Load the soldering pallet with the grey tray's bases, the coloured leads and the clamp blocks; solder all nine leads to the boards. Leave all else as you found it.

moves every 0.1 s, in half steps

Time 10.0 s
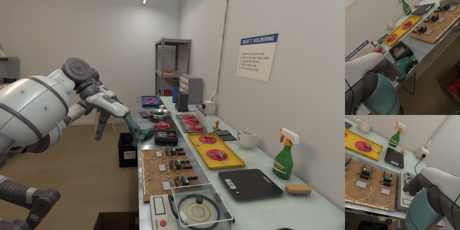C518 R452569398500600501600500491119t521486652i530630654m506630655e382570308 L394587536501600500400501508119t521514652i530370654m506370654e316605611

hold
R500498500 L500498500
R498490501e515514508 L500490500e506494500
R498478501e523516516 L498478501e509484502
R500466500e525508520 L498466501e511474501
R498452501e521494521 L498454499e513466500
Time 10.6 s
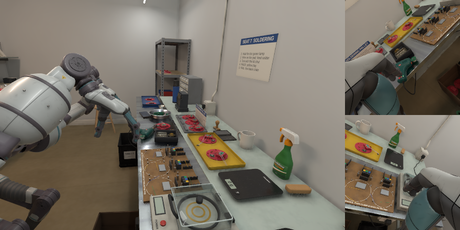C518 R452567398500600501600500491119t521486652i530630654m506630655e386572311 L394584537500600500400500508119t521514652i530370654m506370654e317602611

R496450501e516486520 L498452499e510462499
R498458501e509482516 L498460501e502464499
R500466500e503482512 L498466501e498466501
R498468501e503482510 L500468500e496468501
R498470501e500480508 L500468500499500498500e494468502
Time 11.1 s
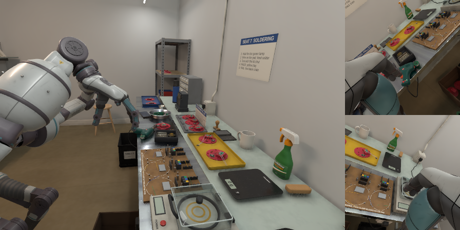C518 R451554398500600501600500491119t521486652i530630654m506630655e388568315 L393572536500600500400500508119t521514652i530370654m506370654e318593611

R500470500499500498500e500480506 L500470500e492468502
R500466500e498476509 L498468501e494466502
R498466501e498476509 L498466501e496464501
R498468501e498476509 L500468500e496464501
R500468500e498476509 L500468500e494464500
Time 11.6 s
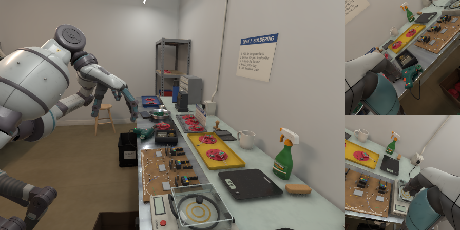C518 R451546398501600501600499491119t521486652i530630654m506630655e388562317 L393564536501600500400501508119t521514652i530370654m506370654e317584611

R500468500e498476509 L500468500e492464502
R500468500e498476509 L500468500e492464500
R500470500e498476507 L500470500e492464500
R500470500e496476507 L500470500e492464500
R500466500e498474509 L500468500e492462500
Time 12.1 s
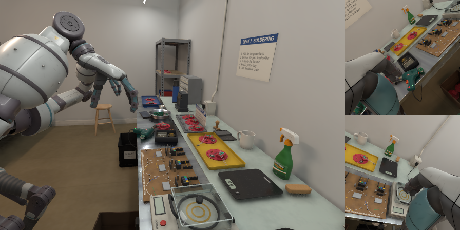C518 R451538398501600501600499491119t521486652i530630654m506630655e387555319 L393556537501600500400501508119t521514652i530370654m506370654e315575611

R500468500e498476509 L500468500e492462500
R500468500e498476509 L500468500e492462500
R502470499e496476507 L500470500e492462500
R502468499e499474511 L502466499e492460500
R502468499e496476509 L502466499e492460500
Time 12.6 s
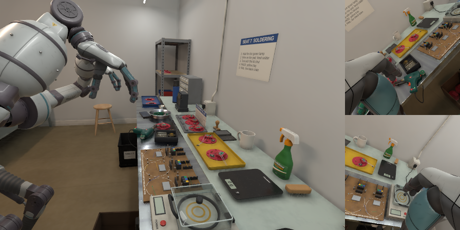C518 R451529398501600501600499491119t521486652i530630654m506630655e387549321 L393547537501600500400501508119t521514652i530370654m506370654e313565611

R500468500e499476511 L502466499e492460500
R500468500e499476511 L500468500e492460500
R502468499e500478513 L502466499e492458500
R502468499e500476513 L502466499e492456500
R504476501e496476509 L502472499500500500500e490460501
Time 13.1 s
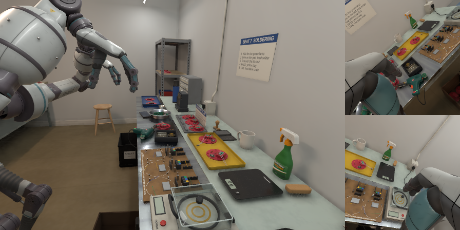C518 R452521398500600501600500491119t521486652i530630654m506630655e386543324 L394539536501600500400501508119t521514652i530370654m506370654e311554611

R504484499501500502500e495480504 L502484499e492470500
R504496499 L502494499e494484500
Le498496501
L502500499500500500500
hold
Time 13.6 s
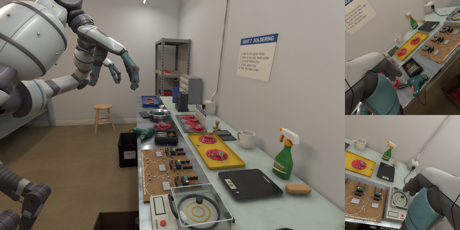C518 R452520398499600501600501491119t521486652i530630654m506630655e386541324 L394537536501600500400501508119t521514652i530370654m506370654e310550611

R498496501
L498498501
B504503501
B510509503
B517515505
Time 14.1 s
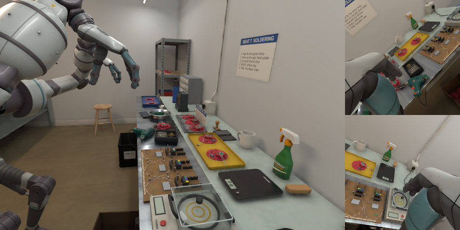C518 R453519399500600501600500491119t521486652i530630654m506630655e388541326 L395536537501600500400501508119t521514652i530370654m506370654e311550613

R506504507498500501500 B524522507
B531527509
R503500503 B536532510
B540534511
B542537512
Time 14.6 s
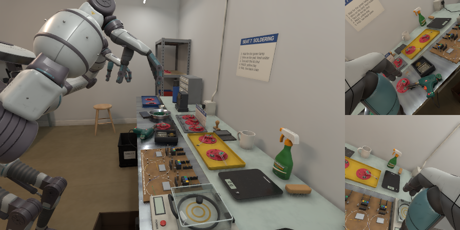C518 R472519419500600500600500494119t521486652i530630654m506630655e408541342 L409537554501600500400501505119t521514652i530370654m506370654e323550627

B543538513
B542538513
B541536512
B539534511
B535530510
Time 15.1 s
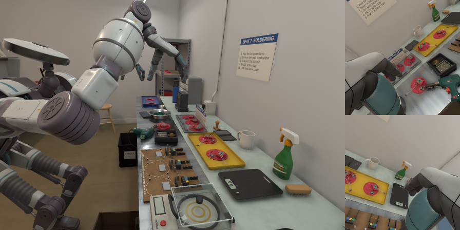C518 R496519445500600500600500499119t521486652i530630654m506630655e436541366 L427537578501600500400501501119t521514652i530370654m506370654e337550646

B529526509
B523520507
B516514505
B509508502
hold
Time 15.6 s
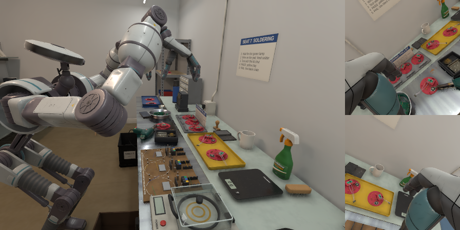C518 R508519459500600500600500501119t521486652i530630654m506630655e449540379 L436537591501600500400501498119t521514652i530370654m506370654e344550656

hold
hold
hold
hold
hold
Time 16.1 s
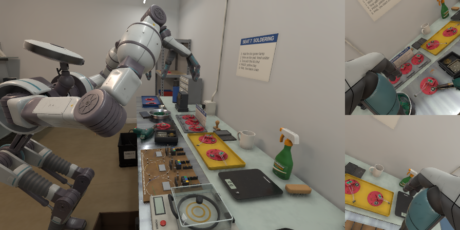C518 R507519459500600500600500501119t521486652i530630654m506630655e449541378 L436537590501600500400501498119t521514652i530370654m506370654e345550656

hold
hold
hold
Li499500500m500508500
Li496500500m500532494
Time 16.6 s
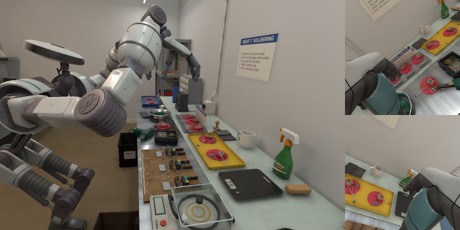C518 R507519459500600500600500501119t521486652i530630654m506630655e449541378 L436537590501600500400501498119t521514652i529370654m506374654e345550656

Li493500499m501562471
Li493500499m502564445
hold
hold
Lm501503491
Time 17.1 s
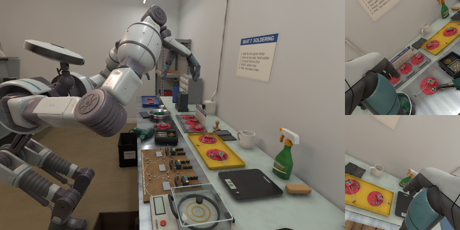C518 R507519459500600500600500501119t521486652i530630654m506630655e449541378 L436537590501600500400501498086t521514652i522371653m508445599e345550656

Lm501501493
hold
hold
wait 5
Ri499500500m500494500
Ri496500500m500465495
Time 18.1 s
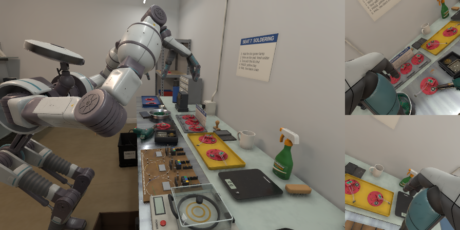C518 R507519459500600500600500501119t521486652i530630654m506629654e449541378 L436537590501600500400501498086t521514652i522371653m509445593e345550656

Ri493500499m501435470
Ri493500499m502436449
Rm503461446
hold
hold
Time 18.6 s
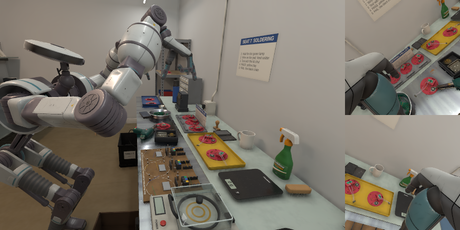C518 R507519459500600500600500501086t521486652i522629653m508555597e449541378 L436537590501600500400501498086t521514652i522371653m509445593e345550656

Rm500499496
hold
hold
hold
R498516494500490500500t500502501i500491502e489504478
R495536489501480502500t500505501i500488502e475508451
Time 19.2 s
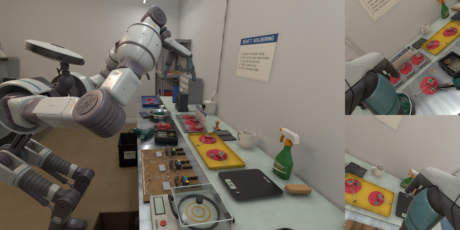C518 R507521458500600500600500505082t521487652i522625654m508555593e448541377 L436537591501600500400501498086t521514652i522371653m509445593e345550656

R491564476502464501500t500508501i500486501e455520417
R487586468505448503500t500510501i500488500e451552412
R485602463505440503500t500512501i500489500e451580417
R485608465506436505500i500490499e455592432
R486608467506436505500i500489493
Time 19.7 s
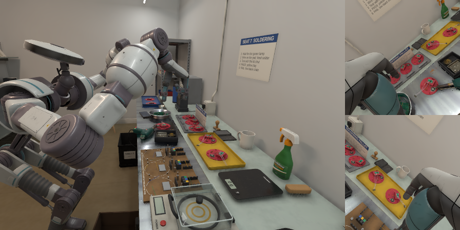C518 R504544450497600502586502550057t522502655i522605654m508555593e437554358 L436537590501600500400501498086t521514652i522371653m509445593e345550656

R484608467506436505500t500502498i501490487
R483608463504436505500t499505499i502490483
R483608463504436505500t500508499i503491487
R485608465504436505500t500508498i502491493
R486608467504436505500t501509493i502490498
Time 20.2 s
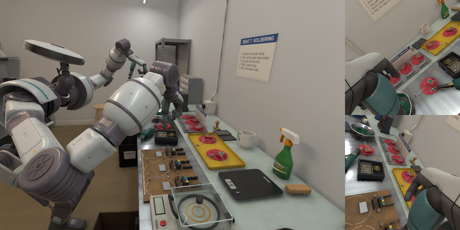C518 R499571442493600502547502589040t522511652i525588635m508555593e427574349 L436537590501600500400501498086t521514652i522371653m509445593e345550656

R484608467504436505500t502511485i501490500e477556492
R484608465504436505500t502512482i501489500e482550497
R484608465504436505500t501511486i500495500e488546503
R484606467503438503500t501510493i501495500
R488602472501446504500t500509498
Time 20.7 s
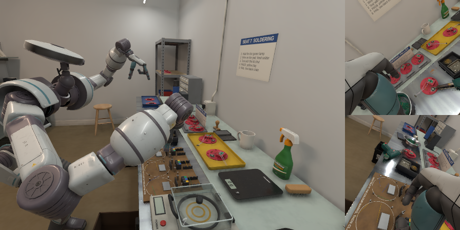C518 R495598433490600501493499600017t524529633i526577635m508554593e423588348 L436537590501600500400501498086t521514652i522371653m509445593e345550656

R489592478501456504500t500507500
R494568487501474502500t500507500
R498542494498490501500t500508500
R499518498498498501500t501500499i500498499
Rt501504498i501493498m500500497
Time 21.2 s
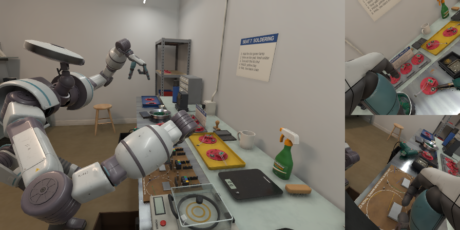C518 R494611431489599499477498597007t524537633i527575635m508554593e422594350 L436537590501600500400501498086t521514652i522371653m509445593e345550656

Rt500500501i500499500m501500500
Rt500503501m500500501
Rt499503501i499504501
Rt500504498i500497499m500500499
Rt500502500i500501501m500500499e499492496
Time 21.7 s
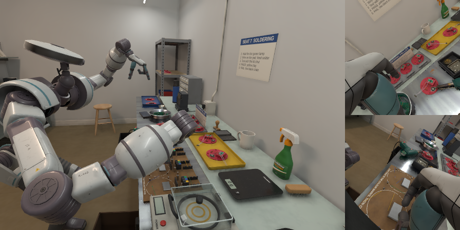C518 R494611431489599499477498597002t524541633i527573634m509554592e422594350 L436537590501600500400501498086t521514652i522371653m509445593e345550656

Rt500501500m500499500e499474488
Rm500500501e498456480
Re497448476
Re498446478
Re496448480
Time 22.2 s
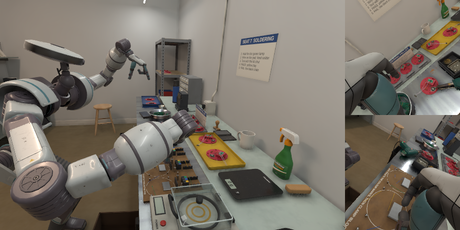C518 R494611431489599499477499597002t524542633i527575636m509554593e422584346 L436537590501600500400501498086t521514652i522371653m509445593e345550656

Re497448482
R500500500e497448484
Re498450486
Re499452490
Re497458490
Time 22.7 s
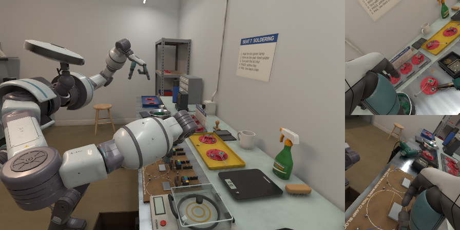C518 R494611431489599499477499597002t524542633i527575636m509554593e421571342 L436537590501600500400501498086t521514652i522371653m509445593e345550656

hold
hold
hold
hold
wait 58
R496500495500492500500
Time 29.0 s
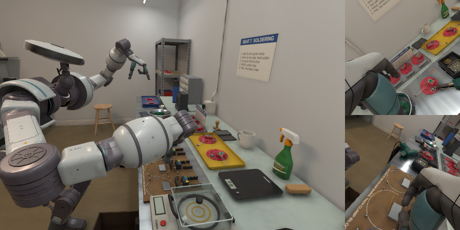C518 R494611431489599499477498597002t524542633i527575636m509554593e421568341 L436537590501600500400501498086t521514652i522371653m509445593e345550656

R493500490500480500500
R486502481500464500500
R480502475498450501500e520496517
R477502471498440501500e523494520
R478504473499440502500e523498522
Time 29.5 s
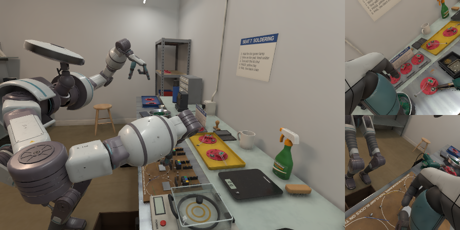C518 R490611425491599495442498581002t524542633i527575636m509554593e424568344 L436537590501600500400501498086t521514652i522371653m509445593e345550656

R481520477499452502500e515506516
R487536483499468502500e509512510
R493540490498484501500e504512505
R499532496498494501500
R500514500
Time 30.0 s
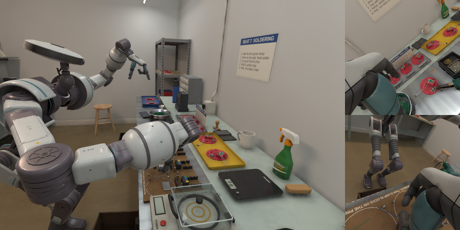C518 R487618421491599493427498568002t524542633i527575636m509554593e426570346 L436536590501600500400501498086t521514652i522371653m509445593e345550656

hold
R500500500
hold
hold
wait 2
Re501480498
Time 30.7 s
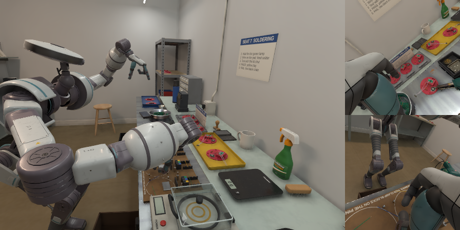C518 R487619421491599493427498568002t524542633i527575636m509554593e426571346 L436537590501600500400501498086t521514652i522371653m509445593e344550656

Re503458495
Re500448494
Re504450499
Re502450499
Re505452503
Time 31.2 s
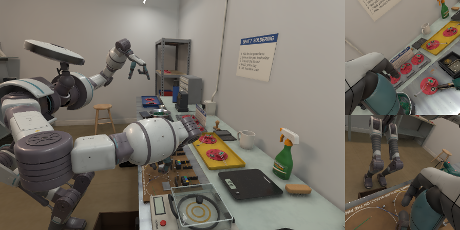C518 R487619421491599492427499568002t524542633i527575636m509554593e426559346 L436537590501600500400501498086t521514652i522371653m509445593e345550656

Re500452500
Re501452502
Re504448507
Re505450509
hold
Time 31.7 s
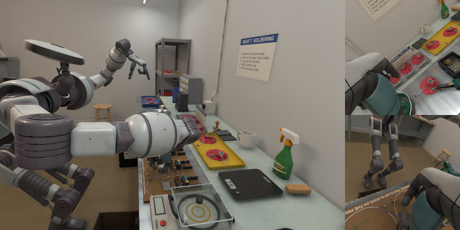C518 R487619421491599492427499568002t524542633i527575636m509554593e427546347 L436536590501600500400501498086t521514652i522371653m509445593e344550656

hold
hold
hold
hold
hold
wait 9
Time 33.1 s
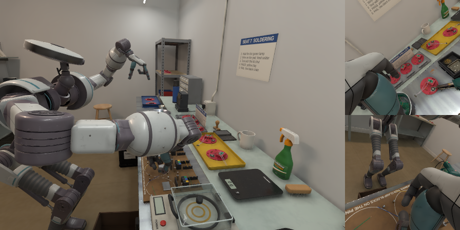C518 R487619421491599492427499568002t524542633i527575636m509554593e427546347 L436537590501600500400501498086t521514652i522371653m509445593e344550656

R500506500
R500512500
R499522498
R499526498
R499524498
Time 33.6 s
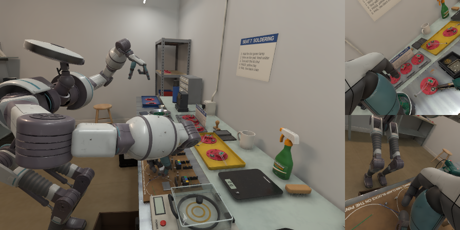C518 R487623421491599492427499568002t524542633i527575636m509554593e427548347 L436537590501600500400501498086t521514652i522371653m509445593e344550656

R499516498
Re500496500
R500502500
hold
hold
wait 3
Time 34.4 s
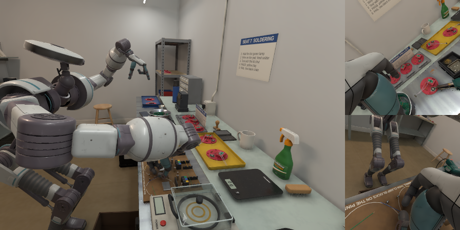C518 R487625421491599493427499568002t524542633i527575636m509554593e428548347 L436537590501600500400501498086t521514652i522371653m509445593e345550656

R500502500
R500504500
R500506500
R500508500
R500510500
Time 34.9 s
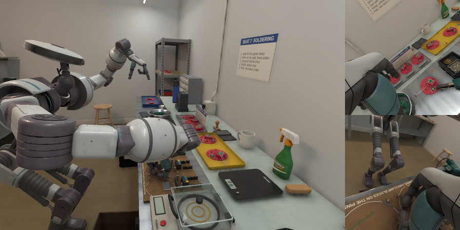C518 R487626421491599493427499568002t524542633i527575636m509554593e428548347 L436537590501600500400501498086t521514652i522371653m509445593e345550656

R500510500
R500510500
R500500500
Ri499500500
hold
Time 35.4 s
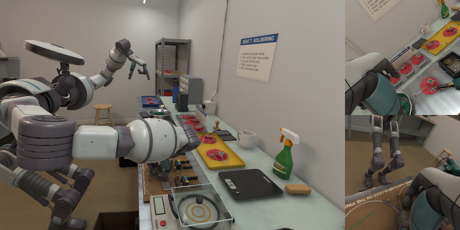C518 R487626421491599493427499568002t524542633i527575635m509554593e428549347 L436537590501600500400501498086t521514652i522371653m509445593e345550656

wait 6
R498502501
R498504501
R500506500
R500500500
Rt500500501
hold
hold
hold
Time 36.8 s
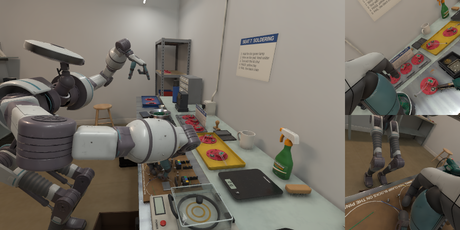C518 R487626421491599493427499568002t524542633i527575635m509554593e428549347 L436537590501600500400501498086t521514652i522371653m509445593e345550656

hold
hold
hold
R500502500
R500504500
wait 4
R500502500502500499500
Rt500501500i500498500
Rt500504500i501495500
hold
Rt500504500i501495500
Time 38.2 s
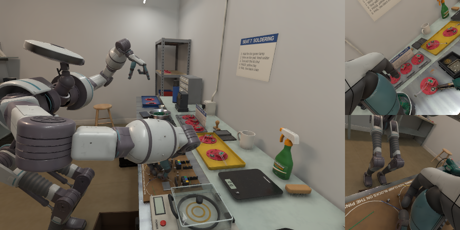C518 R487626421492599493427498568000t524544633i527572635m509554593e427549347 L436537590501600500400501498086t521514652i522371653m509445593e345550656

Rt500503500i501495500
Rt500503500i500495500
Rt500503500
Rt500504500
Rt500504500
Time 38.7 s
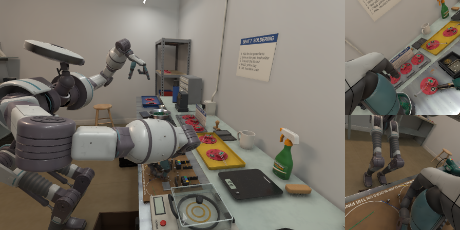C518 R487626421491599493427498568000t524548633i528566636m509554593e427549347 L436537590501600500400501498086t521514652i522371653m509445593e345550656

Rt500501499i500498499m500500499
Rt500503498i501495498m500500496
Rt501504497i502493497
Ri501494497m500500496
Rm500500496
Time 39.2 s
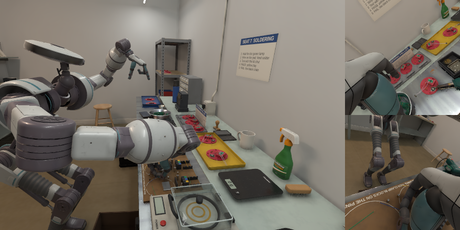C518 R487626421491599493427498568000t524549633i529565635m509554589e427549347 L436537590501600500400501498086t521514652i522371653m509445593e345550656

Rm500500496
R500498500m500500496
R500492500m500500496
R500486500m500500496
R500482500m500500496
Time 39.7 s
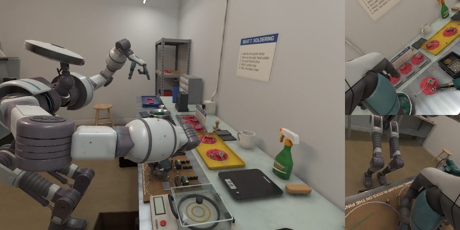C518 R487625421491599493427498568000t524548633i528565635m509555583e427549347 L436537590501600500400501498086t521514652i522371653m509445593e345550656

R500480500t500503499i500497499m500501497
R500480500t500502499m500501499
R500486500m500500502
hold
Rm500500503
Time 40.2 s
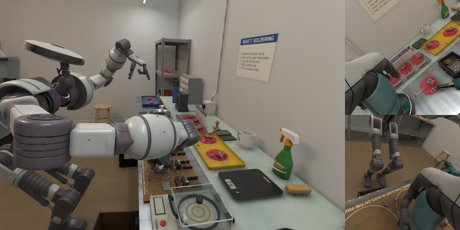C518 R487621421492599493427498568000t524548633i528565636m509555582e427548346 L436537590501600500400501498086t521514652i522371653m509445593e345550656

hold
Rm500500501
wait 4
R500488500
R501474502e501484502
R497454511500504500500e498476501
R493446531500510500500e496476499
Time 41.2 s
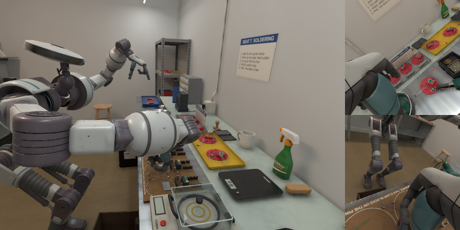C518 R487616422491599493427498569000t524548633i528565636m509555583e427545346 L436537590501600500400501498086t521514652i522371653m509445593e345550656

R482460566500520500500e501480504
R473482600500528500500e507488508
R468498618500534500500e512494513
R467500622502536499500t501503498i501497498e512496513
R467500622504536501500t501504498i501496498m500500498e513490515
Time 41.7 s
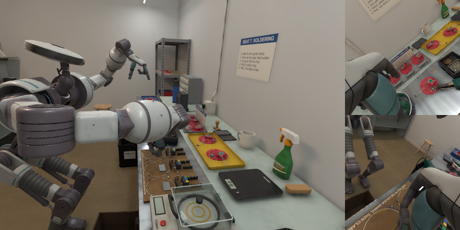C518 R480611446490599494446499584000t524548633i528565636m509555583e429542349 L436537590501600500400501498086t521514652i522371653m509445593e345550656

R466500620504536501500t501505498m500500497e516492518
R466500620504536499500i501495497e520486525
R466502620504536499500t501506498m500501497e521482527
R467500622504536499500e525478534
R466502620504534499500e529472543
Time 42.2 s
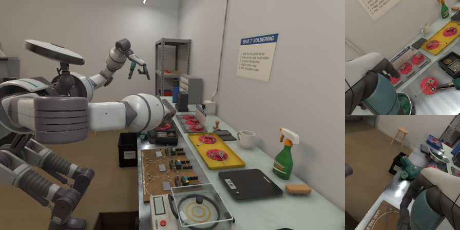C518 R472611476489599498475499597000t524549633i528565636m509556579e434537357 L436537590501600500400501498086t521514652i522371653m509445593e345550656

R470516611504532499500e528468546
R473534593504528499500
R484552559504518499500
R490570524e518526518
R499566504e510526505
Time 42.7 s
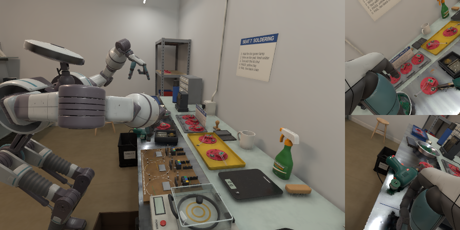C518 R466621496489599502494498600000t524549633i528565636m509556579e441534367 L436537590501600500400501498086t521514652i522371653m509445593e345550656

R502548499t501505497
R500526500t500504498i500496498
R498516501t500502499i500499499m500499503
Rt500501500i500501500m500498508
Rt500498500i500503500m500498509
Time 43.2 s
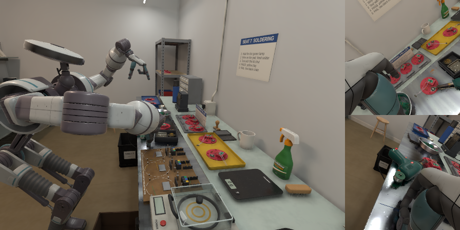C518 R466628496489599502494497600000t524549633i528565636m509555582e442537368 L436537590501600500400501498086t521514652i522371653m509445593e345550656

Rt500495500i499506500m500499509
Rt500494500i499506500m500501506
Rt500496500i499505500m500501504
Rt500499500
Rm500500502
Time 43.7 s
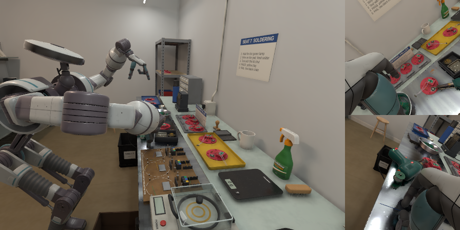C518 R466628496489599502494497600000t524543633i527573636m509554593e442537368 L436537590501600500400501498086t521514652i522371653m509445593e345550656

hold
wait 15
R500494500t500499500i500501500
R500484500t500498500i500502500
R500462500
R501444498e490470493
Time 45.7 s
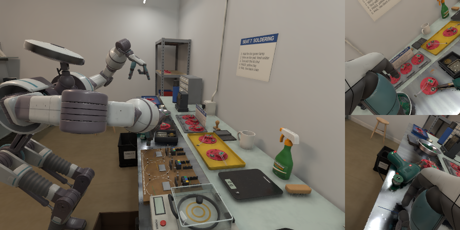C518 R466623496489599503494497600002t524542633i527575636m509554593e442536367 L436537590501600500400501498086t521514652i522371653m509445593e345550656

R502430487500504500500e480462483
R506432469500510500500e467462466
R513452432500526500500e445464439
R518480397498540501500e422476410
R522494377501548502500e409506397
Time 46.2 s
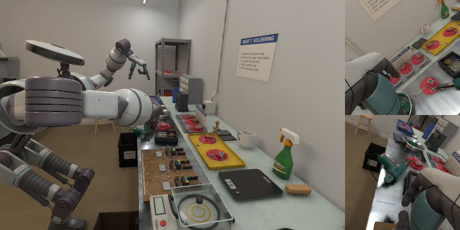C518 R469611483490599504510497599002t524542633i527575636m509554593e430527355 L436537590501600500400501498086t521514652i522371653m509445593e345551656

R521500373501548502500e404534395
R523500372500548500500e400538402
R522502375498546501500e402540414
R522500377498546501500e400542421
R522502377498546501500
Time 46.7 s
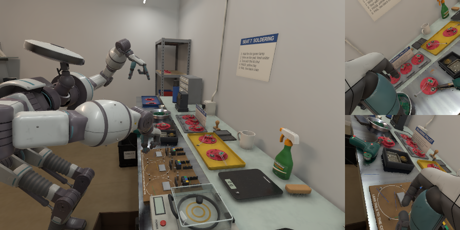C518 R475611448492599509554497584002t524542633i527575636m509554593e405537331 L436537590501600500400501498086t521514652i522371653m509445593e344550656

R524500374498548501500e403540441
R524500374498548501500
R522500375498546501500
R522500377498546501500
R522500377498548501500
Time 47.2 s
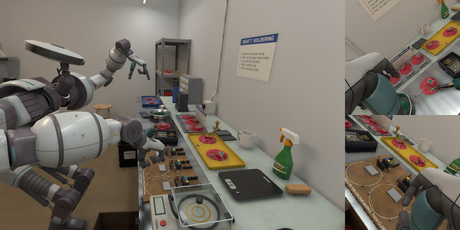C518 R481611419495599511581498558002t524542633i527575636m509554593e381546318 L436537590501600500400501498086t521514652i522371653m509445593e345550656

R523504381498546501500e433518478
R518524405498536501500e452516485
R512544436498524499500e475512493
R506550469
R504534491498504499500
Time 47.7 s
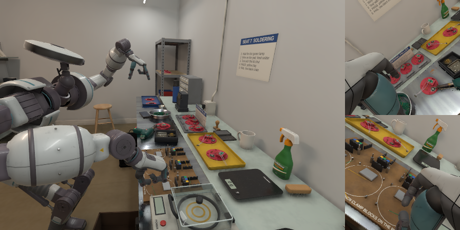C518 R485619398498599512594498534002t524542633i527575636m509554593e370551314 L436537590501600500400501498086t521514652i522371653m509445593e345550656

R500520500
R501506502498500501500
R500500500
hold
hold
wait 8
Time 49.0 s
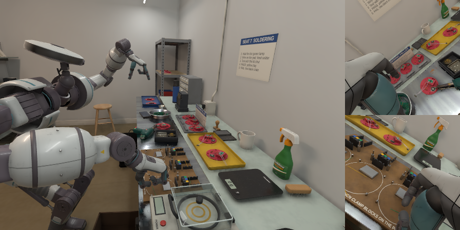C518 R485620398498599511594499534002t524542633i527575636m509554593e370551314 L436537590501600500400501498086t521514652i522371653m509445593e345550656

R499504504
R498512509
R496522514
R496528516
R497526511
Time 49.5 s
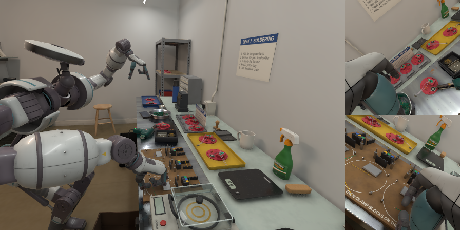C518 R484625401497599511594499534002t524542633i527575636m509554593e372551315 L436537590501600500400501498086t521514652i522371653m509445593e345550656

R497518505
R498510501
R500506500
hold
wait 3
Rt500502501i500498500
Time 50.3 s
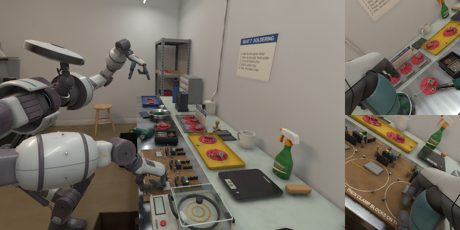C518 R484626401498599511594498534002t524542633i527575636m509554593e373552315 L436537590501600500400501498086t521514652i522371653m509445593e345550656

Rt500505500i500495500
hold
Ri500495500
Rt500503500i500495500
Rt500503500
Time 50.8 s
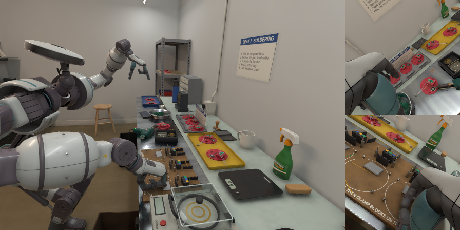C518 R484626401498599511594498534000t524547633i527569636m509554593e373552315 L436537590501600500400501498086t521514652i522371653m509445593e345550656

Rt500503500i500496500
Rt500504500
Rt500500499
Rt501502498i501496498m500500498
Rt501504497i501494497m500499496
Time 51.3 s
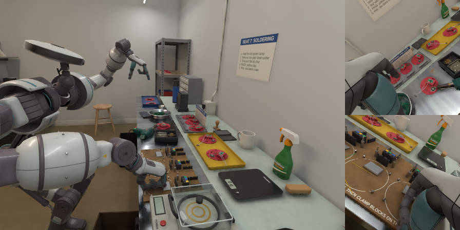C518 R484627401498599511594498534000t524549632i528566635m509554592e373552315 L436537590501600500400501498086t521514652i522371653m509445593e345550656

Rt501505498i501494497
Rm500500496
Rm500500496
R498502501m500500496
R498498501m500500496
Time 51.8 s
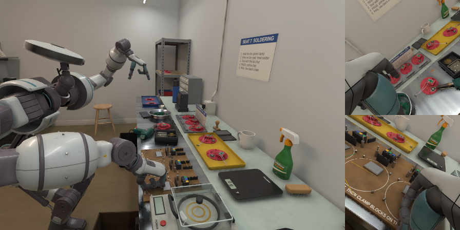C518 R484627401498599511594498534000t524549633i528566635m509554586e373552315 L436537590501600500400501498086t521514652i522371653m509445593e345550656

R498492501m500500496
R500486500m500500496
R500482500m500500496
R500480500t501503499i501497498
R500480500t500502499i500498499m500501499
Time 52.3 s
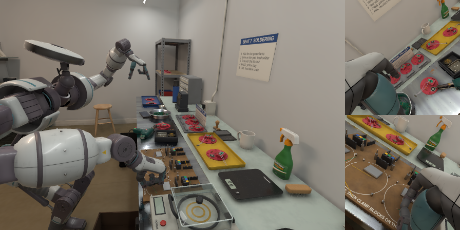C518 R484623401498599511594498534000t524549633i528566635m509554580e372551315 L436537590501600500400501498086t521514652i522371653m509445593e345550656

Rm500501501
Rm500501502
Rm500500503
hold
R500498500
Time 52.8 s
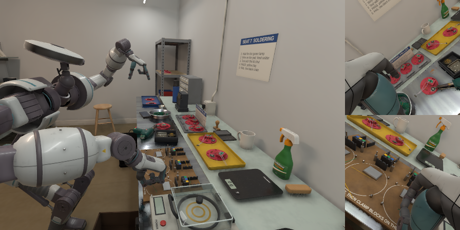C518 R484622401498599511594499534000t524549633i528566635m509555583e372551315 L436537590501600500400501498086t521514652i522371653m509445593e345550656

hold
hold
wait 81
R500488500
R501472498500498500500t500501500i500500499m500500503
R500452494500494500500t500499500i500501500
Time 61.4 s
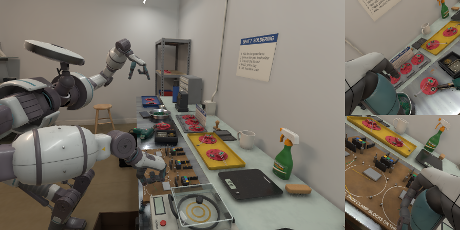C518 R484619401498599511594498534000t524549633i528566635m509555584e371551315 L436537590501600500400501498086t521514652i522371653m509445593e345550656

R499448488500490500500t500497500i500503500
R498482480498484501500t500494500i499506500m500500503
R497524476498480501500t500493500i499507500m499500506e493502496
R499546482500486500500i499506500m499500506e498502499
R500538494500494500500m500500503
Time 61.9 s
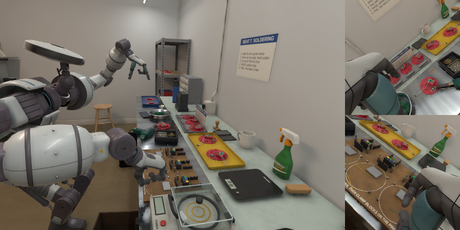C518 R484617397497599510589499545001t524542633i527574635m508554591e369551314 L436537590501600500400501498086t521514652i522371653m509445593e345550656

R500522500m500500502
hold
hold
hold
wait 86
R500488500
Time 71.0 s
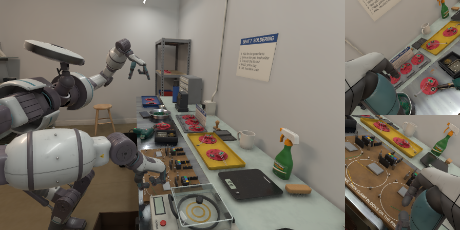C518 R484620397496599510589499546003t524541633i527575635m508554593e370551314 L436537590501600500400501498086t521514652i522371653m509445593e345550656

R501476502
R504458505500494500500
R505454511500488500500
R508486514500486500500
R508530514500486500500
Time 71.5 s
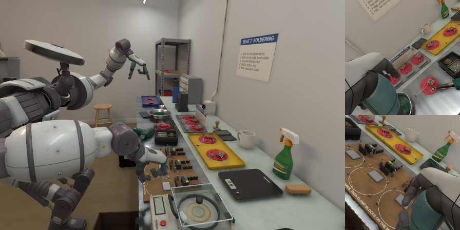C518 R485613398496600509586499551003t524541633i527575635m508554593e371550315 L436537590501600500400501498086t521514652i522371653m509445593e345550656

R504548507
R501538502500496500500
R500518500
hold
R500500500
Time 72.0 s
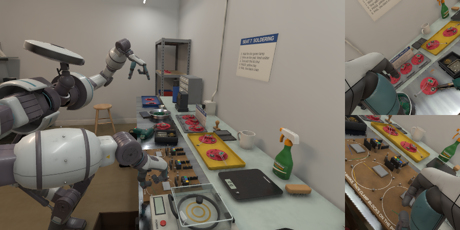C518 R485620399496599509583499555003t524541633i527575635m508554593e373551315 L436537590501600500400501498086t521514652i522371653m509445593e345550656

hold
hold
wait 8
R499506502
R497512505
R496522507
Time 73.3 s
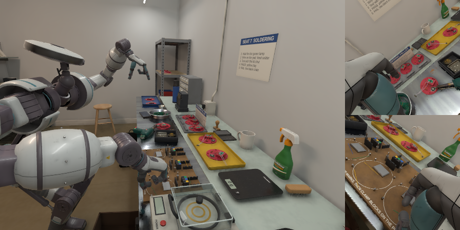C518 R485622400496600509583499555003t524541633i527575635m508554593e374551315 L436537590501600500400501498086t521514652i522371653m509445593e345550656

R496528507502500499500e504500501
R495526506e502500501
R499516502e499496498
R500508500
R500506500
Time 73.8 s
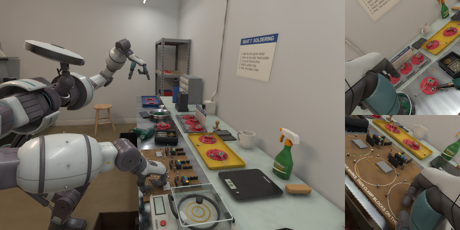C518 R484626401496599510583498555003t524541633i527575635m508554593e374551315 L436537590501600500400501498086t521514652i522371653m509445593e345550656

hold
Rt500501501
hold
Rt501501501
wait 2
Rt500502500i500498500
Rt500504500i500495500
hold
Rt500504500i500495500
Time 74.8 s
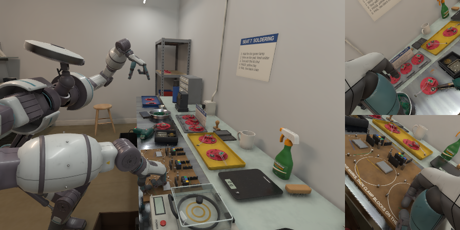C518 R484626401496599510583498555000t524545633i527571635m508554593e374551315 L436537590501600500400501498086t521514652i522371653m509445593e345550656

Rt500503500i500495500
Rt500503500
Rt500503500i500496500
Rt500504500
Rt500504500
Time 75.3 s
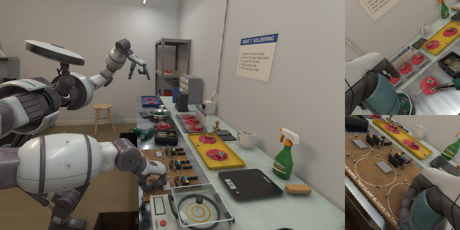C518 R484626401496599510584498555000t524549633i527567636m508554593e374551315 L436537590501600500400501498086t521514652i522371653m509445593e345550656

Rt500501499i500498499m500500499
Rt501503498i501495498m500500496
Rt501504497i501493497
Rm500500496
Rm500500496
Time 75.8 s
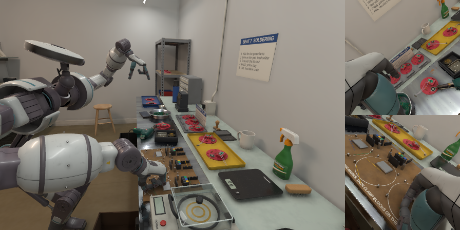C518 R484627401496599510584498555000t524550633i528565635m508554589e374551315 L436537590501600500400501498086t521514652i522371653m509445593e345550656

Rm500500496
R500496500m500500496
R500492500m500500496
R500484500m500500496
R499482498m500500496
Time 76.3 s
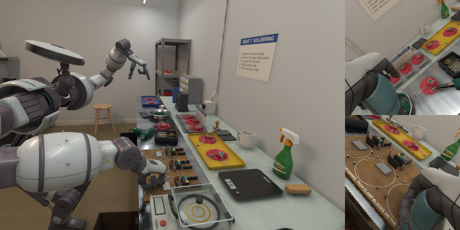C518 R484624401496599510584498555000t524550633i528565635m509555582e374551315 L436537590501600500400501498086t521514652i522371653m509445593e345550656

R500478500m500500497
R500480500t501505498m500501497
hold
R500496500
hold
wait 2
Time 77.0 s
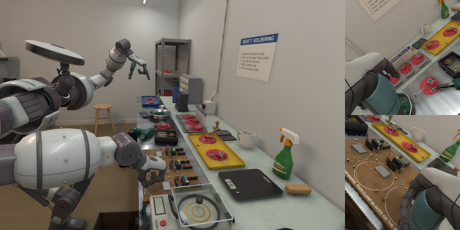C518 R484621401496599510584498555000t524550633i528565635m509556578e373550315 L436537590501600500400501498086t521514652i522371653m509445593e345550656

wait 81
R500490500
R500480500
R501462498
R506450492
R520448469
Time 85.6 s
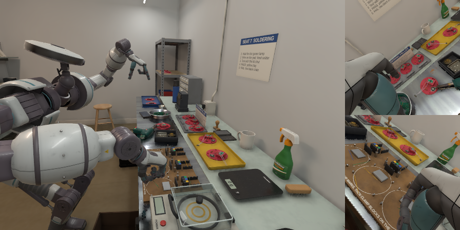C518 R485614400496599510584498555000t524550633i528565635m509556578e372549315 L436537590501600500400501498086t521514652i522371653m509445593e345550656

R533454449
R533470449
R523484464
R511494482
hold
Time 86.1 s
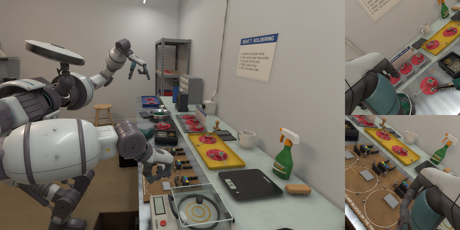C518 R491607391496599510583498555000t524550633i528565635m509556578e373549315 L436537590501600500400501498086t521514652i522371653m509445593e345550656

hold
hold
hold
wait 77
R486504508500498500500
R468508520500494500500t501503498i501497498m500500502
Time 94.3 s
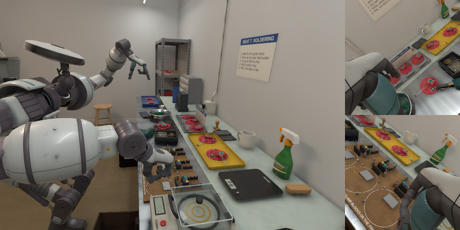C518 R490607391496599510583498555000t524550633i528565635m509556578e372549315 L436537590501600500400501498086t521514652i522371653m509445593e345550656

R440516536501490502500t501498499i500503499m500499507e470508490
R422522548502486501500t500493501i499509500m500498510e464510490
R431540541502488501500t500492501i499510500m500500508e471512494
R457556525501492502500i499507501m500501508
R482552511501496502500m500500505
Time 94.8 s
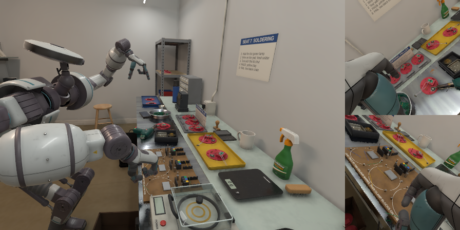C518 R475615400494599510578498563001t524543633i527574635m509555589e366552313 L436536590501600500400501498086t521514652i522371653m509445593e345550656

R495538504
R500518500
hold
R500500500
hold
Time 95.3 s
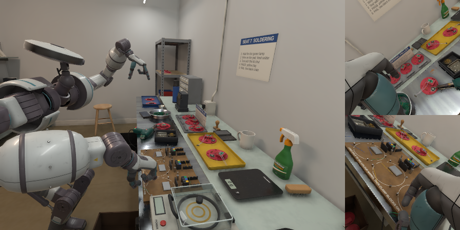C518 R474620400494599510578498563002t524542633i527575635m509554593e366553313 L436537590501600500400501498086t521514652i522371653m509445593e345550656

hold
hold
hold
hold
hold
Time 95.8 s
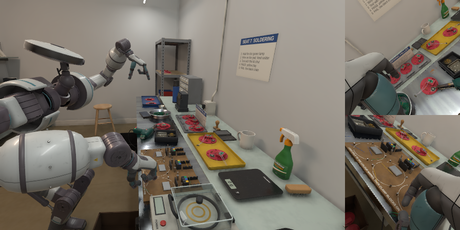C518 R474620400494599510578498563002t524542633i527575635m509554593e366553313 L436537590501600500400501498086t521514652i522371653m509445593e345550656

hold
hold
hold
hold
R501502502500496500500
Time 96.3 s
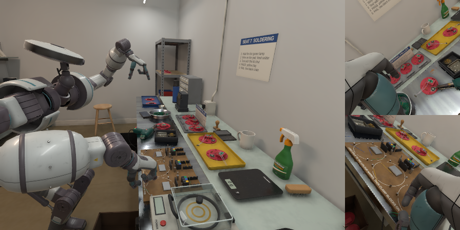C518 R474620400494599510578498563002t524542633i527575635m509554593e366553313 L436537590501600500400501498086t521514652i522371653m509445593e345550656

R499504502500490500500
R497510505500482500500
R496516509501474502500
R496520509501472502500
R498522507500476500500
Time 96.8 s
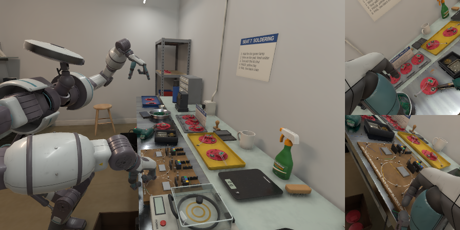C518 R474623402492599509566499575002t524542633i527575635m509554593e370552314 L436537590501600500400501498086t521514652i522371653m509445593e345550656

R499520504500484500500
R499514502
R500510500
R500506500
hold
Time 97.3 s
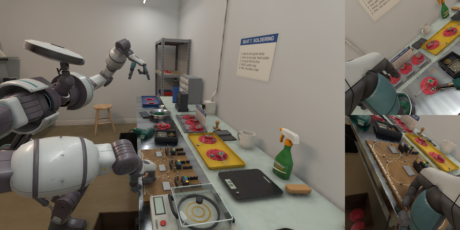C518 R474627403491599509560498580002t524542633i527574635m509554593e372553315 L436537590501600500400501498086t521514652i522371653m509445593e345550656

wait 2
Ri499501501
Rt500503500i500499501
Rt500506500i500496501
hold
Rt500504500i501495500
Rt500504500i501495500
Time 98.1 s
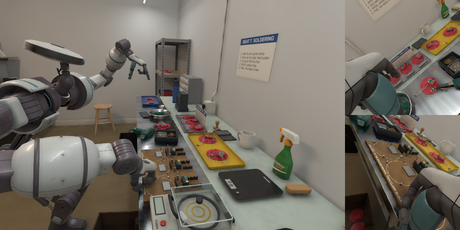C518 R474626403491599509560498580000t524547633i527571636m509554593e372553315 L436537590501600500400501498086t521514652i522371653m509445593e345550656

Ri501495500
Rt500499500i500495500
Rt500500498i500499499
Rt500504498i500496498m500500497
R499498498t501507497i501495497m500499496
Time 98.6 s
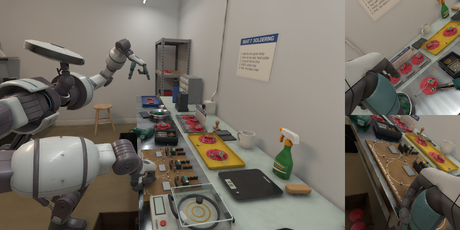C518 R474627403491599509560498580000t524549633i528567635m509554592e372553315 L436537590501600500400501498086t521514652i522371653m509445593e345550656

R499492498
R500484500t500504498i500497499m500500496
R500482500t500502499i500499500m500500496
R500478500t500501500m500500496
R500480500m500500497e498492499
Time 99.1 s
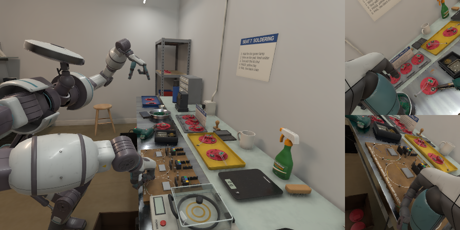C518 R474623403491599508560499580000t524550633i528566635m509553585e371552315 L436537590501600500400501498086t521514652i522371653m509445593e345550656

Rm500501498e498494499
Rt500502499
hold
hold
hold
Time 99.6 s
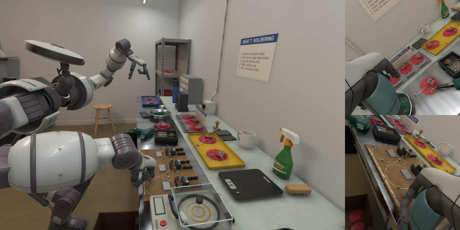C518 R474622403491599508561499580000t524550633i528566635m509554583e371552315 L436537590501600500400501498086t521514652i522371653m509445593e345550656

hold
R500500500
hold
hold
hold
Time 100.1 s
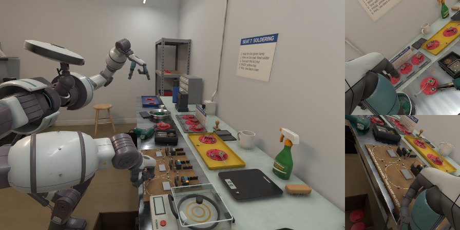C518 R473622403491599508561499580000t524551633i528566635m509554583e371552315 L436537590501600500400501498086t521514652i522371653m509445593e345550656

hold
hold
hold
hold
hold
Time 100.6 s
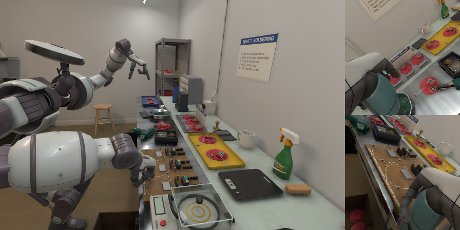C518 R473622403491599508561499580000t524551633i528566635m509554583e371552315 L436537590501600500400501498086t521514652i522371653m509445593e345550656

hold
hold
hold
hold
hold
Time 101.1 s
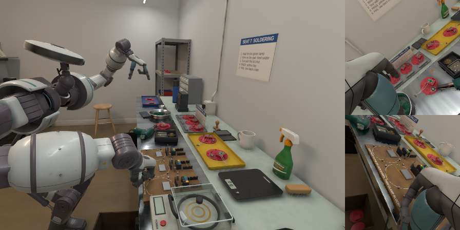C518 R473622403491599508561499580000t524551633i528566635m509554583e371552315 L436537590501600500400501498086t521514652i522371653m509445593e345550656

hold
hold
hold
hold
hold
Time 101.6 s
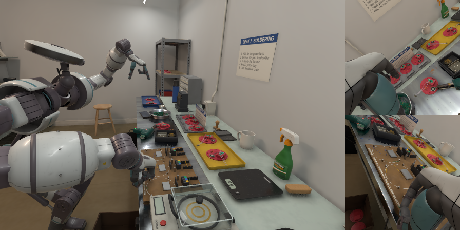C518 R473622403491599508561499580000t524551633i528566635m509554583e371552315 L436537590501600500400501498086t521514652i522371653m509445593e345550656

hold
hold
hold
hold
hold
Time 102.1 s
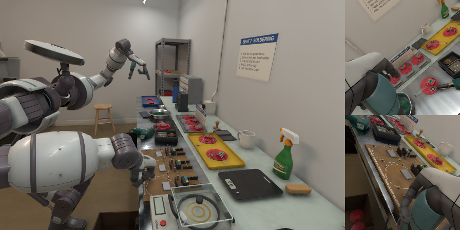C518 R473622403491599508561499580000t524551633i528566635m509554583e371552315 L436537590501600500400501498086t521514652i522371653m509445593e345550656

hold
hold
hold
hold
hold
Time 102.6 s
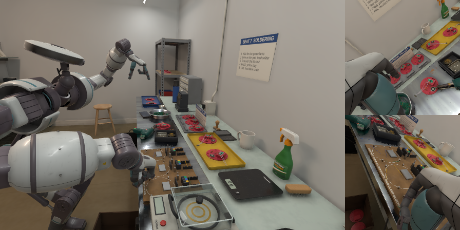C518 R473622403491599508561499580000t524551633i528566635m509554583e371552315 L436537590501600500400501498086t521514652i522371653m509445593e345550656

hold
hold
hold
hold
hold
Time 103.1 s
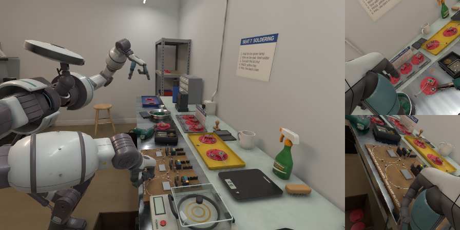C518 R473622403491599508561499580000t524551633i528566635m509554583e371552315 L436537590501600500400501498086t521514652i522371653m509445593e345550656

hold
hold
hold
hold
hold
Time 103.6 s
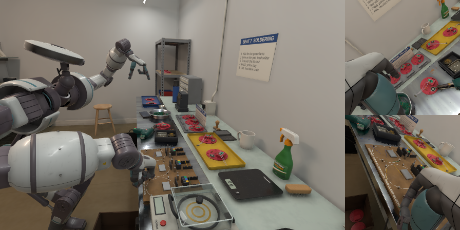C518 R473622403491599508561499580000t524551633i528566635m509554583e371552315 L436537590501600500400501498086t521514652i522371653m509445593e345550656

hold
hold
hold
hold
hold
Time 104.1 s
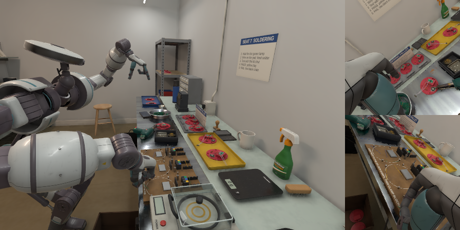C518 R473622403491599508561499580000t524551633i528566635m509554583e371552315 L436537590501600500400501498086t521514652i522371653m509445593e345550656

hold
hold
hold
hold
hold
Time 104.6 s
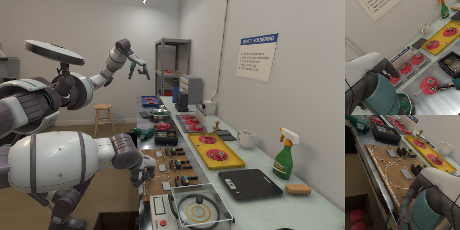C518 R473622403491599508561499580000t524551633i528566635m509554583e371552315 L436537590501600500400501498086t521514652i522371653m509445593e345550656

hold
hold
hold
hold
hold
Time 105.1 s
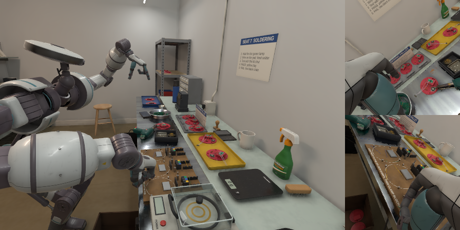C518 R473622403491599508561499580000t524551633i528566635m509554583e371552315 L436537590501600500400501498086t521514652i522371653m509445593e345550656

hold
hold
hold
hold
hold
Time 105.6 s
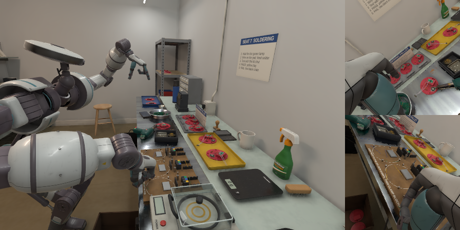C518 R473622403491599508561499580000t524551633i528566635m509554583e371552315 L436537590501600500400501498086t521514652i522371653m509445593e345550656

hold
hold
hold
hold
hold
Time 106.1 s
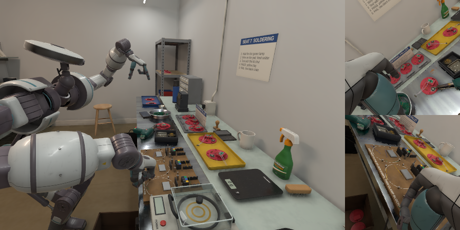C518 R473622403491599508561499580000t524551633i528566635m509554583e371552315 L436537590501600500400501498086t521514652i522371653m509445593e345550656

hold
hold
hold
hold
hold
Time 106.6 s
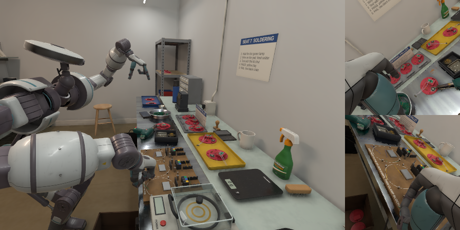C518 R473622403491599508561499580000t524551633i528566635m509554583e371552315 L436537590501600500400501498086t521514652i522371653m509445593e345550656

hold
hold
hold
hold
hold
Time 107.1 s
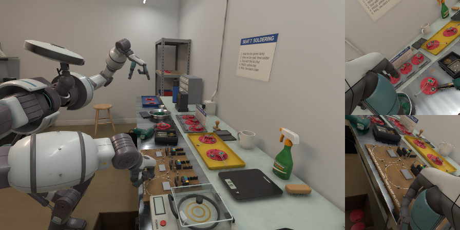C518 R473622403491599508561499580000t524551633i528566635m509554583e371552315 L436537590501600500400501498086t521514652i522371653m509445593e345550656

hold
hold
hold
hold
hold
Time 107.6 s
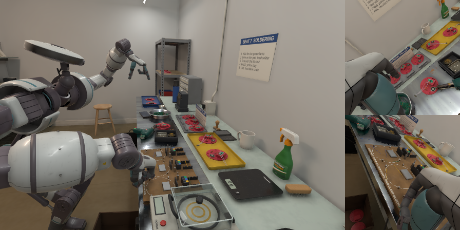C518 R473622403491599508561499580000t524551633i528566635m509554583e371552315 L436537590501600500400501498086t521514652i522371653m509445593e345550656

R500490500
R500480500
R501462498
R508448493
R529446477
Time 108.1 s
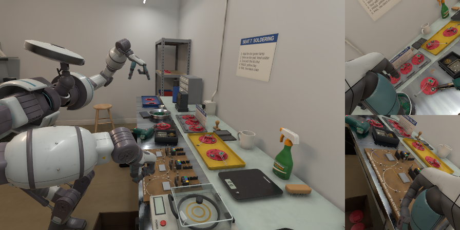C518 R474615402491599509561498580000t524551633i528566635m509554583e370551314 L436537590501600500400501498086t521514652i522371653m509445593e345550656

R548456463e522482504
R548470465e527484507
R536484475e519488507
R519494486t501502499i501498499e509496502
Ri500499499e502498499
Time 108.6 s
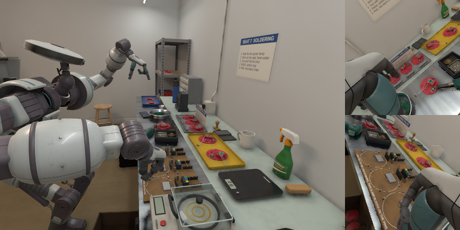C518 R484607395491599509560498580000t524551633i528566635m509554583e375548316 L436537590501600500400501498086t521514652i522371653m509445593e345550656

hold
hold
Ri500499500
hold
hold
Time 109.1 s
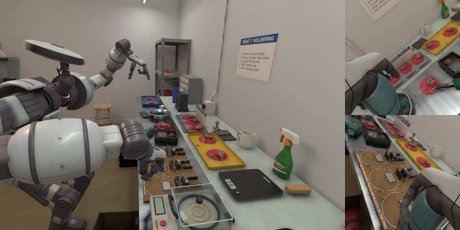C518 R483607395491599509561499580000t524551633i528566635m509554583e375548316 L436537590501600500400501498086t521514652i522371653m509445593e345550656

hold
hold
hold
hold
hold
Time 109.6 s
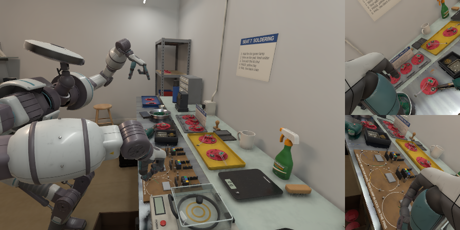C518 R483607395491599508561499580000t524551633i528566635m509554583e375548316 L436537590501600500400501498086t521514652i522371653m509445593e345550656

hold
hold
hold
hold
hold
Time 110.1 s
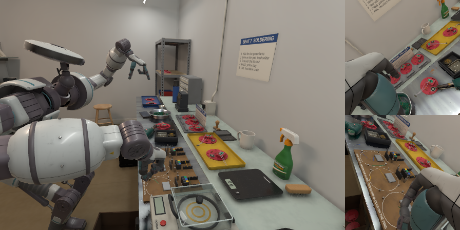C518 R483607395491599508561499580000t524551633i528566635m509554583e375548316 L436537590501600500400501498086t521514652i522371653m509445593e345550656

hold
hold
hold
hold
hold
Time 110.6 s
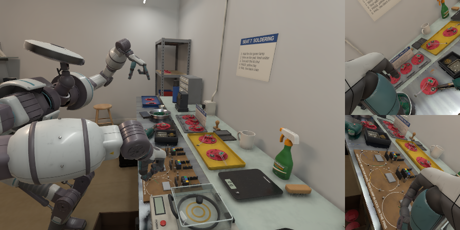C518 R483607395491599508561499580000t524551633i528566635m509554583e375548316 L436537590501600500400501498086t521514652i522371653m509445593e345550656

hold
hold
hold
hold
hold
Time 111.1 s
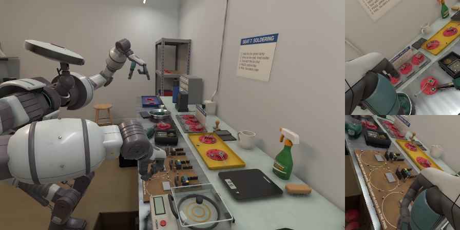C518 R483607395491599508561499580000t524551633i528566635m509554583e375548316 L436537590501600500400501498086t521514652i522371653m509445593e345550656

hold
hold
hold
hold
hold
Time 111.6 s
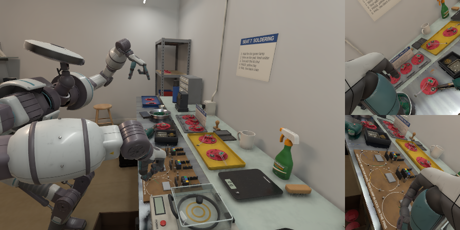C518 R483607395491599508561499580000t524551633i528566635m509554583e375548316 L436537590501600500400501498086t521514652i522371653m509445593e345550656

hold
hold
hold
hold
hold
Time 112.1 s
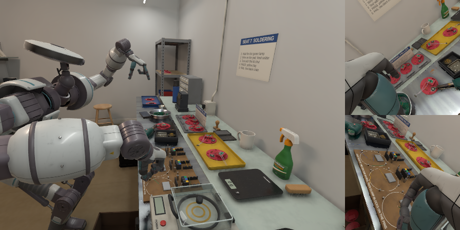C518 R483607395491599508561499580000t524551633i528566635m509554583e375548316 L436537590501600500400501498086t521514652i522371653m509445593e345550656

hold
hold
hold
hold
hold
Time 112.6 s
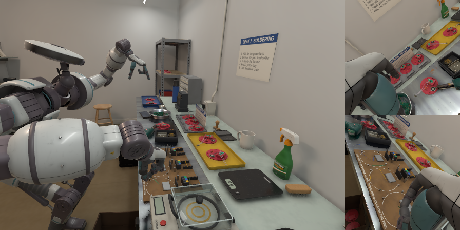C518 R483607395491599508561499580000t524551633i528566635m509554583e375548316 L436537590501600500400501498086t521514652i522371653m509445593e345550656

hold
hold
hold
hold
hold
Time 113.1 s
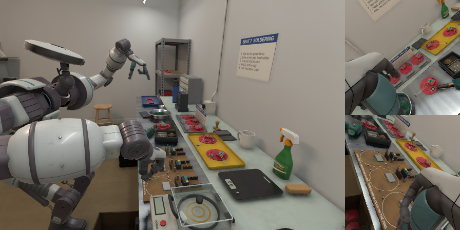C518 R483607395491599508561499580000t524551633i528566635m509554583e375548316 L436537590501600500400501498086t521514652i522371653m509445593e345550656

hold
hold
hold
hold
hold
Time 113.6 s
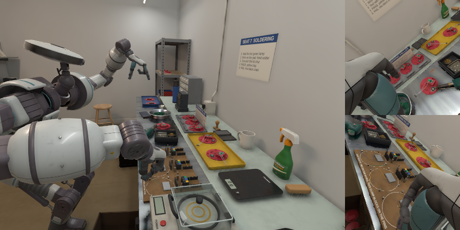C518 R483607395491599508561499580000t524551633i528566635m509554583e375548316 L436537590501600500400501498086t521514652i522371653m509445593e345550656

hold
hold
hold
hold
hold
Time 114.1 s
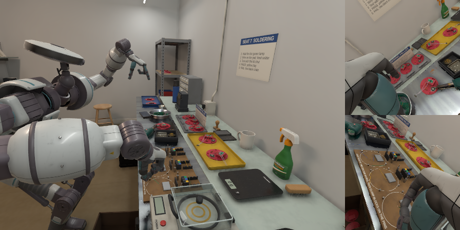C518 R483607395491599508561499580000t524551633i528566635m509554583e375548316 L436537590501600500400501498086t521514652i522371653m509445593e345550656

hold
hold
hold
hold
hold
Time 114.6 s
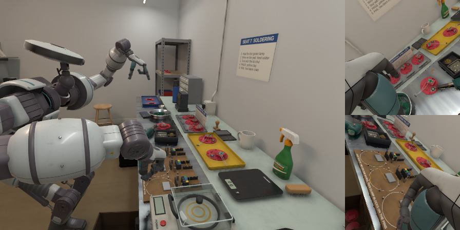C518 R483607395491599508561499580000t524551633i528566635m509554583e375548316 L436537590501600500400501498086t521514652i522371653m509445593e345550656

hold
hold
hold
hold
hold
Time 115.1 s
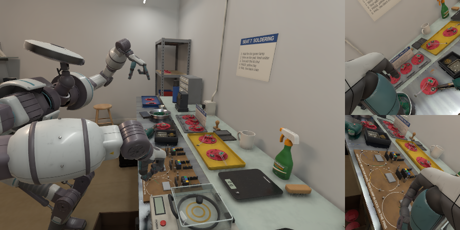C518 R483607395491599508561499580000t524551633i528566635m509554583e375548316 L436537590501600500400501498086t521514652i522371653m509445593e345550656

hold
hold
hold
hold
hold
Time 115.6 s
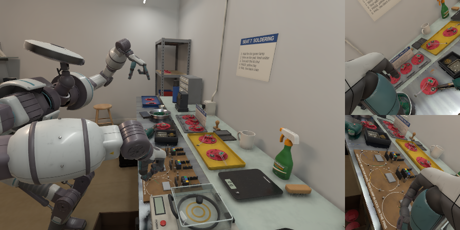C518 R483607395491599508561499580000t524551633i528566635m509554583e375548316 L436537590501600500400501498086t521514652i522371653m509445593e345550656

hold
hold
hold
hold
hold
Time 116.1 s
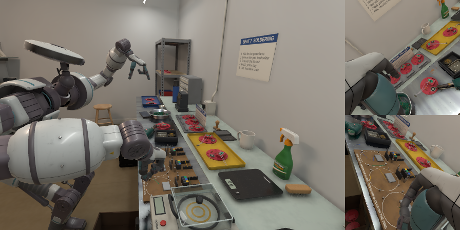C518 R483607395491599508561499580000t524551633i528566635m509554583e375548316 L436537590501600500400501498086t521514652i522371653m509445593e345550656

hold
hold
hold
hold
hold
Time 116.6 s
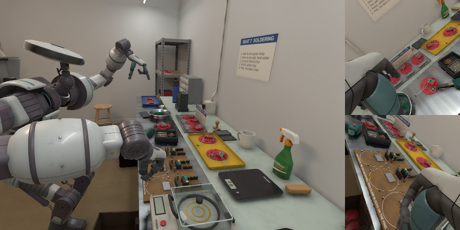C518 R483607395491599508561499580000t524551633i528566635m509554583e375548316 L436537590501600500400501498086t521514652i522371653m509445593e345550656

hold
hold
hold
hold
hold
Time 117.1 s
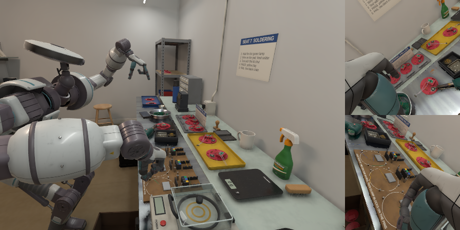C518 R483607395491599508561499580000t524551633i528566635m509554583e375548316 L436537590501600500400501498086t521514652i522371653m509445593e345550656

hold
hold
hold
hold
hold
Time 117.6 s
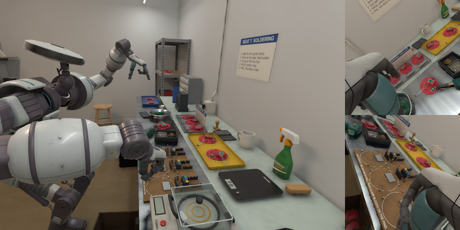C518 R483607395491599508561499580000t524551633i528566635m509554583e375548316 L436537590501600500400501498086t521514652i522371653m509445593e345550656

hold
hold
hold
hold
hold
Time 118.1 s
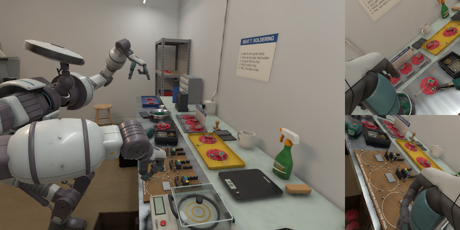C518 R483607395491599508561499580000t524551633i528566635m509554583e375548316 L436537590501600500400501498086t521514652i522371653m509445593e345550656

hold
hold
hold
hold
hold
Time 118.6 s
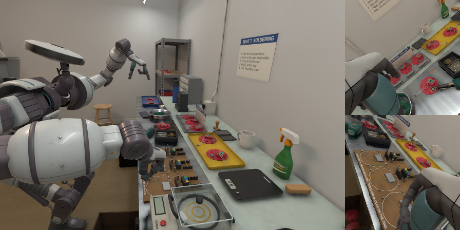C518 R483607395491599508561499580000t524551633i528566635m509554583e375548316 L436537590501600500400501498086t521514652i522371653m509445593e345550656

hold
hold
hold
hold
hold
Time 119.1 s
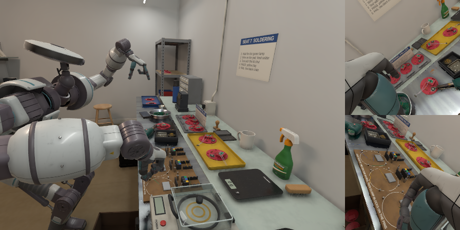C518 R483607395491599508561499580000t524551633i528566635m509554583e375548316 L436537590501600500400501498086t521514652i522371653m509445593e345550656

hold
hold
hold
hold
hold
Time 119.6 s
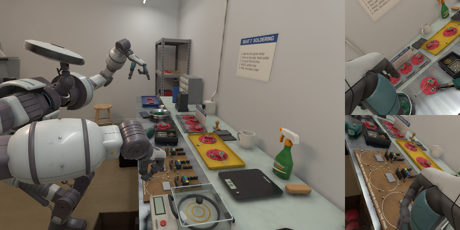C518 R483607395491599508561499580000t524551633i528566635m509554583e375548316 L436537590501600500400501498086t521514652i522371653m509445593e345550656

hold
hold
hold
hold
hold
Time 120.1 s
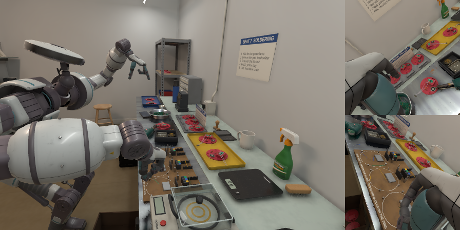C518 R483607395491599508561499580000t524551633i528566635m509554583e375548316 L436537590501600500400501498086t521514652i522371653m509445593e345550656

hold
hold
hold
hold
hold
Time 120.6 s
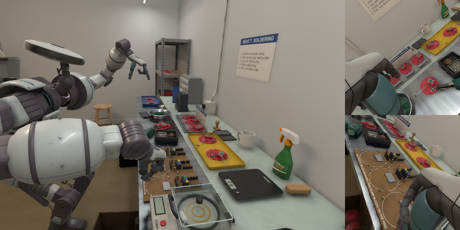C518 R483607395491599508561499580000t524551633i528566635m509554583e375548316 L436537590501600500400501498086t521514652i522371653m509445593e345550656

hold
hold
hold
hold
hold
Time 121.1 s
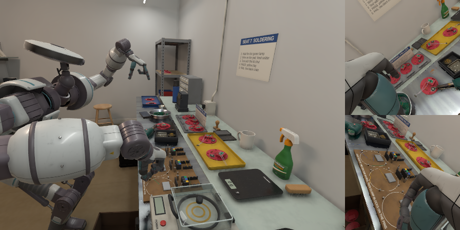C518 R483607395491599508561499580000t524551633i528566635m509554583e375548316 L436537590501600500400501498086t521514652i522371653m509445593e345550656

hold
hold
hold
hold
hold
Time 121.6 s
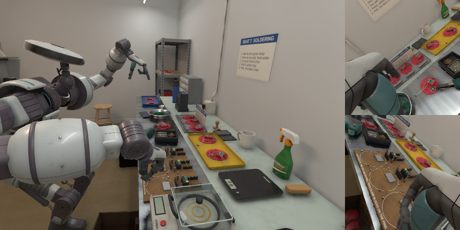C518 R483607395491599508561499580000t524551633i528566635m509554583e375548316 L436537590501600500400501498086t521514652i522371653m509445593e345550656

hold
hold
hold
hold
hold
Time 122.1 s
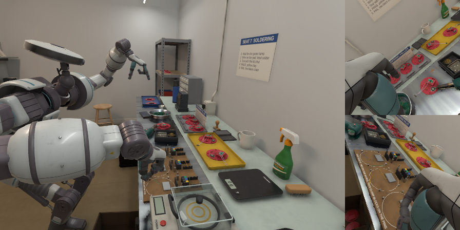C518 R483607395491599508561499580000t524551633i528566635m509554583e375548316 L436537590501600500400501498086t521514652i522371653m509445593e345550656

hold
hold
hold
hold
hold
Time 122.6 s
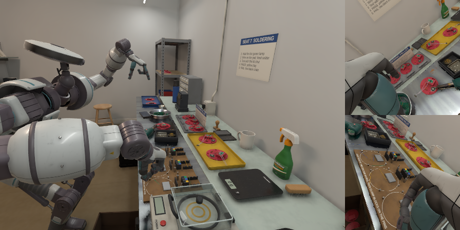C518 R483607395491599508561499580000t524551633i528566635m509554583e375548316 L436537590501600500400501498086t521514652i522371653m509445593e345550656

hold
hold
hold
hold
hold
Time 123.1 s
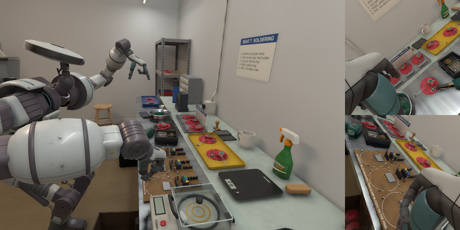C518 R483607395491599508561499580000t524551633i528566635m509554583e375548316 L436537590501600500400501498086t521514652i522371653m509445593e345550656

hold
hold
hold
hold
hold
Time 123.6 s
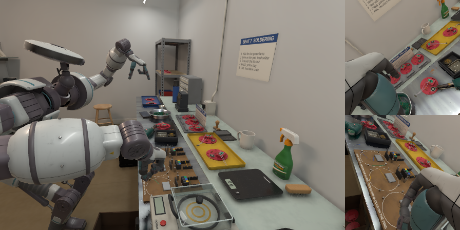C518 R483607395491599508561499580000t524551633i528566635m509554583e375548316 L436537590501600500400501498086t521514652i522371653m509445593e345550656

hold
hold
hold
hold
hold
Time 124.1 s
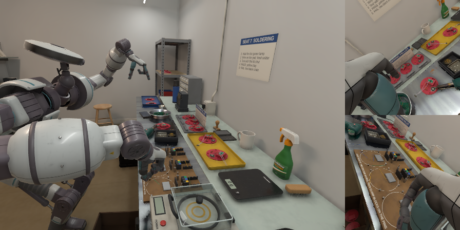C518 R483607395491599508561499580000t524551633i528566635m509554583e375548316 L436537590501600500400501498086t521514652i522371653m509445593e345550656

hold
hold
hold
hold
hold
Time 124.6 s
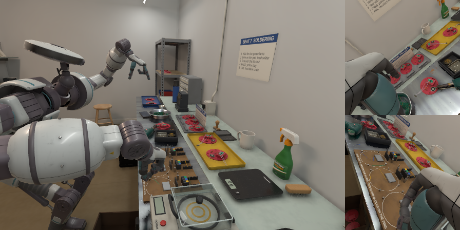C518 R483607395491599508561499580000t524551633i528566635m509554583e375548316 L436537590501600500400501498086t521514652i522371653m509445593e345550656

hold
hold
hold
hold
hold
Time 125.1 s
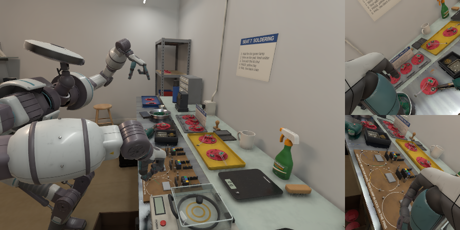C518 R483607395491599508561499580000t524551633i528566635m509554583e375548316 L436537590501600500400501498086t521514652i522371653m509445593e345550656

hold
hold
hold
hold
hold
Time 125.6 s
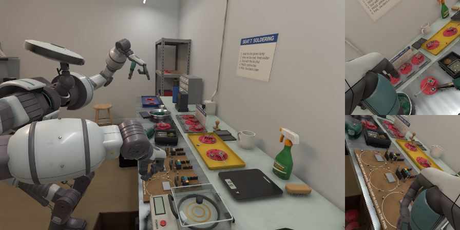C518 R483607395491599508561499580000t524551633i528566635m509554583e375548316 L436537590501600500400501498086t521514652i522371653m509445593e345550656

hold
hold
hold
hold
hold
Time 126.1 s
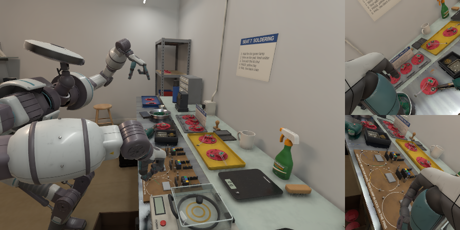C518 R483607395491599508561499580000t524551633i528566635m509554583e375548316 L436537590501600500400501498086t521514652i522371653m509445593e345550656

hold
hold
hold
hold
hold
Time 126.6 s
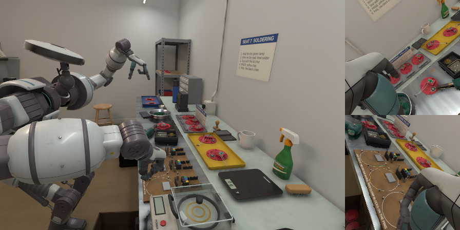C518 R483607395491599508561499580000t524551633i528566635m509554583e375548316 L436537590501600500400501498086t521514652i522371653m509445593e345550656

hold
hold
hold
hold
hold
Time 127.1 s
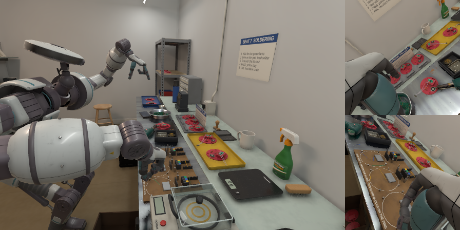C518 R483607395491599508561499580000t524551633i528566635m509554583e375548316 L436537590501600500400501498086t521514652i522371653m509445593e345550656

hold
hold
hold
hold
hold
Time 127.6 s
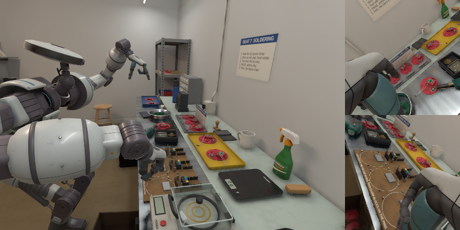C518 R483607395491599508561499580000t524551633i528566635m509554583e375548316 L436537590501600500400501498086t521514652i522371653m509445593e345550656

hold
hold
hold
hold
hold
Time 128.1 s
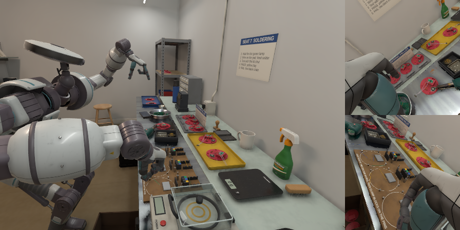C518 R483607395491599508561499580000t524551633i528566635m509554583e375548316 L436537590501600500400501498086t521514652i522371653m509445593e345550656

hold
hold
hold
hold
hold
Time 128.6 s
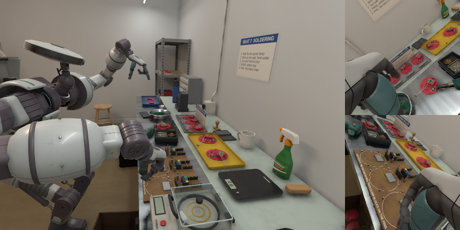C518 R483607395491599508561499580000t524551633i528566635m509554583e375548316 L436537590501600500400501498086t521514652i522371653m509445593e345550656

hold
hold
hold
hold
hold
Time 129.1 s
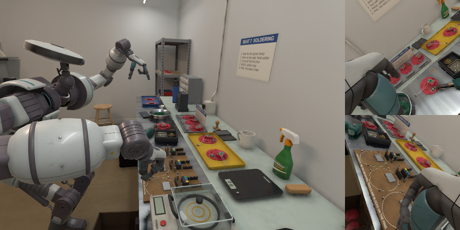C518 R483607395491599508561499580000t524551633i528566635m509554583e375548316 L436537590501600500400501498086t521514652i522371653m509445593e345550656

hold
hold
hold
hold
hold
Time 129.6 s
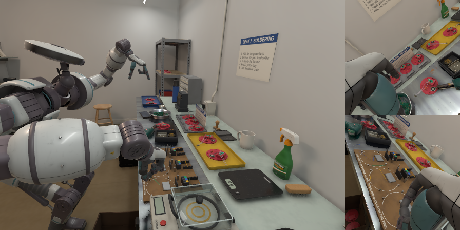C518 R483607395491599508561499580000t524551633i528566635m509554583e375548316 L436537590501600500400501498086t521514652i522371653m509445593e345550656

hold
hold
hold
hold
hold
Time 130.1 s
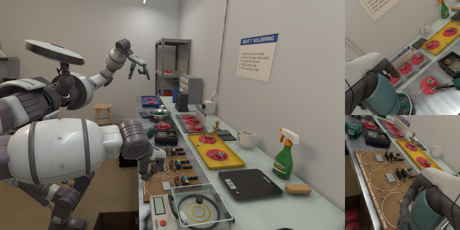C518 R483607395491599508561499580000t524551633i528566635m509554583e375548316 L436537590501600500400501498086t521514652i522371653m509445593e345550656

hold
hold
hold
hold
hold
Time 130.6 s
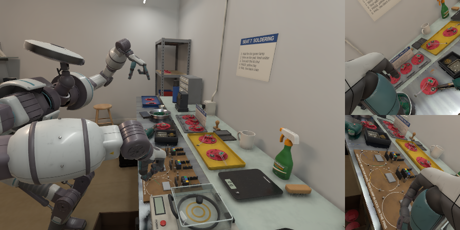C518 R483607395491599508561499580000t524551633i528566635m509554583e375548316 L436537590501600500400501498086t521514652i522371653m509445593e345550656

hold
hold
hold
hold
hold
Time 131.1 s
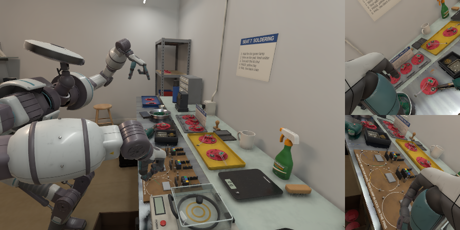C518 R483607395491599508561499580000t524551633i528566635m509554583e375548316 L436537590501600500400501498086t521514652i522371653m509445593e345550656

hold
hold
hold
hold
hold
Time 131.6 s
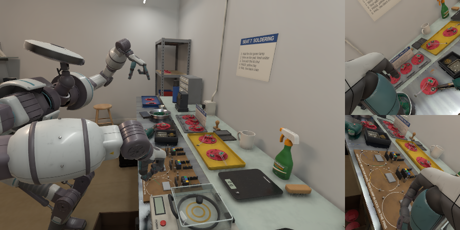C518 R483607395491599508561499580000t524551633i528566635m509554583e375548316 L436537590501600500400501498086t521514652i522371653m509445593e345550656

hold
hold
hold
hold
hold
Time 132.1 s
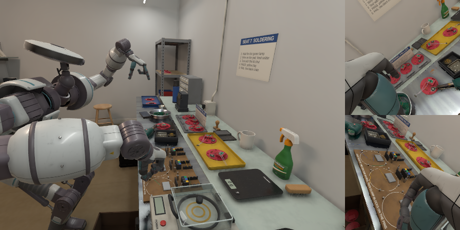C518 R483607395491599508561499580000t524551633i528566635m509554583e375548316 L436537590501600500400501498086t521514652i522371653m509445593e345550656

hold
hold
hold
hold
hold
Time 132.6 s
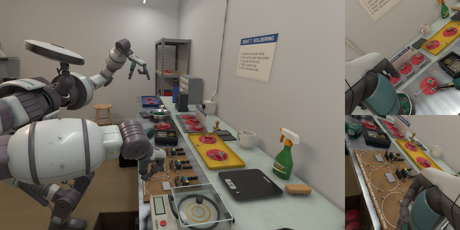C518 R483607395491599508561499580000t524551633i528566635m509554583e375548316 L436537590501600500400501498086t521514652i522371653m509445593e345550656

hold
hold
hold
hold
hold
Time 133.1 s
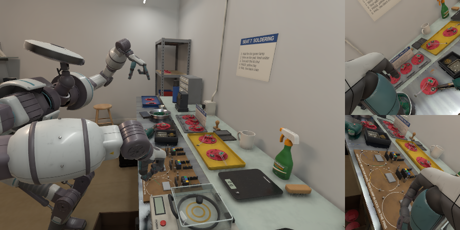C518 R483607395491599508561499580000t524551633i528566635m509554583e375548316 L436537590501600500400501498086t521514652i522371653m509445593e345550656

hold
hold
hold
hold
hold
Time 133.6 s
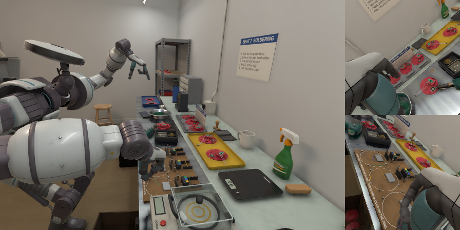C518 R483607395491599508561499580000t524551633i528566635m509554583e375548316 L436537590501600500400501498086t521514652i522371653m509445593e345550656

hold
hold
hold
hold
hold
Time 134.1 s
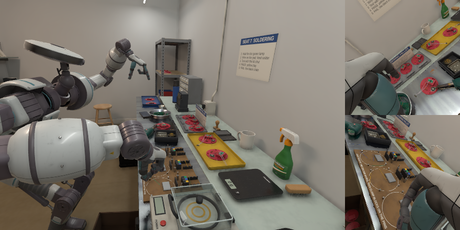C518 R483607395491599508561499580000t524551633i528566635m509554583e375548316 L436537590501600500400501498086t521514652i522371653m509445593e345550656

hold
hold
hold
hold
hold
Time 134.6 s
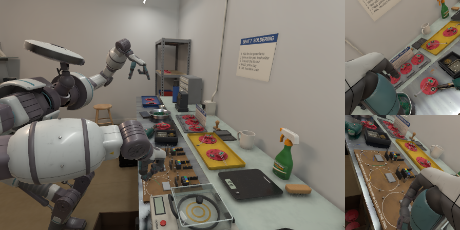C518 R483607395491599508561499580000t524551633i528566635m509554583e375548316 L436537590501600500400501498086t521514652i522371653m509445593e345550656

hold
hold
hold
hold
hold
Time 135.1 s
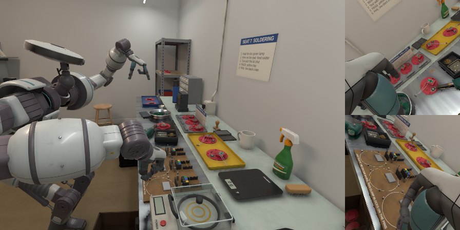C518 R483607395491599508561499580000t524551633i528566635m509554583e375548316 L436537590501600500400501498086t521514652i522371653m509445593e345550656

hold
hold
hold
hold
hold
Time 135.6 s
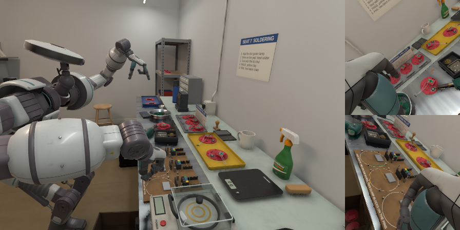C518 R483607395491599508561499580000t524551633i528566635m509554583e375548316 L436537590501600500400501498086t521514652i522371653m509445593e345550656

hold
hold
hold
hold
hold
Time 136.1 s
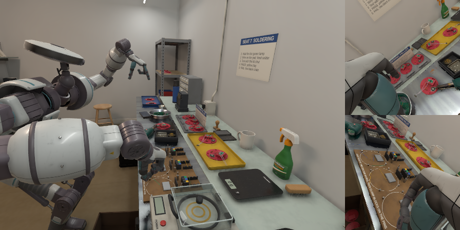C518 R483607395491599508561499580000t524551633i528566635m509554583e375548316 L436537590501600500400501498086t521514652i522371653m509445593e345550656

hold
hold
hold
hold
hold
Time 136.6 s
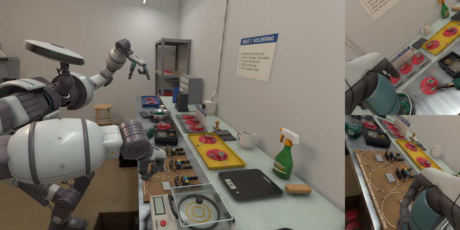C518 R483607395491599508561499580000t524551633i528566635m509554583e375548316 L436537590501600500400501498086t521514652i522371653m509445593e345550656

R498510507
R497520511499498496500
R495538520496494493500
R493550527495492491500
R493558531495490491500
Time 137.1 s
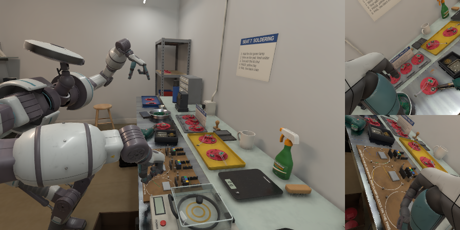C518 R483614399495600506558498582000t524551633i528566635m509554583e376549316 L436537590501600500400501498086t521514652i522371653m509445593e345550656

R494556529496492493500e513500502
R495548518
R498536507499498498500
R498524501i500498499
R500512500i500499499
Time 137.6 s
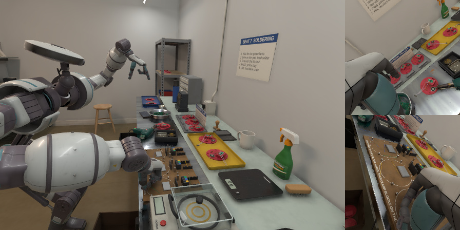C518 R482625402498600504554498584000t524551633i528566635m509554583e378550317 L436537590501600500400501498086t521514652i522371653m509445593e345550656

R500504500t500499500i500501500m500500502
Rt500495500i500505500m500501504
Rt500492501i499507501m500500506
Ri499506501m500501505
Rm500500506
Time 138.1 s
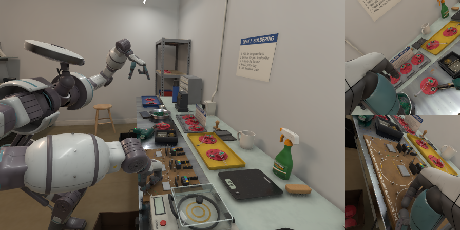C518 R482626402498600504554498584000t524544633i527572635m509555589e378550317 L436537590501600500400501498086t521514652i522371653m509445593e345550656

Rm500500503
Ri500501500
Rm500500501
hold
hold
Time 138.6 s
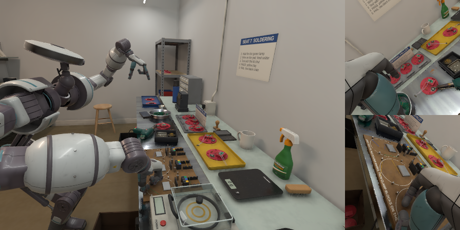C518 R482626402498600504554498584001t524543634i527574636m509555593e378550317 L436537590501600500400501498086t521514652i522371653m509445593e345550656

hold
hold
R500496500t500499500
R500488500i500501500
R500474500
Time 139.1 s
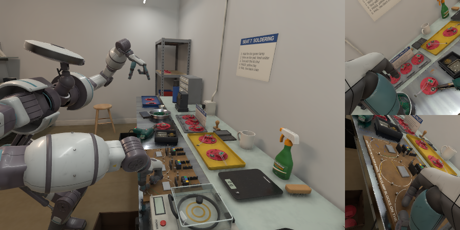C518 R482624402498600504554498584002t524542634i527574636m509555593e378550317 L436537590501600500400501498086t521514652i522371653m509445593e345550656

R500458500
R500444500
R502438499500502500500
R510454493504516507500
R518480489508530512500
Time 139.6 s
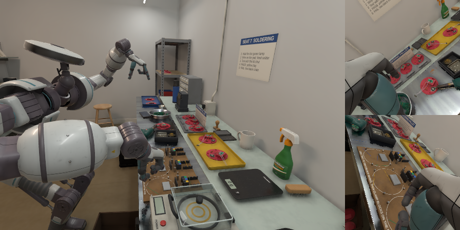C518 R483612402495600506560498580002t524542634i527575636m509555593e376549316 L436537590501600500400501498086t521514652i522371653m509445593e345550656

R516520489507526510500e504496499
R507546494
R501546498
R500532500
R500514500
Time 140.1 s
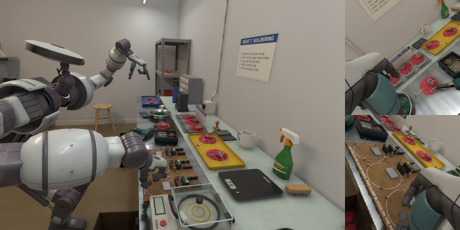C518 R484620401493599509567498574002t524542634i527575636m509555593e377549316 L436537590501600500400501498086t521514652i522371653m509445593e345550656

hold
hold
hold
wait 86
R499500496500494500500
R498498492500490500500
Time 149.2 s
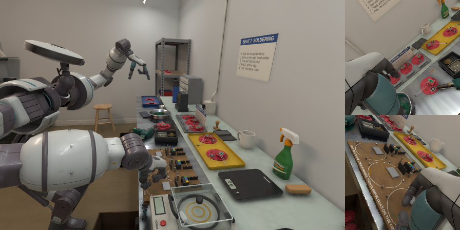C518 R484620400493599509565498576002t524542634i527575636m509555593e377550316 L436537590501600500400501498086t521514652i522371653m509445593e345550656

R498498492500492500500
hold
hold
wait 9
R499506502
R497514503501498502500
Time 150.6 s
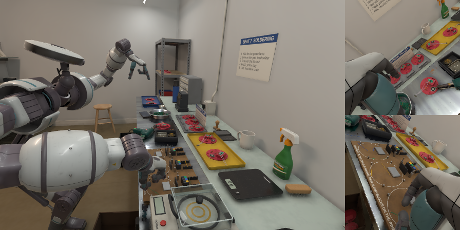C518 R484620399493599508563498578002t524542634i527575636m509555593e377550316 L436537590501600500400501498086t521514652i522371653m509445593e345550656

R495524504
R495530504498498501500
R496526501
R498516501
R500508500
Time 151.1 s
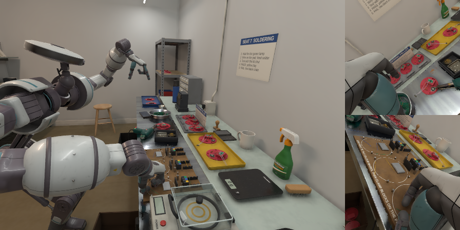C518 R483626400492599508562499578002t524542634i527575636m509555593e378551317 L436537590501600500400501498086t521514652i522371653m509445593e345550656

R500506500
R500506500
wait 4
Rt500504500i500496500
Rt500505500i500495500
hold
Rt500504500i501495500
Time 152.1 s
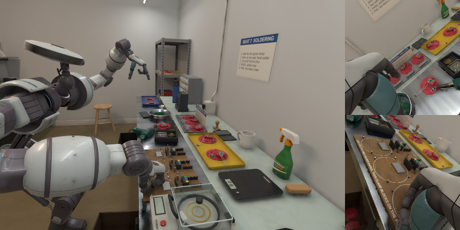C518 R483626400492599508562499578000t524546633i527571635m509555593e378551317 L436537590501600500400501498086t521514652i522371653m509445593e345550656

Rt500503500i501495500
Rt500503500
Rt500503500i500496500
Rt500503500
Rt500501499i500498499m500500499
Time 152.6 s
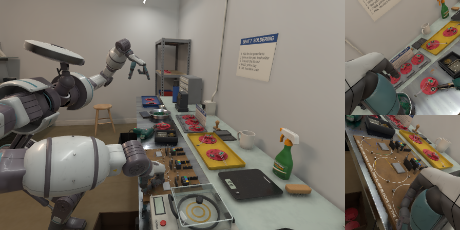C518 R483626400492599508562499578000t524549633i528567636m509555593e378551317 L436537590501600500400501498086t521514652i522371653m509445593e345550656

Rt501503498i501496498m500500496
Rt501505497i501494497
Rm500500496
Rm500500496
Rm500500496
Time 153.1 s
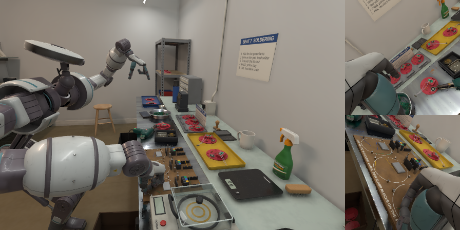C518 R483627400492599508562499578000t524550632i528566635m509555587e378551317 L436537590501600500400501498086t521514652i522371653m509445593e345550656

R499500498m500500496
R499496498m500500496
R499490498m500500496
R500484500m500500496
R500480500m500500496
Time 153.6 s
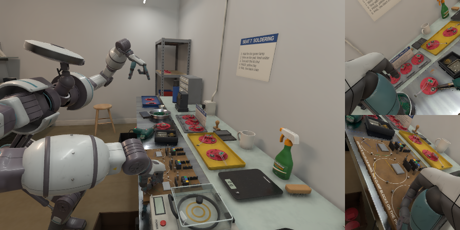C518 R483625400492599508562499578000t524550632i528565635m509555581e378551316 L436537590501600500400501498086t521514652i522371653m509445593e345550656

R500478500t501503498i501496498m500501497
R500482500t500502499i500498499m500501499
Rt500501500m500500502
Rm500499503
Rm500499503
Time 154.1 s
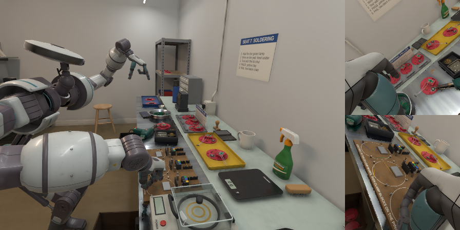C518 R483621400492599508562499578000t524550633i528565634m509555581e377551316 L436537590501600500400501498086t521514652i522371653m509445593e345550656

Ri500499500m500500503
Rm500500502
Rt500502499
hold
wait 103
R500488500e500492500
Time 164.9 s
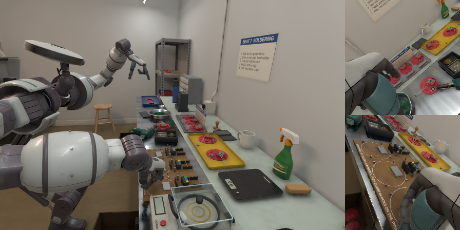C518 R483622400492599508562499578000t524550633i528564635m509555583e377551316 L436537590501600500400501498086t521514652i522371653m509445593e345550656

R500472500e500486500
R501450502
R500436500
R504424493
R509426481501496502500
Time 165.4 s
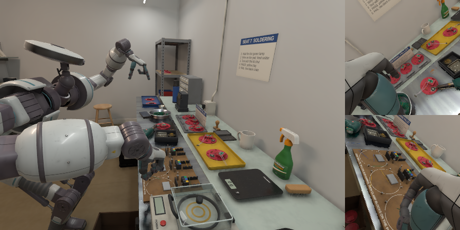C518 R483609400492599508562499578000t524550633i528564635m509555583e376548316 L436537590501600500400501498086t521514652i522371653m509445593e345550656

R523440450502480501500
R540454417502462499500e531486512
R551470396500454500500t500503499i500498499e551482518
R553476389500452500500m500500499e563484523
R552480387500452500500e575486530
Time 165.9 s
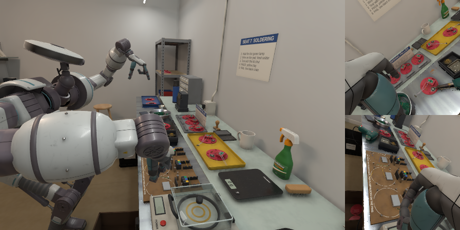C518 R492597379491599506536497593000t524550633i528564635m509555583e384545319 L436537590501600500400501498086t521514652i522371653m509445593e345550656

R552480387500452500500e586484537
R553480389498452501500e593482546
R551482396498454501500m500500501e599484554
R539486420498464501500
R528490446496476501500
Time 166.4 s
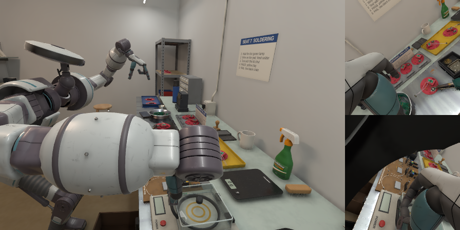C518 R505592353490599505498495600000t524550633i528564635m509555583e405542330 L436537590501600500400501498086t521514652i522371653m509445593e345551656

R512496471496488501500m500500501
hold
R499502498
Rm500500499
R500500500498500501500t500502499i500499500
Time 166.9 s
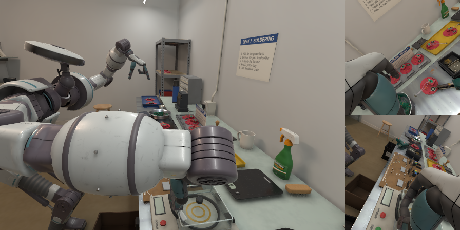C518 R506591350489599503493496600000t524550633i528564635m509555584e409541333 L436537590501600500400501498086t521514652i522371653m509445593e345551656

hold
hold
Ri500498500m500500501 Li500503501
Lt500496501i500511502
Ri500498499 Lt500493502i500514502
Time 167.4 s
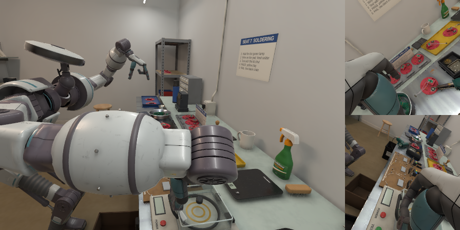C518 R506591349489599502493497600000t524550633i528564635m509555584e409541333 L436537590501600500400501498080t521512652i522378654m509445593e345551656

Rt500503499 Lt500490501i500514501
Lt500489500i500511500
Lt500489500i500511500
Lt500490500i500505500
Lt500490500i500505500
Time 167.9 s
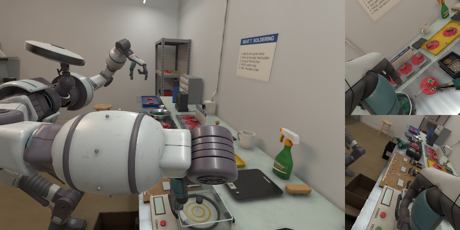C518 R506591349489599502493497600000t524550634i528564635m509555584e409541333 L436537590501600500400501498056t522496653i522394655m509445593e345551656

Lt500489500i500504500
Lt500498500i500505500m500500499
Lt500489500i501515499m500500496
Lt500499500i500501500m500501500
Li500499500m500500501
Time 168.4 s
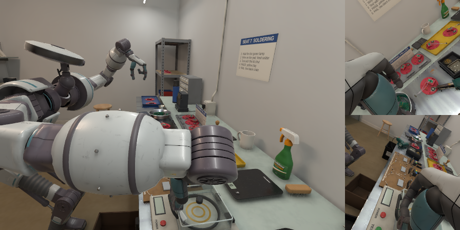C518 R506591349489599502493497600000t524550634i528564635m509555584e409541333 L436537590501600500400501498041t522485653i522403654m509446592e345551656

Lt500501500i499493501
Li499497500
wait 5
L501500502
L503502503
L503502503
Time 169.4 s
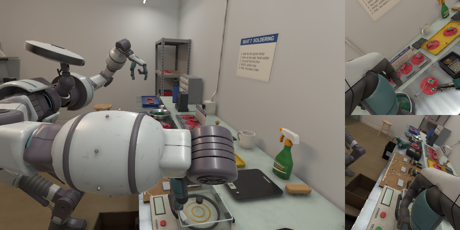C518 R506591349489599502493497600000t524550634i528564635m509555584e409541333 L436537591501600500400501498044t522486654i521398655m509445593e345551656

L506504505500502500500
L506504505
L506504507500502500500
L506504507500502500500
L509506508
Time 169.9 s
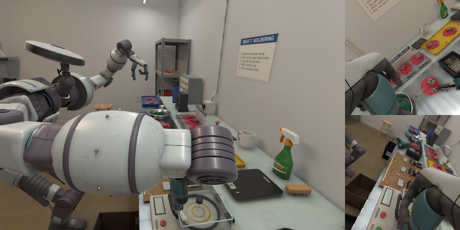C518 R506591349489599502493497600000t524550634i528564635m509555584e409541333 L438538592501600500400501500044t522486654i521398655m509445593e345551656

L511508509500502500500
L511508509499504498500
L512510511499504498500
L512510511500504500500
L514510513500504500500
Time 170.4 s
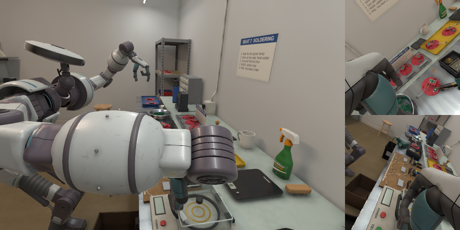C518 R506591350489599502493497600000t524550634i528564635m509555584e409541333 L441540595501600500400501503044t522486654i521398655m509445593e343553657

L514512513498504499500
L515514514498504499500
L517514514499504498500
L518514513500504500500
L518516513500506500500
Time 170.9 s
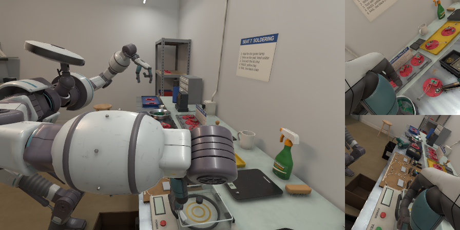C518 R506591350489599502493497600000t524550634i528564635m509555584e409541333 L445543598501600499400501507044t522486654i521398655m509445593e342554657

L518518513499506498500
L520520513499506498500
R500500500 L520520513499506498500
L523520514499506498500
L525522514499506498500
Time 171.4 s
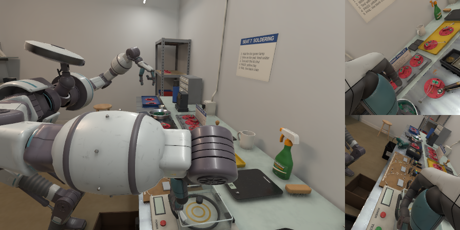C518 R506591349489599502493497600000t524550634i528564635m509555584e409541333 L451549602502600498401502513044t522486654i521398655m509445593e341556657

L527524513499508498500
L526524511499508496500
L526526511499508496500
L528526509501508498500
L529526506501508498500
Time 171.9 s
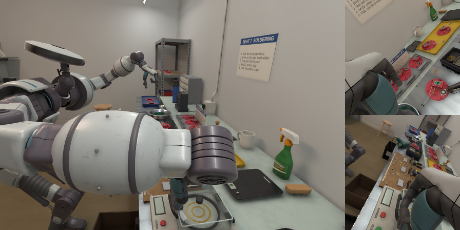C518 R506591349489599502493497600000t524550634i528564635m509555584e409541333 L457554604504600498402504519044t522486654i521398655m509445593e341557657

L531528506501508498500
L531528506501510496500
L532530503501510496500
L532530501501510498500
L534530501501510498500
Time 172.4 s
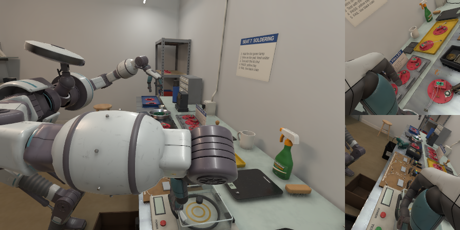C518 R506591349489599502493497600000t524550634i528564635m509555584e409541333 L466562605506600499404506529044t522486654i521398655m509445593e343556657

L535530498503510495500
L534530496503510495500
L534530494503510497500e516492499
L536528494503510497500e518488499
L535528492503512497500
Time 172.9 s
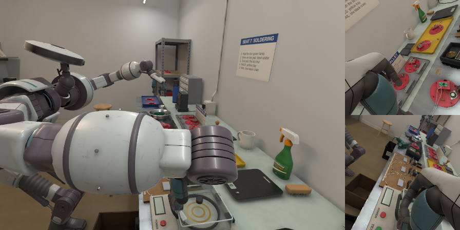C518 R506591349489599502493497600000t524550634i528564635m509555584e409541333 L474569604508600501407507537044t522486654i521398655m509445593e347554656

L535528492505512494500
L535528492505510494500
L535526490505510496500
L534524488505512496500
L534526488505512496500
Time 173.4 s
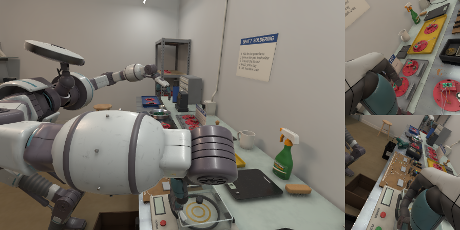C518 R506591349489599502493497600000t524550634i528564635m509555584e409541333 L483576602511599504412508546044t522486654i521398655m509445593e354551656

L532526487505510496500
L532522487507510496500
L532520487507510494500
L530520487507510496500
L528520490507510496500
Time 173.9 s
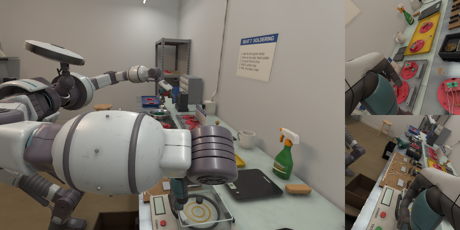C518 R506591349489599502493497600000t524550634i528564635m509555584e409541333 L492582599515598509417508556044t522486654i521398655m509445593e361548655

L528520488507510496500
L528518488507510496500
L526516490507508496500
L524514491507508496500
L522514491507508496500
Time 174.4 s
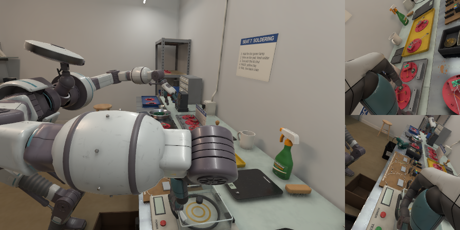C518 R506591349489599502493497600000t524550634i528564635m509555584e409541333 L500587596519597514422506563044t522486654i521398655m509445593e367546653

L521512492508508498500
L521512492508508498500
L519512492506506498500
L517510493505506496500
L515508495505506496500
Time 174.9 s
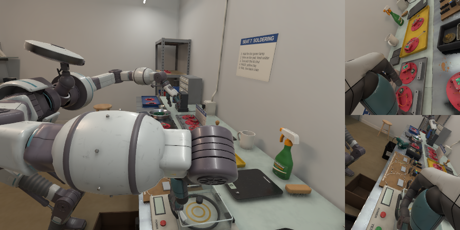C518 R506591349489599502493497600000t524550634i528564635m509555584e409541333 L505589594522596518427504568044t522486654i521398655m509445593e372544652

L514508498506506498500
L513506496506504498500
L513506496506504498500
L512504497505504496500
L508504498504504499500
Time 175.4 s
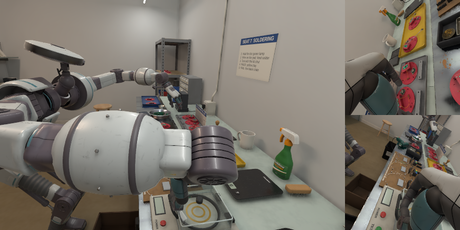C518 R506591349489599502493497600000t524550634i528564635m509555584e409541333 L508591594525594522429502571044t522486654i521398655m509445593e376543651

L506504498
L506504500502502499500
hold
L502502499502502499500
hold
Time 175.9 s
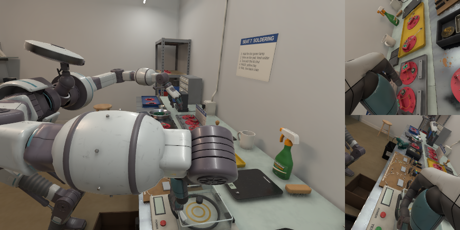C518 R506591349489599502493497600000t524550634i528564635m509555584e409541333 L509592594525594523431501572044t522486654i521398655m509445593e377542650

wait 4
L499500502
L498502507
hold
hold
hold
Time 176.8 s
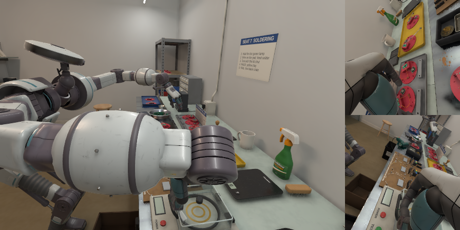C518 R506591349489599502493497600000t524550634i528564635m509555584e409541333 L509592595525594523431501572044t522486654i521398655m509445593e377543650

L516506504
L533514507
L562526513
L585536519
L600542523501498498500
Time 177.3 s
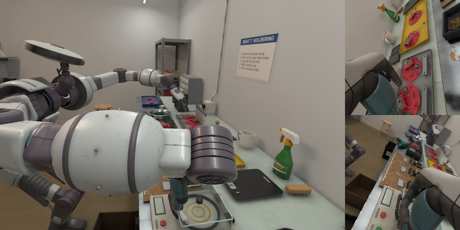C518 R506591349489599502493497600000t524550634i528564635m509555584e409541333 L520596597525594523431501572044t522486654i521398655m509445593e386541647

L602544522e581502464
L602542522e582508459
Re498502501 L596540522e577514459
L569532515e556516469
L540522509
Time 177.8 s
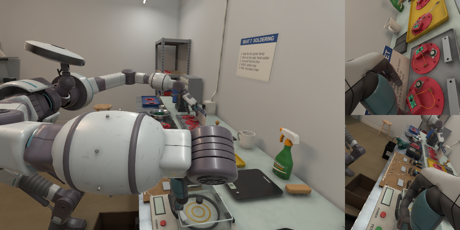C518 R506591349489599502493497600000t524550634i528564635m509555584e409541333 L544607602525594523430501572044t522486654i521398655m509445593e405543637

L514510504
L504500501
hold
hold
hold
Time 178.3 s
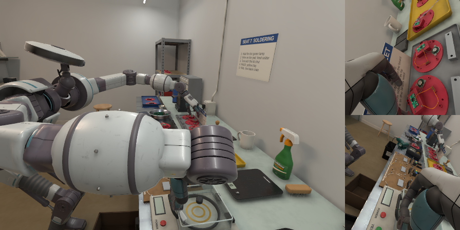C518 R506591349489599502493497600000t524550634i528564635m509555584e409541333 L545608603526594523430501572044t522486654i521398655m509445593e407544636

hold
hold
L503498495
L504500493
L503500495
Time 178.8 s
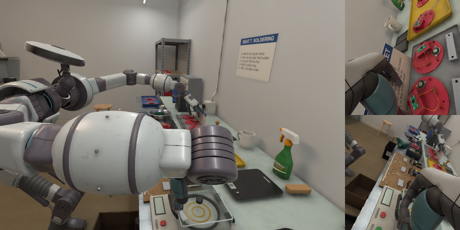C518 R506591349489599502493497600000t524550634i528564635m509555584e409541333 L546608602526594523430501572044t522486654i521398655m509445593e407543636

hold
hold
hold
Re502494501 L499510498500498500500t500499500i501501500e503492497
L498524499t500495500i501505500m500500499
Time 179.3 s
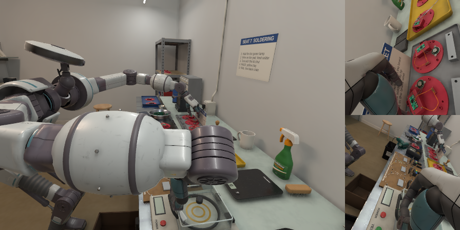C518 R506591349489599502493497600000t524550634i528564635m509555584e409541333 L546609602525594523430501571044t522486654i521398655m509445593e407543636

L498536499t500499500i500501500m499500500
L496548501t500496500i500504500m500500499
L500536500498500501500t500501500i500499500m500500501
L500522500i500499500
L500508500
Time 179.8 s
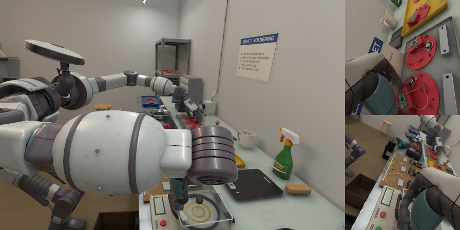C518 R506591350489599502493497600000t524550634i528564635m509555584e409541333 L546618602525594523430501571040t522483654i522401655m508445593e408545636

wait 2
Lm500500499
hold
L500502500
hold
L500506500
L500508500
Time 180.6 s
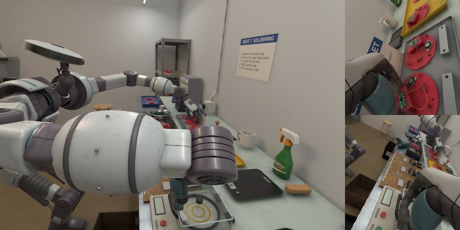C518 R506591349489599502493497600000t524550634i528564635m509555584e409541333 L546618601525594523430502571041t522484654i522400655m509445593e408545636

L500508500
L500508500
L500508500
L500510500
L500500500
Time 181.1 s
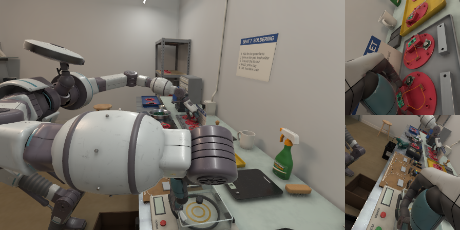C518 R506591349489599502493497600000t524550634i528564635m509555584e409541333 L546620601525594523430501571041t521484653i522400655m509445593e408546635

hold
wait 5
L500502500
hold
L500506500
L502508501
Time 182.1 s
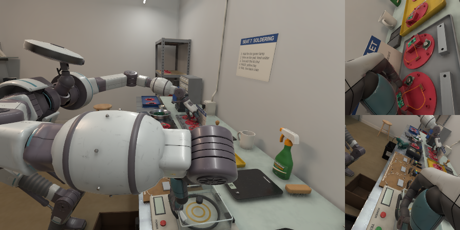C518 R506591349489599502493497600000t524550634i528564635m509555584e409541333 L546620601525594523430501571042t521485653i522400655m509445593e408546635

L500500500
hold
hold
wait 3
Lt500500499
L501498502
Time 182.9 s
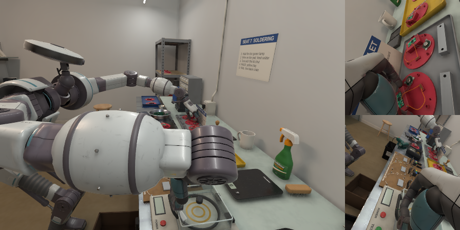C518 R506591349489599502493497600000t524550634i528564635m509555584e409541333 L545620601525594523430501571041t521484653i522400655m509445593e408546636

hold
hold
Lt500500501
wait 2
Lt500496500i500503500
L500498500502500499500t500495500i500505500
hold
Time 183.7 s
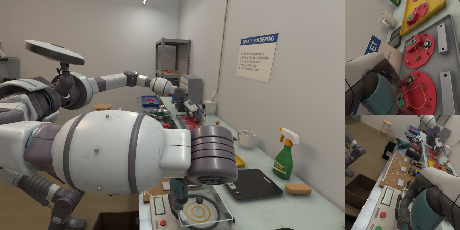C518 R506591349489599502493497600000t524550634i528564635m509555584e409541333 L546619602525594523430501571038t522482653i522402655m509445593e408545636

L499500498t500496500i500505500
Lt500496500i500505500
Li500505500
Lt500500499i500501500
Lt501492499i501509499m500500499
Lt501483497i502517497m500501496
Lt501476496i503523495
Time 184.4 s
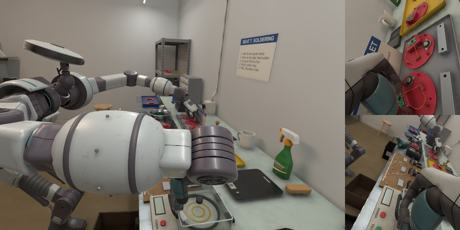C518 R506591349489599502493497600000t524550634i528564635m509555584e409541333 L546619601525594524430501571030t522478653i522408655m509446591e408545636

Lm500500496
Lt502475495i504524495m500500496
Lm500500496
Lm500500496
Lm500500496
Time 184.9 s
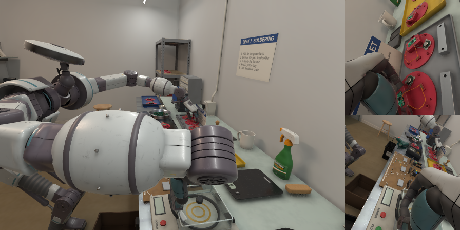C518 R506591349489599502493497600000t524550634i528564635m509555584e409541333 L546619601525594524430501571029t521477653i523409655m509446585e408545636

L500498500
L500494500m500500496
L500484500
L500464500
L499446496m500498498
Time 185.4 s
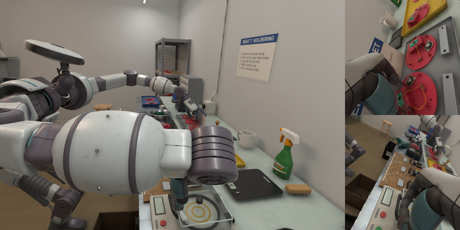C518 R506591349489599502493497600000t524550634i528564635m509555584e409541333 L546616601525594524430501571029t521477653i523409655m509446580e408544636

L494436481
L490438457501504502500
L481460420501506502500
L474484391500510500500
L468500376500510500500e514490490
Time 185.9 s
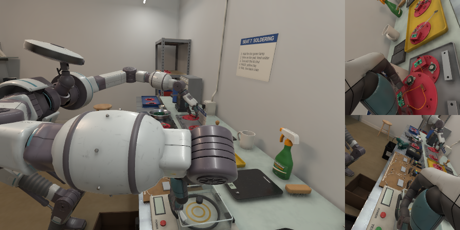C518 R506591349489599502493497600000t524550634i528564635m509555584e409541333 L542604587526594523432501574030t521477653i523409655m509444578e407537635

L467502374498510501500e515490487
L467500374498510501500e522484481
L468498376498512501500e528480475
L468500376501512502500e529480473
L468502376501512502500e535486469
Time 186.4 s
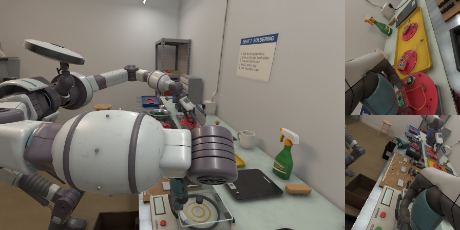C518 R506591349489599502493497600000t524550634i528564635m509555584e409541333 L534604555528594521439501580030t521477653i523409655m509444578e413533630

L469500374498510501500
L468498376498510501500
L468500378498510501500
L468498376500512500500t503476495i502524494e544484452
L468500376500512500500e546488449
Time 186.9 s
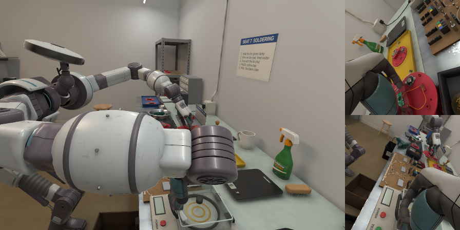C518 R506591349489599502493497600000t524550634i528564635m509555584e409541333 L526604523530594518447501585030t521477653i522409655m509444578e424528619

L468502376498512501500e546488445
L470498375498510501500e550486435
L468502376500510500500e549490433
L468498376500512500500e548486428
L470500382498512501500e545504435
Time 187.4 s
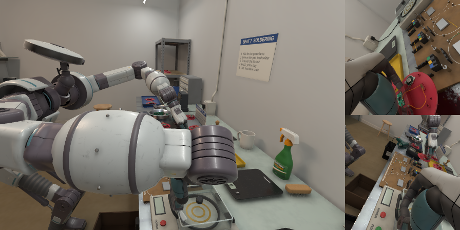C518 R506591349489599502493497600000t524550634i528564635m509555584e409541333 L518605491531594515455500589030t522477653i522409655m509444578e436525602

L477500409498508501500e536528458
Re500498500 L484500440e527558479
L488502460499504498500e524592495
L490502465e523630500
L496500478e516634499
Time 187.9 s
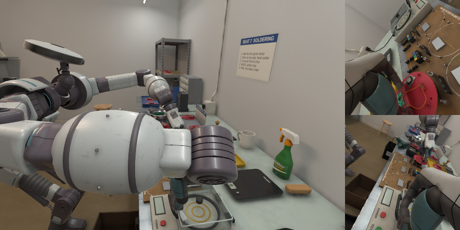C518 R506591350489599502493497600000t524550634i528564635m509555584e409541333 L514605474532594513460501592030t522477653i522409655m509444578e444542596

Le506588500
L502498499
hold
hold
hold
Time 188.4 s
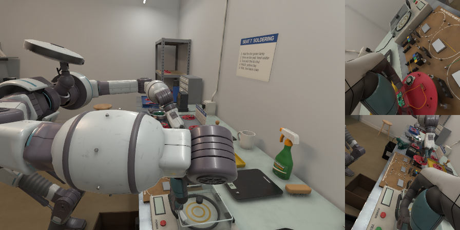C518 R506591349489599502493497600000t524550634i528564635m509555584e409541333 L514605473532594513460501591030t522477653i522409655m509444578e445553596

L489498512500502500500e493480510
L474494526500504500500e483464526
L453484547500508500500
L435482563499510502500
L426480574499510502500
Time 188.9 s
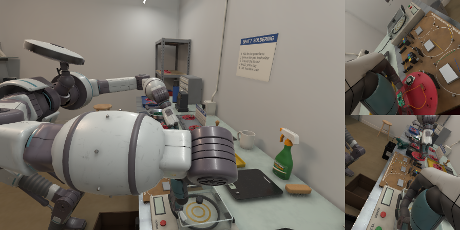C518 R506591349489599502493497600000t524550634i528564635m509555584e409541333 L505602481533594511464501593030t522477653i522409655m509444578e438547606

L423480577501510502500e433492584
L421480577501512502500e428496582
L422480575501512502500e424498581
L423480577501512502500e419498578
L423478577501512502500e414500575
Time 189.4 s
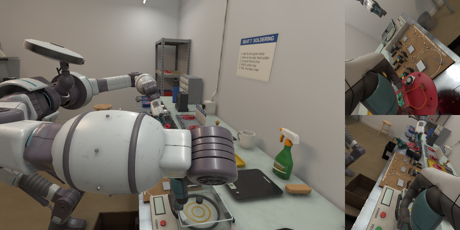C518 R506591349489599502493497600000t524550634i528564635m509555584e409540333 L486598500534594508474501596030t522477653i522409655m509444578e420546627

L421478577501510502500e409504573
L420478576501510502500
L423480577501512502500
L423478577501512502500
L423480577501512502500
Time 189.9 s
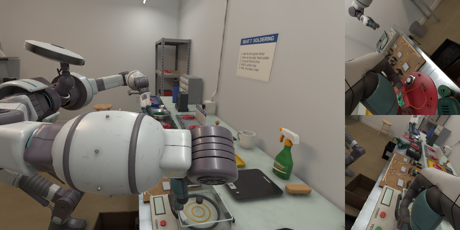C518 R506591349489599502493497600000t524550634i528564635m509555584e409541333 L468593517535594505483501598030t522477653i522409655m509444578e394547644

L423478577501510502500
L424480574501510502500
L429480571501510502500
L445486556501508504500
L463490538501506504500
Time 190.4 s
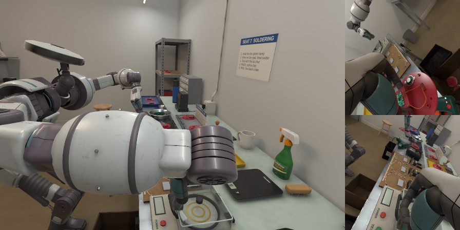C518 R506591350489599502493497600000t524550634i528564635m509555584e409541333 L447588537535594502492501600030t522477653i522409655m509444578e365550654

L482496518
hold
hold
Lt501476495
hold
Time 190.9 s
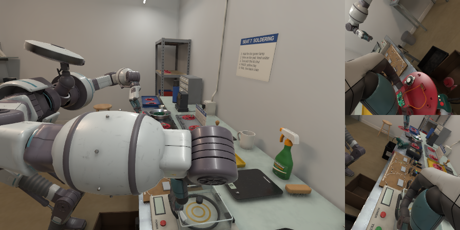C518 R506591349489599502493497600000t524550634i528564635m509555584e409541333 L445587539534594502493501600030t522477653i522409655m509444578e362551655

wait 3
L501498502
hold
L501500502
L501500502
L501500504
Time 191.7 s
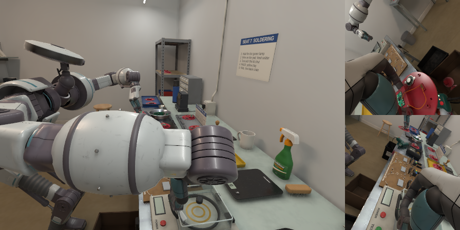C518 R506591349489599502493497600000t524550634i528564635m509555584e409541333 L445587540534594502493501600030t522477653i522409655m509444578e362551655

L501500504
L501500504
L501498504
L502498506500498500500
L502500506
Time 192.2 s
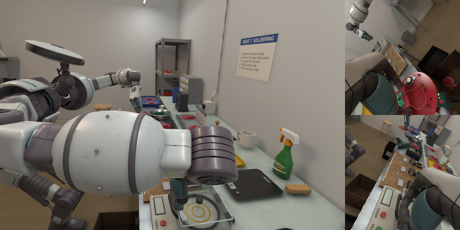C518 R506591349489599502493497600000t524550634i528564635m509555584e409541333 L445587541534594502493501600030t522477653i522409655m509444578e361551655

L502500506e494494500
L502498506e494494500
Re499496498 L502498506e490492501
L500502506
L502498508500498500500
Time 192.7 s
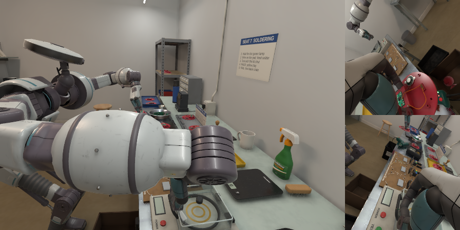C518 R506591349489599502493497600000t524550634i528564635m509555584e409540333 L446587542534594502493501600030t522477653i522409655m509444578e359549655

L500498508
L500498508
L502500508
L502500508500498500500
L502498508
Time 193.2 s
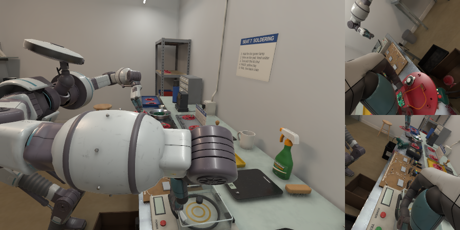C518 R506591349489599502493497600000t524550634i528564635m509555584e409540333 L446587544534594502491501600030t522477653i522409655m509444578e358550655

L501498510
L503498510
L503500510500498500500
L503500510
L501498510500498500500
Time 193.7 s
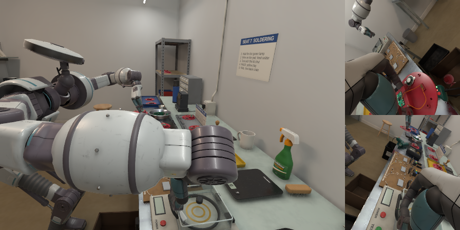C518 R506591349489599502493497600000t524550634i528564635m509555584e409540333 L447587547534594502490501600030t522477653i522409655m509444578e356551656

L501498510500498500500
L501498512
L501500512500498500500
L501500510
L503500510500498500500
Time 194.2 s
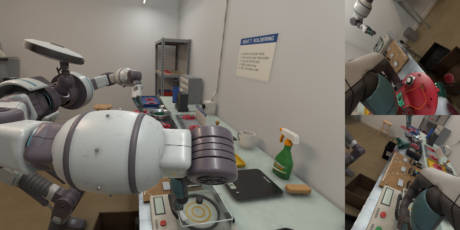C518 R506591349489599502493497600000t524550634i528564635m509555584e409540333 L447586550534594503489501599030t522477653i522409655m509444578e353551656

L503498510
L501498510e494502502
L501498510500498500500e492502502
L501500510e494504502
L503500510e494504502
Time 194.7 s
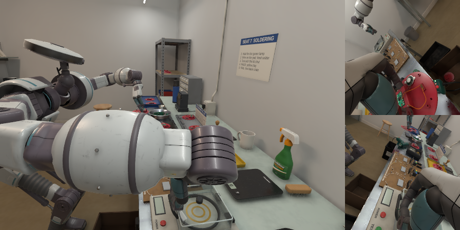C518 R506591349489599502493497600000t524550634i528564635m509555584e409540333 L447586552534594503487501599030t522477653i522409655m509444578e351552656

L503500510e496504501
L503498510500498500500t500476495i504524494e496502501
L502500508e496502501
L502500508e496502501
L502500508e494502500
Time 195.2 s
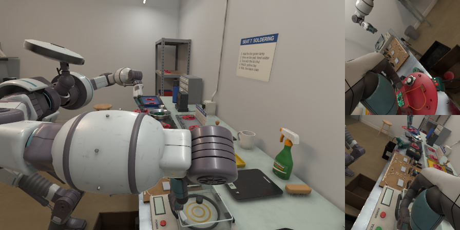C518 R506591349489599502493497600000t524550634i528564635m509555584e409541333 L448586554534594503486501599030t520477653i522409655m509444578e350553656

L502500508e494502500
L502500508500498500500e496502501
L502500508e496502501
L502500506e498500501
L502500506e498500501
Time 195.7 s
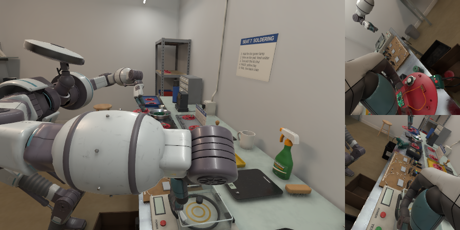C518 R506591349489599502493497600000t524550634i528564635m509555584e409541333 L449586556534594504485501599030t520477653i523409655m509444578e349553656

L503500503t503476495e500500500
L503500503e500500500
L503500503e500500500
L503500503e500500500
L502500501500502500500e502500499
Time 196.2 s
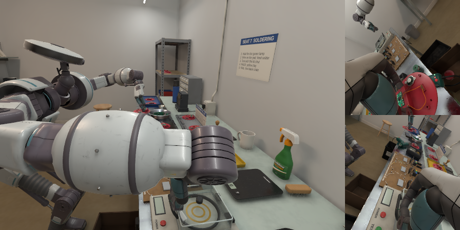C518 R506591349489599502493497600000t524550634i528564635m509555584e409541333 L449586557534594504485501599030t521477653i523409655m509444578e349553656

L502500501e502500499
Le500500500
L499500504e496502501
L497500505e494504500
L499500502e496502501
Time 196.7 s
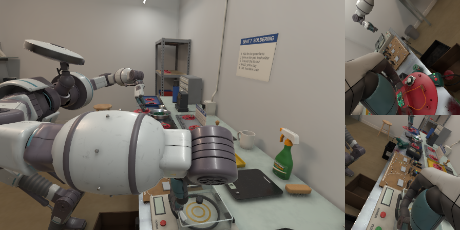C518 R506591349489599502493497600000t524550634i528564635m509555584e409541333 L449587558534594503486501599030t521477653i523409655m509444578e349554656

L501500498e504498499
L505500494t504476495e530578495
Le539616491
L505500496500502500500e534602494
Re500502500 Le510504499
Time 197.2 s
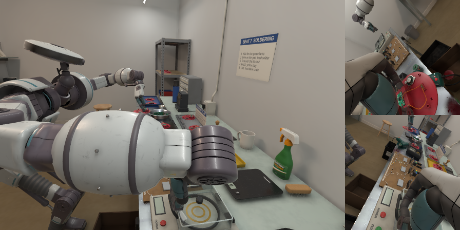C518 R506591350489599502493497600000t524550634i528564635m509555584e409541333 L450588558534594504486501599030t522477653i523409655m509444578e349554656

L507492496e526564497
Rt501503498i501497499 L509482495499504496500e508488500
Rt501504498i501497498m500500499 L505512496500504500500e526564497
Rt501503498m500500498 L511506495e526562497
Ri500498499m500500499e500500500 L509506495500504500500e510502499
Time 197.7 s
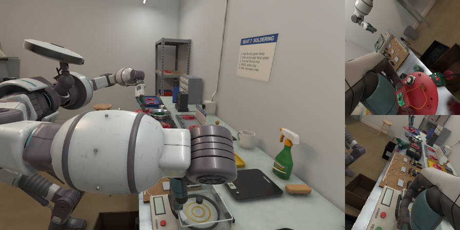C518 R506591350489599502493497600000t524550634i528564635m509555583e409541333 L451587557534594503488501599030t523477653i523410655m509444578e352555656

L505502496e516546497
Rm500500501 L503494497499502498500
Rt500504498i500497499 L499510496e520554496
Rt500503498i500498499m500500499 L507500496499502498500
Rm500500499 L507502494500504500500
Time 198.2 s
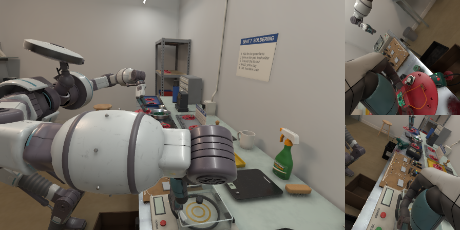C518 R506591350489599502493497600000t524550634i528564635m509555583e409541333 L452587556534594502491501600030t523477653i523410655m509444578e354554656

Rm499500500 L505500494500504500500
Rm500500501 L503498495
L505498494500502500500e504492499
L505500494500504500500
L505498494
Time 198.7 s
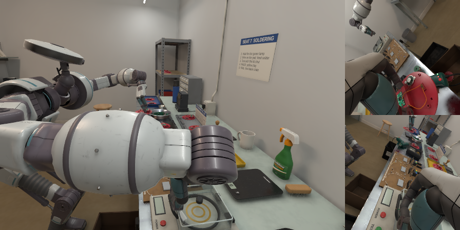C518 R506591349489599502493497600000t524550633i528564635m509555583e409541333 L453587555534594501494501600030t523477653i523410655m509444578e356554656

L505498494500502500500
L503498497500502500500
L503498497500504500500
L503500495
L505500494500502500500
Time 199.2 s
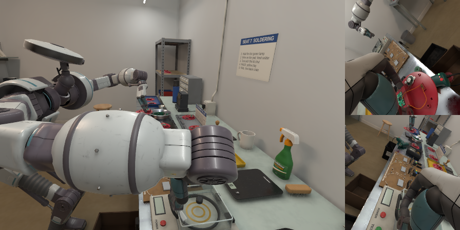C518 R506591349489599502493497600000t524550633i528564635m509555583e409541333 L454586553534594500496501600030t523477653i523410655m509444578e358554655

L503498495500502500500
Rm500500501 L503498497
L503498497500502500500
L503498497500504500500t501475495i503523495
L503498497
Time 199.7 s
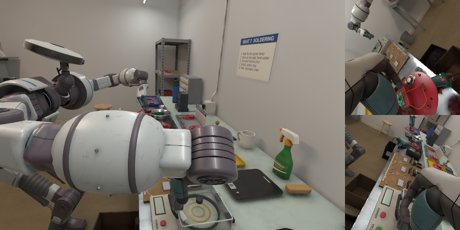C518 R506591349489599502493497600000t524550633i528564635m509555584e409541333 L455586552534594500498501600030t523477653i523409655m509444578e360554655

hold
L504500499500502500500
hold
L503498497e506510498
L501498498500502500500
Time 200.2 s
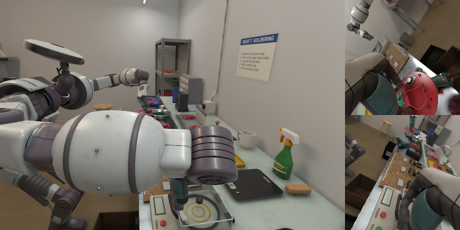C518 R506591349489599502493497600000t524550633i528564635m509555584e409541333 L456586552535594499500501600030t522477653i523409655m509444578e362554655

hold
L502498499
L502498499e502490499
L504498499500502500500e504488501
hold
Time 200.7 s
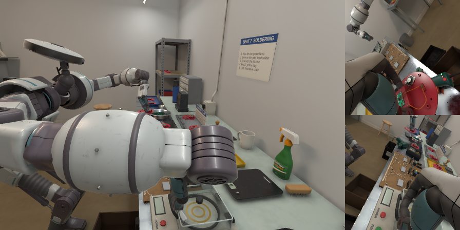C518 R506591350489599502493497600000t524550633i528564635m509555584e409540333 L457585552535594499501501600030t522477653i523409655m509444578e362553655

hold
L502498499
L500498500
L500498500500502500500
Le500492500
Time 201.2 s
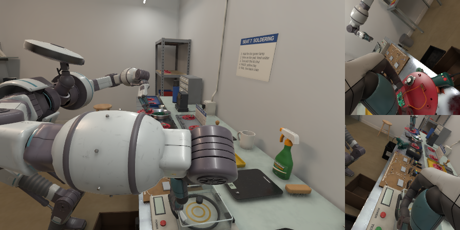C518 R506591349489599502493497600000t524550633i528564635m509555584e409541333 L457585551534594498502501600030t522477653i523409655m509444578e363553655

L502498499
hold
hold
hold
hold
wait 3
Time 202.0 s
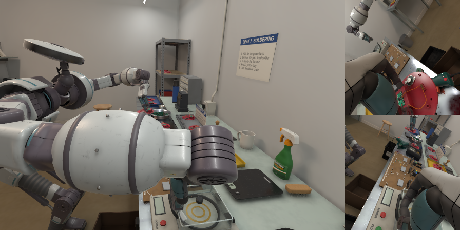C518 R506591349489599502493497600000t524550633i528564635m509555584e409540333 L457585551534594498502501600030t522477653i523409655m509444578e363552655

hold
hold
hold
L501500504
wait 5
L499500502
hold
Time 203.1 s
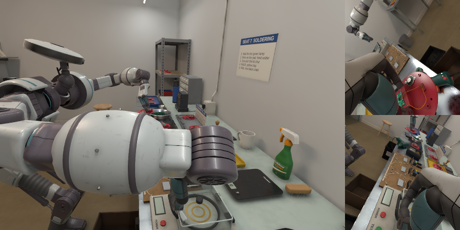C518 R506591349489599502493497600000t524550633i528564635m509555584e409540333 L457585552534594498502501600030t522477653i523409655m509444578e363552655

L499498504
L501498504500498500500
L500498506
L500500506500498500500
L500500508500498500500
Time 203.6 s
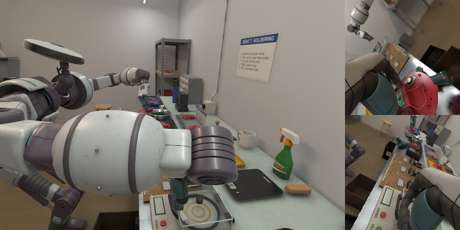C518 R506591349489599502493497600000t524550633i528564635m509555584e409540333 L457585554535594499501501600030t522477653i523409655m509444578e361552655

L501500510500496500500
L499498511500496500500
L499498511500496500500
L500498513500496500500
L500500515500494500500
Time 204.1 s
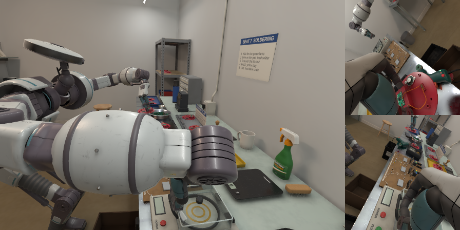C518 R506591349489599502493497600000t524550633i528564635m509555584e409540333 L457585557534594500497501600030t522477653i523409655m509444578e359552655

L500500515
L500498515500496500500
Re499500498 L498498515500494500500e484492503
L499498517500492500500
L499498517500494500500
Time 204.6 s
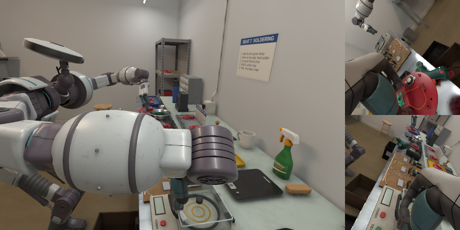C518 R506591349489599502493497600000t524550633i528564635m509555584e409540333 L457584561535594502492501600030t522477653i523409655m509444578e355551656

L499500517500494500500
L499500519500492500500
L497500520500492500500
L498500521500492500500
L497500520500492500500
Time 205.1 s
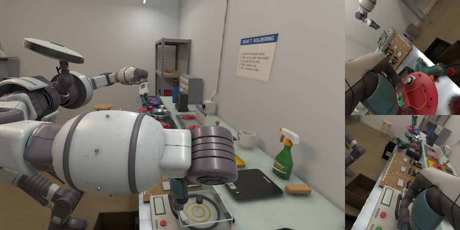C518 R506591349489599502493497600000t524550633i528564635m509555584e409540333 L457584566534594504486501599030t522477653i523409655m509444578e350552656

L497500520500492500500
L497500520500492500500e482510501
L498500521502492499500e484512501
L498500521502492499500e484510501
Re499492502 L497500520500492500500e482504501
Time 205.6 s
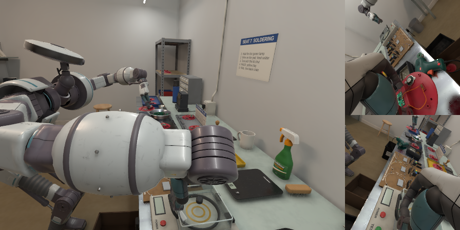C518 R506591349489599502493497600000t524550633i528564635m509555584e409541333 L456585571534594507479501598030t522477653i523409655m509444578e345554657

L497502520500490500500
L497502520500490500500
L497502520500492500500
L497504520500492500500
L497504518500490500500
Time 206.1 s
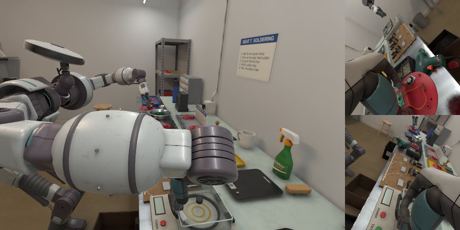C518 R506591349489599502493497600000t524550633i528564635m509555584e409540333 L455585576533594509471501596030t522477653i523409655m509444578e340555657

L496504516500490500500
L498504515500492500500
L498506515500492500500
L500506513500492500500
L499508511500492500500
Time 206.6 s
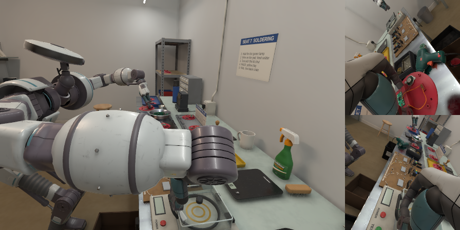C518 R506591349489599502493497600000t524550633i528564635m509555584e409540333 L455587580533594511463502593030t522477653i523409655m509444578e336555657

L498508509500492500500
L500508508502492499500
L502508506502492499500
L502508501500492500500
L502510499500492500500
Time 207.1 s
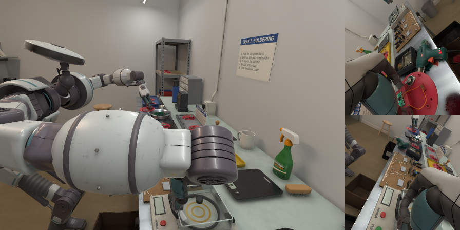C518 R506591349489599502493497600000t524550633i528564635m509555584e409540333 L455589582532594514457501590030t522477653i523409655m509444578e335555656

L503510497500494500500
L505510496500496500500
L508508491500496500500
L509508489500496500500
L508508485500496500500
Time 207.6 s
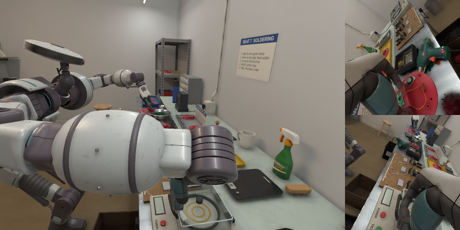C518 R506591349489599502493497600000t524550633i528564635m509555584e409540333 L457591580531594515453501588030t522477653i523409655m509444578e336555657

L509506483500496500500
L511506480
L511506480
L510504478
L510502478
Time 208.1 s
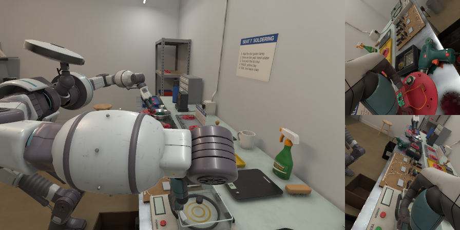C518 R506591349489599502493497600000t524550633i528564635m509555584e409540333 L459593575531594516452501588030t522477653i523409655m509444578e342555657

L511502480
L509502481e520498498
L509500481e520494498
L508500483e520494498
L509500481
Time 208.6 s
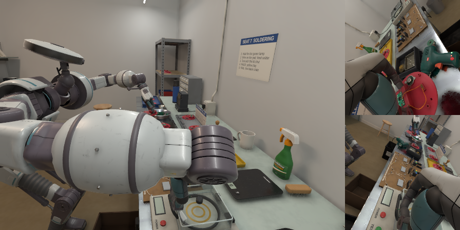C518 R506591349489599502493497600000t524550633i528564635m509555584e409540333 L462593570531594516452501588030t522477653i523409655m509444578e348554656

L508500479
L510498478t503476495
L512498476500502500500
L512498471
L513498467500502500500
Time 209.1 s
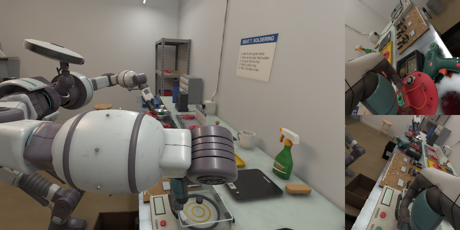C518 R506591349489599502493497600000t524550633i528564635m509555584e409540333 L465593563531594516452501588030t523477653i523409655m509444578e355553656

L515496464500502500500
L516494462500502500500
L517492458500504500500
L518490455500504500500
L519488453500504500500
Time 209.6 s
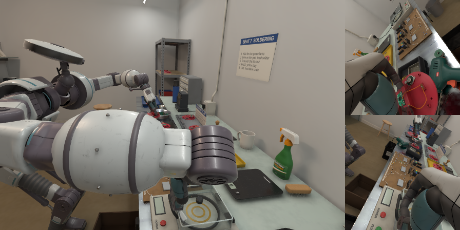C518 R506591349489599502493497600000t524550633i528564635m509555584e409540333 L469591553531594515455501589030t523477653i523409655m509444578e367551654

L518488449499504498500
L518488447499506498500
L517486445500506500500
L517482443500506500500
L516482439498506501500
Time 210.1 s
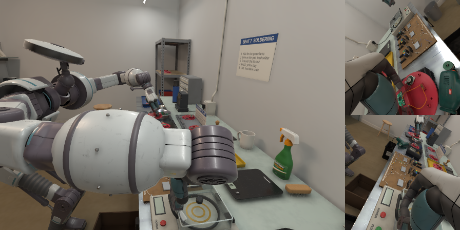C518 R506591349489599502493497600000t524550633i528564635m509555584e409540333 L473588540532594514459501591030t523477653i523409655m509444578e382547649

L514482440498506501500
L514480440500506500500
L511478438499506498500
L511478436499508498500
L509480437500508500500
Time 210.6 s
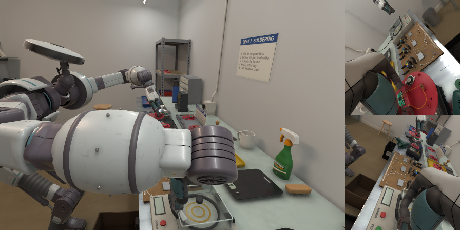C518 R506591349489599502493497600000t524550633i528564635m509555584e409540333 L477582523533594511465501594030t523477653i523409655m509444578e397542642

L507478438500506500500
L505480438500506500500
L503480439500508500500
L502480441498508501500
L502480443498506499500
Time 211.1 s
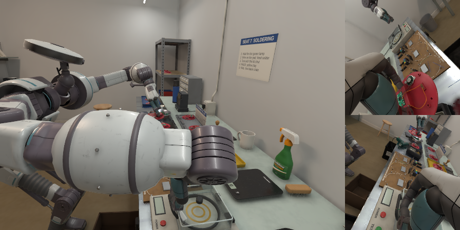C518 R506591349489599502493497600000t524550633i528564635m509555584e409540333 L478578508533594510470501595030t523477653i523409655m509444578e410535633

L501482446499504498500
L499482446500506500500
L497484447500506500500t501476495
L498486451500504500500
L497486455500504500500
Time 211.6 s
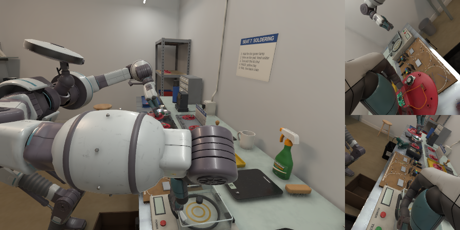C518 R506591349489599502493497600000t524550633i528564635m509555584e409540333 L478573493534594508474501597030t523477653i523409655m509444578e419529624

L496486457
L496488459498504501500
L497490461
L496490466500502500500
L497492468500502500500
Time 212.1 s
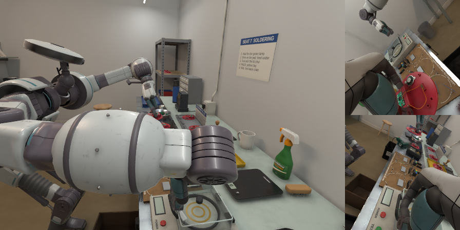C518 R506591349489599502493497600000t524550633i528564635m509555584e409540333 L477570483534594507476501597030t522477653i523409655m509444578e425524616

L497492470
L498492473
L497494476499502498500
L498494478
L498496480
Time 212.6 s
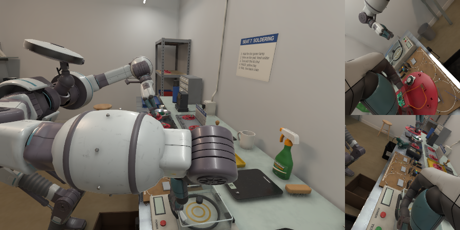C518 R506591349489599502493497600000t524550633i528564635m509555584e409540333 L477569477534594507478501597030t522477653i523409655m509444578e429521611

L499496484
L498498486
L499496488
L500496487
L501498489
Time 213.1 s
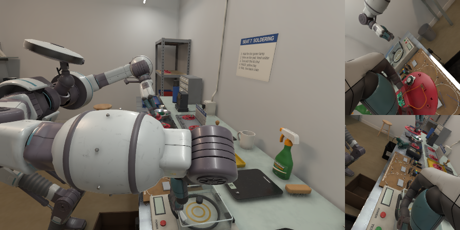C518 R506591349489599502493497600000t524550633i528564635m509555584e409540333 L476568474534594506478501597030t522477653i523409655m509444578e431519608

L500498492
L500498494500498500500
L501498496
L501500496
hold
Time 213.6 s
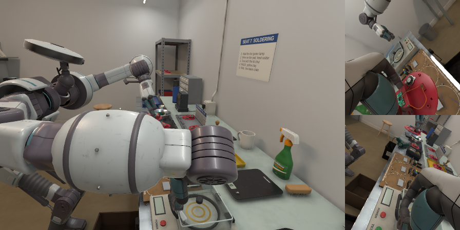C518 R506591349489599502493497600000t524550633i528564635m509555584e409540333 L476568472534594507477501597030t522477653i523409655m509444578e432519606

L499498498
L499498498
hold
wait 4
L502500501
hold
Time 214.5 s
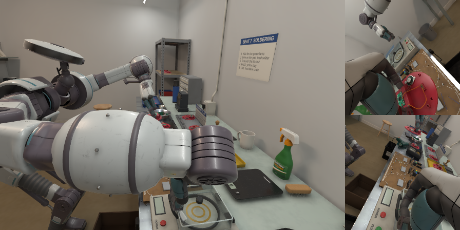C518 R506591349489599502493497600000t524550633i528564635m509555584e409540333 L477568472534594507477501597030t522477653i523409655m509444578e432518606

L502500501
hold
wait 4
L494502516
L486506537501502502500
L475510570500506500500e456524563
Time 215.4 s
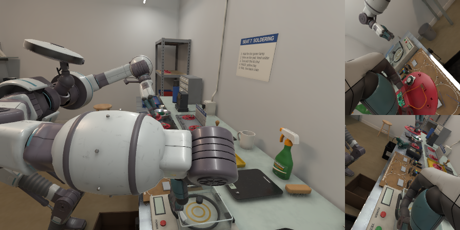C518 R506592349489599502493497600000t524550633i528564635m509555584e409540333 L476568475534594507477501597030t522477653i523409655m509444578e430519609

L465514594500508500500e437540589
L460518612500508500500e419544599
L458520614501510502500e408544598
L458520614501510502500e397546597
L458520614501510502500e391550590
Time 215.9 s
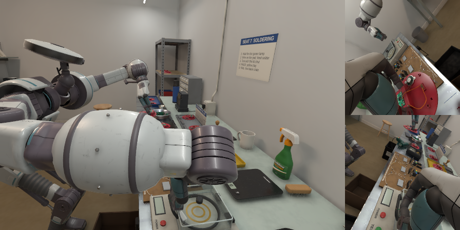C518 R506591350489599502493497600000t524550633i528564635m509555584e409540333 L466573502535594504485502599030t522477653i523409655m509444578e409530632

L457520615501508502500e388550579
L457520615501508502500e383548570
L459520616501508502500e377550563
L459520616501510502500
L458520614502510501500
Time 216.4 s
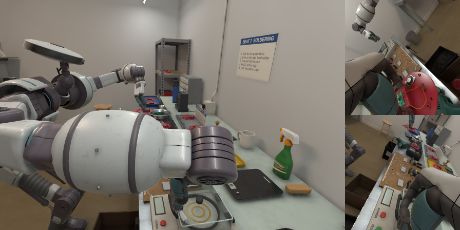C518 R506591350489599502493497600000t524550633i528564635m509555584e409540333 L456577528535594501492502600030t522477653i523409655m509444578e377543650

L458518614502510501500
L460518612501508502500
L463518607501508502500
L470516584
L481510556503504503500
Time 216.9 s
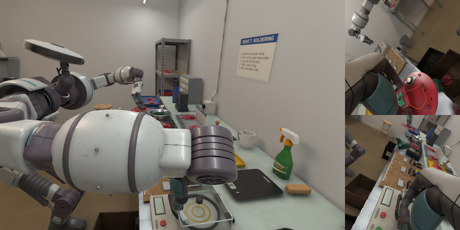C518 R506591350489599502493497600000t524550633i528564635m509555584e409540333 L446582555535594498501502600030t522477653i523409655m509444578e347553656

L491504528
L498502509502502501500
hold
hold
hold
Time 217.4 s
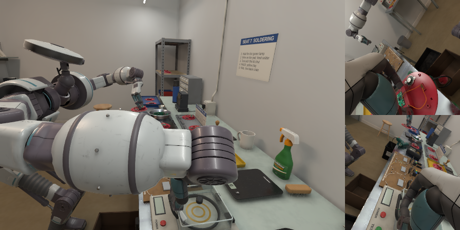C518 R506591349489599502493497600000t524550633i528564635m509555584e409540333 L444583561534594499502501600030t522477653i523409655m509444578e345554657

hold
L499500498
L499500496
L498500494
hold
hold
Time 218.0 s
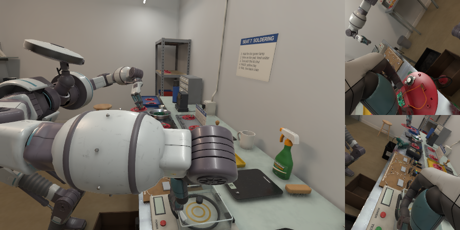C518 R506591349489599502493497600000t524550633i528564635m509555584e409540333 L444583560534594499502501600030t522477653i523409655m509444578e345554657

hold
hold
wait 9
Le499506502
hold
Le500504500
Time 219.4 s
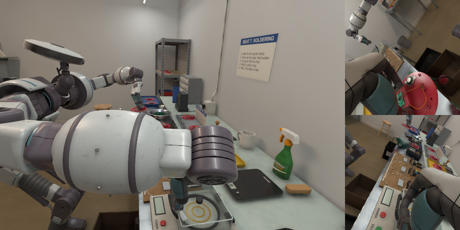C518 R506591349489599502493497600000t524550633i528564635m509555584e409540333 L444583560534594499502501600030t522477653i523409655m509444578e345554657

Le500504500
Le500502500
Le499500498
Le499500498
Le499500498
Le498500499
Le499500498
hold
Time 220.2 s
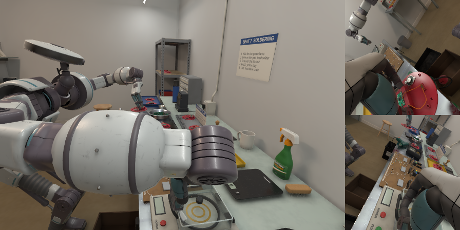C518 R506591349489599502493497600000t524550633i528564635m509555584e409540333 L444583560534594499502501600030t522477653i523409655m509444578e345555657

L499500498e500500500
Le500500500
Le500500500
Le498500499
Le498502499
Le500502500
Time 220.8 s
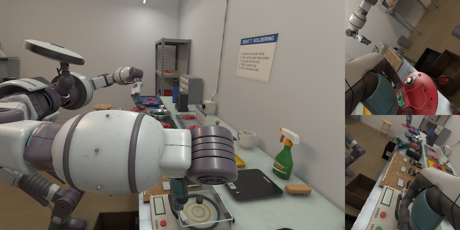C518 R506591349489599502493497600000t524550633i528564635m509555584e409540333 L444583560534594499502501600030t522477653i523409655m509444578e345555657

Le500502500
Le500500500
Lt500476495i503524494e499500498
Le500500500
Le500500500
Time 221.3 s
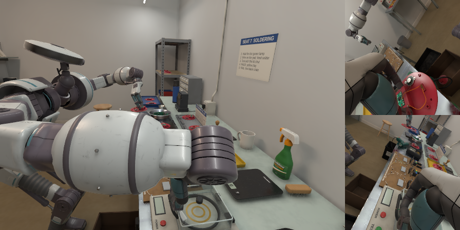C518 R506591349489599502493497600000t524550633i528564635m509555584e409541333 L444583560534594499502501600030t521477653i522409655m509444578e346555657

Le500500500
Le500500500
Le500500500
Le500500500
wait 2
L499498498
Le500500500
Le500500500
hold
Lt503476495e500500500
Le500500500
Le500500500
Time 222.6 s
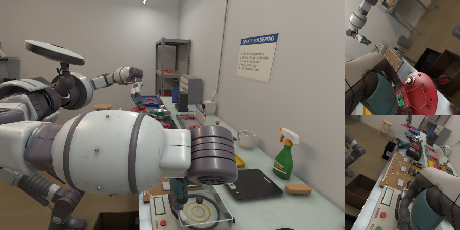C518 R506591349489599502493497600000t524550633i528564635m509555584e409541333 L444583559534594499502501600030t522477653i522409655m509444578e346555657

hold
Le500500500
Le500500500
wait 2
L497502511
L491502526
L482504547498496501500
L475504564500494500500
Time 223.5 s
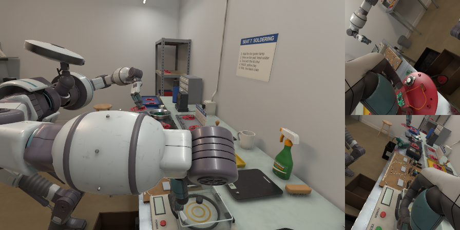C518 R506591349489599502493497600000t524550633i528564635m509555584e409541333 L442584564534594499501501600030t522477653i522409655m509444578e341558657

L471506577500494500500
L469506580500494500500
L471506579500492500500
L474506574502492501500e441530490
L479504556e454516493
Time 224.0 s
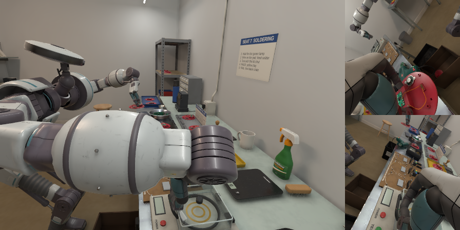C518 R506591350489599502493497600000t524550633i528564635m509555584e409541333 L434586586535594501495501600030t522477653i522409655m509444578e322569654

L485502536501498502500
L494498516
hold
hold
hold
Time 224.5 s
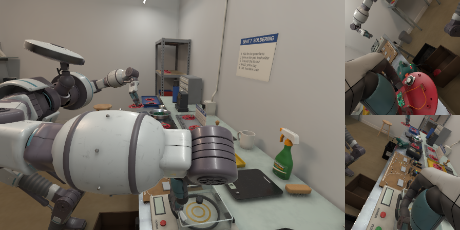C518 R506591349489599502493497600000t524550633i528564635m509555584e409540333 L432586589534594501494501600030t522477653i522409655m509444578e318570654

hold
Le502510499
Le508520500
Le512526499
L502500499e510528499
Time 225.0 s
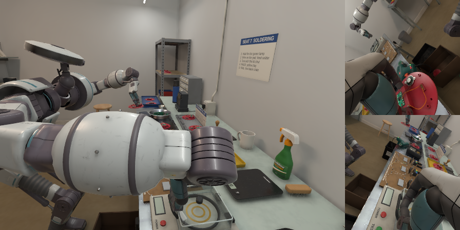C518 R506592349489599502493497600000t524550633i528564635m509555584e409541333 L432586589534594501494501600030t522477653i522409655m509444578e320573653

Le514524498
Le510526497
Le512528497
Le512526497
Le512530497
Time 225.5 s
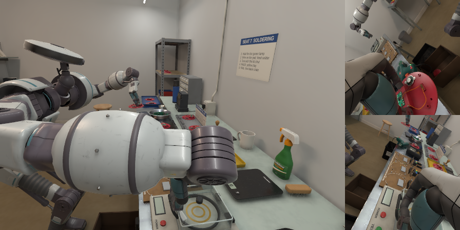C518 R506591349489599502493497600000t524550633i528564635m509555584e409541333 L432586589534594501494501600030t522477653i522409655m509444578e323580653

Le513530496
Le515530495
Le515530495
Le515532494
Le517532493
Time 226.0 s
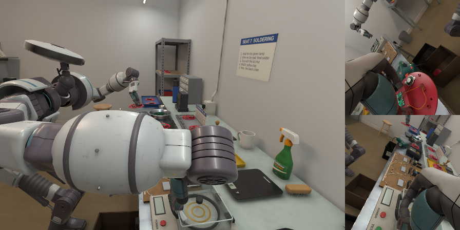C518 R506591349489599502493497600000t524550633i528564635m509555584e409541333 L432586589534594501494501600030t522477653i522409655m509444578e327588651

Le519532492
Le521534492
Le522538489
Le524536489
Le524536489
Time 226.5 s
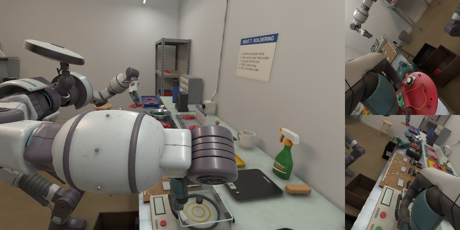C518 R506591349489599502493497600000t524550633i528564635m509555584e409540333 L432586589534594501494501600030t522477653i522409655m509444578e332597649

Le526538488
Le529538485
Le531540485
Le532540482
Le534542480
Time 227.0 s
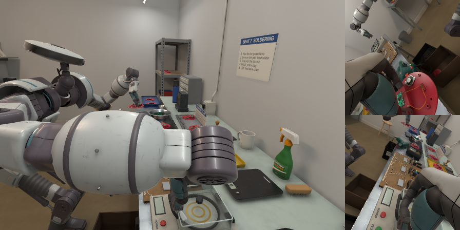C518 R506591349489599502493497600000t524550633i528564635m509555584e409541333 L432586589534594501494501600030t522477653i522409655m509444578e339607645

L501498498e532536482
Le520522490
hold
L500500500
hold
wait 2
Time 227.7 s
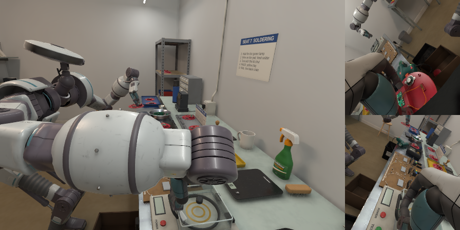C518 R506591349489599502493497600000t524550633i528564635m509555584e409541333 L432586589534594501494501600030t522477653i522409655m509444578e344612643

L505500488
L509500472
L516500449
L523500431
L528502419
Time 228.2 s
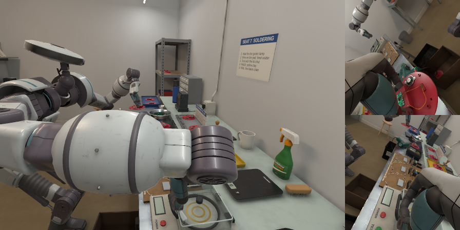C518 R506591349489599502493497600000t524550633i528564635m509555584e409541333 L436586578534594501494501600030t522477653i522409655m509444578e347607645

L530502416
L530500416
L528500419
L522500433
L516500449e520438513
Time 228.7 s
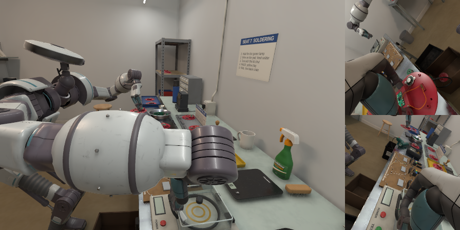C518 R506591349489599502493497600000t524550633i528564635m509555584e409541333 L443586560533594502493500600030t522477653i522409655m509444578e354586652

L515500460e515444510
L515500460e530476502
L516500454e559532483
L520502446e589574463
L522500441e595570460
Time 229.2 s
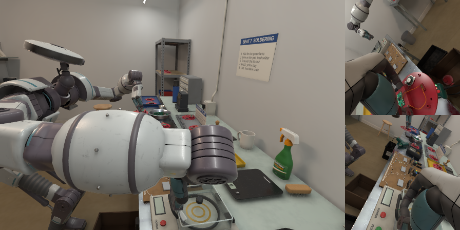C518 R506591350489599502493497600000t524550633i528564635m509555584e409540333 L448587547534594501494501600030t522477653i522409655m509444578e367585650

L524502433
L526498424
L528500417
L530500416
L528502417499502498500
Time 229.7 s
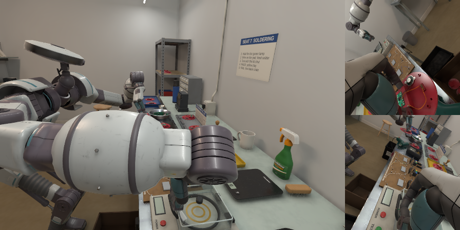C518 R506591349489599502493497600000t524550633i528564635m509555584e409541333 L455587527534594501493501600030t522477653i522409655m509444578e393597636

L527500421
L521500437
L515500458500500500500
L506500479
hold
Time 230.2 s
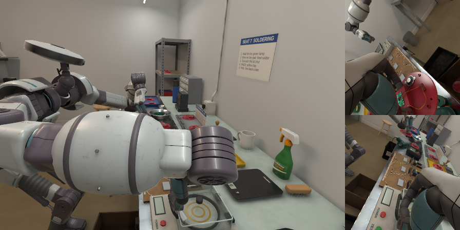C518 R506591349489599502493497600000t524550633i528564635m509555584e409541333 L459587515534594501494501600030t522477653i522409655m509444578e409601625

hold
hold
hold
Le494478514
Le488454531
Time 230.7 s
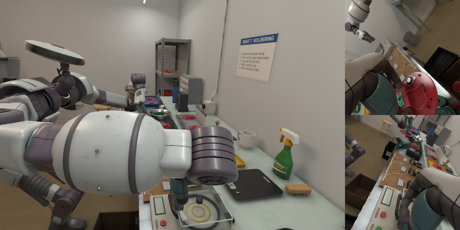C518 R506591349489599502493497600000t524550633i528564635m509555584e409541333 L459587515534594501494501600030t522477653i522409655m509444578e409600626

Le484438538
Le483438536
Le482438532
L500500500e482440530
Le485442525
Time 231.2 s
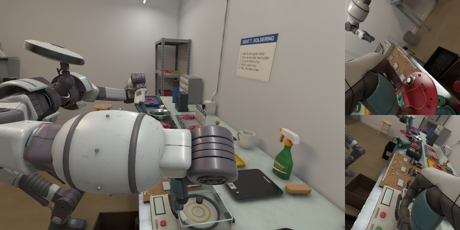C518 R506591349489599502493497600000t524550633i528564635m509555584e409541333 L459587515535594502494501600030t522477653i522409655m509444578e405584634

Le486446523
Le485446521
Le485448519
Le486450517
Le487452514
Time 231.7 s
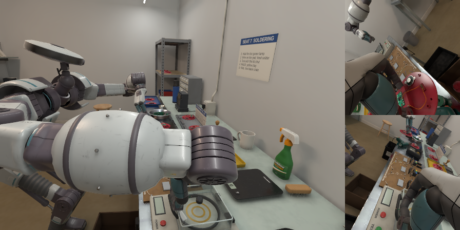C518 R506591349489599502493497600000t524550633i528564635m509555584e409541333 L459587515535594501494501600030t522477653i522409655m509444578e401570639

L500500500e489456512
Le493474506
hold
hold
L506502484
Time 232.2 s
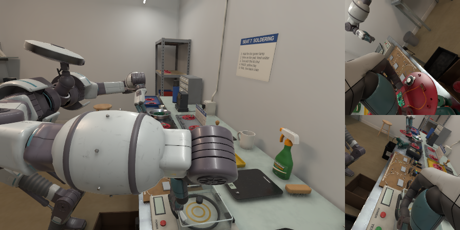C518 R506591349489599502493497600000t524550633i528564635m509555584e409541333 L459587515535594501494501600030t522477653i522409655m509444578e400565641

L512506461500498500500
L522512427e577508448
L531516401500496500500e599510427
L535516384500496500500e611512409
L534518380500496500500e608514400
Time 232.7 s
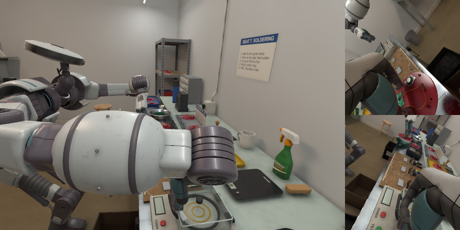C518 R506591349489599502493497600000t524550633i528564635m509555584e409541333 L466591493534594502491501600030t522477653i522409655m509444578e420567627

L536516381500496500500e599512396
L534518382499496498500e590512394
L536516381499496498500e581510393
L536518381499496498500e574510389
L536516381499496498500e565510387
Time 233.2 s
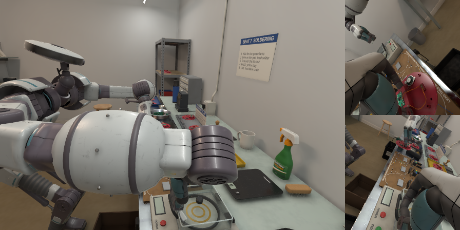C518 R506591349489599502493497600000t524550633i528564635m509555584e409541333 L475595466533594504488500599030t522477653i522409655m509444578e443569599

L534518382499496498500e558510385
L536516381498496499500e550508385
L536518381498496499500e543506385
L538518381498496499500e537506385
L536518381499496498500e530506383
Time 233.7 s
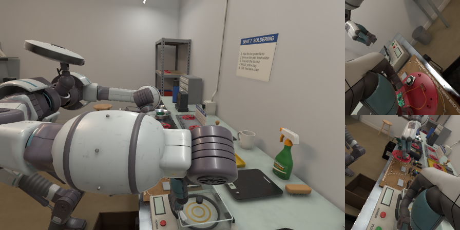C518 R506591349489599502493497600000t524550633i528564635m509555584e409541333 L485600433533594505484500599030t522477653i522409655m509444578e455571570

L536516381499496498500e524504383
L536516381499496496500e518502384
L537518383497496497500e512502386
L535518392498496499500
L523520429
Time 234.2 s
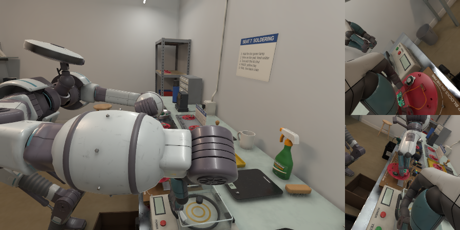C518 R506591349489599502493497600000t524550633i528564635m509555584e409540333 L494604404532594506481500598030t522477653i522409655m509444578e460571540

L509524468
L503516495
L501506502
L501500502499500498500
hold
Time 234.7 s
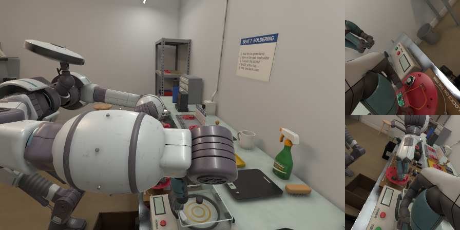C518 R506591350489599502493497600000t524550633i528564635m509555584e409540333 L495607402533594506480501598030t522477653i522409655m509444578e460573536

hold
L504504501501498502500
L509508504501496504500
L514518506502496506500
L516526506504496507500
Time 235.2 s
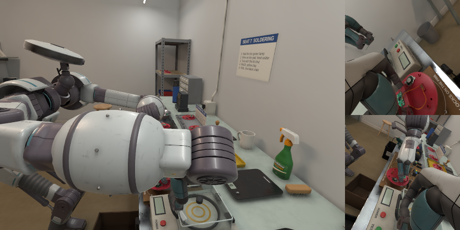C518 R506591349489599502493497600000t524550633i528564635m509555584e409540333 L496610403531595508478499598030t522477653i522409655m509444578e459574536

L512532505
L504530501
L501524502
L500516500
hold
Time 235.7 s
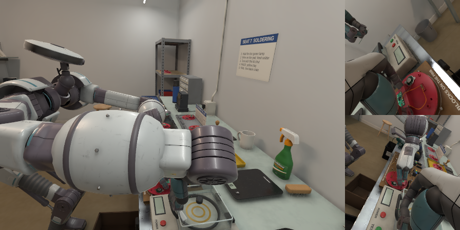C518 R506591349489599502493497600000t524550633i528564635m509555584e409540333 L497616404529595509477498597030t522477653i522409655m509444578e459577535

hold
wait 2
L500500500
L500502500
L500506500
L500508500
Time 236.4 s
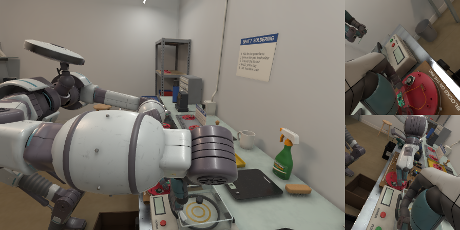C518 R506591349489599502493497600000t524550633i528564635m509555584e409540333 L497617404529595509477498597030t522477653i522409655m509444578e459578535

L500510500e501500504
L500510500e501498504
L500510500
L500510500
hold
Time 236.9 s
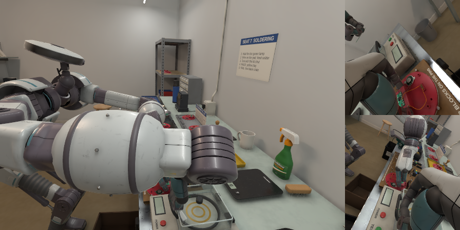C518 R506591350489599502493497600000t524550633i528564635m509555584e409541333 L497619404529595509477498597030t522477653i522410654m509444578e459578536

L500500500
hold
hold
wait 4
L499502498
L499506498
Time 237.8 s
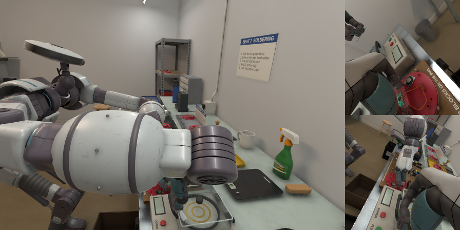C518 R506591350489599502493497600000t524550633i528564635m509555584e409541333 L497618404529595509477498597030t522478653i522410654m509444578e459578536

L500508500
L500508500
L502500499
hold
hold
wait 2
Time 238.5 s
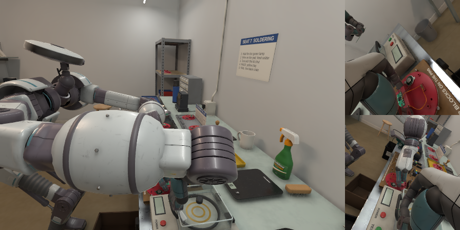C518 R506591349489599502493497600000t524550633i528564635m509555584e409541333 L497618404529595509477498597031t522478653i522410654m509444578e459578536

hold
Lt501485498i502514498
Lt500497500i500502500
Lt500501500i500499500
hold
Lt500500499i500499500
Lt500501500
Lt500503500i500496500
Lt500505500i500492500m500501506
Lt500503500i500493500m500501507
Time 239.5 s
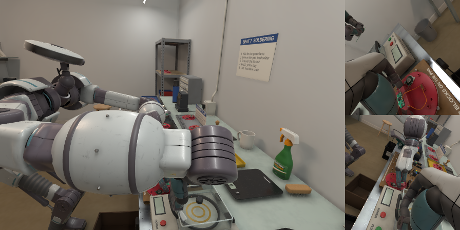C518 R506591349489599502493497600000t524550633i528564635m509555584e409541333 L497619404529595509477498597038t522484653i522405654m509445581e459578535

Lt500501500m500500507
Li499494500m500500507
Li499494500m500500507
Li499493500m500501506
Li500498500
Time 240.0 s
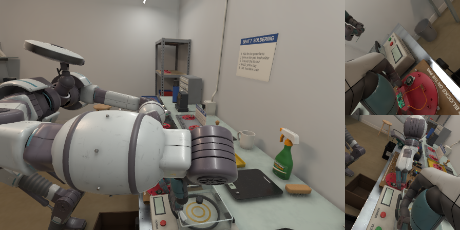C518 R506591349489599502493497600000t524550633i528564635m509555584e409541333 L497619403529595509477498597042t522484653i521398654m509445592e459578535

Li500501500
Li500502500m500500501
Li500502500
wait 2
L500492500
R499500502 L498480501t499502500i500498500
R499506517 L498452501
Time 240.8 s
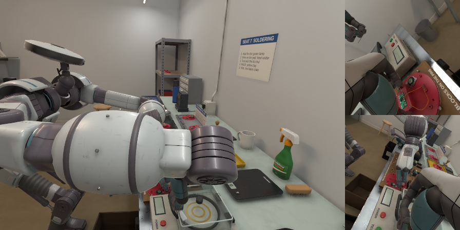C518 R506591350489599502493497600000t524550633i528564635m509555584e409541333 L497616404529595509477498597041t522484653i521400654m509446593e459577535

R499512538 L500434506
R498522571500502500500 L508438533500502500500i500499500
R496530599499504498500e486504489 L515462571500504500500t500501500e501482566
R494536614501504498500e490504493 L522484604498506499500e496494599
R496536620501504498500t501504498i501497498m500500499e497506497 L525494622498506499500
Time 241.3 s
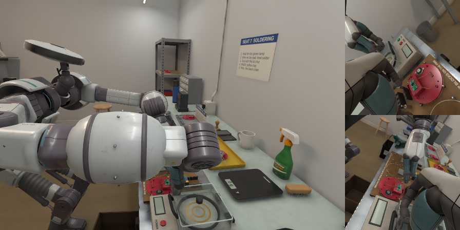C518 R505598371490599502495498600000t524550633i528564635m509555584e407542331 L500605419531595507480499598044t521486653i521398654m509446593e459572547

R496538620502504499500m500500498e502510501 L525500628499506498500
R496538620502504499500e512506507 L525502626499506498500
R495540618501504498500e510506507 L524502624502506499500
R494540616503504497500m500500501e515504510 L525502626502506499500
R494544600 L526498626499506498500
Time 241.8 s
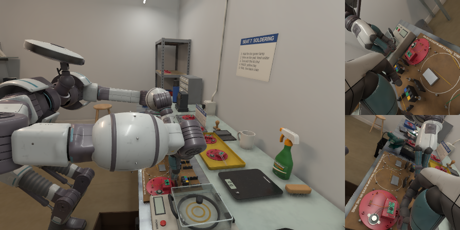C518 R504608401491600503498497600000t524550633i528564635m509555583e410543333 L506605451533594505486499599044t521486653i521398654m509446593e453573576

R496552578502502499500 L525504626500506500500
R498546544 L526500626500506500500
R499536517502502499500m500500501 L525502626502508499500e452498591
R500518500 L526500626501506498500e449496588
L526498624499506498500e447496582
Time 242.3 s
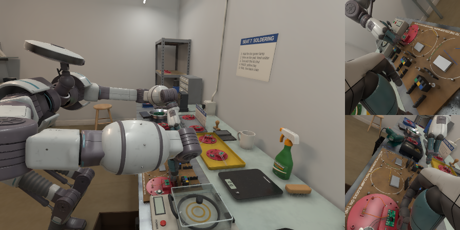C518 R503617409491600503500497600000t524550633i528564635m509555584e413546335 L512605484535594503492500600044t521486653i521398654m509446593e440575601

Rt500503499i500498499m500500499 L525500626499506498500e447500574
L527500628499506498500e446500570
L525502626499506498500e446500564
L524500624499506498500
Rm500500501 L526500626501506498500
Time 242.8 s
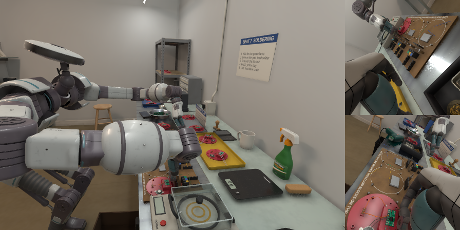C518 R503617409491600503500497600000t524551634i528564635m509555583e413546335 L518605516537593500498501600044t521486653i521398654m509446593e426576619

L526502626502506499500
L526502626502506499500e456494542
L525502626499506498500e461494537
L526498626499506498500e463494532
L525500626501506498500e468496526
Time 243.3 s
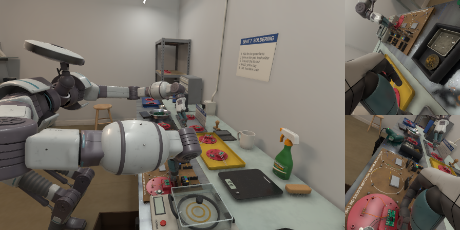C518 R503617409491600503500497600000t524551634i528564635m509555584e413546335 L524605548539592497504502600044t521486653i521398654m509446593e415576629

L526500626501506498500e473494522
R500502500 L524502624501506498500e480496516
L526500626501506498500e485494513
L526500624501506498500e492492507
L525502626501504498500e499492504
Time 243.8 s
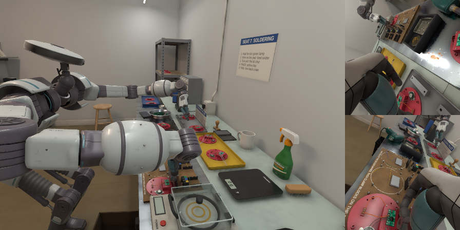C518 R503617409491600503500497600000t524551634i528564635m509555584e413547335 L530605580541591494511501599044t521486653i521398654m509446593e410574633

L526500626501504498500e504492499
L525502626501506498500e515490494
L526500626501506498500
L526500626502506499500
L528500623502506499500
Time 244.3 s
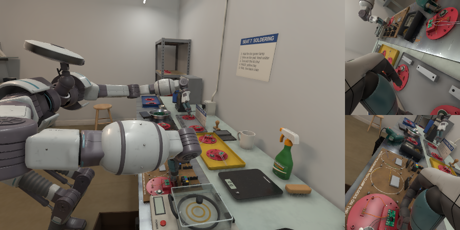C518 R503617409491600503500497600000t524551634i528564635m509555584e413546335 L536605613542590491517503599044t521486653i521398654m509446593e414572631

R500500500 L526508615503504497500
L521516600503504497500e551470460
L514524561
L507524523
L502520501
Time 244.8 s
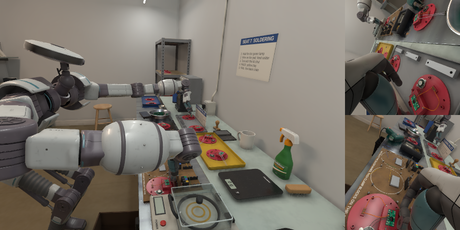C518 R503617409491600503500497600000t524551634i528564635m509555584e413546335 L540610630543590489520502598044t521486653i521398654m509446593e424568623

hold
hold
hold
R500502500
R500506500499500504500
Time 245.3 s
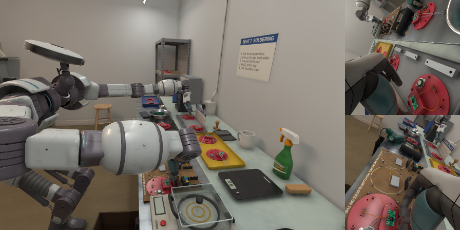C518 R503617409491600503500497600000t524551634i528564635m509555584e413546335 L540610630543590490519501598044t521486653i521398654m509446593e423569623

R501512502498500507500
R501514502498500509500
R502512501498500509500
R502508499500500506500
R502504499
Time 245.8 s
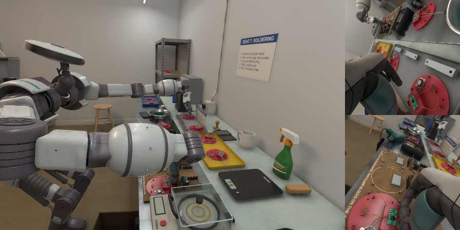C518 R503620410484599502500497600000t524551634i528564635m509555584e416547337 L540611630543590491519501598044t521486653i521398654m509446593e423569623

R504502499
R504500501
Rt500502499
Rt500501500i500499500
Rt500499500i500501500
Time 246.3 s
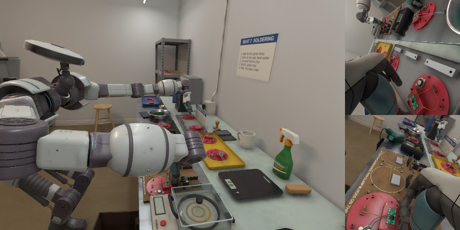C518 R504620410484599502500498600000t524551634i528564635m509555584e417548337 L540611630543590491519501598044t521486653i521398654m509446593e423569623

hold
Rt500498500i500502500
hold
Rt500496500i499505500m500500504
Rt501494499i499507500m500500506
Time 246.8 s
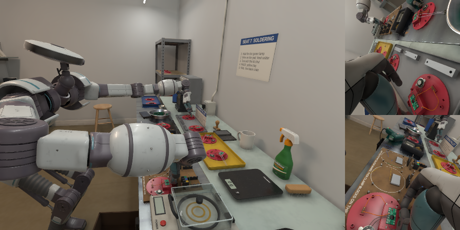C518 R504620410484599502500498600000t524547634i528568635m509555586e417548337 L540610630543590491519501598044t521486653i521398654m509446593e423569623

Rt501496499m500500507
hold
Rm499500503
hold
hold
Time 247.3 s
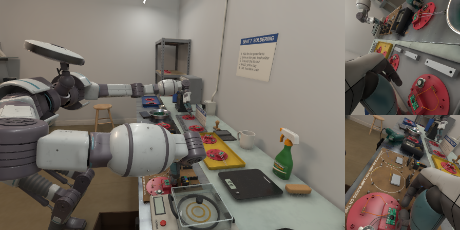C518 R504620410484599502500498600000t524544633i527573635m508554592e417548337 L540610630543590491519501598044t521486653i521398654m509446593e423569623

hold
hold
R500494500
R500486500
R500470500e498480501
R497460505500496500500t500498500i500502500
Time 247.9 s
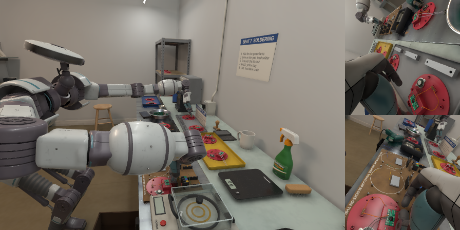C518 R504617410484599502500498600000t525544633i527573635m508554592e417546337 L540611630543590491519501598044t521486653i521398654m509446593e423569623

R488460529500480500500
R473474558500460500500
R465488581500446500500e548492542
R462496590500440500500e554494551
R458500592502436499500e559492558
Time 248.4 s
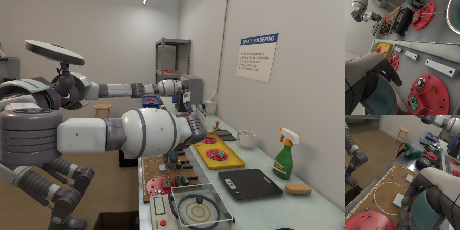C518 R497611424486599497466498594002t524542633i527574635m508554592e425543345 L540611630543590491519501598044t521486653i521398654m509446593e423569623

R458498592502436499500e557496560
R458500592502436499500e556492565
R459502593499438498500
R461500593499438498500
R458500592500438500500e554494578
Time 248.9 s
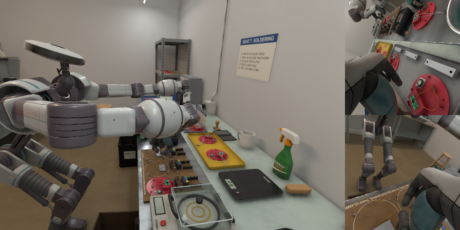C518 R487611447491599491421498561002t524542633i527574635m508555592e439542361 L540610630543590491519501598044t521486653i521398654m509446593e423569623

R459500589502438499500e554492584
R460504585502440499500e546492580
R470526563500456500500
R482544539500474500500
R492546515500488500500
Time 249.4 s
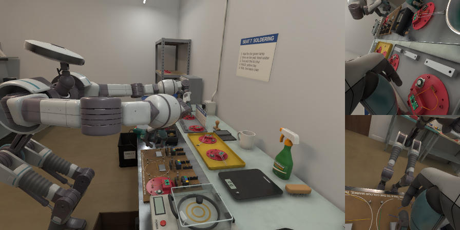C518 R478616465496599489402498522002t524542633i527574635m508555592e449543378 L540611630543590490519501598044t521486653i521398654m509446593e423569623

R497534505
R500516500
hold
hold
hold
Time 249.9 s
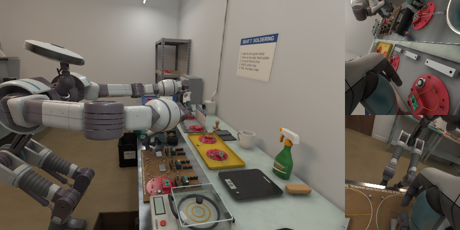C518 R478620465496599489402498520002t524542633i527574635m508555592e450546379 L540610630543590491519501598044t521486653i521398654m509446593e423569623

R498504492
R495508483e491494484
R491516469
R492520465
R495526474
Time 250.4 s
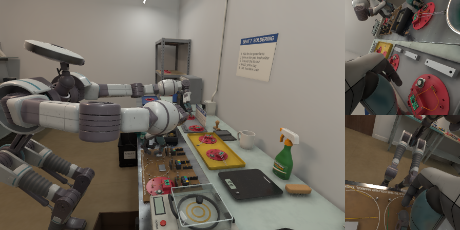C518 R477623460496599489402498520002t524542633i527574635m508555592e448546375 L540610630543590490519501598044t521486653i521398654m509446593e423569623

R497524490
R500518500
R501510502
hold
Rt499499501i499500500
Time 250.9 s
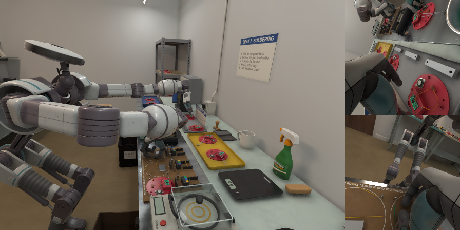C518 R476627459496599489402498520002t525542633i527574635m508555592e447548374 L540610630543590490519501598044t521486653i521398654m509446593e423569623

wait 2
Rt499503501i500497501
Rt500504501i501496501
Ri501495500
Rt500504500i501495500
Rt500504500i500495500
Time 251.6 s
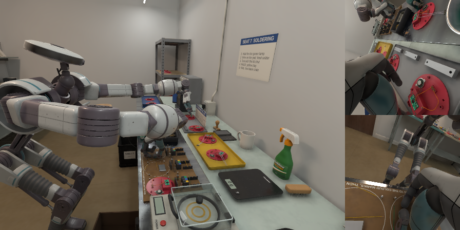C518 R476626459496599489402498520000t524546633i528571636m508554592e448548374 L540610630543590491519501598044t521486653i521398654m509446593e423569623

Ri500495500
Rt500503500
Rt500499500i500499500
Rt500502499i500497499m500500499
Rt500504498i501495498m501500496
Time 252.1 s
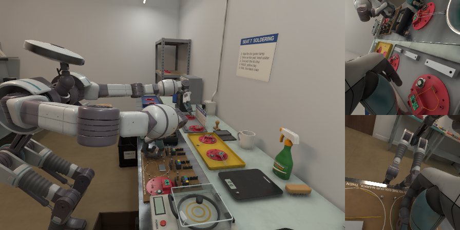C518 R476626459496599489402498520000t524549633i528567636m508554592e448548374 L540610630543590490519501598044t521486653i521398654m509446593e423569623

Rt500505497i501494497
Rm500500496
Rm500500496
Rm500500496
R502500499t501505498m500500496
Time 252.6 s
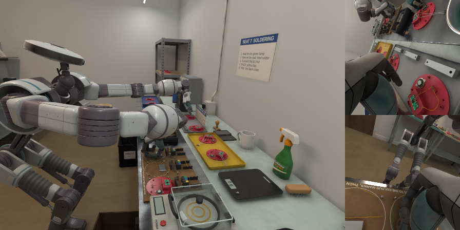C518 R476627459496599489402498520000t524549632i528566635m509555586e448548374 L540610630543590490519501598044t521486653i521398654m509446593e423569623

R502496499m500500496
R502490499m500500496
R500484500m500500496e497488497
R500480500t501503499i501497499m500501497e498482499
R500478500t500502499i500498499m500501499
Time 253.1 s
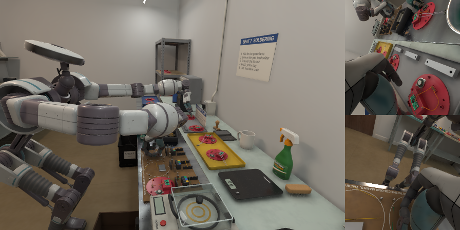C518 R476624459496599489402498520000t524549633i528566635m509555580e447546374 L540610630543590491519501598044t521486653i521398654m509446593e423569623

R500482500m500500502
hold
Rm500499503
hold
Rm500500502
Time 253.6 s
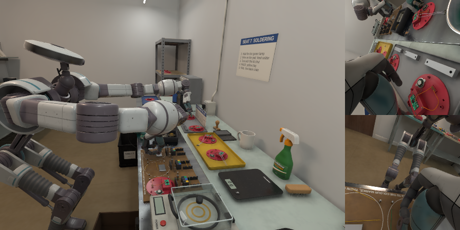C518 R476621459496599489402498520000t524549633i528566635m509554583e447545374 L540610630543590491519501598044t521486653i521398654m509446593e423569623

R500494500
R500482500
R501464496500502500500
R504446491500504500500e491470490
R512448469500518500500
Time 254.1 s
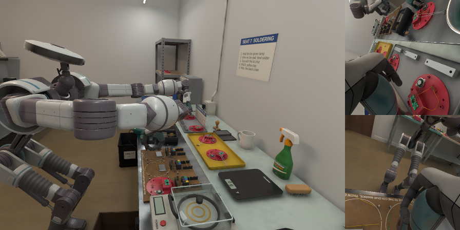C518 R477613458496599490402499522000t524549633i528566635m509555584e446542373 L540611630543590490519501598044t521486653i521398654m509446593e423569623

R525468443500540500500
R535490419502558501500e450504423
R539498407502564501500e443502419
R539500405502566499500i501497499m500500499e436506417
R538500408500566500500t501503498i501496498m500500498e436508423
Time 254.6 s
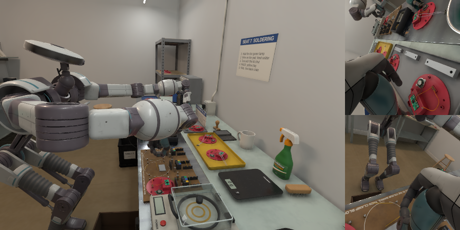C518 R486611437491599494426498568000t524549633i528566635m509555583e434542355 L540610629543590490519501598044t521486653i521398654m509446593e423569623

R538500408500564500500t501504498m500501497e438510431
R539500407502564499500m500501497e435506434
R539502405502564499500t501505498i501495497m500501497e433510436
R539500405501564498500e433508441
R533508415499558498500e440508451
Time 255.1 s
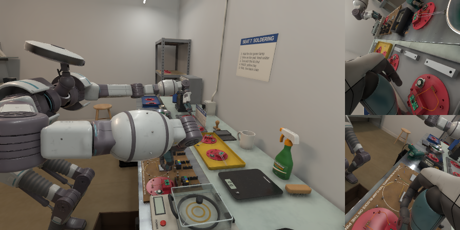C518 R496611413489599500475497597000t524549633i528566635m509556579e418544338 L540611629543590491519501598044t521486653i521398654m509446593e423569623

R527518429499548498500e451510462
R519530453500532500500e470514477
R510534478e486514489
R505524496499504498500e497508497
Rt500503498i500497498e498502499
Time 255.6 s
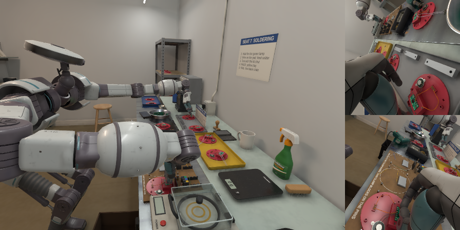C518 R499617405489599502494497600000t524549633i528566635m509556579e411547333 L540611630543590491519501598044t521486653i521398654m509446593e423569623

Rt500502499i500498499m500500501
Rm500499503
hold
Rm500499503
hold
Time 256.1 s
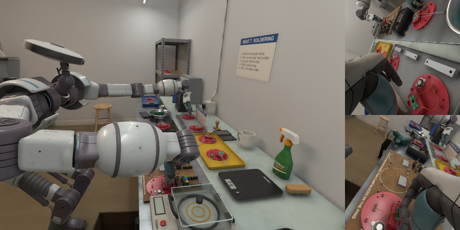C518 R499617405489599502494497600000t524549633i528566635m509555582e411546333 L540611630543590490519501598044t521486653i521398654m509446593e423568623

R501498502m500500502
hold
hold
hold
R500504500
R502506499
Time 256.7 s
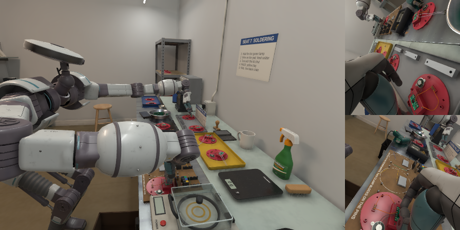C518 R499617406489599502494497600000t524549633i528566635m509555584e411546333 L540610630543590491519501598044t521486653i521398654m509446593e423568623

R502510501
R502514501
R502514501
hold
R502504501
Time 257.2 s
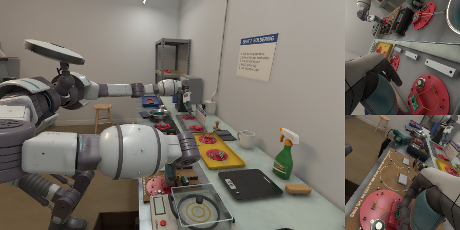C518 R500620406489599502494497600000t524549633i528566635m509555584e412548334 L540611630543590491519501598044t521486653i521398654m509446593e423568623

R504502501
hold
Rt500501499i500500499m500500502
Rt500499500i500501500m500499505
Rt500497500i499503500m500500507
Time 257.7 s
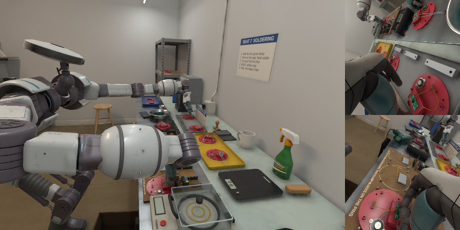C518 R501620406489599502494497600000t524549633i528566635m509555586e412548334 L540610630543590491519501598044t521486653i521398654m509446593e423568623

Rt500494500i499506500m500500506
Rt500495500m500500504
Rt500497500
hold
Rm500500501
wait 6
R498494501
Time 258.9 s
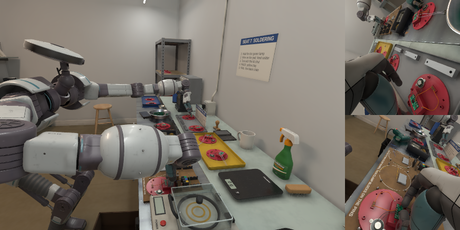C518 R501620406489599502494497600000t524543633i527572635m509554593e412548334 L540610630543590491519501598044t521486653i521398654m509446593e423568623

R498484501
R498464501
R496452509500502500500t500498500i500502500e495482497
R478460546500520500500e480480487
R458480585501540502500e462482476
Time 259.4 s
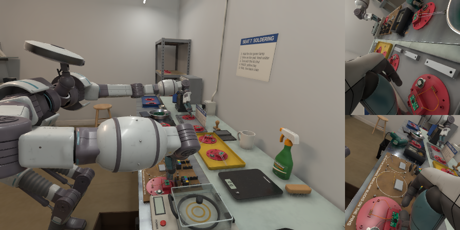C518 R499612409489599502499498600001t524542633i527574635m509554593e410545333 L540611629543590491519501598044t521486653i521398654m509446593e423569623

R445490610500552500500e457478475
R440498616502554499500e467478480
R444498616502552499500e476468490
R445502610502552499500e490462501
R450498600502546499500e500460508
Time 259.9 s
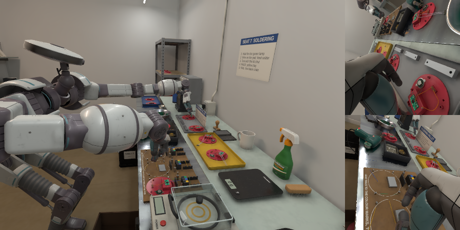C518 R485611437491599506543499590002t524541633i527574635m509554593e404537330 L540610630543590490519501598044t521486653i521398654m509446593e423569623

R455498588504540499500e508462514
R459498581502536499500e517476516
R459500581502536499500e525502515
R459502581502538499500e534528515
R461504580502538499500e546546522
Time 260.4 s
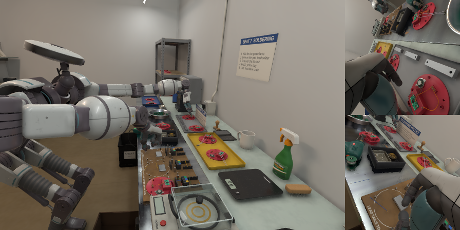C518 R474611459493599509571499571002t524541633i527574635m509554593e409534334 L540610630543590490519501598044t521486653i521398654m509446593e423569623

R466520570500534500500e549552525
R473540558500526500500e550544529
R485546534500516500500
R494538514
R498524501
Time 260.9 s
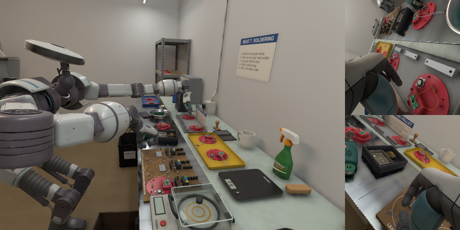C518 R468619471495599510583499556002t524541633i527574635m509554593e419544340 L540611630543590490519501598044t521486653i521398654m509446593e423569623

hold
hold
hold
R499506498
R499512498
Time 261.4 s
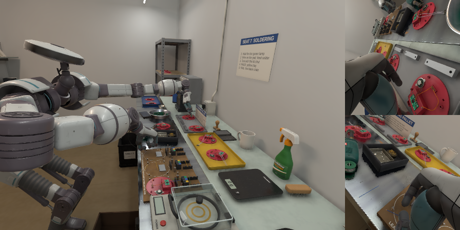C518 R468621471495599510583499556002t524541633i527574635m509554593e419545340 L540610630543590490519501598044t521486653i521398654m509446593e423569623

R498522499
R498528499
R499526498
R500516500
R500508500
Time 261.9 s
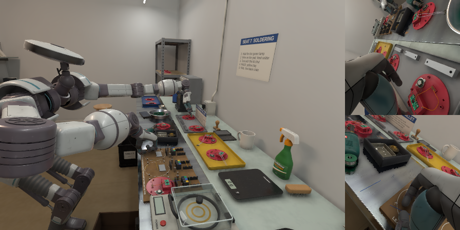C518 R468626470495599510583499556002t524541633i527574635m509554593e420548340 L540610630543590491519501598044t521486653i521398654m509446593e423569623

R500504500
R500502500
Rt500500501
hold
Ri499501500
Rt500502500i500499500
Rt500505500i500495500
hold
Rt500504500i500495500
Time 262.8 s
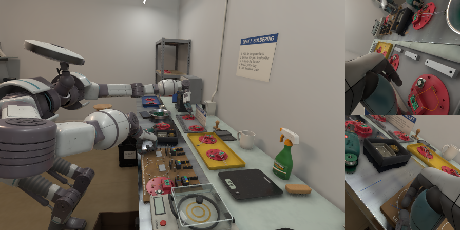C518 R468627470495599510583499556000t524545633i527571635m509554593e420548340 L540610630543590491519501598044t521486653i521398654m509446593e423569623

Rt500503500i500495500
R500502500t500503500
Rt500503500i500496500
Rt500504500
Rt500500499i500499500
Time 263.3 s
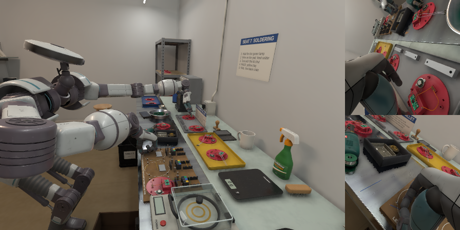C518 R468626470495599510583499556000t524549633i528567636m509554593e420548340 L540610630543590491519501598044t521486653i521398654m509446593e423569623

Rt501502498i501496498m500500498
Rt501504497i501494497m500499496
Rt501505498
Rm500500496
Rm500500496
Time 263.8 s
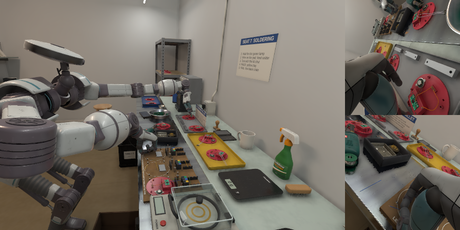C518 R468627470495599510583499556000t524549633i528566635m509553589e420548340 L540610630543590490519501598044t521486653i521398654m509446593e423569623

Rm500500496
R500496500m500500496
R500492500m500500496
R500486500m500500496e497488497
R500482500t501504498m500500496e497486497
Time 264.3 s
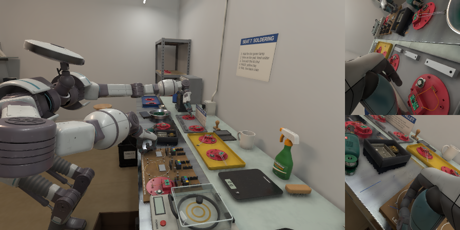C518 R468626470495599510583499556000t524549633i528566635m509554583e420548340 L540611630543590490519501598044t521486653i521398654m509446593e423569623

R500478500t501502499i501497499m500501497e498484499
R500480500t500502499i500498499m500502500e497488497
R500486500m500501502e497490497
Ri500498499m500500503
hold
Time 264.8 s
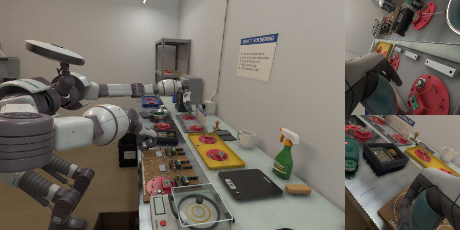C518 R468621470495599510583499556000t524549633i528566635m509555582e419545340 L540610630543590490519501598044t521486653i521398654m509446593e423569623

Rm500500502
R501498502
R500488500
R502474499
R512456497502494499500
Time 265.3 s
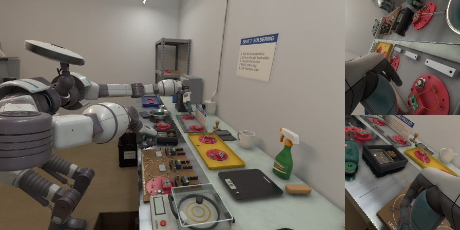C518 R468618470495599510583499556000t524549633i528565635m509555584e419544339 L540610630543590490519501598044t521486653i521398654m509446593e423569623

R526446495500486500500e491464496
R548460486500474500500e494458502
R566482483500462500500e502470506
R579496479500454500500t501503499i501497498e511490509
R583500478500454500500m500500498e520524511
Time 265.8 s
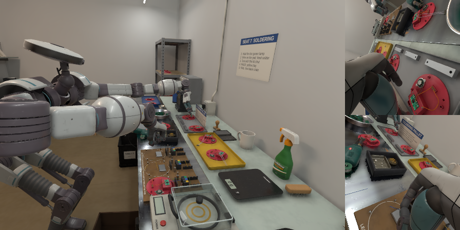C518 R483611466492599508563499578000t524549633i528565635m509555584e419537340 L540610630543590491519501598044t521486653i521398654m509446593e423568623

R581502478502454499500t501504499i501496498m500500497e527556513
R583502478502452499500t501505498m500500497e535578521
R590502474500446500500i501495497m500501497e549584538
R600502473499442498500
R608502470499438498500
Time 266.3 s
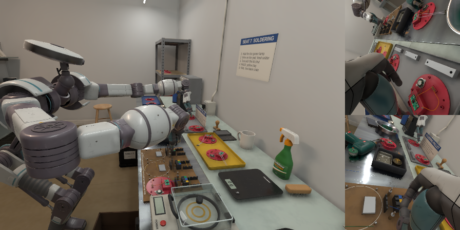C518 R506611460490599505522497598000t524549633i528565635m509556579e429554348 L540610629543590491519501598044t521486653i521398654m509446593e423569623

R611500472499436498500
R607500473500436500500e585518613
R601502476498440499500e585504627
R591512477498446499500e576502632
R578526481498452499500e566506633
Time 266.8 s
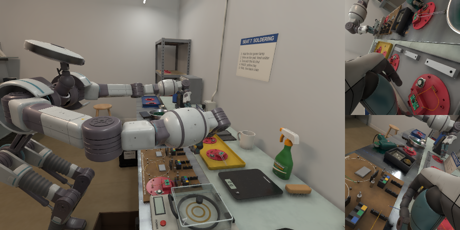C518 R531612453488599502470494595000t524549633i528565635m509556579e449560377 L540610630543590491519501598044t521486653i521398654m509446593e423569623

R552552487495468497500
R526568495495484497500
R507566496
R501550498496500499500i500495498m500500499
R499530498t500502499i500497499
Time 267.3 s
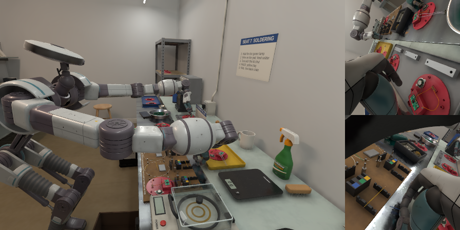C518 R536626452489599500460496592000t524549633i528565635m509556579e455567391 L540610629543590491519501598044t521486653i521398654m509446593e423569623

R500516500t500501499i500499499m500499503
R500506500t500501500i500501500m500498508
Rt500499500i500503500m500498509
Rt500495500i499505500m500499509
Rt500494500i499506499m499500507
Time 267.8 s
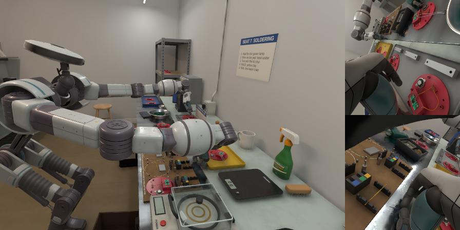C518 R536628452489599499460497592000t524547633i527569636m509554589e455567391 L540610630543590491519501598044t521486653i521398654m509446593e423569623

Rt500496500
hold
hold
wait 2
R500494500t500498500i499502500
R500486500e501486498
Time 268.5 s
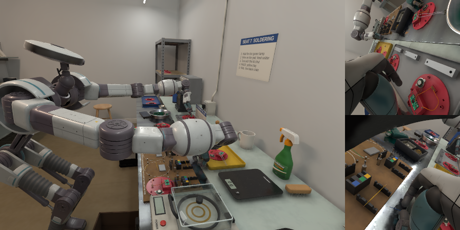C518 R536627452489599499460497592000t524543633i527574635m508554592e454567391 L540611630543590491519501598044t521486653i521398654m509446593e423569623

R500466500i500502500e501476496
R498448501e498472492
R492432500e495468485
R480432502500502500500e489470470
R451450502500510500500e470478427
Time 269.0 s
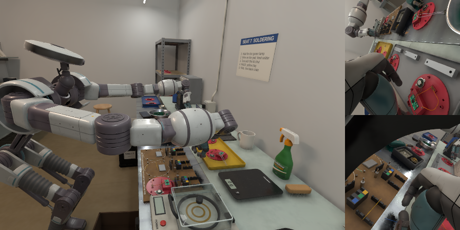C518 R534613452490599498461497592002t524542633i527575635m508554592e454560387 L540611630543590490519501598044t521486653i521398654m509446593e423569623

R418472503500520500500e449490390
R392492502501524502500e432498374
R382494503502526501500e425498378
R376500505502526501500e424500389
R376500505502526501500e423498400
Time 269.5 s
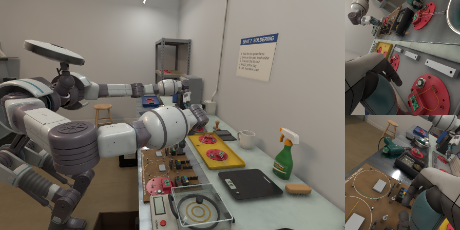C518 R509611453490599499480499598002t524542633i527575635m508554592e438558358 L540610629543590490519501598044t521486653i521398654m509446593e423569623

R376502505501526502500e424496412
R376502505501526502500e422494419
R397518505502522501500e436502439
R430540504502514501500e455512459
R465552502503508503500e478518481
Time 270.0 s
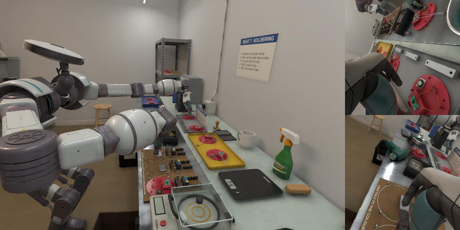C518 R481616454490599501500499600002t524542633i527575635m508554592e421557341 L539610630543590490519501598044t521486653i521398654m509446593e423568623

R488544501
R498524501
hold
hold
hold
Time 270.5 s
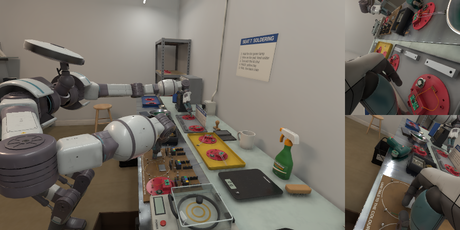C518 R480620454489599502501498600002t524542633i527575635m508554592e420560340 L540610630543590490519501598044t521486653i521398654m509446593e423569623

R498504501
R496512501
R492522500498500501500
R489528499
R493526498
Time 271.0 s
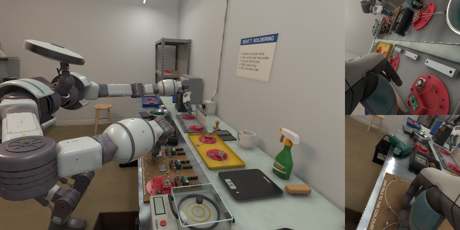C518 R479625454489599501501499600002t524542633i527575635m508554592e419561339 L540610630543590490519501598044t521486653i521398654m509446593e423569623

R498518499
R500510500
hold
hold
Rt500504501i500497501
Rt500505501i500496501
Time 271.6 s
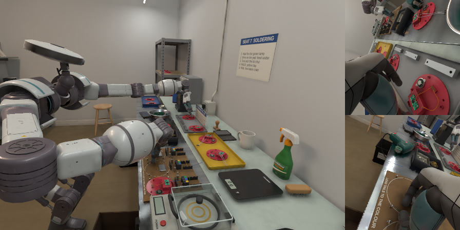C518 R479626454489599502501499600000t524543633i527574635m508554592e419562339 L540610629543590491519501598044t521486653i521398654m509446593e423569623

Ri500495500
R500504500t500504500i500495500
Rt500504500i500495500
Ri500495500
Rt500504500
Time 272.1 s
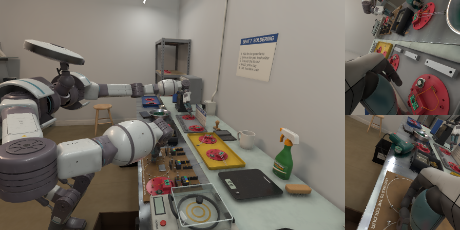C518 R479626454489599502501498600000t524549633i527568636m508554592e419563339 L540610630543590490519501598044t521486653i521398654m509446593e423569623

Rt500500499i500498499
Rt501503498i501496498m500500499
Rt501505497i501494497m501500496
hold
Rm500500496
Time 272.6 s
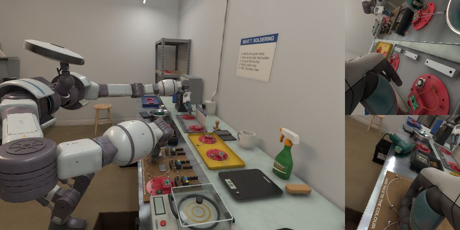C518 R479626454489599502501498600000t524550633i528566635m509554589e419563339 L540610630543590490519501598044t521486653i521398654m509446593e423569623

R499500498m500500496
R499496498m500500496
R500490500m500500496
R500482500m500500496
R500480500t501503498i501497498m500500496
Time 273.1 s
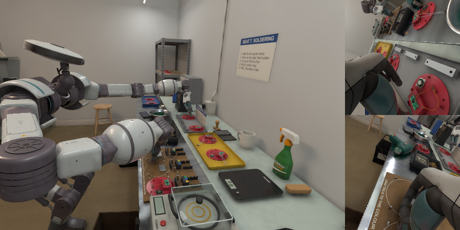C518 R479624454489599501501499600000t524550633i528566635m509554582e419562339 L540610629543590490519501598044t521486653i521398654m509446593e423569623

R500478500t500502499i500498499m500501497
R500482500m500501500e499486498
Rm500501502
hold
Rm500500502
hold
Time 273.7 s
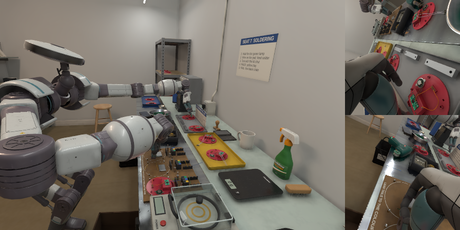C518 R479621454489599502501499600000t524550633i528566635m509555583e419560339 L540610630543590491519501598044t521486653i521398654m509446593e423569623

L500504500t500499500i500501500
L499512502500498500500t501494500i501506500m500500499
L495522506500496500500t500498500i500502500m499500500
L494532508500496500500t500496500i500504500m500500499
L495536506t500501500i500499500m500500501
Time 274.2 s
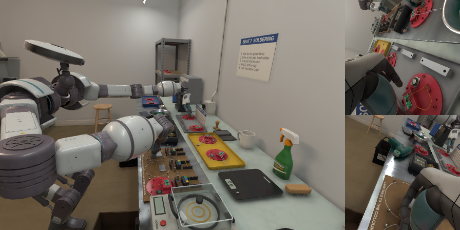C518 R479621454489599501501499600000t524550633i528566635m509555583e419560339 L539615631543590492517501599038t521482653i521402654m508446592e422571624

L499532502500498500500i500499500
L500522500t500501500
L500512500
L500504500
L500502500
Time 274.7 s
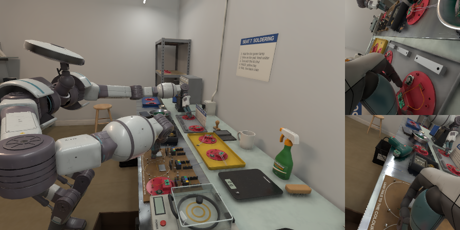C518 R479621454489599501501499600000t524550633i528566635m509555583e419560339 L539619631543590492516501599040t521483653i522401654m508446593e421573624

hold
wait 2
Lt500496500i500503500
Lt500495500i500505500
Lt500495500
Lt500496500i500505500
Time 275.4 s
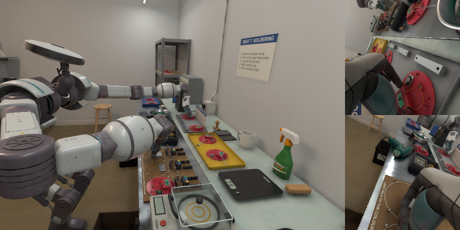C518 R479621454489599501501499600000t524550633i528566635m509555583e419560339 L539620631543590492516501599034t521479653i522405654m508446593e421573624

Lt500496500i500504500
Lt500501500i500500501
Lt501493499i501507499m500500498
Lt501484497i502516497m500501496
Lt502476495i503523495
Lm500500496
Lt501476495i503523495m500500496
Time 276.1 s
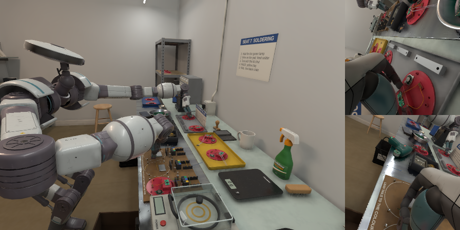C518 R479621454489599501501499600000t524550633i528566635m509555583e419560339 L539620631543590492516501599029t522476653i522408654m508446589e421573624

Lm500500496
Lm500500496
Lt502476495m500500496
hold
Lm500500496
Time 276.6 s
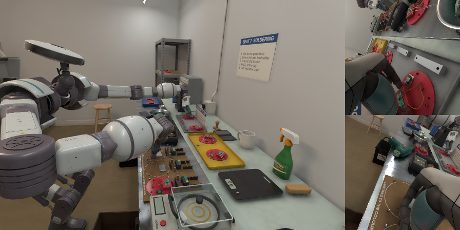C518 R479621454489599501501499600000t524550633i528566635m509555583e419560339 L539620631543590492516501599029t521476653i522408654m509446583e421573624

hold
Le499492502
Lm500499498e498480507
Le498472509
hold
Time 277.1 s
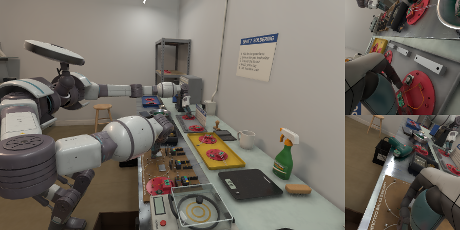C518 R479621454489599501501499600000t524550633i528566635m509555583e419560339 L539620631543590492516501599029t521476653i522408654m509445579e421570625

Le497476505
Le497472505
Le499470504
Le503474503
L500500500e503474503
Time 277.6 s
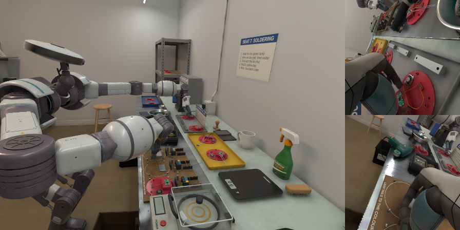C518 R479621454489599501501499600000t524550633i528566635m509555583e419560339 L539620631543590492516501599029t521476653i522408654m509445579e420564626

Le501474502
Le500474500
Le504474499
L500500500e503472497
Le503474497
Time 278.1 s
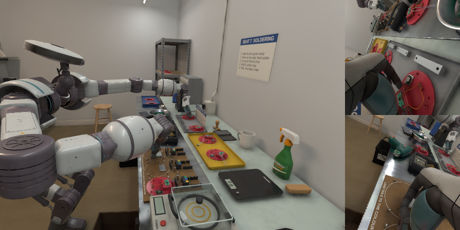C518 R479621454489599501501499600000t524550633i528566635m509555583e419560339 L539620631543590492516501599029t521476653i522408654m509445579e421557626

Le505478496
hold
hold
hold
R500488500 L498494501
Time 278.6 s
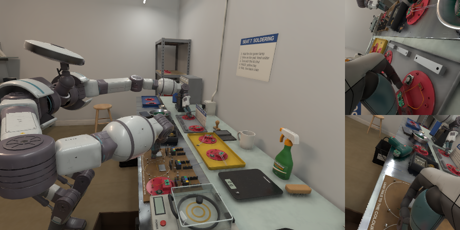C518 R479621454489599501501499600000t524550633i528566635m509555583e419560339 L539620631543590492517501599029t521476653i522408654m509445579e421554626

R500474500 L500484500
R502452493 L500464500e499496504
R505440480 L499448498e492498507
R519450442502498499500 L494436485e480494518
R529470408502494499500 L487434464500498500500e463484530
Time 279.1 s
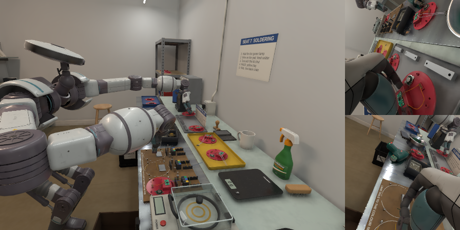C518 R481610447489599502500498600000t524550633i528566635m509555583e417556337 L538608629543590492516501599029t521476653i522408654m509445579e419553628

R535488385500494500500 L475456430500496500500
R537492385500494500500t501503499i501497499m500500499e465498475 L465480402500494500500
R535496385500494500500i501496498m500500498e471498479 L458498385498492501500
R534494390500494500500t501504498m500500497e477498484 L456500379498492501500
R530496410498494501500t501505498i501495498m500501497e487500491 L456500378498494501500
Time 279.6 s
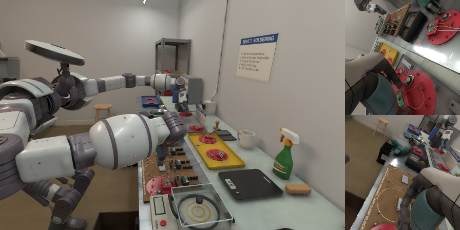C518 R490608418490599503495496600000t524550633i528566635m509555581e408557331 L529604603544590496510500600029t521476653i522408654m509445579e404550639

R521498437498496501500i501495497e495500497 L456500378498494501500
R512500469m500501498 L456502379496494501500
Ri500496498 L456500379496492501500
R500500500t500503499i500497499 L456504378498492501500e489490505
Rt500502499i500498499m500499502 L458502377498494501500e496486501
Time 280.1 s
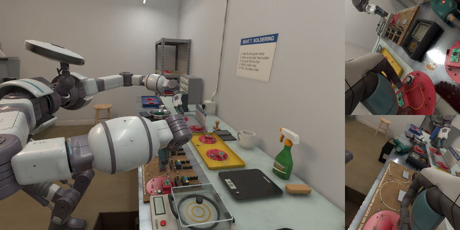C518 R492607412489599502493497600000t524550633i528566636m509556579e407557330 L519604572544590499502500600029t521476653i522408654m509445579e398548642

Rm500499503 L456500378498494501500e503484497
Rm500499504 L456502379498494501500e510484493
R500500500 L458498379498494501500e521478486
Rm500500502 L456502379498494501500e528478481
L456500379498492501500e534474475
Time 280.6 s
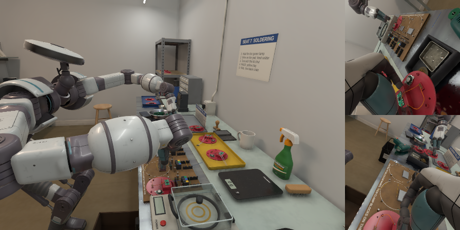C518 R492608412489599502493497600000t524550633i528566636m509555583e407556330 L508604541544590501496500600029t521476653i522408654m509445579e402542639

L456502379498492501500e539470470
L456498379498494501500e546466464
L454500380500494500500e550464458
L457500381500492500500e556464450
L457502381500492500500e560466443
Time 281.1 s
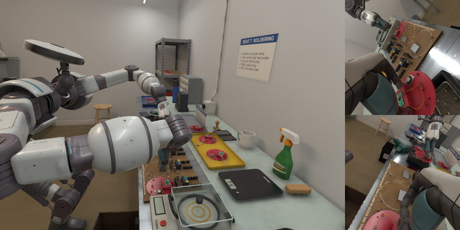C518 R492607412489599502493497600000t524550633i528566636m509555583e407556330 L499605514543590505490500599029t521476653i522408654m509445579e414534629

L456500379498494501500e563472438
L456502379498494501500e567482430
L459498381498492501500e569482422
L457502381500492500500e570494419
L457502381500492500500e570496411
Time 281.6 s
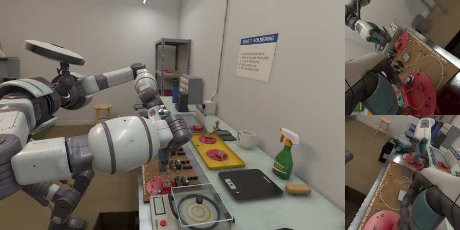C518 R492608412489599502493497600000t524550633i528566636m509555583e407557330 L487605480543590508482500598029t521476653i522408654m509445579e431528611

L459502387500494500500e565502410
L473508422499496498500e545506435
L485520465e524516468
L498514494e507512494
L499510502498500501500e501510504
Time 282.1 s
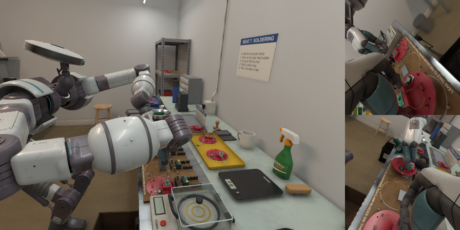C518 R492608412489599502493497600000t524550633i528566636m509555583e407557330 L482608466543590509479500598029t521476653i522408654m509445579e441530597

Le499502502
hold
hold
hold
hold
L501500502
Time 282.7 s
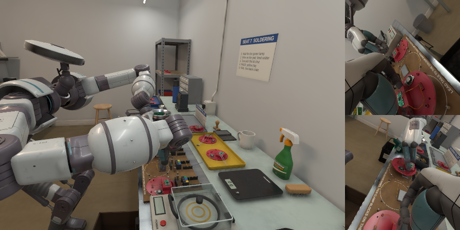C518 R492607412489599502493497600000t524550633i528566636m509555583e407557330 L482608466543590508479501598029t521476653i522408654m509445579e441530597

hold
hold
hold
L502506499499498502500
L504516499497496503500
L504528499497496503500
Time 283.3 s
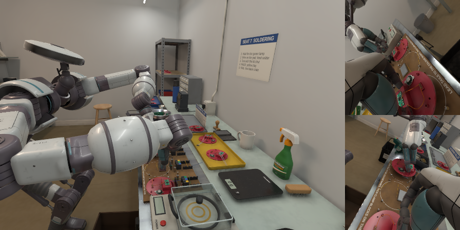C518 R492607412490599502493497600000t524550633i528566636m509555583e407557330 L483610466542591508478502597029t521476653i522408654m509445579e442532597

L502534501498498501500
L500530500
L498522501
hold
L500504500
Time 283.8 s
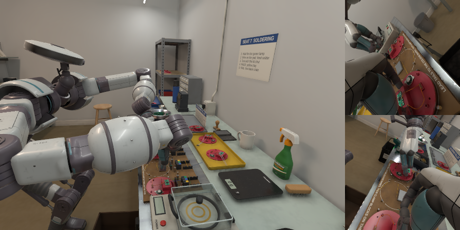C518 R492607412490599502493497600000t524550633i528566636m509555583e407557330 L483616466542591508477502597029t521476653i522408654m509445579e443537597

hold
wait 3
L500502500
L500506500
L500508500
L500508500
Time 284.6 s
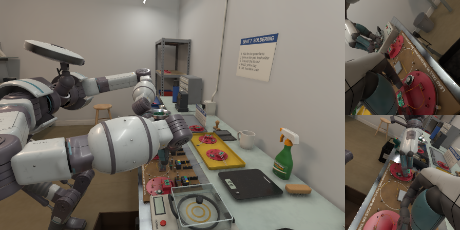C518 R492607412490599502493497600000t524550633i528566636m509555583e407557330 L483617466542591508477502597029t521476653i522408654m509445579e443538597

L500508500
L498510501
L498510501e501504498
Le500498500
L500500500t504477495m500499500
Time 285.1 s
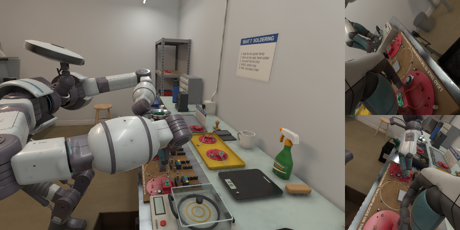C518 R492607412490599502493497600000t524550633i528566636m509555583e407557330 L483618466542591508477502597029t521476653i522408654m509445579e443539597

hold
L500500500
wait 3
Lt502482497i502518497
Lt501494499i501506499
Lt500501500i500499500
hold
Lt500501500
Li500499500
Lt500503500i500497500
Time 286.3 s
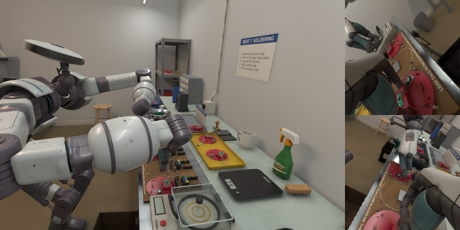C518 R492607412490599502493497600000t524550633i528566636m509555583e407556330 L483618466542591508477502597033t521478653i521406654m508444579e443538597

Lt501506500i500494500m500501504
Lm500500507
Lt500503500i500498500m500500507
Lm500500508
Lm500501506
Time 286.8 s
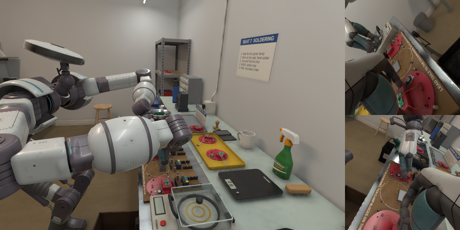C518 R492607412490599502493497600000t524550633i528566636m509555583e407556330 L483618466542591508477502597041t522484653i521401654m508445587e443538597

Lm500501506
hold
hold
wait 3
L499500498
hold
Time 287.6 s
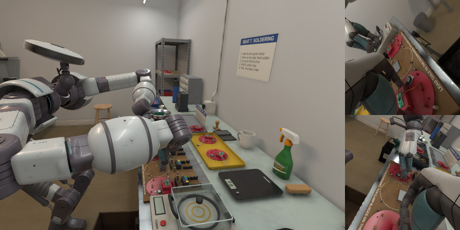C518 R492607412490599502493497600000t524550633i528566636m509555583e407556330 L483618466542591508477502597040t521484653i522401654m508446593e443538597

hold
hold
L498492501
L498480501t500502500i500498500
L501454502t500503500i500497500
R499500502 L505438509t500501500i500498500
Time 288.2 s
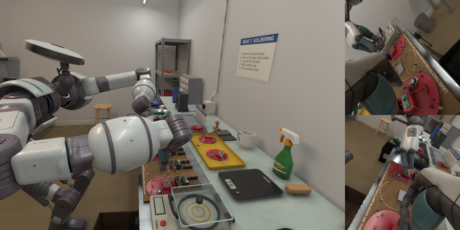C518 R492608412489599502493497600000t524550633i528566636m509555583e407557330 L483612466542591508477502597043t521485653i521399654m508446593e442536597

R499500519 L519444542499500502500t500504500i500496500
R498502544 L536464579499502504500t500507500i500493500
R499504582 L550484608498502507500t500510500i500490500e438488581
R499506611e547500532 L553494616498502509500t500510500i500490500e440494578
R499508623e555498540 L553500616498502509500t500507500e442502573
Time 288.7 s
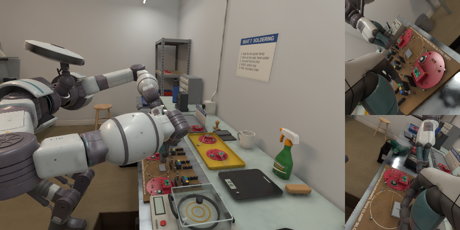C518 R492609430489599502493498600000t524550633i528566636m509555583e414557335 L492606489537593506479502598059t521496653i521388655m508446593e430531613

R498508628t501503498i501497498e557498546 L552500614498502509500e444510564
R496510628501502502500t501504498m500500499e561500553 L553500616498502509500e446520558
R497510626i501496498m500500498e559502553 L555500615500502506500e455526553
R497520611t501505498m500500497e553506551 L553502616500502506500e457530546
R497530590i501495498m500501497e542512544 L552500614500502508500e463530538
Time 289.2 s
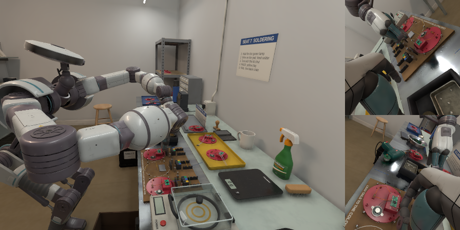C518 R491612461488599501494498600000t524550633i528566635m509555581e429557348 L505606519531595504481502598062t521498653i521386654m508446593e417536627

R499536552i501495497e524514526 L552498614500502508500e467528530
R499532519t501505497m500500498 L552500614500502506500e476530524
R502520499m500500499 L552500614500502506500e480522518
Rt501504498i500496498 L552498614500502506500
R499500498t500502499i499498499m500500501 L552500614500500508500
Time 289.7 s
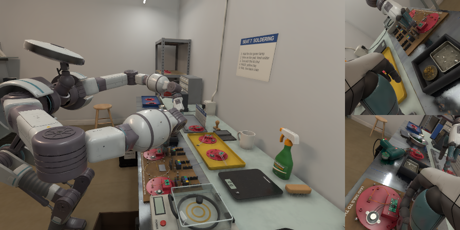C518 R491617465488599502494498600000t524550633i528566636m509556579e432559351 L517605548525597502483503599062t521498653i521386654m508446593e410543634

Rm500499503 L552506612500500508500e501520502
L543520590502502506500e509512495
Rm500499503 L529538564
Rm500500502 L515542531502500501500
L505534511
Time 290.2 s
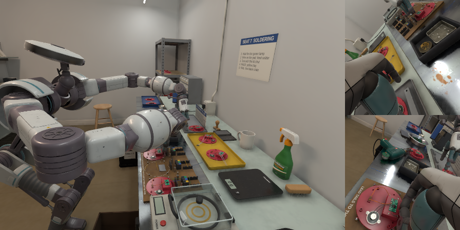C518 R491617465489599502494498600000t524550633i528566636m509555583e432559351 L525613566520598501484502599062t521498653i521386654m508446593e411548634

Rm500500501 L500518500
L499506498
hold
hold
R500504500
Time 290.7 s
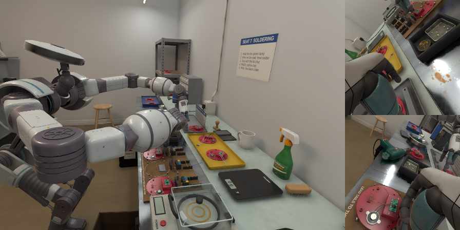C518 R491617465489599502494498600000t524550633i528566636m509554583e432559351 L525614565521598502483501599062t521498653i521386654m508446593e411549634

R500506500
R500510500
R500514500
R500514500
R501508502
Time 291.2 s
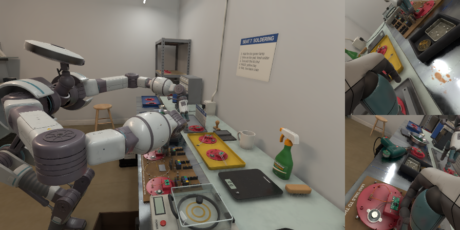C518 R491620465488599502494498600000t524550633i528566636m509554583e432561351 L525614565521598502483501599062t521498653i521386654m508446593e411549634

R502502501500498500500
R504500501
hold
Rt500502499i500499499m500500503
Rt501500500i500500499m500499504
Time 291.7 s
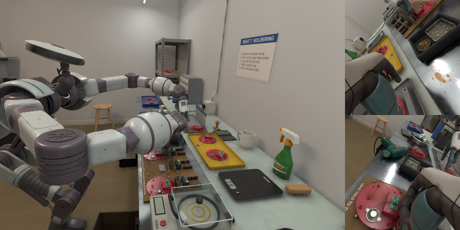C518 R491620465488599502493498600000t524550633i528566636m509554585e432561352 L525614565521598502483501599062t521498653i521386654m508446593e411549634

R500500500t500498500i500502500m500498505
Rt500494500i499506500m500499504
Rm500500503
Rm500500503
Rm500501503
hold
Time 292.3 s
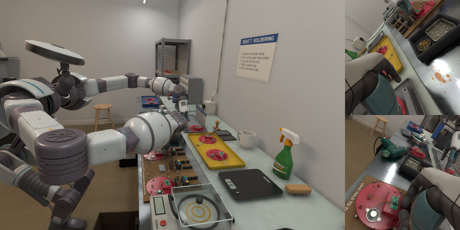C518 R491620465488599502493498600000t524544633i527572635m509553592e432561352 L525614565521598502483501599062t521498653i521386654m508446593e411549634

hold
hold
R500494500
R500484500
R500468500
R499456496500504500500t500499500i500502500
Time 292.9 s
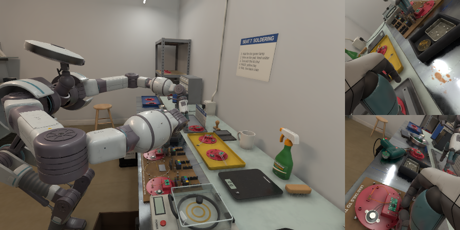C518 R491617465488599502493497600000t524544633i527573636m509554592e432560352 L525614565521598502483501599062t521498653i521386654m508446593e411549634

R496462487500524500500t500498500e475472472
R490476474500544500500e455470453
R487490464500558500500e438472439
R486496460500564500500e431476437
R486500460500566500500e433478442
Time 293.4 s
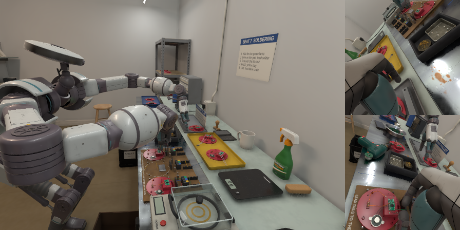C518 R489612459489599505531498595002t524542633i527574636m509554592e421553341 L525614565521598502484501599062t521498653i521386654m508446593e411549634

R487498462502566499500e435474450
R485500463502564499500
R485498463499564498500
R484502461500566500500
R487500462500566500500
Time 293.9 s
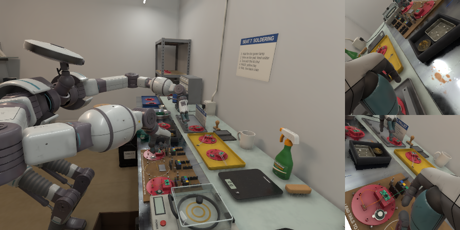C518 R486611449494599510578498563002t524542633i527574636m509554592e407549330 L525614565521598502483501599062t521498653i521386654m508446593e411549633

R487502464500566500500e472496483
R489506468498564499500
R490524474498548499500
R492542481498530501500
R497546488498514501500
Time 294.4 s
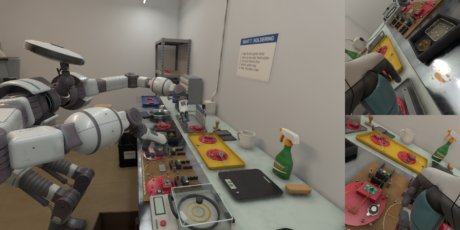C518 R484616442500599512598498522002t524542633i527574636m509554592e402551327 L525614565521598502483501599062t521498653i521386654m508446593e411549634

R499536496498506501500
R500520500
hold
hold
hold
R499504502
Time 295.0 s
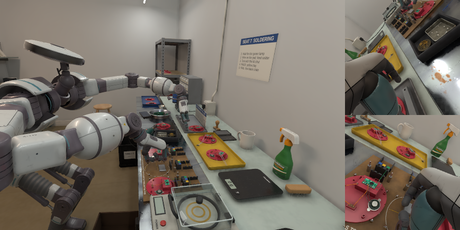C518 R483621441500599511598498519002t524542633i527574636m509554592e403553328 L525614565521598502483501599062t521498653i521386654m508446593e411549633

R499510504
R500522506e507504504
R500528506e510504507
R499526504
R501516502
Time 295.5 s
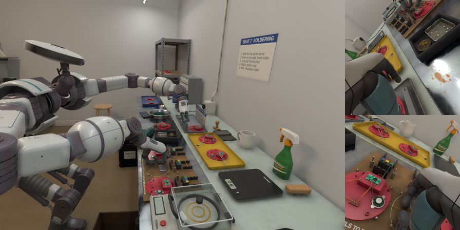C518 R483626442500599511598498519002t524542633i527574636m509554592e405554329 L525614565521598502483501599062t521498653i521386654m508446593e411549634

R500510500
R500506500
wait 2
Rt500504501i500497500
Rt500505500i500495500
hold
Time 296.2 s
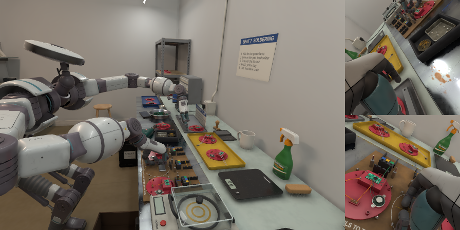C518 R483627442500599511598498519000t524544633i527572635m509554592e405555329 L525614565521598502483501599062t521498653i521386654m508446593e411549634

Rt500504500i500495500
Ri500495500
Rt500503500
Rt500503500i500496500
Rt500501500i500499500
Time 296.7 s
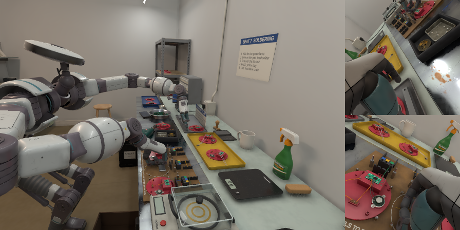C518 R484627442500599511598498519000t524549633i527567636m509554592e405555329 L525614565521598502483501599062t521498653i521386654m508446593e411549634

Rt501501499i501498499
Rt501503498i501495498m500500497
Rt501505497i501494497m500499496
hold
Rm500500496
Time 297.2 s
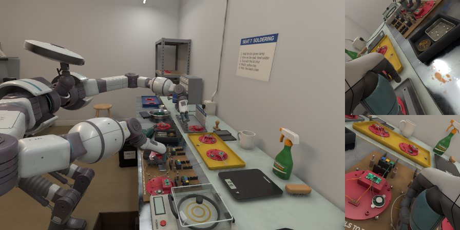C518 R484627442500599511598498519000t524549633i528566635m509553589e405555329 L525614565521598502483501599062t521498653i521386654m508446593e411549634

Rm500500496
R500500500m500500496
R498496501m500500496
R500490500m500500496
R500482500m500500496
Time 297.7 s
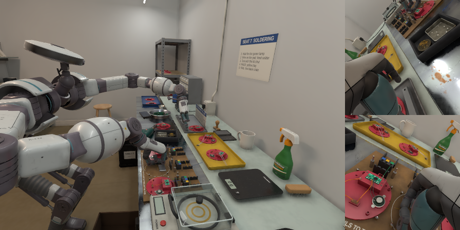C518 R483626442500599511598498519000t524549633i528566635m509554583e405555329 L525614565521598502483501599062t521498653i521386654m508446593e411549634

R500480500t501504498i501496498m500501497
R500478500t500502499i500497499
R500482500t500501499i500498499m500502500
Rm500501502
Rm500500503
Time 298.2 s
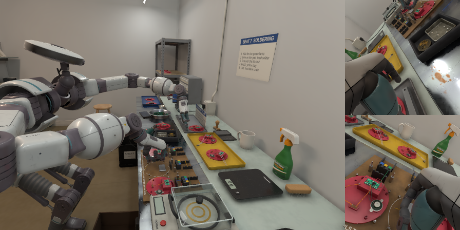C518 R483621442500599511598498519000t524549633i528566635m509555581e404553328 L525614565521598502483501599062t521498653i521386654m508446593e411549634

hold
hold
R500490500m500500501
R501476502
R502456506e503478503
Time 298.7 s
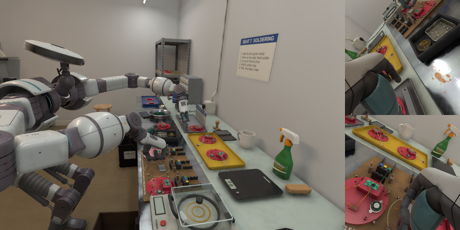C518 R483619442500599511598498519000t524549632i528566635m509555583e404552328 L525614565521598502483501599062t521498653i521386654m508446593e411549634

R503446512500496500500e506472505
R508454519500476500500e503476503
R509476524501454502500
R513492530501440502500
R513500536502436499500t501503499i501497499
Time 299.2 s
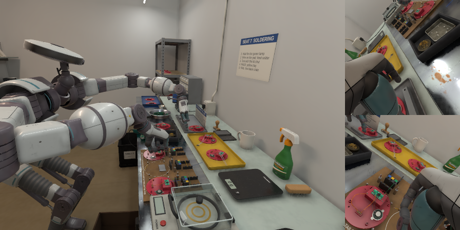C518 R485611447496599510590499544000t524549632i528566635m509555583e406548330 L525614565521598502483501599062t521498653i521386654m508446593e411549633

R514500540502436499500m500500498
R514500542502438499500t501504499i501496498m500501497e539498526
R516500541502438501500
R516502539502438501500t500505498i500495497m500501497
R516500539502438501500
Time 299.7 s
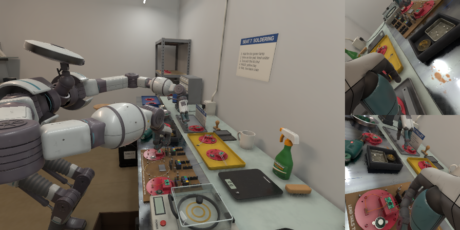C518 R488610458491599508553498585000t524549633i528565635m509556580e416549337 L525614565521598502483501599062t521498653i521386654m508446593e411549634

R514502542502438499500t501505498
R514500542502438499500e562522555
R512504540500440500500e564520562
R510516533500450500500e554522555
R507528525500462500500e540524545
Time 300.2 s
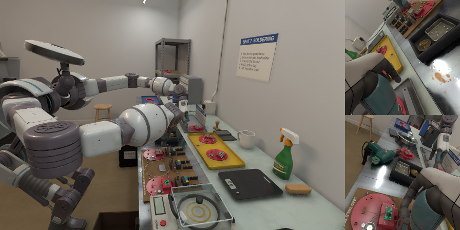C518 R491611468489599504503497600000t524549633i528565635m509556579e431555350 L525614565521598502483501599062t521498653i521386654m508446593e411549634

R506534513500478500500
R504526505
R498518501
Rt501503498i501497498
Rt500502499i500498499m500499501
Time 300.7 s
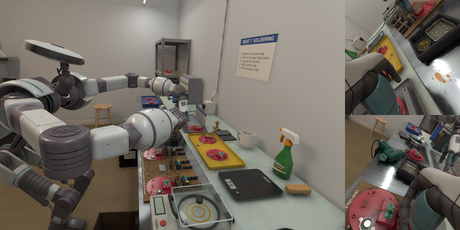C518 R492617469489599503494497600000t524549633i528565635m509556579e434559354 L525614565521598502483501599062t521498653i521386654m508446593e411549633

Rm500499503
hold
R499502498m500500503
R499504498
R498510501499500498500m500500502
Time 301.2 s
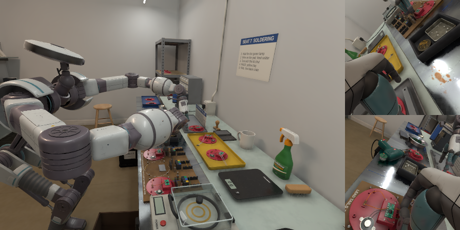C518 R491617469489599502494497600000t524549633i528565635m509555582e434559354 L525614565521598502483501599062t521498653i521386654m508446593e411549633

R498514501
R498512501501500498500
R500508500501500498500
R502504501
hold
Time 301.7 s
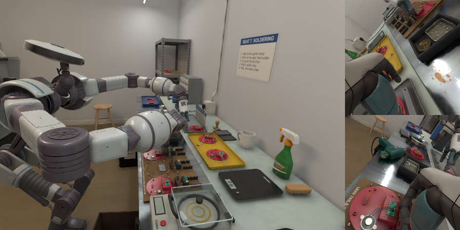C518 R491620469490600503494497600000t524549633i528565635m509555584e433560353 L525614565521598502483501599062t521498653i521386654m508446593e411549633

R502500501
Rt500501499i500500499m500500502
Rt501500500i500501500m500498504
Rt500497500i499503500m500499506
Rt500494500i499506500m499500506
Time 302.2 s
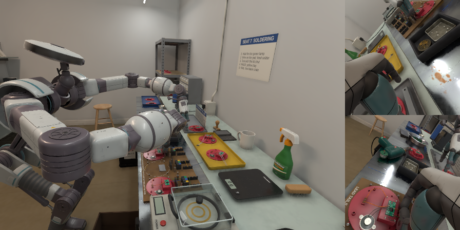C518 R492620469490600503494497600000t524548633i528567635m509553587e434560354 L525614565521598502483501599062t521498653i521386654m508446593e411549633

Ri499506500
Rt500497500m500500503
Rm500500502
hold
hold
R502494499
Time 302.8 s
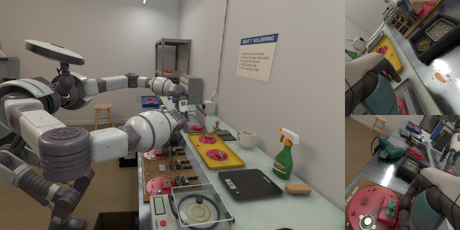C518 R492620469490600503494497600000t524543633i527573635m508554593e434560354 L525614565521598502483501599062t521498653i521386654m508446593e411549633

R502484499
R500468500e499480498
R497456497500496500500t500499501i500502500e499476498
R486462479498478501500e499486498
R474476455498458501500t500499500e497498497
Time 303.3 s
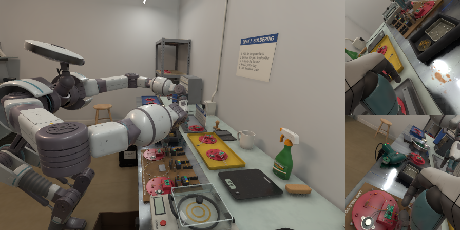C518 R490612467491600501484497599001t524542634i527575635m508554593e434557353 L525614565521598502483501599062t521498653i521386654m508446593e411549634

R466492439498442501500e497506497
R461498432499436502500e497506497
R459502433497434503500e500506500
R459500433497434503500e500502500
R459500433497434503500e500498500
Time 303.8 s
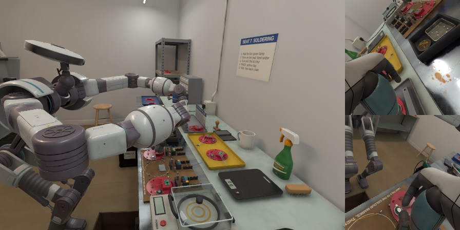C518 R480611449492600496434498575002t524542633i527575635m508554593e432558352 L525614565521598502483501599062t521498653i521386654m508446593e411549634

R459502431496434501500e500498500
R459502431494434502500e497496497
R460506435494436502500e497498497
R471524450497452503500e497506497
R480544468497470503500e497516497
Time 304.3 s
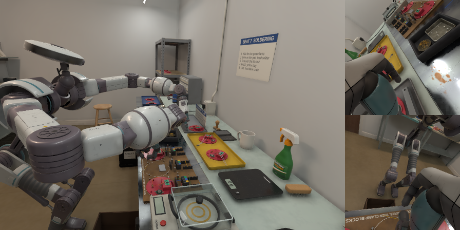C518 R472614434495600491406498535002t524542633i527575635m508554593e431558350 L525614565521598502483501599062t521498653i521386654m508446593e411549634

R491548484496486501500e501518502
R496536495e501514502
R500518500
hold
R500500500
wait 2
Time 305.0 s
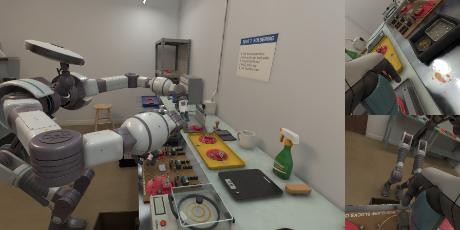C518 R471620433495599490405499531002t524542633i527575635m508554593e431561350 L525614565521598502483501599062t521498653i521386654m508446593e411549633

Re502478501
Re502458501
Re503444503
Re504446505
Re504450507
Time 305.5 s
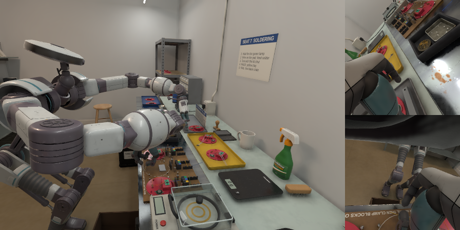C518 R471620433495599489405499531002t524542633i527575635m508554593e431551351 L525614565521598502483501599062t521498653i521386654m508446593e411549634

Re502448508
Re503444512
Re504446513
Re505448515
Re504460513
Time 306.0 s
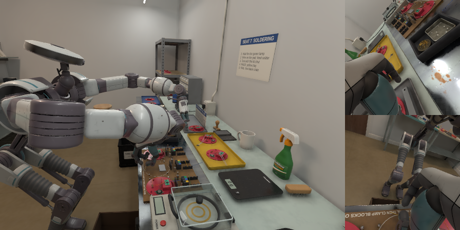C518 R471620433495599489405499531002t524542633i527575635m508554593e432538354 L525614565521598502483501599062t521498653i521386654m508446593e411549634

hold
hold
R500500500
hold
hold
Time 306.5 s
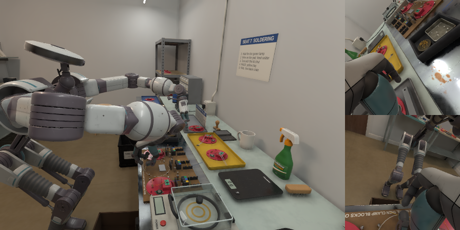C518 R471620433495599489405499531002t524542633i527575635m508554593e432535354 L525614565521598502483501599062t521498653i521386654m508446593e411550634

R499506498
R498512494
R497522490501500502500
R497528490
R498526492
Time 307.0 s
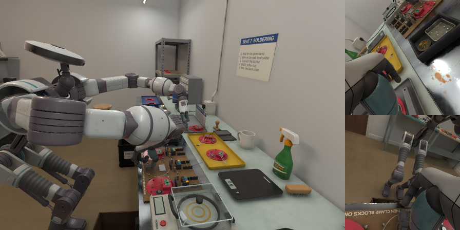C518 R470625431494599490405498531002t524542633i527575635m508554593e432538354 L525614565521598502483501599062t521498653i521386654m508446593e411550634

R501516498
R500508500
R500506500e501496502
hold
hold
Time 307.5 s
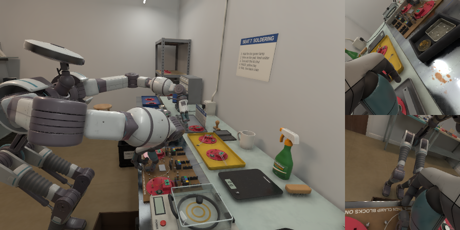C518 R470627431495599490405498531002t524542633i527575635m508554593e432538354 L525614565521598502483501599062t521498653i521386654m508446593e411549633

hold
Rt501499501
Rt501501501i500498500
Rt500505501i500495500
hold
Ri501495500
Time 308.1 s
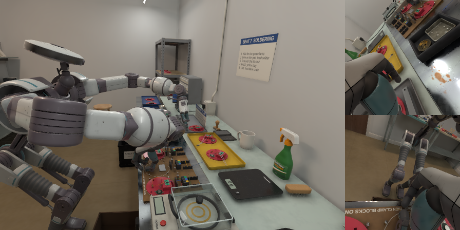C518 R470626431495599490405498531000t524545633i527571635m508554593e432539354 L525614565521598502483501599062t521498653i521386654m508446593e411549633

Rt500503500i500495500
Rt500503500
Rt500503500i500496500
Rt500504500
Rt500499500i500499500
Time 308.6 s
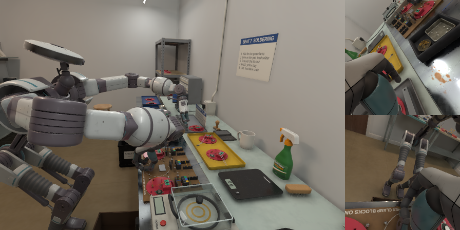C518 R470626431495599490405498531000t524549633i528567636m508554593e432539354 L525614565521598502483501599062t521498653i521386654m508446593e411549633

Rt501501499i501497499m500500499
Rt501504498i501495498m500500496
Rt501505498i501494497
Rm500500496
Rm500500496
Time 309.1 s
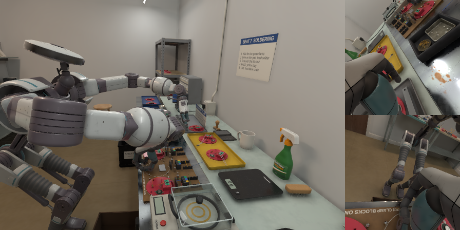C518 R470627431495599490405498531000t524549633i528566635m508554589e432539354 L525614565521598502483501599062t521498653i521386654m508446593e411549633

R502502499m500500496
R502498499m500500496
R502492499m500500496
R500486500m500500496
R500482500i501496498m500500496
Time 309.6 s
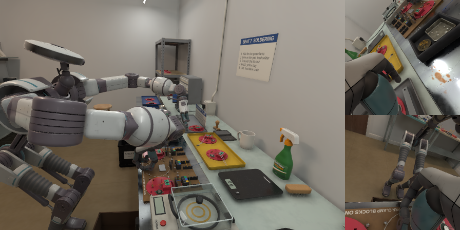C518 R470625431495599490405498531000t524549633i528566635m509554582e432538354 L525614565521598502483501599062t521498653i521386654m508446593e411549633

R500480500t500502499i500497499m500501497
R500480500i500498499m500501500
R500486500m500500502
Rm500500503
hold
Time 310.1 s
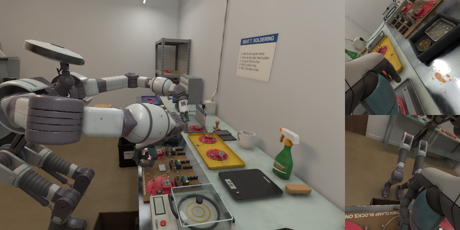C518 R470621431495599490405498531000t524549633i528566635m509555582e431537353 L525614565521598502483501599062t521498653i521386654m508446593e411549633

hold
R500488500m500500501e498488501
R500472500e496482499
R507452494500506500500e488478493
R516444485500514500500e481480485
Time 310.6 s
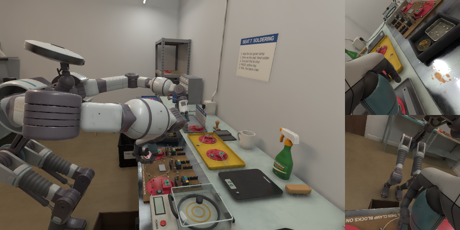C518 R471615430494599490406498534000t524549633i528566635m509555583e430534353 L525614565521598502483501599062t521498653i521386654m508446593e411549634

R537458468500536500500e477490478
R555482455500556500500e470500469
R567498443502566501500e469512465
R568500440502568499500t501503499i501497499e469514465
R568500440500568500500i501496498m500500498
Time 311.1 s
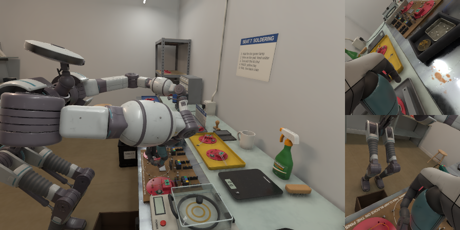C518 R486610418490599494434497575000t524549633i528566635m509555583e424534345 L525614565521598502483501599062t521498653i521386654m508446593e411549634

R566500441500570500500t501504498m500500497e466532462 Le498498501
R566504441502570499500
R568506440501568498500t501505497i501495497m500501497
R560512449499560498500t501505498
R546524459499548498500e478510481
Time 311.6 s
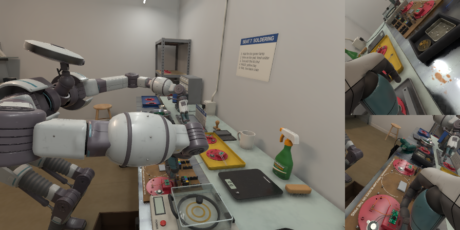C518 R502612405487599501485497599000t524549633i528565635m509556579e416541338 L525614565521598502483501599062t521498653i521386654m508446593e411549633

R528530475499528498500e486508489
R512532490e497508497
R502520501
R499510502499500498500t500503498i500496498
Rt500502499i500498499m500499501
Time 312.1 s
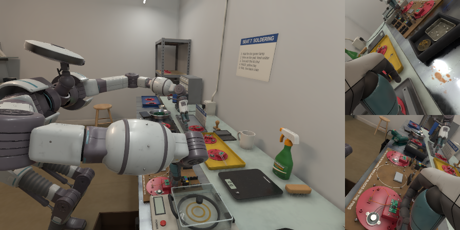C518 R505617403488599502494497600000t524549633i528565635m509556579e415542337 L525614565521598502483501599062t521498653i521386654m508446593e411549634

Rm500499503
hold
R500504500m500500503
R502506499m500500502
R502510499501500498500
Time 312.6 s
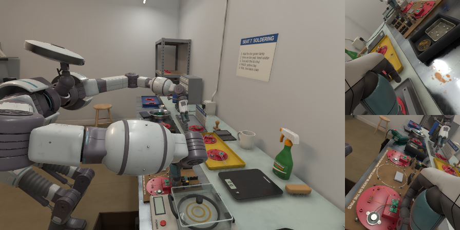C518 R505618403489599502494497600000t524549633i528565635m509555583e415542337 L525614565521598502483501599062t521498653i521386654m508446593e411549634

R502512499
R500512500m500500501
R502508499
R504504501499500498500
R506502500
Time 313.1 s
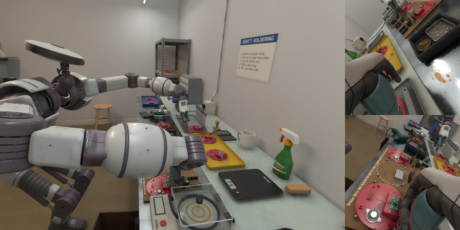C518 R505620403490599502493497600000t524549633i528565635m509555584e415544337 L525614565521598502483501599062t521498653i521386654m508446593e411549634

hold
Rt500501499i500500499m500499502
Rt501500500i500501500m500499505
Rt500498500i499503500m500500507
Rt500494500i499506500m500500503
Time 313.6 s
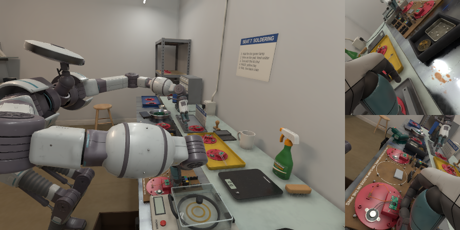C518 R506620403490600502493497600000t524548633i527568635m509554589e416544337 L525614565521598502483501599062t521498653i521386654m508446593e411549634

Ri499506500m500500503
Rt500497500m500500503
hold
hold
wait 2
R500496500
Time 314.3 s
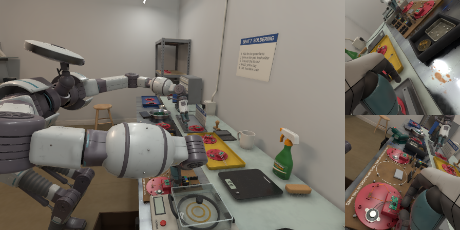C518 R506620403490600502493497600000t524544633i527573636m509554593e416544337 L525614565521598502483501599062t521498653i521386654m508446593e411549634

R500490500
R500482500
R500472500
R500456500e498480501
R500446500e496472501
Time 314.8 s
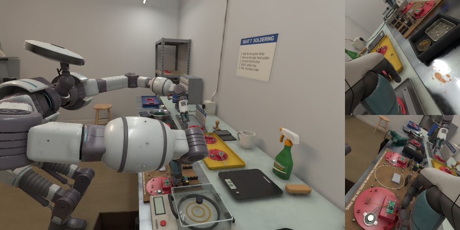C518 R506613403491600503493497600000t524544633i527573636m509554593e415542337 L525614565521598502483501599062t521498653i521386654m508446593e411549634

R500452500
R500470500
R500488500
hold
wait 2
Rt500499502i499502503
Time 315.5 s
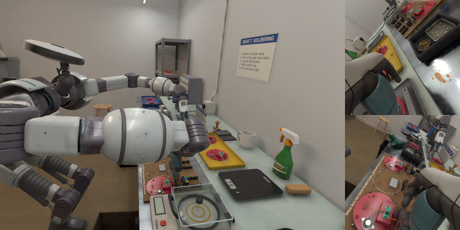C518 R506607403490600502493497600000t524544633i527573636m509554593e414539337 L525614565521598502483501599062t521498653i521386654m508446593e412549633

Rt500491510i497513513
Rt500469520i495534519
Rt497453518i495547514
Rt497455509i498541504
Rt499471500
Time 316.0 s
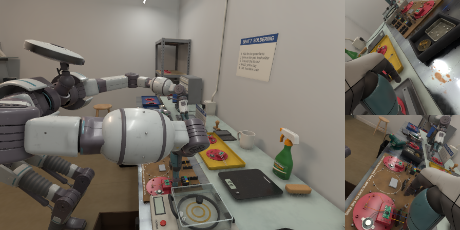C518 R506607403490600502493497600075t521494654i521625654m509554593e414539337 L525614565521598502483501599062t521498653i521386654m508446593e411549633

Rt500487498i501508498
hold
Rt499498499
hold
R503500510500502500500t500507501i500497501
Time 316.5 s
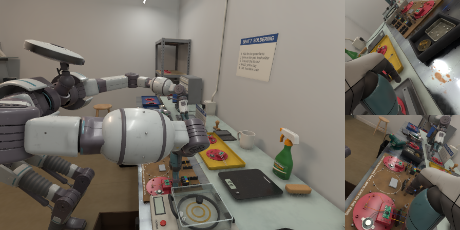C518 R506607403490600502494497600084t521487652i522629653m509554593e414539337 L525614565521598502483501599062t521498653i521386654m508446593e411549633

R507500529499506498500t500511502i500493502
R516500560497512497500t500513501i500490501
R526500595496518495500t500512500i500489501e526482526 Le500498500
R530498618496522493500t500510500i500490500e535476534
R533498626496524493500t500510500i500490500e540468543
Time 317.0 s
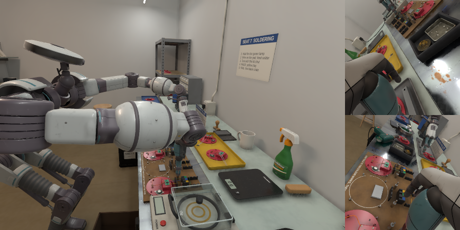C518 R511607423494600500507500600059t522505653i522614655m509554593e420536341 L525614565521598502483501599062t521498653i521386654m508446593e412548633

R533498628497526490500i500489500e543466548
R533500628497526490500t500506500i500490500e545466554
R533496628497526490500i500496500e544464558
R531500626497524490500t500503500i500497500e550480563
R533498628497524490500i500498500
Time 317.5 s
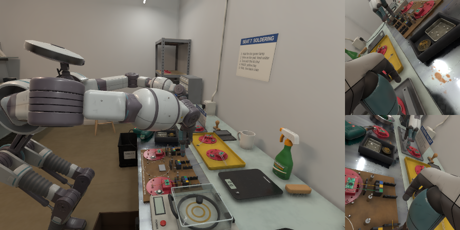C518 R519607455500600497529503596046t522512653i522603655m509554593e432528356 L525614565521598502483501599062t521498653i521386654m508446593e412549633

R533500628497526490500t500505500i500493500m500500497
R533498628497526490500t500501500i500499500m500500501e550472585
R533498628497524490500m500500501
R533500628497524490500e551480602
R536500629495526489500e546472614
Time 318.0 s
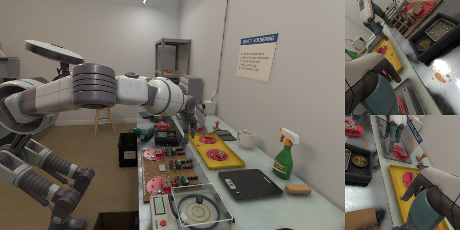C518 R528607488505600493549504587043t522514653i522602655m509554593e445521380 L525614565521598502483501599062t521498653i521386654m508446593e412548633

R534502630495526489500e542482615
R534500630497526490500
R535498627497524490500
R535498627495524489500e534516623
R533500628495526489500e531534620
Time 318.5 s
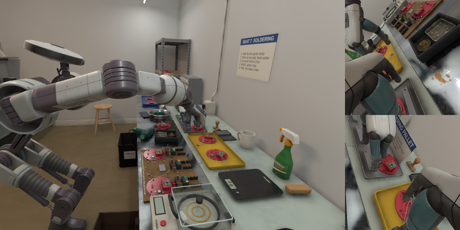C518 R536607520509599487567503574043t522514653i522602655m509554593e455520411 L525614565521598502483501599062t521498653i521386654m508446593e412548633

R535502627495526491500e522528633
R536500629495526491500e511514651
R534500630495524489500e505526653
R534498630497524488500e504564643
R535500627497524488500e500598642
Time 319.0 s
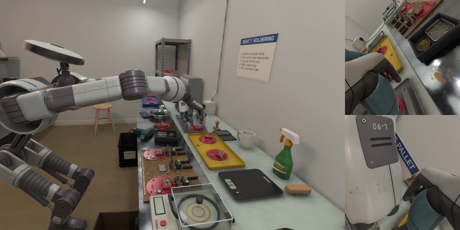C518 R545607552512598481582501557043t522514653i522602655m509554593e458530447 L525614566521598502483501599062t521498653i521386654m508446593e412549633

R531504606495522491500e490598628
R521510571496516493500e484570596
R513508536e489538553
Re497518518
hold
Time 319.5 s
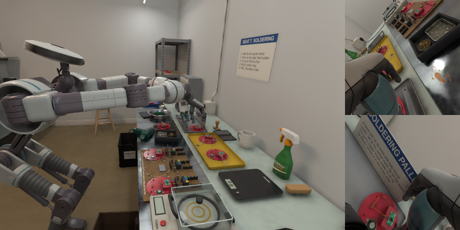C518 R548608565513597478587499550044t522514653i522602655m509554593e456546468 L525614565521598502483501599062t521498653i521386654m508446593e412548633

R501502498499502498500
hold
R499500502
hold
R501498502500496500500 L500500500
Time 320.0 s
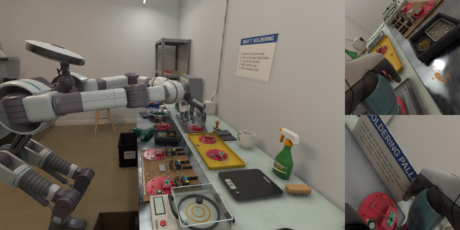C518 R549608566514597478587499549044t522514653i522602655m509554593e456546468 L525614565521598502483501599062t521498653i521386654m508446593e411549634

R501494504500490500500
R501494510500474500500e508524485
R502496520500456500500
R503502526502442499500
R504500528502436499500
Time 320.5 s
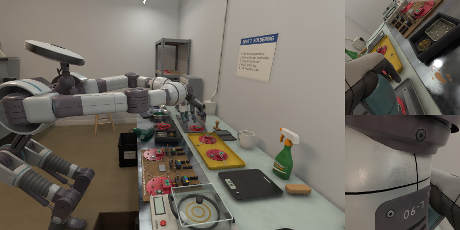C518 R549607570521596484566499575044t522514653i522602655m509554593e457551465 L525614565521598502483501599062t521498653i521386654m508446593e411549634

R504502528500434500500
R504500528500436500500e489522528
R503504524502446501500e488516539
R503504516502464499500
R500510508500480500500
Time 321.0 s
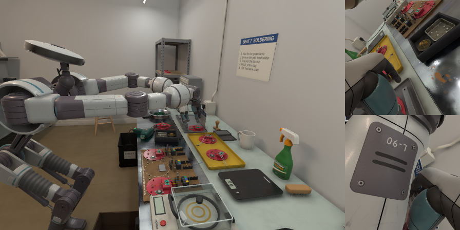C518 R550608576525597494528498596044t522514653i522602655m509554593e455557471 L525614565521598502483501599062t521498653i521386654m508446593e412549633

hold
hold
hold
hold
R501496498500494500500
R501494496500486500500
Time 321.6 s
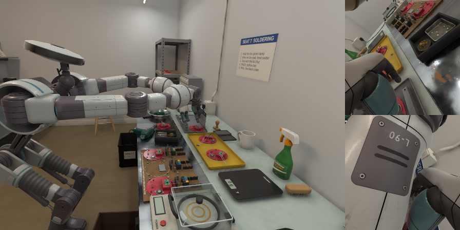C518 R550608577526597495524499597044t522514653i522602655m509554593e454558473 L525614565521598502483501599062t521498653i521386654m508446593e411549633

R500494487500472500500
R501498481498458501500
R501504481499452502500
R497504490501464502500e458474592
R495502497e474480553
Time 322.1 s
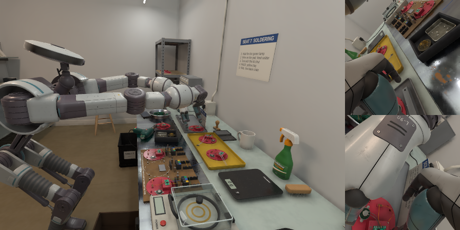C518 R551608573525597503494498600044t522514653i522602655m509554593e449556485 L525614565521598502484501599062t521498653i521386654m508446593e412549633

Re492492517
hold
hold
hold
L498496515
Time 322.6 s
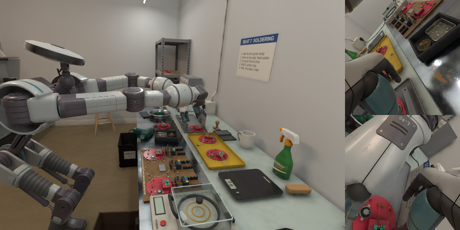C518 R550607573526597504491498600044t522514653i522602655m509554593e448555487 L525614565521598502483501599062t521498653i521386654m508446593e412549633

L494488531
L491480555
L489476576e468498520
Re497498505 L486478596e463498523
L485484605e461500524
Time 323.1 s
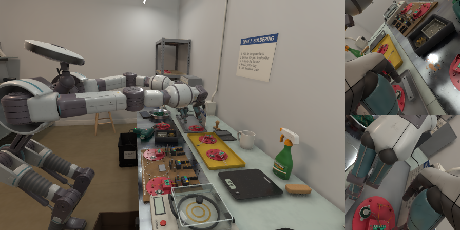C518 R550607573526597504491498600044t522514653i522602655m509554593e447554488 L523609580521598502484502599062t521498653i521386654m508446593e405549638

L483494611e463506523
L483498613e464506521
L482502616e470506517
L483504613e473506514
L484508601e480506510
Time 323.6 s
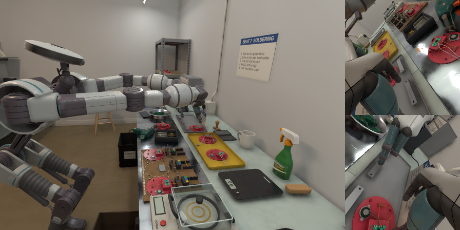C518 R550607573526597504491498600044t522514653i522602655m509554593e448555487 L518609609521598501484502599062t521498653i521386654m508446593e396550643

L487516585e485508506
Re501500498 L489522570e491508505
L492524559
L494518543
L495512526
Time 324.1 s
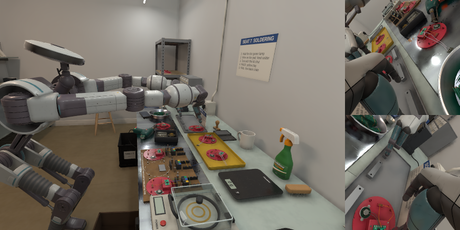C518 R550607573526597504491499600044t522514653i522602655m509554593e448555487 L515613627521598501484502599062t521498653i521386654m508446593e394553644

L498506513
L499502504
hold
hold
R502500499500506500500
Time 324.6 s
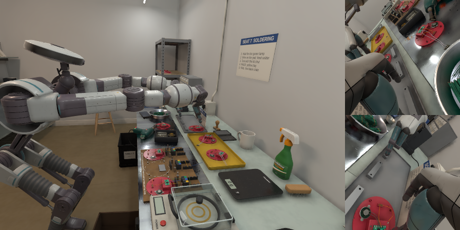C518 R550607573526597504491498600044t522514653i522602655m509554593e448555487 L514614629521598502484502599062t521498653i521386654m508446593e394553644

R499500498500512500500
R500498492499526498500e548510388
R499500488500542500500e541500392
R497498490502552499500
R495500491502558499500
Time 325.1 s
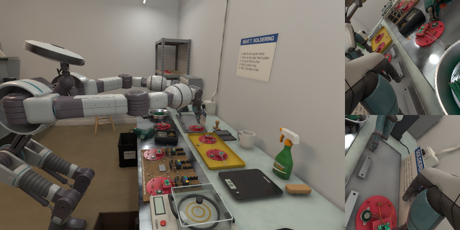C518 R550607571526596494524500597044t522514653i522602655m509554593e457554466 L515614628521598502484501599062t521498653i521386654m508446593e394553644

R495498491502558499500e508468456
R497500488502560499500e506486479
R499500490502560499500e501498496
R499502490500560500500e496506507
R499500490499558498500e495502520
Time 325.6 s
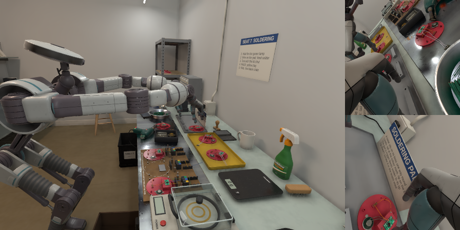C518 R549607567519597483569499572044t522514653i522602655m509554593e458550462 L515614628521598502484502599062t521498653i521386654m508446593e394553644

R497502490499558498500e491506528
R500502492499546498500e493510531
R499506496498530501500
R501508496498514501500
hold
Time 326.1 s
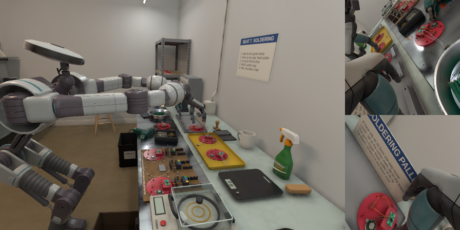C518 R549609566514596478587499550044t522514653i522602655m509554593e456552467 L514614629521598502484502599062t521498653i521386654m508446593e394553644

R499500498500502500500
hold
R500500500500500500500
R501500502
R501506502t500501500
R498516501t500507500i500493500m500500498
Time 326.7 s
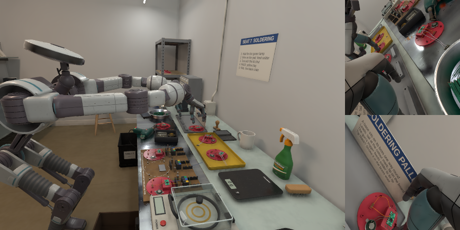C518 R549609566514596478587499549044t522514653i522602655m509554593e456553468 L514614629521598502484502599062t521498653i521386654m508446593e394553644

R498532499t500502500i500499500m499500500
R496546499t500505500i500495500m500500499
R496550501500498500500t499499500i499501500m500500501
R500540500i500501500
R500526500
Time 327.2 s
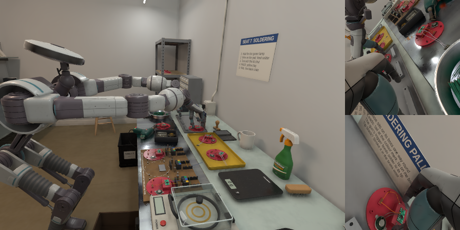C518 R548619566514596478587499550038t521518653i521598655m508554593e456558467 L515614629521598502484502599062t521498653i521386654m508446593e394553644

R500516500t500499500i500501500
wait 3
R500500500
R500498500t501500500
hold
hold
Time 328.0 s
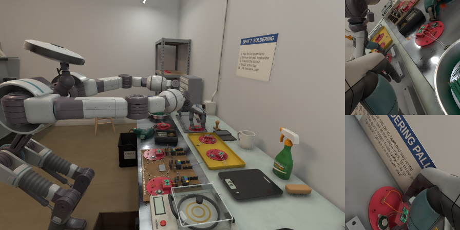C518 R548620566514596478587499550039t522517653i521599655m508554593e456559467 L514614629521598502484502599062t521498653i521386654m508446593e394553644

hold
Rt500503500i500496500
Rt500505500i500495500
Ri500495500
Rt500504500i501494500
Rt500504500i501494500
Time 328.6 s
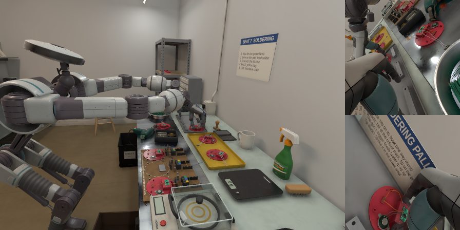C518 R548620566514596478587499550032t522521653i522593655m508554593e456559467 L514614629521598502484502599062t521498653i521386654m508446593e394553644

Rt500504500i500498500
Rt500507499i500492499m500500499
Rt501516497i502484497m500499496
Rt502523495i503476494
Rm500500496
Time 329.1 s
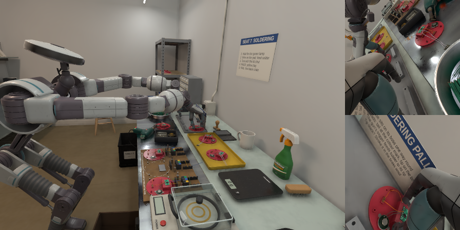C518 R548620566514596478587499550028t522523653i522591654m509553589e456559467 L514614629521598502484502599062t521498653i521386654m508446593e394553644

Rt502524495i504475494m500500496
Rt502525495m500500496
Rm500500496
hold
Ri503476495m500500496
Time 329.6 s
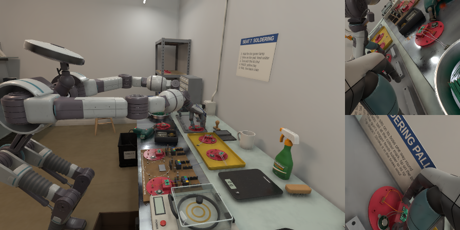C518 R548620566514596478587499550029t521523653i522591654m509554584e456559467 L514614629521598502484502599062t521498653i521386654m508446593e394553644

hold
Rm500500496
R500496500
R500490500m500501498
R500476500e502480499
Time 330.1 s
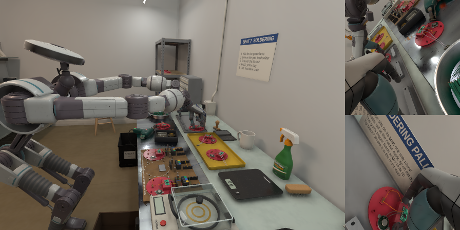C518 R548619566514596478587499550029t521523653i522591655m509554579e456559467 L514614629521598502484502599062t521498653i521386654m508446593e394553644

R500458500
R498440494
R494430485501498502500
R482440461501490502500
R467466429500480500500e527476378
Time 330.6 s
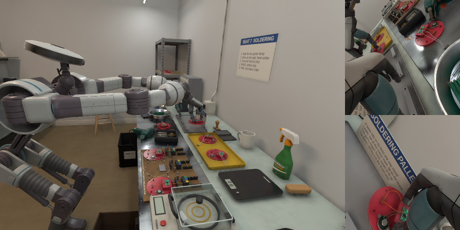C518 R546605561515596478584499554029t521523653i522591655m509555579e458551461 L514614629521598502483502599062t521498653i521386654m508446593e394553644

R458488400500472500500e526486340
R452498387501470502500e516494333
R448500386501468504500e505502338
R446500387499468504500e491504340
R445504385499468504500e482506347
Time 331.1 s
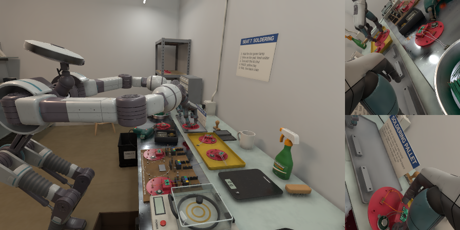C518 R535604536521596483569498573029t521523653i522591655m509555579e461549420 L514614628520598502484502599062t521498653i521386654m508446593e394553644

R447502384499468502500e474508353
R447504382499468504500e467512360
R447502384499468504500e458512364
R447502384501468504500e451510368
R447500384501468502500e444510375
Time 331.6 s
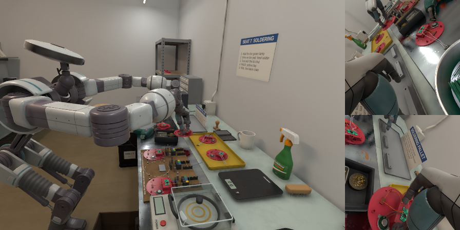C518 R520604504525596490543498590029t521523653i522591655m509555579e452551384 L514614629521598502484502599062t521498653i521386654m508446593e394553644

R447502382499468504500e440514382
R449500384499468504500e437514391
R449502384499468504500e432516397
R449502384499468502500e427516401
R447502384499468502500e425516409
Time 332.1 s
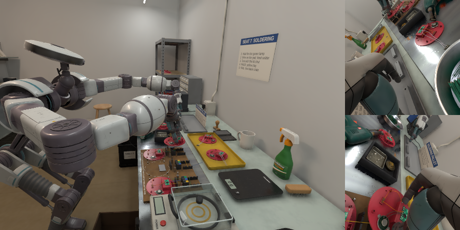C518 R507604475527596497516499599029t521523653i522591655m509555579e436555356 L514614629521598502484502599062t521498653i521386654m508446593e394553644

R447502384499468502500e423518416
R450502386499468504500e424516424
R449502384499468504500e421516429
R450502386499468502500e420512434
R450502386499468502500t503525495m500501499e422510441
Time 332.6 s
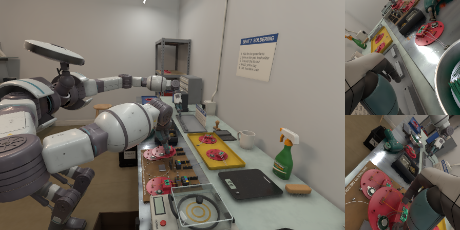C518 R494604446527596504488499599029t521523653i522591655m509555579e415559336 L514614628521598502484502599062t521498653i521386654m508446593e394553644

R457506404499474502500e435510455
R475516443499484502500e464508477
R489524478e485508490
Re500504500
R502506499
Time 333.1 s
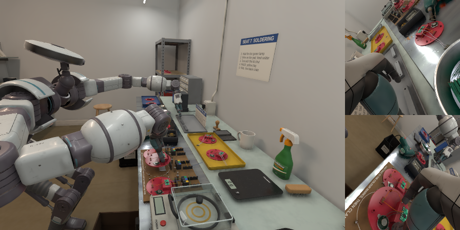C518 R490607436526596506478499598030t522523653i522591655m509556578e406561329 L514614629521598502483502599062t521498653i521386654m508446593e394553644

R500500500501500502500
hold
hold
R500506500501500502500
R500512500
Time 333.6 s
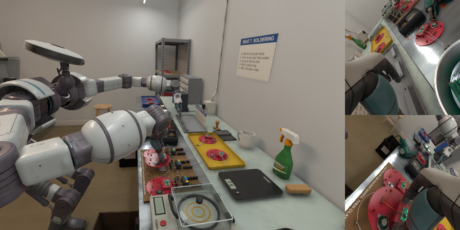C518 R490608436524597507478499598030t522523653i522591655m509556578e406561330 L514614629521598502484502599062t521498653i521386654m508446593e394553644

R498522499501500504500
R497530497502500506500
R498534499
R500532500
R500524500
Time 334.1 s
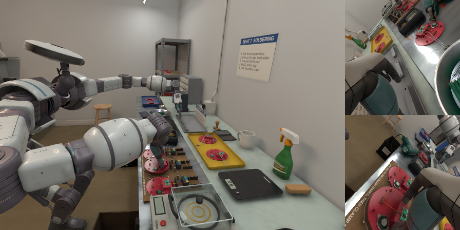C518 R489615436522597508478497598030t522523653i522591655m509556578e406564330 L515614629521598502484501599062t521498653i521386654m508446593e394553644

R500514500
R500506500
R500502500
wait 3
R498500501
R498502501
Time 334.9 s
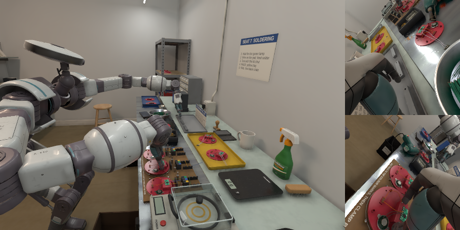C518 R489616436522597508478497598030t522523653i522591655m509556578e406565330 L514614629521598502484502599062t521498653i521386654m508446593e394553644

R500506500
R500508500
R500510500e497494497
R500508500e497494497
R500508500
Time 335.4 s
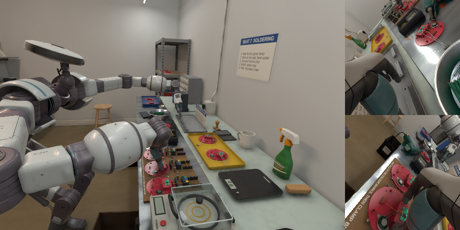C518 R489619435522597508478497598030t522523653i522591655m509556578e406565330 L514614629521598502484502599062t521498653i521386654m508446593e394553644

R500508500
R500508500
R500500500
hold
hold
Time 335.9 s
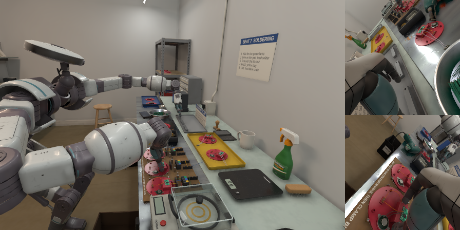C518 R489619436522597507478497598030t522523653i522591655m509556578e406565330 L514614629521598502484502599062t521498653i521386654m508446593e394553644

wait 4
R500502500502500499500
R500504500
R500506500
R500508500
R500500500
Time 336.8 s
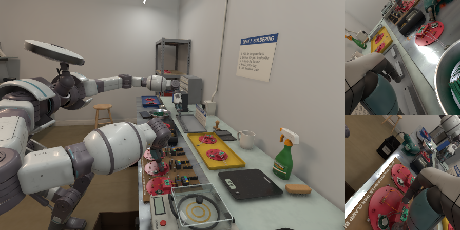C518 R489619436522597508478497598030t522523653i522591655m509556578e406565330 L514614629521598502484502599062t521498653i521386654m508446593e394553644

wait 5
Rt503523495i503479495
Rt501510499i501490499
Rt500499500i500500501
Ri500501500
Rt500499500
Ri500500499
Rt500499500i500501500
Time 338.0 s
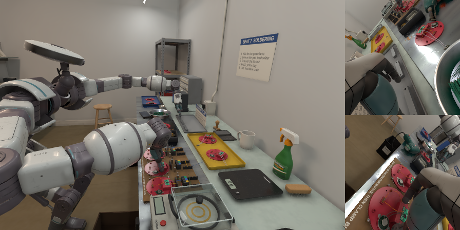C518 R489619436522597508478497598033t522521653i522593655m509556578e406565330 L514614629521598502484502599062t521498653i521386654m508446593e394553644

Rt500495500i500506500m500499502
Rt500493500i500508500m500499507
Rt500492500i500506500
Rt500492500i500502500m500500507
Rm500500507
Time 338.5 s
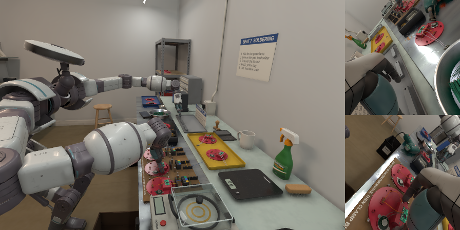C518 R489619436522597508478497598043t522514653i522600655m509555585e406565330 L514614629521598502484502599062t521498653i521386654m508446593e394553644

Rt500501500m500500507
Rt500504500m500500505
R500500500
Rm500500501
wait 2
R500492500t500502500
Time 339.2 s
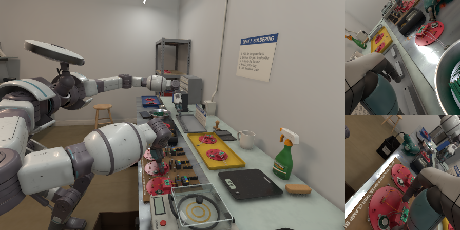C518 R489619435522597508478497598041t522516653i522600655m509554592e406566330 L514614629521598502484502599062t521498653i521386654m508446593e394553644

R500480500t500499500i500502500
R500458500
R500444500t500497500
R500446500
R500460500
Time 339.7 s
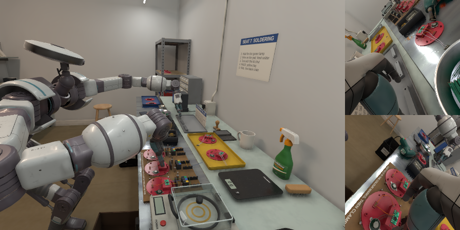C518 R489609435522597508478497598043t522514653i522602655m509554592e406563329 L514614629521598502484502599062t521498653i521386654m508446593e394553644

R501480502
hold
R500500500
hold
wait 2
Ri500502500
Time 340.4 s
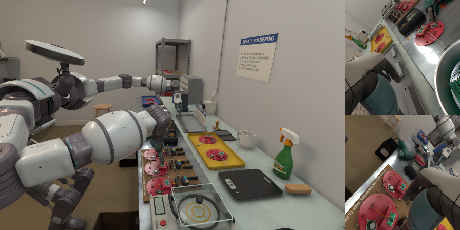C518 R489606436522597508478497598044t522514653i522602655m509554592e406562330 L514614629521598502484502599062t521498653i521386654m508446593e394553644

Rt499493501i499509501
Rt500484501i500516501
Rt500478499i500523498
Rt501481498
Rt500487497i500511497
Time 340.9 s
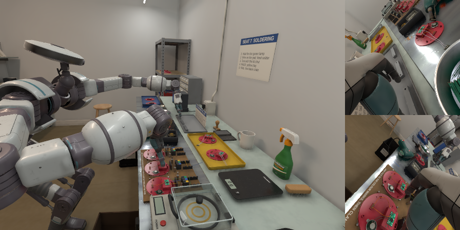C518 R489606435522597508478497598079t522491653i521626654m509554592e406562330 L514614629521598502484502599062t521498653i521386654m508446593e394553644

Rt500493499
hold
hold
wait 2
R521502506499498504500t500508502i500491502e523492514
R544504514496494509500t499511502i500488502
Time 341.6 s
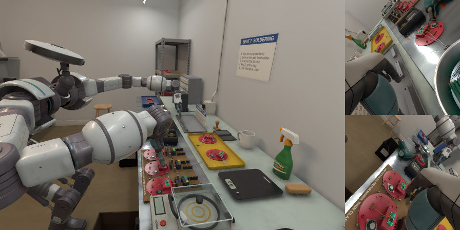C518 R490606436521597508478497597083t522487652i521627653m509554592e407562330 L514614628521598502484501599062t521498653i521386654m508446593e394553644

R581508526492490517500t499514501i500486501
R608514535492486521500t500512500i500488500e621502600
R624514541490484524500t500510500i500489500e632498624
R623514543490484524500t500510500i500490499e626496638
R612512540490486522500t500509499i501490493e613496644
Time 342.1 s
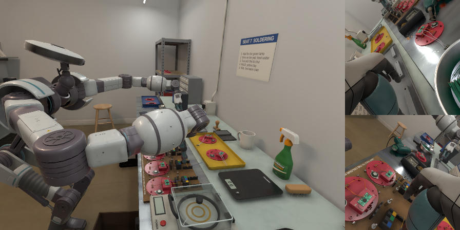C518 R515609444502600504467497594054t521506653i521607654m509554592e436562356 L515614629520598502483501599062t521498653i521386654m508446593e394553644

R602512535489488520500t501510493i502490487e597492647
R588520529490490515500t502511486i503490483e581496641
R561544522493492510500t502510483i502491487e555510609
R535560513495496504500i502491493e529520564
R514558504496498501500t501506492i502490498
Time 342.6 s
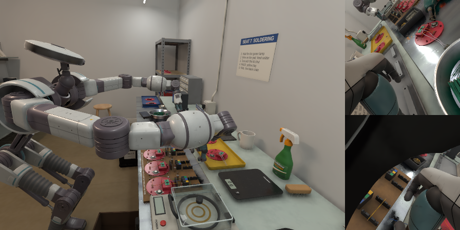C518 R533618451488599498459497591029t524522637i525590635m509554592e453564386 L514615629520598502483501599062t521498653i521386654m508446593e394553644

R504536499t500508497i501489500
R501516498t500510498i501489500
R500504500t500508499i500495500
Rt500506499i500495500
Rt500507500i500497500
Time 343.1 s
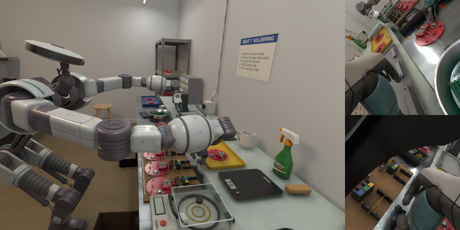C518 R534622451489599497459498591012t524534633i526577635m509554592e453566388 L514614629521598502484502599062t521498653i521386654m508446593e394553644

Rt500508500
Rt500499500i500497499
Rt500497500i500499500
Rt500499500e499476498
Rt500503500i500501500e502458499
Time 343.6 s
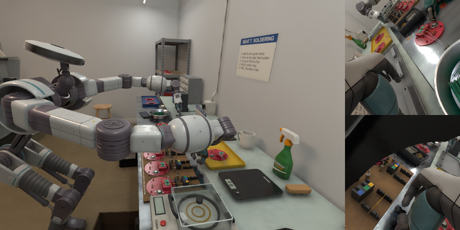C518 R534623451488599497459498591008t524536633i527574635m509554592e454565387 L514614629521598502484502599062t521498653i521386654m508446593e394553644

Rt500504500i500501500e502452501
Rt500502499i500498499e503456503
Rt501506497i501494497m500500497e501456504
Rt500502500i500500501m500500501e502456508
Rt500502500i500499500m500500501e503458512
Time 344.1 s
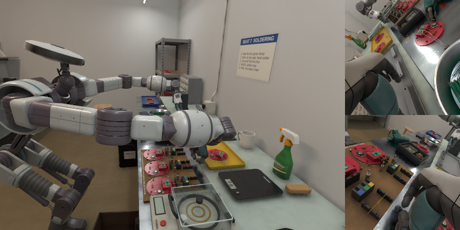C518 R534623450489599497459498591000t524542632i527571633m509554591e454553388 L515614629521598502484502599062t521498653i521386654m508446593e394553644

Rt500499502i499504502e502456514
Re503458516
Re503460518
Re504462520
hold
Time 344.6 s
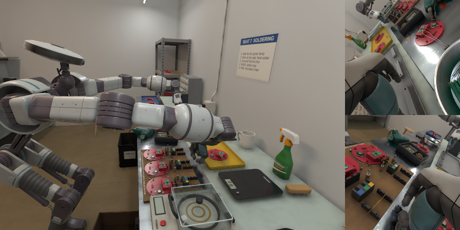C518 R534623450489599497459498591002t524542633i527575635m509554593e455542393 L514614629521598502484502599062t521498653i521386654m508446593e394553644

Re500486506
hold
hold
hold
R499506498
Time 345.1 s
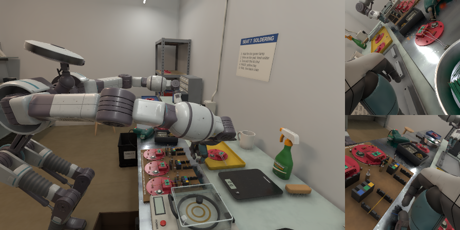C518 R534622450489599497459498591002t524542633i527575635m509554593e455541394 L514614629521598502484502599062t521498653i521386654m508446593e394553644

R498512499e497516490
R497524497e495528485
R497530497e495532485
R498526499499500498500e498528486
R500516500e497520490
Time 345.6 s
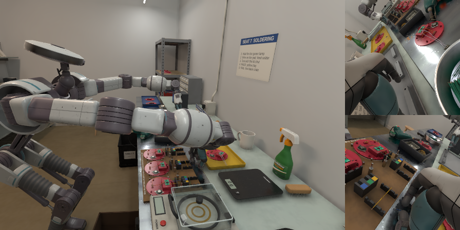C518 R533628450489599496459499591002t524542633i527575635m509554593e455547391 L515614628521598502484501599062t521498653i521386654m508446593e394553644

R500506500e498516492
R498506501e498514494
R500506500
hold
hold
Rt499502500i500499500
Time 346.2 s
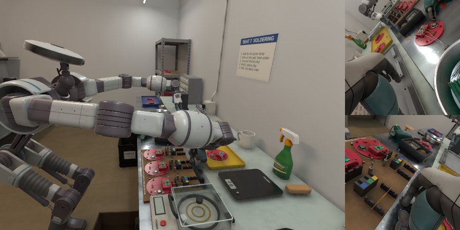C518 R533628450490599496459499591002t525542633i527575635m509554593e455549390 L514614629521598502484502599062t521498653i521386654m508446593e394553644

Rt500505500i501495500
hold
hold
Rt500503501i500496501
Ri500496501
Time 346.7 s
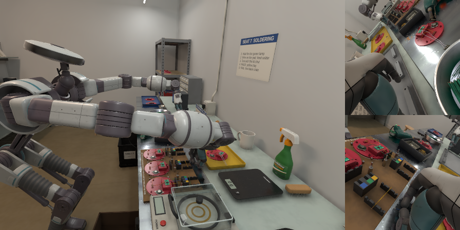C518 R533628450490599497459499591000t525548633i528568635m509554593e455549390 L514614629521598502484502599062t521498653i521386654m508446593e394553644

Rt499503501i500496501
Rt499503500
Rt500501499i500498499m500500499
Rt501503498i501496498m500500496
Rt501505497i501494497
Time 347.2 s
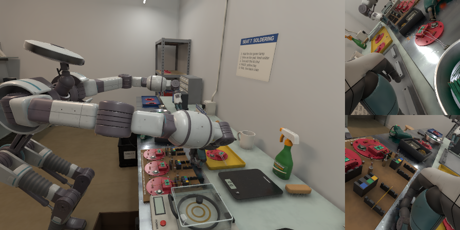C518 R533628450490599497459499591000t524549633i528566635m509555591e455549390 L514614629521598502484502599062t521498653i521386654m508446593e394553644

Rm500500496
R499504498m500500496
R499500498m500500496
R499494498m500500496e498506492
R500488500m500500496e498508492
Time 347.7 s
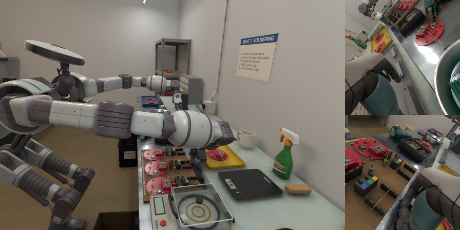C518 R533628450490599496459499591000t524549633i528566635m509555585e454549389 L514614629521598502484502599062t521498653i521386654m508446593e394553644

R500482500m500500496e498506492
R500478500t501504498i501497498m500500496e498502494
R500480500t500502499i500498499m500501498e499502496
Rm500501500
R500496500m500500502
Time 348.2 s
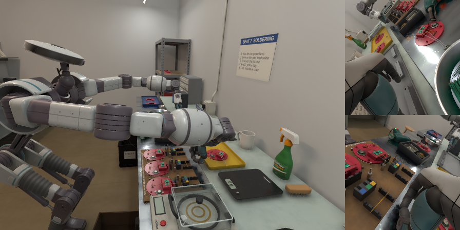C518 R533624450490599496459499591000t524549633i528566635m509555581e454550388 L514614629521598502484502599062t521498653i521386654m508446593e394553644

hold
Rm500499502
R500498500
R500490500
R500478500m500500501e498502494
R500458500e495498491
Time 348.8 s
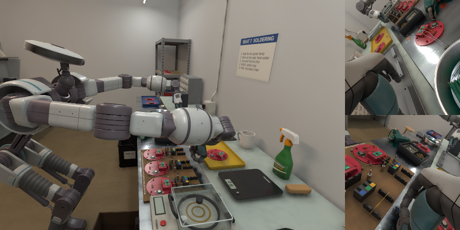C518 R533621450490599496459499591000t524549633i528566635m509554583e454550387 L515614629521598502484502599062t521498653i521386654m508446593e394553644

R493446496501502502500
R468446484500510500500
R440460472500518500500e448466401
R415476458502526501500e427468373
R401490454505530503500t501503499i501497499m500500499e413476367
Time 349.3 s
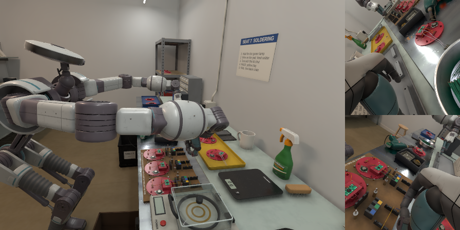C518 R523611445489599497469499595000t524549633i528566635m509554584e445544370 L514614629521598502484502599062t521498653i521386654m508446593e394553644

R394500452505530503500i501496498m500501498
R397504455502530501500t501504498m500501497
R414516463502526501500t501505498m500501497e417500410
R433530472503518503500t501505497i501495497m500500497
R464534485503510503500m500500498
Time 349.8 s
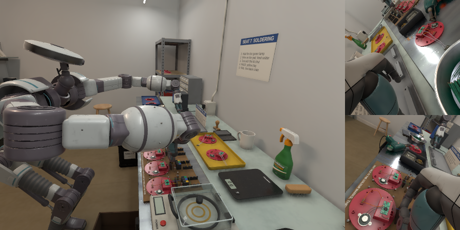C518 R500613435489599502492497600000t524549633i528566635m509556580e423542344 L514614628521598502484502599062t521498653i521386654m508446593e394553644

R488530495501504502500
R500516500t500504498i500497498
Rt500502499i500498499m500500501
Rm500500503
hold
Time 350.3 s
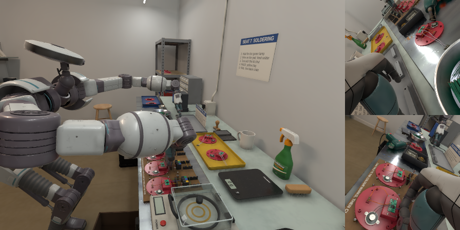C518 R498617434488599502494497600000t524549633i528566635m509555580e422544342 L514614629521598502484502599062t521498653i521386654m508446593e394553644

Rm500499503
R500504500
R500506500
R500510500m500500501
R500512500
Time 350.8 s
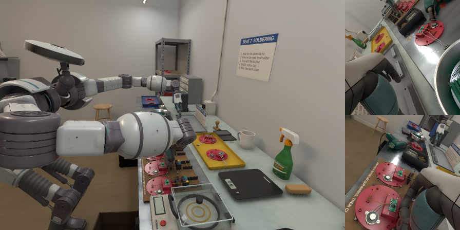C518 R498618434488599502494497600000t524549633i528566635m509554583e422545342 L514614629521598502484502599062t521498653i521386654m508446593e394553644

R500512500
R502508499
hold
R504500501
hold
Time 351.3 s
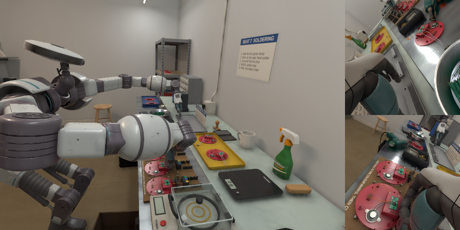C518 R499620434488599502494497600000t524549633i528566635m509555583e422546342 L514614629521598502484502599062t521498653i521386654m508446593e394553644

Ri500500499m500500503
Rt501500500i500501500m500500506
Rt500498500i499503500m500500507
Rt500494500i499506500m500500506
Rm500500503
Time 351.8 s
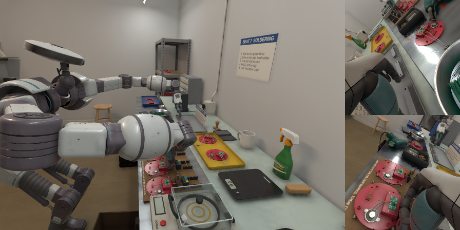C518 R499620434488599502494497600000t524547633i527569635m509554591e423546343 L514614629521598502484502599062t521498653i521386654m508446593e394553644

Rm500500502
hold
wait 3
R500496500
R500488500e501488502
R500470500e498482501
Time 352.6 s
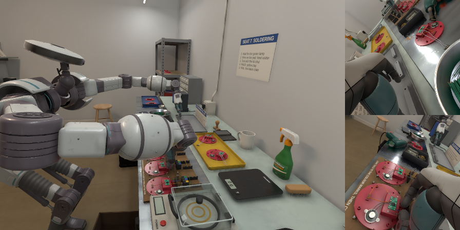C518 R499619434488599502494497600000t524543633i527572635m509554593e423545343 L514614629521598502484502599062t521498653i521386654m508446593e394553644

R498458507t500499500i500502500e496478499
R479462533t500498500e496480499
R458474562e501482504
R442486586499502498500e504482507
R436494596e507486508
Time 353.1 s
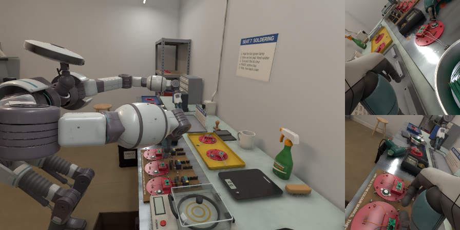C518 R492611445488599502494498600002t524542633i527574635m509554593e422540343 L514614629521598502484502599062t521498653i521386654m508446593e394553644

R433498599e513482515
R431502597501502502500e519480522
R431500599e522478527
R433500599502502499500e526480532
R434498601502502499500e531472541
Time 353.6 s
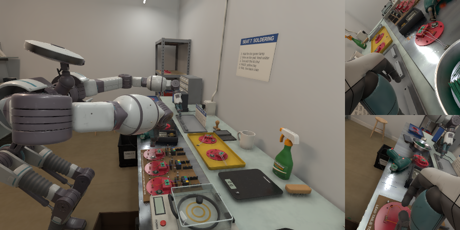C518 R474611470489599501496498600002t524542633i527574635m509554593e428534350 L514614629521598502484502599062t521498653i521386654m508446593e394553644

R433500599e532468545
R433506599500502500500e537466554
R437514591e537474554
R458532562502502499500e529488543
R479554529
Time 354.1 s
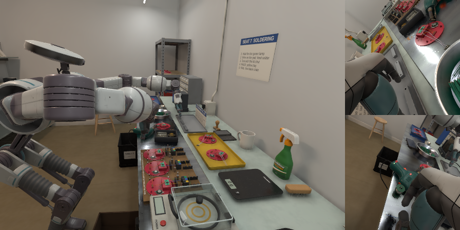C518 R459614493489599501498499600002t524542633i527574635m509554593e437526363 L514614629521598502484502599062t521498653i521386654m508446593e394553644

R496554507
R500536500
R499518498
hold
hold
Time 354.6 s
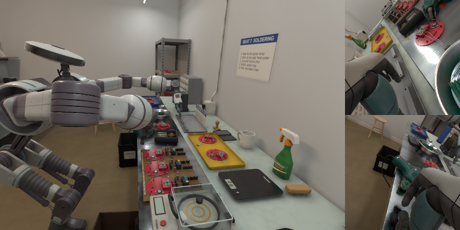C518 R458622494489599502498498600002t524542633i527574635m509554593e438531364 L514614628521598502484501599062t521498653i521386654m508446593e394554644

hold
R500506500500502500500
R498512499500504500500
R494522500500506500500
R493528498500506500500
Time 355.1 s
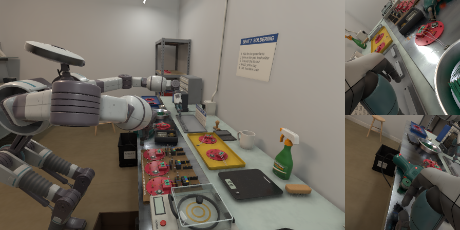C518 R457624493489599502501498600002t524542633i527574635m509554593e439531364 L514614629521598502484502599062t521498653i521386654m508446593e394554644

R496526499
R500518500500502500500
R500510500
R500506500
hold
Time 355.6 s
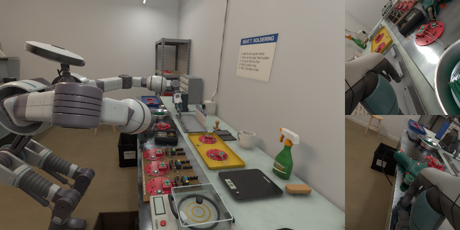C518 R457628493489599502502498600002t524542633i527574635m509554593e439532365 L514614629521598502484502599062t521498653i521386654m508446593e394554644

Rt500500501
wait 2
Rt500503500i500497500
Rt500505500i500495500
hold
Rt500503500i501495500
Rt500503500i501496500
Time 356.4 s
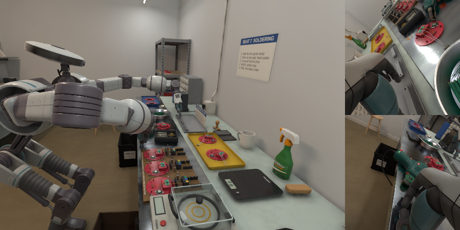C518 R457629493489599502502498600000t524547633i527569635m509554593e439532365 L514614629521598502484502599062t521498653i521386654m508446593e394554644

Ri501496500
Rt500503500
Rt500503500
Rt500500499
Rt500502499i500497499m500500498
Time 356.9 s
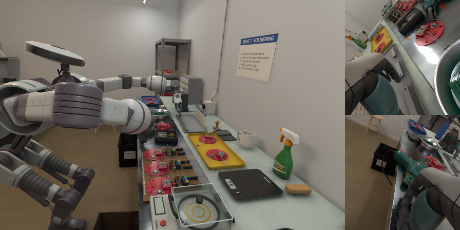C518 R457629493489599502502498600000t524549633i528566635m509554593e439532365 L514614629521598502484502599062t521498653i521386654m508446593e394554644

Rt501504498i501495498m500499496
Ri501495497
Rm500500496
Rm500500496
R500498500m500500496e499488502
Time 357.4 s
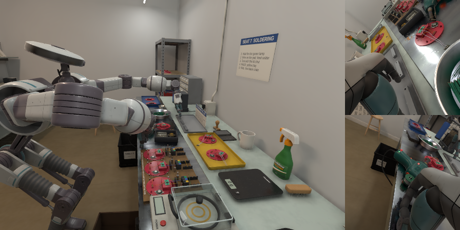C518 R457629493489599502502498600000t524549633i529565635m509554587e439532365 L514614629521598502484502599062t521498653i521386654m508446593e394554644

R500494500m500500496e499488502 Le500500500
R500488500m500500496
R500480500m500500496
R498482499t501503499i500497499m500500497
R500478500t500501499i499498499m500501498
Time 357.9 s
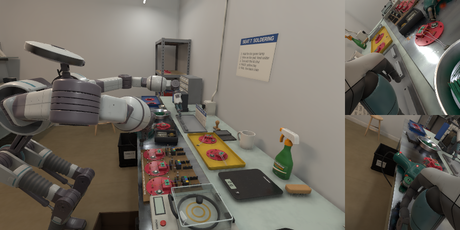C518 R457625493489599502502498600000t524549633i528565635m509554581e438530364 L514614628521598502484502599062t521498653i521386654m508446593e394554644

R501484502m500501501
R500492500t500502499i500498499m500501502
Rm500500503
hold
hold
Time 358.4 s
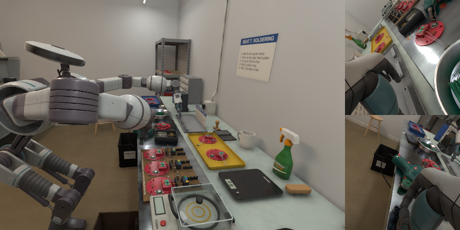C518 R457623493489599502502498600000t524549633i528565635m509555583e438529364 L514614629521598502484502599062t521498653i521386654m508446593e394554644

R500490500
R500478500
R502458499e491480496
R507444496e488478493
R532444480500498500500e484494482
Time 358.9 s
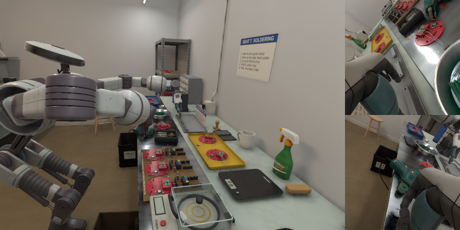C518 R457616493489599502502498600000t524549633i528565635m509555583e436526363 L514614629521598502484502599062t521498653i521386654m508446593e394553644

R560460462500496500500e486518475
R582482447500494500500e490534474
R593494439500492500500t501503499i501497499e496540480
R596502436501492502500m500501498e502540485
R595504439500492500500t501504498i501496498m500501497e505532496
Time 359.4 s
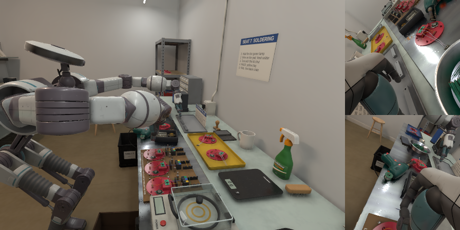C518 R477610480489599502497497600000t524549633i528565635m509555583e434533357 L515614628521598502484502599062t521498653i521386654m508446593e394553644

R579516450500494500500
R558528464500496500500t501505498i501495497m500500498
R532534480m500500498
R510528493
R500514500
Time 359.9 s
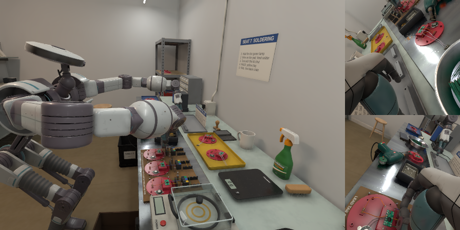C518 R490616472488599503493497600000t524549633i529565635m509556579e436541357 L515614628521598502484501599062t521498653i521386654m508446593e394554645

Rt501503498i500497498
Rt500502499i499498499m500500501
R500502500m500500503
Ri500498499m500499504
hold
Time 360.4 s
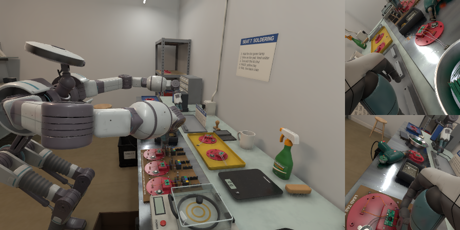C518 R490617472489599502494497600000t524549633i528565635m509555581e436541357 L514614629521598502484502599062t521498653i521386654m508446593e394554645

hold
R500504500m500500501
R500508500
R500514500e501496502
R500514500e501496502
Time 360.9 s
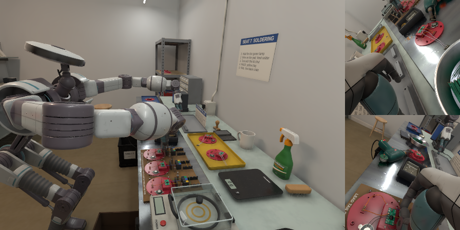C518 R490619472489599502494497600000t524549633i528565635m509555583e436542357 L515614629521598502484502599062t521498653i521386654m508446593e394554644

R500510500e500500500
R500508500e502508501
R504504501
hold
hold
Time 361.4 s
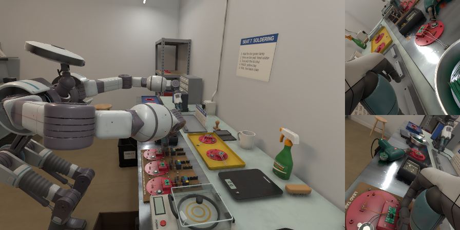C518 R490620472488599502494497600000t524549633i528565635m509555583e436542358 L514614629521598502484502599062t521498653i521386654m508446593e394554644

Rt500501500i500501500m500499504
Rt500499500i500502500m500498505
Rt500496500i499505500m500498505
Rt500494500i499506500m500501506
Rt500496500m500500503
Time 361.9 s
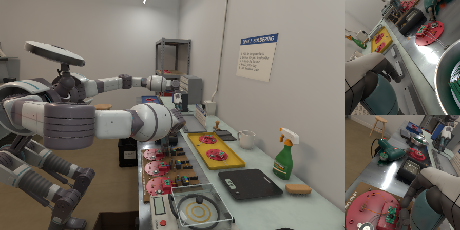C518 R490620472489599502494497600000t524545633i527570635m509553589e436542358 L514614629521598502484502599062t521498653i521386654m508446593e394554644

Rm500501502
Rm500501502
hold
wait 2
R500492500
R500482500
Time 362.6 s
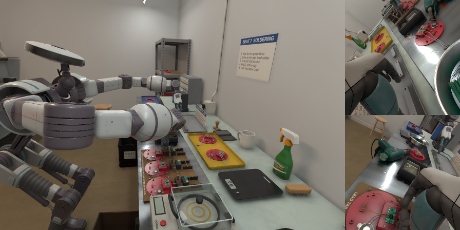C518 R490619472489599502494497600000t524543633i527572636m509554593e436542358 L514614629521598502484502599062t521498653i521386654m508446593e394554644

R500464500
R502450499500502500500t501499501i500502500e493472498
R510444491500514500500
R520452482500530500500t500499500
R533472470500548500500e467464472
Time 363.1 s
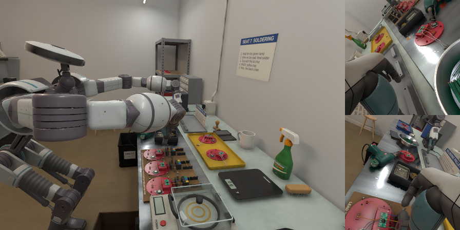C518 R492608471489599503504497600001t524542634i527574636m509554593e433536355 L514614629521598502484502599062t521498653i521386654m508446593e394554644

R541488463500560500500e462456471
R544498458500566500500e462466469
R546498459499568498500e465490466
R546500457499570498500e470506467
R546502459499570498500e477498478
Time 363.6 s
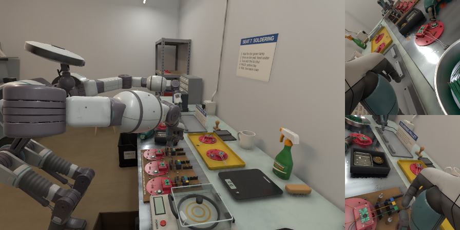C518 R504607461492599508557498582002t524542633i527574636m509554593e425530348 L514614629521598502483502599062t521498653i521386654m508446593e394554644

R545502460499570498500e480494483
R545500462499570496500e488500489
R545500460499570496500e495518489
R546502459499568496500e504516499
R540518465499558498500
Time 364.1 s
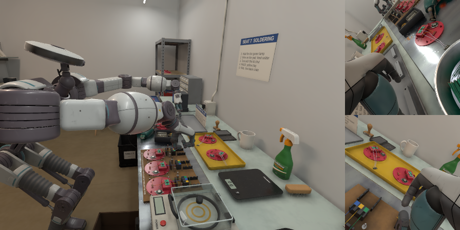C518 R517607450499599512596497529002t524542633i527574636m509554593e422532345 L514614628521598502484502599062t521498653i521386654m508446593e394554644

R531532476499544498500
R517538487498526499500
R505536494
R499522498
hold
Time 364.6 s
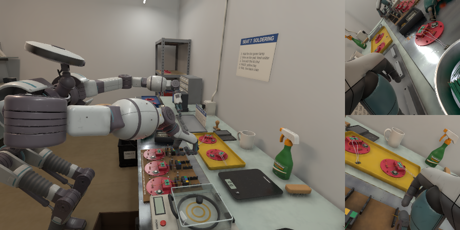C518 R520614447501599511599497514002t524542633i527574636m509554593e425536346 L514614629521598502484501599062t521498653i521386654m508446593e394554644

hold
hold
R500506506e506494507 Le499490498
R500512513
R499522519500498500500
R497536520499498502500
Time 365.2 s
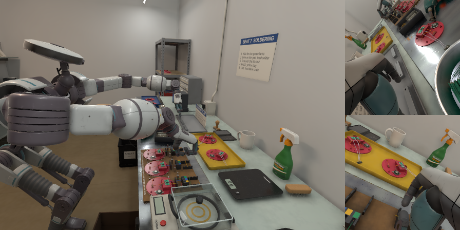C518 R519617449501599511599497515002t524542633i527574636m509554593e426536348 L514614628520598502484502599062t521498653i521386654m508446593e394553644

R500536513
R501532504
R500522500
R500512500
hold
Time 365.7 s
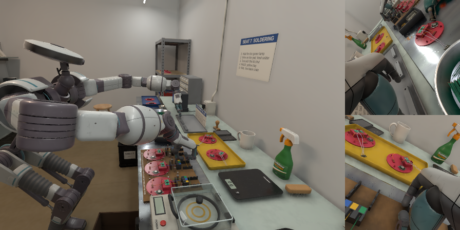C518 R519624451500599510599498515002t524542633i527574636m509554593e429539349 L514614628521598502484501599062t521498653i521386654m508446593e394553644

R500500500
hold
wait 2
Rt500502500i500498500
Rt500505500i500495500
Rt500505500
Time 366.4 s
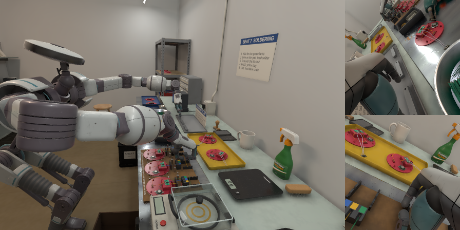C518 R519624451500599510599498515000t524545633i527571636m509554593e428539349 L514614629521598502484502599062t521498653i521386654m508446593e394553644

Rt500504500i501495500
Rt500503500i501495500
Rt500503500
Rt500504500i500497500
Rt500500499i500498499
Rt500501499i500497498m500500498
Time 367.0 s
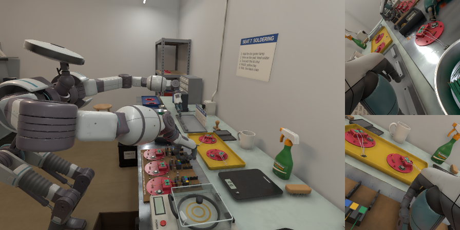C518 R519624451500599510599498515000t524549634i528566636m509554593e428539349 L514614629521598502484502599062t521498653i521386654m508446593e394553644

Rt501502499m500499496
Re501492502
R500496500m500500496
R500490500t500502499m500500497
R500484500m500501497
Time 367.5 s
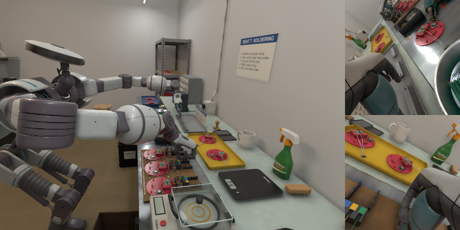C518 R520623451500599510599498515000t524549633i528565635m509554588e428538350 L515614629521598502483502599062t521498653i521386654m508446593e394553644

R500482500
R500478500
R500480500t500501499
R500486500m500500499
hold
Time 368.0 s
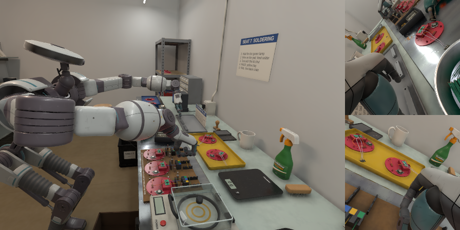C518 R519618451501599510599498515000t524549633i528565635m509555586e428536349 L514614629521598502484502599062t521498653i521386654m508446593e394553644

hold
hold
hold
hold
R501500498
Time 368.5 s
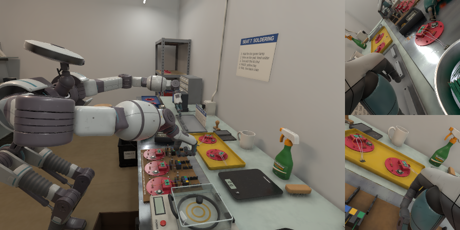C518 R519618451500599510599498515000t524549633i528565635m509555585e428536349 L514614629521598502484502599062t521498653i521386654m508446593e394553644

R505500490t500500499i500500499m500500501
R513500480t500497500i500504500m500500503
R524500460t500494500i499509500e488496489
R534502444t500494501i499509501m500500503
R540500436m499500505
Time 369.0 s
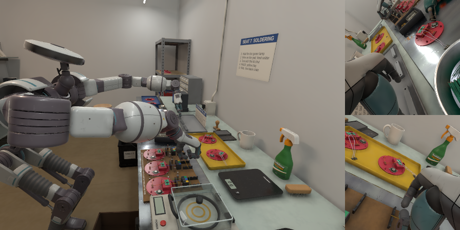C518 R524618444500599510599498515000t524544633i527573635m509555588e426536347 L514614629521598502484502599062t521498653i521386654m508446593e394553644

R539504434
R535510442500498500500i500500499e488506487
R528520452i500499500
R517530474
R505536490
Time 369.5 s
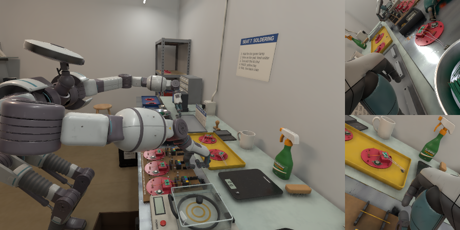C518 R532622431500599510599498516002t524542633i527575636m508555592e423539344 L514614629521598502484502599062t521498653i521386654m508446593e394553644

R499530504
R498518507
R499506511
R497502511
R497500511
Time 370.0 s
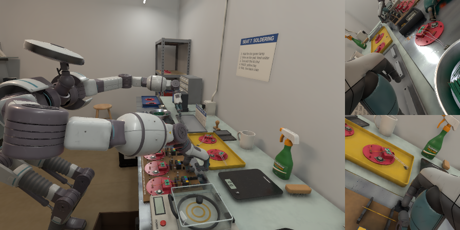C518 R532626432500599510599498516002t524542633i527574636m508555592e425541345 L514614629521598502484502599062t521498653i521386654m508446593e394553644

R496500509
R498500507
hold
hold
R501500498
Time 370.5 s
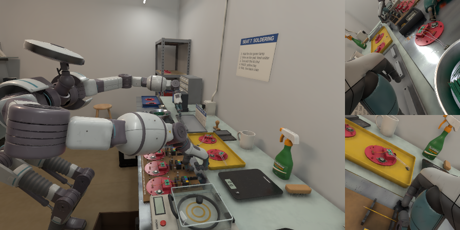C518 R531626434500599510599498516002t524542633i527574636m508555592e425541346 L514614629521598502484502599062t521498653i521386654m508446593e394553644

hold
hold
hold
R501500498e498494499
R503502497e501492502
R508502498
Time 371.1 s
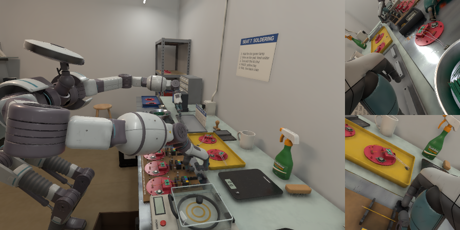C518 R532626433500599510599498516002t524542633i527574636m508555592e425541346 L514614629521598502484502599062t521498653i521386654m508446593e394553644

R512504499
R511504501
R504504505
R500504508t501501500
R499504511
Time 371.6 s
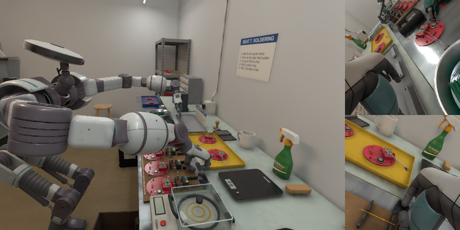C518 R533626433500600510599498516002t523542633i527574636m508555592e426541347 L514614628521598502484502599062t521498653i521386654m508446593e394553644

hold
R500502506
R499502504
hold
hold
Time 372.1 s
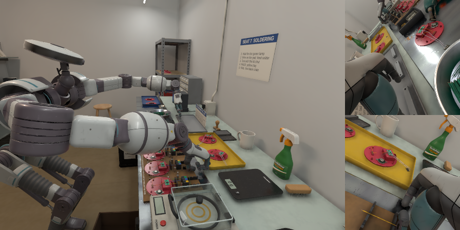C518 R533627435500599510599498516001t524543633i527574636m508555592e427541347 L514614629521598502484502599062t521498653i521386654m508446593e394553644

hold
R501500498
R501494496t501499501
R500480492
R499464490
R499446490e487478491
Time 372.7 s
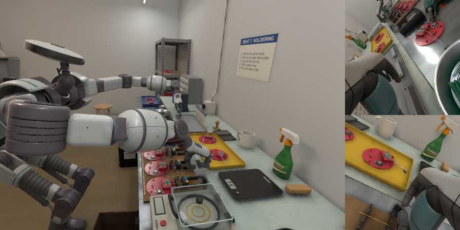C518 R533622433500599510599498516002t525542634i527574636m508555592e425540346 L514614629521598502484502599062t521498653i521386654m508446593e394553644

R498436492502502499500t499500500e488470493
R492434488504506501500
R483440476509512504500
R464462450521526506500
R451486427531538506500e420520432
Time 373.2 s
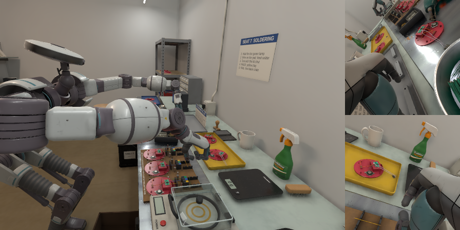C518 R528608426500598520600499502002t524542634i527574636m508555592e418535340 L514614629521598502484502599062t521498653i521386654m508446593e394553644

R451516427531538506500e423528437
R463530444524528505500e441528455
R479536473514516504500e470522477
R495530489
R500516500
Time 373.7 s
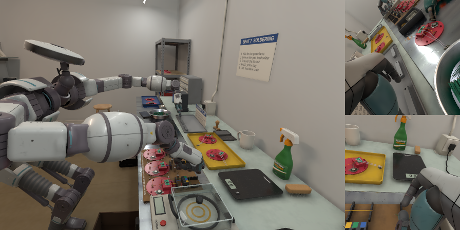C518 R522614417502594534599503485002t524542634i527574636m508555592e405541330 L514614629521598502483502599062t521498653i521386654m508446593e394553644

R500506500
hold
hold
R502502508
R502504514502500499500
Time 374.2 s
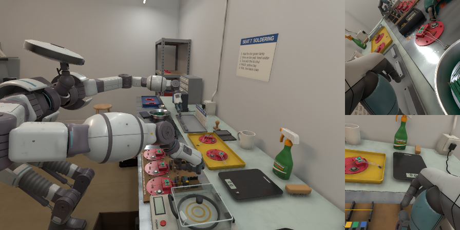C518 R522615418502594534599503485002t524542634i527574636m508555592e406542330 L514614628521598502484501599062t521498653i521386654m508446593e394553644

R503514518
R502526514502500499500
R503530510
R501528504
R500520500
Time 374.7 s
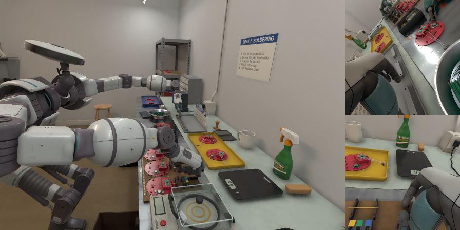C518 R522621421502594535599503485002t524542634i527574636m508555592e408544331 L514614629521598502484501599062t521498653i521386654m508446593e394553644

R499510498
R500502500
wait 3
Rt500502500i500498500
Rt500505500i500494500
hold
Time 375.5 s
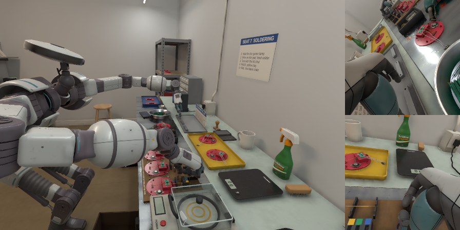C518 R522622421503594535599503485001t524543633i527574636m508555592e408545331 L514614629521598502484502599062t521498653i521386654m508446593e394553644

Rt500504500i501494500
Rt500504500i501495500
hold
Rt500501499i500499499
Rt500502498i500496498
Rm500500497
Rm501500496
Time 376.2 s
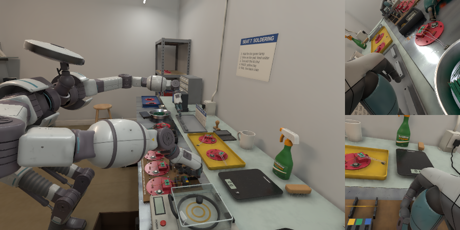C518 R522622421503594535599503485000t524549633i528565636m508555592e408545331 L514614629521598502484502599062t521498653i521386654m508446593e394553644

hold
R500496500m500500496
R500490500e501490502
R500484500
R500480500i500499499m500500499
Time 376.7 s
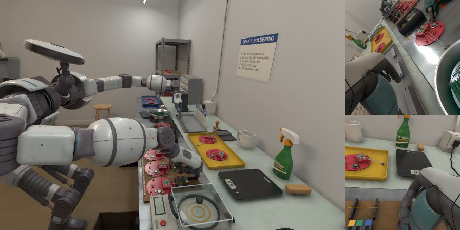C518 R522620421503593535599503485000t524549633i528565636m508555586e408543331 L515614628521598502484502599062t521498653i521386654m508446593e394552644

R499480498
R500480500
R500488500
hold
Rt500501499
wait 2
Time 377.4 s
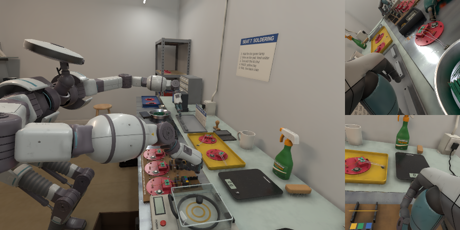C518 R522616420503594535599503485000t524549633i528565635m509555586e407542331 L514614629521598502484502599062t521498653i521386654m508446593e394552644

R500504500t500499500i500501500m500500501
R500510500t500496500i499506500m500500503
R502518501499500502500t500494501i499509500
R502524501i499508500m500500503
R502524499m500500503
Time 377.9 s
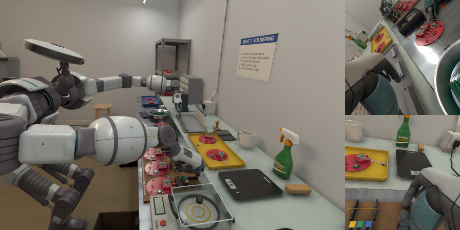C518 R522620421501594535599504485001t524543633i527574635m509555589e409543332 L514614629521598502484502599062t521498653i521386654m508446593e394552644

R499520498498500501500
R500514500i500501500m500500503e502498501
R500510500e502498501
Re500498500
hold
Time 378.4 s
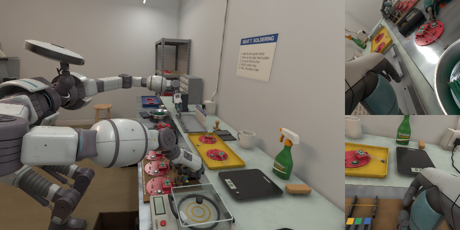C518 R522623420501594534599504485002t524542634i527575635m509555593e409544332 L514614629521598502483502599062t521498653i521386654m508446593e394553644

hold
hold
Rt500502500i500499500
Rt500505500i500496500
hold
Rt500504500i501496500
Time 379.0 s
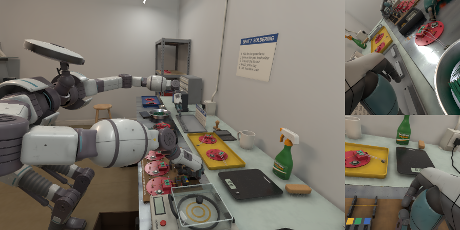C518 R522623420501594534599504485000t524546634i527572636m509555593e409544332 L514614629521598502484502599062t521498653i521386654m508446593e394552644

Rt500504500i501496500
Ri501496500
Rt500504500i500496500
Rt500501499i500499499
Rt500503498i500496498m500500498
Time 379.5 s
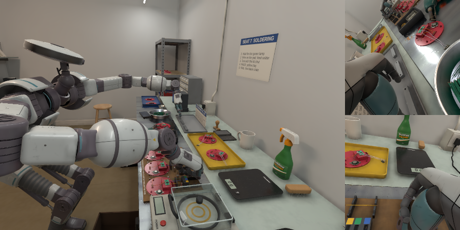C518 R522623420501594534599504485000t524550634i528568636m509555593e409544332 L514614629521598502484502599062t521498653i521386654m508446593e394552644

Rm500499496
Rt500502499i500497499
R500496500m500500496
R500490500m500500496
R501484502
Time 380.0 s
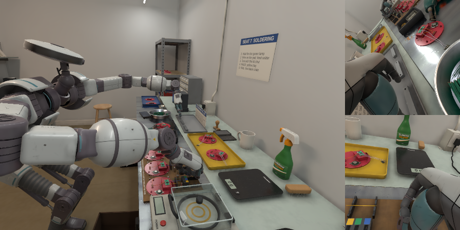C518 R522622420501594534599504485000t524550633i528567635m509554587e409544332 L514614629521598502484502599062t521498653i521386654m508446593e394552644

R500480500i500499499m500500498
R500480500t500501499
R500480500t501503498i501497498
R500488500t501505498i501495498m500501498
Rt501505498m500500496
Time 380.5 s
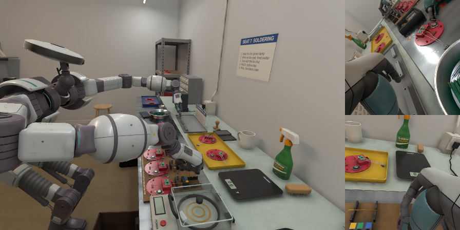C518 R522617421501594534599504485000t524551633i528567635m509555585e408542332 L514614629521598502484502599062t521498653i521386654m508446593e394552644

hold
Rm500500496
hold
R500502500500502500500t500501499i500499499m500500501
R500506500500506500500t500495500i499505500m500500507
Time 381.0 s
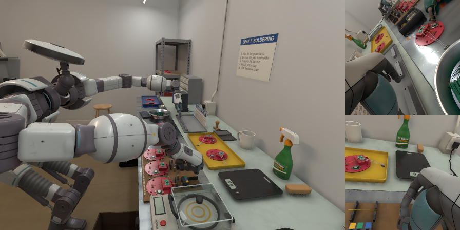C518 R522617420501594534599504485000t524551633i528566635m509555580e408542332 L514614629521598502484502599062t521498653i521386654m508446593e394552644

R499510498502512501500t500490501i499509501m500499511
R499514498502514501500m500500511e502500501
R499518498501510502500t500494500e502500501
R498518501t500498500e505504503
R501516502e505504503
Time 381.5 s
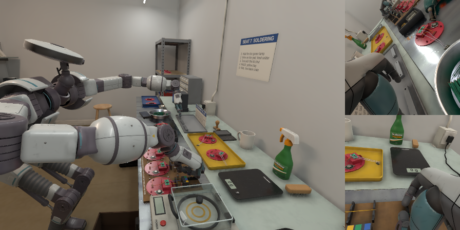C518 R522621420503594535597505477003t524541633i527575636m509554593e409543332 L515614629521598502484502599062t521498653i521386654m508446593e394552644

R500516500t500501500e502502501
R501508502t500501500i500499499
R500506500
hold
hold
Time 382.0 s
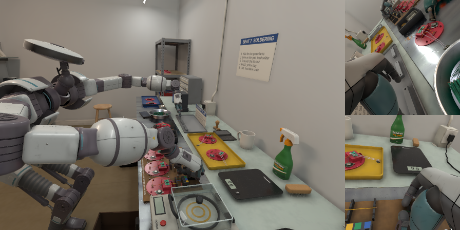C518 R522623420503594535597505477002t524542633i527574635m509554593e410544333 L514614629521598502484502599062t521498653i521386654m508446593e394552644

hold
Ri499501501
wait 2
R499502498t500501500i500499501
Rt500505500i500496501
hold
R500502500t500505500i501495500
Rt500504500i501495500
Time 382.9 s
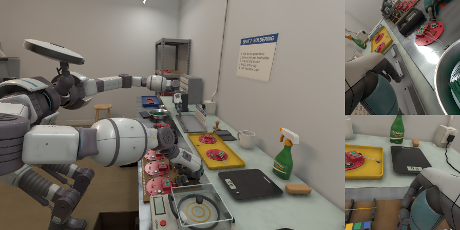C518 R522623420503594535597505477000t524547633i527570636m509554593e410544333 L514614629521598502484502599062t521498653i521386654m508446593e394552644

Rt500503500i501495500
Rt500504500
Rt500501499i500498499m500500499
Rt500503498i500496498m500500497
Ri500497498m500499496
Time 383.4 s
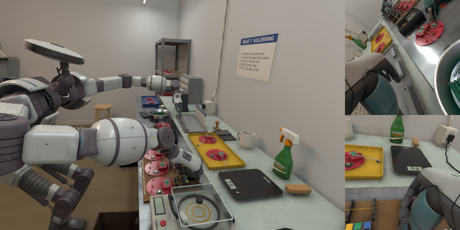C518 R522623420503594535597505477000t524550633i528565635m509554592e410544333 L514614629521598502484502599062t521498653i521386654m508446593e394552644

Ri500497499m500499496
R500498500t501504498i501496498m500500496
R500492500t501505498i501495498m500500496
R500486500m500500496
R500482500i501495497m500500496
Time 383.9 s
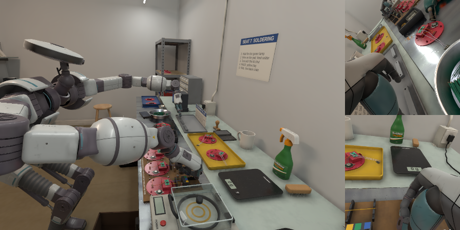C518 R522622420503594535597505477000t524550633i528565635m509554586e410543333 L514614629521598502484502599062t521498653i521386654m508446593e394552644

R500480500m500500496
R500480500m500500496
R500486500m500500497
Rm500501497
hold
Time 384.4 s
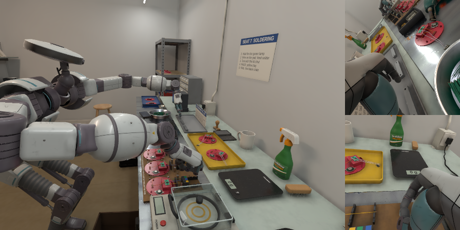C518 R522618420503594535597505477000t524550633i528565635m509554580e409542332 L514614629521598502484502599062t521498653i521386654m508446593e394552644

Rm500502498
R500500500t500503498i500497498m500501498
R500492500t500501499i500499499m500500501
R500480500m500499504
R500462500m500499505
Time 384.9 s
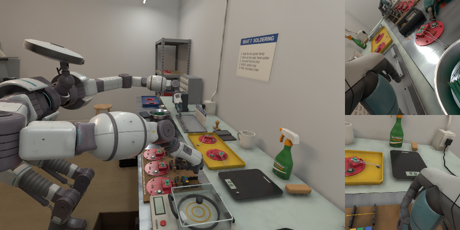C518 R522615420503594535597505477000t524549633i528566635m509555581e409542332 L514614629521598502484502599062t521498653i521386654m508446593e394552644

R500452500m500499504e493480498
R500456500m500500503e494480500 Le500496500
R500470500e496486499
R500488500500500500500t501501499i501499499
Rm500500501
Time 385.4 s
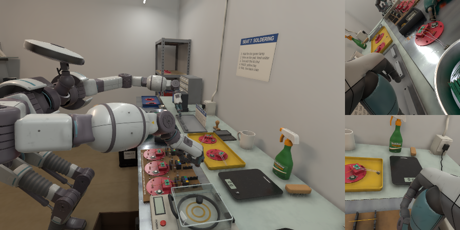C518 R522607420503594535597505477000t524549633i528566635m509555584e407538332 L515614629521598502484502599062t521498653i521386654m508446593e394552644

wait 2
Ri500499500
Rt500496505i498506507m500500501
Rt500484515i495526519m500500503
Rt497457521i494550519m500500505
Rt497445514i495555509m500500506
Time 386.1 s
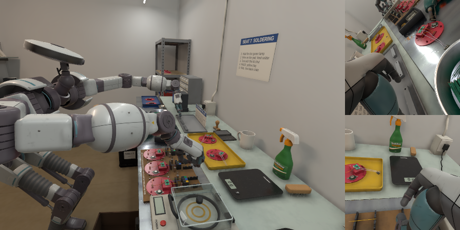C518 R522607420503594535597505477020t524532648i524592654m509555588e407538332 L514614629521598502484502599062t521498653i521386654m508446593e394552644

Rt496458505i498535499m500500505
Rt500476498
Rt500490498i500505498
Rt501495499i500506498
hold
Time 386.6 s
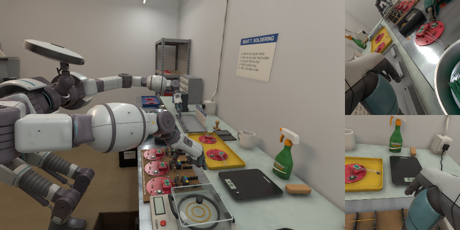C518 R522607420503594535597505477080t521488652i522624655m509555593e407538332 L514614629521598502484502599062t521498653i521386654m508446593e394552644

hold
R500502500496494499500t500507502i500498501
R500506500491486498500t500510502i500494501
R502512499485476498500t500513501i500491500
R502518499478466496500t500512500i500489500
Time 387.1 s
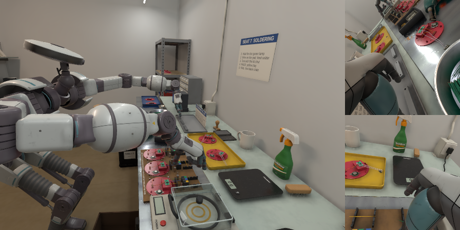C518 R522609420501596529599503485070t522496654i522619655m509555593e408538332 L514614629521598502484502599062t521498653i521386654m508446593e394552644

R504520501474460495500t500509499i500490499e514492511
R504520499474460495500t500509500i500490500e517488514 Le498506501
R502514499480470497500t500510500i500490500
R500514500489484499500t500511500i500489500
R500508500496494499500t498511500i500489500
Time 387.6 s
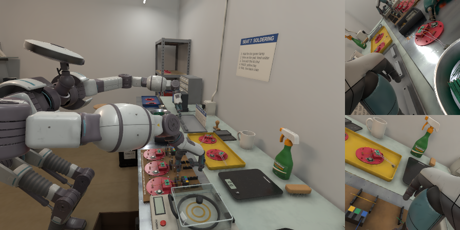C518 R523613419499599511599500513047t524511653i522603655m509555593e411537335 L514614629521598502483502599062t521498653i521386654m508446593e394553644

Rt498510500i500489500
Rt497510500i500489500
R501498498t499509500i501489500
Rt500509500i501489500
Rt500510500i501489500
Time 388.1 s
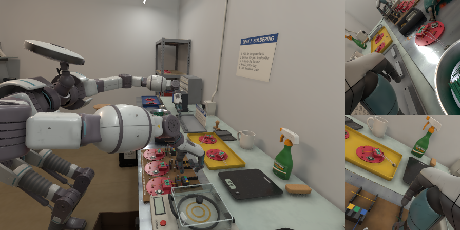C518 R523614419499599511599500514024t521525653i522586655m509555593e411537335 L514614628521598502484502599062t521498653i521386654m508446593e394553644

Rt500510500i501489500
Rt500511500i501495500
Rt500511500i501495500
Rt500501499
Rt501503498i501492498m500500498
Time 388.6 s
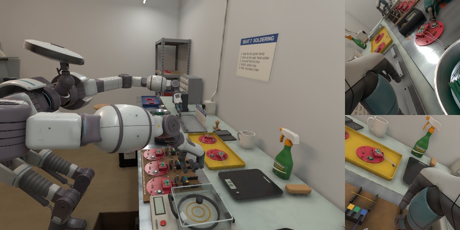C518 R523614419499599511599500514005t521539654i524576655m509555593e411537335 L514614629521598502484502599062t521498653i521386654m508446593e394553644

Rt500502500i500499500m499500500
Rt500502500i500499500
Rt500504500i500499500m500500499
Rt499500500i500501500m500500501
Ri500501500
Rt500503500i500498500m500500499
Rt500499500i499502500m500500501
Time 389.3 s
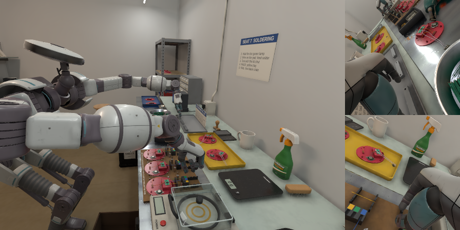C518 R523613419499599511599500514000t521542653i524572654m508555592e411537335 L514614629521598502484502599062t521498653i521386654m508446593e394553644

Rt500503499i500498499m500500499
Rt500499501i500502501m500500501
hold
Rt500499501
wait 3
R500504500
R501510502
R501520502
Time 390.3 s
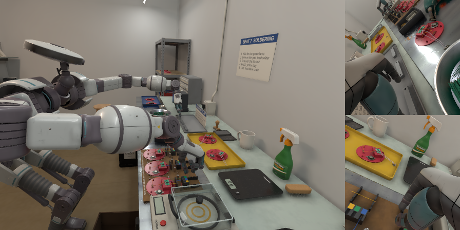C518 R523614419499599511599500514002t521542654i524574655m508555593e411537335 L514614629521598502484502599062t521498653i521386654m508446593e394553644

R500524500500498500500
R500524500
R500516500
R500510500
hold
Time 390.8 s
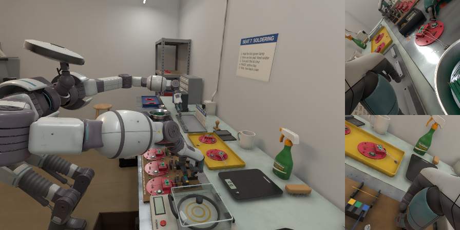C518 R523619419499599511599500515002t521542654i524574655m508555593e412539335 L514614629521598502484502599062t521498653i521386654m508446593e394553644

R500502500
hold
R500502500
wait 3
R499502498
R497502497
R497502497
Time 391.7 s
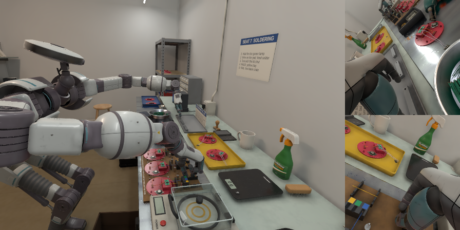C518 R523620419499599511599500515002t521542654i524574655m508555593e412540335 L514614629521598502484502599062t521498653i521386654m508446593e394553644

hold
hold
Rt500505500i500496500
Rt500506500i500494500
Rt500504500
Rt500500499i501494499
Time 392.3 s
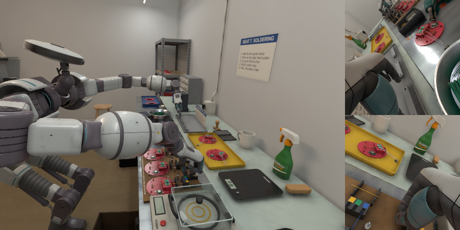C518 R522620419499599511599500515000t522545654i524568655m508555593e412540335 L514614629521598502484502599062t521498653i521386654m508446593e394553644

Rt500505498m500500499
Rt500509497i501494497m500500496
Rt500511497i501494497
Ri501493497m500500496
Rm500500496
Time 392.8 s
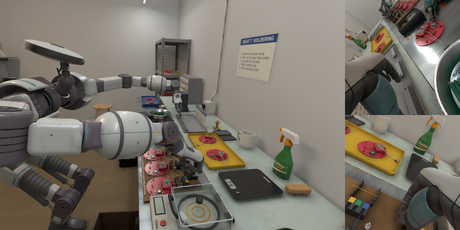C518 R522620419499599511599500515000t523548653i525566654m508555588e412540335 L514614629521598502484502599062t521498653i521386654m508446593e394553644

Rt499505499i501496499m500500496
Rt499502500i500498500m500500496
R500494500t499503499m500500496
R501490502t499504499i501496499
R499484502t499503499i501497499
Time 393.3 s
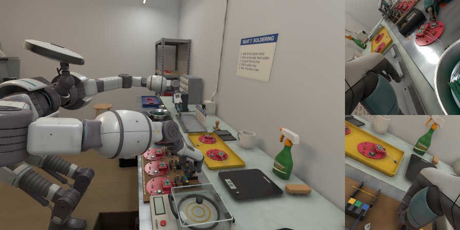C518 R523618419499599511599500515000t522548653i525567655m508555582e412540335 L514614629521598502484502599062t521498653i521386654m508446593e394553644

R499480504t499503499e501488502
R499476504i500497499m500500501e496484501
R499480504
Rt500503499
hold
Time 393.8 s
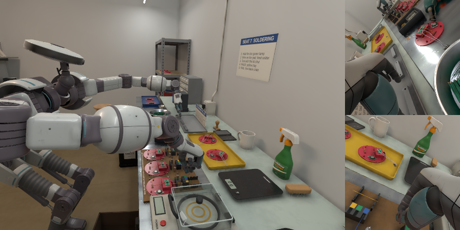C518 R522614420499599511599500515000t522548653i525567655m508555583e411537335 L514614629521598502484502599062t521498653i521386654m508446593e394552644

hold
R501490502
R501480502
R502464501500496500500
R504454499500490500500
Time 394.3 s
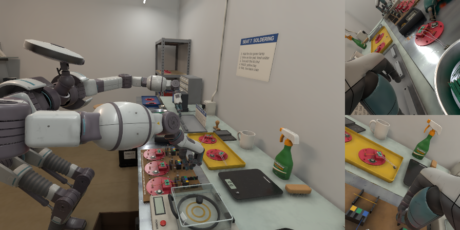C518 R523609420499599511599500517000t522548653i525566655m508555583e411536335 L514614629521598502484502599062t521498653i521386654m508446593e394552644

R508454500500478500500
R513464502498466501500e506490507
R514482504499462502500t501504499i501496499
R512492505500462500500t501505499
R507500504502460499500i501495498m500500499
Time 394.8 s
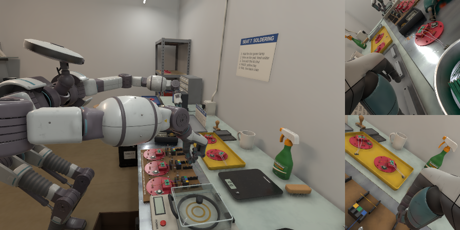C518 R525603421496600509589500545000t522549653i525566655m508555583e412536336 L514614629520598502484502599062t521498653i521386654m508446593e394552644

R509498504502460499500t502506498i501494497m500501497
R509500504501460502500t502507498i501493498
R510502505501460502500t502508497i501492497m500501497
R510502507500460500500e527514519
R510502507500462500500i501492497
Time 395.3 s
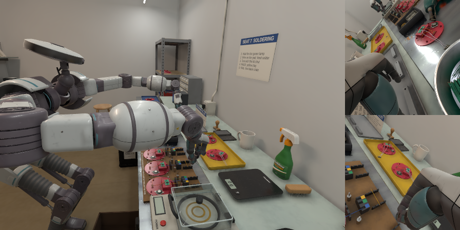C518 R527603422492599507568500573000t522549653i525565654m508556579e418541339 L515614629521598502484501599062t521498653i521386654m508446593e394552644

R510500505500462500500
R510502507500460500500
R512502507500460500500
R510502507500462500500
R510500505498462501500t500506498m500500499
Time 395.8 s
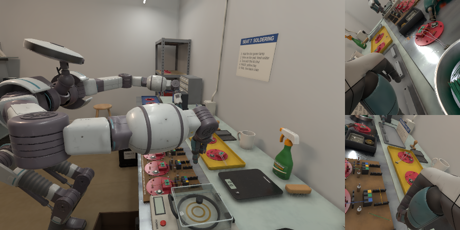C518 R530603424491599505539499592000t523551652i525564654m508556579e426546346 L515614629521598502484501599062t521498653i521386654m508446593e394552644

R510500507498460501500i501494498e539504541
R508500506501468502500t500507498
R505502503501484502500
hold
R499498498
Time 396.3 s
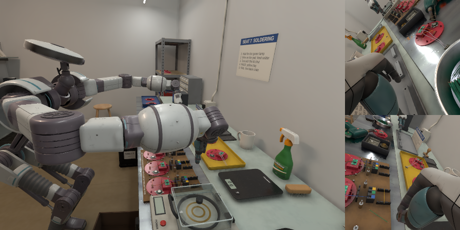C518 R531603424490599503522499598000t521550652i525565654m508556578e432548352 L515614629521598502484502599062t521498653i521386654m508446593e394552644

Rt500503499i500497499m500500499
Rt500501500i500499500m500500502
Ri501500500
R499502504498506501500t500499500i500501500m500499505
R495502510497516503500t500497500i500504500m500498508
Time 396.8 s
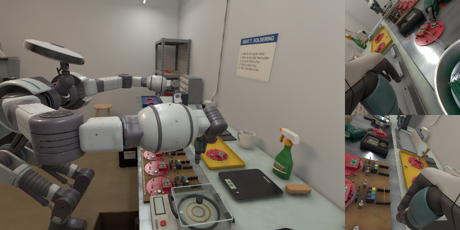C518 R531604425489599502525500597000t521549653i525567655m508555582e432547352 L515614629521598502484502599062t521498653i521386654m508446593e394552644

R491506519491532505500t500494500i499507500m500498509
R488508529486548508500t500494500m500499509e484462488
R486512537482558509500m500501506
R485510540482562509500m500500503
R485514540484562509500m500501501
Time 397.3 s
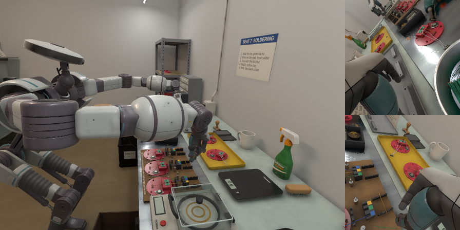C518 R527606432481598496564516575001t521543653i524574655m508554592e430539351 L514614629521598502484502599062t521498653i521386654m508446593e394552644

R486512537484562509500e504444520
R485512536482562509500t500500501e511436532
R485510536482562509500e516438539
R485514536482562509500e524456545
R487514535482560509500e527480542
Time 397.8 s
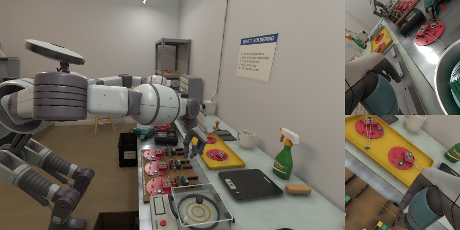C518 R523609441469595495591531527001t521542654i524574655m508555592e433525359 L514614629521598502484502599062t521498653i521386654m508446593e394552644

R490522524487542506500e524500531
R495528512495520504500
R499520502
R500510500500500500500
hold
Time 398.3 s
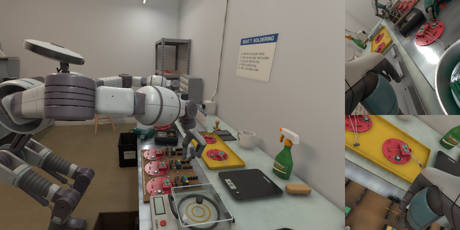C518 R522614444466594495593534513001t521543654i524574655m508555592e436526363 L515614628521598502484501599062t521498653i521386654m508446593e394552644

hold
R498506501
R498512501
R498522501
R500530500502500499500
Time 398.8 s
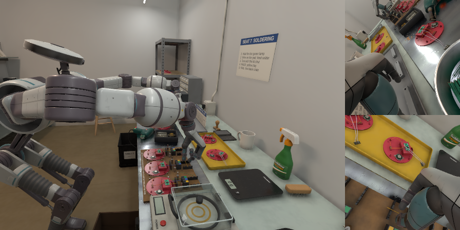C518 R522617444466594495593534513001t521543654i524574655m508555592e436527363 L514614629521598502484502599062t521498653i521386654m508446593e394552644

R500530500
R500524500
R498514501
R498510501
Ri499501501
hold
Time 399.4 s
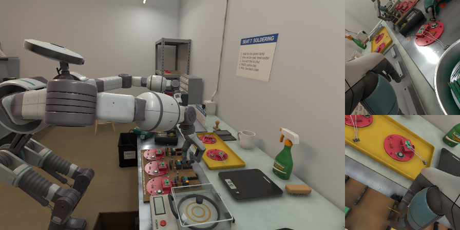C518 R522620444467594496593533514000t521542654i524572655m508555592e437530362 L514614629521598502484502599062t521498653i521386654m508446593e394552644

Ri499502501
R496510499i499503501
hold
R496508499499500496500i499504501
R496508499501500489500e490496488
R494506500503500480500i499505501e481494477
R493504498505500474500
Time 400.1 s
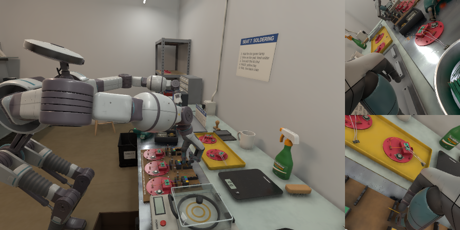C518 R522620444474597497596526514000t521542654i524571655m508555592e435529360 L514614629521598502484502599062t521498653i521386654m508446593e394552644

R493502498503500474500i499506501
R496502499503500480500i499506501
R498504501i499505501
Re497498497
hold
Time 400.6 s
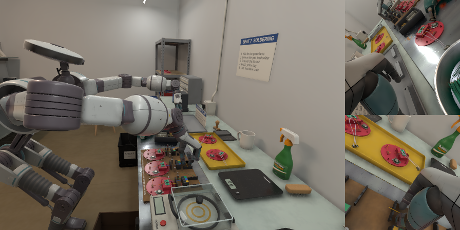C518 R521620444488599499598512514002t521542654i524575655m508555593e431529355 L514614629521598502484502599062t521498653i521386654m508446593e394552644

hold
Ri499502500
Rt500503500i500499500
Rt501506500i501494500
R500502500t501506500
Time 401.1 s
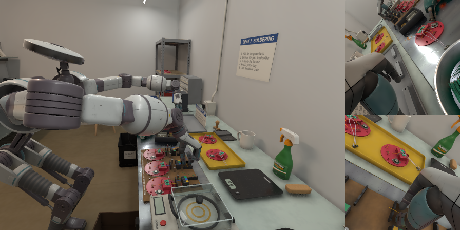C518 R521620444488599499598512514000t521545654i524574655m508555593e431529355 L514614629521598502484502599062t521498653i521386654m508446593e394552644

Rt500506500i501493500
Rt500502499i501493499
Rt500505498i501495498m500500499
Rt501508497i501494497m500500496
Rt501510497i501493497
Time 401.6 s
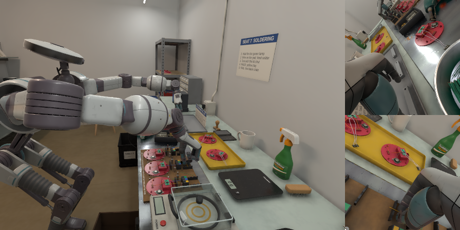C518 R521621444488599499598512514000t521548653i525566655m508555592e431529355 L514614629521598502484502599062t521498653i521386654m508446593e394552644

Rm500500496
Ri501494498m500500496
Rm500500496
Rm500500496
R502498501m500500496
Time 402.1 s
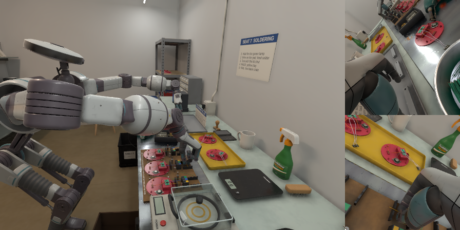C518 R521621444488599499598512514000t521549653i525565654m508555585e431529355 L514614629521598502484502599062t521498653i521386654m508446593e394552644

R502494501m500500496
R502486499
R500480500499498498500i500496498m500501497
R500476506499494498500t501503499i500499500m500501499
R498476513501486498500t501504499i500497499m500500501e496486501
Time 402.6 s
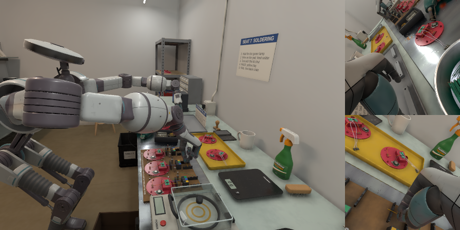C518 R521617444489599499598511516000t520552652i525565654m509556580e430528354 L514614629521598502484502599062t521498653i521386654m508446593e394552644

R497484524501478498500i501496499m500500501e498492501
R495494533501470496500t502506498i501494498e502504501
R496498537503464495500t502508498i501493498m500500499e504512501
R496500537503464495500m500500498e504512501
R496498537503464495500t502505499i500496499m500501497e504512501
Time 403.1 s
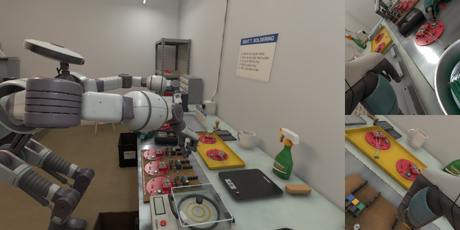C518 R521615451492600498592508538000t520551653i525565654m508556580e431528355 L514614629521598502484502599062t521498653i521386654m508446593e394552644

R494502535503466495500t502502499i500499500m501500500e508510506
R495512526503472497500m500499503
R497520520501482498500m500499505
R498526509502492499500m500499504
R499526504m500500503
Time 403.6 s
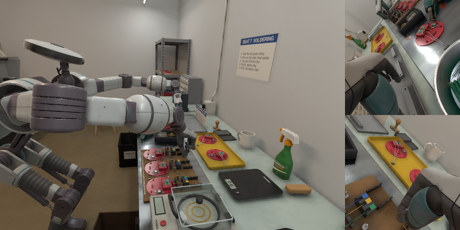C518 R520618458496600498581505559000t520550653i525566655m509555583e433531356 L514614629521598502484502599062t521498653i521386654m508446593e394552644

R500520500
R500510500500500500500
Rm500500501
hold
hold
R500492500t502502499i501500499m500500501
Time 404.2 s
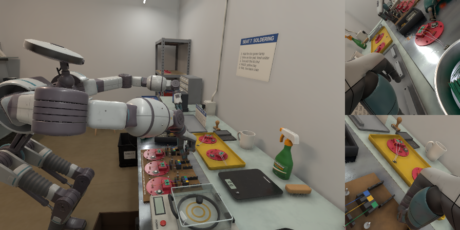C518 R520620458496600498581504559000t520550653i525566655m509555585e433533356 L514614629521598502484502599062t521498653i521386654m508446593e394552644

R500482500t501498500i500503500m500499503
R501470496500504500500t501494500i499507500m500499506
R501466489499510502500t501493501i499507501m500500507e491476496
R502474479499522502500e491474498
R502490470497532505500e491478496
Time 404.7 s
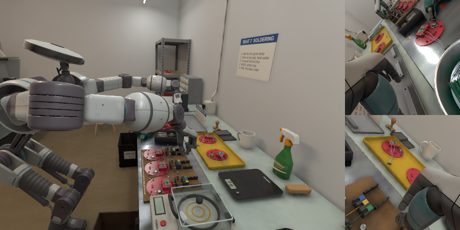C518 R520614456495600498585506552000t521543653i524573655m509554592e431529356 L514614629521598502484502599062t521498653i521386654m508446593e394552644

R504498465498536507500e493486496
R506500463498538507500t500501500i499499500e496488499
R504500463498538507500
R502502464497536505500i500499500e496504495
R504504470497532505500e500522492
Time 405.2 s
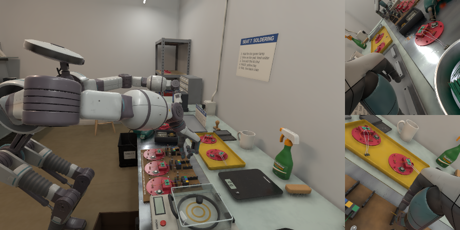C518 R520614447489599500597511522000t521544653i524573655m509555593e430527354 L514614629521598502484502599062t521498653i521386654m508446593e394552644

R503512474497524505500
R502514485497514503500
R501512496498504501500
hold
hold
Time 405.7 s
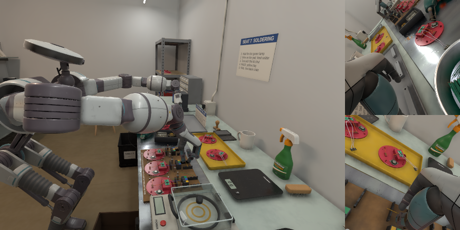C518 R521617444486599500598514511000t521544653i524573655m509555593e430530354 L514614629521598502484502599062t521498653i521386654m508446593e394552644

R500500500
hold
hold
R500504500
R500506500
R500512500
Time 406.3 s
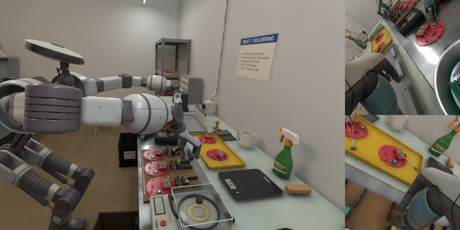C518 R521617444486599499598514511000t521544653i524573655m509555593e430531354 L514614629521598502484502599062t521498653i521386654m508446593e394552644

R500516500
R500516500
R500512500
R500506500
R500504500
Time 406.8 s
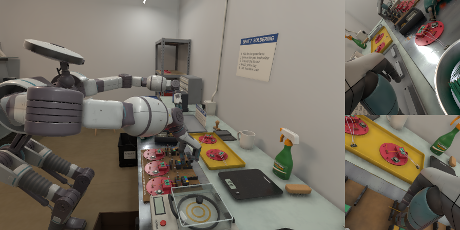C518 R521620444487599499598513511000t521544653i524573655m509555593e431532354 L514614629521598502484502599062t521498653i521386654m508446593e394552644

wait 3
R500504500t500502500i500497500
Rt500505500i500494500
Rt500505500
R498504501t500505500i501494499
Rt500501500
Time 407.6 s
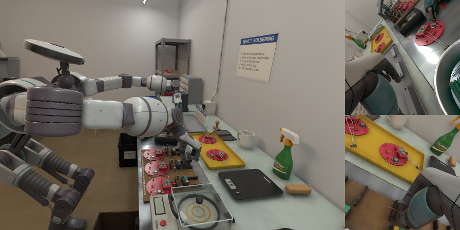C518 R521620444487599500598513511000t521548654i525568656m509555593e431533354 L514614629521598502484502599062t521498653i521386654m508446593e394552644

Rt500504498i501493498m500500498
Rt501508497i502490497m500499496
R500498500t502509497i502490497
R500496500m500500496
R500492500m500500496
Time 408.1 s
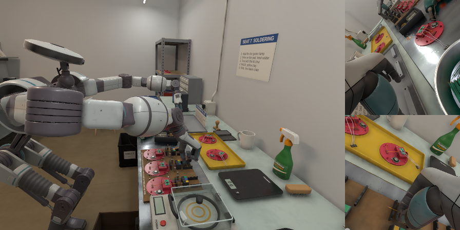C518 R521620444486599499598514511000t522550653i525566655m509554588e431532354 L514614629521598502484502599062t521498653i521386654m508446593e394552644

R500488500m500500496
R500484500m500500496
R500482500e499488502
R500484500t501508497m500500496e496486499
R500484500
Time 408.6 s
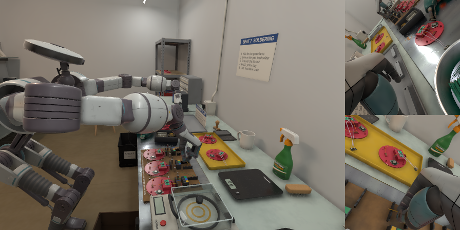C518 R521616444486599500598514511000t521550653i526565655m509554582e430530354 L514614629521598502484502599062t521498653i521386654m508446593e394552644

Rm500500496
Ri501492497m500501497
R500500500
Rm500502499
Ri501492497
Rt502507498
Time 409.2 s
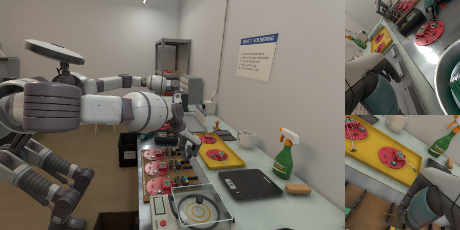C518 R521615444486599499598514511000t520550652i525564655m509556579e430530354 L514614629521598502484502599062t521498653i521386654m508446593e394552644

R497500503501498498500t501504499i500496498m500499503
R494500508503496497500t501498500i499503499m500498509
R488498516506492492500t501493501i499508501m500500510
R484498523507488490500t501493501i499508501m500498510
R480498525507486490500m500500507
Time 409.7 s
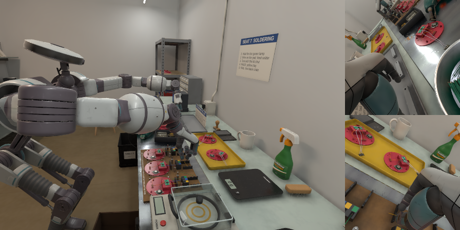C518 R518615448492600503598507518000t521544653i524572655m509554590e429531352 L514614629521598502484502599062t521498653i521386654m508446593e394552644

R482498524507488490500
R487498518508490491500i500500499
R490500515507492494500
hold
hold
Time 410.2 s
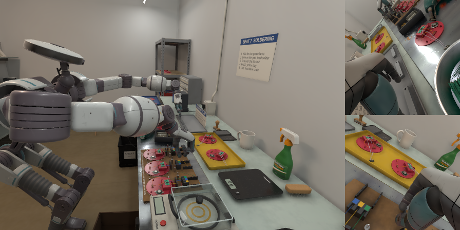C518 R516615451497600507597501525000t521543653i524573654m509554593e426533349 L514614629521598502484502599062t521498653i521386654m508446593e394552644

hold
R500504500
R500508500e501494502
R500516500
R500520500
R499522498
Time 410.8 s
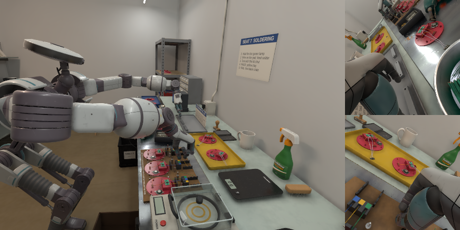C518 R516618451497600507597501525000t521543653i524573654m509554593e427534349 L514614629521598502484502599062t521498653i521386654m508446593e394552644

R502514499
R500508500
R498506501
hold
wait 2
R501500498
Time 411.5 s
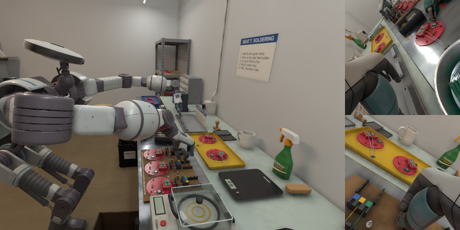C518 R516620451497600507597501525000t521543653i524573654m509554593e427535349 L514614629521598502484502599062t521498653i521386654m508446593e394552644

Rt500502500
Rt500505500i500497501
hold
Rt500505500i500496500
Rt500505500i501494500
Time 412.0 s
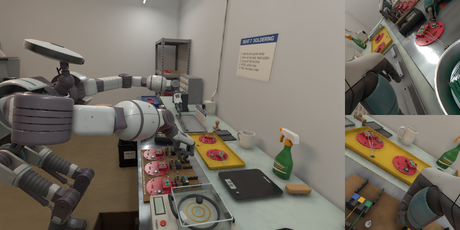C518 R516620451497600507597501525000t521547653i524571656m509554593e427535349 L514614629521598502484502599062t521498653i521386654m508446593e394552644

Rt500500499i500497500
Rt500504499i501494498m500500498
Ri501494497m500499496
Rt501508499i501496499
Rm500500496
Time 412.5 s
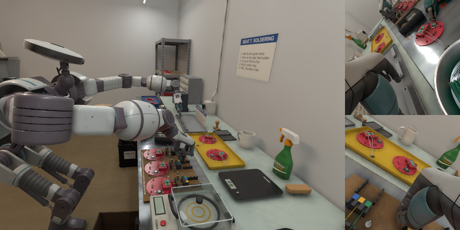C518 R516620451497600507597501525000t521547654i525563655m509554590e427535349 L514614629521598502484502599062t521498653i521386654m508446593e394552644

Rm500500496
Rm500500496
hold
Rm500501497
R501500502
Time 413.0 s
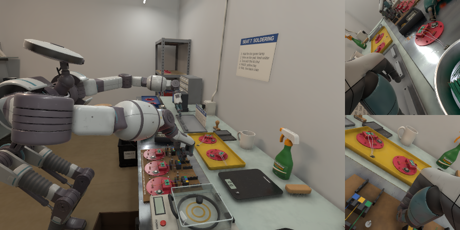C518 R516620451497600507597501525000t521549654i525566656m509554584e427535349 L514614629521598502484502599062t521498653i521386654m508446593e394552644

R499496504
R499494511500498500500
R498492515500494500500
R498494521500486500500
R497496526500478500500
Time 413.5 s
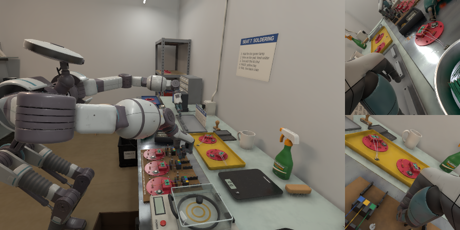C518 R516618455497600507595501531000t521549654i525566656m509555583e428535350 L514614629521598502484502599062t521498653i521386654m508446593e394552644

R496498530500474500500e510494512
R498500530500474500500
R498498528500474500500
R497502526500474500500
R499506517502482499500t502506498
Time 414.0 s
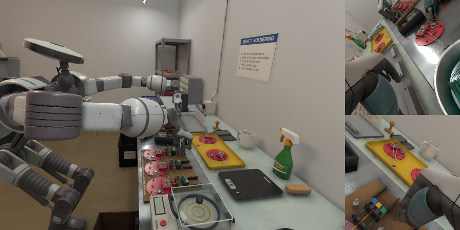C518 R515618462496600505585501552000t521550654i525566656m509555583e431534353 L514614629521598502484502599062t521498653i521386654m508446593e394552644

R498512509
R498512501
R500508500
R500504500
hold
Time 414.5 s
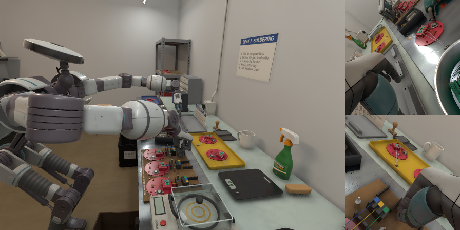C518 R515620462496600506585500553000t521549654i525566656m509555583e431536353 L514614629521598502484502599062t521498653i521386654m508446593e394552644

hold
hold
R502502499501502502500
R502502499503508503500
R504502499506514507500e500498500
R503500497509518508500
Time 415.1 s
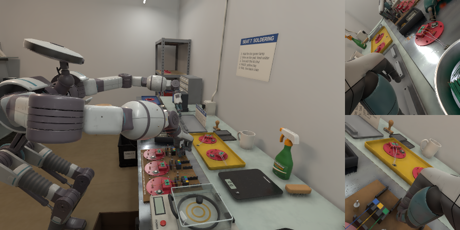C518 R515621462493599509588502547000t521549654i525566656m509555583e431536353 L514614629521598502484502599062t521498653i521386654m508446593e394552644

R504500499506516507500
R502500499506512505500
hold
Rt502505499i500496499
Rt501502500i500499500
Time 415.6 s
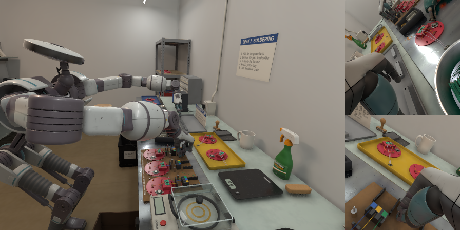C518 R515621462491599513591503541000t522549654i525566656m509555583e431537353 L514614629521598502484502599062t521498653i521386654m508446593e394552644

Rt500499500i500501500
hold
Rt500499499i500501500
Ri499503501
Rt500498500i499506501
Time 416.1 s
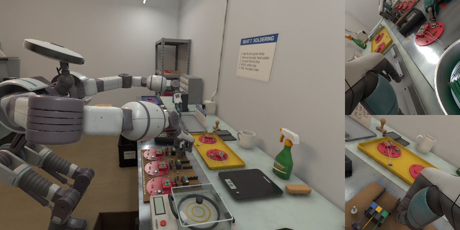C518 R515621462491599513591503541000t521546654i525566655m509555583e431537353 L514614629521598502484502599062t521498653i521386654m508446593e394552644

Rt500495499i498512500m500500503
Ri498513499m500499506
Rt500498499i499506499m500500507
Rt500501500i500500499m500500506
Ri500496500m500500503
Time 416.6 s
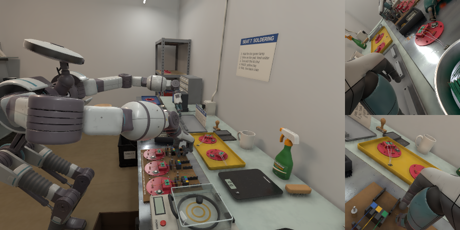C518 R515621462491599513591503541001t521543653i524575655m509554591e431537353 L514614629521598502484502599062t521498653i521386654m508446593e394552644

Rm500500502
Ri500498500
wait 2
R500496500
R500490500
R500478500
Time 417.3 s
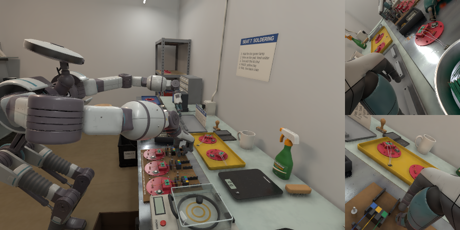C518 R515620462491599513591503541000t521544653i524572655m509554592e431536353 L514614629521598502484502599062t521498653i521386654m508446593e394552644

R500470500
R500456500e494476500 Le498500501
R500446500e494472502
R501450502e494476500
R500466500e496484501
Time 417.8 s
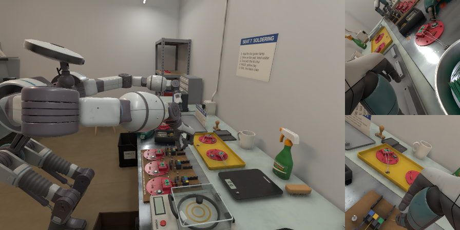C518 R515609462491599513591503541000t521544653i524572655m509554592e430531352 L515614629521598502484502599062t521498653i521386654m508446593e394552644

R500486500
R500496500
hold
hold
Rt501501500i500501500
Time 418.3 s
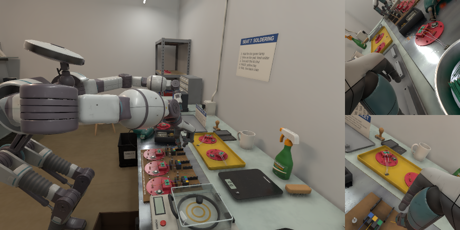C518 R515607462491599513591503541000t521544653i524572655m509554592e429530353 L514614629521598502484502599062t521498653i521386654m508446593e394552644

Rt518506500i499517503m499500507
Rt546525490i501554498m498513539
Rt559545472i508584481m496566562
Rt545560454i509579469m497620536
Rt509563447i511553468m500621494
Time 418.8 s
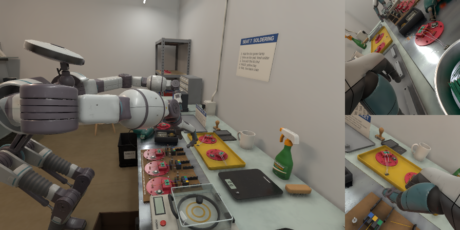C518 R515607462491599513591503541028t583584629i529651642m505614657e429530353 L514614629521598502484502599062t521498653i521386654m508446593e394552644

Ri508524480
Rt491520482i505506495m501514490
Rt495503499i503495505m500489508
Rt496491512i502482515m500432526
Rt487481520i503477518m501382493
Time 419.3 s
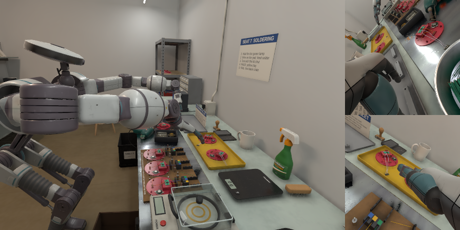C518 R515607462491599513591503541022t576623597i538667630m506664646e429530353 L514614629521598502484502599062t521498653i521386654m508446593e394552644

Rt475475520i503473518m501385445
Rt474480512i502482511m500433426
Rt481489504i500488506
Ri499493503
Rt498497502m501500495
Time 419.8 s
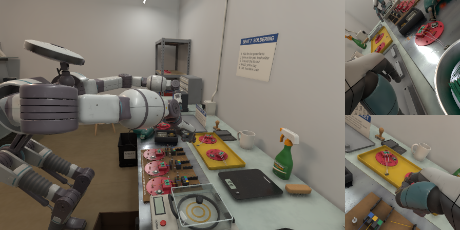C518 R515607462491599513591503541000t545598616i540639648m507550582e429530353 L514614629521598502484502599062t521498653i521386654m508446593e394552644

R500498500t499497501i500497501
R500488500
R501476496499502502500m500500499
R499468475495514510500
R498468451489528518500
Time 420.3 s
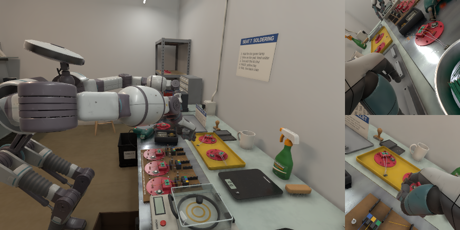C518 R515603461489599512592506538000t544596617i540636649m508550580e429528352 L514614629521598502484502599062t521498653i521386654m508446593e394552644

R497480426483540526500e491460505
R497492411479548533500e497478505
R499500402475552536500e507496508
R498508401475552536500e510498512
R497506403475552536500e513482521
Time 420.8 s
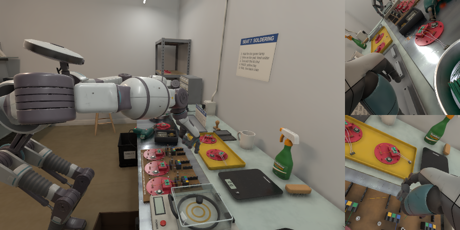C518 R514601438465594505594535495000t544595617i540636649m508550580e428524353 L514614629521598502484502599062t521498653i521386654m508446593e394552644

R495508412477548534500e513480523
R498514442483530522500e514492519
R501524475
R500522494
hold
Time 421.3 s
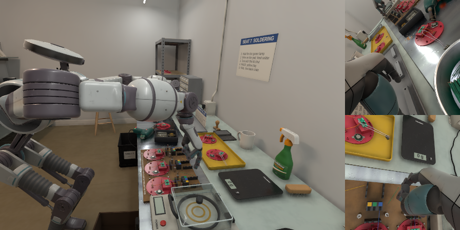C518 R513604426452588504583547471000t544595617i540636649m508550580e430523356 L514614629521598502484501599062t521498653i521386654m508446593e394552644

hold
hold
R502508499
R502518499
R502532499
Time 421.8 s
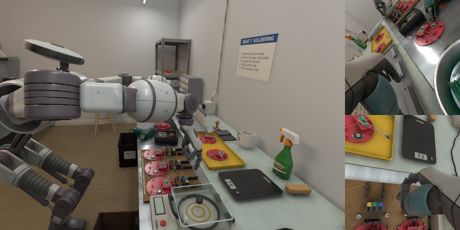C518 R513605426452588504583547471000t544595617i540636649m508550580e430524356 L514614629521598502484502599062t521498653i521386654m508446593e394552644

R502538499
R500534500
R500520500
R500510500
R498506501
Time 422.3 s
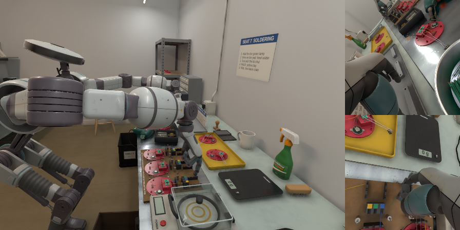C518 R513613426452588504583547471000t544595617i540636649m508550580e431527356 L514614629521598502484502599062t521498653i521386654m508446593e394552644

R494504502
R491502505
R487500506
R483498505e496488499
R488488503i500499501e496488499
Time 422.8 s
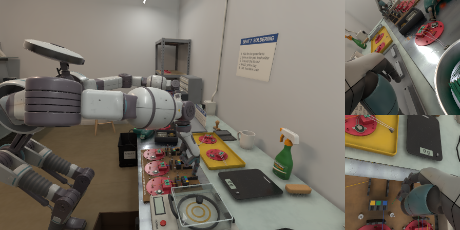C518 R510613427452588504584547471000t544595617i540637649m508550580e430527355 L514614629521598502484502599062t521498653i521386654m508446593e394552644

R494474502e496488499
R500452500e494482500
R500434500
R501436502e493490496
R500456500e498510494
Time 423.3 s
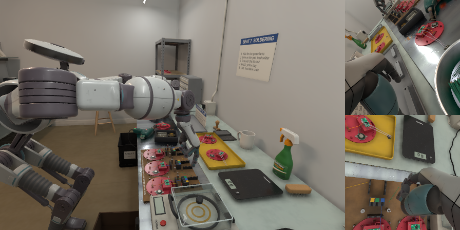C518 R510601427453588504584546471000t544595617i540636650m508550580e428523355 L514614629521598502484502599062t521498653i521386654m508446593e394552644

R499482498e500516494
hold
hold
hold
R503500497500488500500
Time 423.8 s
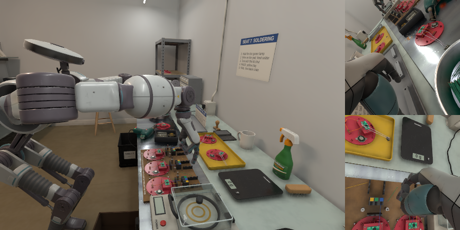C518 R509598427452588504583547471000t544595617i540636650m508550580e428525354 L514614629521598502484502599062t521498653i521386654m508446593e394552644

R508502493500476500500
R513504486500458500500
R516504483500442500500e501510498
R519502478500434500500e498510494
R519502478500432500500e498512494
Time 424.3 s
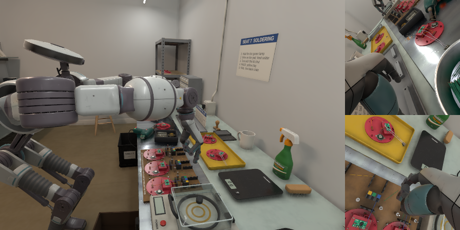C518 R513599422454588485588547505000t544595617i540636650m508550580e429527353 L514614628521598502484502599062t521498653i521386654m508446593e394552644

R517504478500432500500e501514496
R516506477500432500500e500518494
R518502476500432500500e498516492
R515502475500432500500e498516492
R514504475500432500500e498518492
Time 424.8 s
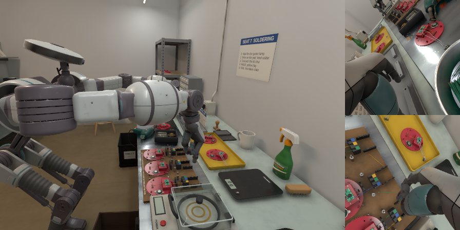C518 R518599416471588461569547555000t544595617i540636650m508550580e428531351 L514614628521598502484502599062t521498653i521386654m508446593e394552644

R514504475500432500500e500518494
R514506477501432502500e499516496
R513506480500438500500
R506520486498460501500
R506524492498484501500
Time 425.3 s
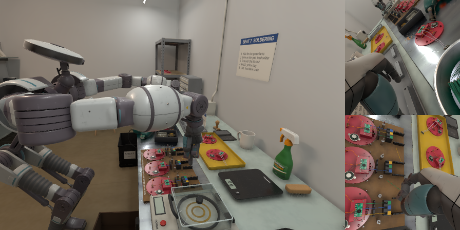C518 R522602410495588452532547582000t544595617i540636650m508550580e428535350 L514614629521598502484502599062t521498653i521386654m508446593e394552644

R503518497
hold
R498500501
hold
R500502500
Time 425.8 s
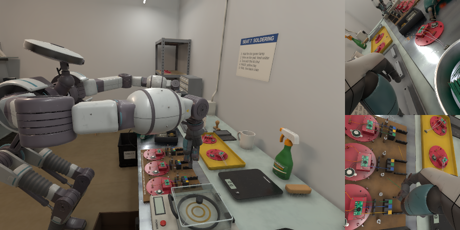C518 R522604410495587452531547582000t544595617i540636650m508550580e428536350 L514614629521598502484502599062t521498653i521386654m508446593e394552644

R500508500
R498518501
R498532501
R500542500502500499500
R500536500e502510499
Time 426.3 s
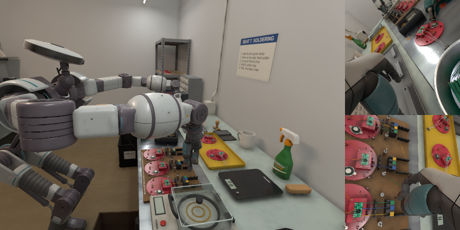C518 R522610410495588452531547583000t544595617i540636650m508550580e429539350 L514614629521598502484502599062t521498653i521386654m508446593e394552644

R500522500
R500510500
R498510499
R498506494
R495506491i500501499
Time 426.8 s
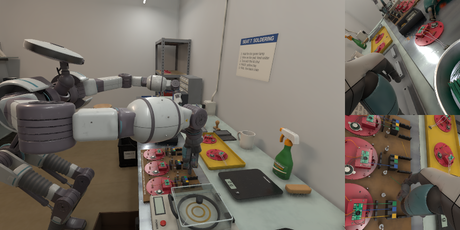C518 R522613410495588453531546583000t544595617i540636650m508550580e428540349 L514614629521598502484502599062t521498653i521386654m508446593e394552644

R490506488498510501500
R482506489498520501500i501499500
R480504489496526501500i501497501
R478504490496528501500i501495502
R479504492496530501500e489490491
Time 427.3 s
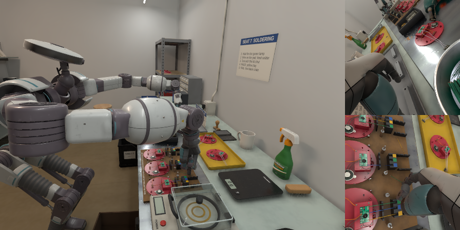C518 R518613408488588455545546577000t544595617i540639648m508550580e425540346 L514614629521598502484502599062t521498653i521386654m508446593e394552644

R477506492498530501500i500494502e486486489
R477504494499528502500i500494502e486490489
R476504495497528503500
R476504497496528501500i500496502
R477504499496528501500i500496502
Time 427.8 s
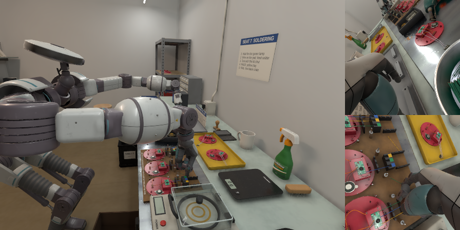C518 R512613407476588459563546563000t544595617i541636649m508550580e422538343 L514614629521598502484502599062t521498653i521386654m508446593e394552644

R477504499499528502500
R477504499499528502500
R477504500497528503500
R478504502497530503500i499497501e495490497
R480502504497528503500i499498501e495488497
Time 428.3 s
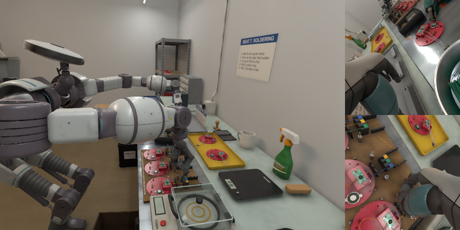C518 R507613408468588466575546548000t544595617i541635650m508550580e419537341 L514614629521598502484502599062t521498653i521386654m508446593e394552644

R480500502499522502500e493488498
R488492501498514501500e498490501
R496478499e498490501
R501450502i500501499
R501432502i500502499
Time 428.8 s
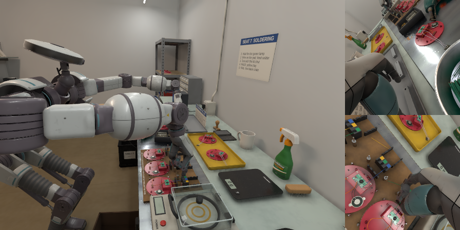C518 R503610408463588470581546536000t544595617i540633651m508550580e417535340 L515614628521598502484502599062t521498653i521386654m508446593e394552644

R501436502
R500456500
R499480498
R502494499i500501500
hold
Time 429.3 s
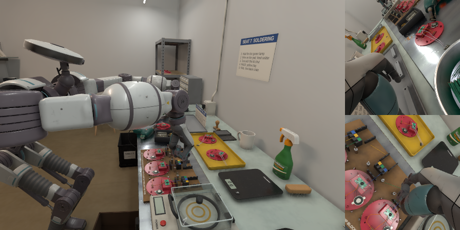C518 R503599408463588470581547536000t544595617i540636650m508550580e417532340 L514614629521598502484502599062t521498653i521386654m508446593e394552644

hold
hold
hold
hold
hold
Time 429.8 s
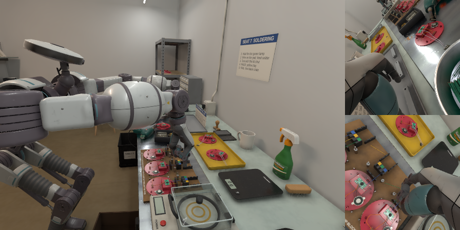C518 R504599408463588470581547536000t544595617i540636650m508550580e417532340 L514614629521598502484502599062t521498653i521386654m508446593e394552644

hold
Rt500491511i497499500m500501501
Rt495462531i490497502m500501505
Rt489429538i488495503m501501507
Rt483413526i486494503m501503510
Rt484433509m501502507
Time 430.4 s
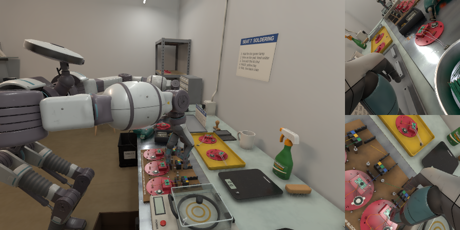C518 R504599408463588470581547536038t535533656i527632652m509551587e417532340 L514614629521598502484502599062t521498653i521386654m508446593e394552644

Rt486454496i494497500m500503506
Rt492477495i498500500
hold
hold
hold
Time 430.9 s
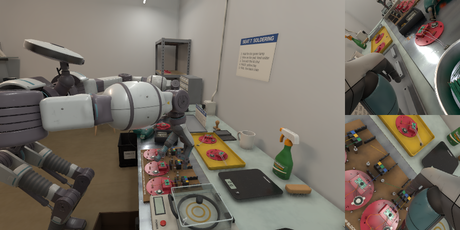C518 R504599408463588470581547536083t521487652i522628653m509554593e417532340 L514614629521598502484502599062t521498653i521386654m508446593e394552644

R504506505505498496500t500502501i500498501
R508512512512498492500t500506501i500494501e488508489
R517524524524496483500t500509501i500491501e476522476
R525532534534496473500t500511501i500490501e467538466
R526540538540496467500t500511501i499490500e462552463
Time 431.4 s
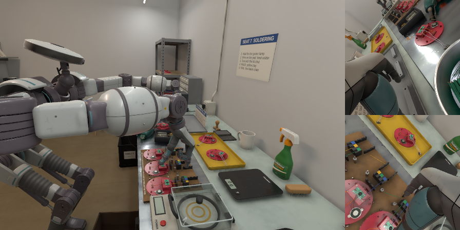C518 R507603414474595482584532544072t521494653i522619655m509554593e413536337 L515614629521598502484502599062t521498653i521386654m508446593e394552644

R526544540542494467500i499489500e460558462
R525546534539494470500i500489500e466550470
R521548527531496476500t500501498i500489495e475546478
R511538516519498486500t500504499i502489489e483532486
R502530506t500508499i502490484
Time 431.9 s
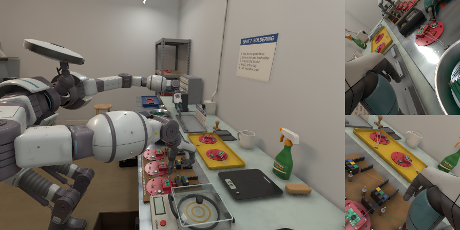C518 R514614423495599509585500552053t522504654i522600650m509554593e407547331 L514614628521598502484502599062t521498653i521386654m508446593e394552644

R501514502t500509498i503491485
Rt500510493i502491491
Rt502511485i502491496
Rt502511482i501490500
Rt502510486i501490500
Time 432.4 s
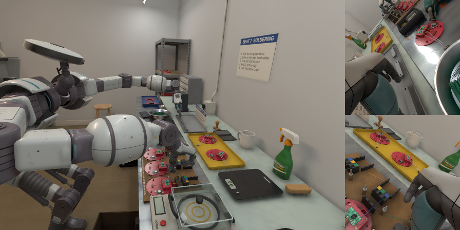C518 R514616423495599510585499552028t524521640i525585635m509554593e407548330 L514614629521598502484502599062t521498653i521386654m508446593e394552644

Rt500509493i501490500
Rt500510498i501495500
Ri500496500
Rt500506500
Rt500507500
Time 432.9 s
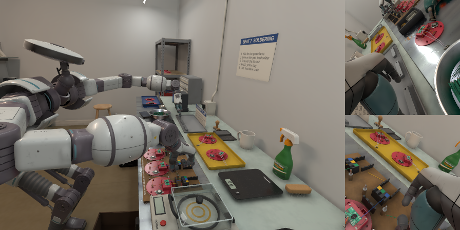C518 R514616423495599510585499552011t524533633i526576636m509554593e407548330 L514614629521598502484502599062t521498653i521386654m508446593e394552644

Rt500503500i500499500
Rt501500499i501498499m500500498
Rt500499500i500500499m500501500
Rt500503500i500501500
Rm500500501
Rt500501500i500500501
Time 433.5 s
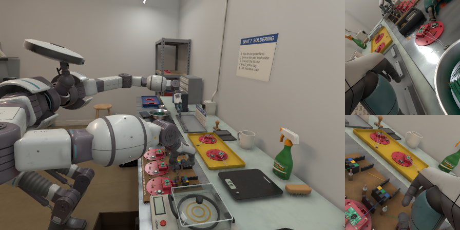C518 R514616423495599510585499552006t524539633i527575635m509555593e407548330 L514614629521598502484502599062t521498653i521386654m508446593e394552644

Rt500502499i500497499m500500498
Rt500502500i500499500m499500500
Ri500499499m499500500
Ri500501500m500500501
Rt500501500
R495500506
R493504510500502500500
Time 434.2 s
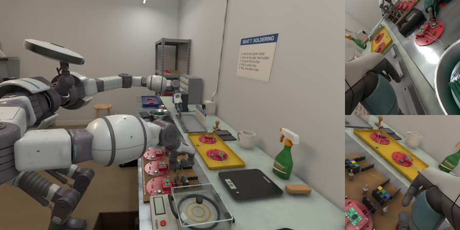C518 R513616423495599510586499552002t524541633i527574635m509554592e407548330 L514614629521598502484502599062t521498653i521386654m508446593e394552644

R495518510
R497534505
R499544502
R500544500
R500532500e502506501
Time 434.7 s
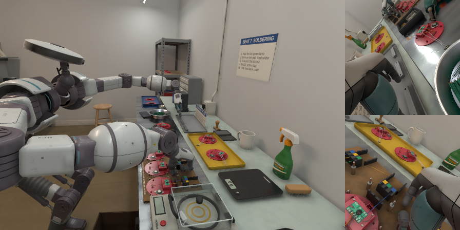C518 R513625424495599510586499551002t524541633i527574635m509554592e408551331 L515614628521598502484501599062t521498653i521386654m508446593e394552644

R500520500
R498510501
R498508501
R500504500
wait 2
Rt500501501i500499501
Rt500504501i500496501
hold
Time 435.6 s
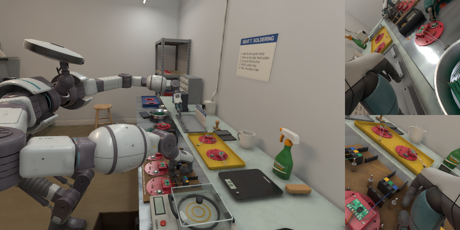C518 R513626424496599510586499551001t524543633i527573636m509554592e408552331 L514614629521598502484502599062t521498653i521386654m508446593e394552644

Rt500504500i500495500
Rt500504500i501495500
Rt500504500i501495500
R498504499500500500500i500495500
Rt500504500i500497500
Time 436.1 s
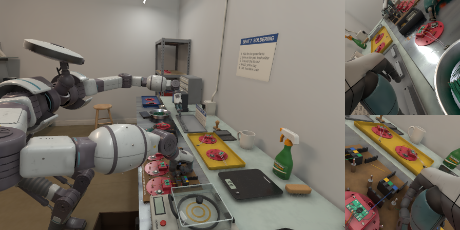C518 R513626425496599510586498551000t524548633i528567636m509554592e408552331 L514614629521598502484502599062t521498653i521386654m508446593e394552644

Rt500501499i500498499
R500506500t501503498i501496498m500500498
Rt501505497i501494497m500499496
Ri501494497
Rm500500496
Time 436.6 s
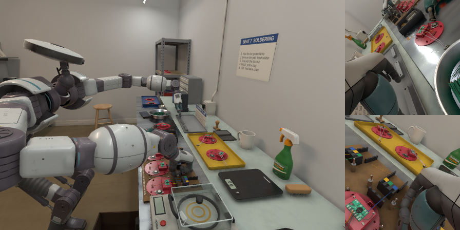C518 R513626425496599510586498551000t524549633i528566635m509554589e408552331 L514614629521598502484502599062t521498653i521386654m508446593e394552644

Rm500500496
Rm500500496
R498498499m500500496
R498492499m500500496
R500486500m500500496
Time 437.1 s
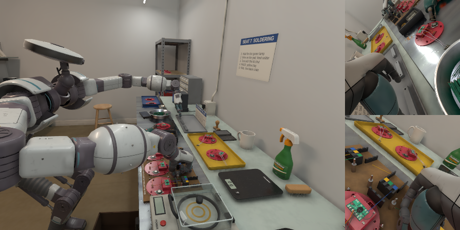C518 R512626424496599510586499551000t524549633i528566635m509554583e408552331 L514614629521598502484502599062t521498653i521386654m508446593e394552644

R501482502m500500496
R500480500t501503498i501496498m500501497
R500480500t500502499i500497499m500501499
R500486500m500501502
Rm500500503
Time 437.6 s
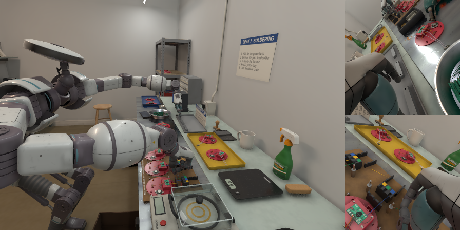C518 R512622425496599510586499551000t524549633i528565636m509555580e407550330 L514614629521598502484502599062t521498653i521386654m508446593e394552644

Rm500500503
Rm500500502
R502498499
R500486500m500500501
R498472501e495486497
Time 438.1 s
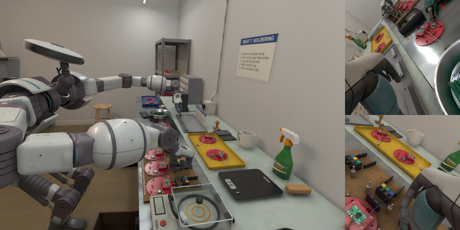C518 R513621424495599510586499551000t524549633i528565636m509555583e407550330 L514614629521598502484502599062t521498653i521386654m508446593e394552644

R495454506500496500500e495482497
R490446509500488500500e498480501
R486458515500468500500
R483478520501448502500
R478500523501436504500
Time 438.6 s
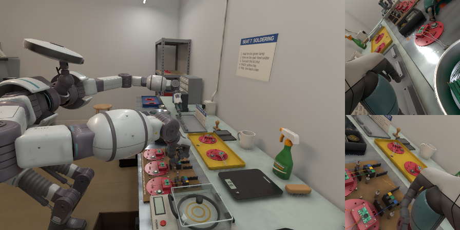C518 R509610427494599509574498568000t524549633i528565636m509555583e408548331 L514614629521598502484502599062t521498653i521386654m508446593e394551644

R477502528502434501500t501503499i501497498m500500499
R473502529502434501500t501504498i501496498m500500498e531520520
R471500529502434501500m500501497e542514529
R471500529501434502500t501505498m500501497e548514536
R473506529501436502500i501495497e546516536
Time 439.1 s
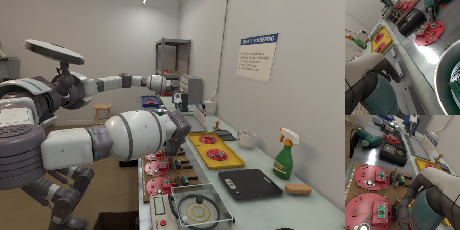C518 R502610435489599505519497598000t524549633i528565636m509556580e416552337 L514614629521598502484502599062t521498653i521386654m508446593e394552644

R476518526501444504500m500500498e541518534
R481528520501458504500e539518532
R489534512499476502500
R495530504
Rt500503499i500497499m500500501
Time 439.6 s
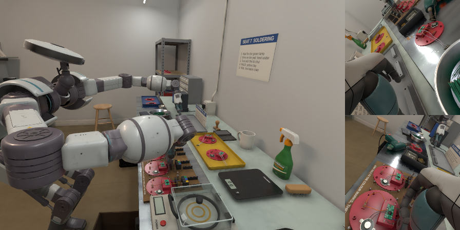C518 R498616438488599502494497600000t524549633i528565636m509556579e423556342 L515614629521598502484502599062t521498653i521386654m508446593e394552644

R500506500t500502499i500498499m500500502
Rm500499503
Rm500499503
Rm500499503
R500504500
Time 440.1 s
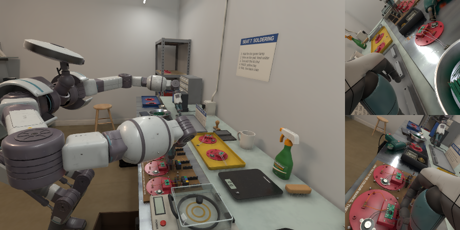C518 R498617438487599502494497600000t524549633i528565636m509555583e423557343 L514614629521598502484502599062t521498653i521386654m508446593e394552644

R500506500
R500510500
R500512500
R500512500501500498500
R500508500
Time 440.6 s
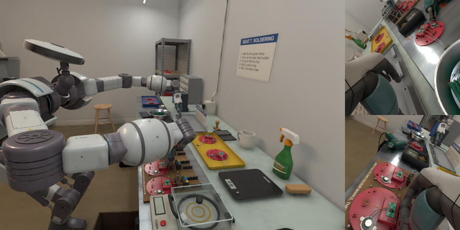C518 R498620438488599502494497600000t524549633i528565636m509554583e423558343 L514614629521598502484502599062t521498653i521386654m508446593e394552644

R502504501
R504502501
R504500501
Ri500500499m500500503
Rt501500500i500501500m500500506
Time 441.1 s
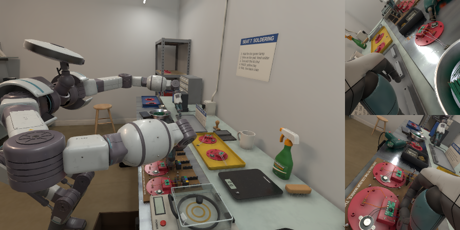C518 R499620438488599502494497600000t524549633i528566636m509554585e423558343 L514614629521598502484502599062t521498653i521386654m508446593e394552644

Rt500497500i499503500m500500507
Rt500494500i499506500m500500506
Rm500500503
Rt500497500m500500502
Ri500502500
hold
Rm500500501
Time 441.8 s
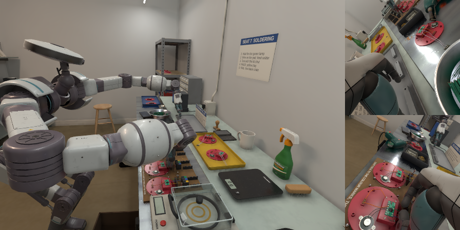C518 R499620438488599502494497600000t524543633i527573636m509554593e423558343 L514614629521598502484502599062t521498653i521386654m508446593e394552644

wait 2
R500494500
R500486500
R500470500e502482501
R501458502500502500500t500498500i499502500
R512460513500520500500
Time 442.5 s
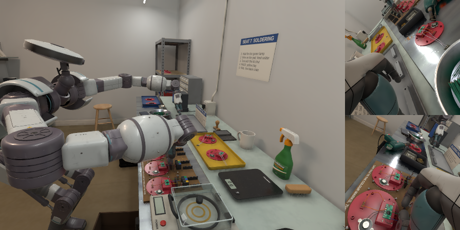C518 R499614438489599502494497600000t524543633i527573636m509554593e423556342 L515614628521598502484502599062t521498653i521386654m508446593e394552644

R522474527500542500500
R531490535498556501500e494478495
R535496540500562500500e492472494
R537498541500564500500e495470497
R535498542501566498500e504468505
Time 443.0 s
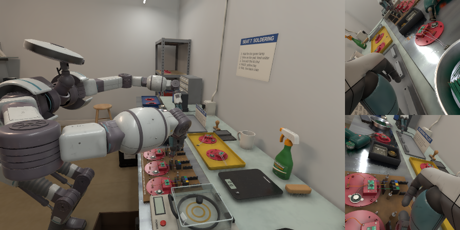C518 R507611447489599506539499592002t524542633i526575636m509554593e422550342 L514614629521598502484502599062t521498653i521386654m508446593e394552644

R535500542499566498500e504460507
R533502542499564498500e513456517
R533500540499562496500e520454525
R530506537499560496500e522476525
R525520530501548496500e523510522
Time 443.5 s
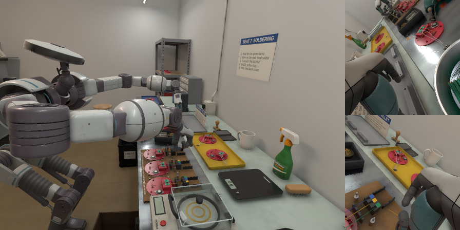C518 R515611457494599510582499557002t524542633i526575636m509554593e427541347 L514614629521598502484502599062t521498653i521386654m508446593e394552644

R518542520501530498500e522530519
R509548510499514498500
R503538503
R498520501
R498508501500500500500
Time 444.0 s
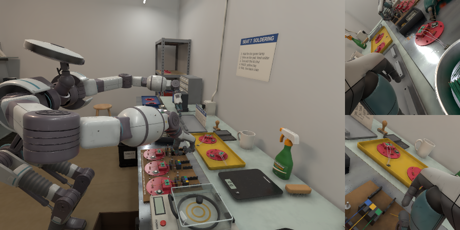C518 R517620460496599511589498545002t524542633i526575636m509554593e430546350 L515614629521598502484502599062t521498653i521386654m508446593e394552644

hold
hold
R500506500500502500500
R499512498
R499522498500502500500
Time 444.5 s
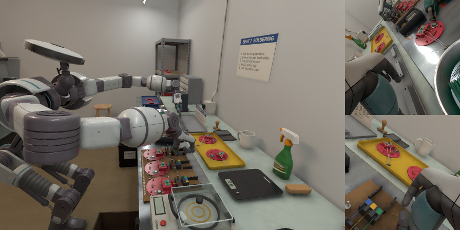C518 R517621460496599511590498545002t524542633i526575636m509554593e430547350 L514614629521598502484502599062t521498653i521386654m508446593e394552644

R500528500500504500500
R500526500
R500518500
R500508500
R500506500
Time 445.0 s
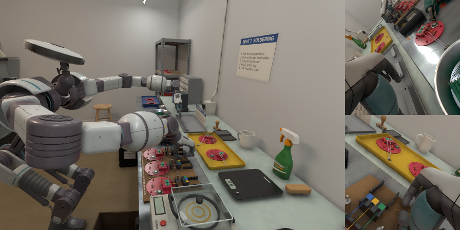C518 R518626460497599511590498543002t524542633i527575636m509554593e430549350 L514614629521598502484502599062t521498653i521386654m508446593e394552644

hold
hold
Rt500502500i500498500
Rt500505500i500495500
hold
Rt500504500i500495500
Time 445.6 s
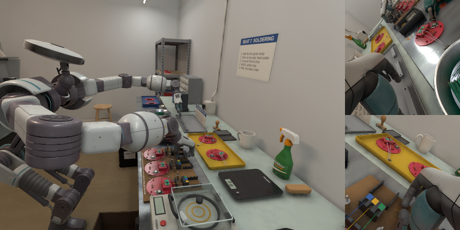C518 R518626460497599511590498543000t524546633i527571635m509554593e430549350 L514614629521598502484502599062t521498653i521386654m508446593e394552644

Rt500503500i500495500
Rt500503500i500495500
Rt500503500i500495500
Rt500504500i500497500
Rt500500499i500498499
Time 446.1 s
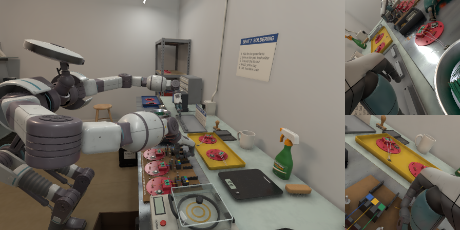C518 R518626460497599511590498543000t524550633i527567636m509554593e430549350 L514614629521598502484502599062t521498653i521386654m508446593e394552644

Rt501503498i501496498m500500497
Rt501505497i501494497m500499496
R498498501
R498492501m500500496
R500486500m500500496e501486502
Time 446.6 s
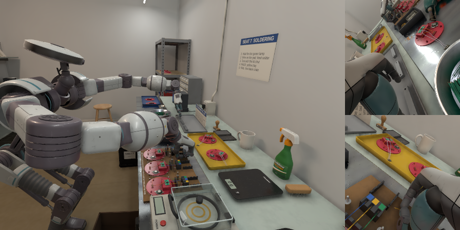C518 R517626460497599511590498543000t524549633i528566635m509554588e430549350 L514614628521598502484502599062t521498653i521386654m508446593e394552644

R500482500m500500496
R500478500t501503499i501496498m500500496
R500480500t500502499i500498499m500500496
R500486500m500501497
Rm500501499
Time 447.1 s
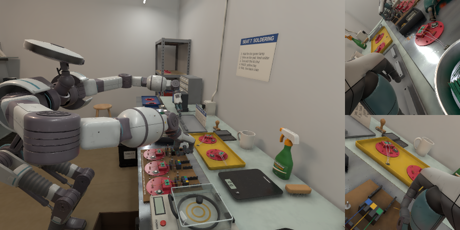C518 R517621460497599511590498543000t524549633i528566635m509554582e430547350 L514614629521598502484502599062t521498653i521386654m508446593e394552644

Rm500501501
hold
R502498499
R500486500
R499472498500498500500
R494454495500494500500
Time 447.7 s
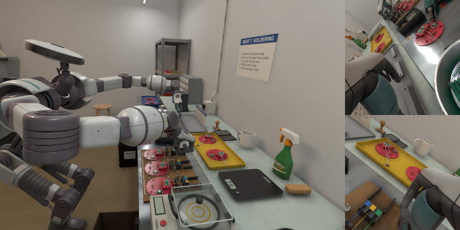C518 R517620460497599511590498543000t524549633i528566635m509555583e429546349 L515614629521598502484502599062t521498653i521386654m508446593e394552644

R488446489500486500500e483476486
R480458481500468500500e477484480
R473480472501450502500i501497499
R470496467501438502500t501503499i501496498m500500499
R467502466502434501500m500500498e478560473
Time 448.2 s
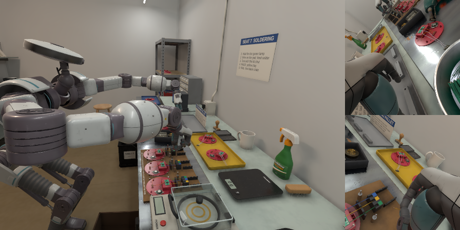C518 R512610455494599509572498569000t524549633i528566636m509555583e424545344 L514614629521598502484502599062t521498653i521386654m508446593e394552644

R465502465502434501500t501504498i501495497m500500497e487564483
R462504461501432504500t501505498m500501497e493550492
R460500464501430502500e502532501
R460502464501430502500e506526505
R463510467501436504500m500500499e509522508
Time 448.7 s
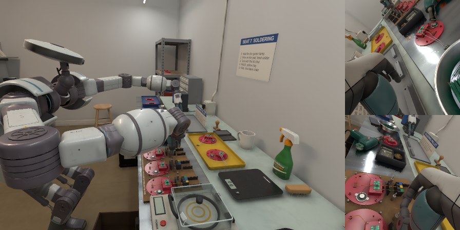C518 R502610445490599505520497598000t524549633i528565635m509556580e422556342 L514614629521598502484502599062t521498653i521386654m508446593e394552644

R469522472501446504500
R480532483499464502500
R491536492499484502500
R498526499
Rt500503498i500497498
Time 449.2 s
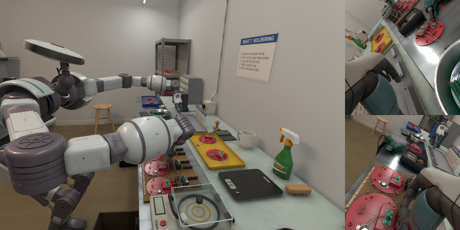C518 R498617441488599502494497600000t524549633i528565635m509556579e423561343 L514614629521598502484502599062t521498653i521386654m508446593e394552644

Rt500502499i500498499m500500502
Rm500499503
Rm500499503
R500504500m500499503
R500506500
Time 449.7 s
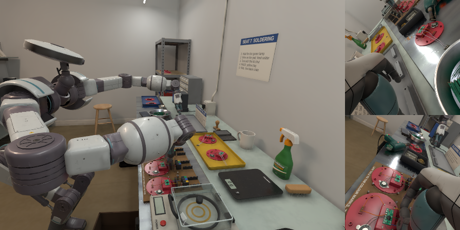C518 R498617441488599502494497600000t524549633i528566636m509555582e424561343 L514614629521598502484502599062t521498653i521386654m508446593e394552644

R500510500499500498500
R500512500
R498512501499498498500
R498508501501498498500
R502504501
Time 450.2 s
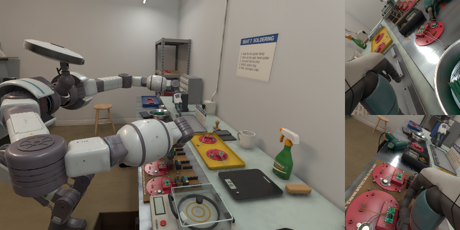C518 R498620441489599502493497600000t524549633i528566636m509554583e423562343 L514614629521598502484502599062t521498653i521386654m508446593e394552644

R504502501
R504500501
Ri500499499m500500502
Rt501500500i500500499m500500505
Rt500499500i499502500m500500507
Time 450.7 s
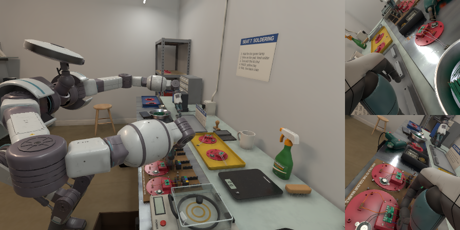C518 R498620441490599503493497600000t524549633i528566635m509554585e424562343 L514614629521598502484502599062t521498653i521386654m508446593e394552644

Rt500495500i499505500m500500506
Rt500494500i499506500
Rt500496500m500500503
hold
hold
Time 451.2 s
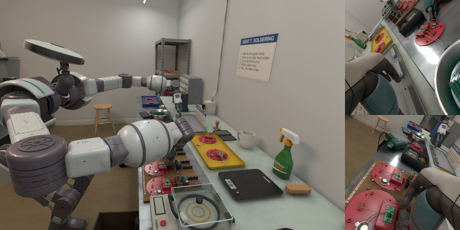C518 R498620441490599502493497600000t524544633i527573635m509554593e424562343 L514614629521598502484502599062t521498653i521386654m508446593e394552644

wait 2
R500494500 L500488500
R500486500e502486501 L502476493
R500468500 L512468463
R500450500 L523472429
R499436496 L532484397
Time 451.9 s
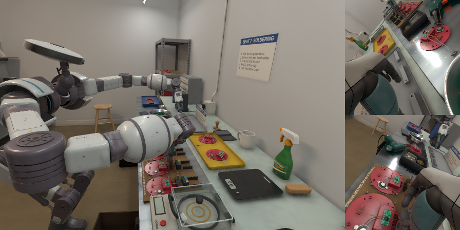C518 R498614441490599502493497600000t524544633i527573635m509554593e424559343 L517609622521598502483502599062t521498653i521386654m508446593e396551643

R499430488500502500500e494470493 L531496385e530492483
R494434458502506499500e469472474 L515510387e522494489
R486446423505510496500e440484451 L499518404e508498498
R481462391509514495500e419496436 L491526442
R479476379509516495500e408502433 L493526477
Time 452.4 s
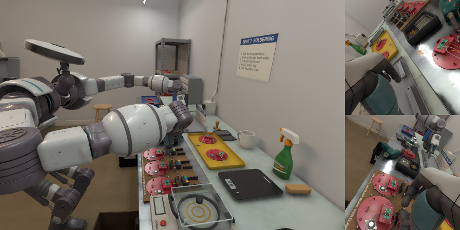C518 R496599427492600506499494600000t524544633i527573635m509554593e413555334 L520612597520598503483501599062t521498653i521386654m508446593e400550641

R480482377509516495500e407502440 L498518499
R479484377509516495500e407504446
R480480375509516495500e407500452
R477482373510518497500e415502460
R478482375509516495500e419500465 L500500500
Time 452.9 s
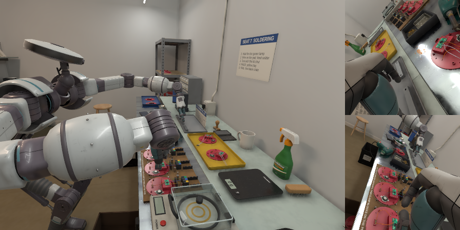C518 R492595399498599515512486598000t524544633i527573635m509554593e389555321 L520614597521598502483501599062t521498653i521386654m508446593e400550641

R479482377507516496500e418502470
R479482377507516496500e428496475
R479482377507516496500
R479484377509516495500
R481484385509516495500
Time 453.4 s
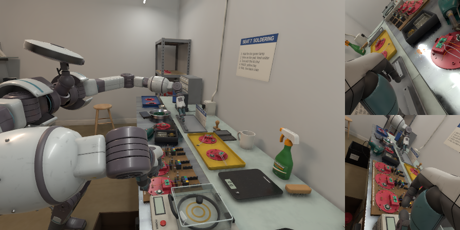C518 R486589365506597523527476593000t524544633i527573635m509554593e370555314 L520614597521598502484502599062t521498653i521386654m508446593e400551641

R486488408505512496500
R490490438504508499500
R496496472500504500500
hold
R501500502
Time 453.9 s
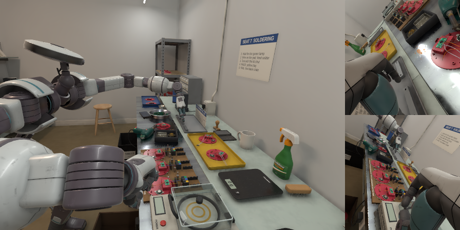C518 R484587350509596526532473591000t524544633i527573635m509554593e364555313 L520614597521598502483501599062t521498653i521386654m508446593e400551641

R500500500500500500500
R500500500
L500502500
L502508499
L502514501
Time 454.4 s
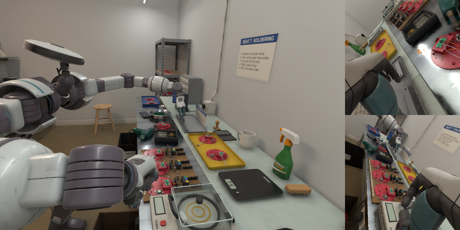C518 R484587350509596526532473591000t524544633i527573635m509554593e364555313 L520614597521598502483501599062t521498653i521386654m508446593e400551641

L504524501
L502530499
L502530499
L500520500
L500512500
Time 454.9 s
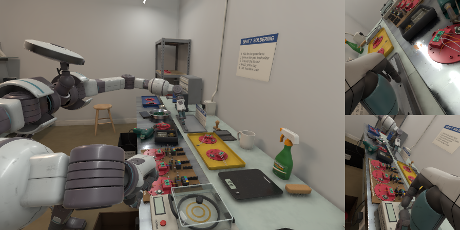C518 R484587351509596526532473591000t524544633i527573635m509554593e364555313 L521621597521598502484501599062t521498653i521386654m508446593e401554640

L500508500
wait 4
L500500500
Lt500497500i500502500
L500498500t500494500i500506500
Lt500494500
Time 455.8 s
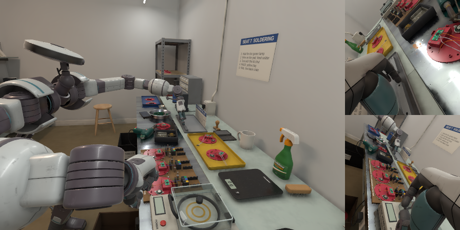C518 R484587350509596526532473591000t524544633i527573635m509554593e364555313 L521621597521598502483501599059t521496653i521388654m508446593e401554640

Lt500494500i500506500
Lt500499500i500501500
Lt501491500i501510500m500500499
Lt501481500i502520500m500501496
Lt501472498i502528498
Lm500500496
Lt501471497i502527497m500500496
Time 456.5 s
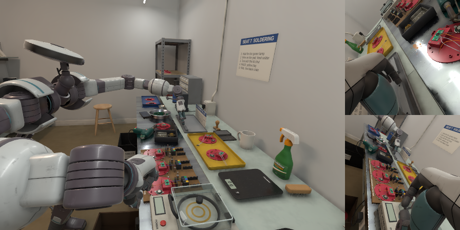C518 R484587350509596526532473591000t524544633i527573635m509554593e364555313 L521621597521598502484501599051t521492653i521394655m508446589e401554640

Lm500500496
Lm500500496
hold
Li503528498m500500496
hold
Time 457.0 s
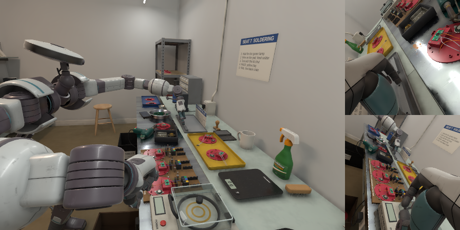C518 R484587350509596526532473591000t524544633i527573635m509554593e364555313 L521621597521598502484501599051t521491653i521393654m509446583e401554640

Lm500500496
L500494500
L500486500m500499498
L500466500e498482501
L499450498
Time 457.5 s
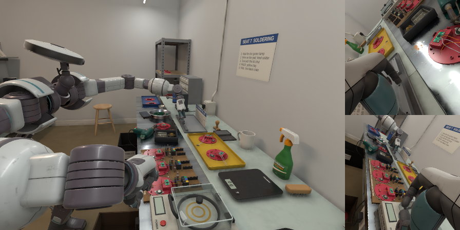C518 R484587351509596526532473591000t524544633i527573635m509554593e364555313 L521618597521598502483501599051t521491653i521393655m509445579e401553640

L500434492
L496434480
L489448443e498476499
Re500498500 L483472405e501480498
L477488380e510482493
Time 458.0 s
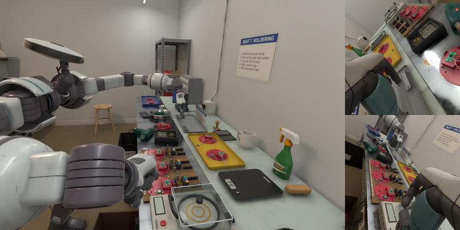C518 R484587351510596526532472591000t524544633i527573635m509554593e364554313 L519604586521598502483501599051t521491653i521393655m509445579e401547640

L477500378501498502500e512492492
L479496377e516488489
L475502378e523490485
L477498378e526488482
L477500378e534486475
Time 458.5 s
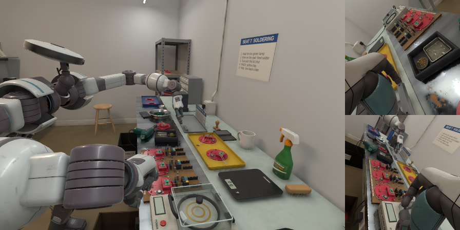C518 R484587351509596526532473591000t524544633i527573635m509554593e364555313 L513605555520598503482500598051t521491653i521393655m509445579e406544637

L477498378498498499500e536482473
L477500378e540478467
L477502380e545478462
L477498380e550480456
L477500380500498500500e550476452
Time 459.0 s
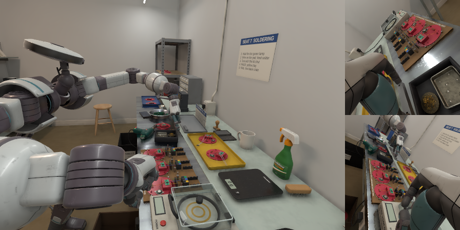C518 R484587351509596526532473591000t524544633i527573635m509554593e364555313 L508604523521598503481501598051t521491653i521393655m509445579e417538628

L475502380e555474444
L479496377e555468438
L477500378498500501500e554474436
L477500378e554474430
L477500380e553470424
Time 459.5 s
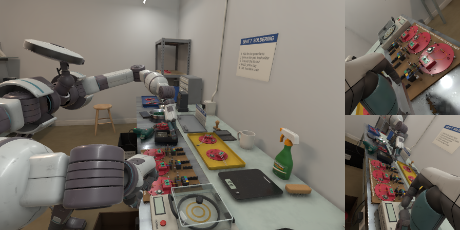C518 R484587350509596526532473591000t524544633i527573635m509554593e364555313 L502605492520598503480501598051t521491653i521393655m509445579e432531611

L478498381
L478500390499498498500
L484512425
L494518466e515496473
L499516496498500501500
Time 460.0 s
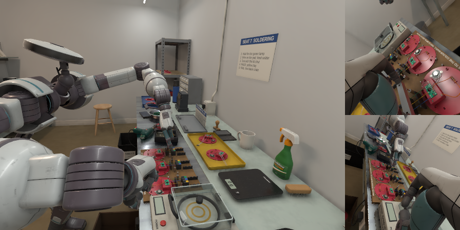C518 R484588350509596526532473591000t524544633i527573635m509554593e364554313 L498607469521598504479501598051t521491653i521393655m509445579e442527595

hold
hold
hold
hold
hold
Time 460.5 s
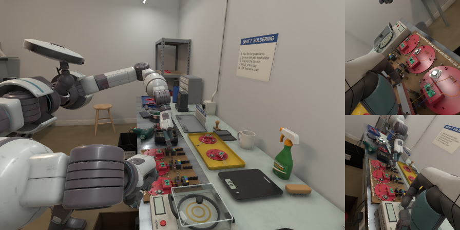C518 R484587350509596526532473591000t524544633i527573635m509554593e364555313 L498607470520598503479501598051t521491653i521393655m509445579e442527595

L500504500
L500508500
L500510500
L500510500
L500512500
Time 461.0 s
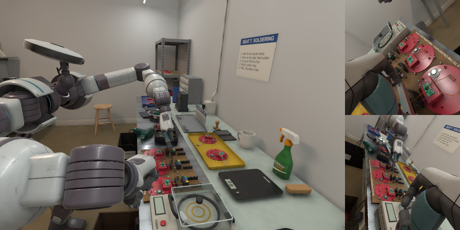C518 R484587350509596526532473591000t524544633i527573635m509554593e364555313 L498609470520598503479501598051t521491653i521393655m509445579e442528595

L500512500
L500512500
L500514500
L500514500
L500512500
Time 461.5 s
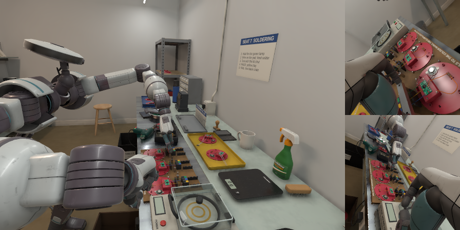C518 R484587350509596526532473591000t524544633i527573635m509554593e364555313 L498612470520598503479501598051t521491653i521393655m509445579e443530595

L500510500
L500508500
L500506500
hold
hold
Lt500486500i502514500
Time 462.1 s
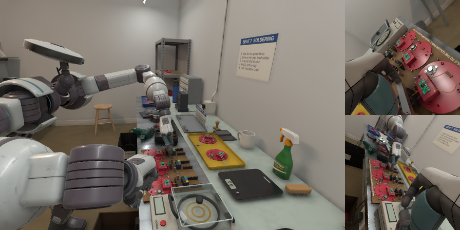C518 R484587351509596526532473591000t524544633i527573635m509554593e364555313 L498614470521598503479502598052t521491653i521393655m509445579e443531595

Lt501500500i500500501
Lt500501500i500499500
R500500500
Lt500501500i500500499
Li500499500
Lt500505500i500495500m500500501
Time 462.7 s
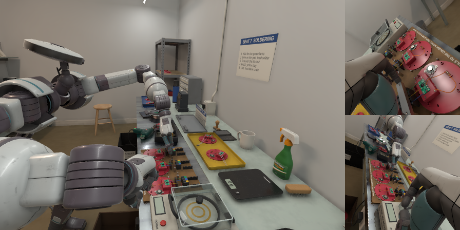C518 R484587350509596526532473591000t524544633i527573635m509554593e364555313 L498614470520598503479501598056t521494653i521390654m509445579e443531595

Lt500507500i500493500m500501507
Lt500505500i500496500m500500507
Lt501502500m500499509
Lt501499500i501501500m500500508
hold
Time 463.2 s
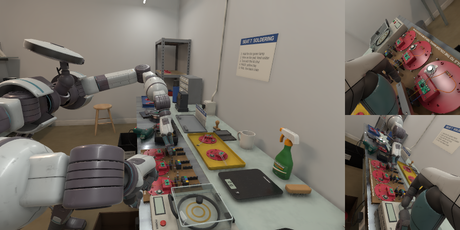C518 R484587350509596526532473591000t524544633i527573635m509554593e364555313 L498614470520598503479501598063t521499653i521385654m509446590e443531595

Li500501500
hold
Lm500500501
L500496500
Re500502500 L500488500e498486499
L500470500
L500450500
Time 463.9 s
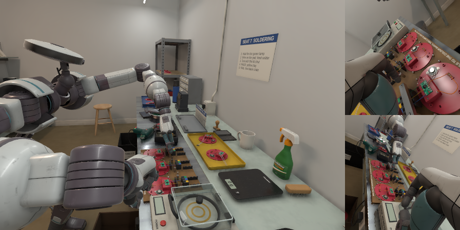C518 R484587350509596526532473591000t524544633i527573635m509554593e364555313 L498610470521598503479501598062t522498653i521386654m508446593e442529595

L506446521
L517458558e473494541
L529478592500502500500e461512566
L535494613e455528576
L538506622e452534577
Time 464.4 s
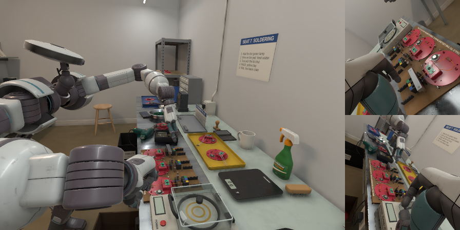C518 R484587351509596526532472591000t524544633i527573635m509554593e364555313 L504603489521598503480501598062t522498653i521386654m509446593e435530607

L538506624e454532570
L536508623500502500500e452534564
L538506622e454534557
L538508622e456530550
L538508622e460528543
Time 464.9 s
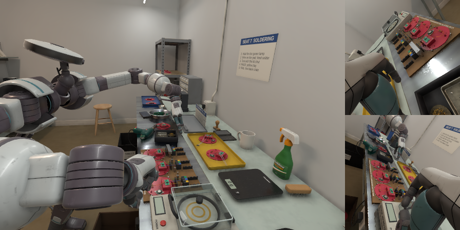C518 R484587351509596526532473591000t524544633i527573635m509554593e364555313 L513605521521598502481502598062t522498653i521386654m509446593e422538623

L538508622502502499500e463528538
L538506622e468528532
L538508622e472526527
L540506622502502499500e475518522
L536512617e482518516
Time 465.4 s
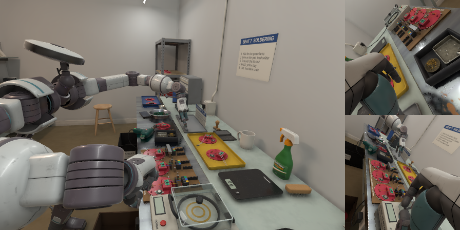C518 R484587351509596526532473591000t524544633i527573635m509554593e364555313 L523607552521598502484502599062t522498653i521386654m509446593e414545631

L533520605e490516509
L524530576
L511532538
L502528508
hold
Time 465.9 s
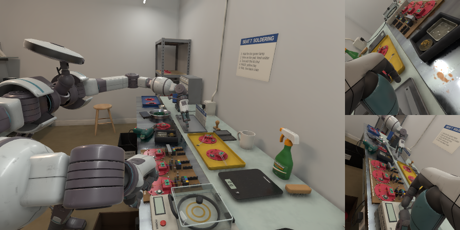C518 R484587351509596526532473591000t524544633i527573635m509554593e364554313 L526613565521598502484501599062t522498653i521386654m508446593e412549633

hold
L500500500500500500500
hold
L500500500
L500502500
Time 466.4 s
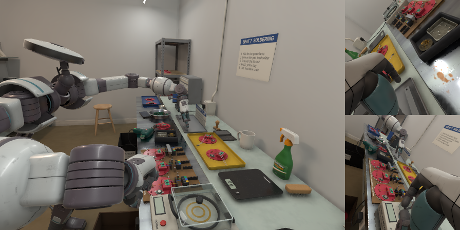C518 R484587351509596526532473591000t524544633i527573635m509554593e364554313 L526613565521598502484501599062t522498653i521386654m509446593e412549633

L500510500
L501522502501500502500
L501532502
L501532502
L500526500e502504499
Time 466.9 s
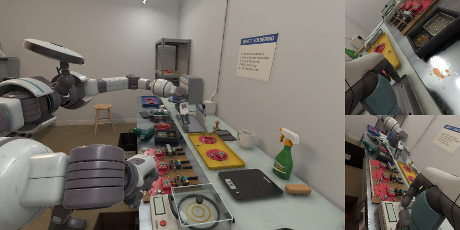C518 R484587351509596526532473591000t524544633i527573635m509554593e364554313 L526619566520598502484501599062t522498653i521386654m508446593e413552632

L498518501
L498510499
L500504500
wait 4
Lt500497500i500502500
Lt500494500i500506500
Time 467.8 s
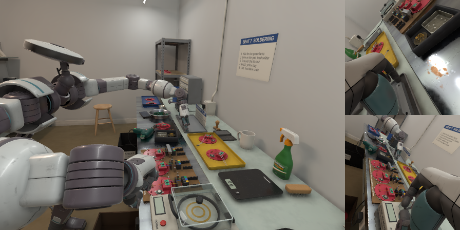C518 R484587350509596526532473591000t524544633i527573635m509554593e364555313 L526621566520598503484501599062t522498653i521386654m509446593e413552632

hold
Lt500494500i500506500
Lt500494500i500506500
Lt500498500i500502500
Lt500489500i501510500m500500498
Lt501479500i502520500m500501496
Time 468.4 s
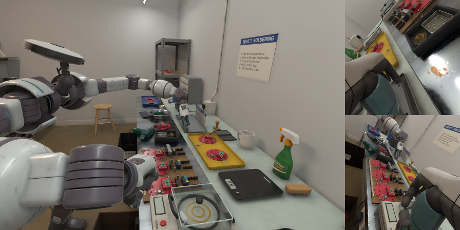C518 R484587351509596526532473591000t524544633i527573635m509554593e364555313 L526621566520598503484501599053t521493653i521393654m509446592e413552632

Lt502472498i503527498
Lt502472498m500500496
Lt502471497i503527497m500500496
Lm500500496
Lm500500496
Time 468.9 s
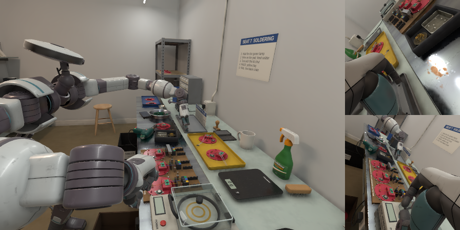C518 R484587351509596526532473591000t524544633i527573635m509554593e364555313 L526621566520598503484501599051t521492653i522394655m509447585e413552632

hold
Lm500500496
L500500500
L500494500m500499497
L500486500
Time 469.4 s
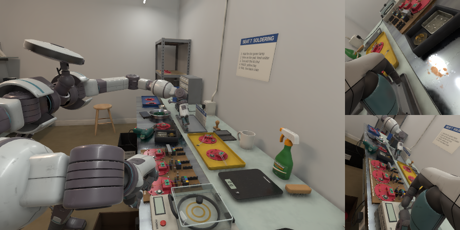C518 R484587351509596526532473591000t524544633i527573635m509554593e364555313 L526621566520598503484501599051t521492653i522394655m509446581e413552632

L502466499
L501448498m500498498
L500434494e496474501
L497434482e498468499
L490448445e508474491
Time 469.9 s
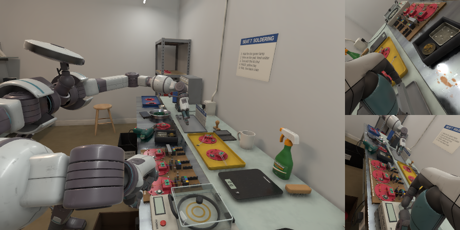C518 R484587351509596526532473591000t524544633i527573635m509554593e364555313 L526607563521598502483501599053t521492653i522394655m509444578e413547633

L483468405e520474482
L478492381501498502500e528478475
L479496377e531482472
L479500377e533484470
L477500378e537484464
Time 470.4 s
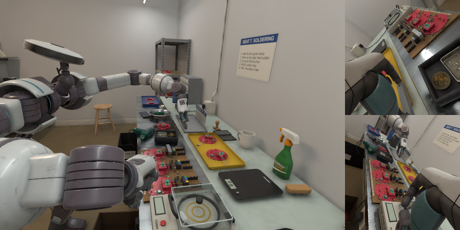C518 R484587350509596526532473591000t524544633i527573635m509554593e364555313 L522605536520598503482500598053t521492653i522394655m509444578e420542626

L477498378e540482459
L477498380e541476455
L479500379498498499500e542472450
L479500377e546476443
L477500378e547478438
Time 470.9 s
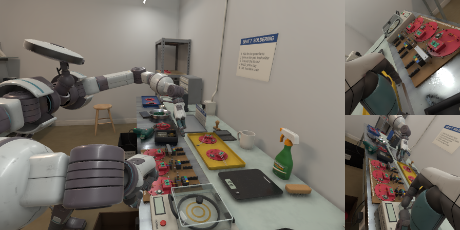C518 R484587351509596526532473591000t524544633i527573635m509554593e364555313 L516604502520598503481501598053t521492653i522394655m509444578e431536613

L477498380500500500500e547474432
L477500380e547472426
L479498379500498500500t503472498e545470420
L477500380e543476419
L479498379e541472411
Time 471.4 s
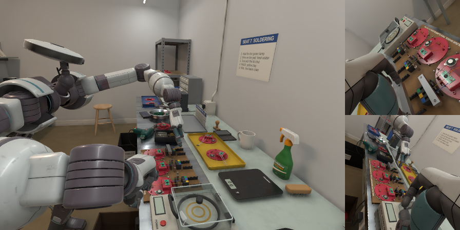C518 R484587350509596526532473591000t524544633i527573635m509554593e364555313 L510604471520598504480500598053t522492653i522394655m509444578e443528594

L477500378e538478410
L479498379e535476404
L478500381498498499500e531480401
L481500391e525484409
L486510425e517494437
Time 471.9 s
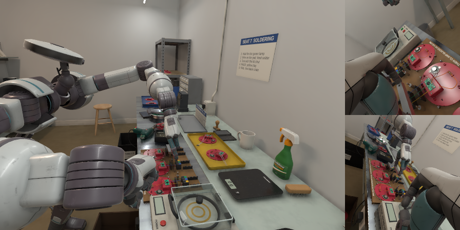C518 R484587350509596526532473591000t524544633i527573635m509554593e364555313 L505605441520598503479501598053t523492653i522394655m509444578e452523569

L494518466
L498516494
hold
hold
hold
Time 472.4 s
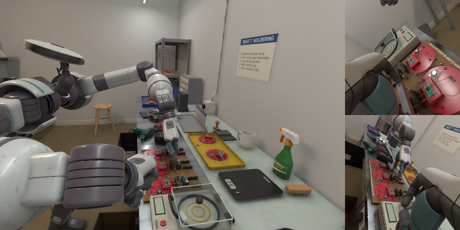C518 R484587351509596526532473591000t524544633i527573635m509554593e364555313 L505607439520598503479502598053t523492653i522394655m509444578e453523565

hold
L502502499
L502504499502500499500
L500506500
L499508498502500499500t500471497
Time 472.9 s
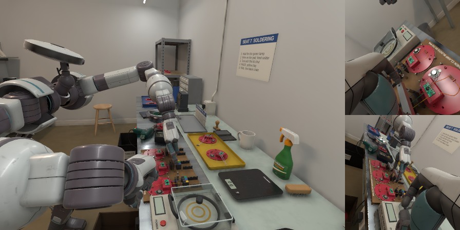C518 R484587351509596526532473591000t524544633i527573635m509554593e364555313 L505608438521598503479501598053t523492653i522394655m509444578e453524565

L499510498502500499500
L502512499
L502512499502498499500
L500512500
L498510501
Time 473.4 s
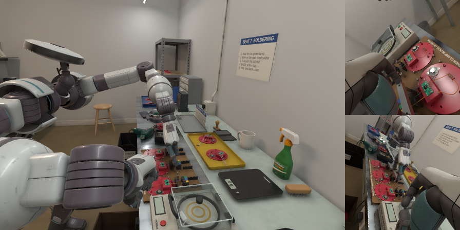C518 R484587350509596526532473591000t524544633i527573635m509554593e364555313 L505611438521598505478500598053t521492653i522394655m509444578e454524563

L500510500
L500510500
L500510500
L500510500
L500510500
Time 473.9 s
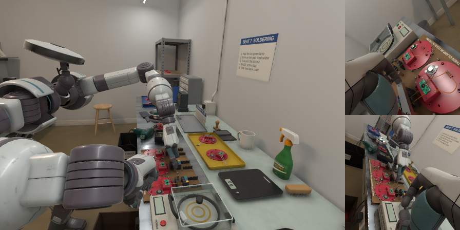C518 R484587350509596526532473591000t524544633i527573635m509554593e364555313 L505613438521598505478500598053t521492653i522394655m509444578e454526563

L500508500
L500506500e501498496
Lt502471498e501500496
hold
hold
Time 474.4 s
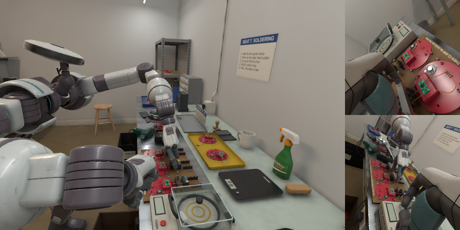C518 R484588351509596526532473591000t524544633i527573635m509554593e364555313 L505614438521598505478500598053t521492653i521394654m509444578e454526563

R502498499 L502502499
L500502500
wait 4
Lt501481499i501518499
Lt500496500i500504500
Lt500501500i500499500
hold
Lt500501500
Li500499500
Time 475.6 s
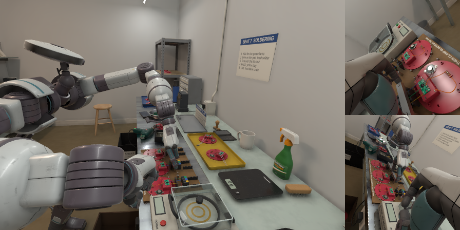C518 R484587350509596526532473591000t524544633i527573635m509554593e364555313 L505614438521598505478500598057t521495653i521392654m509444578e454526563

Lt500503500i500497500
Lt500506500i500492500m500501505
Li500494500m500502509
Lt500502500i500497500m500502509
Lm500501509
Lm500500506
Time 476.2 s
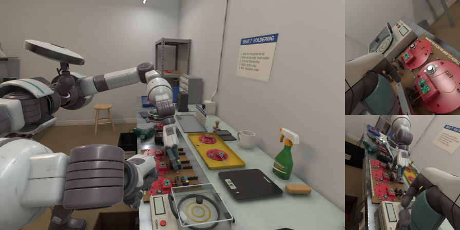C518 R484587350509596526532473591000t524544633i527573635m509554593e364555313 L505614438521598505478500598063t521499653i521385654m509446588e454526563

Lt500499500
hold
Lm500500501
L500498500
L498490501
L498476501
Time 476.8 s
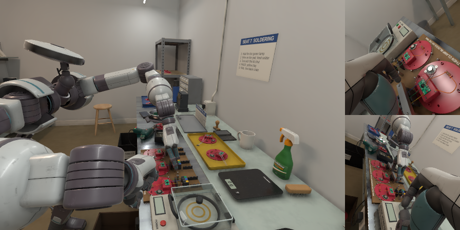C518 R484587350509596526532473591000t524544633i527573635m509554593e364555313 L505613438521598505478500598063t521499653i521385654m508446593e454526563

R500500500 L501454502
L502442514e489478520
L508454554500502500500e480482554
L511474595e474496583
L515492623e468514605
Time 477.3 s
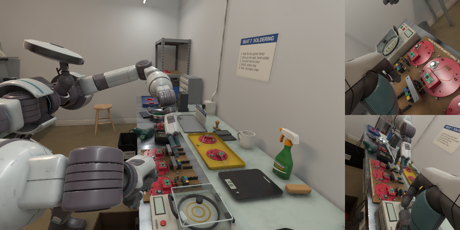C518 R484588350509596526532472590000t524544633i527573635m509554593e364555313 L506603451521598505479500598063t521499653i521385654m508446593e450522573

L517494628e463516607
L515500629e460522604
L514502627501502502500e456530600
L516500627e454528593
L514502627e449526590
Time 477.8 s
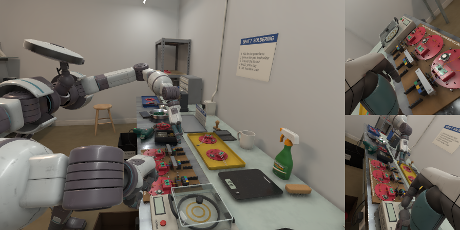C518 R484588350509596526532472590000t524544633i527573635m509554593e364555313 L510603484521598504480500598063t521499653i521385654m508446593e439528600

L516498627e449526582
L516498627e448530578
L516498627e446528572
L514500627500502500500e446526566
L514500627e443522562
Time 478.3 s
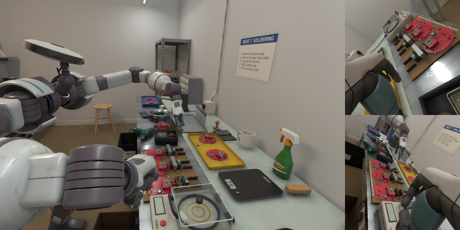C518 R484587350509596526532472591000t524544633i527573635m509554593e364555313 L513602517521598503481501598063t521499653i521385654m508446593e425535620

L516500627e447526555
L516498627e451524548
L516502627e452520543
L516498627e455518538
L516500627501502502500e460520533
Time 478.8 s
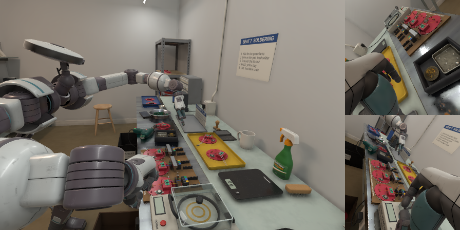C518 R484587350509596526532472591000t524544633i527573635m509554593e364555313 L517602549521598503482501598063t521499653i521385654m508446593e412541633

L514500627e466516527
L516500627e466514525
L516500627502500499500e469514522
L516500627e479508514
L516498627e482506511
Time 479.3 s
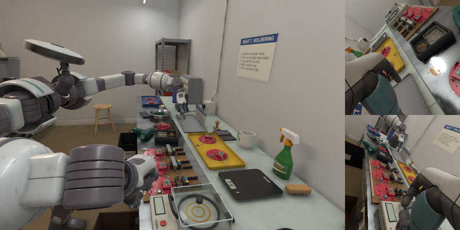C518 R484587350509596526532473591000t524544633i527573635m509554593e364555313 L521602582521598503483501599063t521499653i521385654m508446593e403545639

L514500627e486506508
L508506627e490514509
Re500502500 L504506626502502499500e490508507
L488518624e486514510
L483516620e482508511
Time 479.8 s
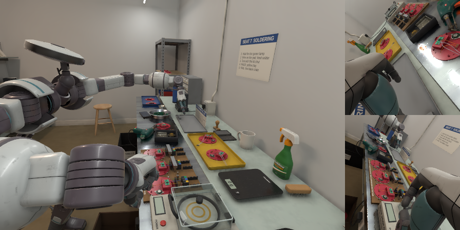C518 R484587350509596526532472591000t524544633i527573635m509554593e364555313 L521604614521598502484501599063t521499653i521386654m508446593e400548641

L471534608e483516513
L477538586e484516511
L488538545e491510505
L496532516
L501514498
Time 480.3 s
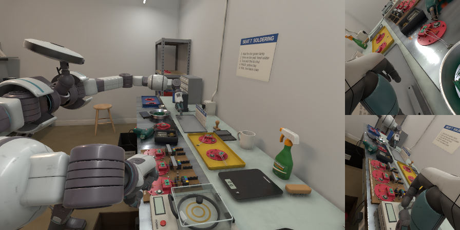C518 R484587350509596526532473591000t524544633i527573635m509554593e364554313 L516613629521598503484501599063t521499653i521386654m508446593e396551643

hold
hold
hold
L499504496498500501500
L499508490496500501500
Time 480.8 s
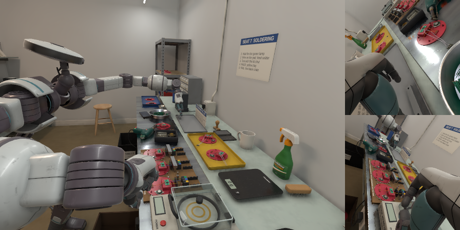C518 R484587350509596526532473591000t524544633i527573635m509554593e364554313 L516613628520598502484501599063t521499653i521386654m508446593e396552643

L496514480494500500500
L497518474493500498500
L496520480493500498500
L499516488
L499510496
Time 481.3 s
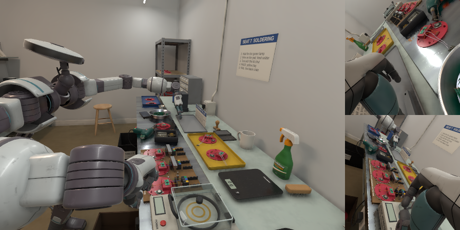C518 R484587351509596526532473591000t524544633i527573635m509554593e364554313 L516617624521598498484506599063t521499653i521386654m508446593e395554644

L499506498
hold
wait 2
L502502499
L501504498
L502502493
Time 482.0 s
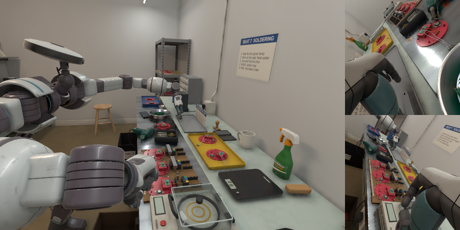C518 R484587350509596526532473591000t524544633i527573635m509554593e364554313 L516618623521598498484506599063t521499653i521386654m508446593e395554644

L501500489
L502496491
L501496496
L500496500
L500498500
hold
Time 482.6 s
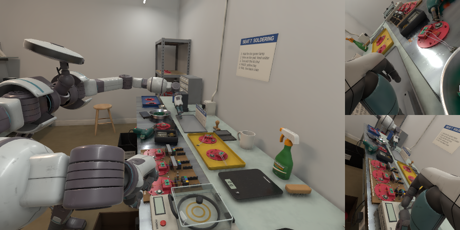C518 R484587350509596526532473591000t524544633i527573635m509554593e364554313 L516617622521598498484506599063t521499653i521386654m508446593e395554644

hold
L499490504
L499482511502500501500
L498480521506500500500
L497486526509500502500
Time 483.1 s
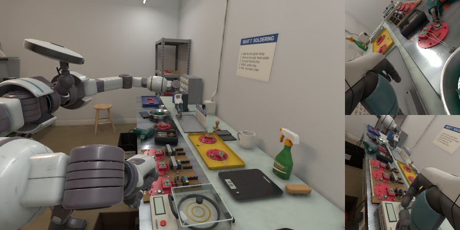C518 R484587350509596526532473591000t524544633i527573635m509554593e364554313 L516614625521598500484503599063t521499653i521386654m508446593e395553644

L497492520
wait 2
L500500500
hold
L501506502
L501516502e502498499
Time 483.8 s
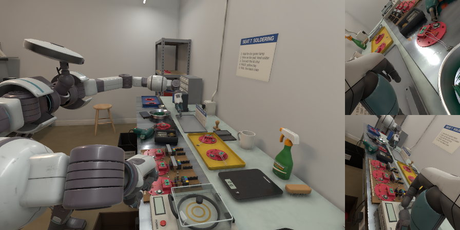C518 R484587350509596526532473591000t524544633i527573635m509554593e364554313 L516614627520598502484501599063t521499653i521386654m508446593e395553644

L501526502
L500532500
L498528501500502500500
L498522501
L501512502
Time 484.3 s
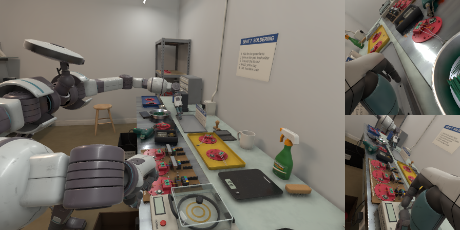C518 R484587351509596526532473591000t524544633i527573635m509554593e364555313 L515620627520598502485501599063t521499653i521386654m508446593e396554643

L500508500
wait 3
L500502500
hold
L500502500
hold
hold
Lt501499500
L500500500t500497500i500503500
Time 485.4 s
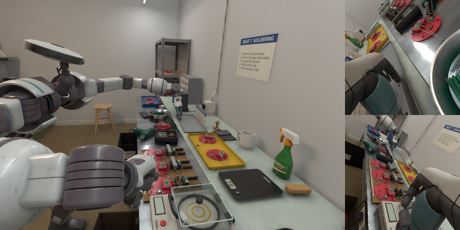C518 R484587350509596526532473591000t524544633i527573635m509554593e364555313 L515622627520598502485501599063t521499653i521386654m508446593e396555643

Lt500494500i500506500
Li500506500
Lt500494500i500506500
Lt500494500i500506500
Lt500499500i500502500
Lt501489501i501511501m500500498
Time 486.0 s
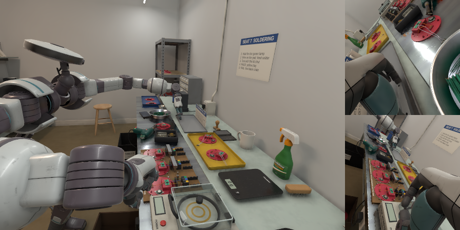C518 R484587350509596526532473591000t524544633i527573635m509554593e364555313 L515621627520598502485501599054t521494653i521392654m508446593e396555643

Lt502479500i502520500m500501496
Lt502471498i503528498
Lm500500496
Lm500500496
Lm500500496
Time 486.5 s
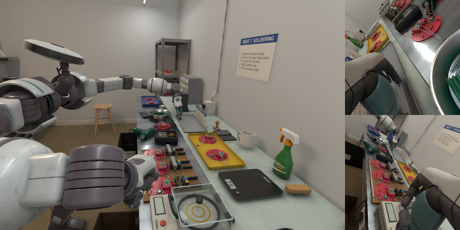C518 R484587350509596526532473591000t524544633i527573635m509554593e364555313 L515621627520598502485501599052t521492653i521394655m509446587e396555643

Lm500500496
hold
Lm500500496
L502500499
L502494499m500499497
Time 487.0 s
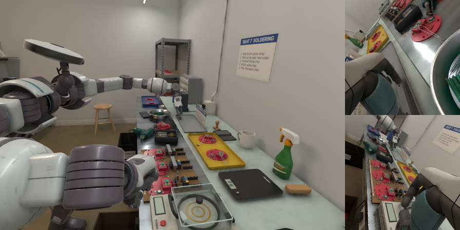C518 R484587350509596526532473591000t524544633i527573635m509554593e364555313 L515621627520598502485501599051t521492653i521394655m509446581e396555643

L500484500
L500462500
L499442498m500499498e496478501
L505428488e498472499
L510428470e507476496
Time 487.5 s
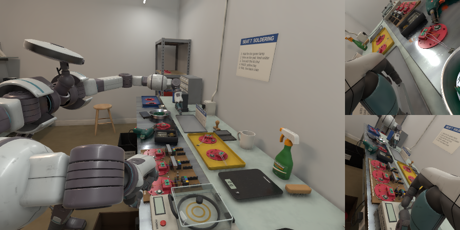C518 R484587351509596526532473591000t524544633i527573635m509554593e364555313 L516609626521598502484501599052t521492653i521394655m509445578e395551644

L523452431500500500500e516482489
L532478395e525484484
L525496374500498500500e527492486
L512502369e520498490
Re498496501 L501498368e514492492
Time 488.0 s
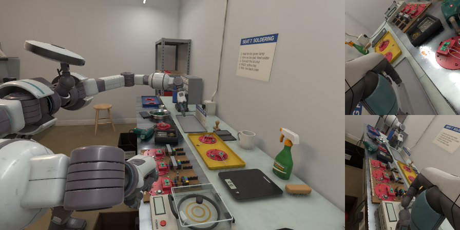C518 R484588350509596526532473591000t524544633i527573635m509554593e365556313 L521605598520598503483501599052t521492653i521394655m509445578e401548640

L493496369e518486489
L490496367e519486486
Re500504500 L488504368e523494485
L492502367498498501500e528494481
L492502367e536492475
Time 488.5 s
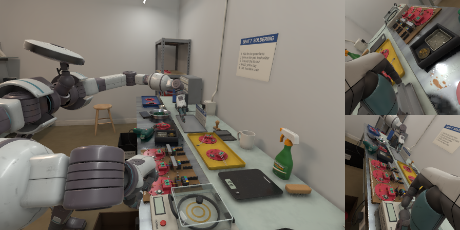C518 R484588350509596526532473591000t524544633i527573635m509554593e364555313 L520605564520598503482501598052t521492653i521394655m509445578e407545637

L493496369e541484469
L491498369e546480464
L491502369e545480462
L493500369e548478457
L491500369e554480449
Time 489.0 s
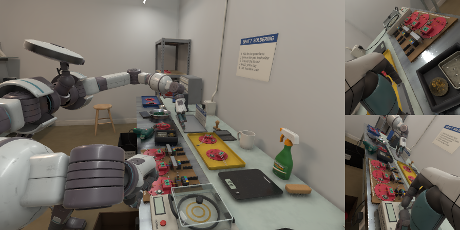C518 R484587350509596526532473591000t524544633i527573635m509554593e364555313 L518604530520598503482501598052t521492653i521394655m509445578e419540627

L491498369e555480444
L493498369499498498500e557478438
L493500369e556478434
L491500369e556478427
L491498369498500501500e554472422
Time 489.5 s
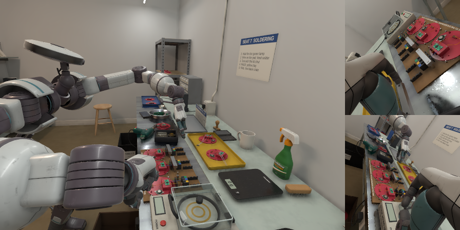C518 R484587350509596526532473591000t524544633i527573635m509554593e364555313 L516604496520598503481501598052t521492653i521394655m509445578e433534610

L491498369e554472413
L493500369e553478410
L493500369e549478404
L493500369499498498500e545478399
L491500369e540478396
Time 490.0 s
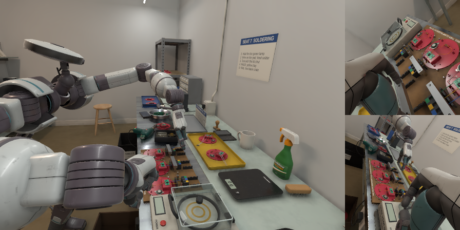C518 R484587351509596526532473591000t524544633i527573635m509554593e364555313 L515604463520598503480501598052t521492653i521394655m509445578e447527586

L491502369e537486393
L495496370e533484386
L493500371e528490388
L493496369e522488383
L491500369e520500382
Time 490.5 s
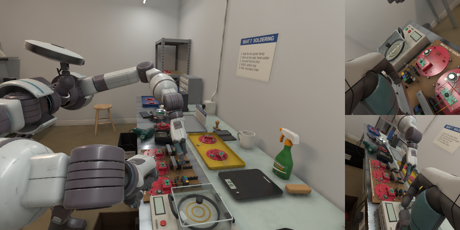C518 R484587350509596526532473591000t524544633i527573635m509554593e365555313 L513604429520598503480501598052t521492653i521394655m509445578e455524557

L493500369499498498500e513500380
L494504379e507506390
L497510418e504508422
L499516461
L502514491
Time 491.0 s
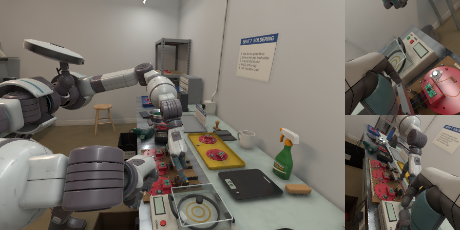C518 R484587350509596526532472591000t524544633i527573635m509554593e364555313 L512606407520598504479500598052t521492653i521394655m509445578e457526533

hold
hold
hold
hold
L501502502
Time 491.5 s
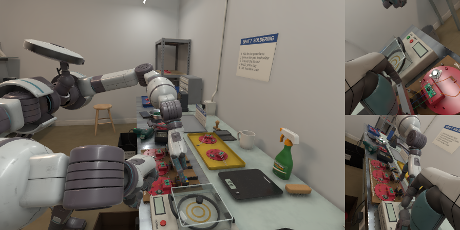C518 R484587350509596526532473591000t524544633i527573635m509554593e364555313 L512607407521598503479501598052t521492653i521394655m509445578e457526533

L501504502498500501500
L500508500
L500510500
L498510499501500502500
L498510501
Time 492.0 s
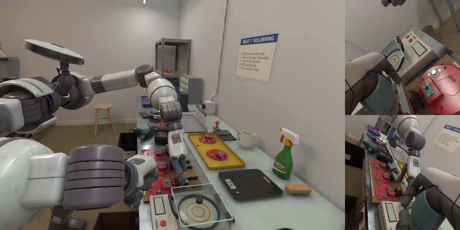C518 R484587350509596526532473591000t524544633i527573635m509554593e364555313 L512609407520598503479501598052t521492653i521394655m509445578e458528534

L500512500
L500512500
L500512500
L500512500
L500512500
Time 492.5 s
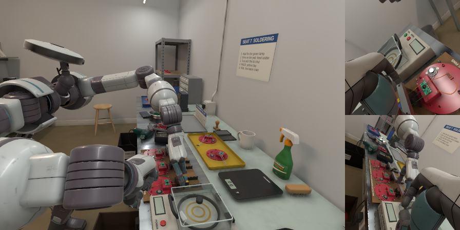C518 R484587350509596526532473591000t524544633i527573635m509554593e364555313 L512612407519598503479501598052t521492653i521394655m509445578e458530533

L500510500
L500510500e499496496
L500510500e499496496
L500506500e499498498
L500506500e500502500
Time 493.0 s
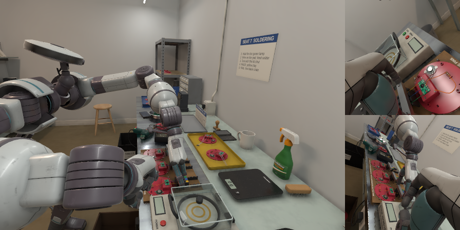C518 R484587350509596526532473591000t524544633i527573635m509554593e364555313 L512614407520598503479501598052t521492653i521394655m509445578e458530533

Le500502500
hold
L500500500
hold
hold
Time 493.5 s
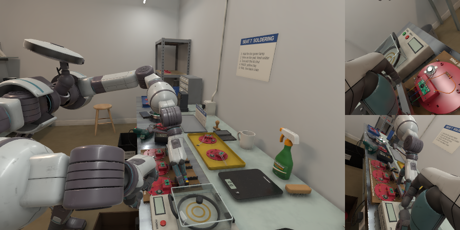C518 R484587350509596526532473591000t524544633i527573635m509554593e364554313 L512614407519598503479501598052t521492653i521394655m509445578e458530533

R500498500
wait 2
L502502501
hold
L502504501
L502506501
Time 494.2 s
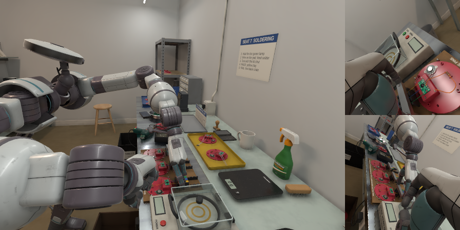C518 R484587350509596526532473591000t524544633i527573635m509554593e364554313 L512614407519598503479501598052t521492653i521394655m509445578e458530533

hold
hold
L500500500
hold
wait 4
L500502500
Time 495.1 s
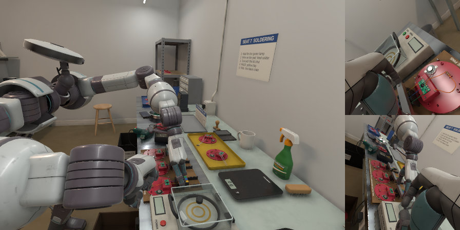C518 R484587350509596526532473591000t524544633i527573635m509554593e364554313 L512614407519598503479501598052t521492653i521394655m509445578e458530533

L500504500
L499506498
hold
L499508498
L500500500
hold
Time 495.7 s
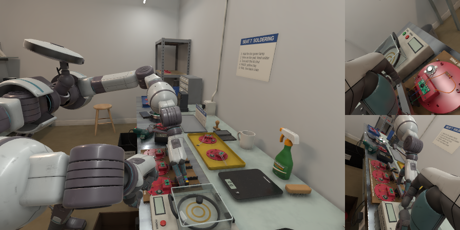C518 R484587351509596526532473591000t524544633i527573635m509554593e364554313 L512614407520598503479501598052t521492653i521394655m509445578e458530533

hold
hold
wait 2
Lt501483499i501516499
Lt500497500i500503500
Lt500501500i500499500
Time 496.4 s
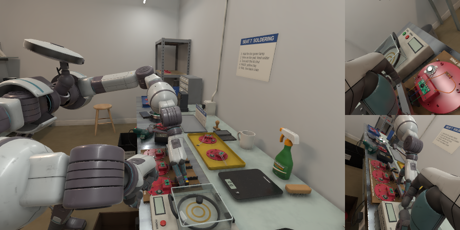C518 R484587350509596526532473591000t524544633i527573635m509554593e364554313 L512614407519598503479501598054t521493653i521393655m509445578e458530533

hold
Lt500501500i500499500
hold
Lt500504500i500496500
Lt500506500i500494500m500501506
Lt500504500m500502509
Lt501501500m500502509
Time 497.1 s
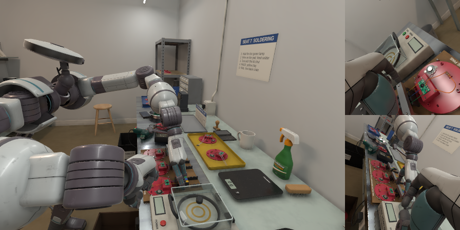C518 R484587350509596526532473591000t524544633i527573635m509554593e364554313 L512614407519598503479501598063t521499653i521386655m509446585e458530533

Lm500500508
Lm500499506
hold
hold
L500494500m500500501
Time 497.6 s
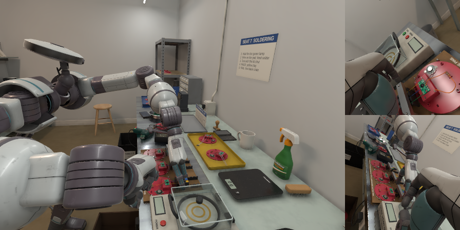C518 R484587350509596526532473591000t524544633i527573635m509554593e364554313 L512614407519598503479501598062t521498653i521386655m509446592e458530533

L502482499
L502464499
L501452502
L501454502e495476506
L500464500
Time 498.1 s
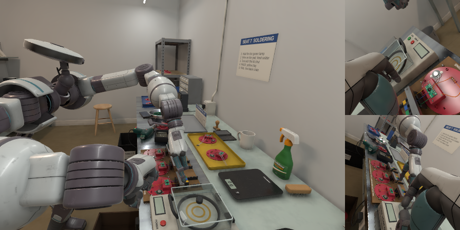C518 R484587350509596526532473591000t524544633i527573635m509554593e364554313 L512605407520598503479502598062t521498653i521386655m509446593e457527534

L499480498
hold
hold
hold
B499500501
B491496506
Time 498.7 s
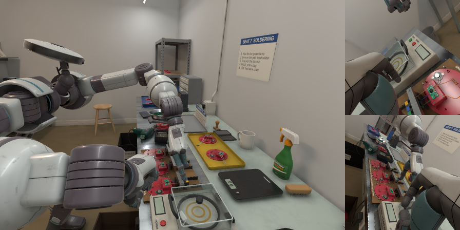C518 R484587351509596526532473591000t524544633i527573635m509554593e364554313 L512603407519598503479501598062t521498653i521386655m509446593e457526534

B477490516
B463484526
B455481532
L494494500 B456482530
B467487522
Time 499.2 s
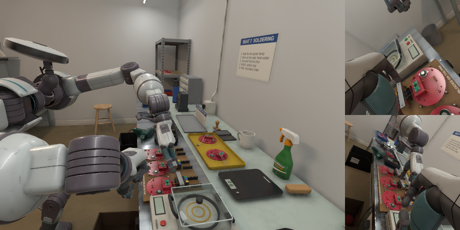C518 R476587358507596527524472593000t524544633i527573635m509554593e362554310 L498602417519598504470502595062t521498653i521386655m509446593e435526538

B484493511
hold
hold
hold
hold
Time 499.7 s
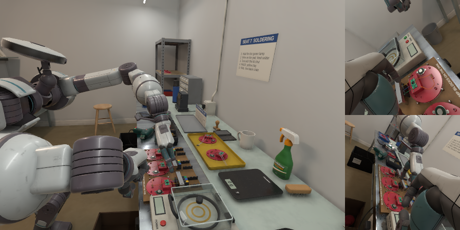C518 R477588359506596527523473593000t524544633i527573635m509554593e361554309 L498603419519598505469501595062t521498653i521386655m509446593e430526539

hold
hold
hold
hold
hold
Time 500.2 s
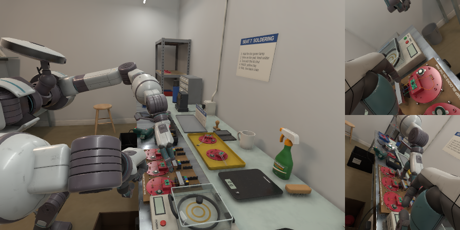C518 R476587359507596527523473593000t524544633i527573635m509554593e361554309 L498603418519598505469501595062t521498653i521386655m509446593e430526539

hold
L500488500
L499478504500498500500t500498500i500502500
L490468524500486500500t500494500i500505500
L479468550500470500500e478438538
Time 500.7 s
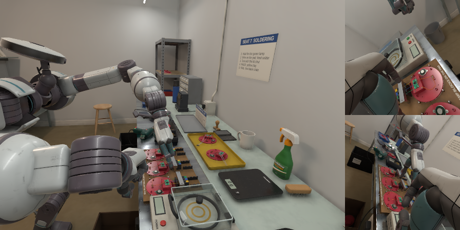C518 R476587359506596527523472593000t524544633i527573635m509554593e361554309 L497599421519598506463501593058t522495653i521389655m509446593e429522540

L469476574500456500500t500495500i500505500e476446559
L463490586501450502500t500499500i500501500e482478572
L459500595501444502500t500491500i501508500m500500498e486510587
L459502602502438501500t500498500i500502500m500500501e489526584
L458502606502434501500t500494500i500506500m500500499e482506574
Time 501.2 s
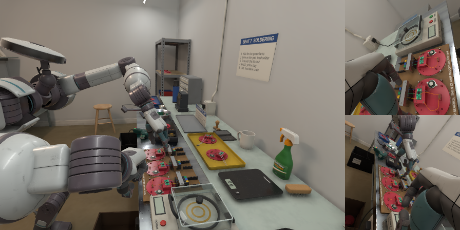C518 R476587359507596527523472593000t524544633i527573635m509554593e361554309 L487596445514598513424502565047t522488653i522395655m509446592e424518560

L456500607502434501500t500502500i500498500m500500501e476478553
L454500607502434501500e472464546
L456500607502434501500e474470539
L457500609502434501500e475474536
L457502610502436501500e475478536
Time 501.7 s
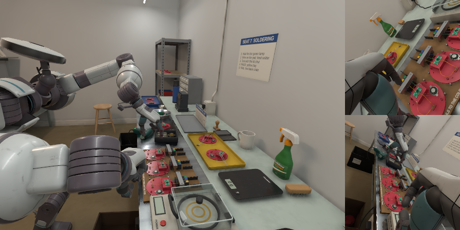C518 R476587359507596527523472593000t524544633i527573635m509554593e361554309 L475596473505598517401503513050t522490653i522394655m509446593e417512573

L457500610500436500500e474484541
L457502609498434499500e481518556
L457502609496434499500e481534564
L457502610494436500500e475526564
L455502611493436498500e467510560
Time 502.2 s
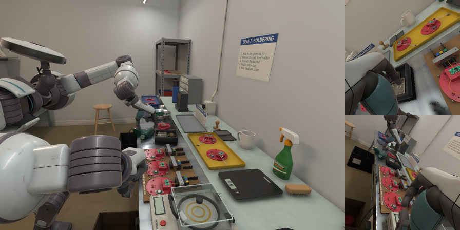C518 R476587359507596527523472593000t524544633i527573635m509554593e361554309 L464596500499599511410504458050t522490653i522394655m509446593e410515589

L453500610493434498500e464506556
L453502610495434497500e462506557
L455502611494436500500e455494553
L457502609494436500500e452494556
L456504607493436498500e452506556
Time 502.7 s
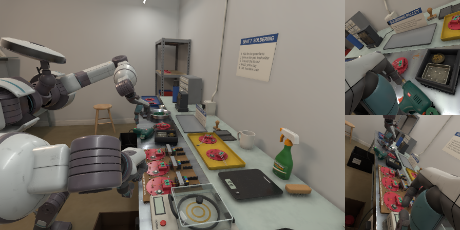C518 R476587359507596527523472593000t524544633i527573635m509554593e361554309 L452596527500600502447501415050t522490653i522394655m509446593e399516605

L463524582496450499500
L477548550498470501500
L492556521
L498544507
L498524499
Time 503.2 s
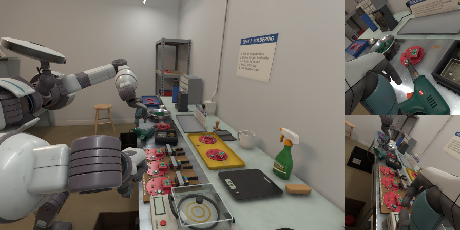C518 R476587359507596527523473593000t524544633i527573635m509554593e361554309 L449606537500600500464500407050t522490653i522394655m509446593e395522612

L498508499501500502500
hold
hold
L502512501i500501500e502502499
L503524503e504506499
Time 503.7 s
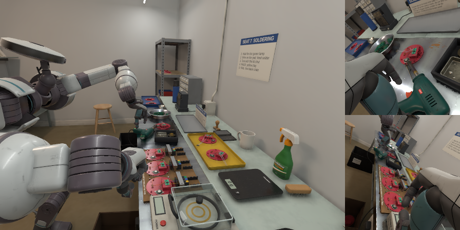C518 R476587359507596527523473593000t524544633i527573635m509554593e361554309 L449608537500600500464500407050t522490653i522394655m509446593e395523612

L501540504e508516498
L501550504e509526502
L501552504e510526499
L502542501e510520497
L500526500
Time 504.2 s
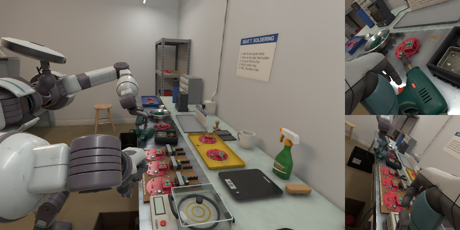C518 R476587359507596527523473593000t524544633i527573635m509554593e361554309 L449618538499600500464500407049t522490653i522394655m509446593e398528611

L500514500
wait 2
L500500500
hold
Lt500498500i500502500
Lt500495500i500505500
hold
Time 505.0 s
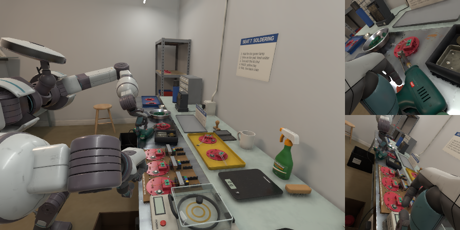C518 R476587359507596527523473593000t524544633i527573635m509554593e361554309 L449620538500600500464500407048t522489653i522395655m509446593e398529611

Lt500495500i500505500
Lt500496500i500505500
Lt500496500i500505500
Lt500496500i499500500
Lt500496500i500499500
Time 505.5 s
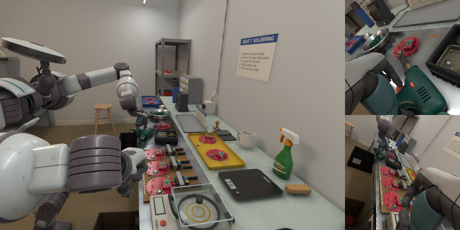C518 R476587359507596527523473593000t524544633i527573635m509554593e361554309 L449620538500600500464500407038t522482653i521402655m509446593e398529611

Lt500496500
Lt499496500i500499500
Lt500496500
hold
Lt500497500
Lt500497500
Lt500497500
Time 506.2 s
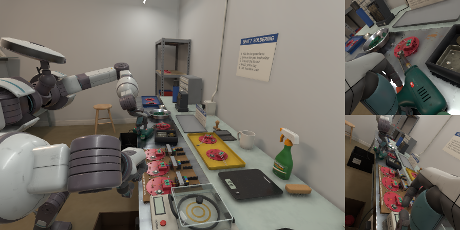C518 R476587359507596527523473593000t524544633i527573635m509554593e361554309 L449620538500600500464500407031t521475653i521400655m509446593e398529611

Lt500497500
Lt500501500
Lt501492498i501510499m500500499
Lt502482496i503521497m500500496
Lt503473493i504529495
Lt502474493i503525495m500500496
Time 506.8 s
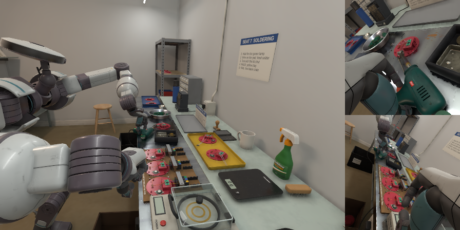C518 R476587359507596527523473593000t524544633i527573635m509554593e361554309 L449620538500600500464500407022t522469652i523408654m509446590e398529611

Lt502473493i503524495m500500496
Lt502474493i503524495m500500496
Lm500500496
Li503525494m500500496
hold
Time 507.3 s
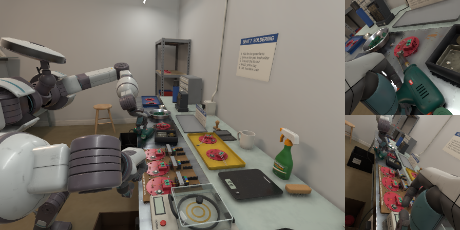C518 R476587359507596527523473593000t524544633i527573635m509554593e361554309 L449620538500600500464500407019t522467653i522409654m509446584e398529611

Rt500496506i499505506m499500505 Lm500500496
Rt500483515i496523517m499502523
Rt501461520i498543519m497527550
Rt497455514i501546511m496567554 Lm500499498
Rt499462505i505534501m498565537
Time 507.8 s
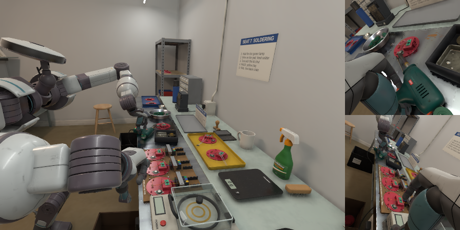C518 R476587359507596527523473593066t524509654i524613656m506578643e361554309 L449620538500600500464500407019t522467653i522409654m509445580e398529611

Rt498477498i506516498m500545512
Rt499489498m501521500
Rm501511500
Rm500507500
hold
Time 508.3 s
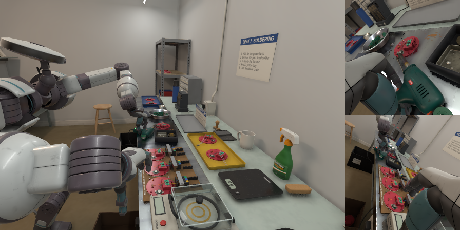C518 R476587359507596527523473593119t521486652i530630654m506630655e361554309 L449620538500600500464500407020t522467653i522409654m509445578e398529611

R499498502t500502501i500498501m500499500 L500498500
R496492516498500499500t500505501i500495501m500495499 L500488500
R491484534497502497500t500508502i500492501m500491500 L500474500
R481470564492502494500t500510501i500491500m500489500 L500454500
R473458587489504491500t500511500i500490499m500489500 L498436501e485468505
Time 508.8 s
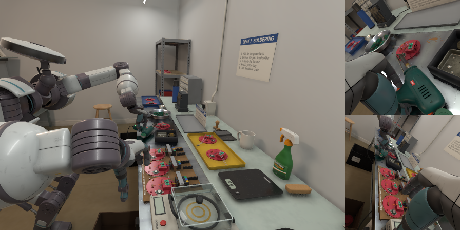C518 R474583368509597523523476594104t521494653i530619655m506620655e359554309 L449614538500600500464500407020t522467653i522409654m509445578e397528612

R471450600488504489500t500509500i500490500m500489500 L499424498e484458501
R469450601490504488500i500490500m500489500 L500426494498502499500e484464501
R471452600491504490500t500502498i500490500m500489500 L502444485485504500500e473478516
R472452602489504491500t500505499i500495500m500495500 L505458480473508500500
R470452605489504491500t500508500i500495500m500495500 L505470476465512500500
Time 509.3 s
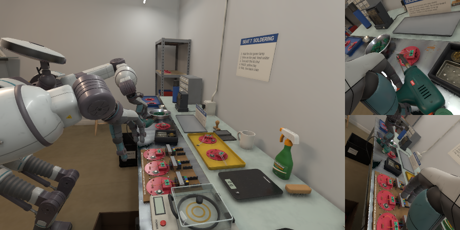C518 R467571393519598511525484595080t521505653i530606654m506605654e359552309 L449600534500599488460489409020t522467653i522409654m509445578e391521615

R470450605488504489500t500501500i500499500m500499500 L504474472462512499500
R470450603491502490500t500503500i500496500m500497500e538482510 L504478470460512499500
R471452600491502490500t500501500i500499500m500499500e548476515 L505480467460512499500
R472452602489504491500t500505500i500498500m500498500e556474521 L505480467460514499500
R472454604489504491500t500501500m500499500e564474527 L505480467460514499500
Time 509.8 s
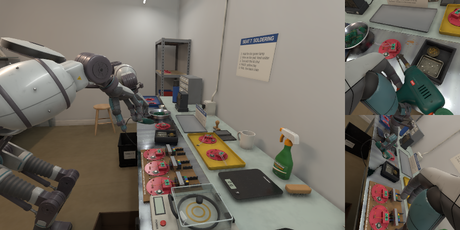C518 R459559419528596500528492596072t521510653i530602655m506603655e369547312 L450594524496590457450461423019t522467653i522409654m509445578e382527624

R472452604489504491500t500504500i500497500m500498500e572468533 L506480469460512499500
R472452602488502489500t500501500i501500500m500499500e576462540 L507480469458512500500
R470454603488502489500t500502500i500499500e579452548 L507480467458512500500
R472458604491504490500t500502500i500501500m500501500 L507482469460512499500
R479468600491504492500 L505482467460512499500
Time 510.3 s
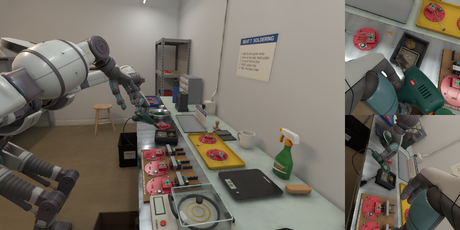C518 R452547445536593490531499595069t521513653i530601655m506602655e389537324 L452589515490571431443439446019t522466653i522409654m509445578e375535631

R488480593 L507482467458512500500
R494492587e565466558 L507484467458512500500e483536513
R499500582e558470556 L509484466458510500500e487532512
R500504579e555472559 L506482465460510499500
R500506579 L506484465460512499500
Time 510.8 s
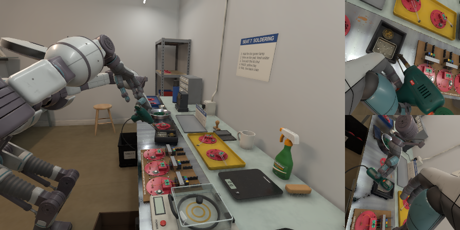C518 R451546467537592488531500595068t521513653i530602655m506602655e406528339 L453583505481544412438425475019t522466653i522409654m509445578e372543634

R500506579 L506486465458512500500
R502506577 L508486464458512500500
R503504560499500498500 L508486464458510500500
R501502539e522486531 L508486462460510499500
R499500517e508492512 L509492460463510501500
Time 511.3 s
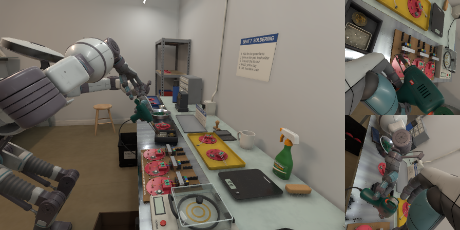C518 R452547482537592487531501595068t521513653i530602655m506602655e417524353 L454578495471513405437423508019t522466653i522409654m509445578e373556634

Re501496502 L508500456466510499500
L510514447477506500500
L511524445e538522474
L509522452
R500500500 L506516469
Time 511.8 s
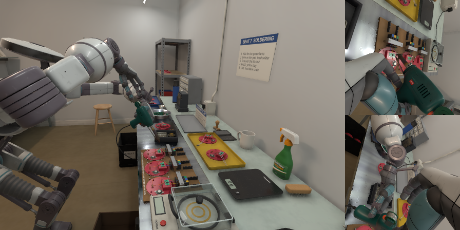C518 R452547482537592488531500595068t521513653i530602655m506602655e418524353 L457582483467501406438424521019t522466653i522409654m509445578e382564628

L502508487
hold
L500500500
hold
hold
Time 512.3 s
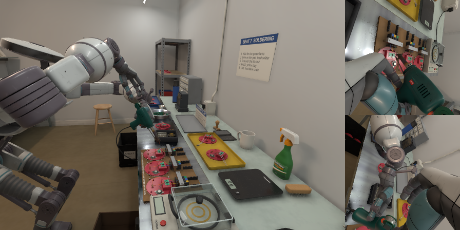C518 R451547482537592488531500595068t521513653i530602655m506602655e418524353 L457583482467501406438424521019t522466653i522409654m509445578e383565627

hold
R502508493504502501500
R507520488507504502500t500502500i500498500m500498500
R515540479509508504500t500505500i500495500m500495500
R522554477509508502500t500505500m500495500e484538465
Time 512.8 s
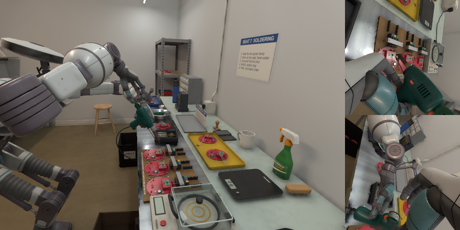C518 R453552479535593491535496594063t521516653i530599655m506599655e416527350 L457583482467501406438424521019t522466653i522409654m509445578e383565627

R526568482507506502500t500505500i500495500m500495500e488540472
R526570490t500504500i500495500m500495500e494538481
R524564495t500504500
R520552496t500499500i500499500m500499500
R513534496t500503500i500498500m500499500
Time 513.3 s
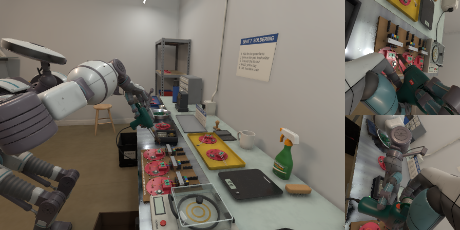C518 R459567477534594492536494593052t521521653i530593655m506594655e415537346 L457583482467501406438424521019t522466653i522409654m509445578e383565627

R507520496t500501500i500499500
R502510499
Rt500501500i500501500
hold
hold
Rt500502500i500498500m500498500
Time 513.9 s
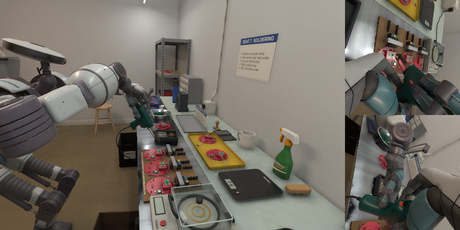C518 R460570477535594492536494593051t522522653i530593655m506593655e415539345 L457583482467501406438424521019t522466653i522409654m509445578e383565627

Rt500505500i500495500m500495500
Rm500495500
Rt500504500i500495500m500495500
Rt500504500i500495500m500495500
Rt500504500i500495500m500495500
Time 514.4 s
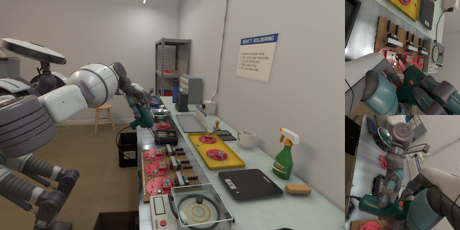C518 R460570477535594492536494593037t522528653i530586655m506586655e415539345 L457583482467501406438424521019t522466653i522409654m509445578e383565627

Rt500504500i500495500m500495500
Rt500504500i500495500m500495500
Rt500501500i500499500m500499500
Rt500511497i500494498m500497498
Rt501522494i500488496m500494497
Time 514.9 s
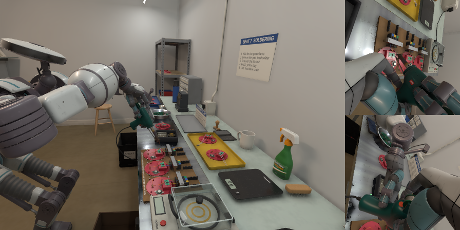C518 R460570477535594492536494593032t522530653i530583654m506583654e415538345 L457583482467501406438424521019t522466653i522409654m509445578e383565627

Rt502529491i500483494m500491496
Rt502527492i500483495
Ri500482495m500490497
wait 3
R500504500 L500506500t501482495i503520496
R500512500 L500512500t500494499i501507499
R500522500 L500522500t500501500i500499500
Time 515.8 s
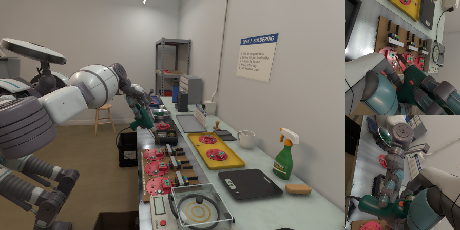C518 R460572477535593492536494593030t522531653i530582654m506583654e415539345 L457584482467501406438424521021t522467653i522407655m509445578e383566627

R502528501 L502528501
R505522503 L506520505i500502500
R510508505 L508508506t500500499i501503500
Lt500502500i501502500
hold
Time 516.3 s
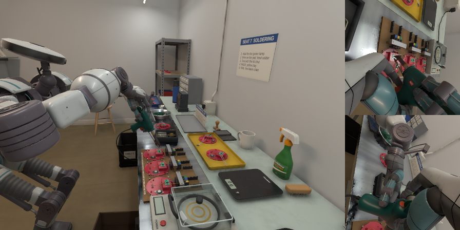C518 R461575478534594492536494593030t522531653i530582654m506583655e416541346 L458588483467501406438424521029t522472653i521401655m509445578e383568627

R500500500 Lt500502500
L500500500t500492499i501510499m500501513
Lt501481496i502521497m500501510
Lt502473493i504529494m500500504
Lm500500496
Lt503473492i503525494m500500496
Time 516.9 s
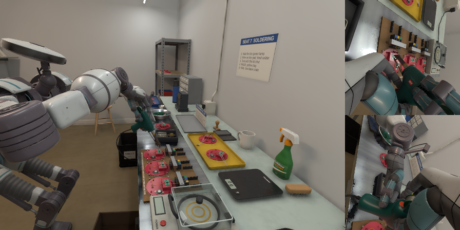C518 R462575478534594492536494593030t522531653i530582654m506582655e416542346 L458588483467501406438424521019t521467652i522409654m509445587e383568627

Lm500500496
Lm500500496
hold
Lm500499497
hold
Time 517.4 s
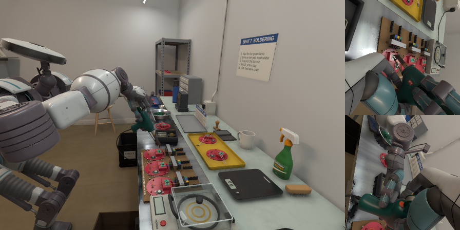C518 R462576478535594493536494593030t522531653i530582654m506582655e416542346 L458588483467501406438425521019t521466652i522409654m509445579e383569627

hold
R499494498
R499492498
hold
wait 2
R503492497e497492497 L503498497t502487497i501512498
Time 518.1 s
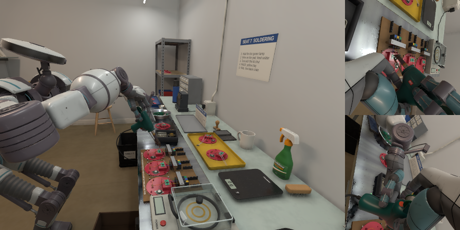C518 R462575478535594493536494593030t522531653i530582654m506582654e416542346 L458587483467501406438425521019t521466652i522410654m509445579e383569627

R507490494e495486497 L507496496t499500500i500501500
R505490494e498492499 L505496496t500501500i500499500
Re499498498
Lt499498499i500503499
Lt499498499
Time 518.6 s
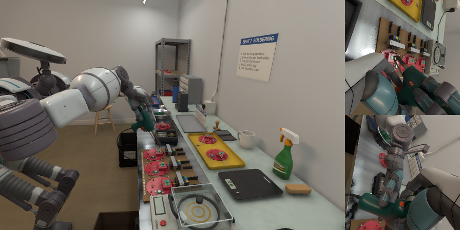C518 R462574477535594493536494593030t522531653i530582654m506582655e415540345 L459587482467501406438424521027t522471653i521403654m509445579e384568626

R500498500 Lt499500499i501502499
R500498500 Lt500497500i501504500m500501514
Lt501486498i502514499m500501511
Lt502476495i503525497m500500505
Lt502473493i503528495m500500496
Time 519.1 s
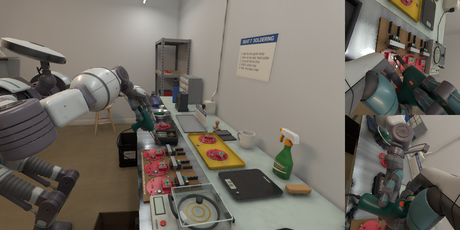C518 R463574477534594493536494593030t522531653i530582654m506582654e415540345 L459587482467501406438424521023t522469653i522407654m509446589e384568626

Lt502473492i503526494m500500496
Lt503472492i503524494m500500496
Lm500500496
hold
Lm500500496
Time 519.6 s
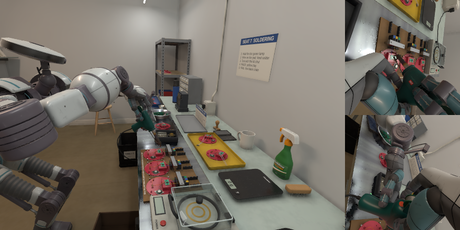C518 R463574477535594493536494593030t522531653i530582654m506582654e415540345 L459587482467501406438425521019t521467653i523410654m509446582e384568626

Lt503480494i502518496m500500498
Lt501493498i500506499m500500501
Lt500501500i500499500
L501502502
R501498502 Li500502500
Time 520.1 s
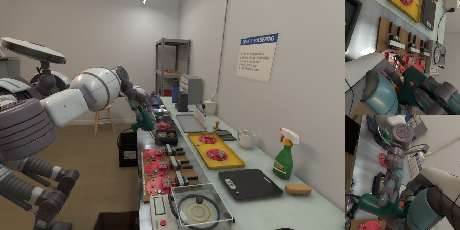C518 R462574477535594493536494593030t522531653i530582654m506582654e415540345 L459587482467501406438424521026t522471653i523403655m509446582e384568626

Lt499498500
Lt499501500i500501500
Lt499501499
Lt500496499i500504499m500500510
Lt501484497i501515498m500500508
Lt502474494i502525496m500500502
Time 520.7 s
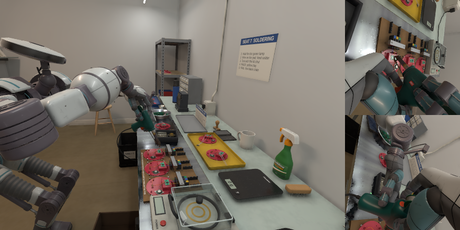C518 R463574477534594492536494593030t522531653i530582654m506582655e415540345 L459587482467501406438424521026t522471653i522403654m509446589e384568626

Lt502472492i503528494m500500496
Lt503473492i503526494
Lt504473492i503524494m500500496
Lm500500496
hold
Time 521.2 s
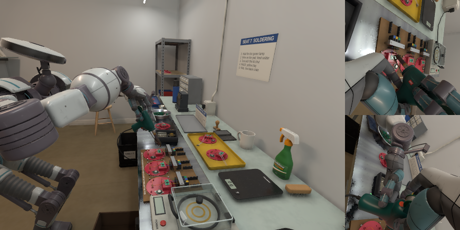C518 R463574477534594493536494593030t522531653i530582654m506582654e415540345 L459587482467501406438425521019t521467652i522410654m509446584e384568626

Lt504473492m500500496
L500504500
R498504499 L498510501
R497512497 L498518499m500498499
R498512499 L498518499
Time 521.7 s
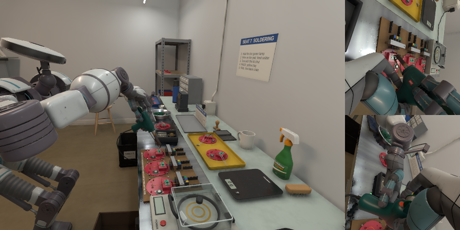C518 R462576477535594493536494593030t522531653i530582654m506582654e415541345 L459588482467501406438425521019t521467652i522410654m509446579e384569626

R498508501 L498514501
R498502501
hold
hold
hold
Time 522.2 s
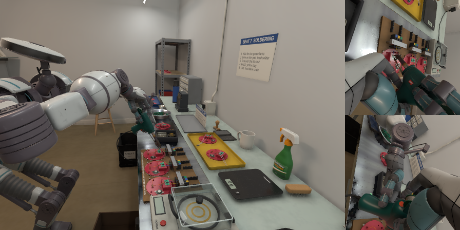C518 R462577477535594493536494593030t522531653i530582654m506582654e415542345 L459590482467501406438425521019t521467652i522410654m509444579e384569626

hold
hold
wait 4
Rt501527492i498482494m501490496 Lt505473492
R500496500 L500502500t504480495i502518497
R499486498 L502492499t501493498i500506499
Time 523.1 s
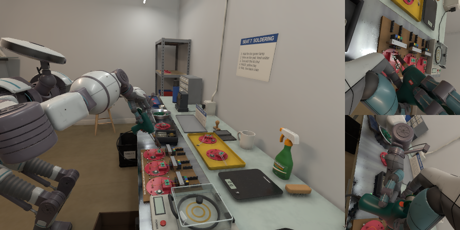C518 R462577477535594493536494593030t522531653i529582654m506582654e415542345 L459590482467501406438425521020t521467653i523410654m509444579e384569626

R501478496 L501484496t499500500i500499500e507484496
R504480486 L504486486t499500500e512484492
R506490479 L505494480t499498500e519490486
R508496483 L506500484t499498499i500504499
L502500493t499499499i500503499
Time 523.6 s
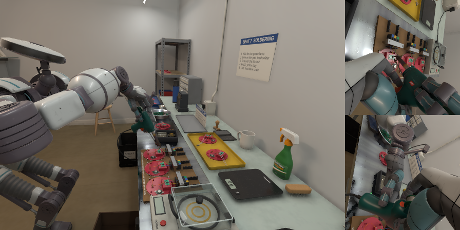C518 R463574474534594493536494593030t522531653i529582654m506582654e413541343 L460587479467501406438424521028t521471653i522403654m509444579e386567624

Lt499500499i500502500
Lt499500499
Lt501492499i501509500m500502512
Lt502481496i502520497m500502509
R500500500t501527492i500483495 Lt502472493i503528494m500501503
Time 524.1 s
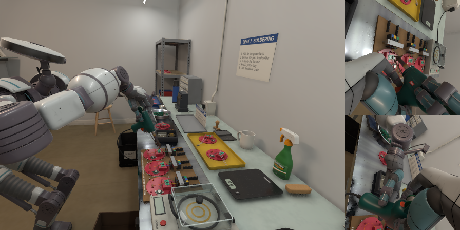C518 R463574474534594492536494593030t522531653i528582654m506582654e413541343 L460587479467501406438424521025t521471652i522405654m509446587e386567624

Li503526495m500500496
Lt503473493i503524495
Lt504474493m500500496
Lm500500496
hold
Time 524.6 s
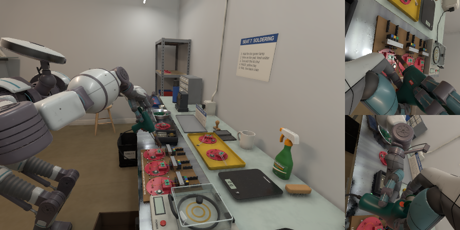C518 R463575474535594493536494593030t522531653i529582654m506582654e413541343 L460587479467501406438425521019t520467652i523410654m509446582e386567624

Lm500499498
R498500501 L498506501
R496508501 L496514501
R496512501 L496516501
R498510501 L498514501
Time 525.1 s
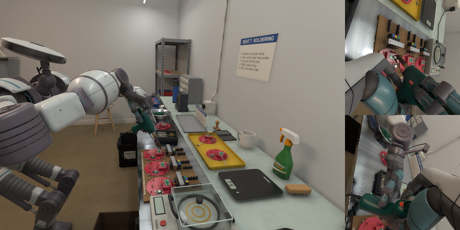C518 R463576474534594493536494593030t522531653i529582654m506582654e413542343 L459589479467501406438425521019t520467652i523410654m509445579e386568624

L500508500
R499500498
Lt505474492m500499499
hold
L500502500
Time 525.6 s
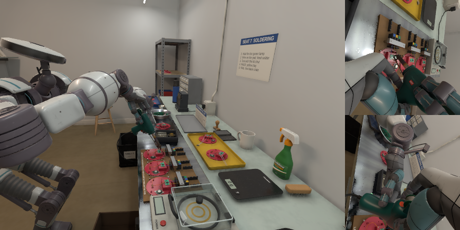C518 R463577474535594493536494593030t522531653i528582654m506582654e413543342 L460590479467501406438425521020t521467652i523410654m509444579e386569624

hold
hold
Rt500527492i501483495
hold
R499492498 L499498498t503487497i501512498
R501484496 L501490496t500499500i500500501
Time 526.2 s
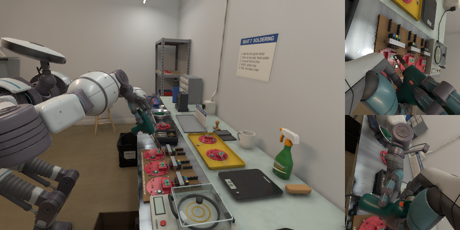C518 R463577474535594493536494593030t522531653i530582654m506582654e413543342 L460590479467501406438425521020t521467652i523410654m509444579e386569624

R503482489 L503486489t500501500i500499500
R505488480 L505490480
R506496479 L505498480
hold
R501500498 L501500498t499500499i500502499
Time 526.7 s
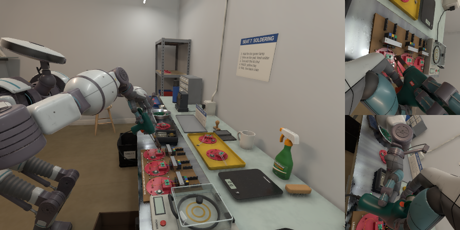C518 R464575470534594493536494593030t522531653i530582654m506582654e411543340 L461588475467501406438424521028t521472653i523403655m509444579e389568622

hold
Lt501490498i500510499m500502513
Lt502479496i501520497m500502510
Lt503470493i503529495m500500504
Lm500500496
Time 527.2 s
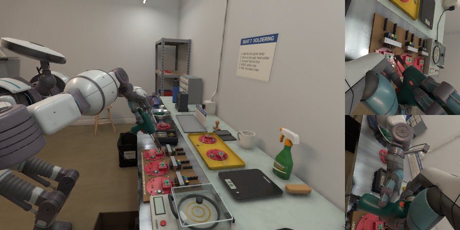C518 R464575470534594493536494593030t522531653i530582654m506582654e411543340 L461588475467501406438424521020t520468652i522409654m509446588e389568622

Lt504473492i503524494
Lt504473492i503524494m500500496
Lm500500496
hold
Lm500499497
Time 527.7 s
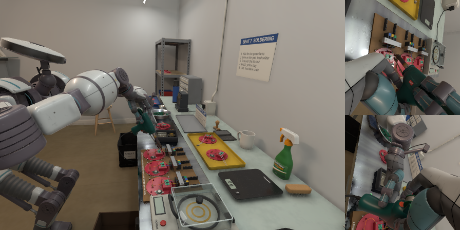C518 R464575470535594493536494593030t522531653i530582654m506582654e411543340 L461588475467501406438425521019t520467652i523410654m509446581e389568622

R499500498 L498504501
R498504499 L496510499
R498508499e497496497 L496514499
R498506499 L498512499
R498502501 L500508500
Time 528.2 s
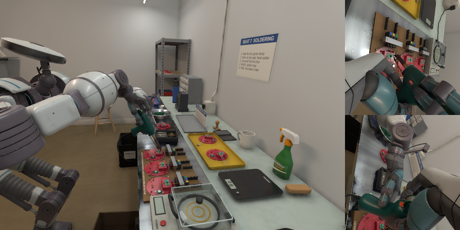C518 R464577470535594493536494593030t522531653i530582654m506582654e410543339 L460590475467501406438425521019t521467653i523410654m509445579e389569622

hold
hold
R500496500
hold
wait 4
R500490500 L500496500t502486497i501512498
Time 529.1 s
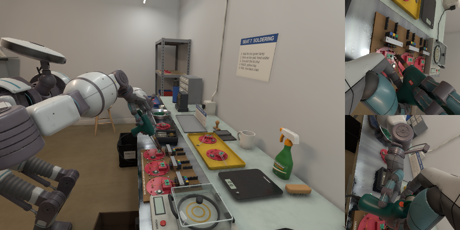C518 R464578470535594493536494593030t522531653i530582654m506582654e410543340 L460590475467501406438425521019t520467653i523410654m509445579e389569622

R502482499 L502486501t500501500i500501500
R502478501 L502484501i500499500
hold
R500496500 Lt499498499i500503499
hold
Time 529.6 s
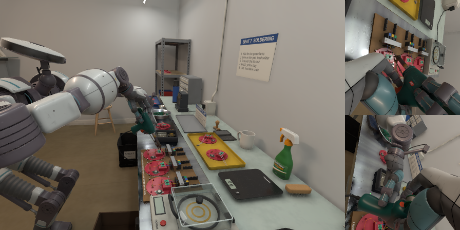C518 R464575470534594493536494593030t521531653i530582654m506582654e411542340 L461588475467501406438424521028t521472653i522403655m509445579e389568622

Lt499498499i500504499
L498498501
R501494496 L499496496t501497500i500503500m500501513
R503488489 L501490489t501492499i501509500m500501510e507488496
R508488464 L508488464t501486498i501515499m500500505e527484479
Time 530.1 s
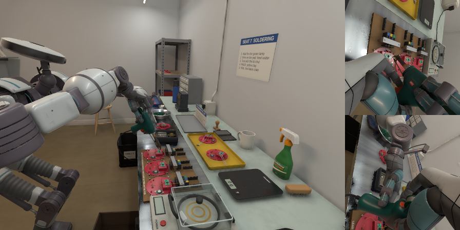C518 R464573469534594492536494593030t521531653i530582654m506582654e410542339 L461586474467501406438424521026t522471653i522404654m509446589e390567621

R516492427t502527492i499483495 L517492428t501484497i502517498m500500496e552486456
R523498400 L523500401t500486497i501514498m500500496e571486435
R525502393 L523504395t501490498i501509499m500500496e571486429
R519506417 L519510417t501494499i500505499m500500496e555490440
R511506453 L511510453t501496500i500503500
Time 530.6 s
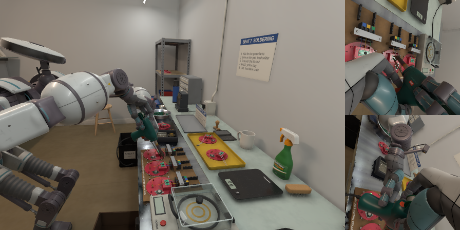C518 R470574447534594493536494593030t522531653i529582654m506582654e395545326 L466587452467501406438424521024t522470653i522405654m509446582e405564607

R505506482 L505510482t500498500i500502500m500500499
Lt499499500i500502500m500500503
Lt499499500m500500503
Lt499499500i500502500
Lt500500499
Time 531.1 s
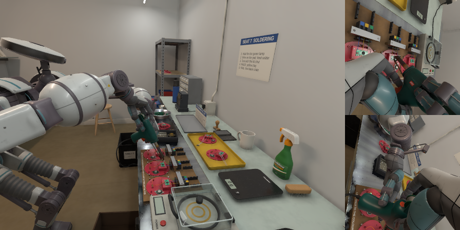C518 R470575446534594493536494593030t522531653i529582654m506582654e394546325 L467588451467501406438424521028t522472654i522402655m509446584e407564605

Lt501490498i501510499m500500507
Lt501479495i502521497m500500504
Lt502471492i503529494m500499499
Lm500500496
Lt503472492i503524494m500500496
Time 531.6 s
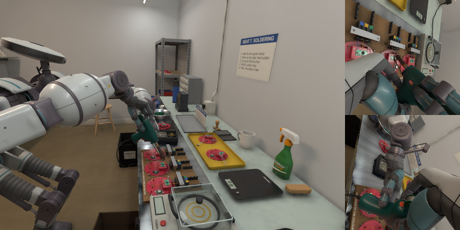C518 R470575446534594493536494593030t522531653i529582654m506582654e394546325 L467588451467501406438425521019t521467652i522410654m509446585e407564605

Lm500500496
hold
Lt504473492i503524494m500500496
hold
R498500501 L498506501m500499497
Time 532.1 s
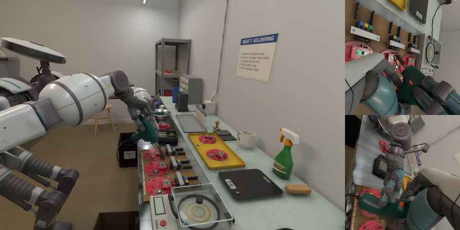C518 R470575446535594493536494593030t522531653i529582654m506582654e393546325 L467588451467501406438425521019t521467653i522410654m509445580e407564605

R494504502 L496510501
R494506502 L494514502
R496506501 L497512503
hold
L500506500
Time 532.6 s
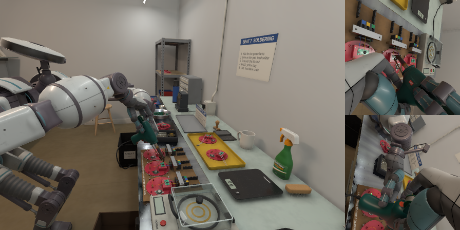C518 R469577446535594493536494593030t522531653i529582654m506582654e393547325 L466589451467501406438425521019t520467653i522410654m509444579e406565605

hold
hold
R500496500
hold
hold
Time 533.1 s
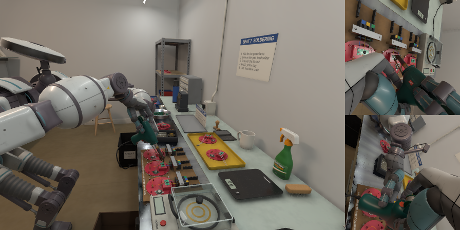C518 R469577446535594493536494593030t522531653i529582654m506582654e393547325 L466590451467501406438425521019t521467653i522410654m509444579e406566605

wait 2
Lt505473492
hold
L500500500t504479494i502518496
R499488498 L499494498t501493499i500506499
R500480494 L501486496t500501500i500499500
R504482486 L505488488
R507492481 L507496481
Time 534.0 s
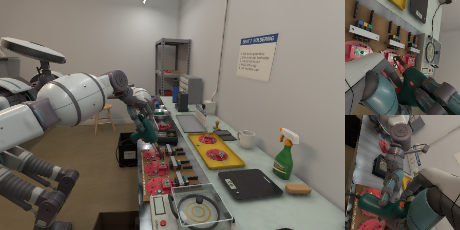C518 R470575444535594493536494593030t522531653i529582654m506582654e393546325 L467588449467501406438425521027t521472653i521404655m509444579e407564605

R506498486 L504500484t499497499i500504499
Lt499499499i500503499
R500498500 Lt499501499i500502499
L498500501
Lt501491499i501509500m500501513
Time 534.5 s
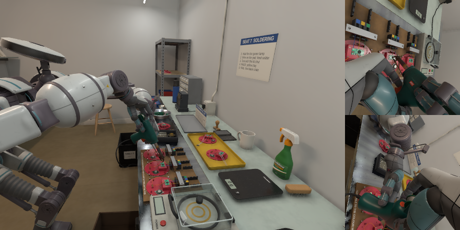C518 R470575443534594493536494593030t522531653i529582654m506582654e392547324 L467588448467501406438424521029t521473652i521403654m509444579e408564603

Lt502480496i503519498m500501510
Lt503471493i504528495m500500504
Lm500500496
Lt503473493i503524495
Lt504473493i503524495m500500496
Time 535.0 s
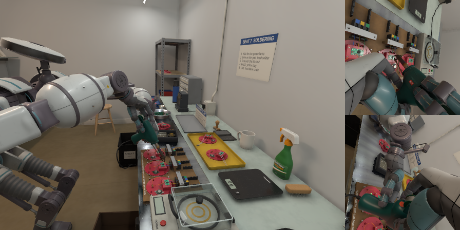C518 R470575443535594493536494593030t522531653i529582654m506582654e392547324 L467588448467501406438425521019t521467652i523410654m509446584e408564603

Lm500500496
Li502524494
Lt504474492m500499497
R498500501 L499504502
R496506501 L497512503
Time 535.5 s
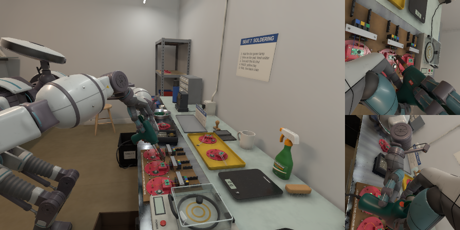C518 R470576443535594493536494593030t522531653i529582654m506582654e392547324 L467588448467501406438425521019t521467653i522410654m509444579e408564603

R496508501 L497516503
R496506501 L498514501
R498502501 L498508501
hold
hold
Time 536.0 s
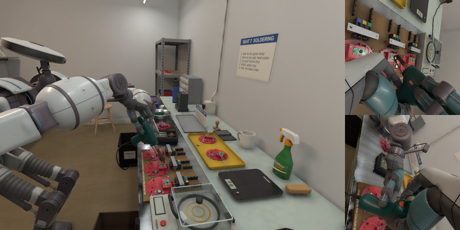C518 R470577443535594493536494593030t522531653i529582654m506582654e391548324 L467590448467501406438425521019t520467653i522410654m509444579e408566603

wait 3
Lt506474492
L500502500t504480495i502518496
R501488496 L501494498t502493499i501506499
R504480491 L504488493t499500500i500499500
R506482484 L506488484t499500500e513482486
R506492479 L506494477t499498499
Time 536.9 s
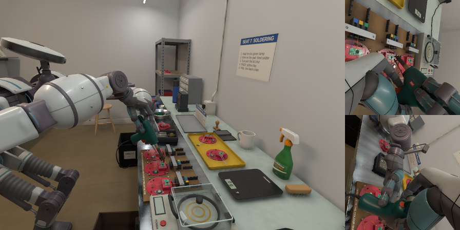C518 R471575441535594493536494593030t522531653i529582654m506582654e391547323 L468588446467501406438425521027t521472654i522404655m509444579e409564602

R506498484 L503500482t499497499i500504499
Lt499499499i500503499
Lt499504499i500500499m500501503
Lt500496499i500504500m499501514
Lt502484497i502515498m500501510
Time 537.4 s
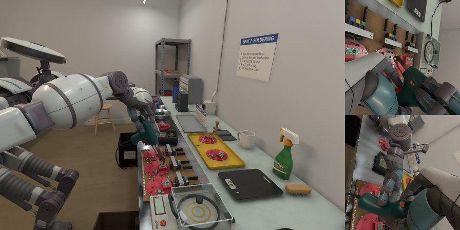C518 R471575440534594493536494593030t522531653i529582654m506582654e389548322 L468588444467501406438424521028t521473653i521403654m509446587e410563600

Lt503473494i503525496m500500503
Lt503471493i504528495m500500496
R500498500 Lt503473493i503525495
Lt504473492i503523494m500500496
Lm500500496
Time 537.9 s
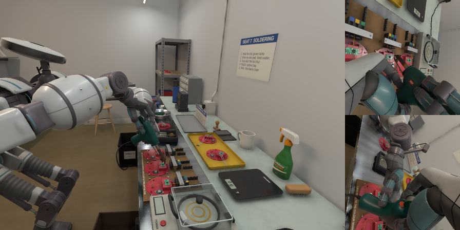C518 R471575439535594493536494593030t522531653i529582654m506582654e389548322 L468588444467501406438425521019t521468652i523411654m509446585e410563600

hold
Lm500500496
hold
R499498502 L499502504
R497498505 L500504506m500498498
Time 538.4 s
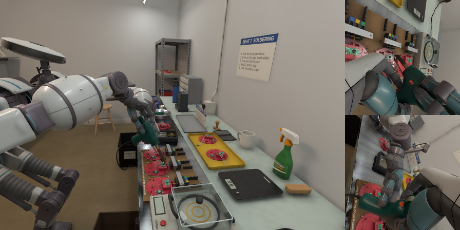C518 R471575440535594493536494593030t522531653i529582654m506582654e389548322 L468588445467501406438425521019t521467652i523410654m509446580e410563600

R497500511e505492503 L498504513
R496502516 L496506516
R496502516 L496508516
R497504511t500527492m500491497 L497510511
R497504505 L500508506t505474492
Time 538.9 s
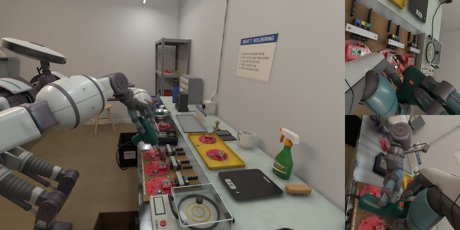C518 R471577443535594493536494593030t522531653i529582654m506582654e391547324 L467589448467501406438425521020t520467652i523410654m509444578e408565603

R498502501 L501506502
L500504500
hold
hold
hold
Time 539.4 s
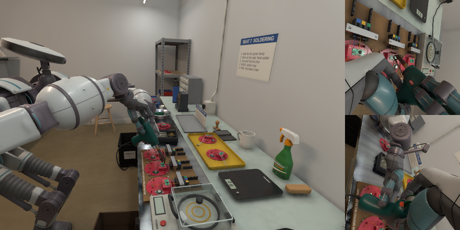C518 R471577443535594493536494593030t522531653i529582654m506582654e391547324 L467590448467501406438425521020t521467652i523410654m509444578e408565603

hold
Lt506473492
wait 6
R499492498 L500496500
R500488494 L501492496
R500486492 L500490494
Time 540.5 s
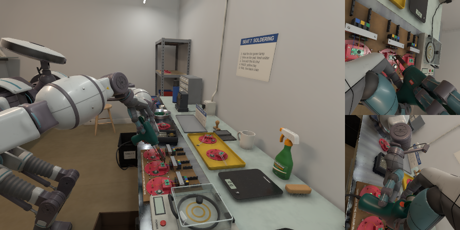C518 R471576442535594493536494593030t521531653i529582654m506582654e391547323 L467589447467501406438425521020t521467653i523410654m509444578e409565603

R500486492 L500492494
L501494498
hold
hold
hold
R499498496 L501502498t506473492i502523494
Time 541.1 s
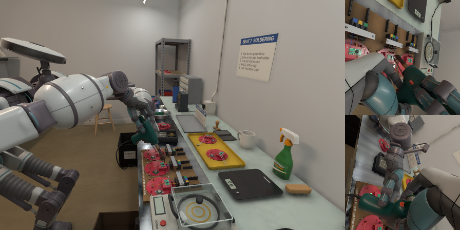C518 R471575441535594493536494593030t521531653i529582654m506582654e390547323 L467588446467501406438425521020t521467653i523410654m509444578e409564602

R500500492 L502506493
R501504489 L503508489
R500506487 L503510489
R500504492 L502510491
R499502496
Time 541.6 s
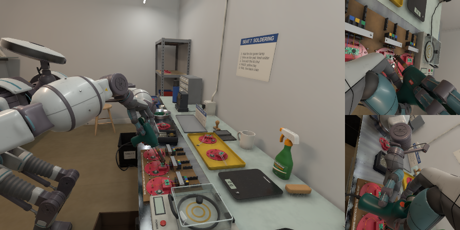C518 R471577439535594493536494593030t521531653i529582654m506582655e389548322 L468589444467501406438425521020t521467653i522411654m509444578e411565600

L500504500
hold
hold
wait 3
R500496500 Lt505479495i502517497
R502488499 L502492501t502493499i501506499
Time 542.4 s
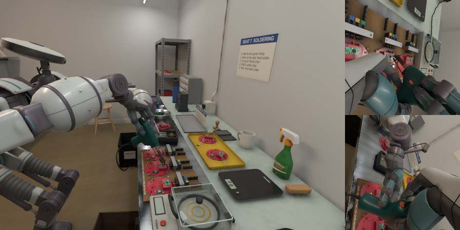C518 R471577439535594493536494593030t521531653i529582654m506582655e389548322 L468589444467501406437425521021t522468653i522410654m509444578e411565600

R502480499 L504484501t500501500i500499500e503482497
R502480499 L504486499
Lt500499499
L500500500i500504499
Lt500499499i500503499
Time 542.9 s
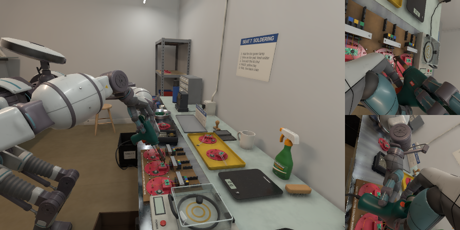C518 R472574439534594493536494593030t521531653i529582654m506582655e389547322 L468587444467501406438424521029t522473653i522404654m509444578e411563600

L500498500
R502494491 L500492494t500499500i500501500m500502515
R504488478 L505488480t500494500i501506500m500502513
R513490444 L511490447t501488498i502513499m500501507
R520496413e447504470 L518498413t501481496i502521497m500500496
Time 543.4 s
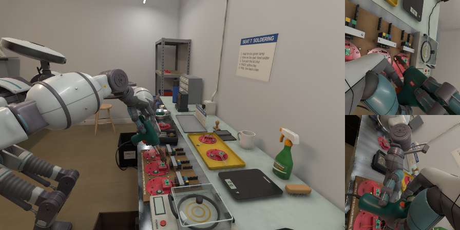C518 R473572432535593493536494593030t521531653i529582654m506582655e386547321 L470585437467501406438425521025t522471653i522405654m509446589e414562596

R524504397 L522504398t501483496i502519497m500500496
R520506405 L522508404t501487497i501513498m500500496e545486418
R512506436 L515510437t501492499i501507500m500500496
R507506467 L507510469t501495500i500504500m500500497
Lt500498500i500502500m500500501
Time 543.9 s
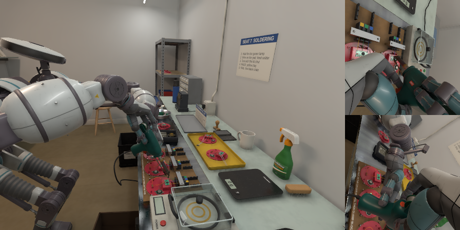C518 R477575415534594493536494593030t521531653i529582654m506582655e375549315 L474588420467501406438424521025t522471653i522406655m509446583e423560579

Lt500499499i500502499m500500503
R500498500 Lt500499499
Rt502527492m500490496 L498500499t500499499i501503499
Lt500499500i501503500
L500500500
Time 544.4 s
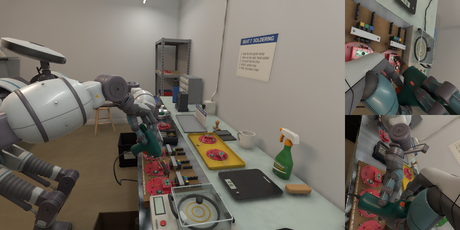C518 R477575415534594493536494593030t521531653i529582654m506582654e375550315 L474588419467501406438424521028t522473653i522403654m509446586e423560579

Lt500498500i500504500m500500507
Lt500487498i501514499m500500504
Lt501477495i502524496m500500499
Lt502474493i503528494
Lt502472493i503527494m500500496
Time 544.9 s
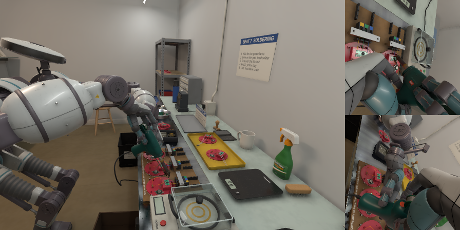C518 R478575415534594493536494593030t522531653i529582654m506582654e375550315 L474588419467501406438425521020t521468652i522411654m509446587e423560579

Lt503473492m500500496
Lm500500496
Lm500500496
hold
Lt504474493m500499497
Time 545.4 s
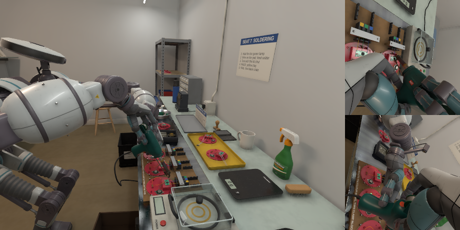C518 R478575415535594493536494593030t522531653i529582654m506582654e375550315 L474587419467501406438425521019t521467652i522411654m509446581e423560579

R496502499 L496506501
R492506500 L492512502
R494506500 L494512502
R498504501 L498508501
L500506500
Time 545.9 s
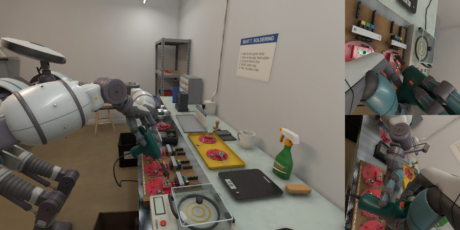C518 R477577415535594493536494593030t522531653i529582654m506582654e374550314 L473589419467501406438425521019t521467653i522411654m509445580e423561579

hold
hold
R498496501
hold
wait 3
R500494500 Lt503480495i502518496m500499499
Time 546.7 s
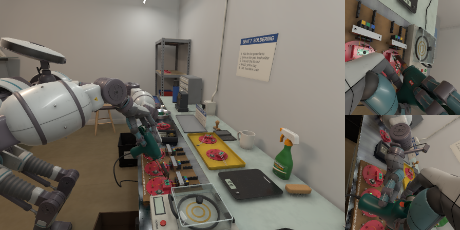C518 R476577415535594493536494593030t522531653i529582654m506582654e374550314 L473589419467501406438425521019t521467653i522411654m509445580e423561579

R501488498 L502492499t501493499i500506499m500500499
R503480495 L503486495t500501500i500499500m500501500
R504482486 L504488486m500501501
R505492482 L505494482
R506498484 L504500484t499497499i500504499
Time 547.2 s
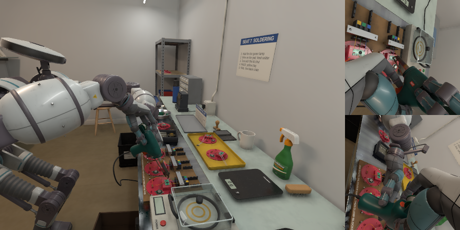C518 R477574412535594493536494593030t522531653i529582654m506582654e374550314 L474587417467501406438424521027t522472653i522404655m509445580e424560577

Lt499499499i500503499
Lt499504500i500501500m500500503
Lt499496500i500504500m500500513
Lt501484497i502514498m500500509
R500500500 Lt502473494i503524496m500500502
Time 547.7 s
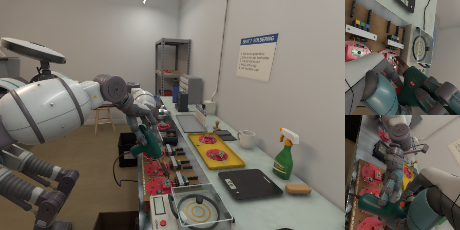C518 R478574412534594493536494593030t522531653i529582654m506582654e373550314 L474587417467501406438424521026t521471653i522406654m509446590e424560576

Lt503471492i504528494
Lt503472492i503526494m500500496
Lt504472492i503524494m500500496
Lm500500496
Lm500500496
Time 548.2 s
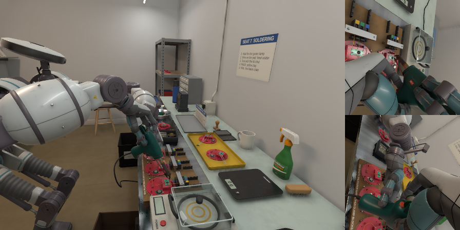C518 R478575412535594493536494593030t522531653i529582654m506582654e373550314 L474587416467501406438425521019t521468653i523411654m509446583e424560576

hold
Lt505473492m500499497
R498504499 L498508501
R496510499 L496514501
R496510499 L498516501
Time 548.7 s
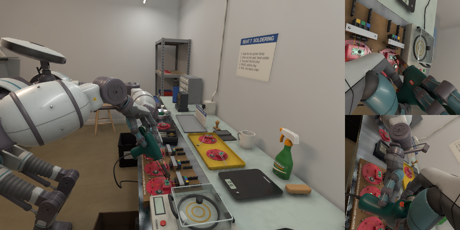C518 R477576412535594493536494593030t522531653i529582654m506582654e373550314 L474589416467501406438425521020t521468653i523411654m509445579e424561576

R498506501 L500510500
hold
L501502502
hold
hold
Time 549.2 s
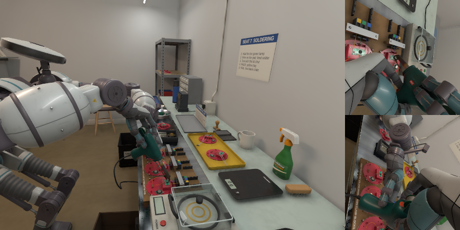C518 R477577412535594493536494593030t522531653i529582654m506582654e373551314 L474590416467501406438425521020t521468653i523411654m509445579e424562576

hold
Lt506473492i502523494m500500499
hold
L500500500t505479494i501518496
R499488496 L501492498t502493499i501506499m500500501
R502480491 L502486493t500501500i501500500m500500501
R504482484 L504486484i501500500
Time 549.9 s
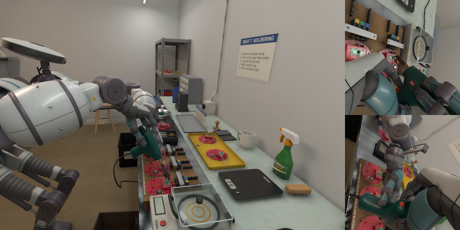C518 R477575411535594493536494593030t522531653i529582654m506582654e372550314 L474588416467501406438425521025t521471653i523407654m509445579e425561576

R505492480 L504494478i500503500e510484476
R503500482 Lt499497499i500504499e508488483
L500498494t499499499i500503499
L498500501t500501499i501502499
Lt499501500
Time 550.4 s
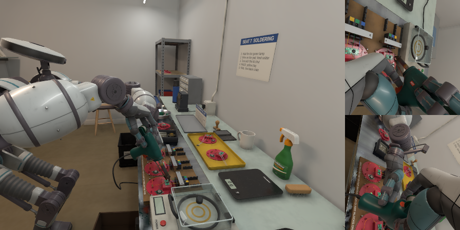C518 R478575408535594493536494593030t522531653i529582654m506582654e371551313 L475588413467501406438424521029t521473653i523403654m509445579e426559573

Lt499500500i501504500
Lt501492499i500509500m500501512
Lt502481496i501519498m500501509
Lt503473493i503527495m500500503
Lm500500496
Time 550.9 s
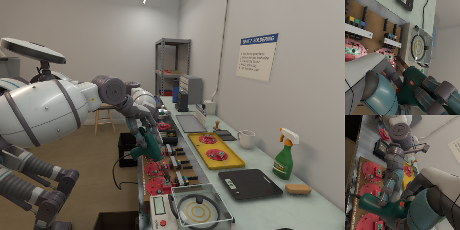C518 R478575408534594493536494593030t522531653i529582654m506582654e371551313 L475588413467501406438425521020t520468652i523410654m509445586e426559573

Lt504473493i503525494
Lm500500496
Lt504474493i502524494m500500496
hold
Lm500499497
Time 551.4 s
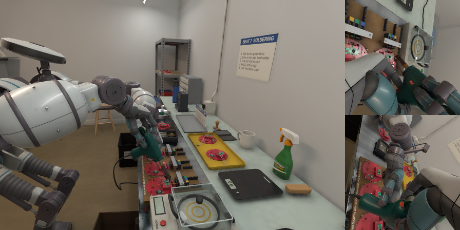C518 R478575408535594493536494593030t522531653i529582654m506582654e371551313 L475588413467501406438425521019t520468652i523411654m509446581e426559573

R498498501 L500504500
R498504501 L498510501
R498508501 L498512501
R498506501t500527492m501490496 L498512501
R500502500 L500508500
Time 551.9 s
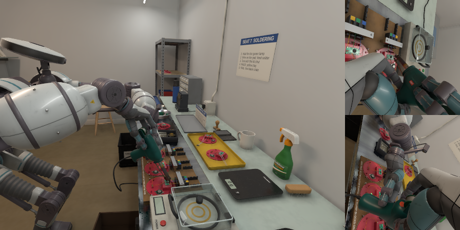C518 R478577408535594493536494593030t522531653i529582654m506582654e371551313 L475589413467501406438425521020t520468652i523411654m509445579e426560573

hold
hold
hold
hold
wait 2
L499500502
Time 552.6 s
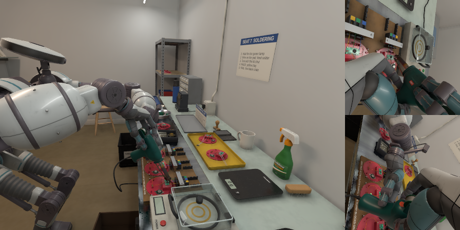C518 R478577408535594493536494593030t522531653i529582654m506582654e371551313 L475590413467501406438425521020t520468652i523411654m509445579e426560573

R498488501 L499492502
R498478501 L498484501
R500472500e502486499 L500478500
R500474500e502488501 L500480500
R500482500 L501486502
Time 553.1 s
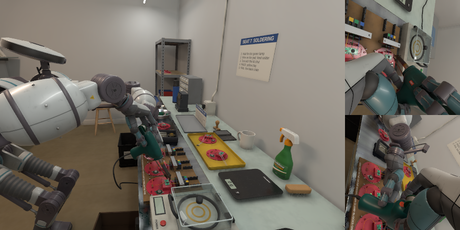C518 R478573408535593493536494593030t521531653i529582654m506582654e371549313 L475586413467501406438425521020t520468652i523411654m509445579e426558573

hold
hold
hold
Rt500514497i500491498m500495498
Rt501500500i500499500m500499500
Rt500499500i500501500m500501500
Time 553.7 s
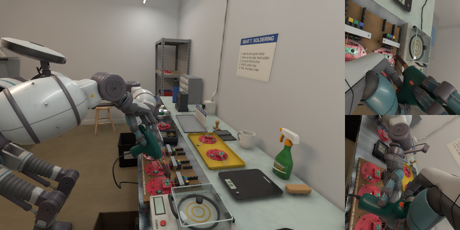C518 R478572408535594493536494593033t522529653i529583655m506583654e372549313 L475585413467501406438425521020t520468652i523411654m509445579e426558573

L500500500
Rt499500500i500501500m500501500
Ri500501500m500501500
R498500501t500496500i500505500m500505500
Rt500494500i500507500m500507500
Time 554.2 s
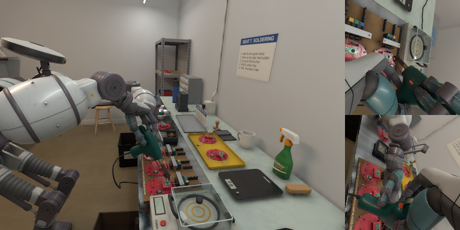C518 R478572408535593493536494593039t521527653i529587655m506586655e372549313 L475585413467501406438424521020t520467652i522410654m509445579e426558573

Rt500495500
Rt500499500
hold
Rm500501500
R498492501t500498500i500503500m500503500
R492478502t500495500i500506500m500507500
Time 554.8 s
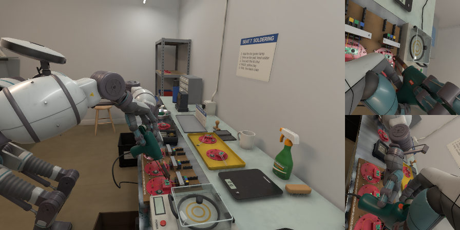C518 R478571408535593493536494593049t521523653i529593655m506592655e372549313 L475585413467501406438424521020t520467652i522410654m509445579e426557573

R482456503t500495500m500506500
R473432506
R469414507
R467408508
R471420508e506478505
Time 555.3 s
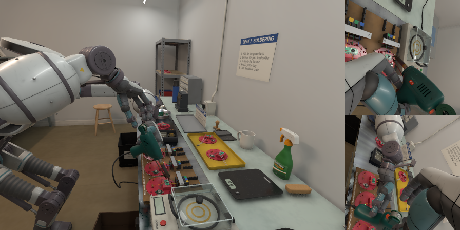C518 R470552410535593493536494593057t521519653i529597655m506597655e372546314 L475585413467501406438424521020t520467652i522410654m509445579e426557573

R479442506e506478505
R488468503
R494486502
hold
R500500500
hold
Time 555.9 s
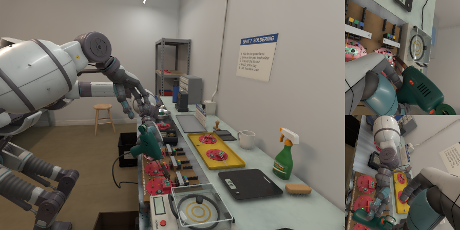C518 R468546410535593492536494593057t521519653i529597655m506597655e373543314 L475585413467501406438424521020t520467652i522410654m509445579e426557573

hold
hold
R500502500
hold
R500502500
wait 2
R500500485 L498492513
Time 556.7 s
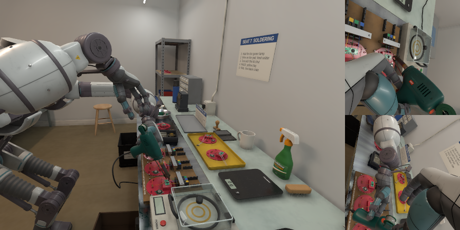C518 R468547410535593492536494593057t521519653i529597655m506597655e373543314 L475585413467501406438424521020t520467652i522410654m509445579e426557573

R498500465 L494482529
R494500437 L489470553
R492498417 L483464572502500499500e471478565
R492500400 L482474589514496498500e463442573
R494500395 L480490595526494495500e459406566
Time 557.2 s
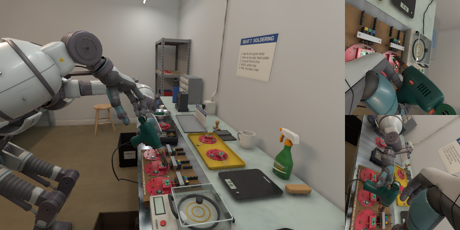C518 R468547394535593493536494593058t521519653i529597655m506598655e363547310 L472580427469504405438424517020t521467652i522410654m509445579e420551586

R494500395 L479504598534492494500
R495498404 L477514600538490495500
R495500426 L480518602540490495500
R497500453 L480516602540490493500e447408540
R498500478 L480516602540490493500e447414534
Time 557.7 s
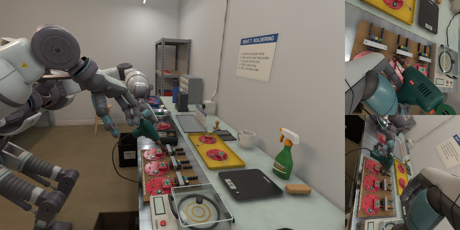C518 R466547372535593493536493593058t521519653i529597655m506598655e353549307 L467584453479535409434426487020t521467652i522410654m509445579e407526599

L479516600540488495500e452432529
L479518598540488495500e458468535
L479520598540490495500e465496537
L481518597540490495500e468504539
L481518597540490495500t503475493i504525494e473514535
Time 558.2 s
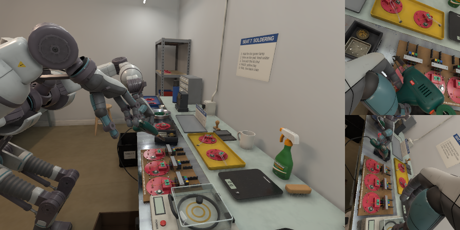C518 R466547371535593493536494593058t521519653i529597655m506598655e353549307 L462589478490564424433439457020t521467652i522410654m509445579e397519608

R500500500 L481518597540490495500e474510531
L480520595538488495500e477520530
L480520595540488495500
L480522595540488495500e481512522
L480518595540490495500e483512520
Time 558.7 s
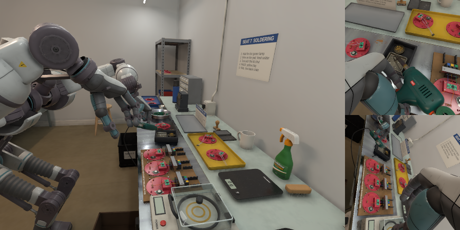C518 R466547372535593493536494593058t521519653i529597655m506598655e353549307 L457595504501586449437461433019t520467652i522410654m509445579e390522616

L478522596538490495500e482506516
L481520597540488495500e483496513
L480522595540488495500e489518514
L482526589540488495500
L484536580538490495500
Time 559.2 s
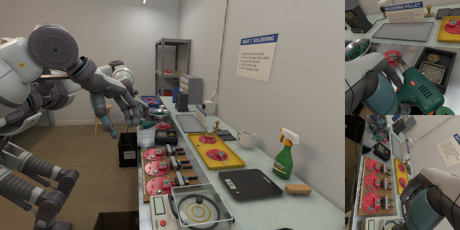C518 R466547371535593493536494593058t521519653i529597655m506598655e353549307 L452601529508598480443488419019t520467652i523410654m509445579e386525621

L489548555526492497500
L493560531512496499500
L496566514e512528497
L498560507e512526497
L498544501e510518497
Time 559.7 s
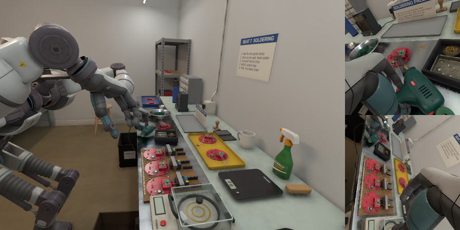C518 R467547372535593492536494593058t521519653i529597655m506598655e353549307 L451616538510599491446498416019t520467652i523410654m509445579e388531621

L500528500
L500516500
L502506499
hold
hold
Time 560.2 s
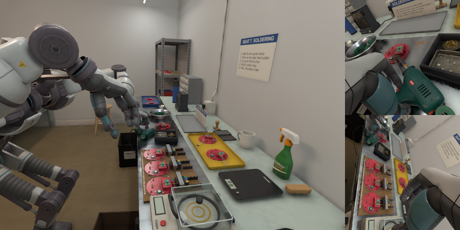C518 R466547371535593493536494593058t521519653i529597655m506598655e353549307 L451620538511599491446499416019t520467652i523410654m509445579e389534621

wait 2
L498502501t502488497i502513497
Lt499500500i500501500
Lt500501500i500499500
hold
Lt500498500i500503500
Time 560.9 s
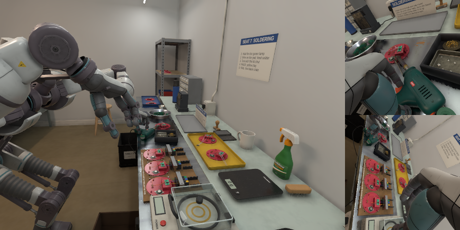C518 R466547371535593493536494593058t521519653i529597655m506598655e353549307 L451620538511599491446499416027t520472653i522404655m509445579e389534621

Lt500498500
Lt500502499i500500499m500500501
Lt501509499i500496499m500501506
Lt501511500i500495500m500500507
Lt501510500i499495500m500500507
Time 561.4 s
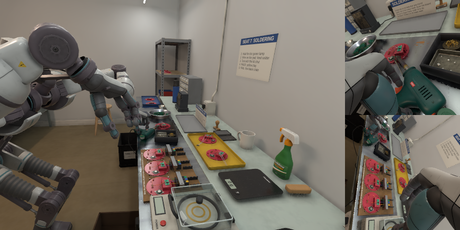C518 R466547371535593493536494593058t521519653i529597655m506598655e353549307 L451620538511599491446499416033t520477653i522402654m509445582e389534621

Lt501503500i500499500m500500507
Li500502500m500501506
Lt500498500i500503500m500501505
Li500503500
hold
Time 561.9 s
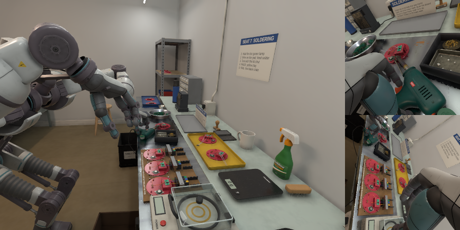C518 R466547371535593493536494593058t521519653i529597655m506598655e353549307 L451620538511599491446498416037t521482653i522402654m509446592e389534621

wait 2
L502492499t501504500i500496500
L502484499t501506500i500495500
L500468500t500505500
L500454500e490474501
L505438494500508500500e485462500
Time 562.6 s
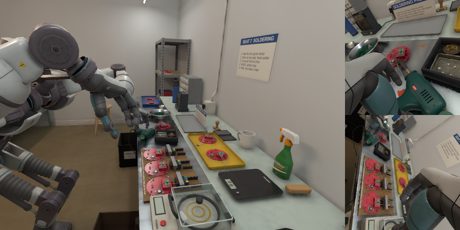C518 R466547372535593493536494593058t521519653i529597655m506598655e353549307 L451614538511599491446498416045t522487653i522397654m509446592e387531621

L510428491500516500500
L516416485500524500500
L522408481500530500500
L523408479500534500500e479492513
L523414481500532500500
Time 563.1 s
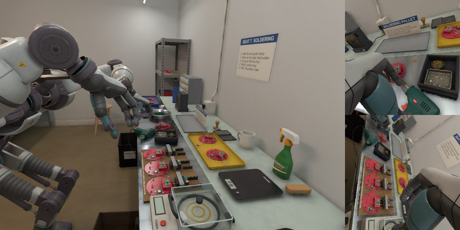C518 R466547371535593493536494593058t521519653i529597655m506598655e353549307 L455593534508599490429499430045t521487653i522397654m509446592e382524623

L517434487498524501500
L512454490498516499500e491500505
L505480496499508498500e497512505
L504494499
hold
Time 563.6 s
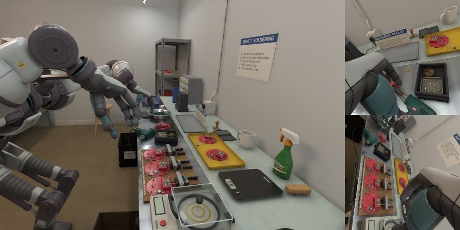C518 R466547371535593493536494593058t521519653i529597655m506598655e353549307 L457583532507599489420499439045t521487653i522397654m509446592e380524625

hold
hold
hold
hold
hold
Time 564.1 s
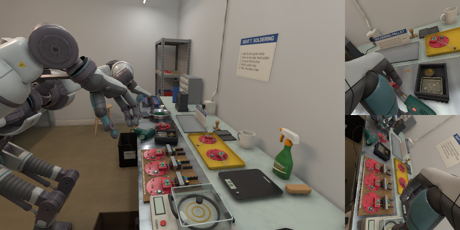C518 R466547371535593493536494593058t521519653i529597655m506598655e353549307 L457583532507599489421499439045t521487653i522397654m509446592e380524625

hold
hold
hold
hold
hold
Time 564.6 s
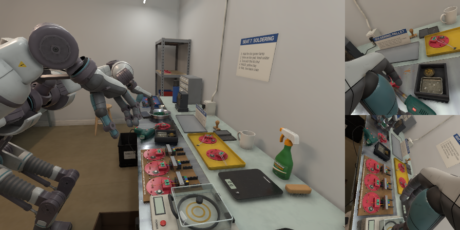C518 R466547371535593493536494593058t521519653i529597655m506598655e353549307 L457583532507599489421499439045t521487653i522397654m509446592e380524625

done
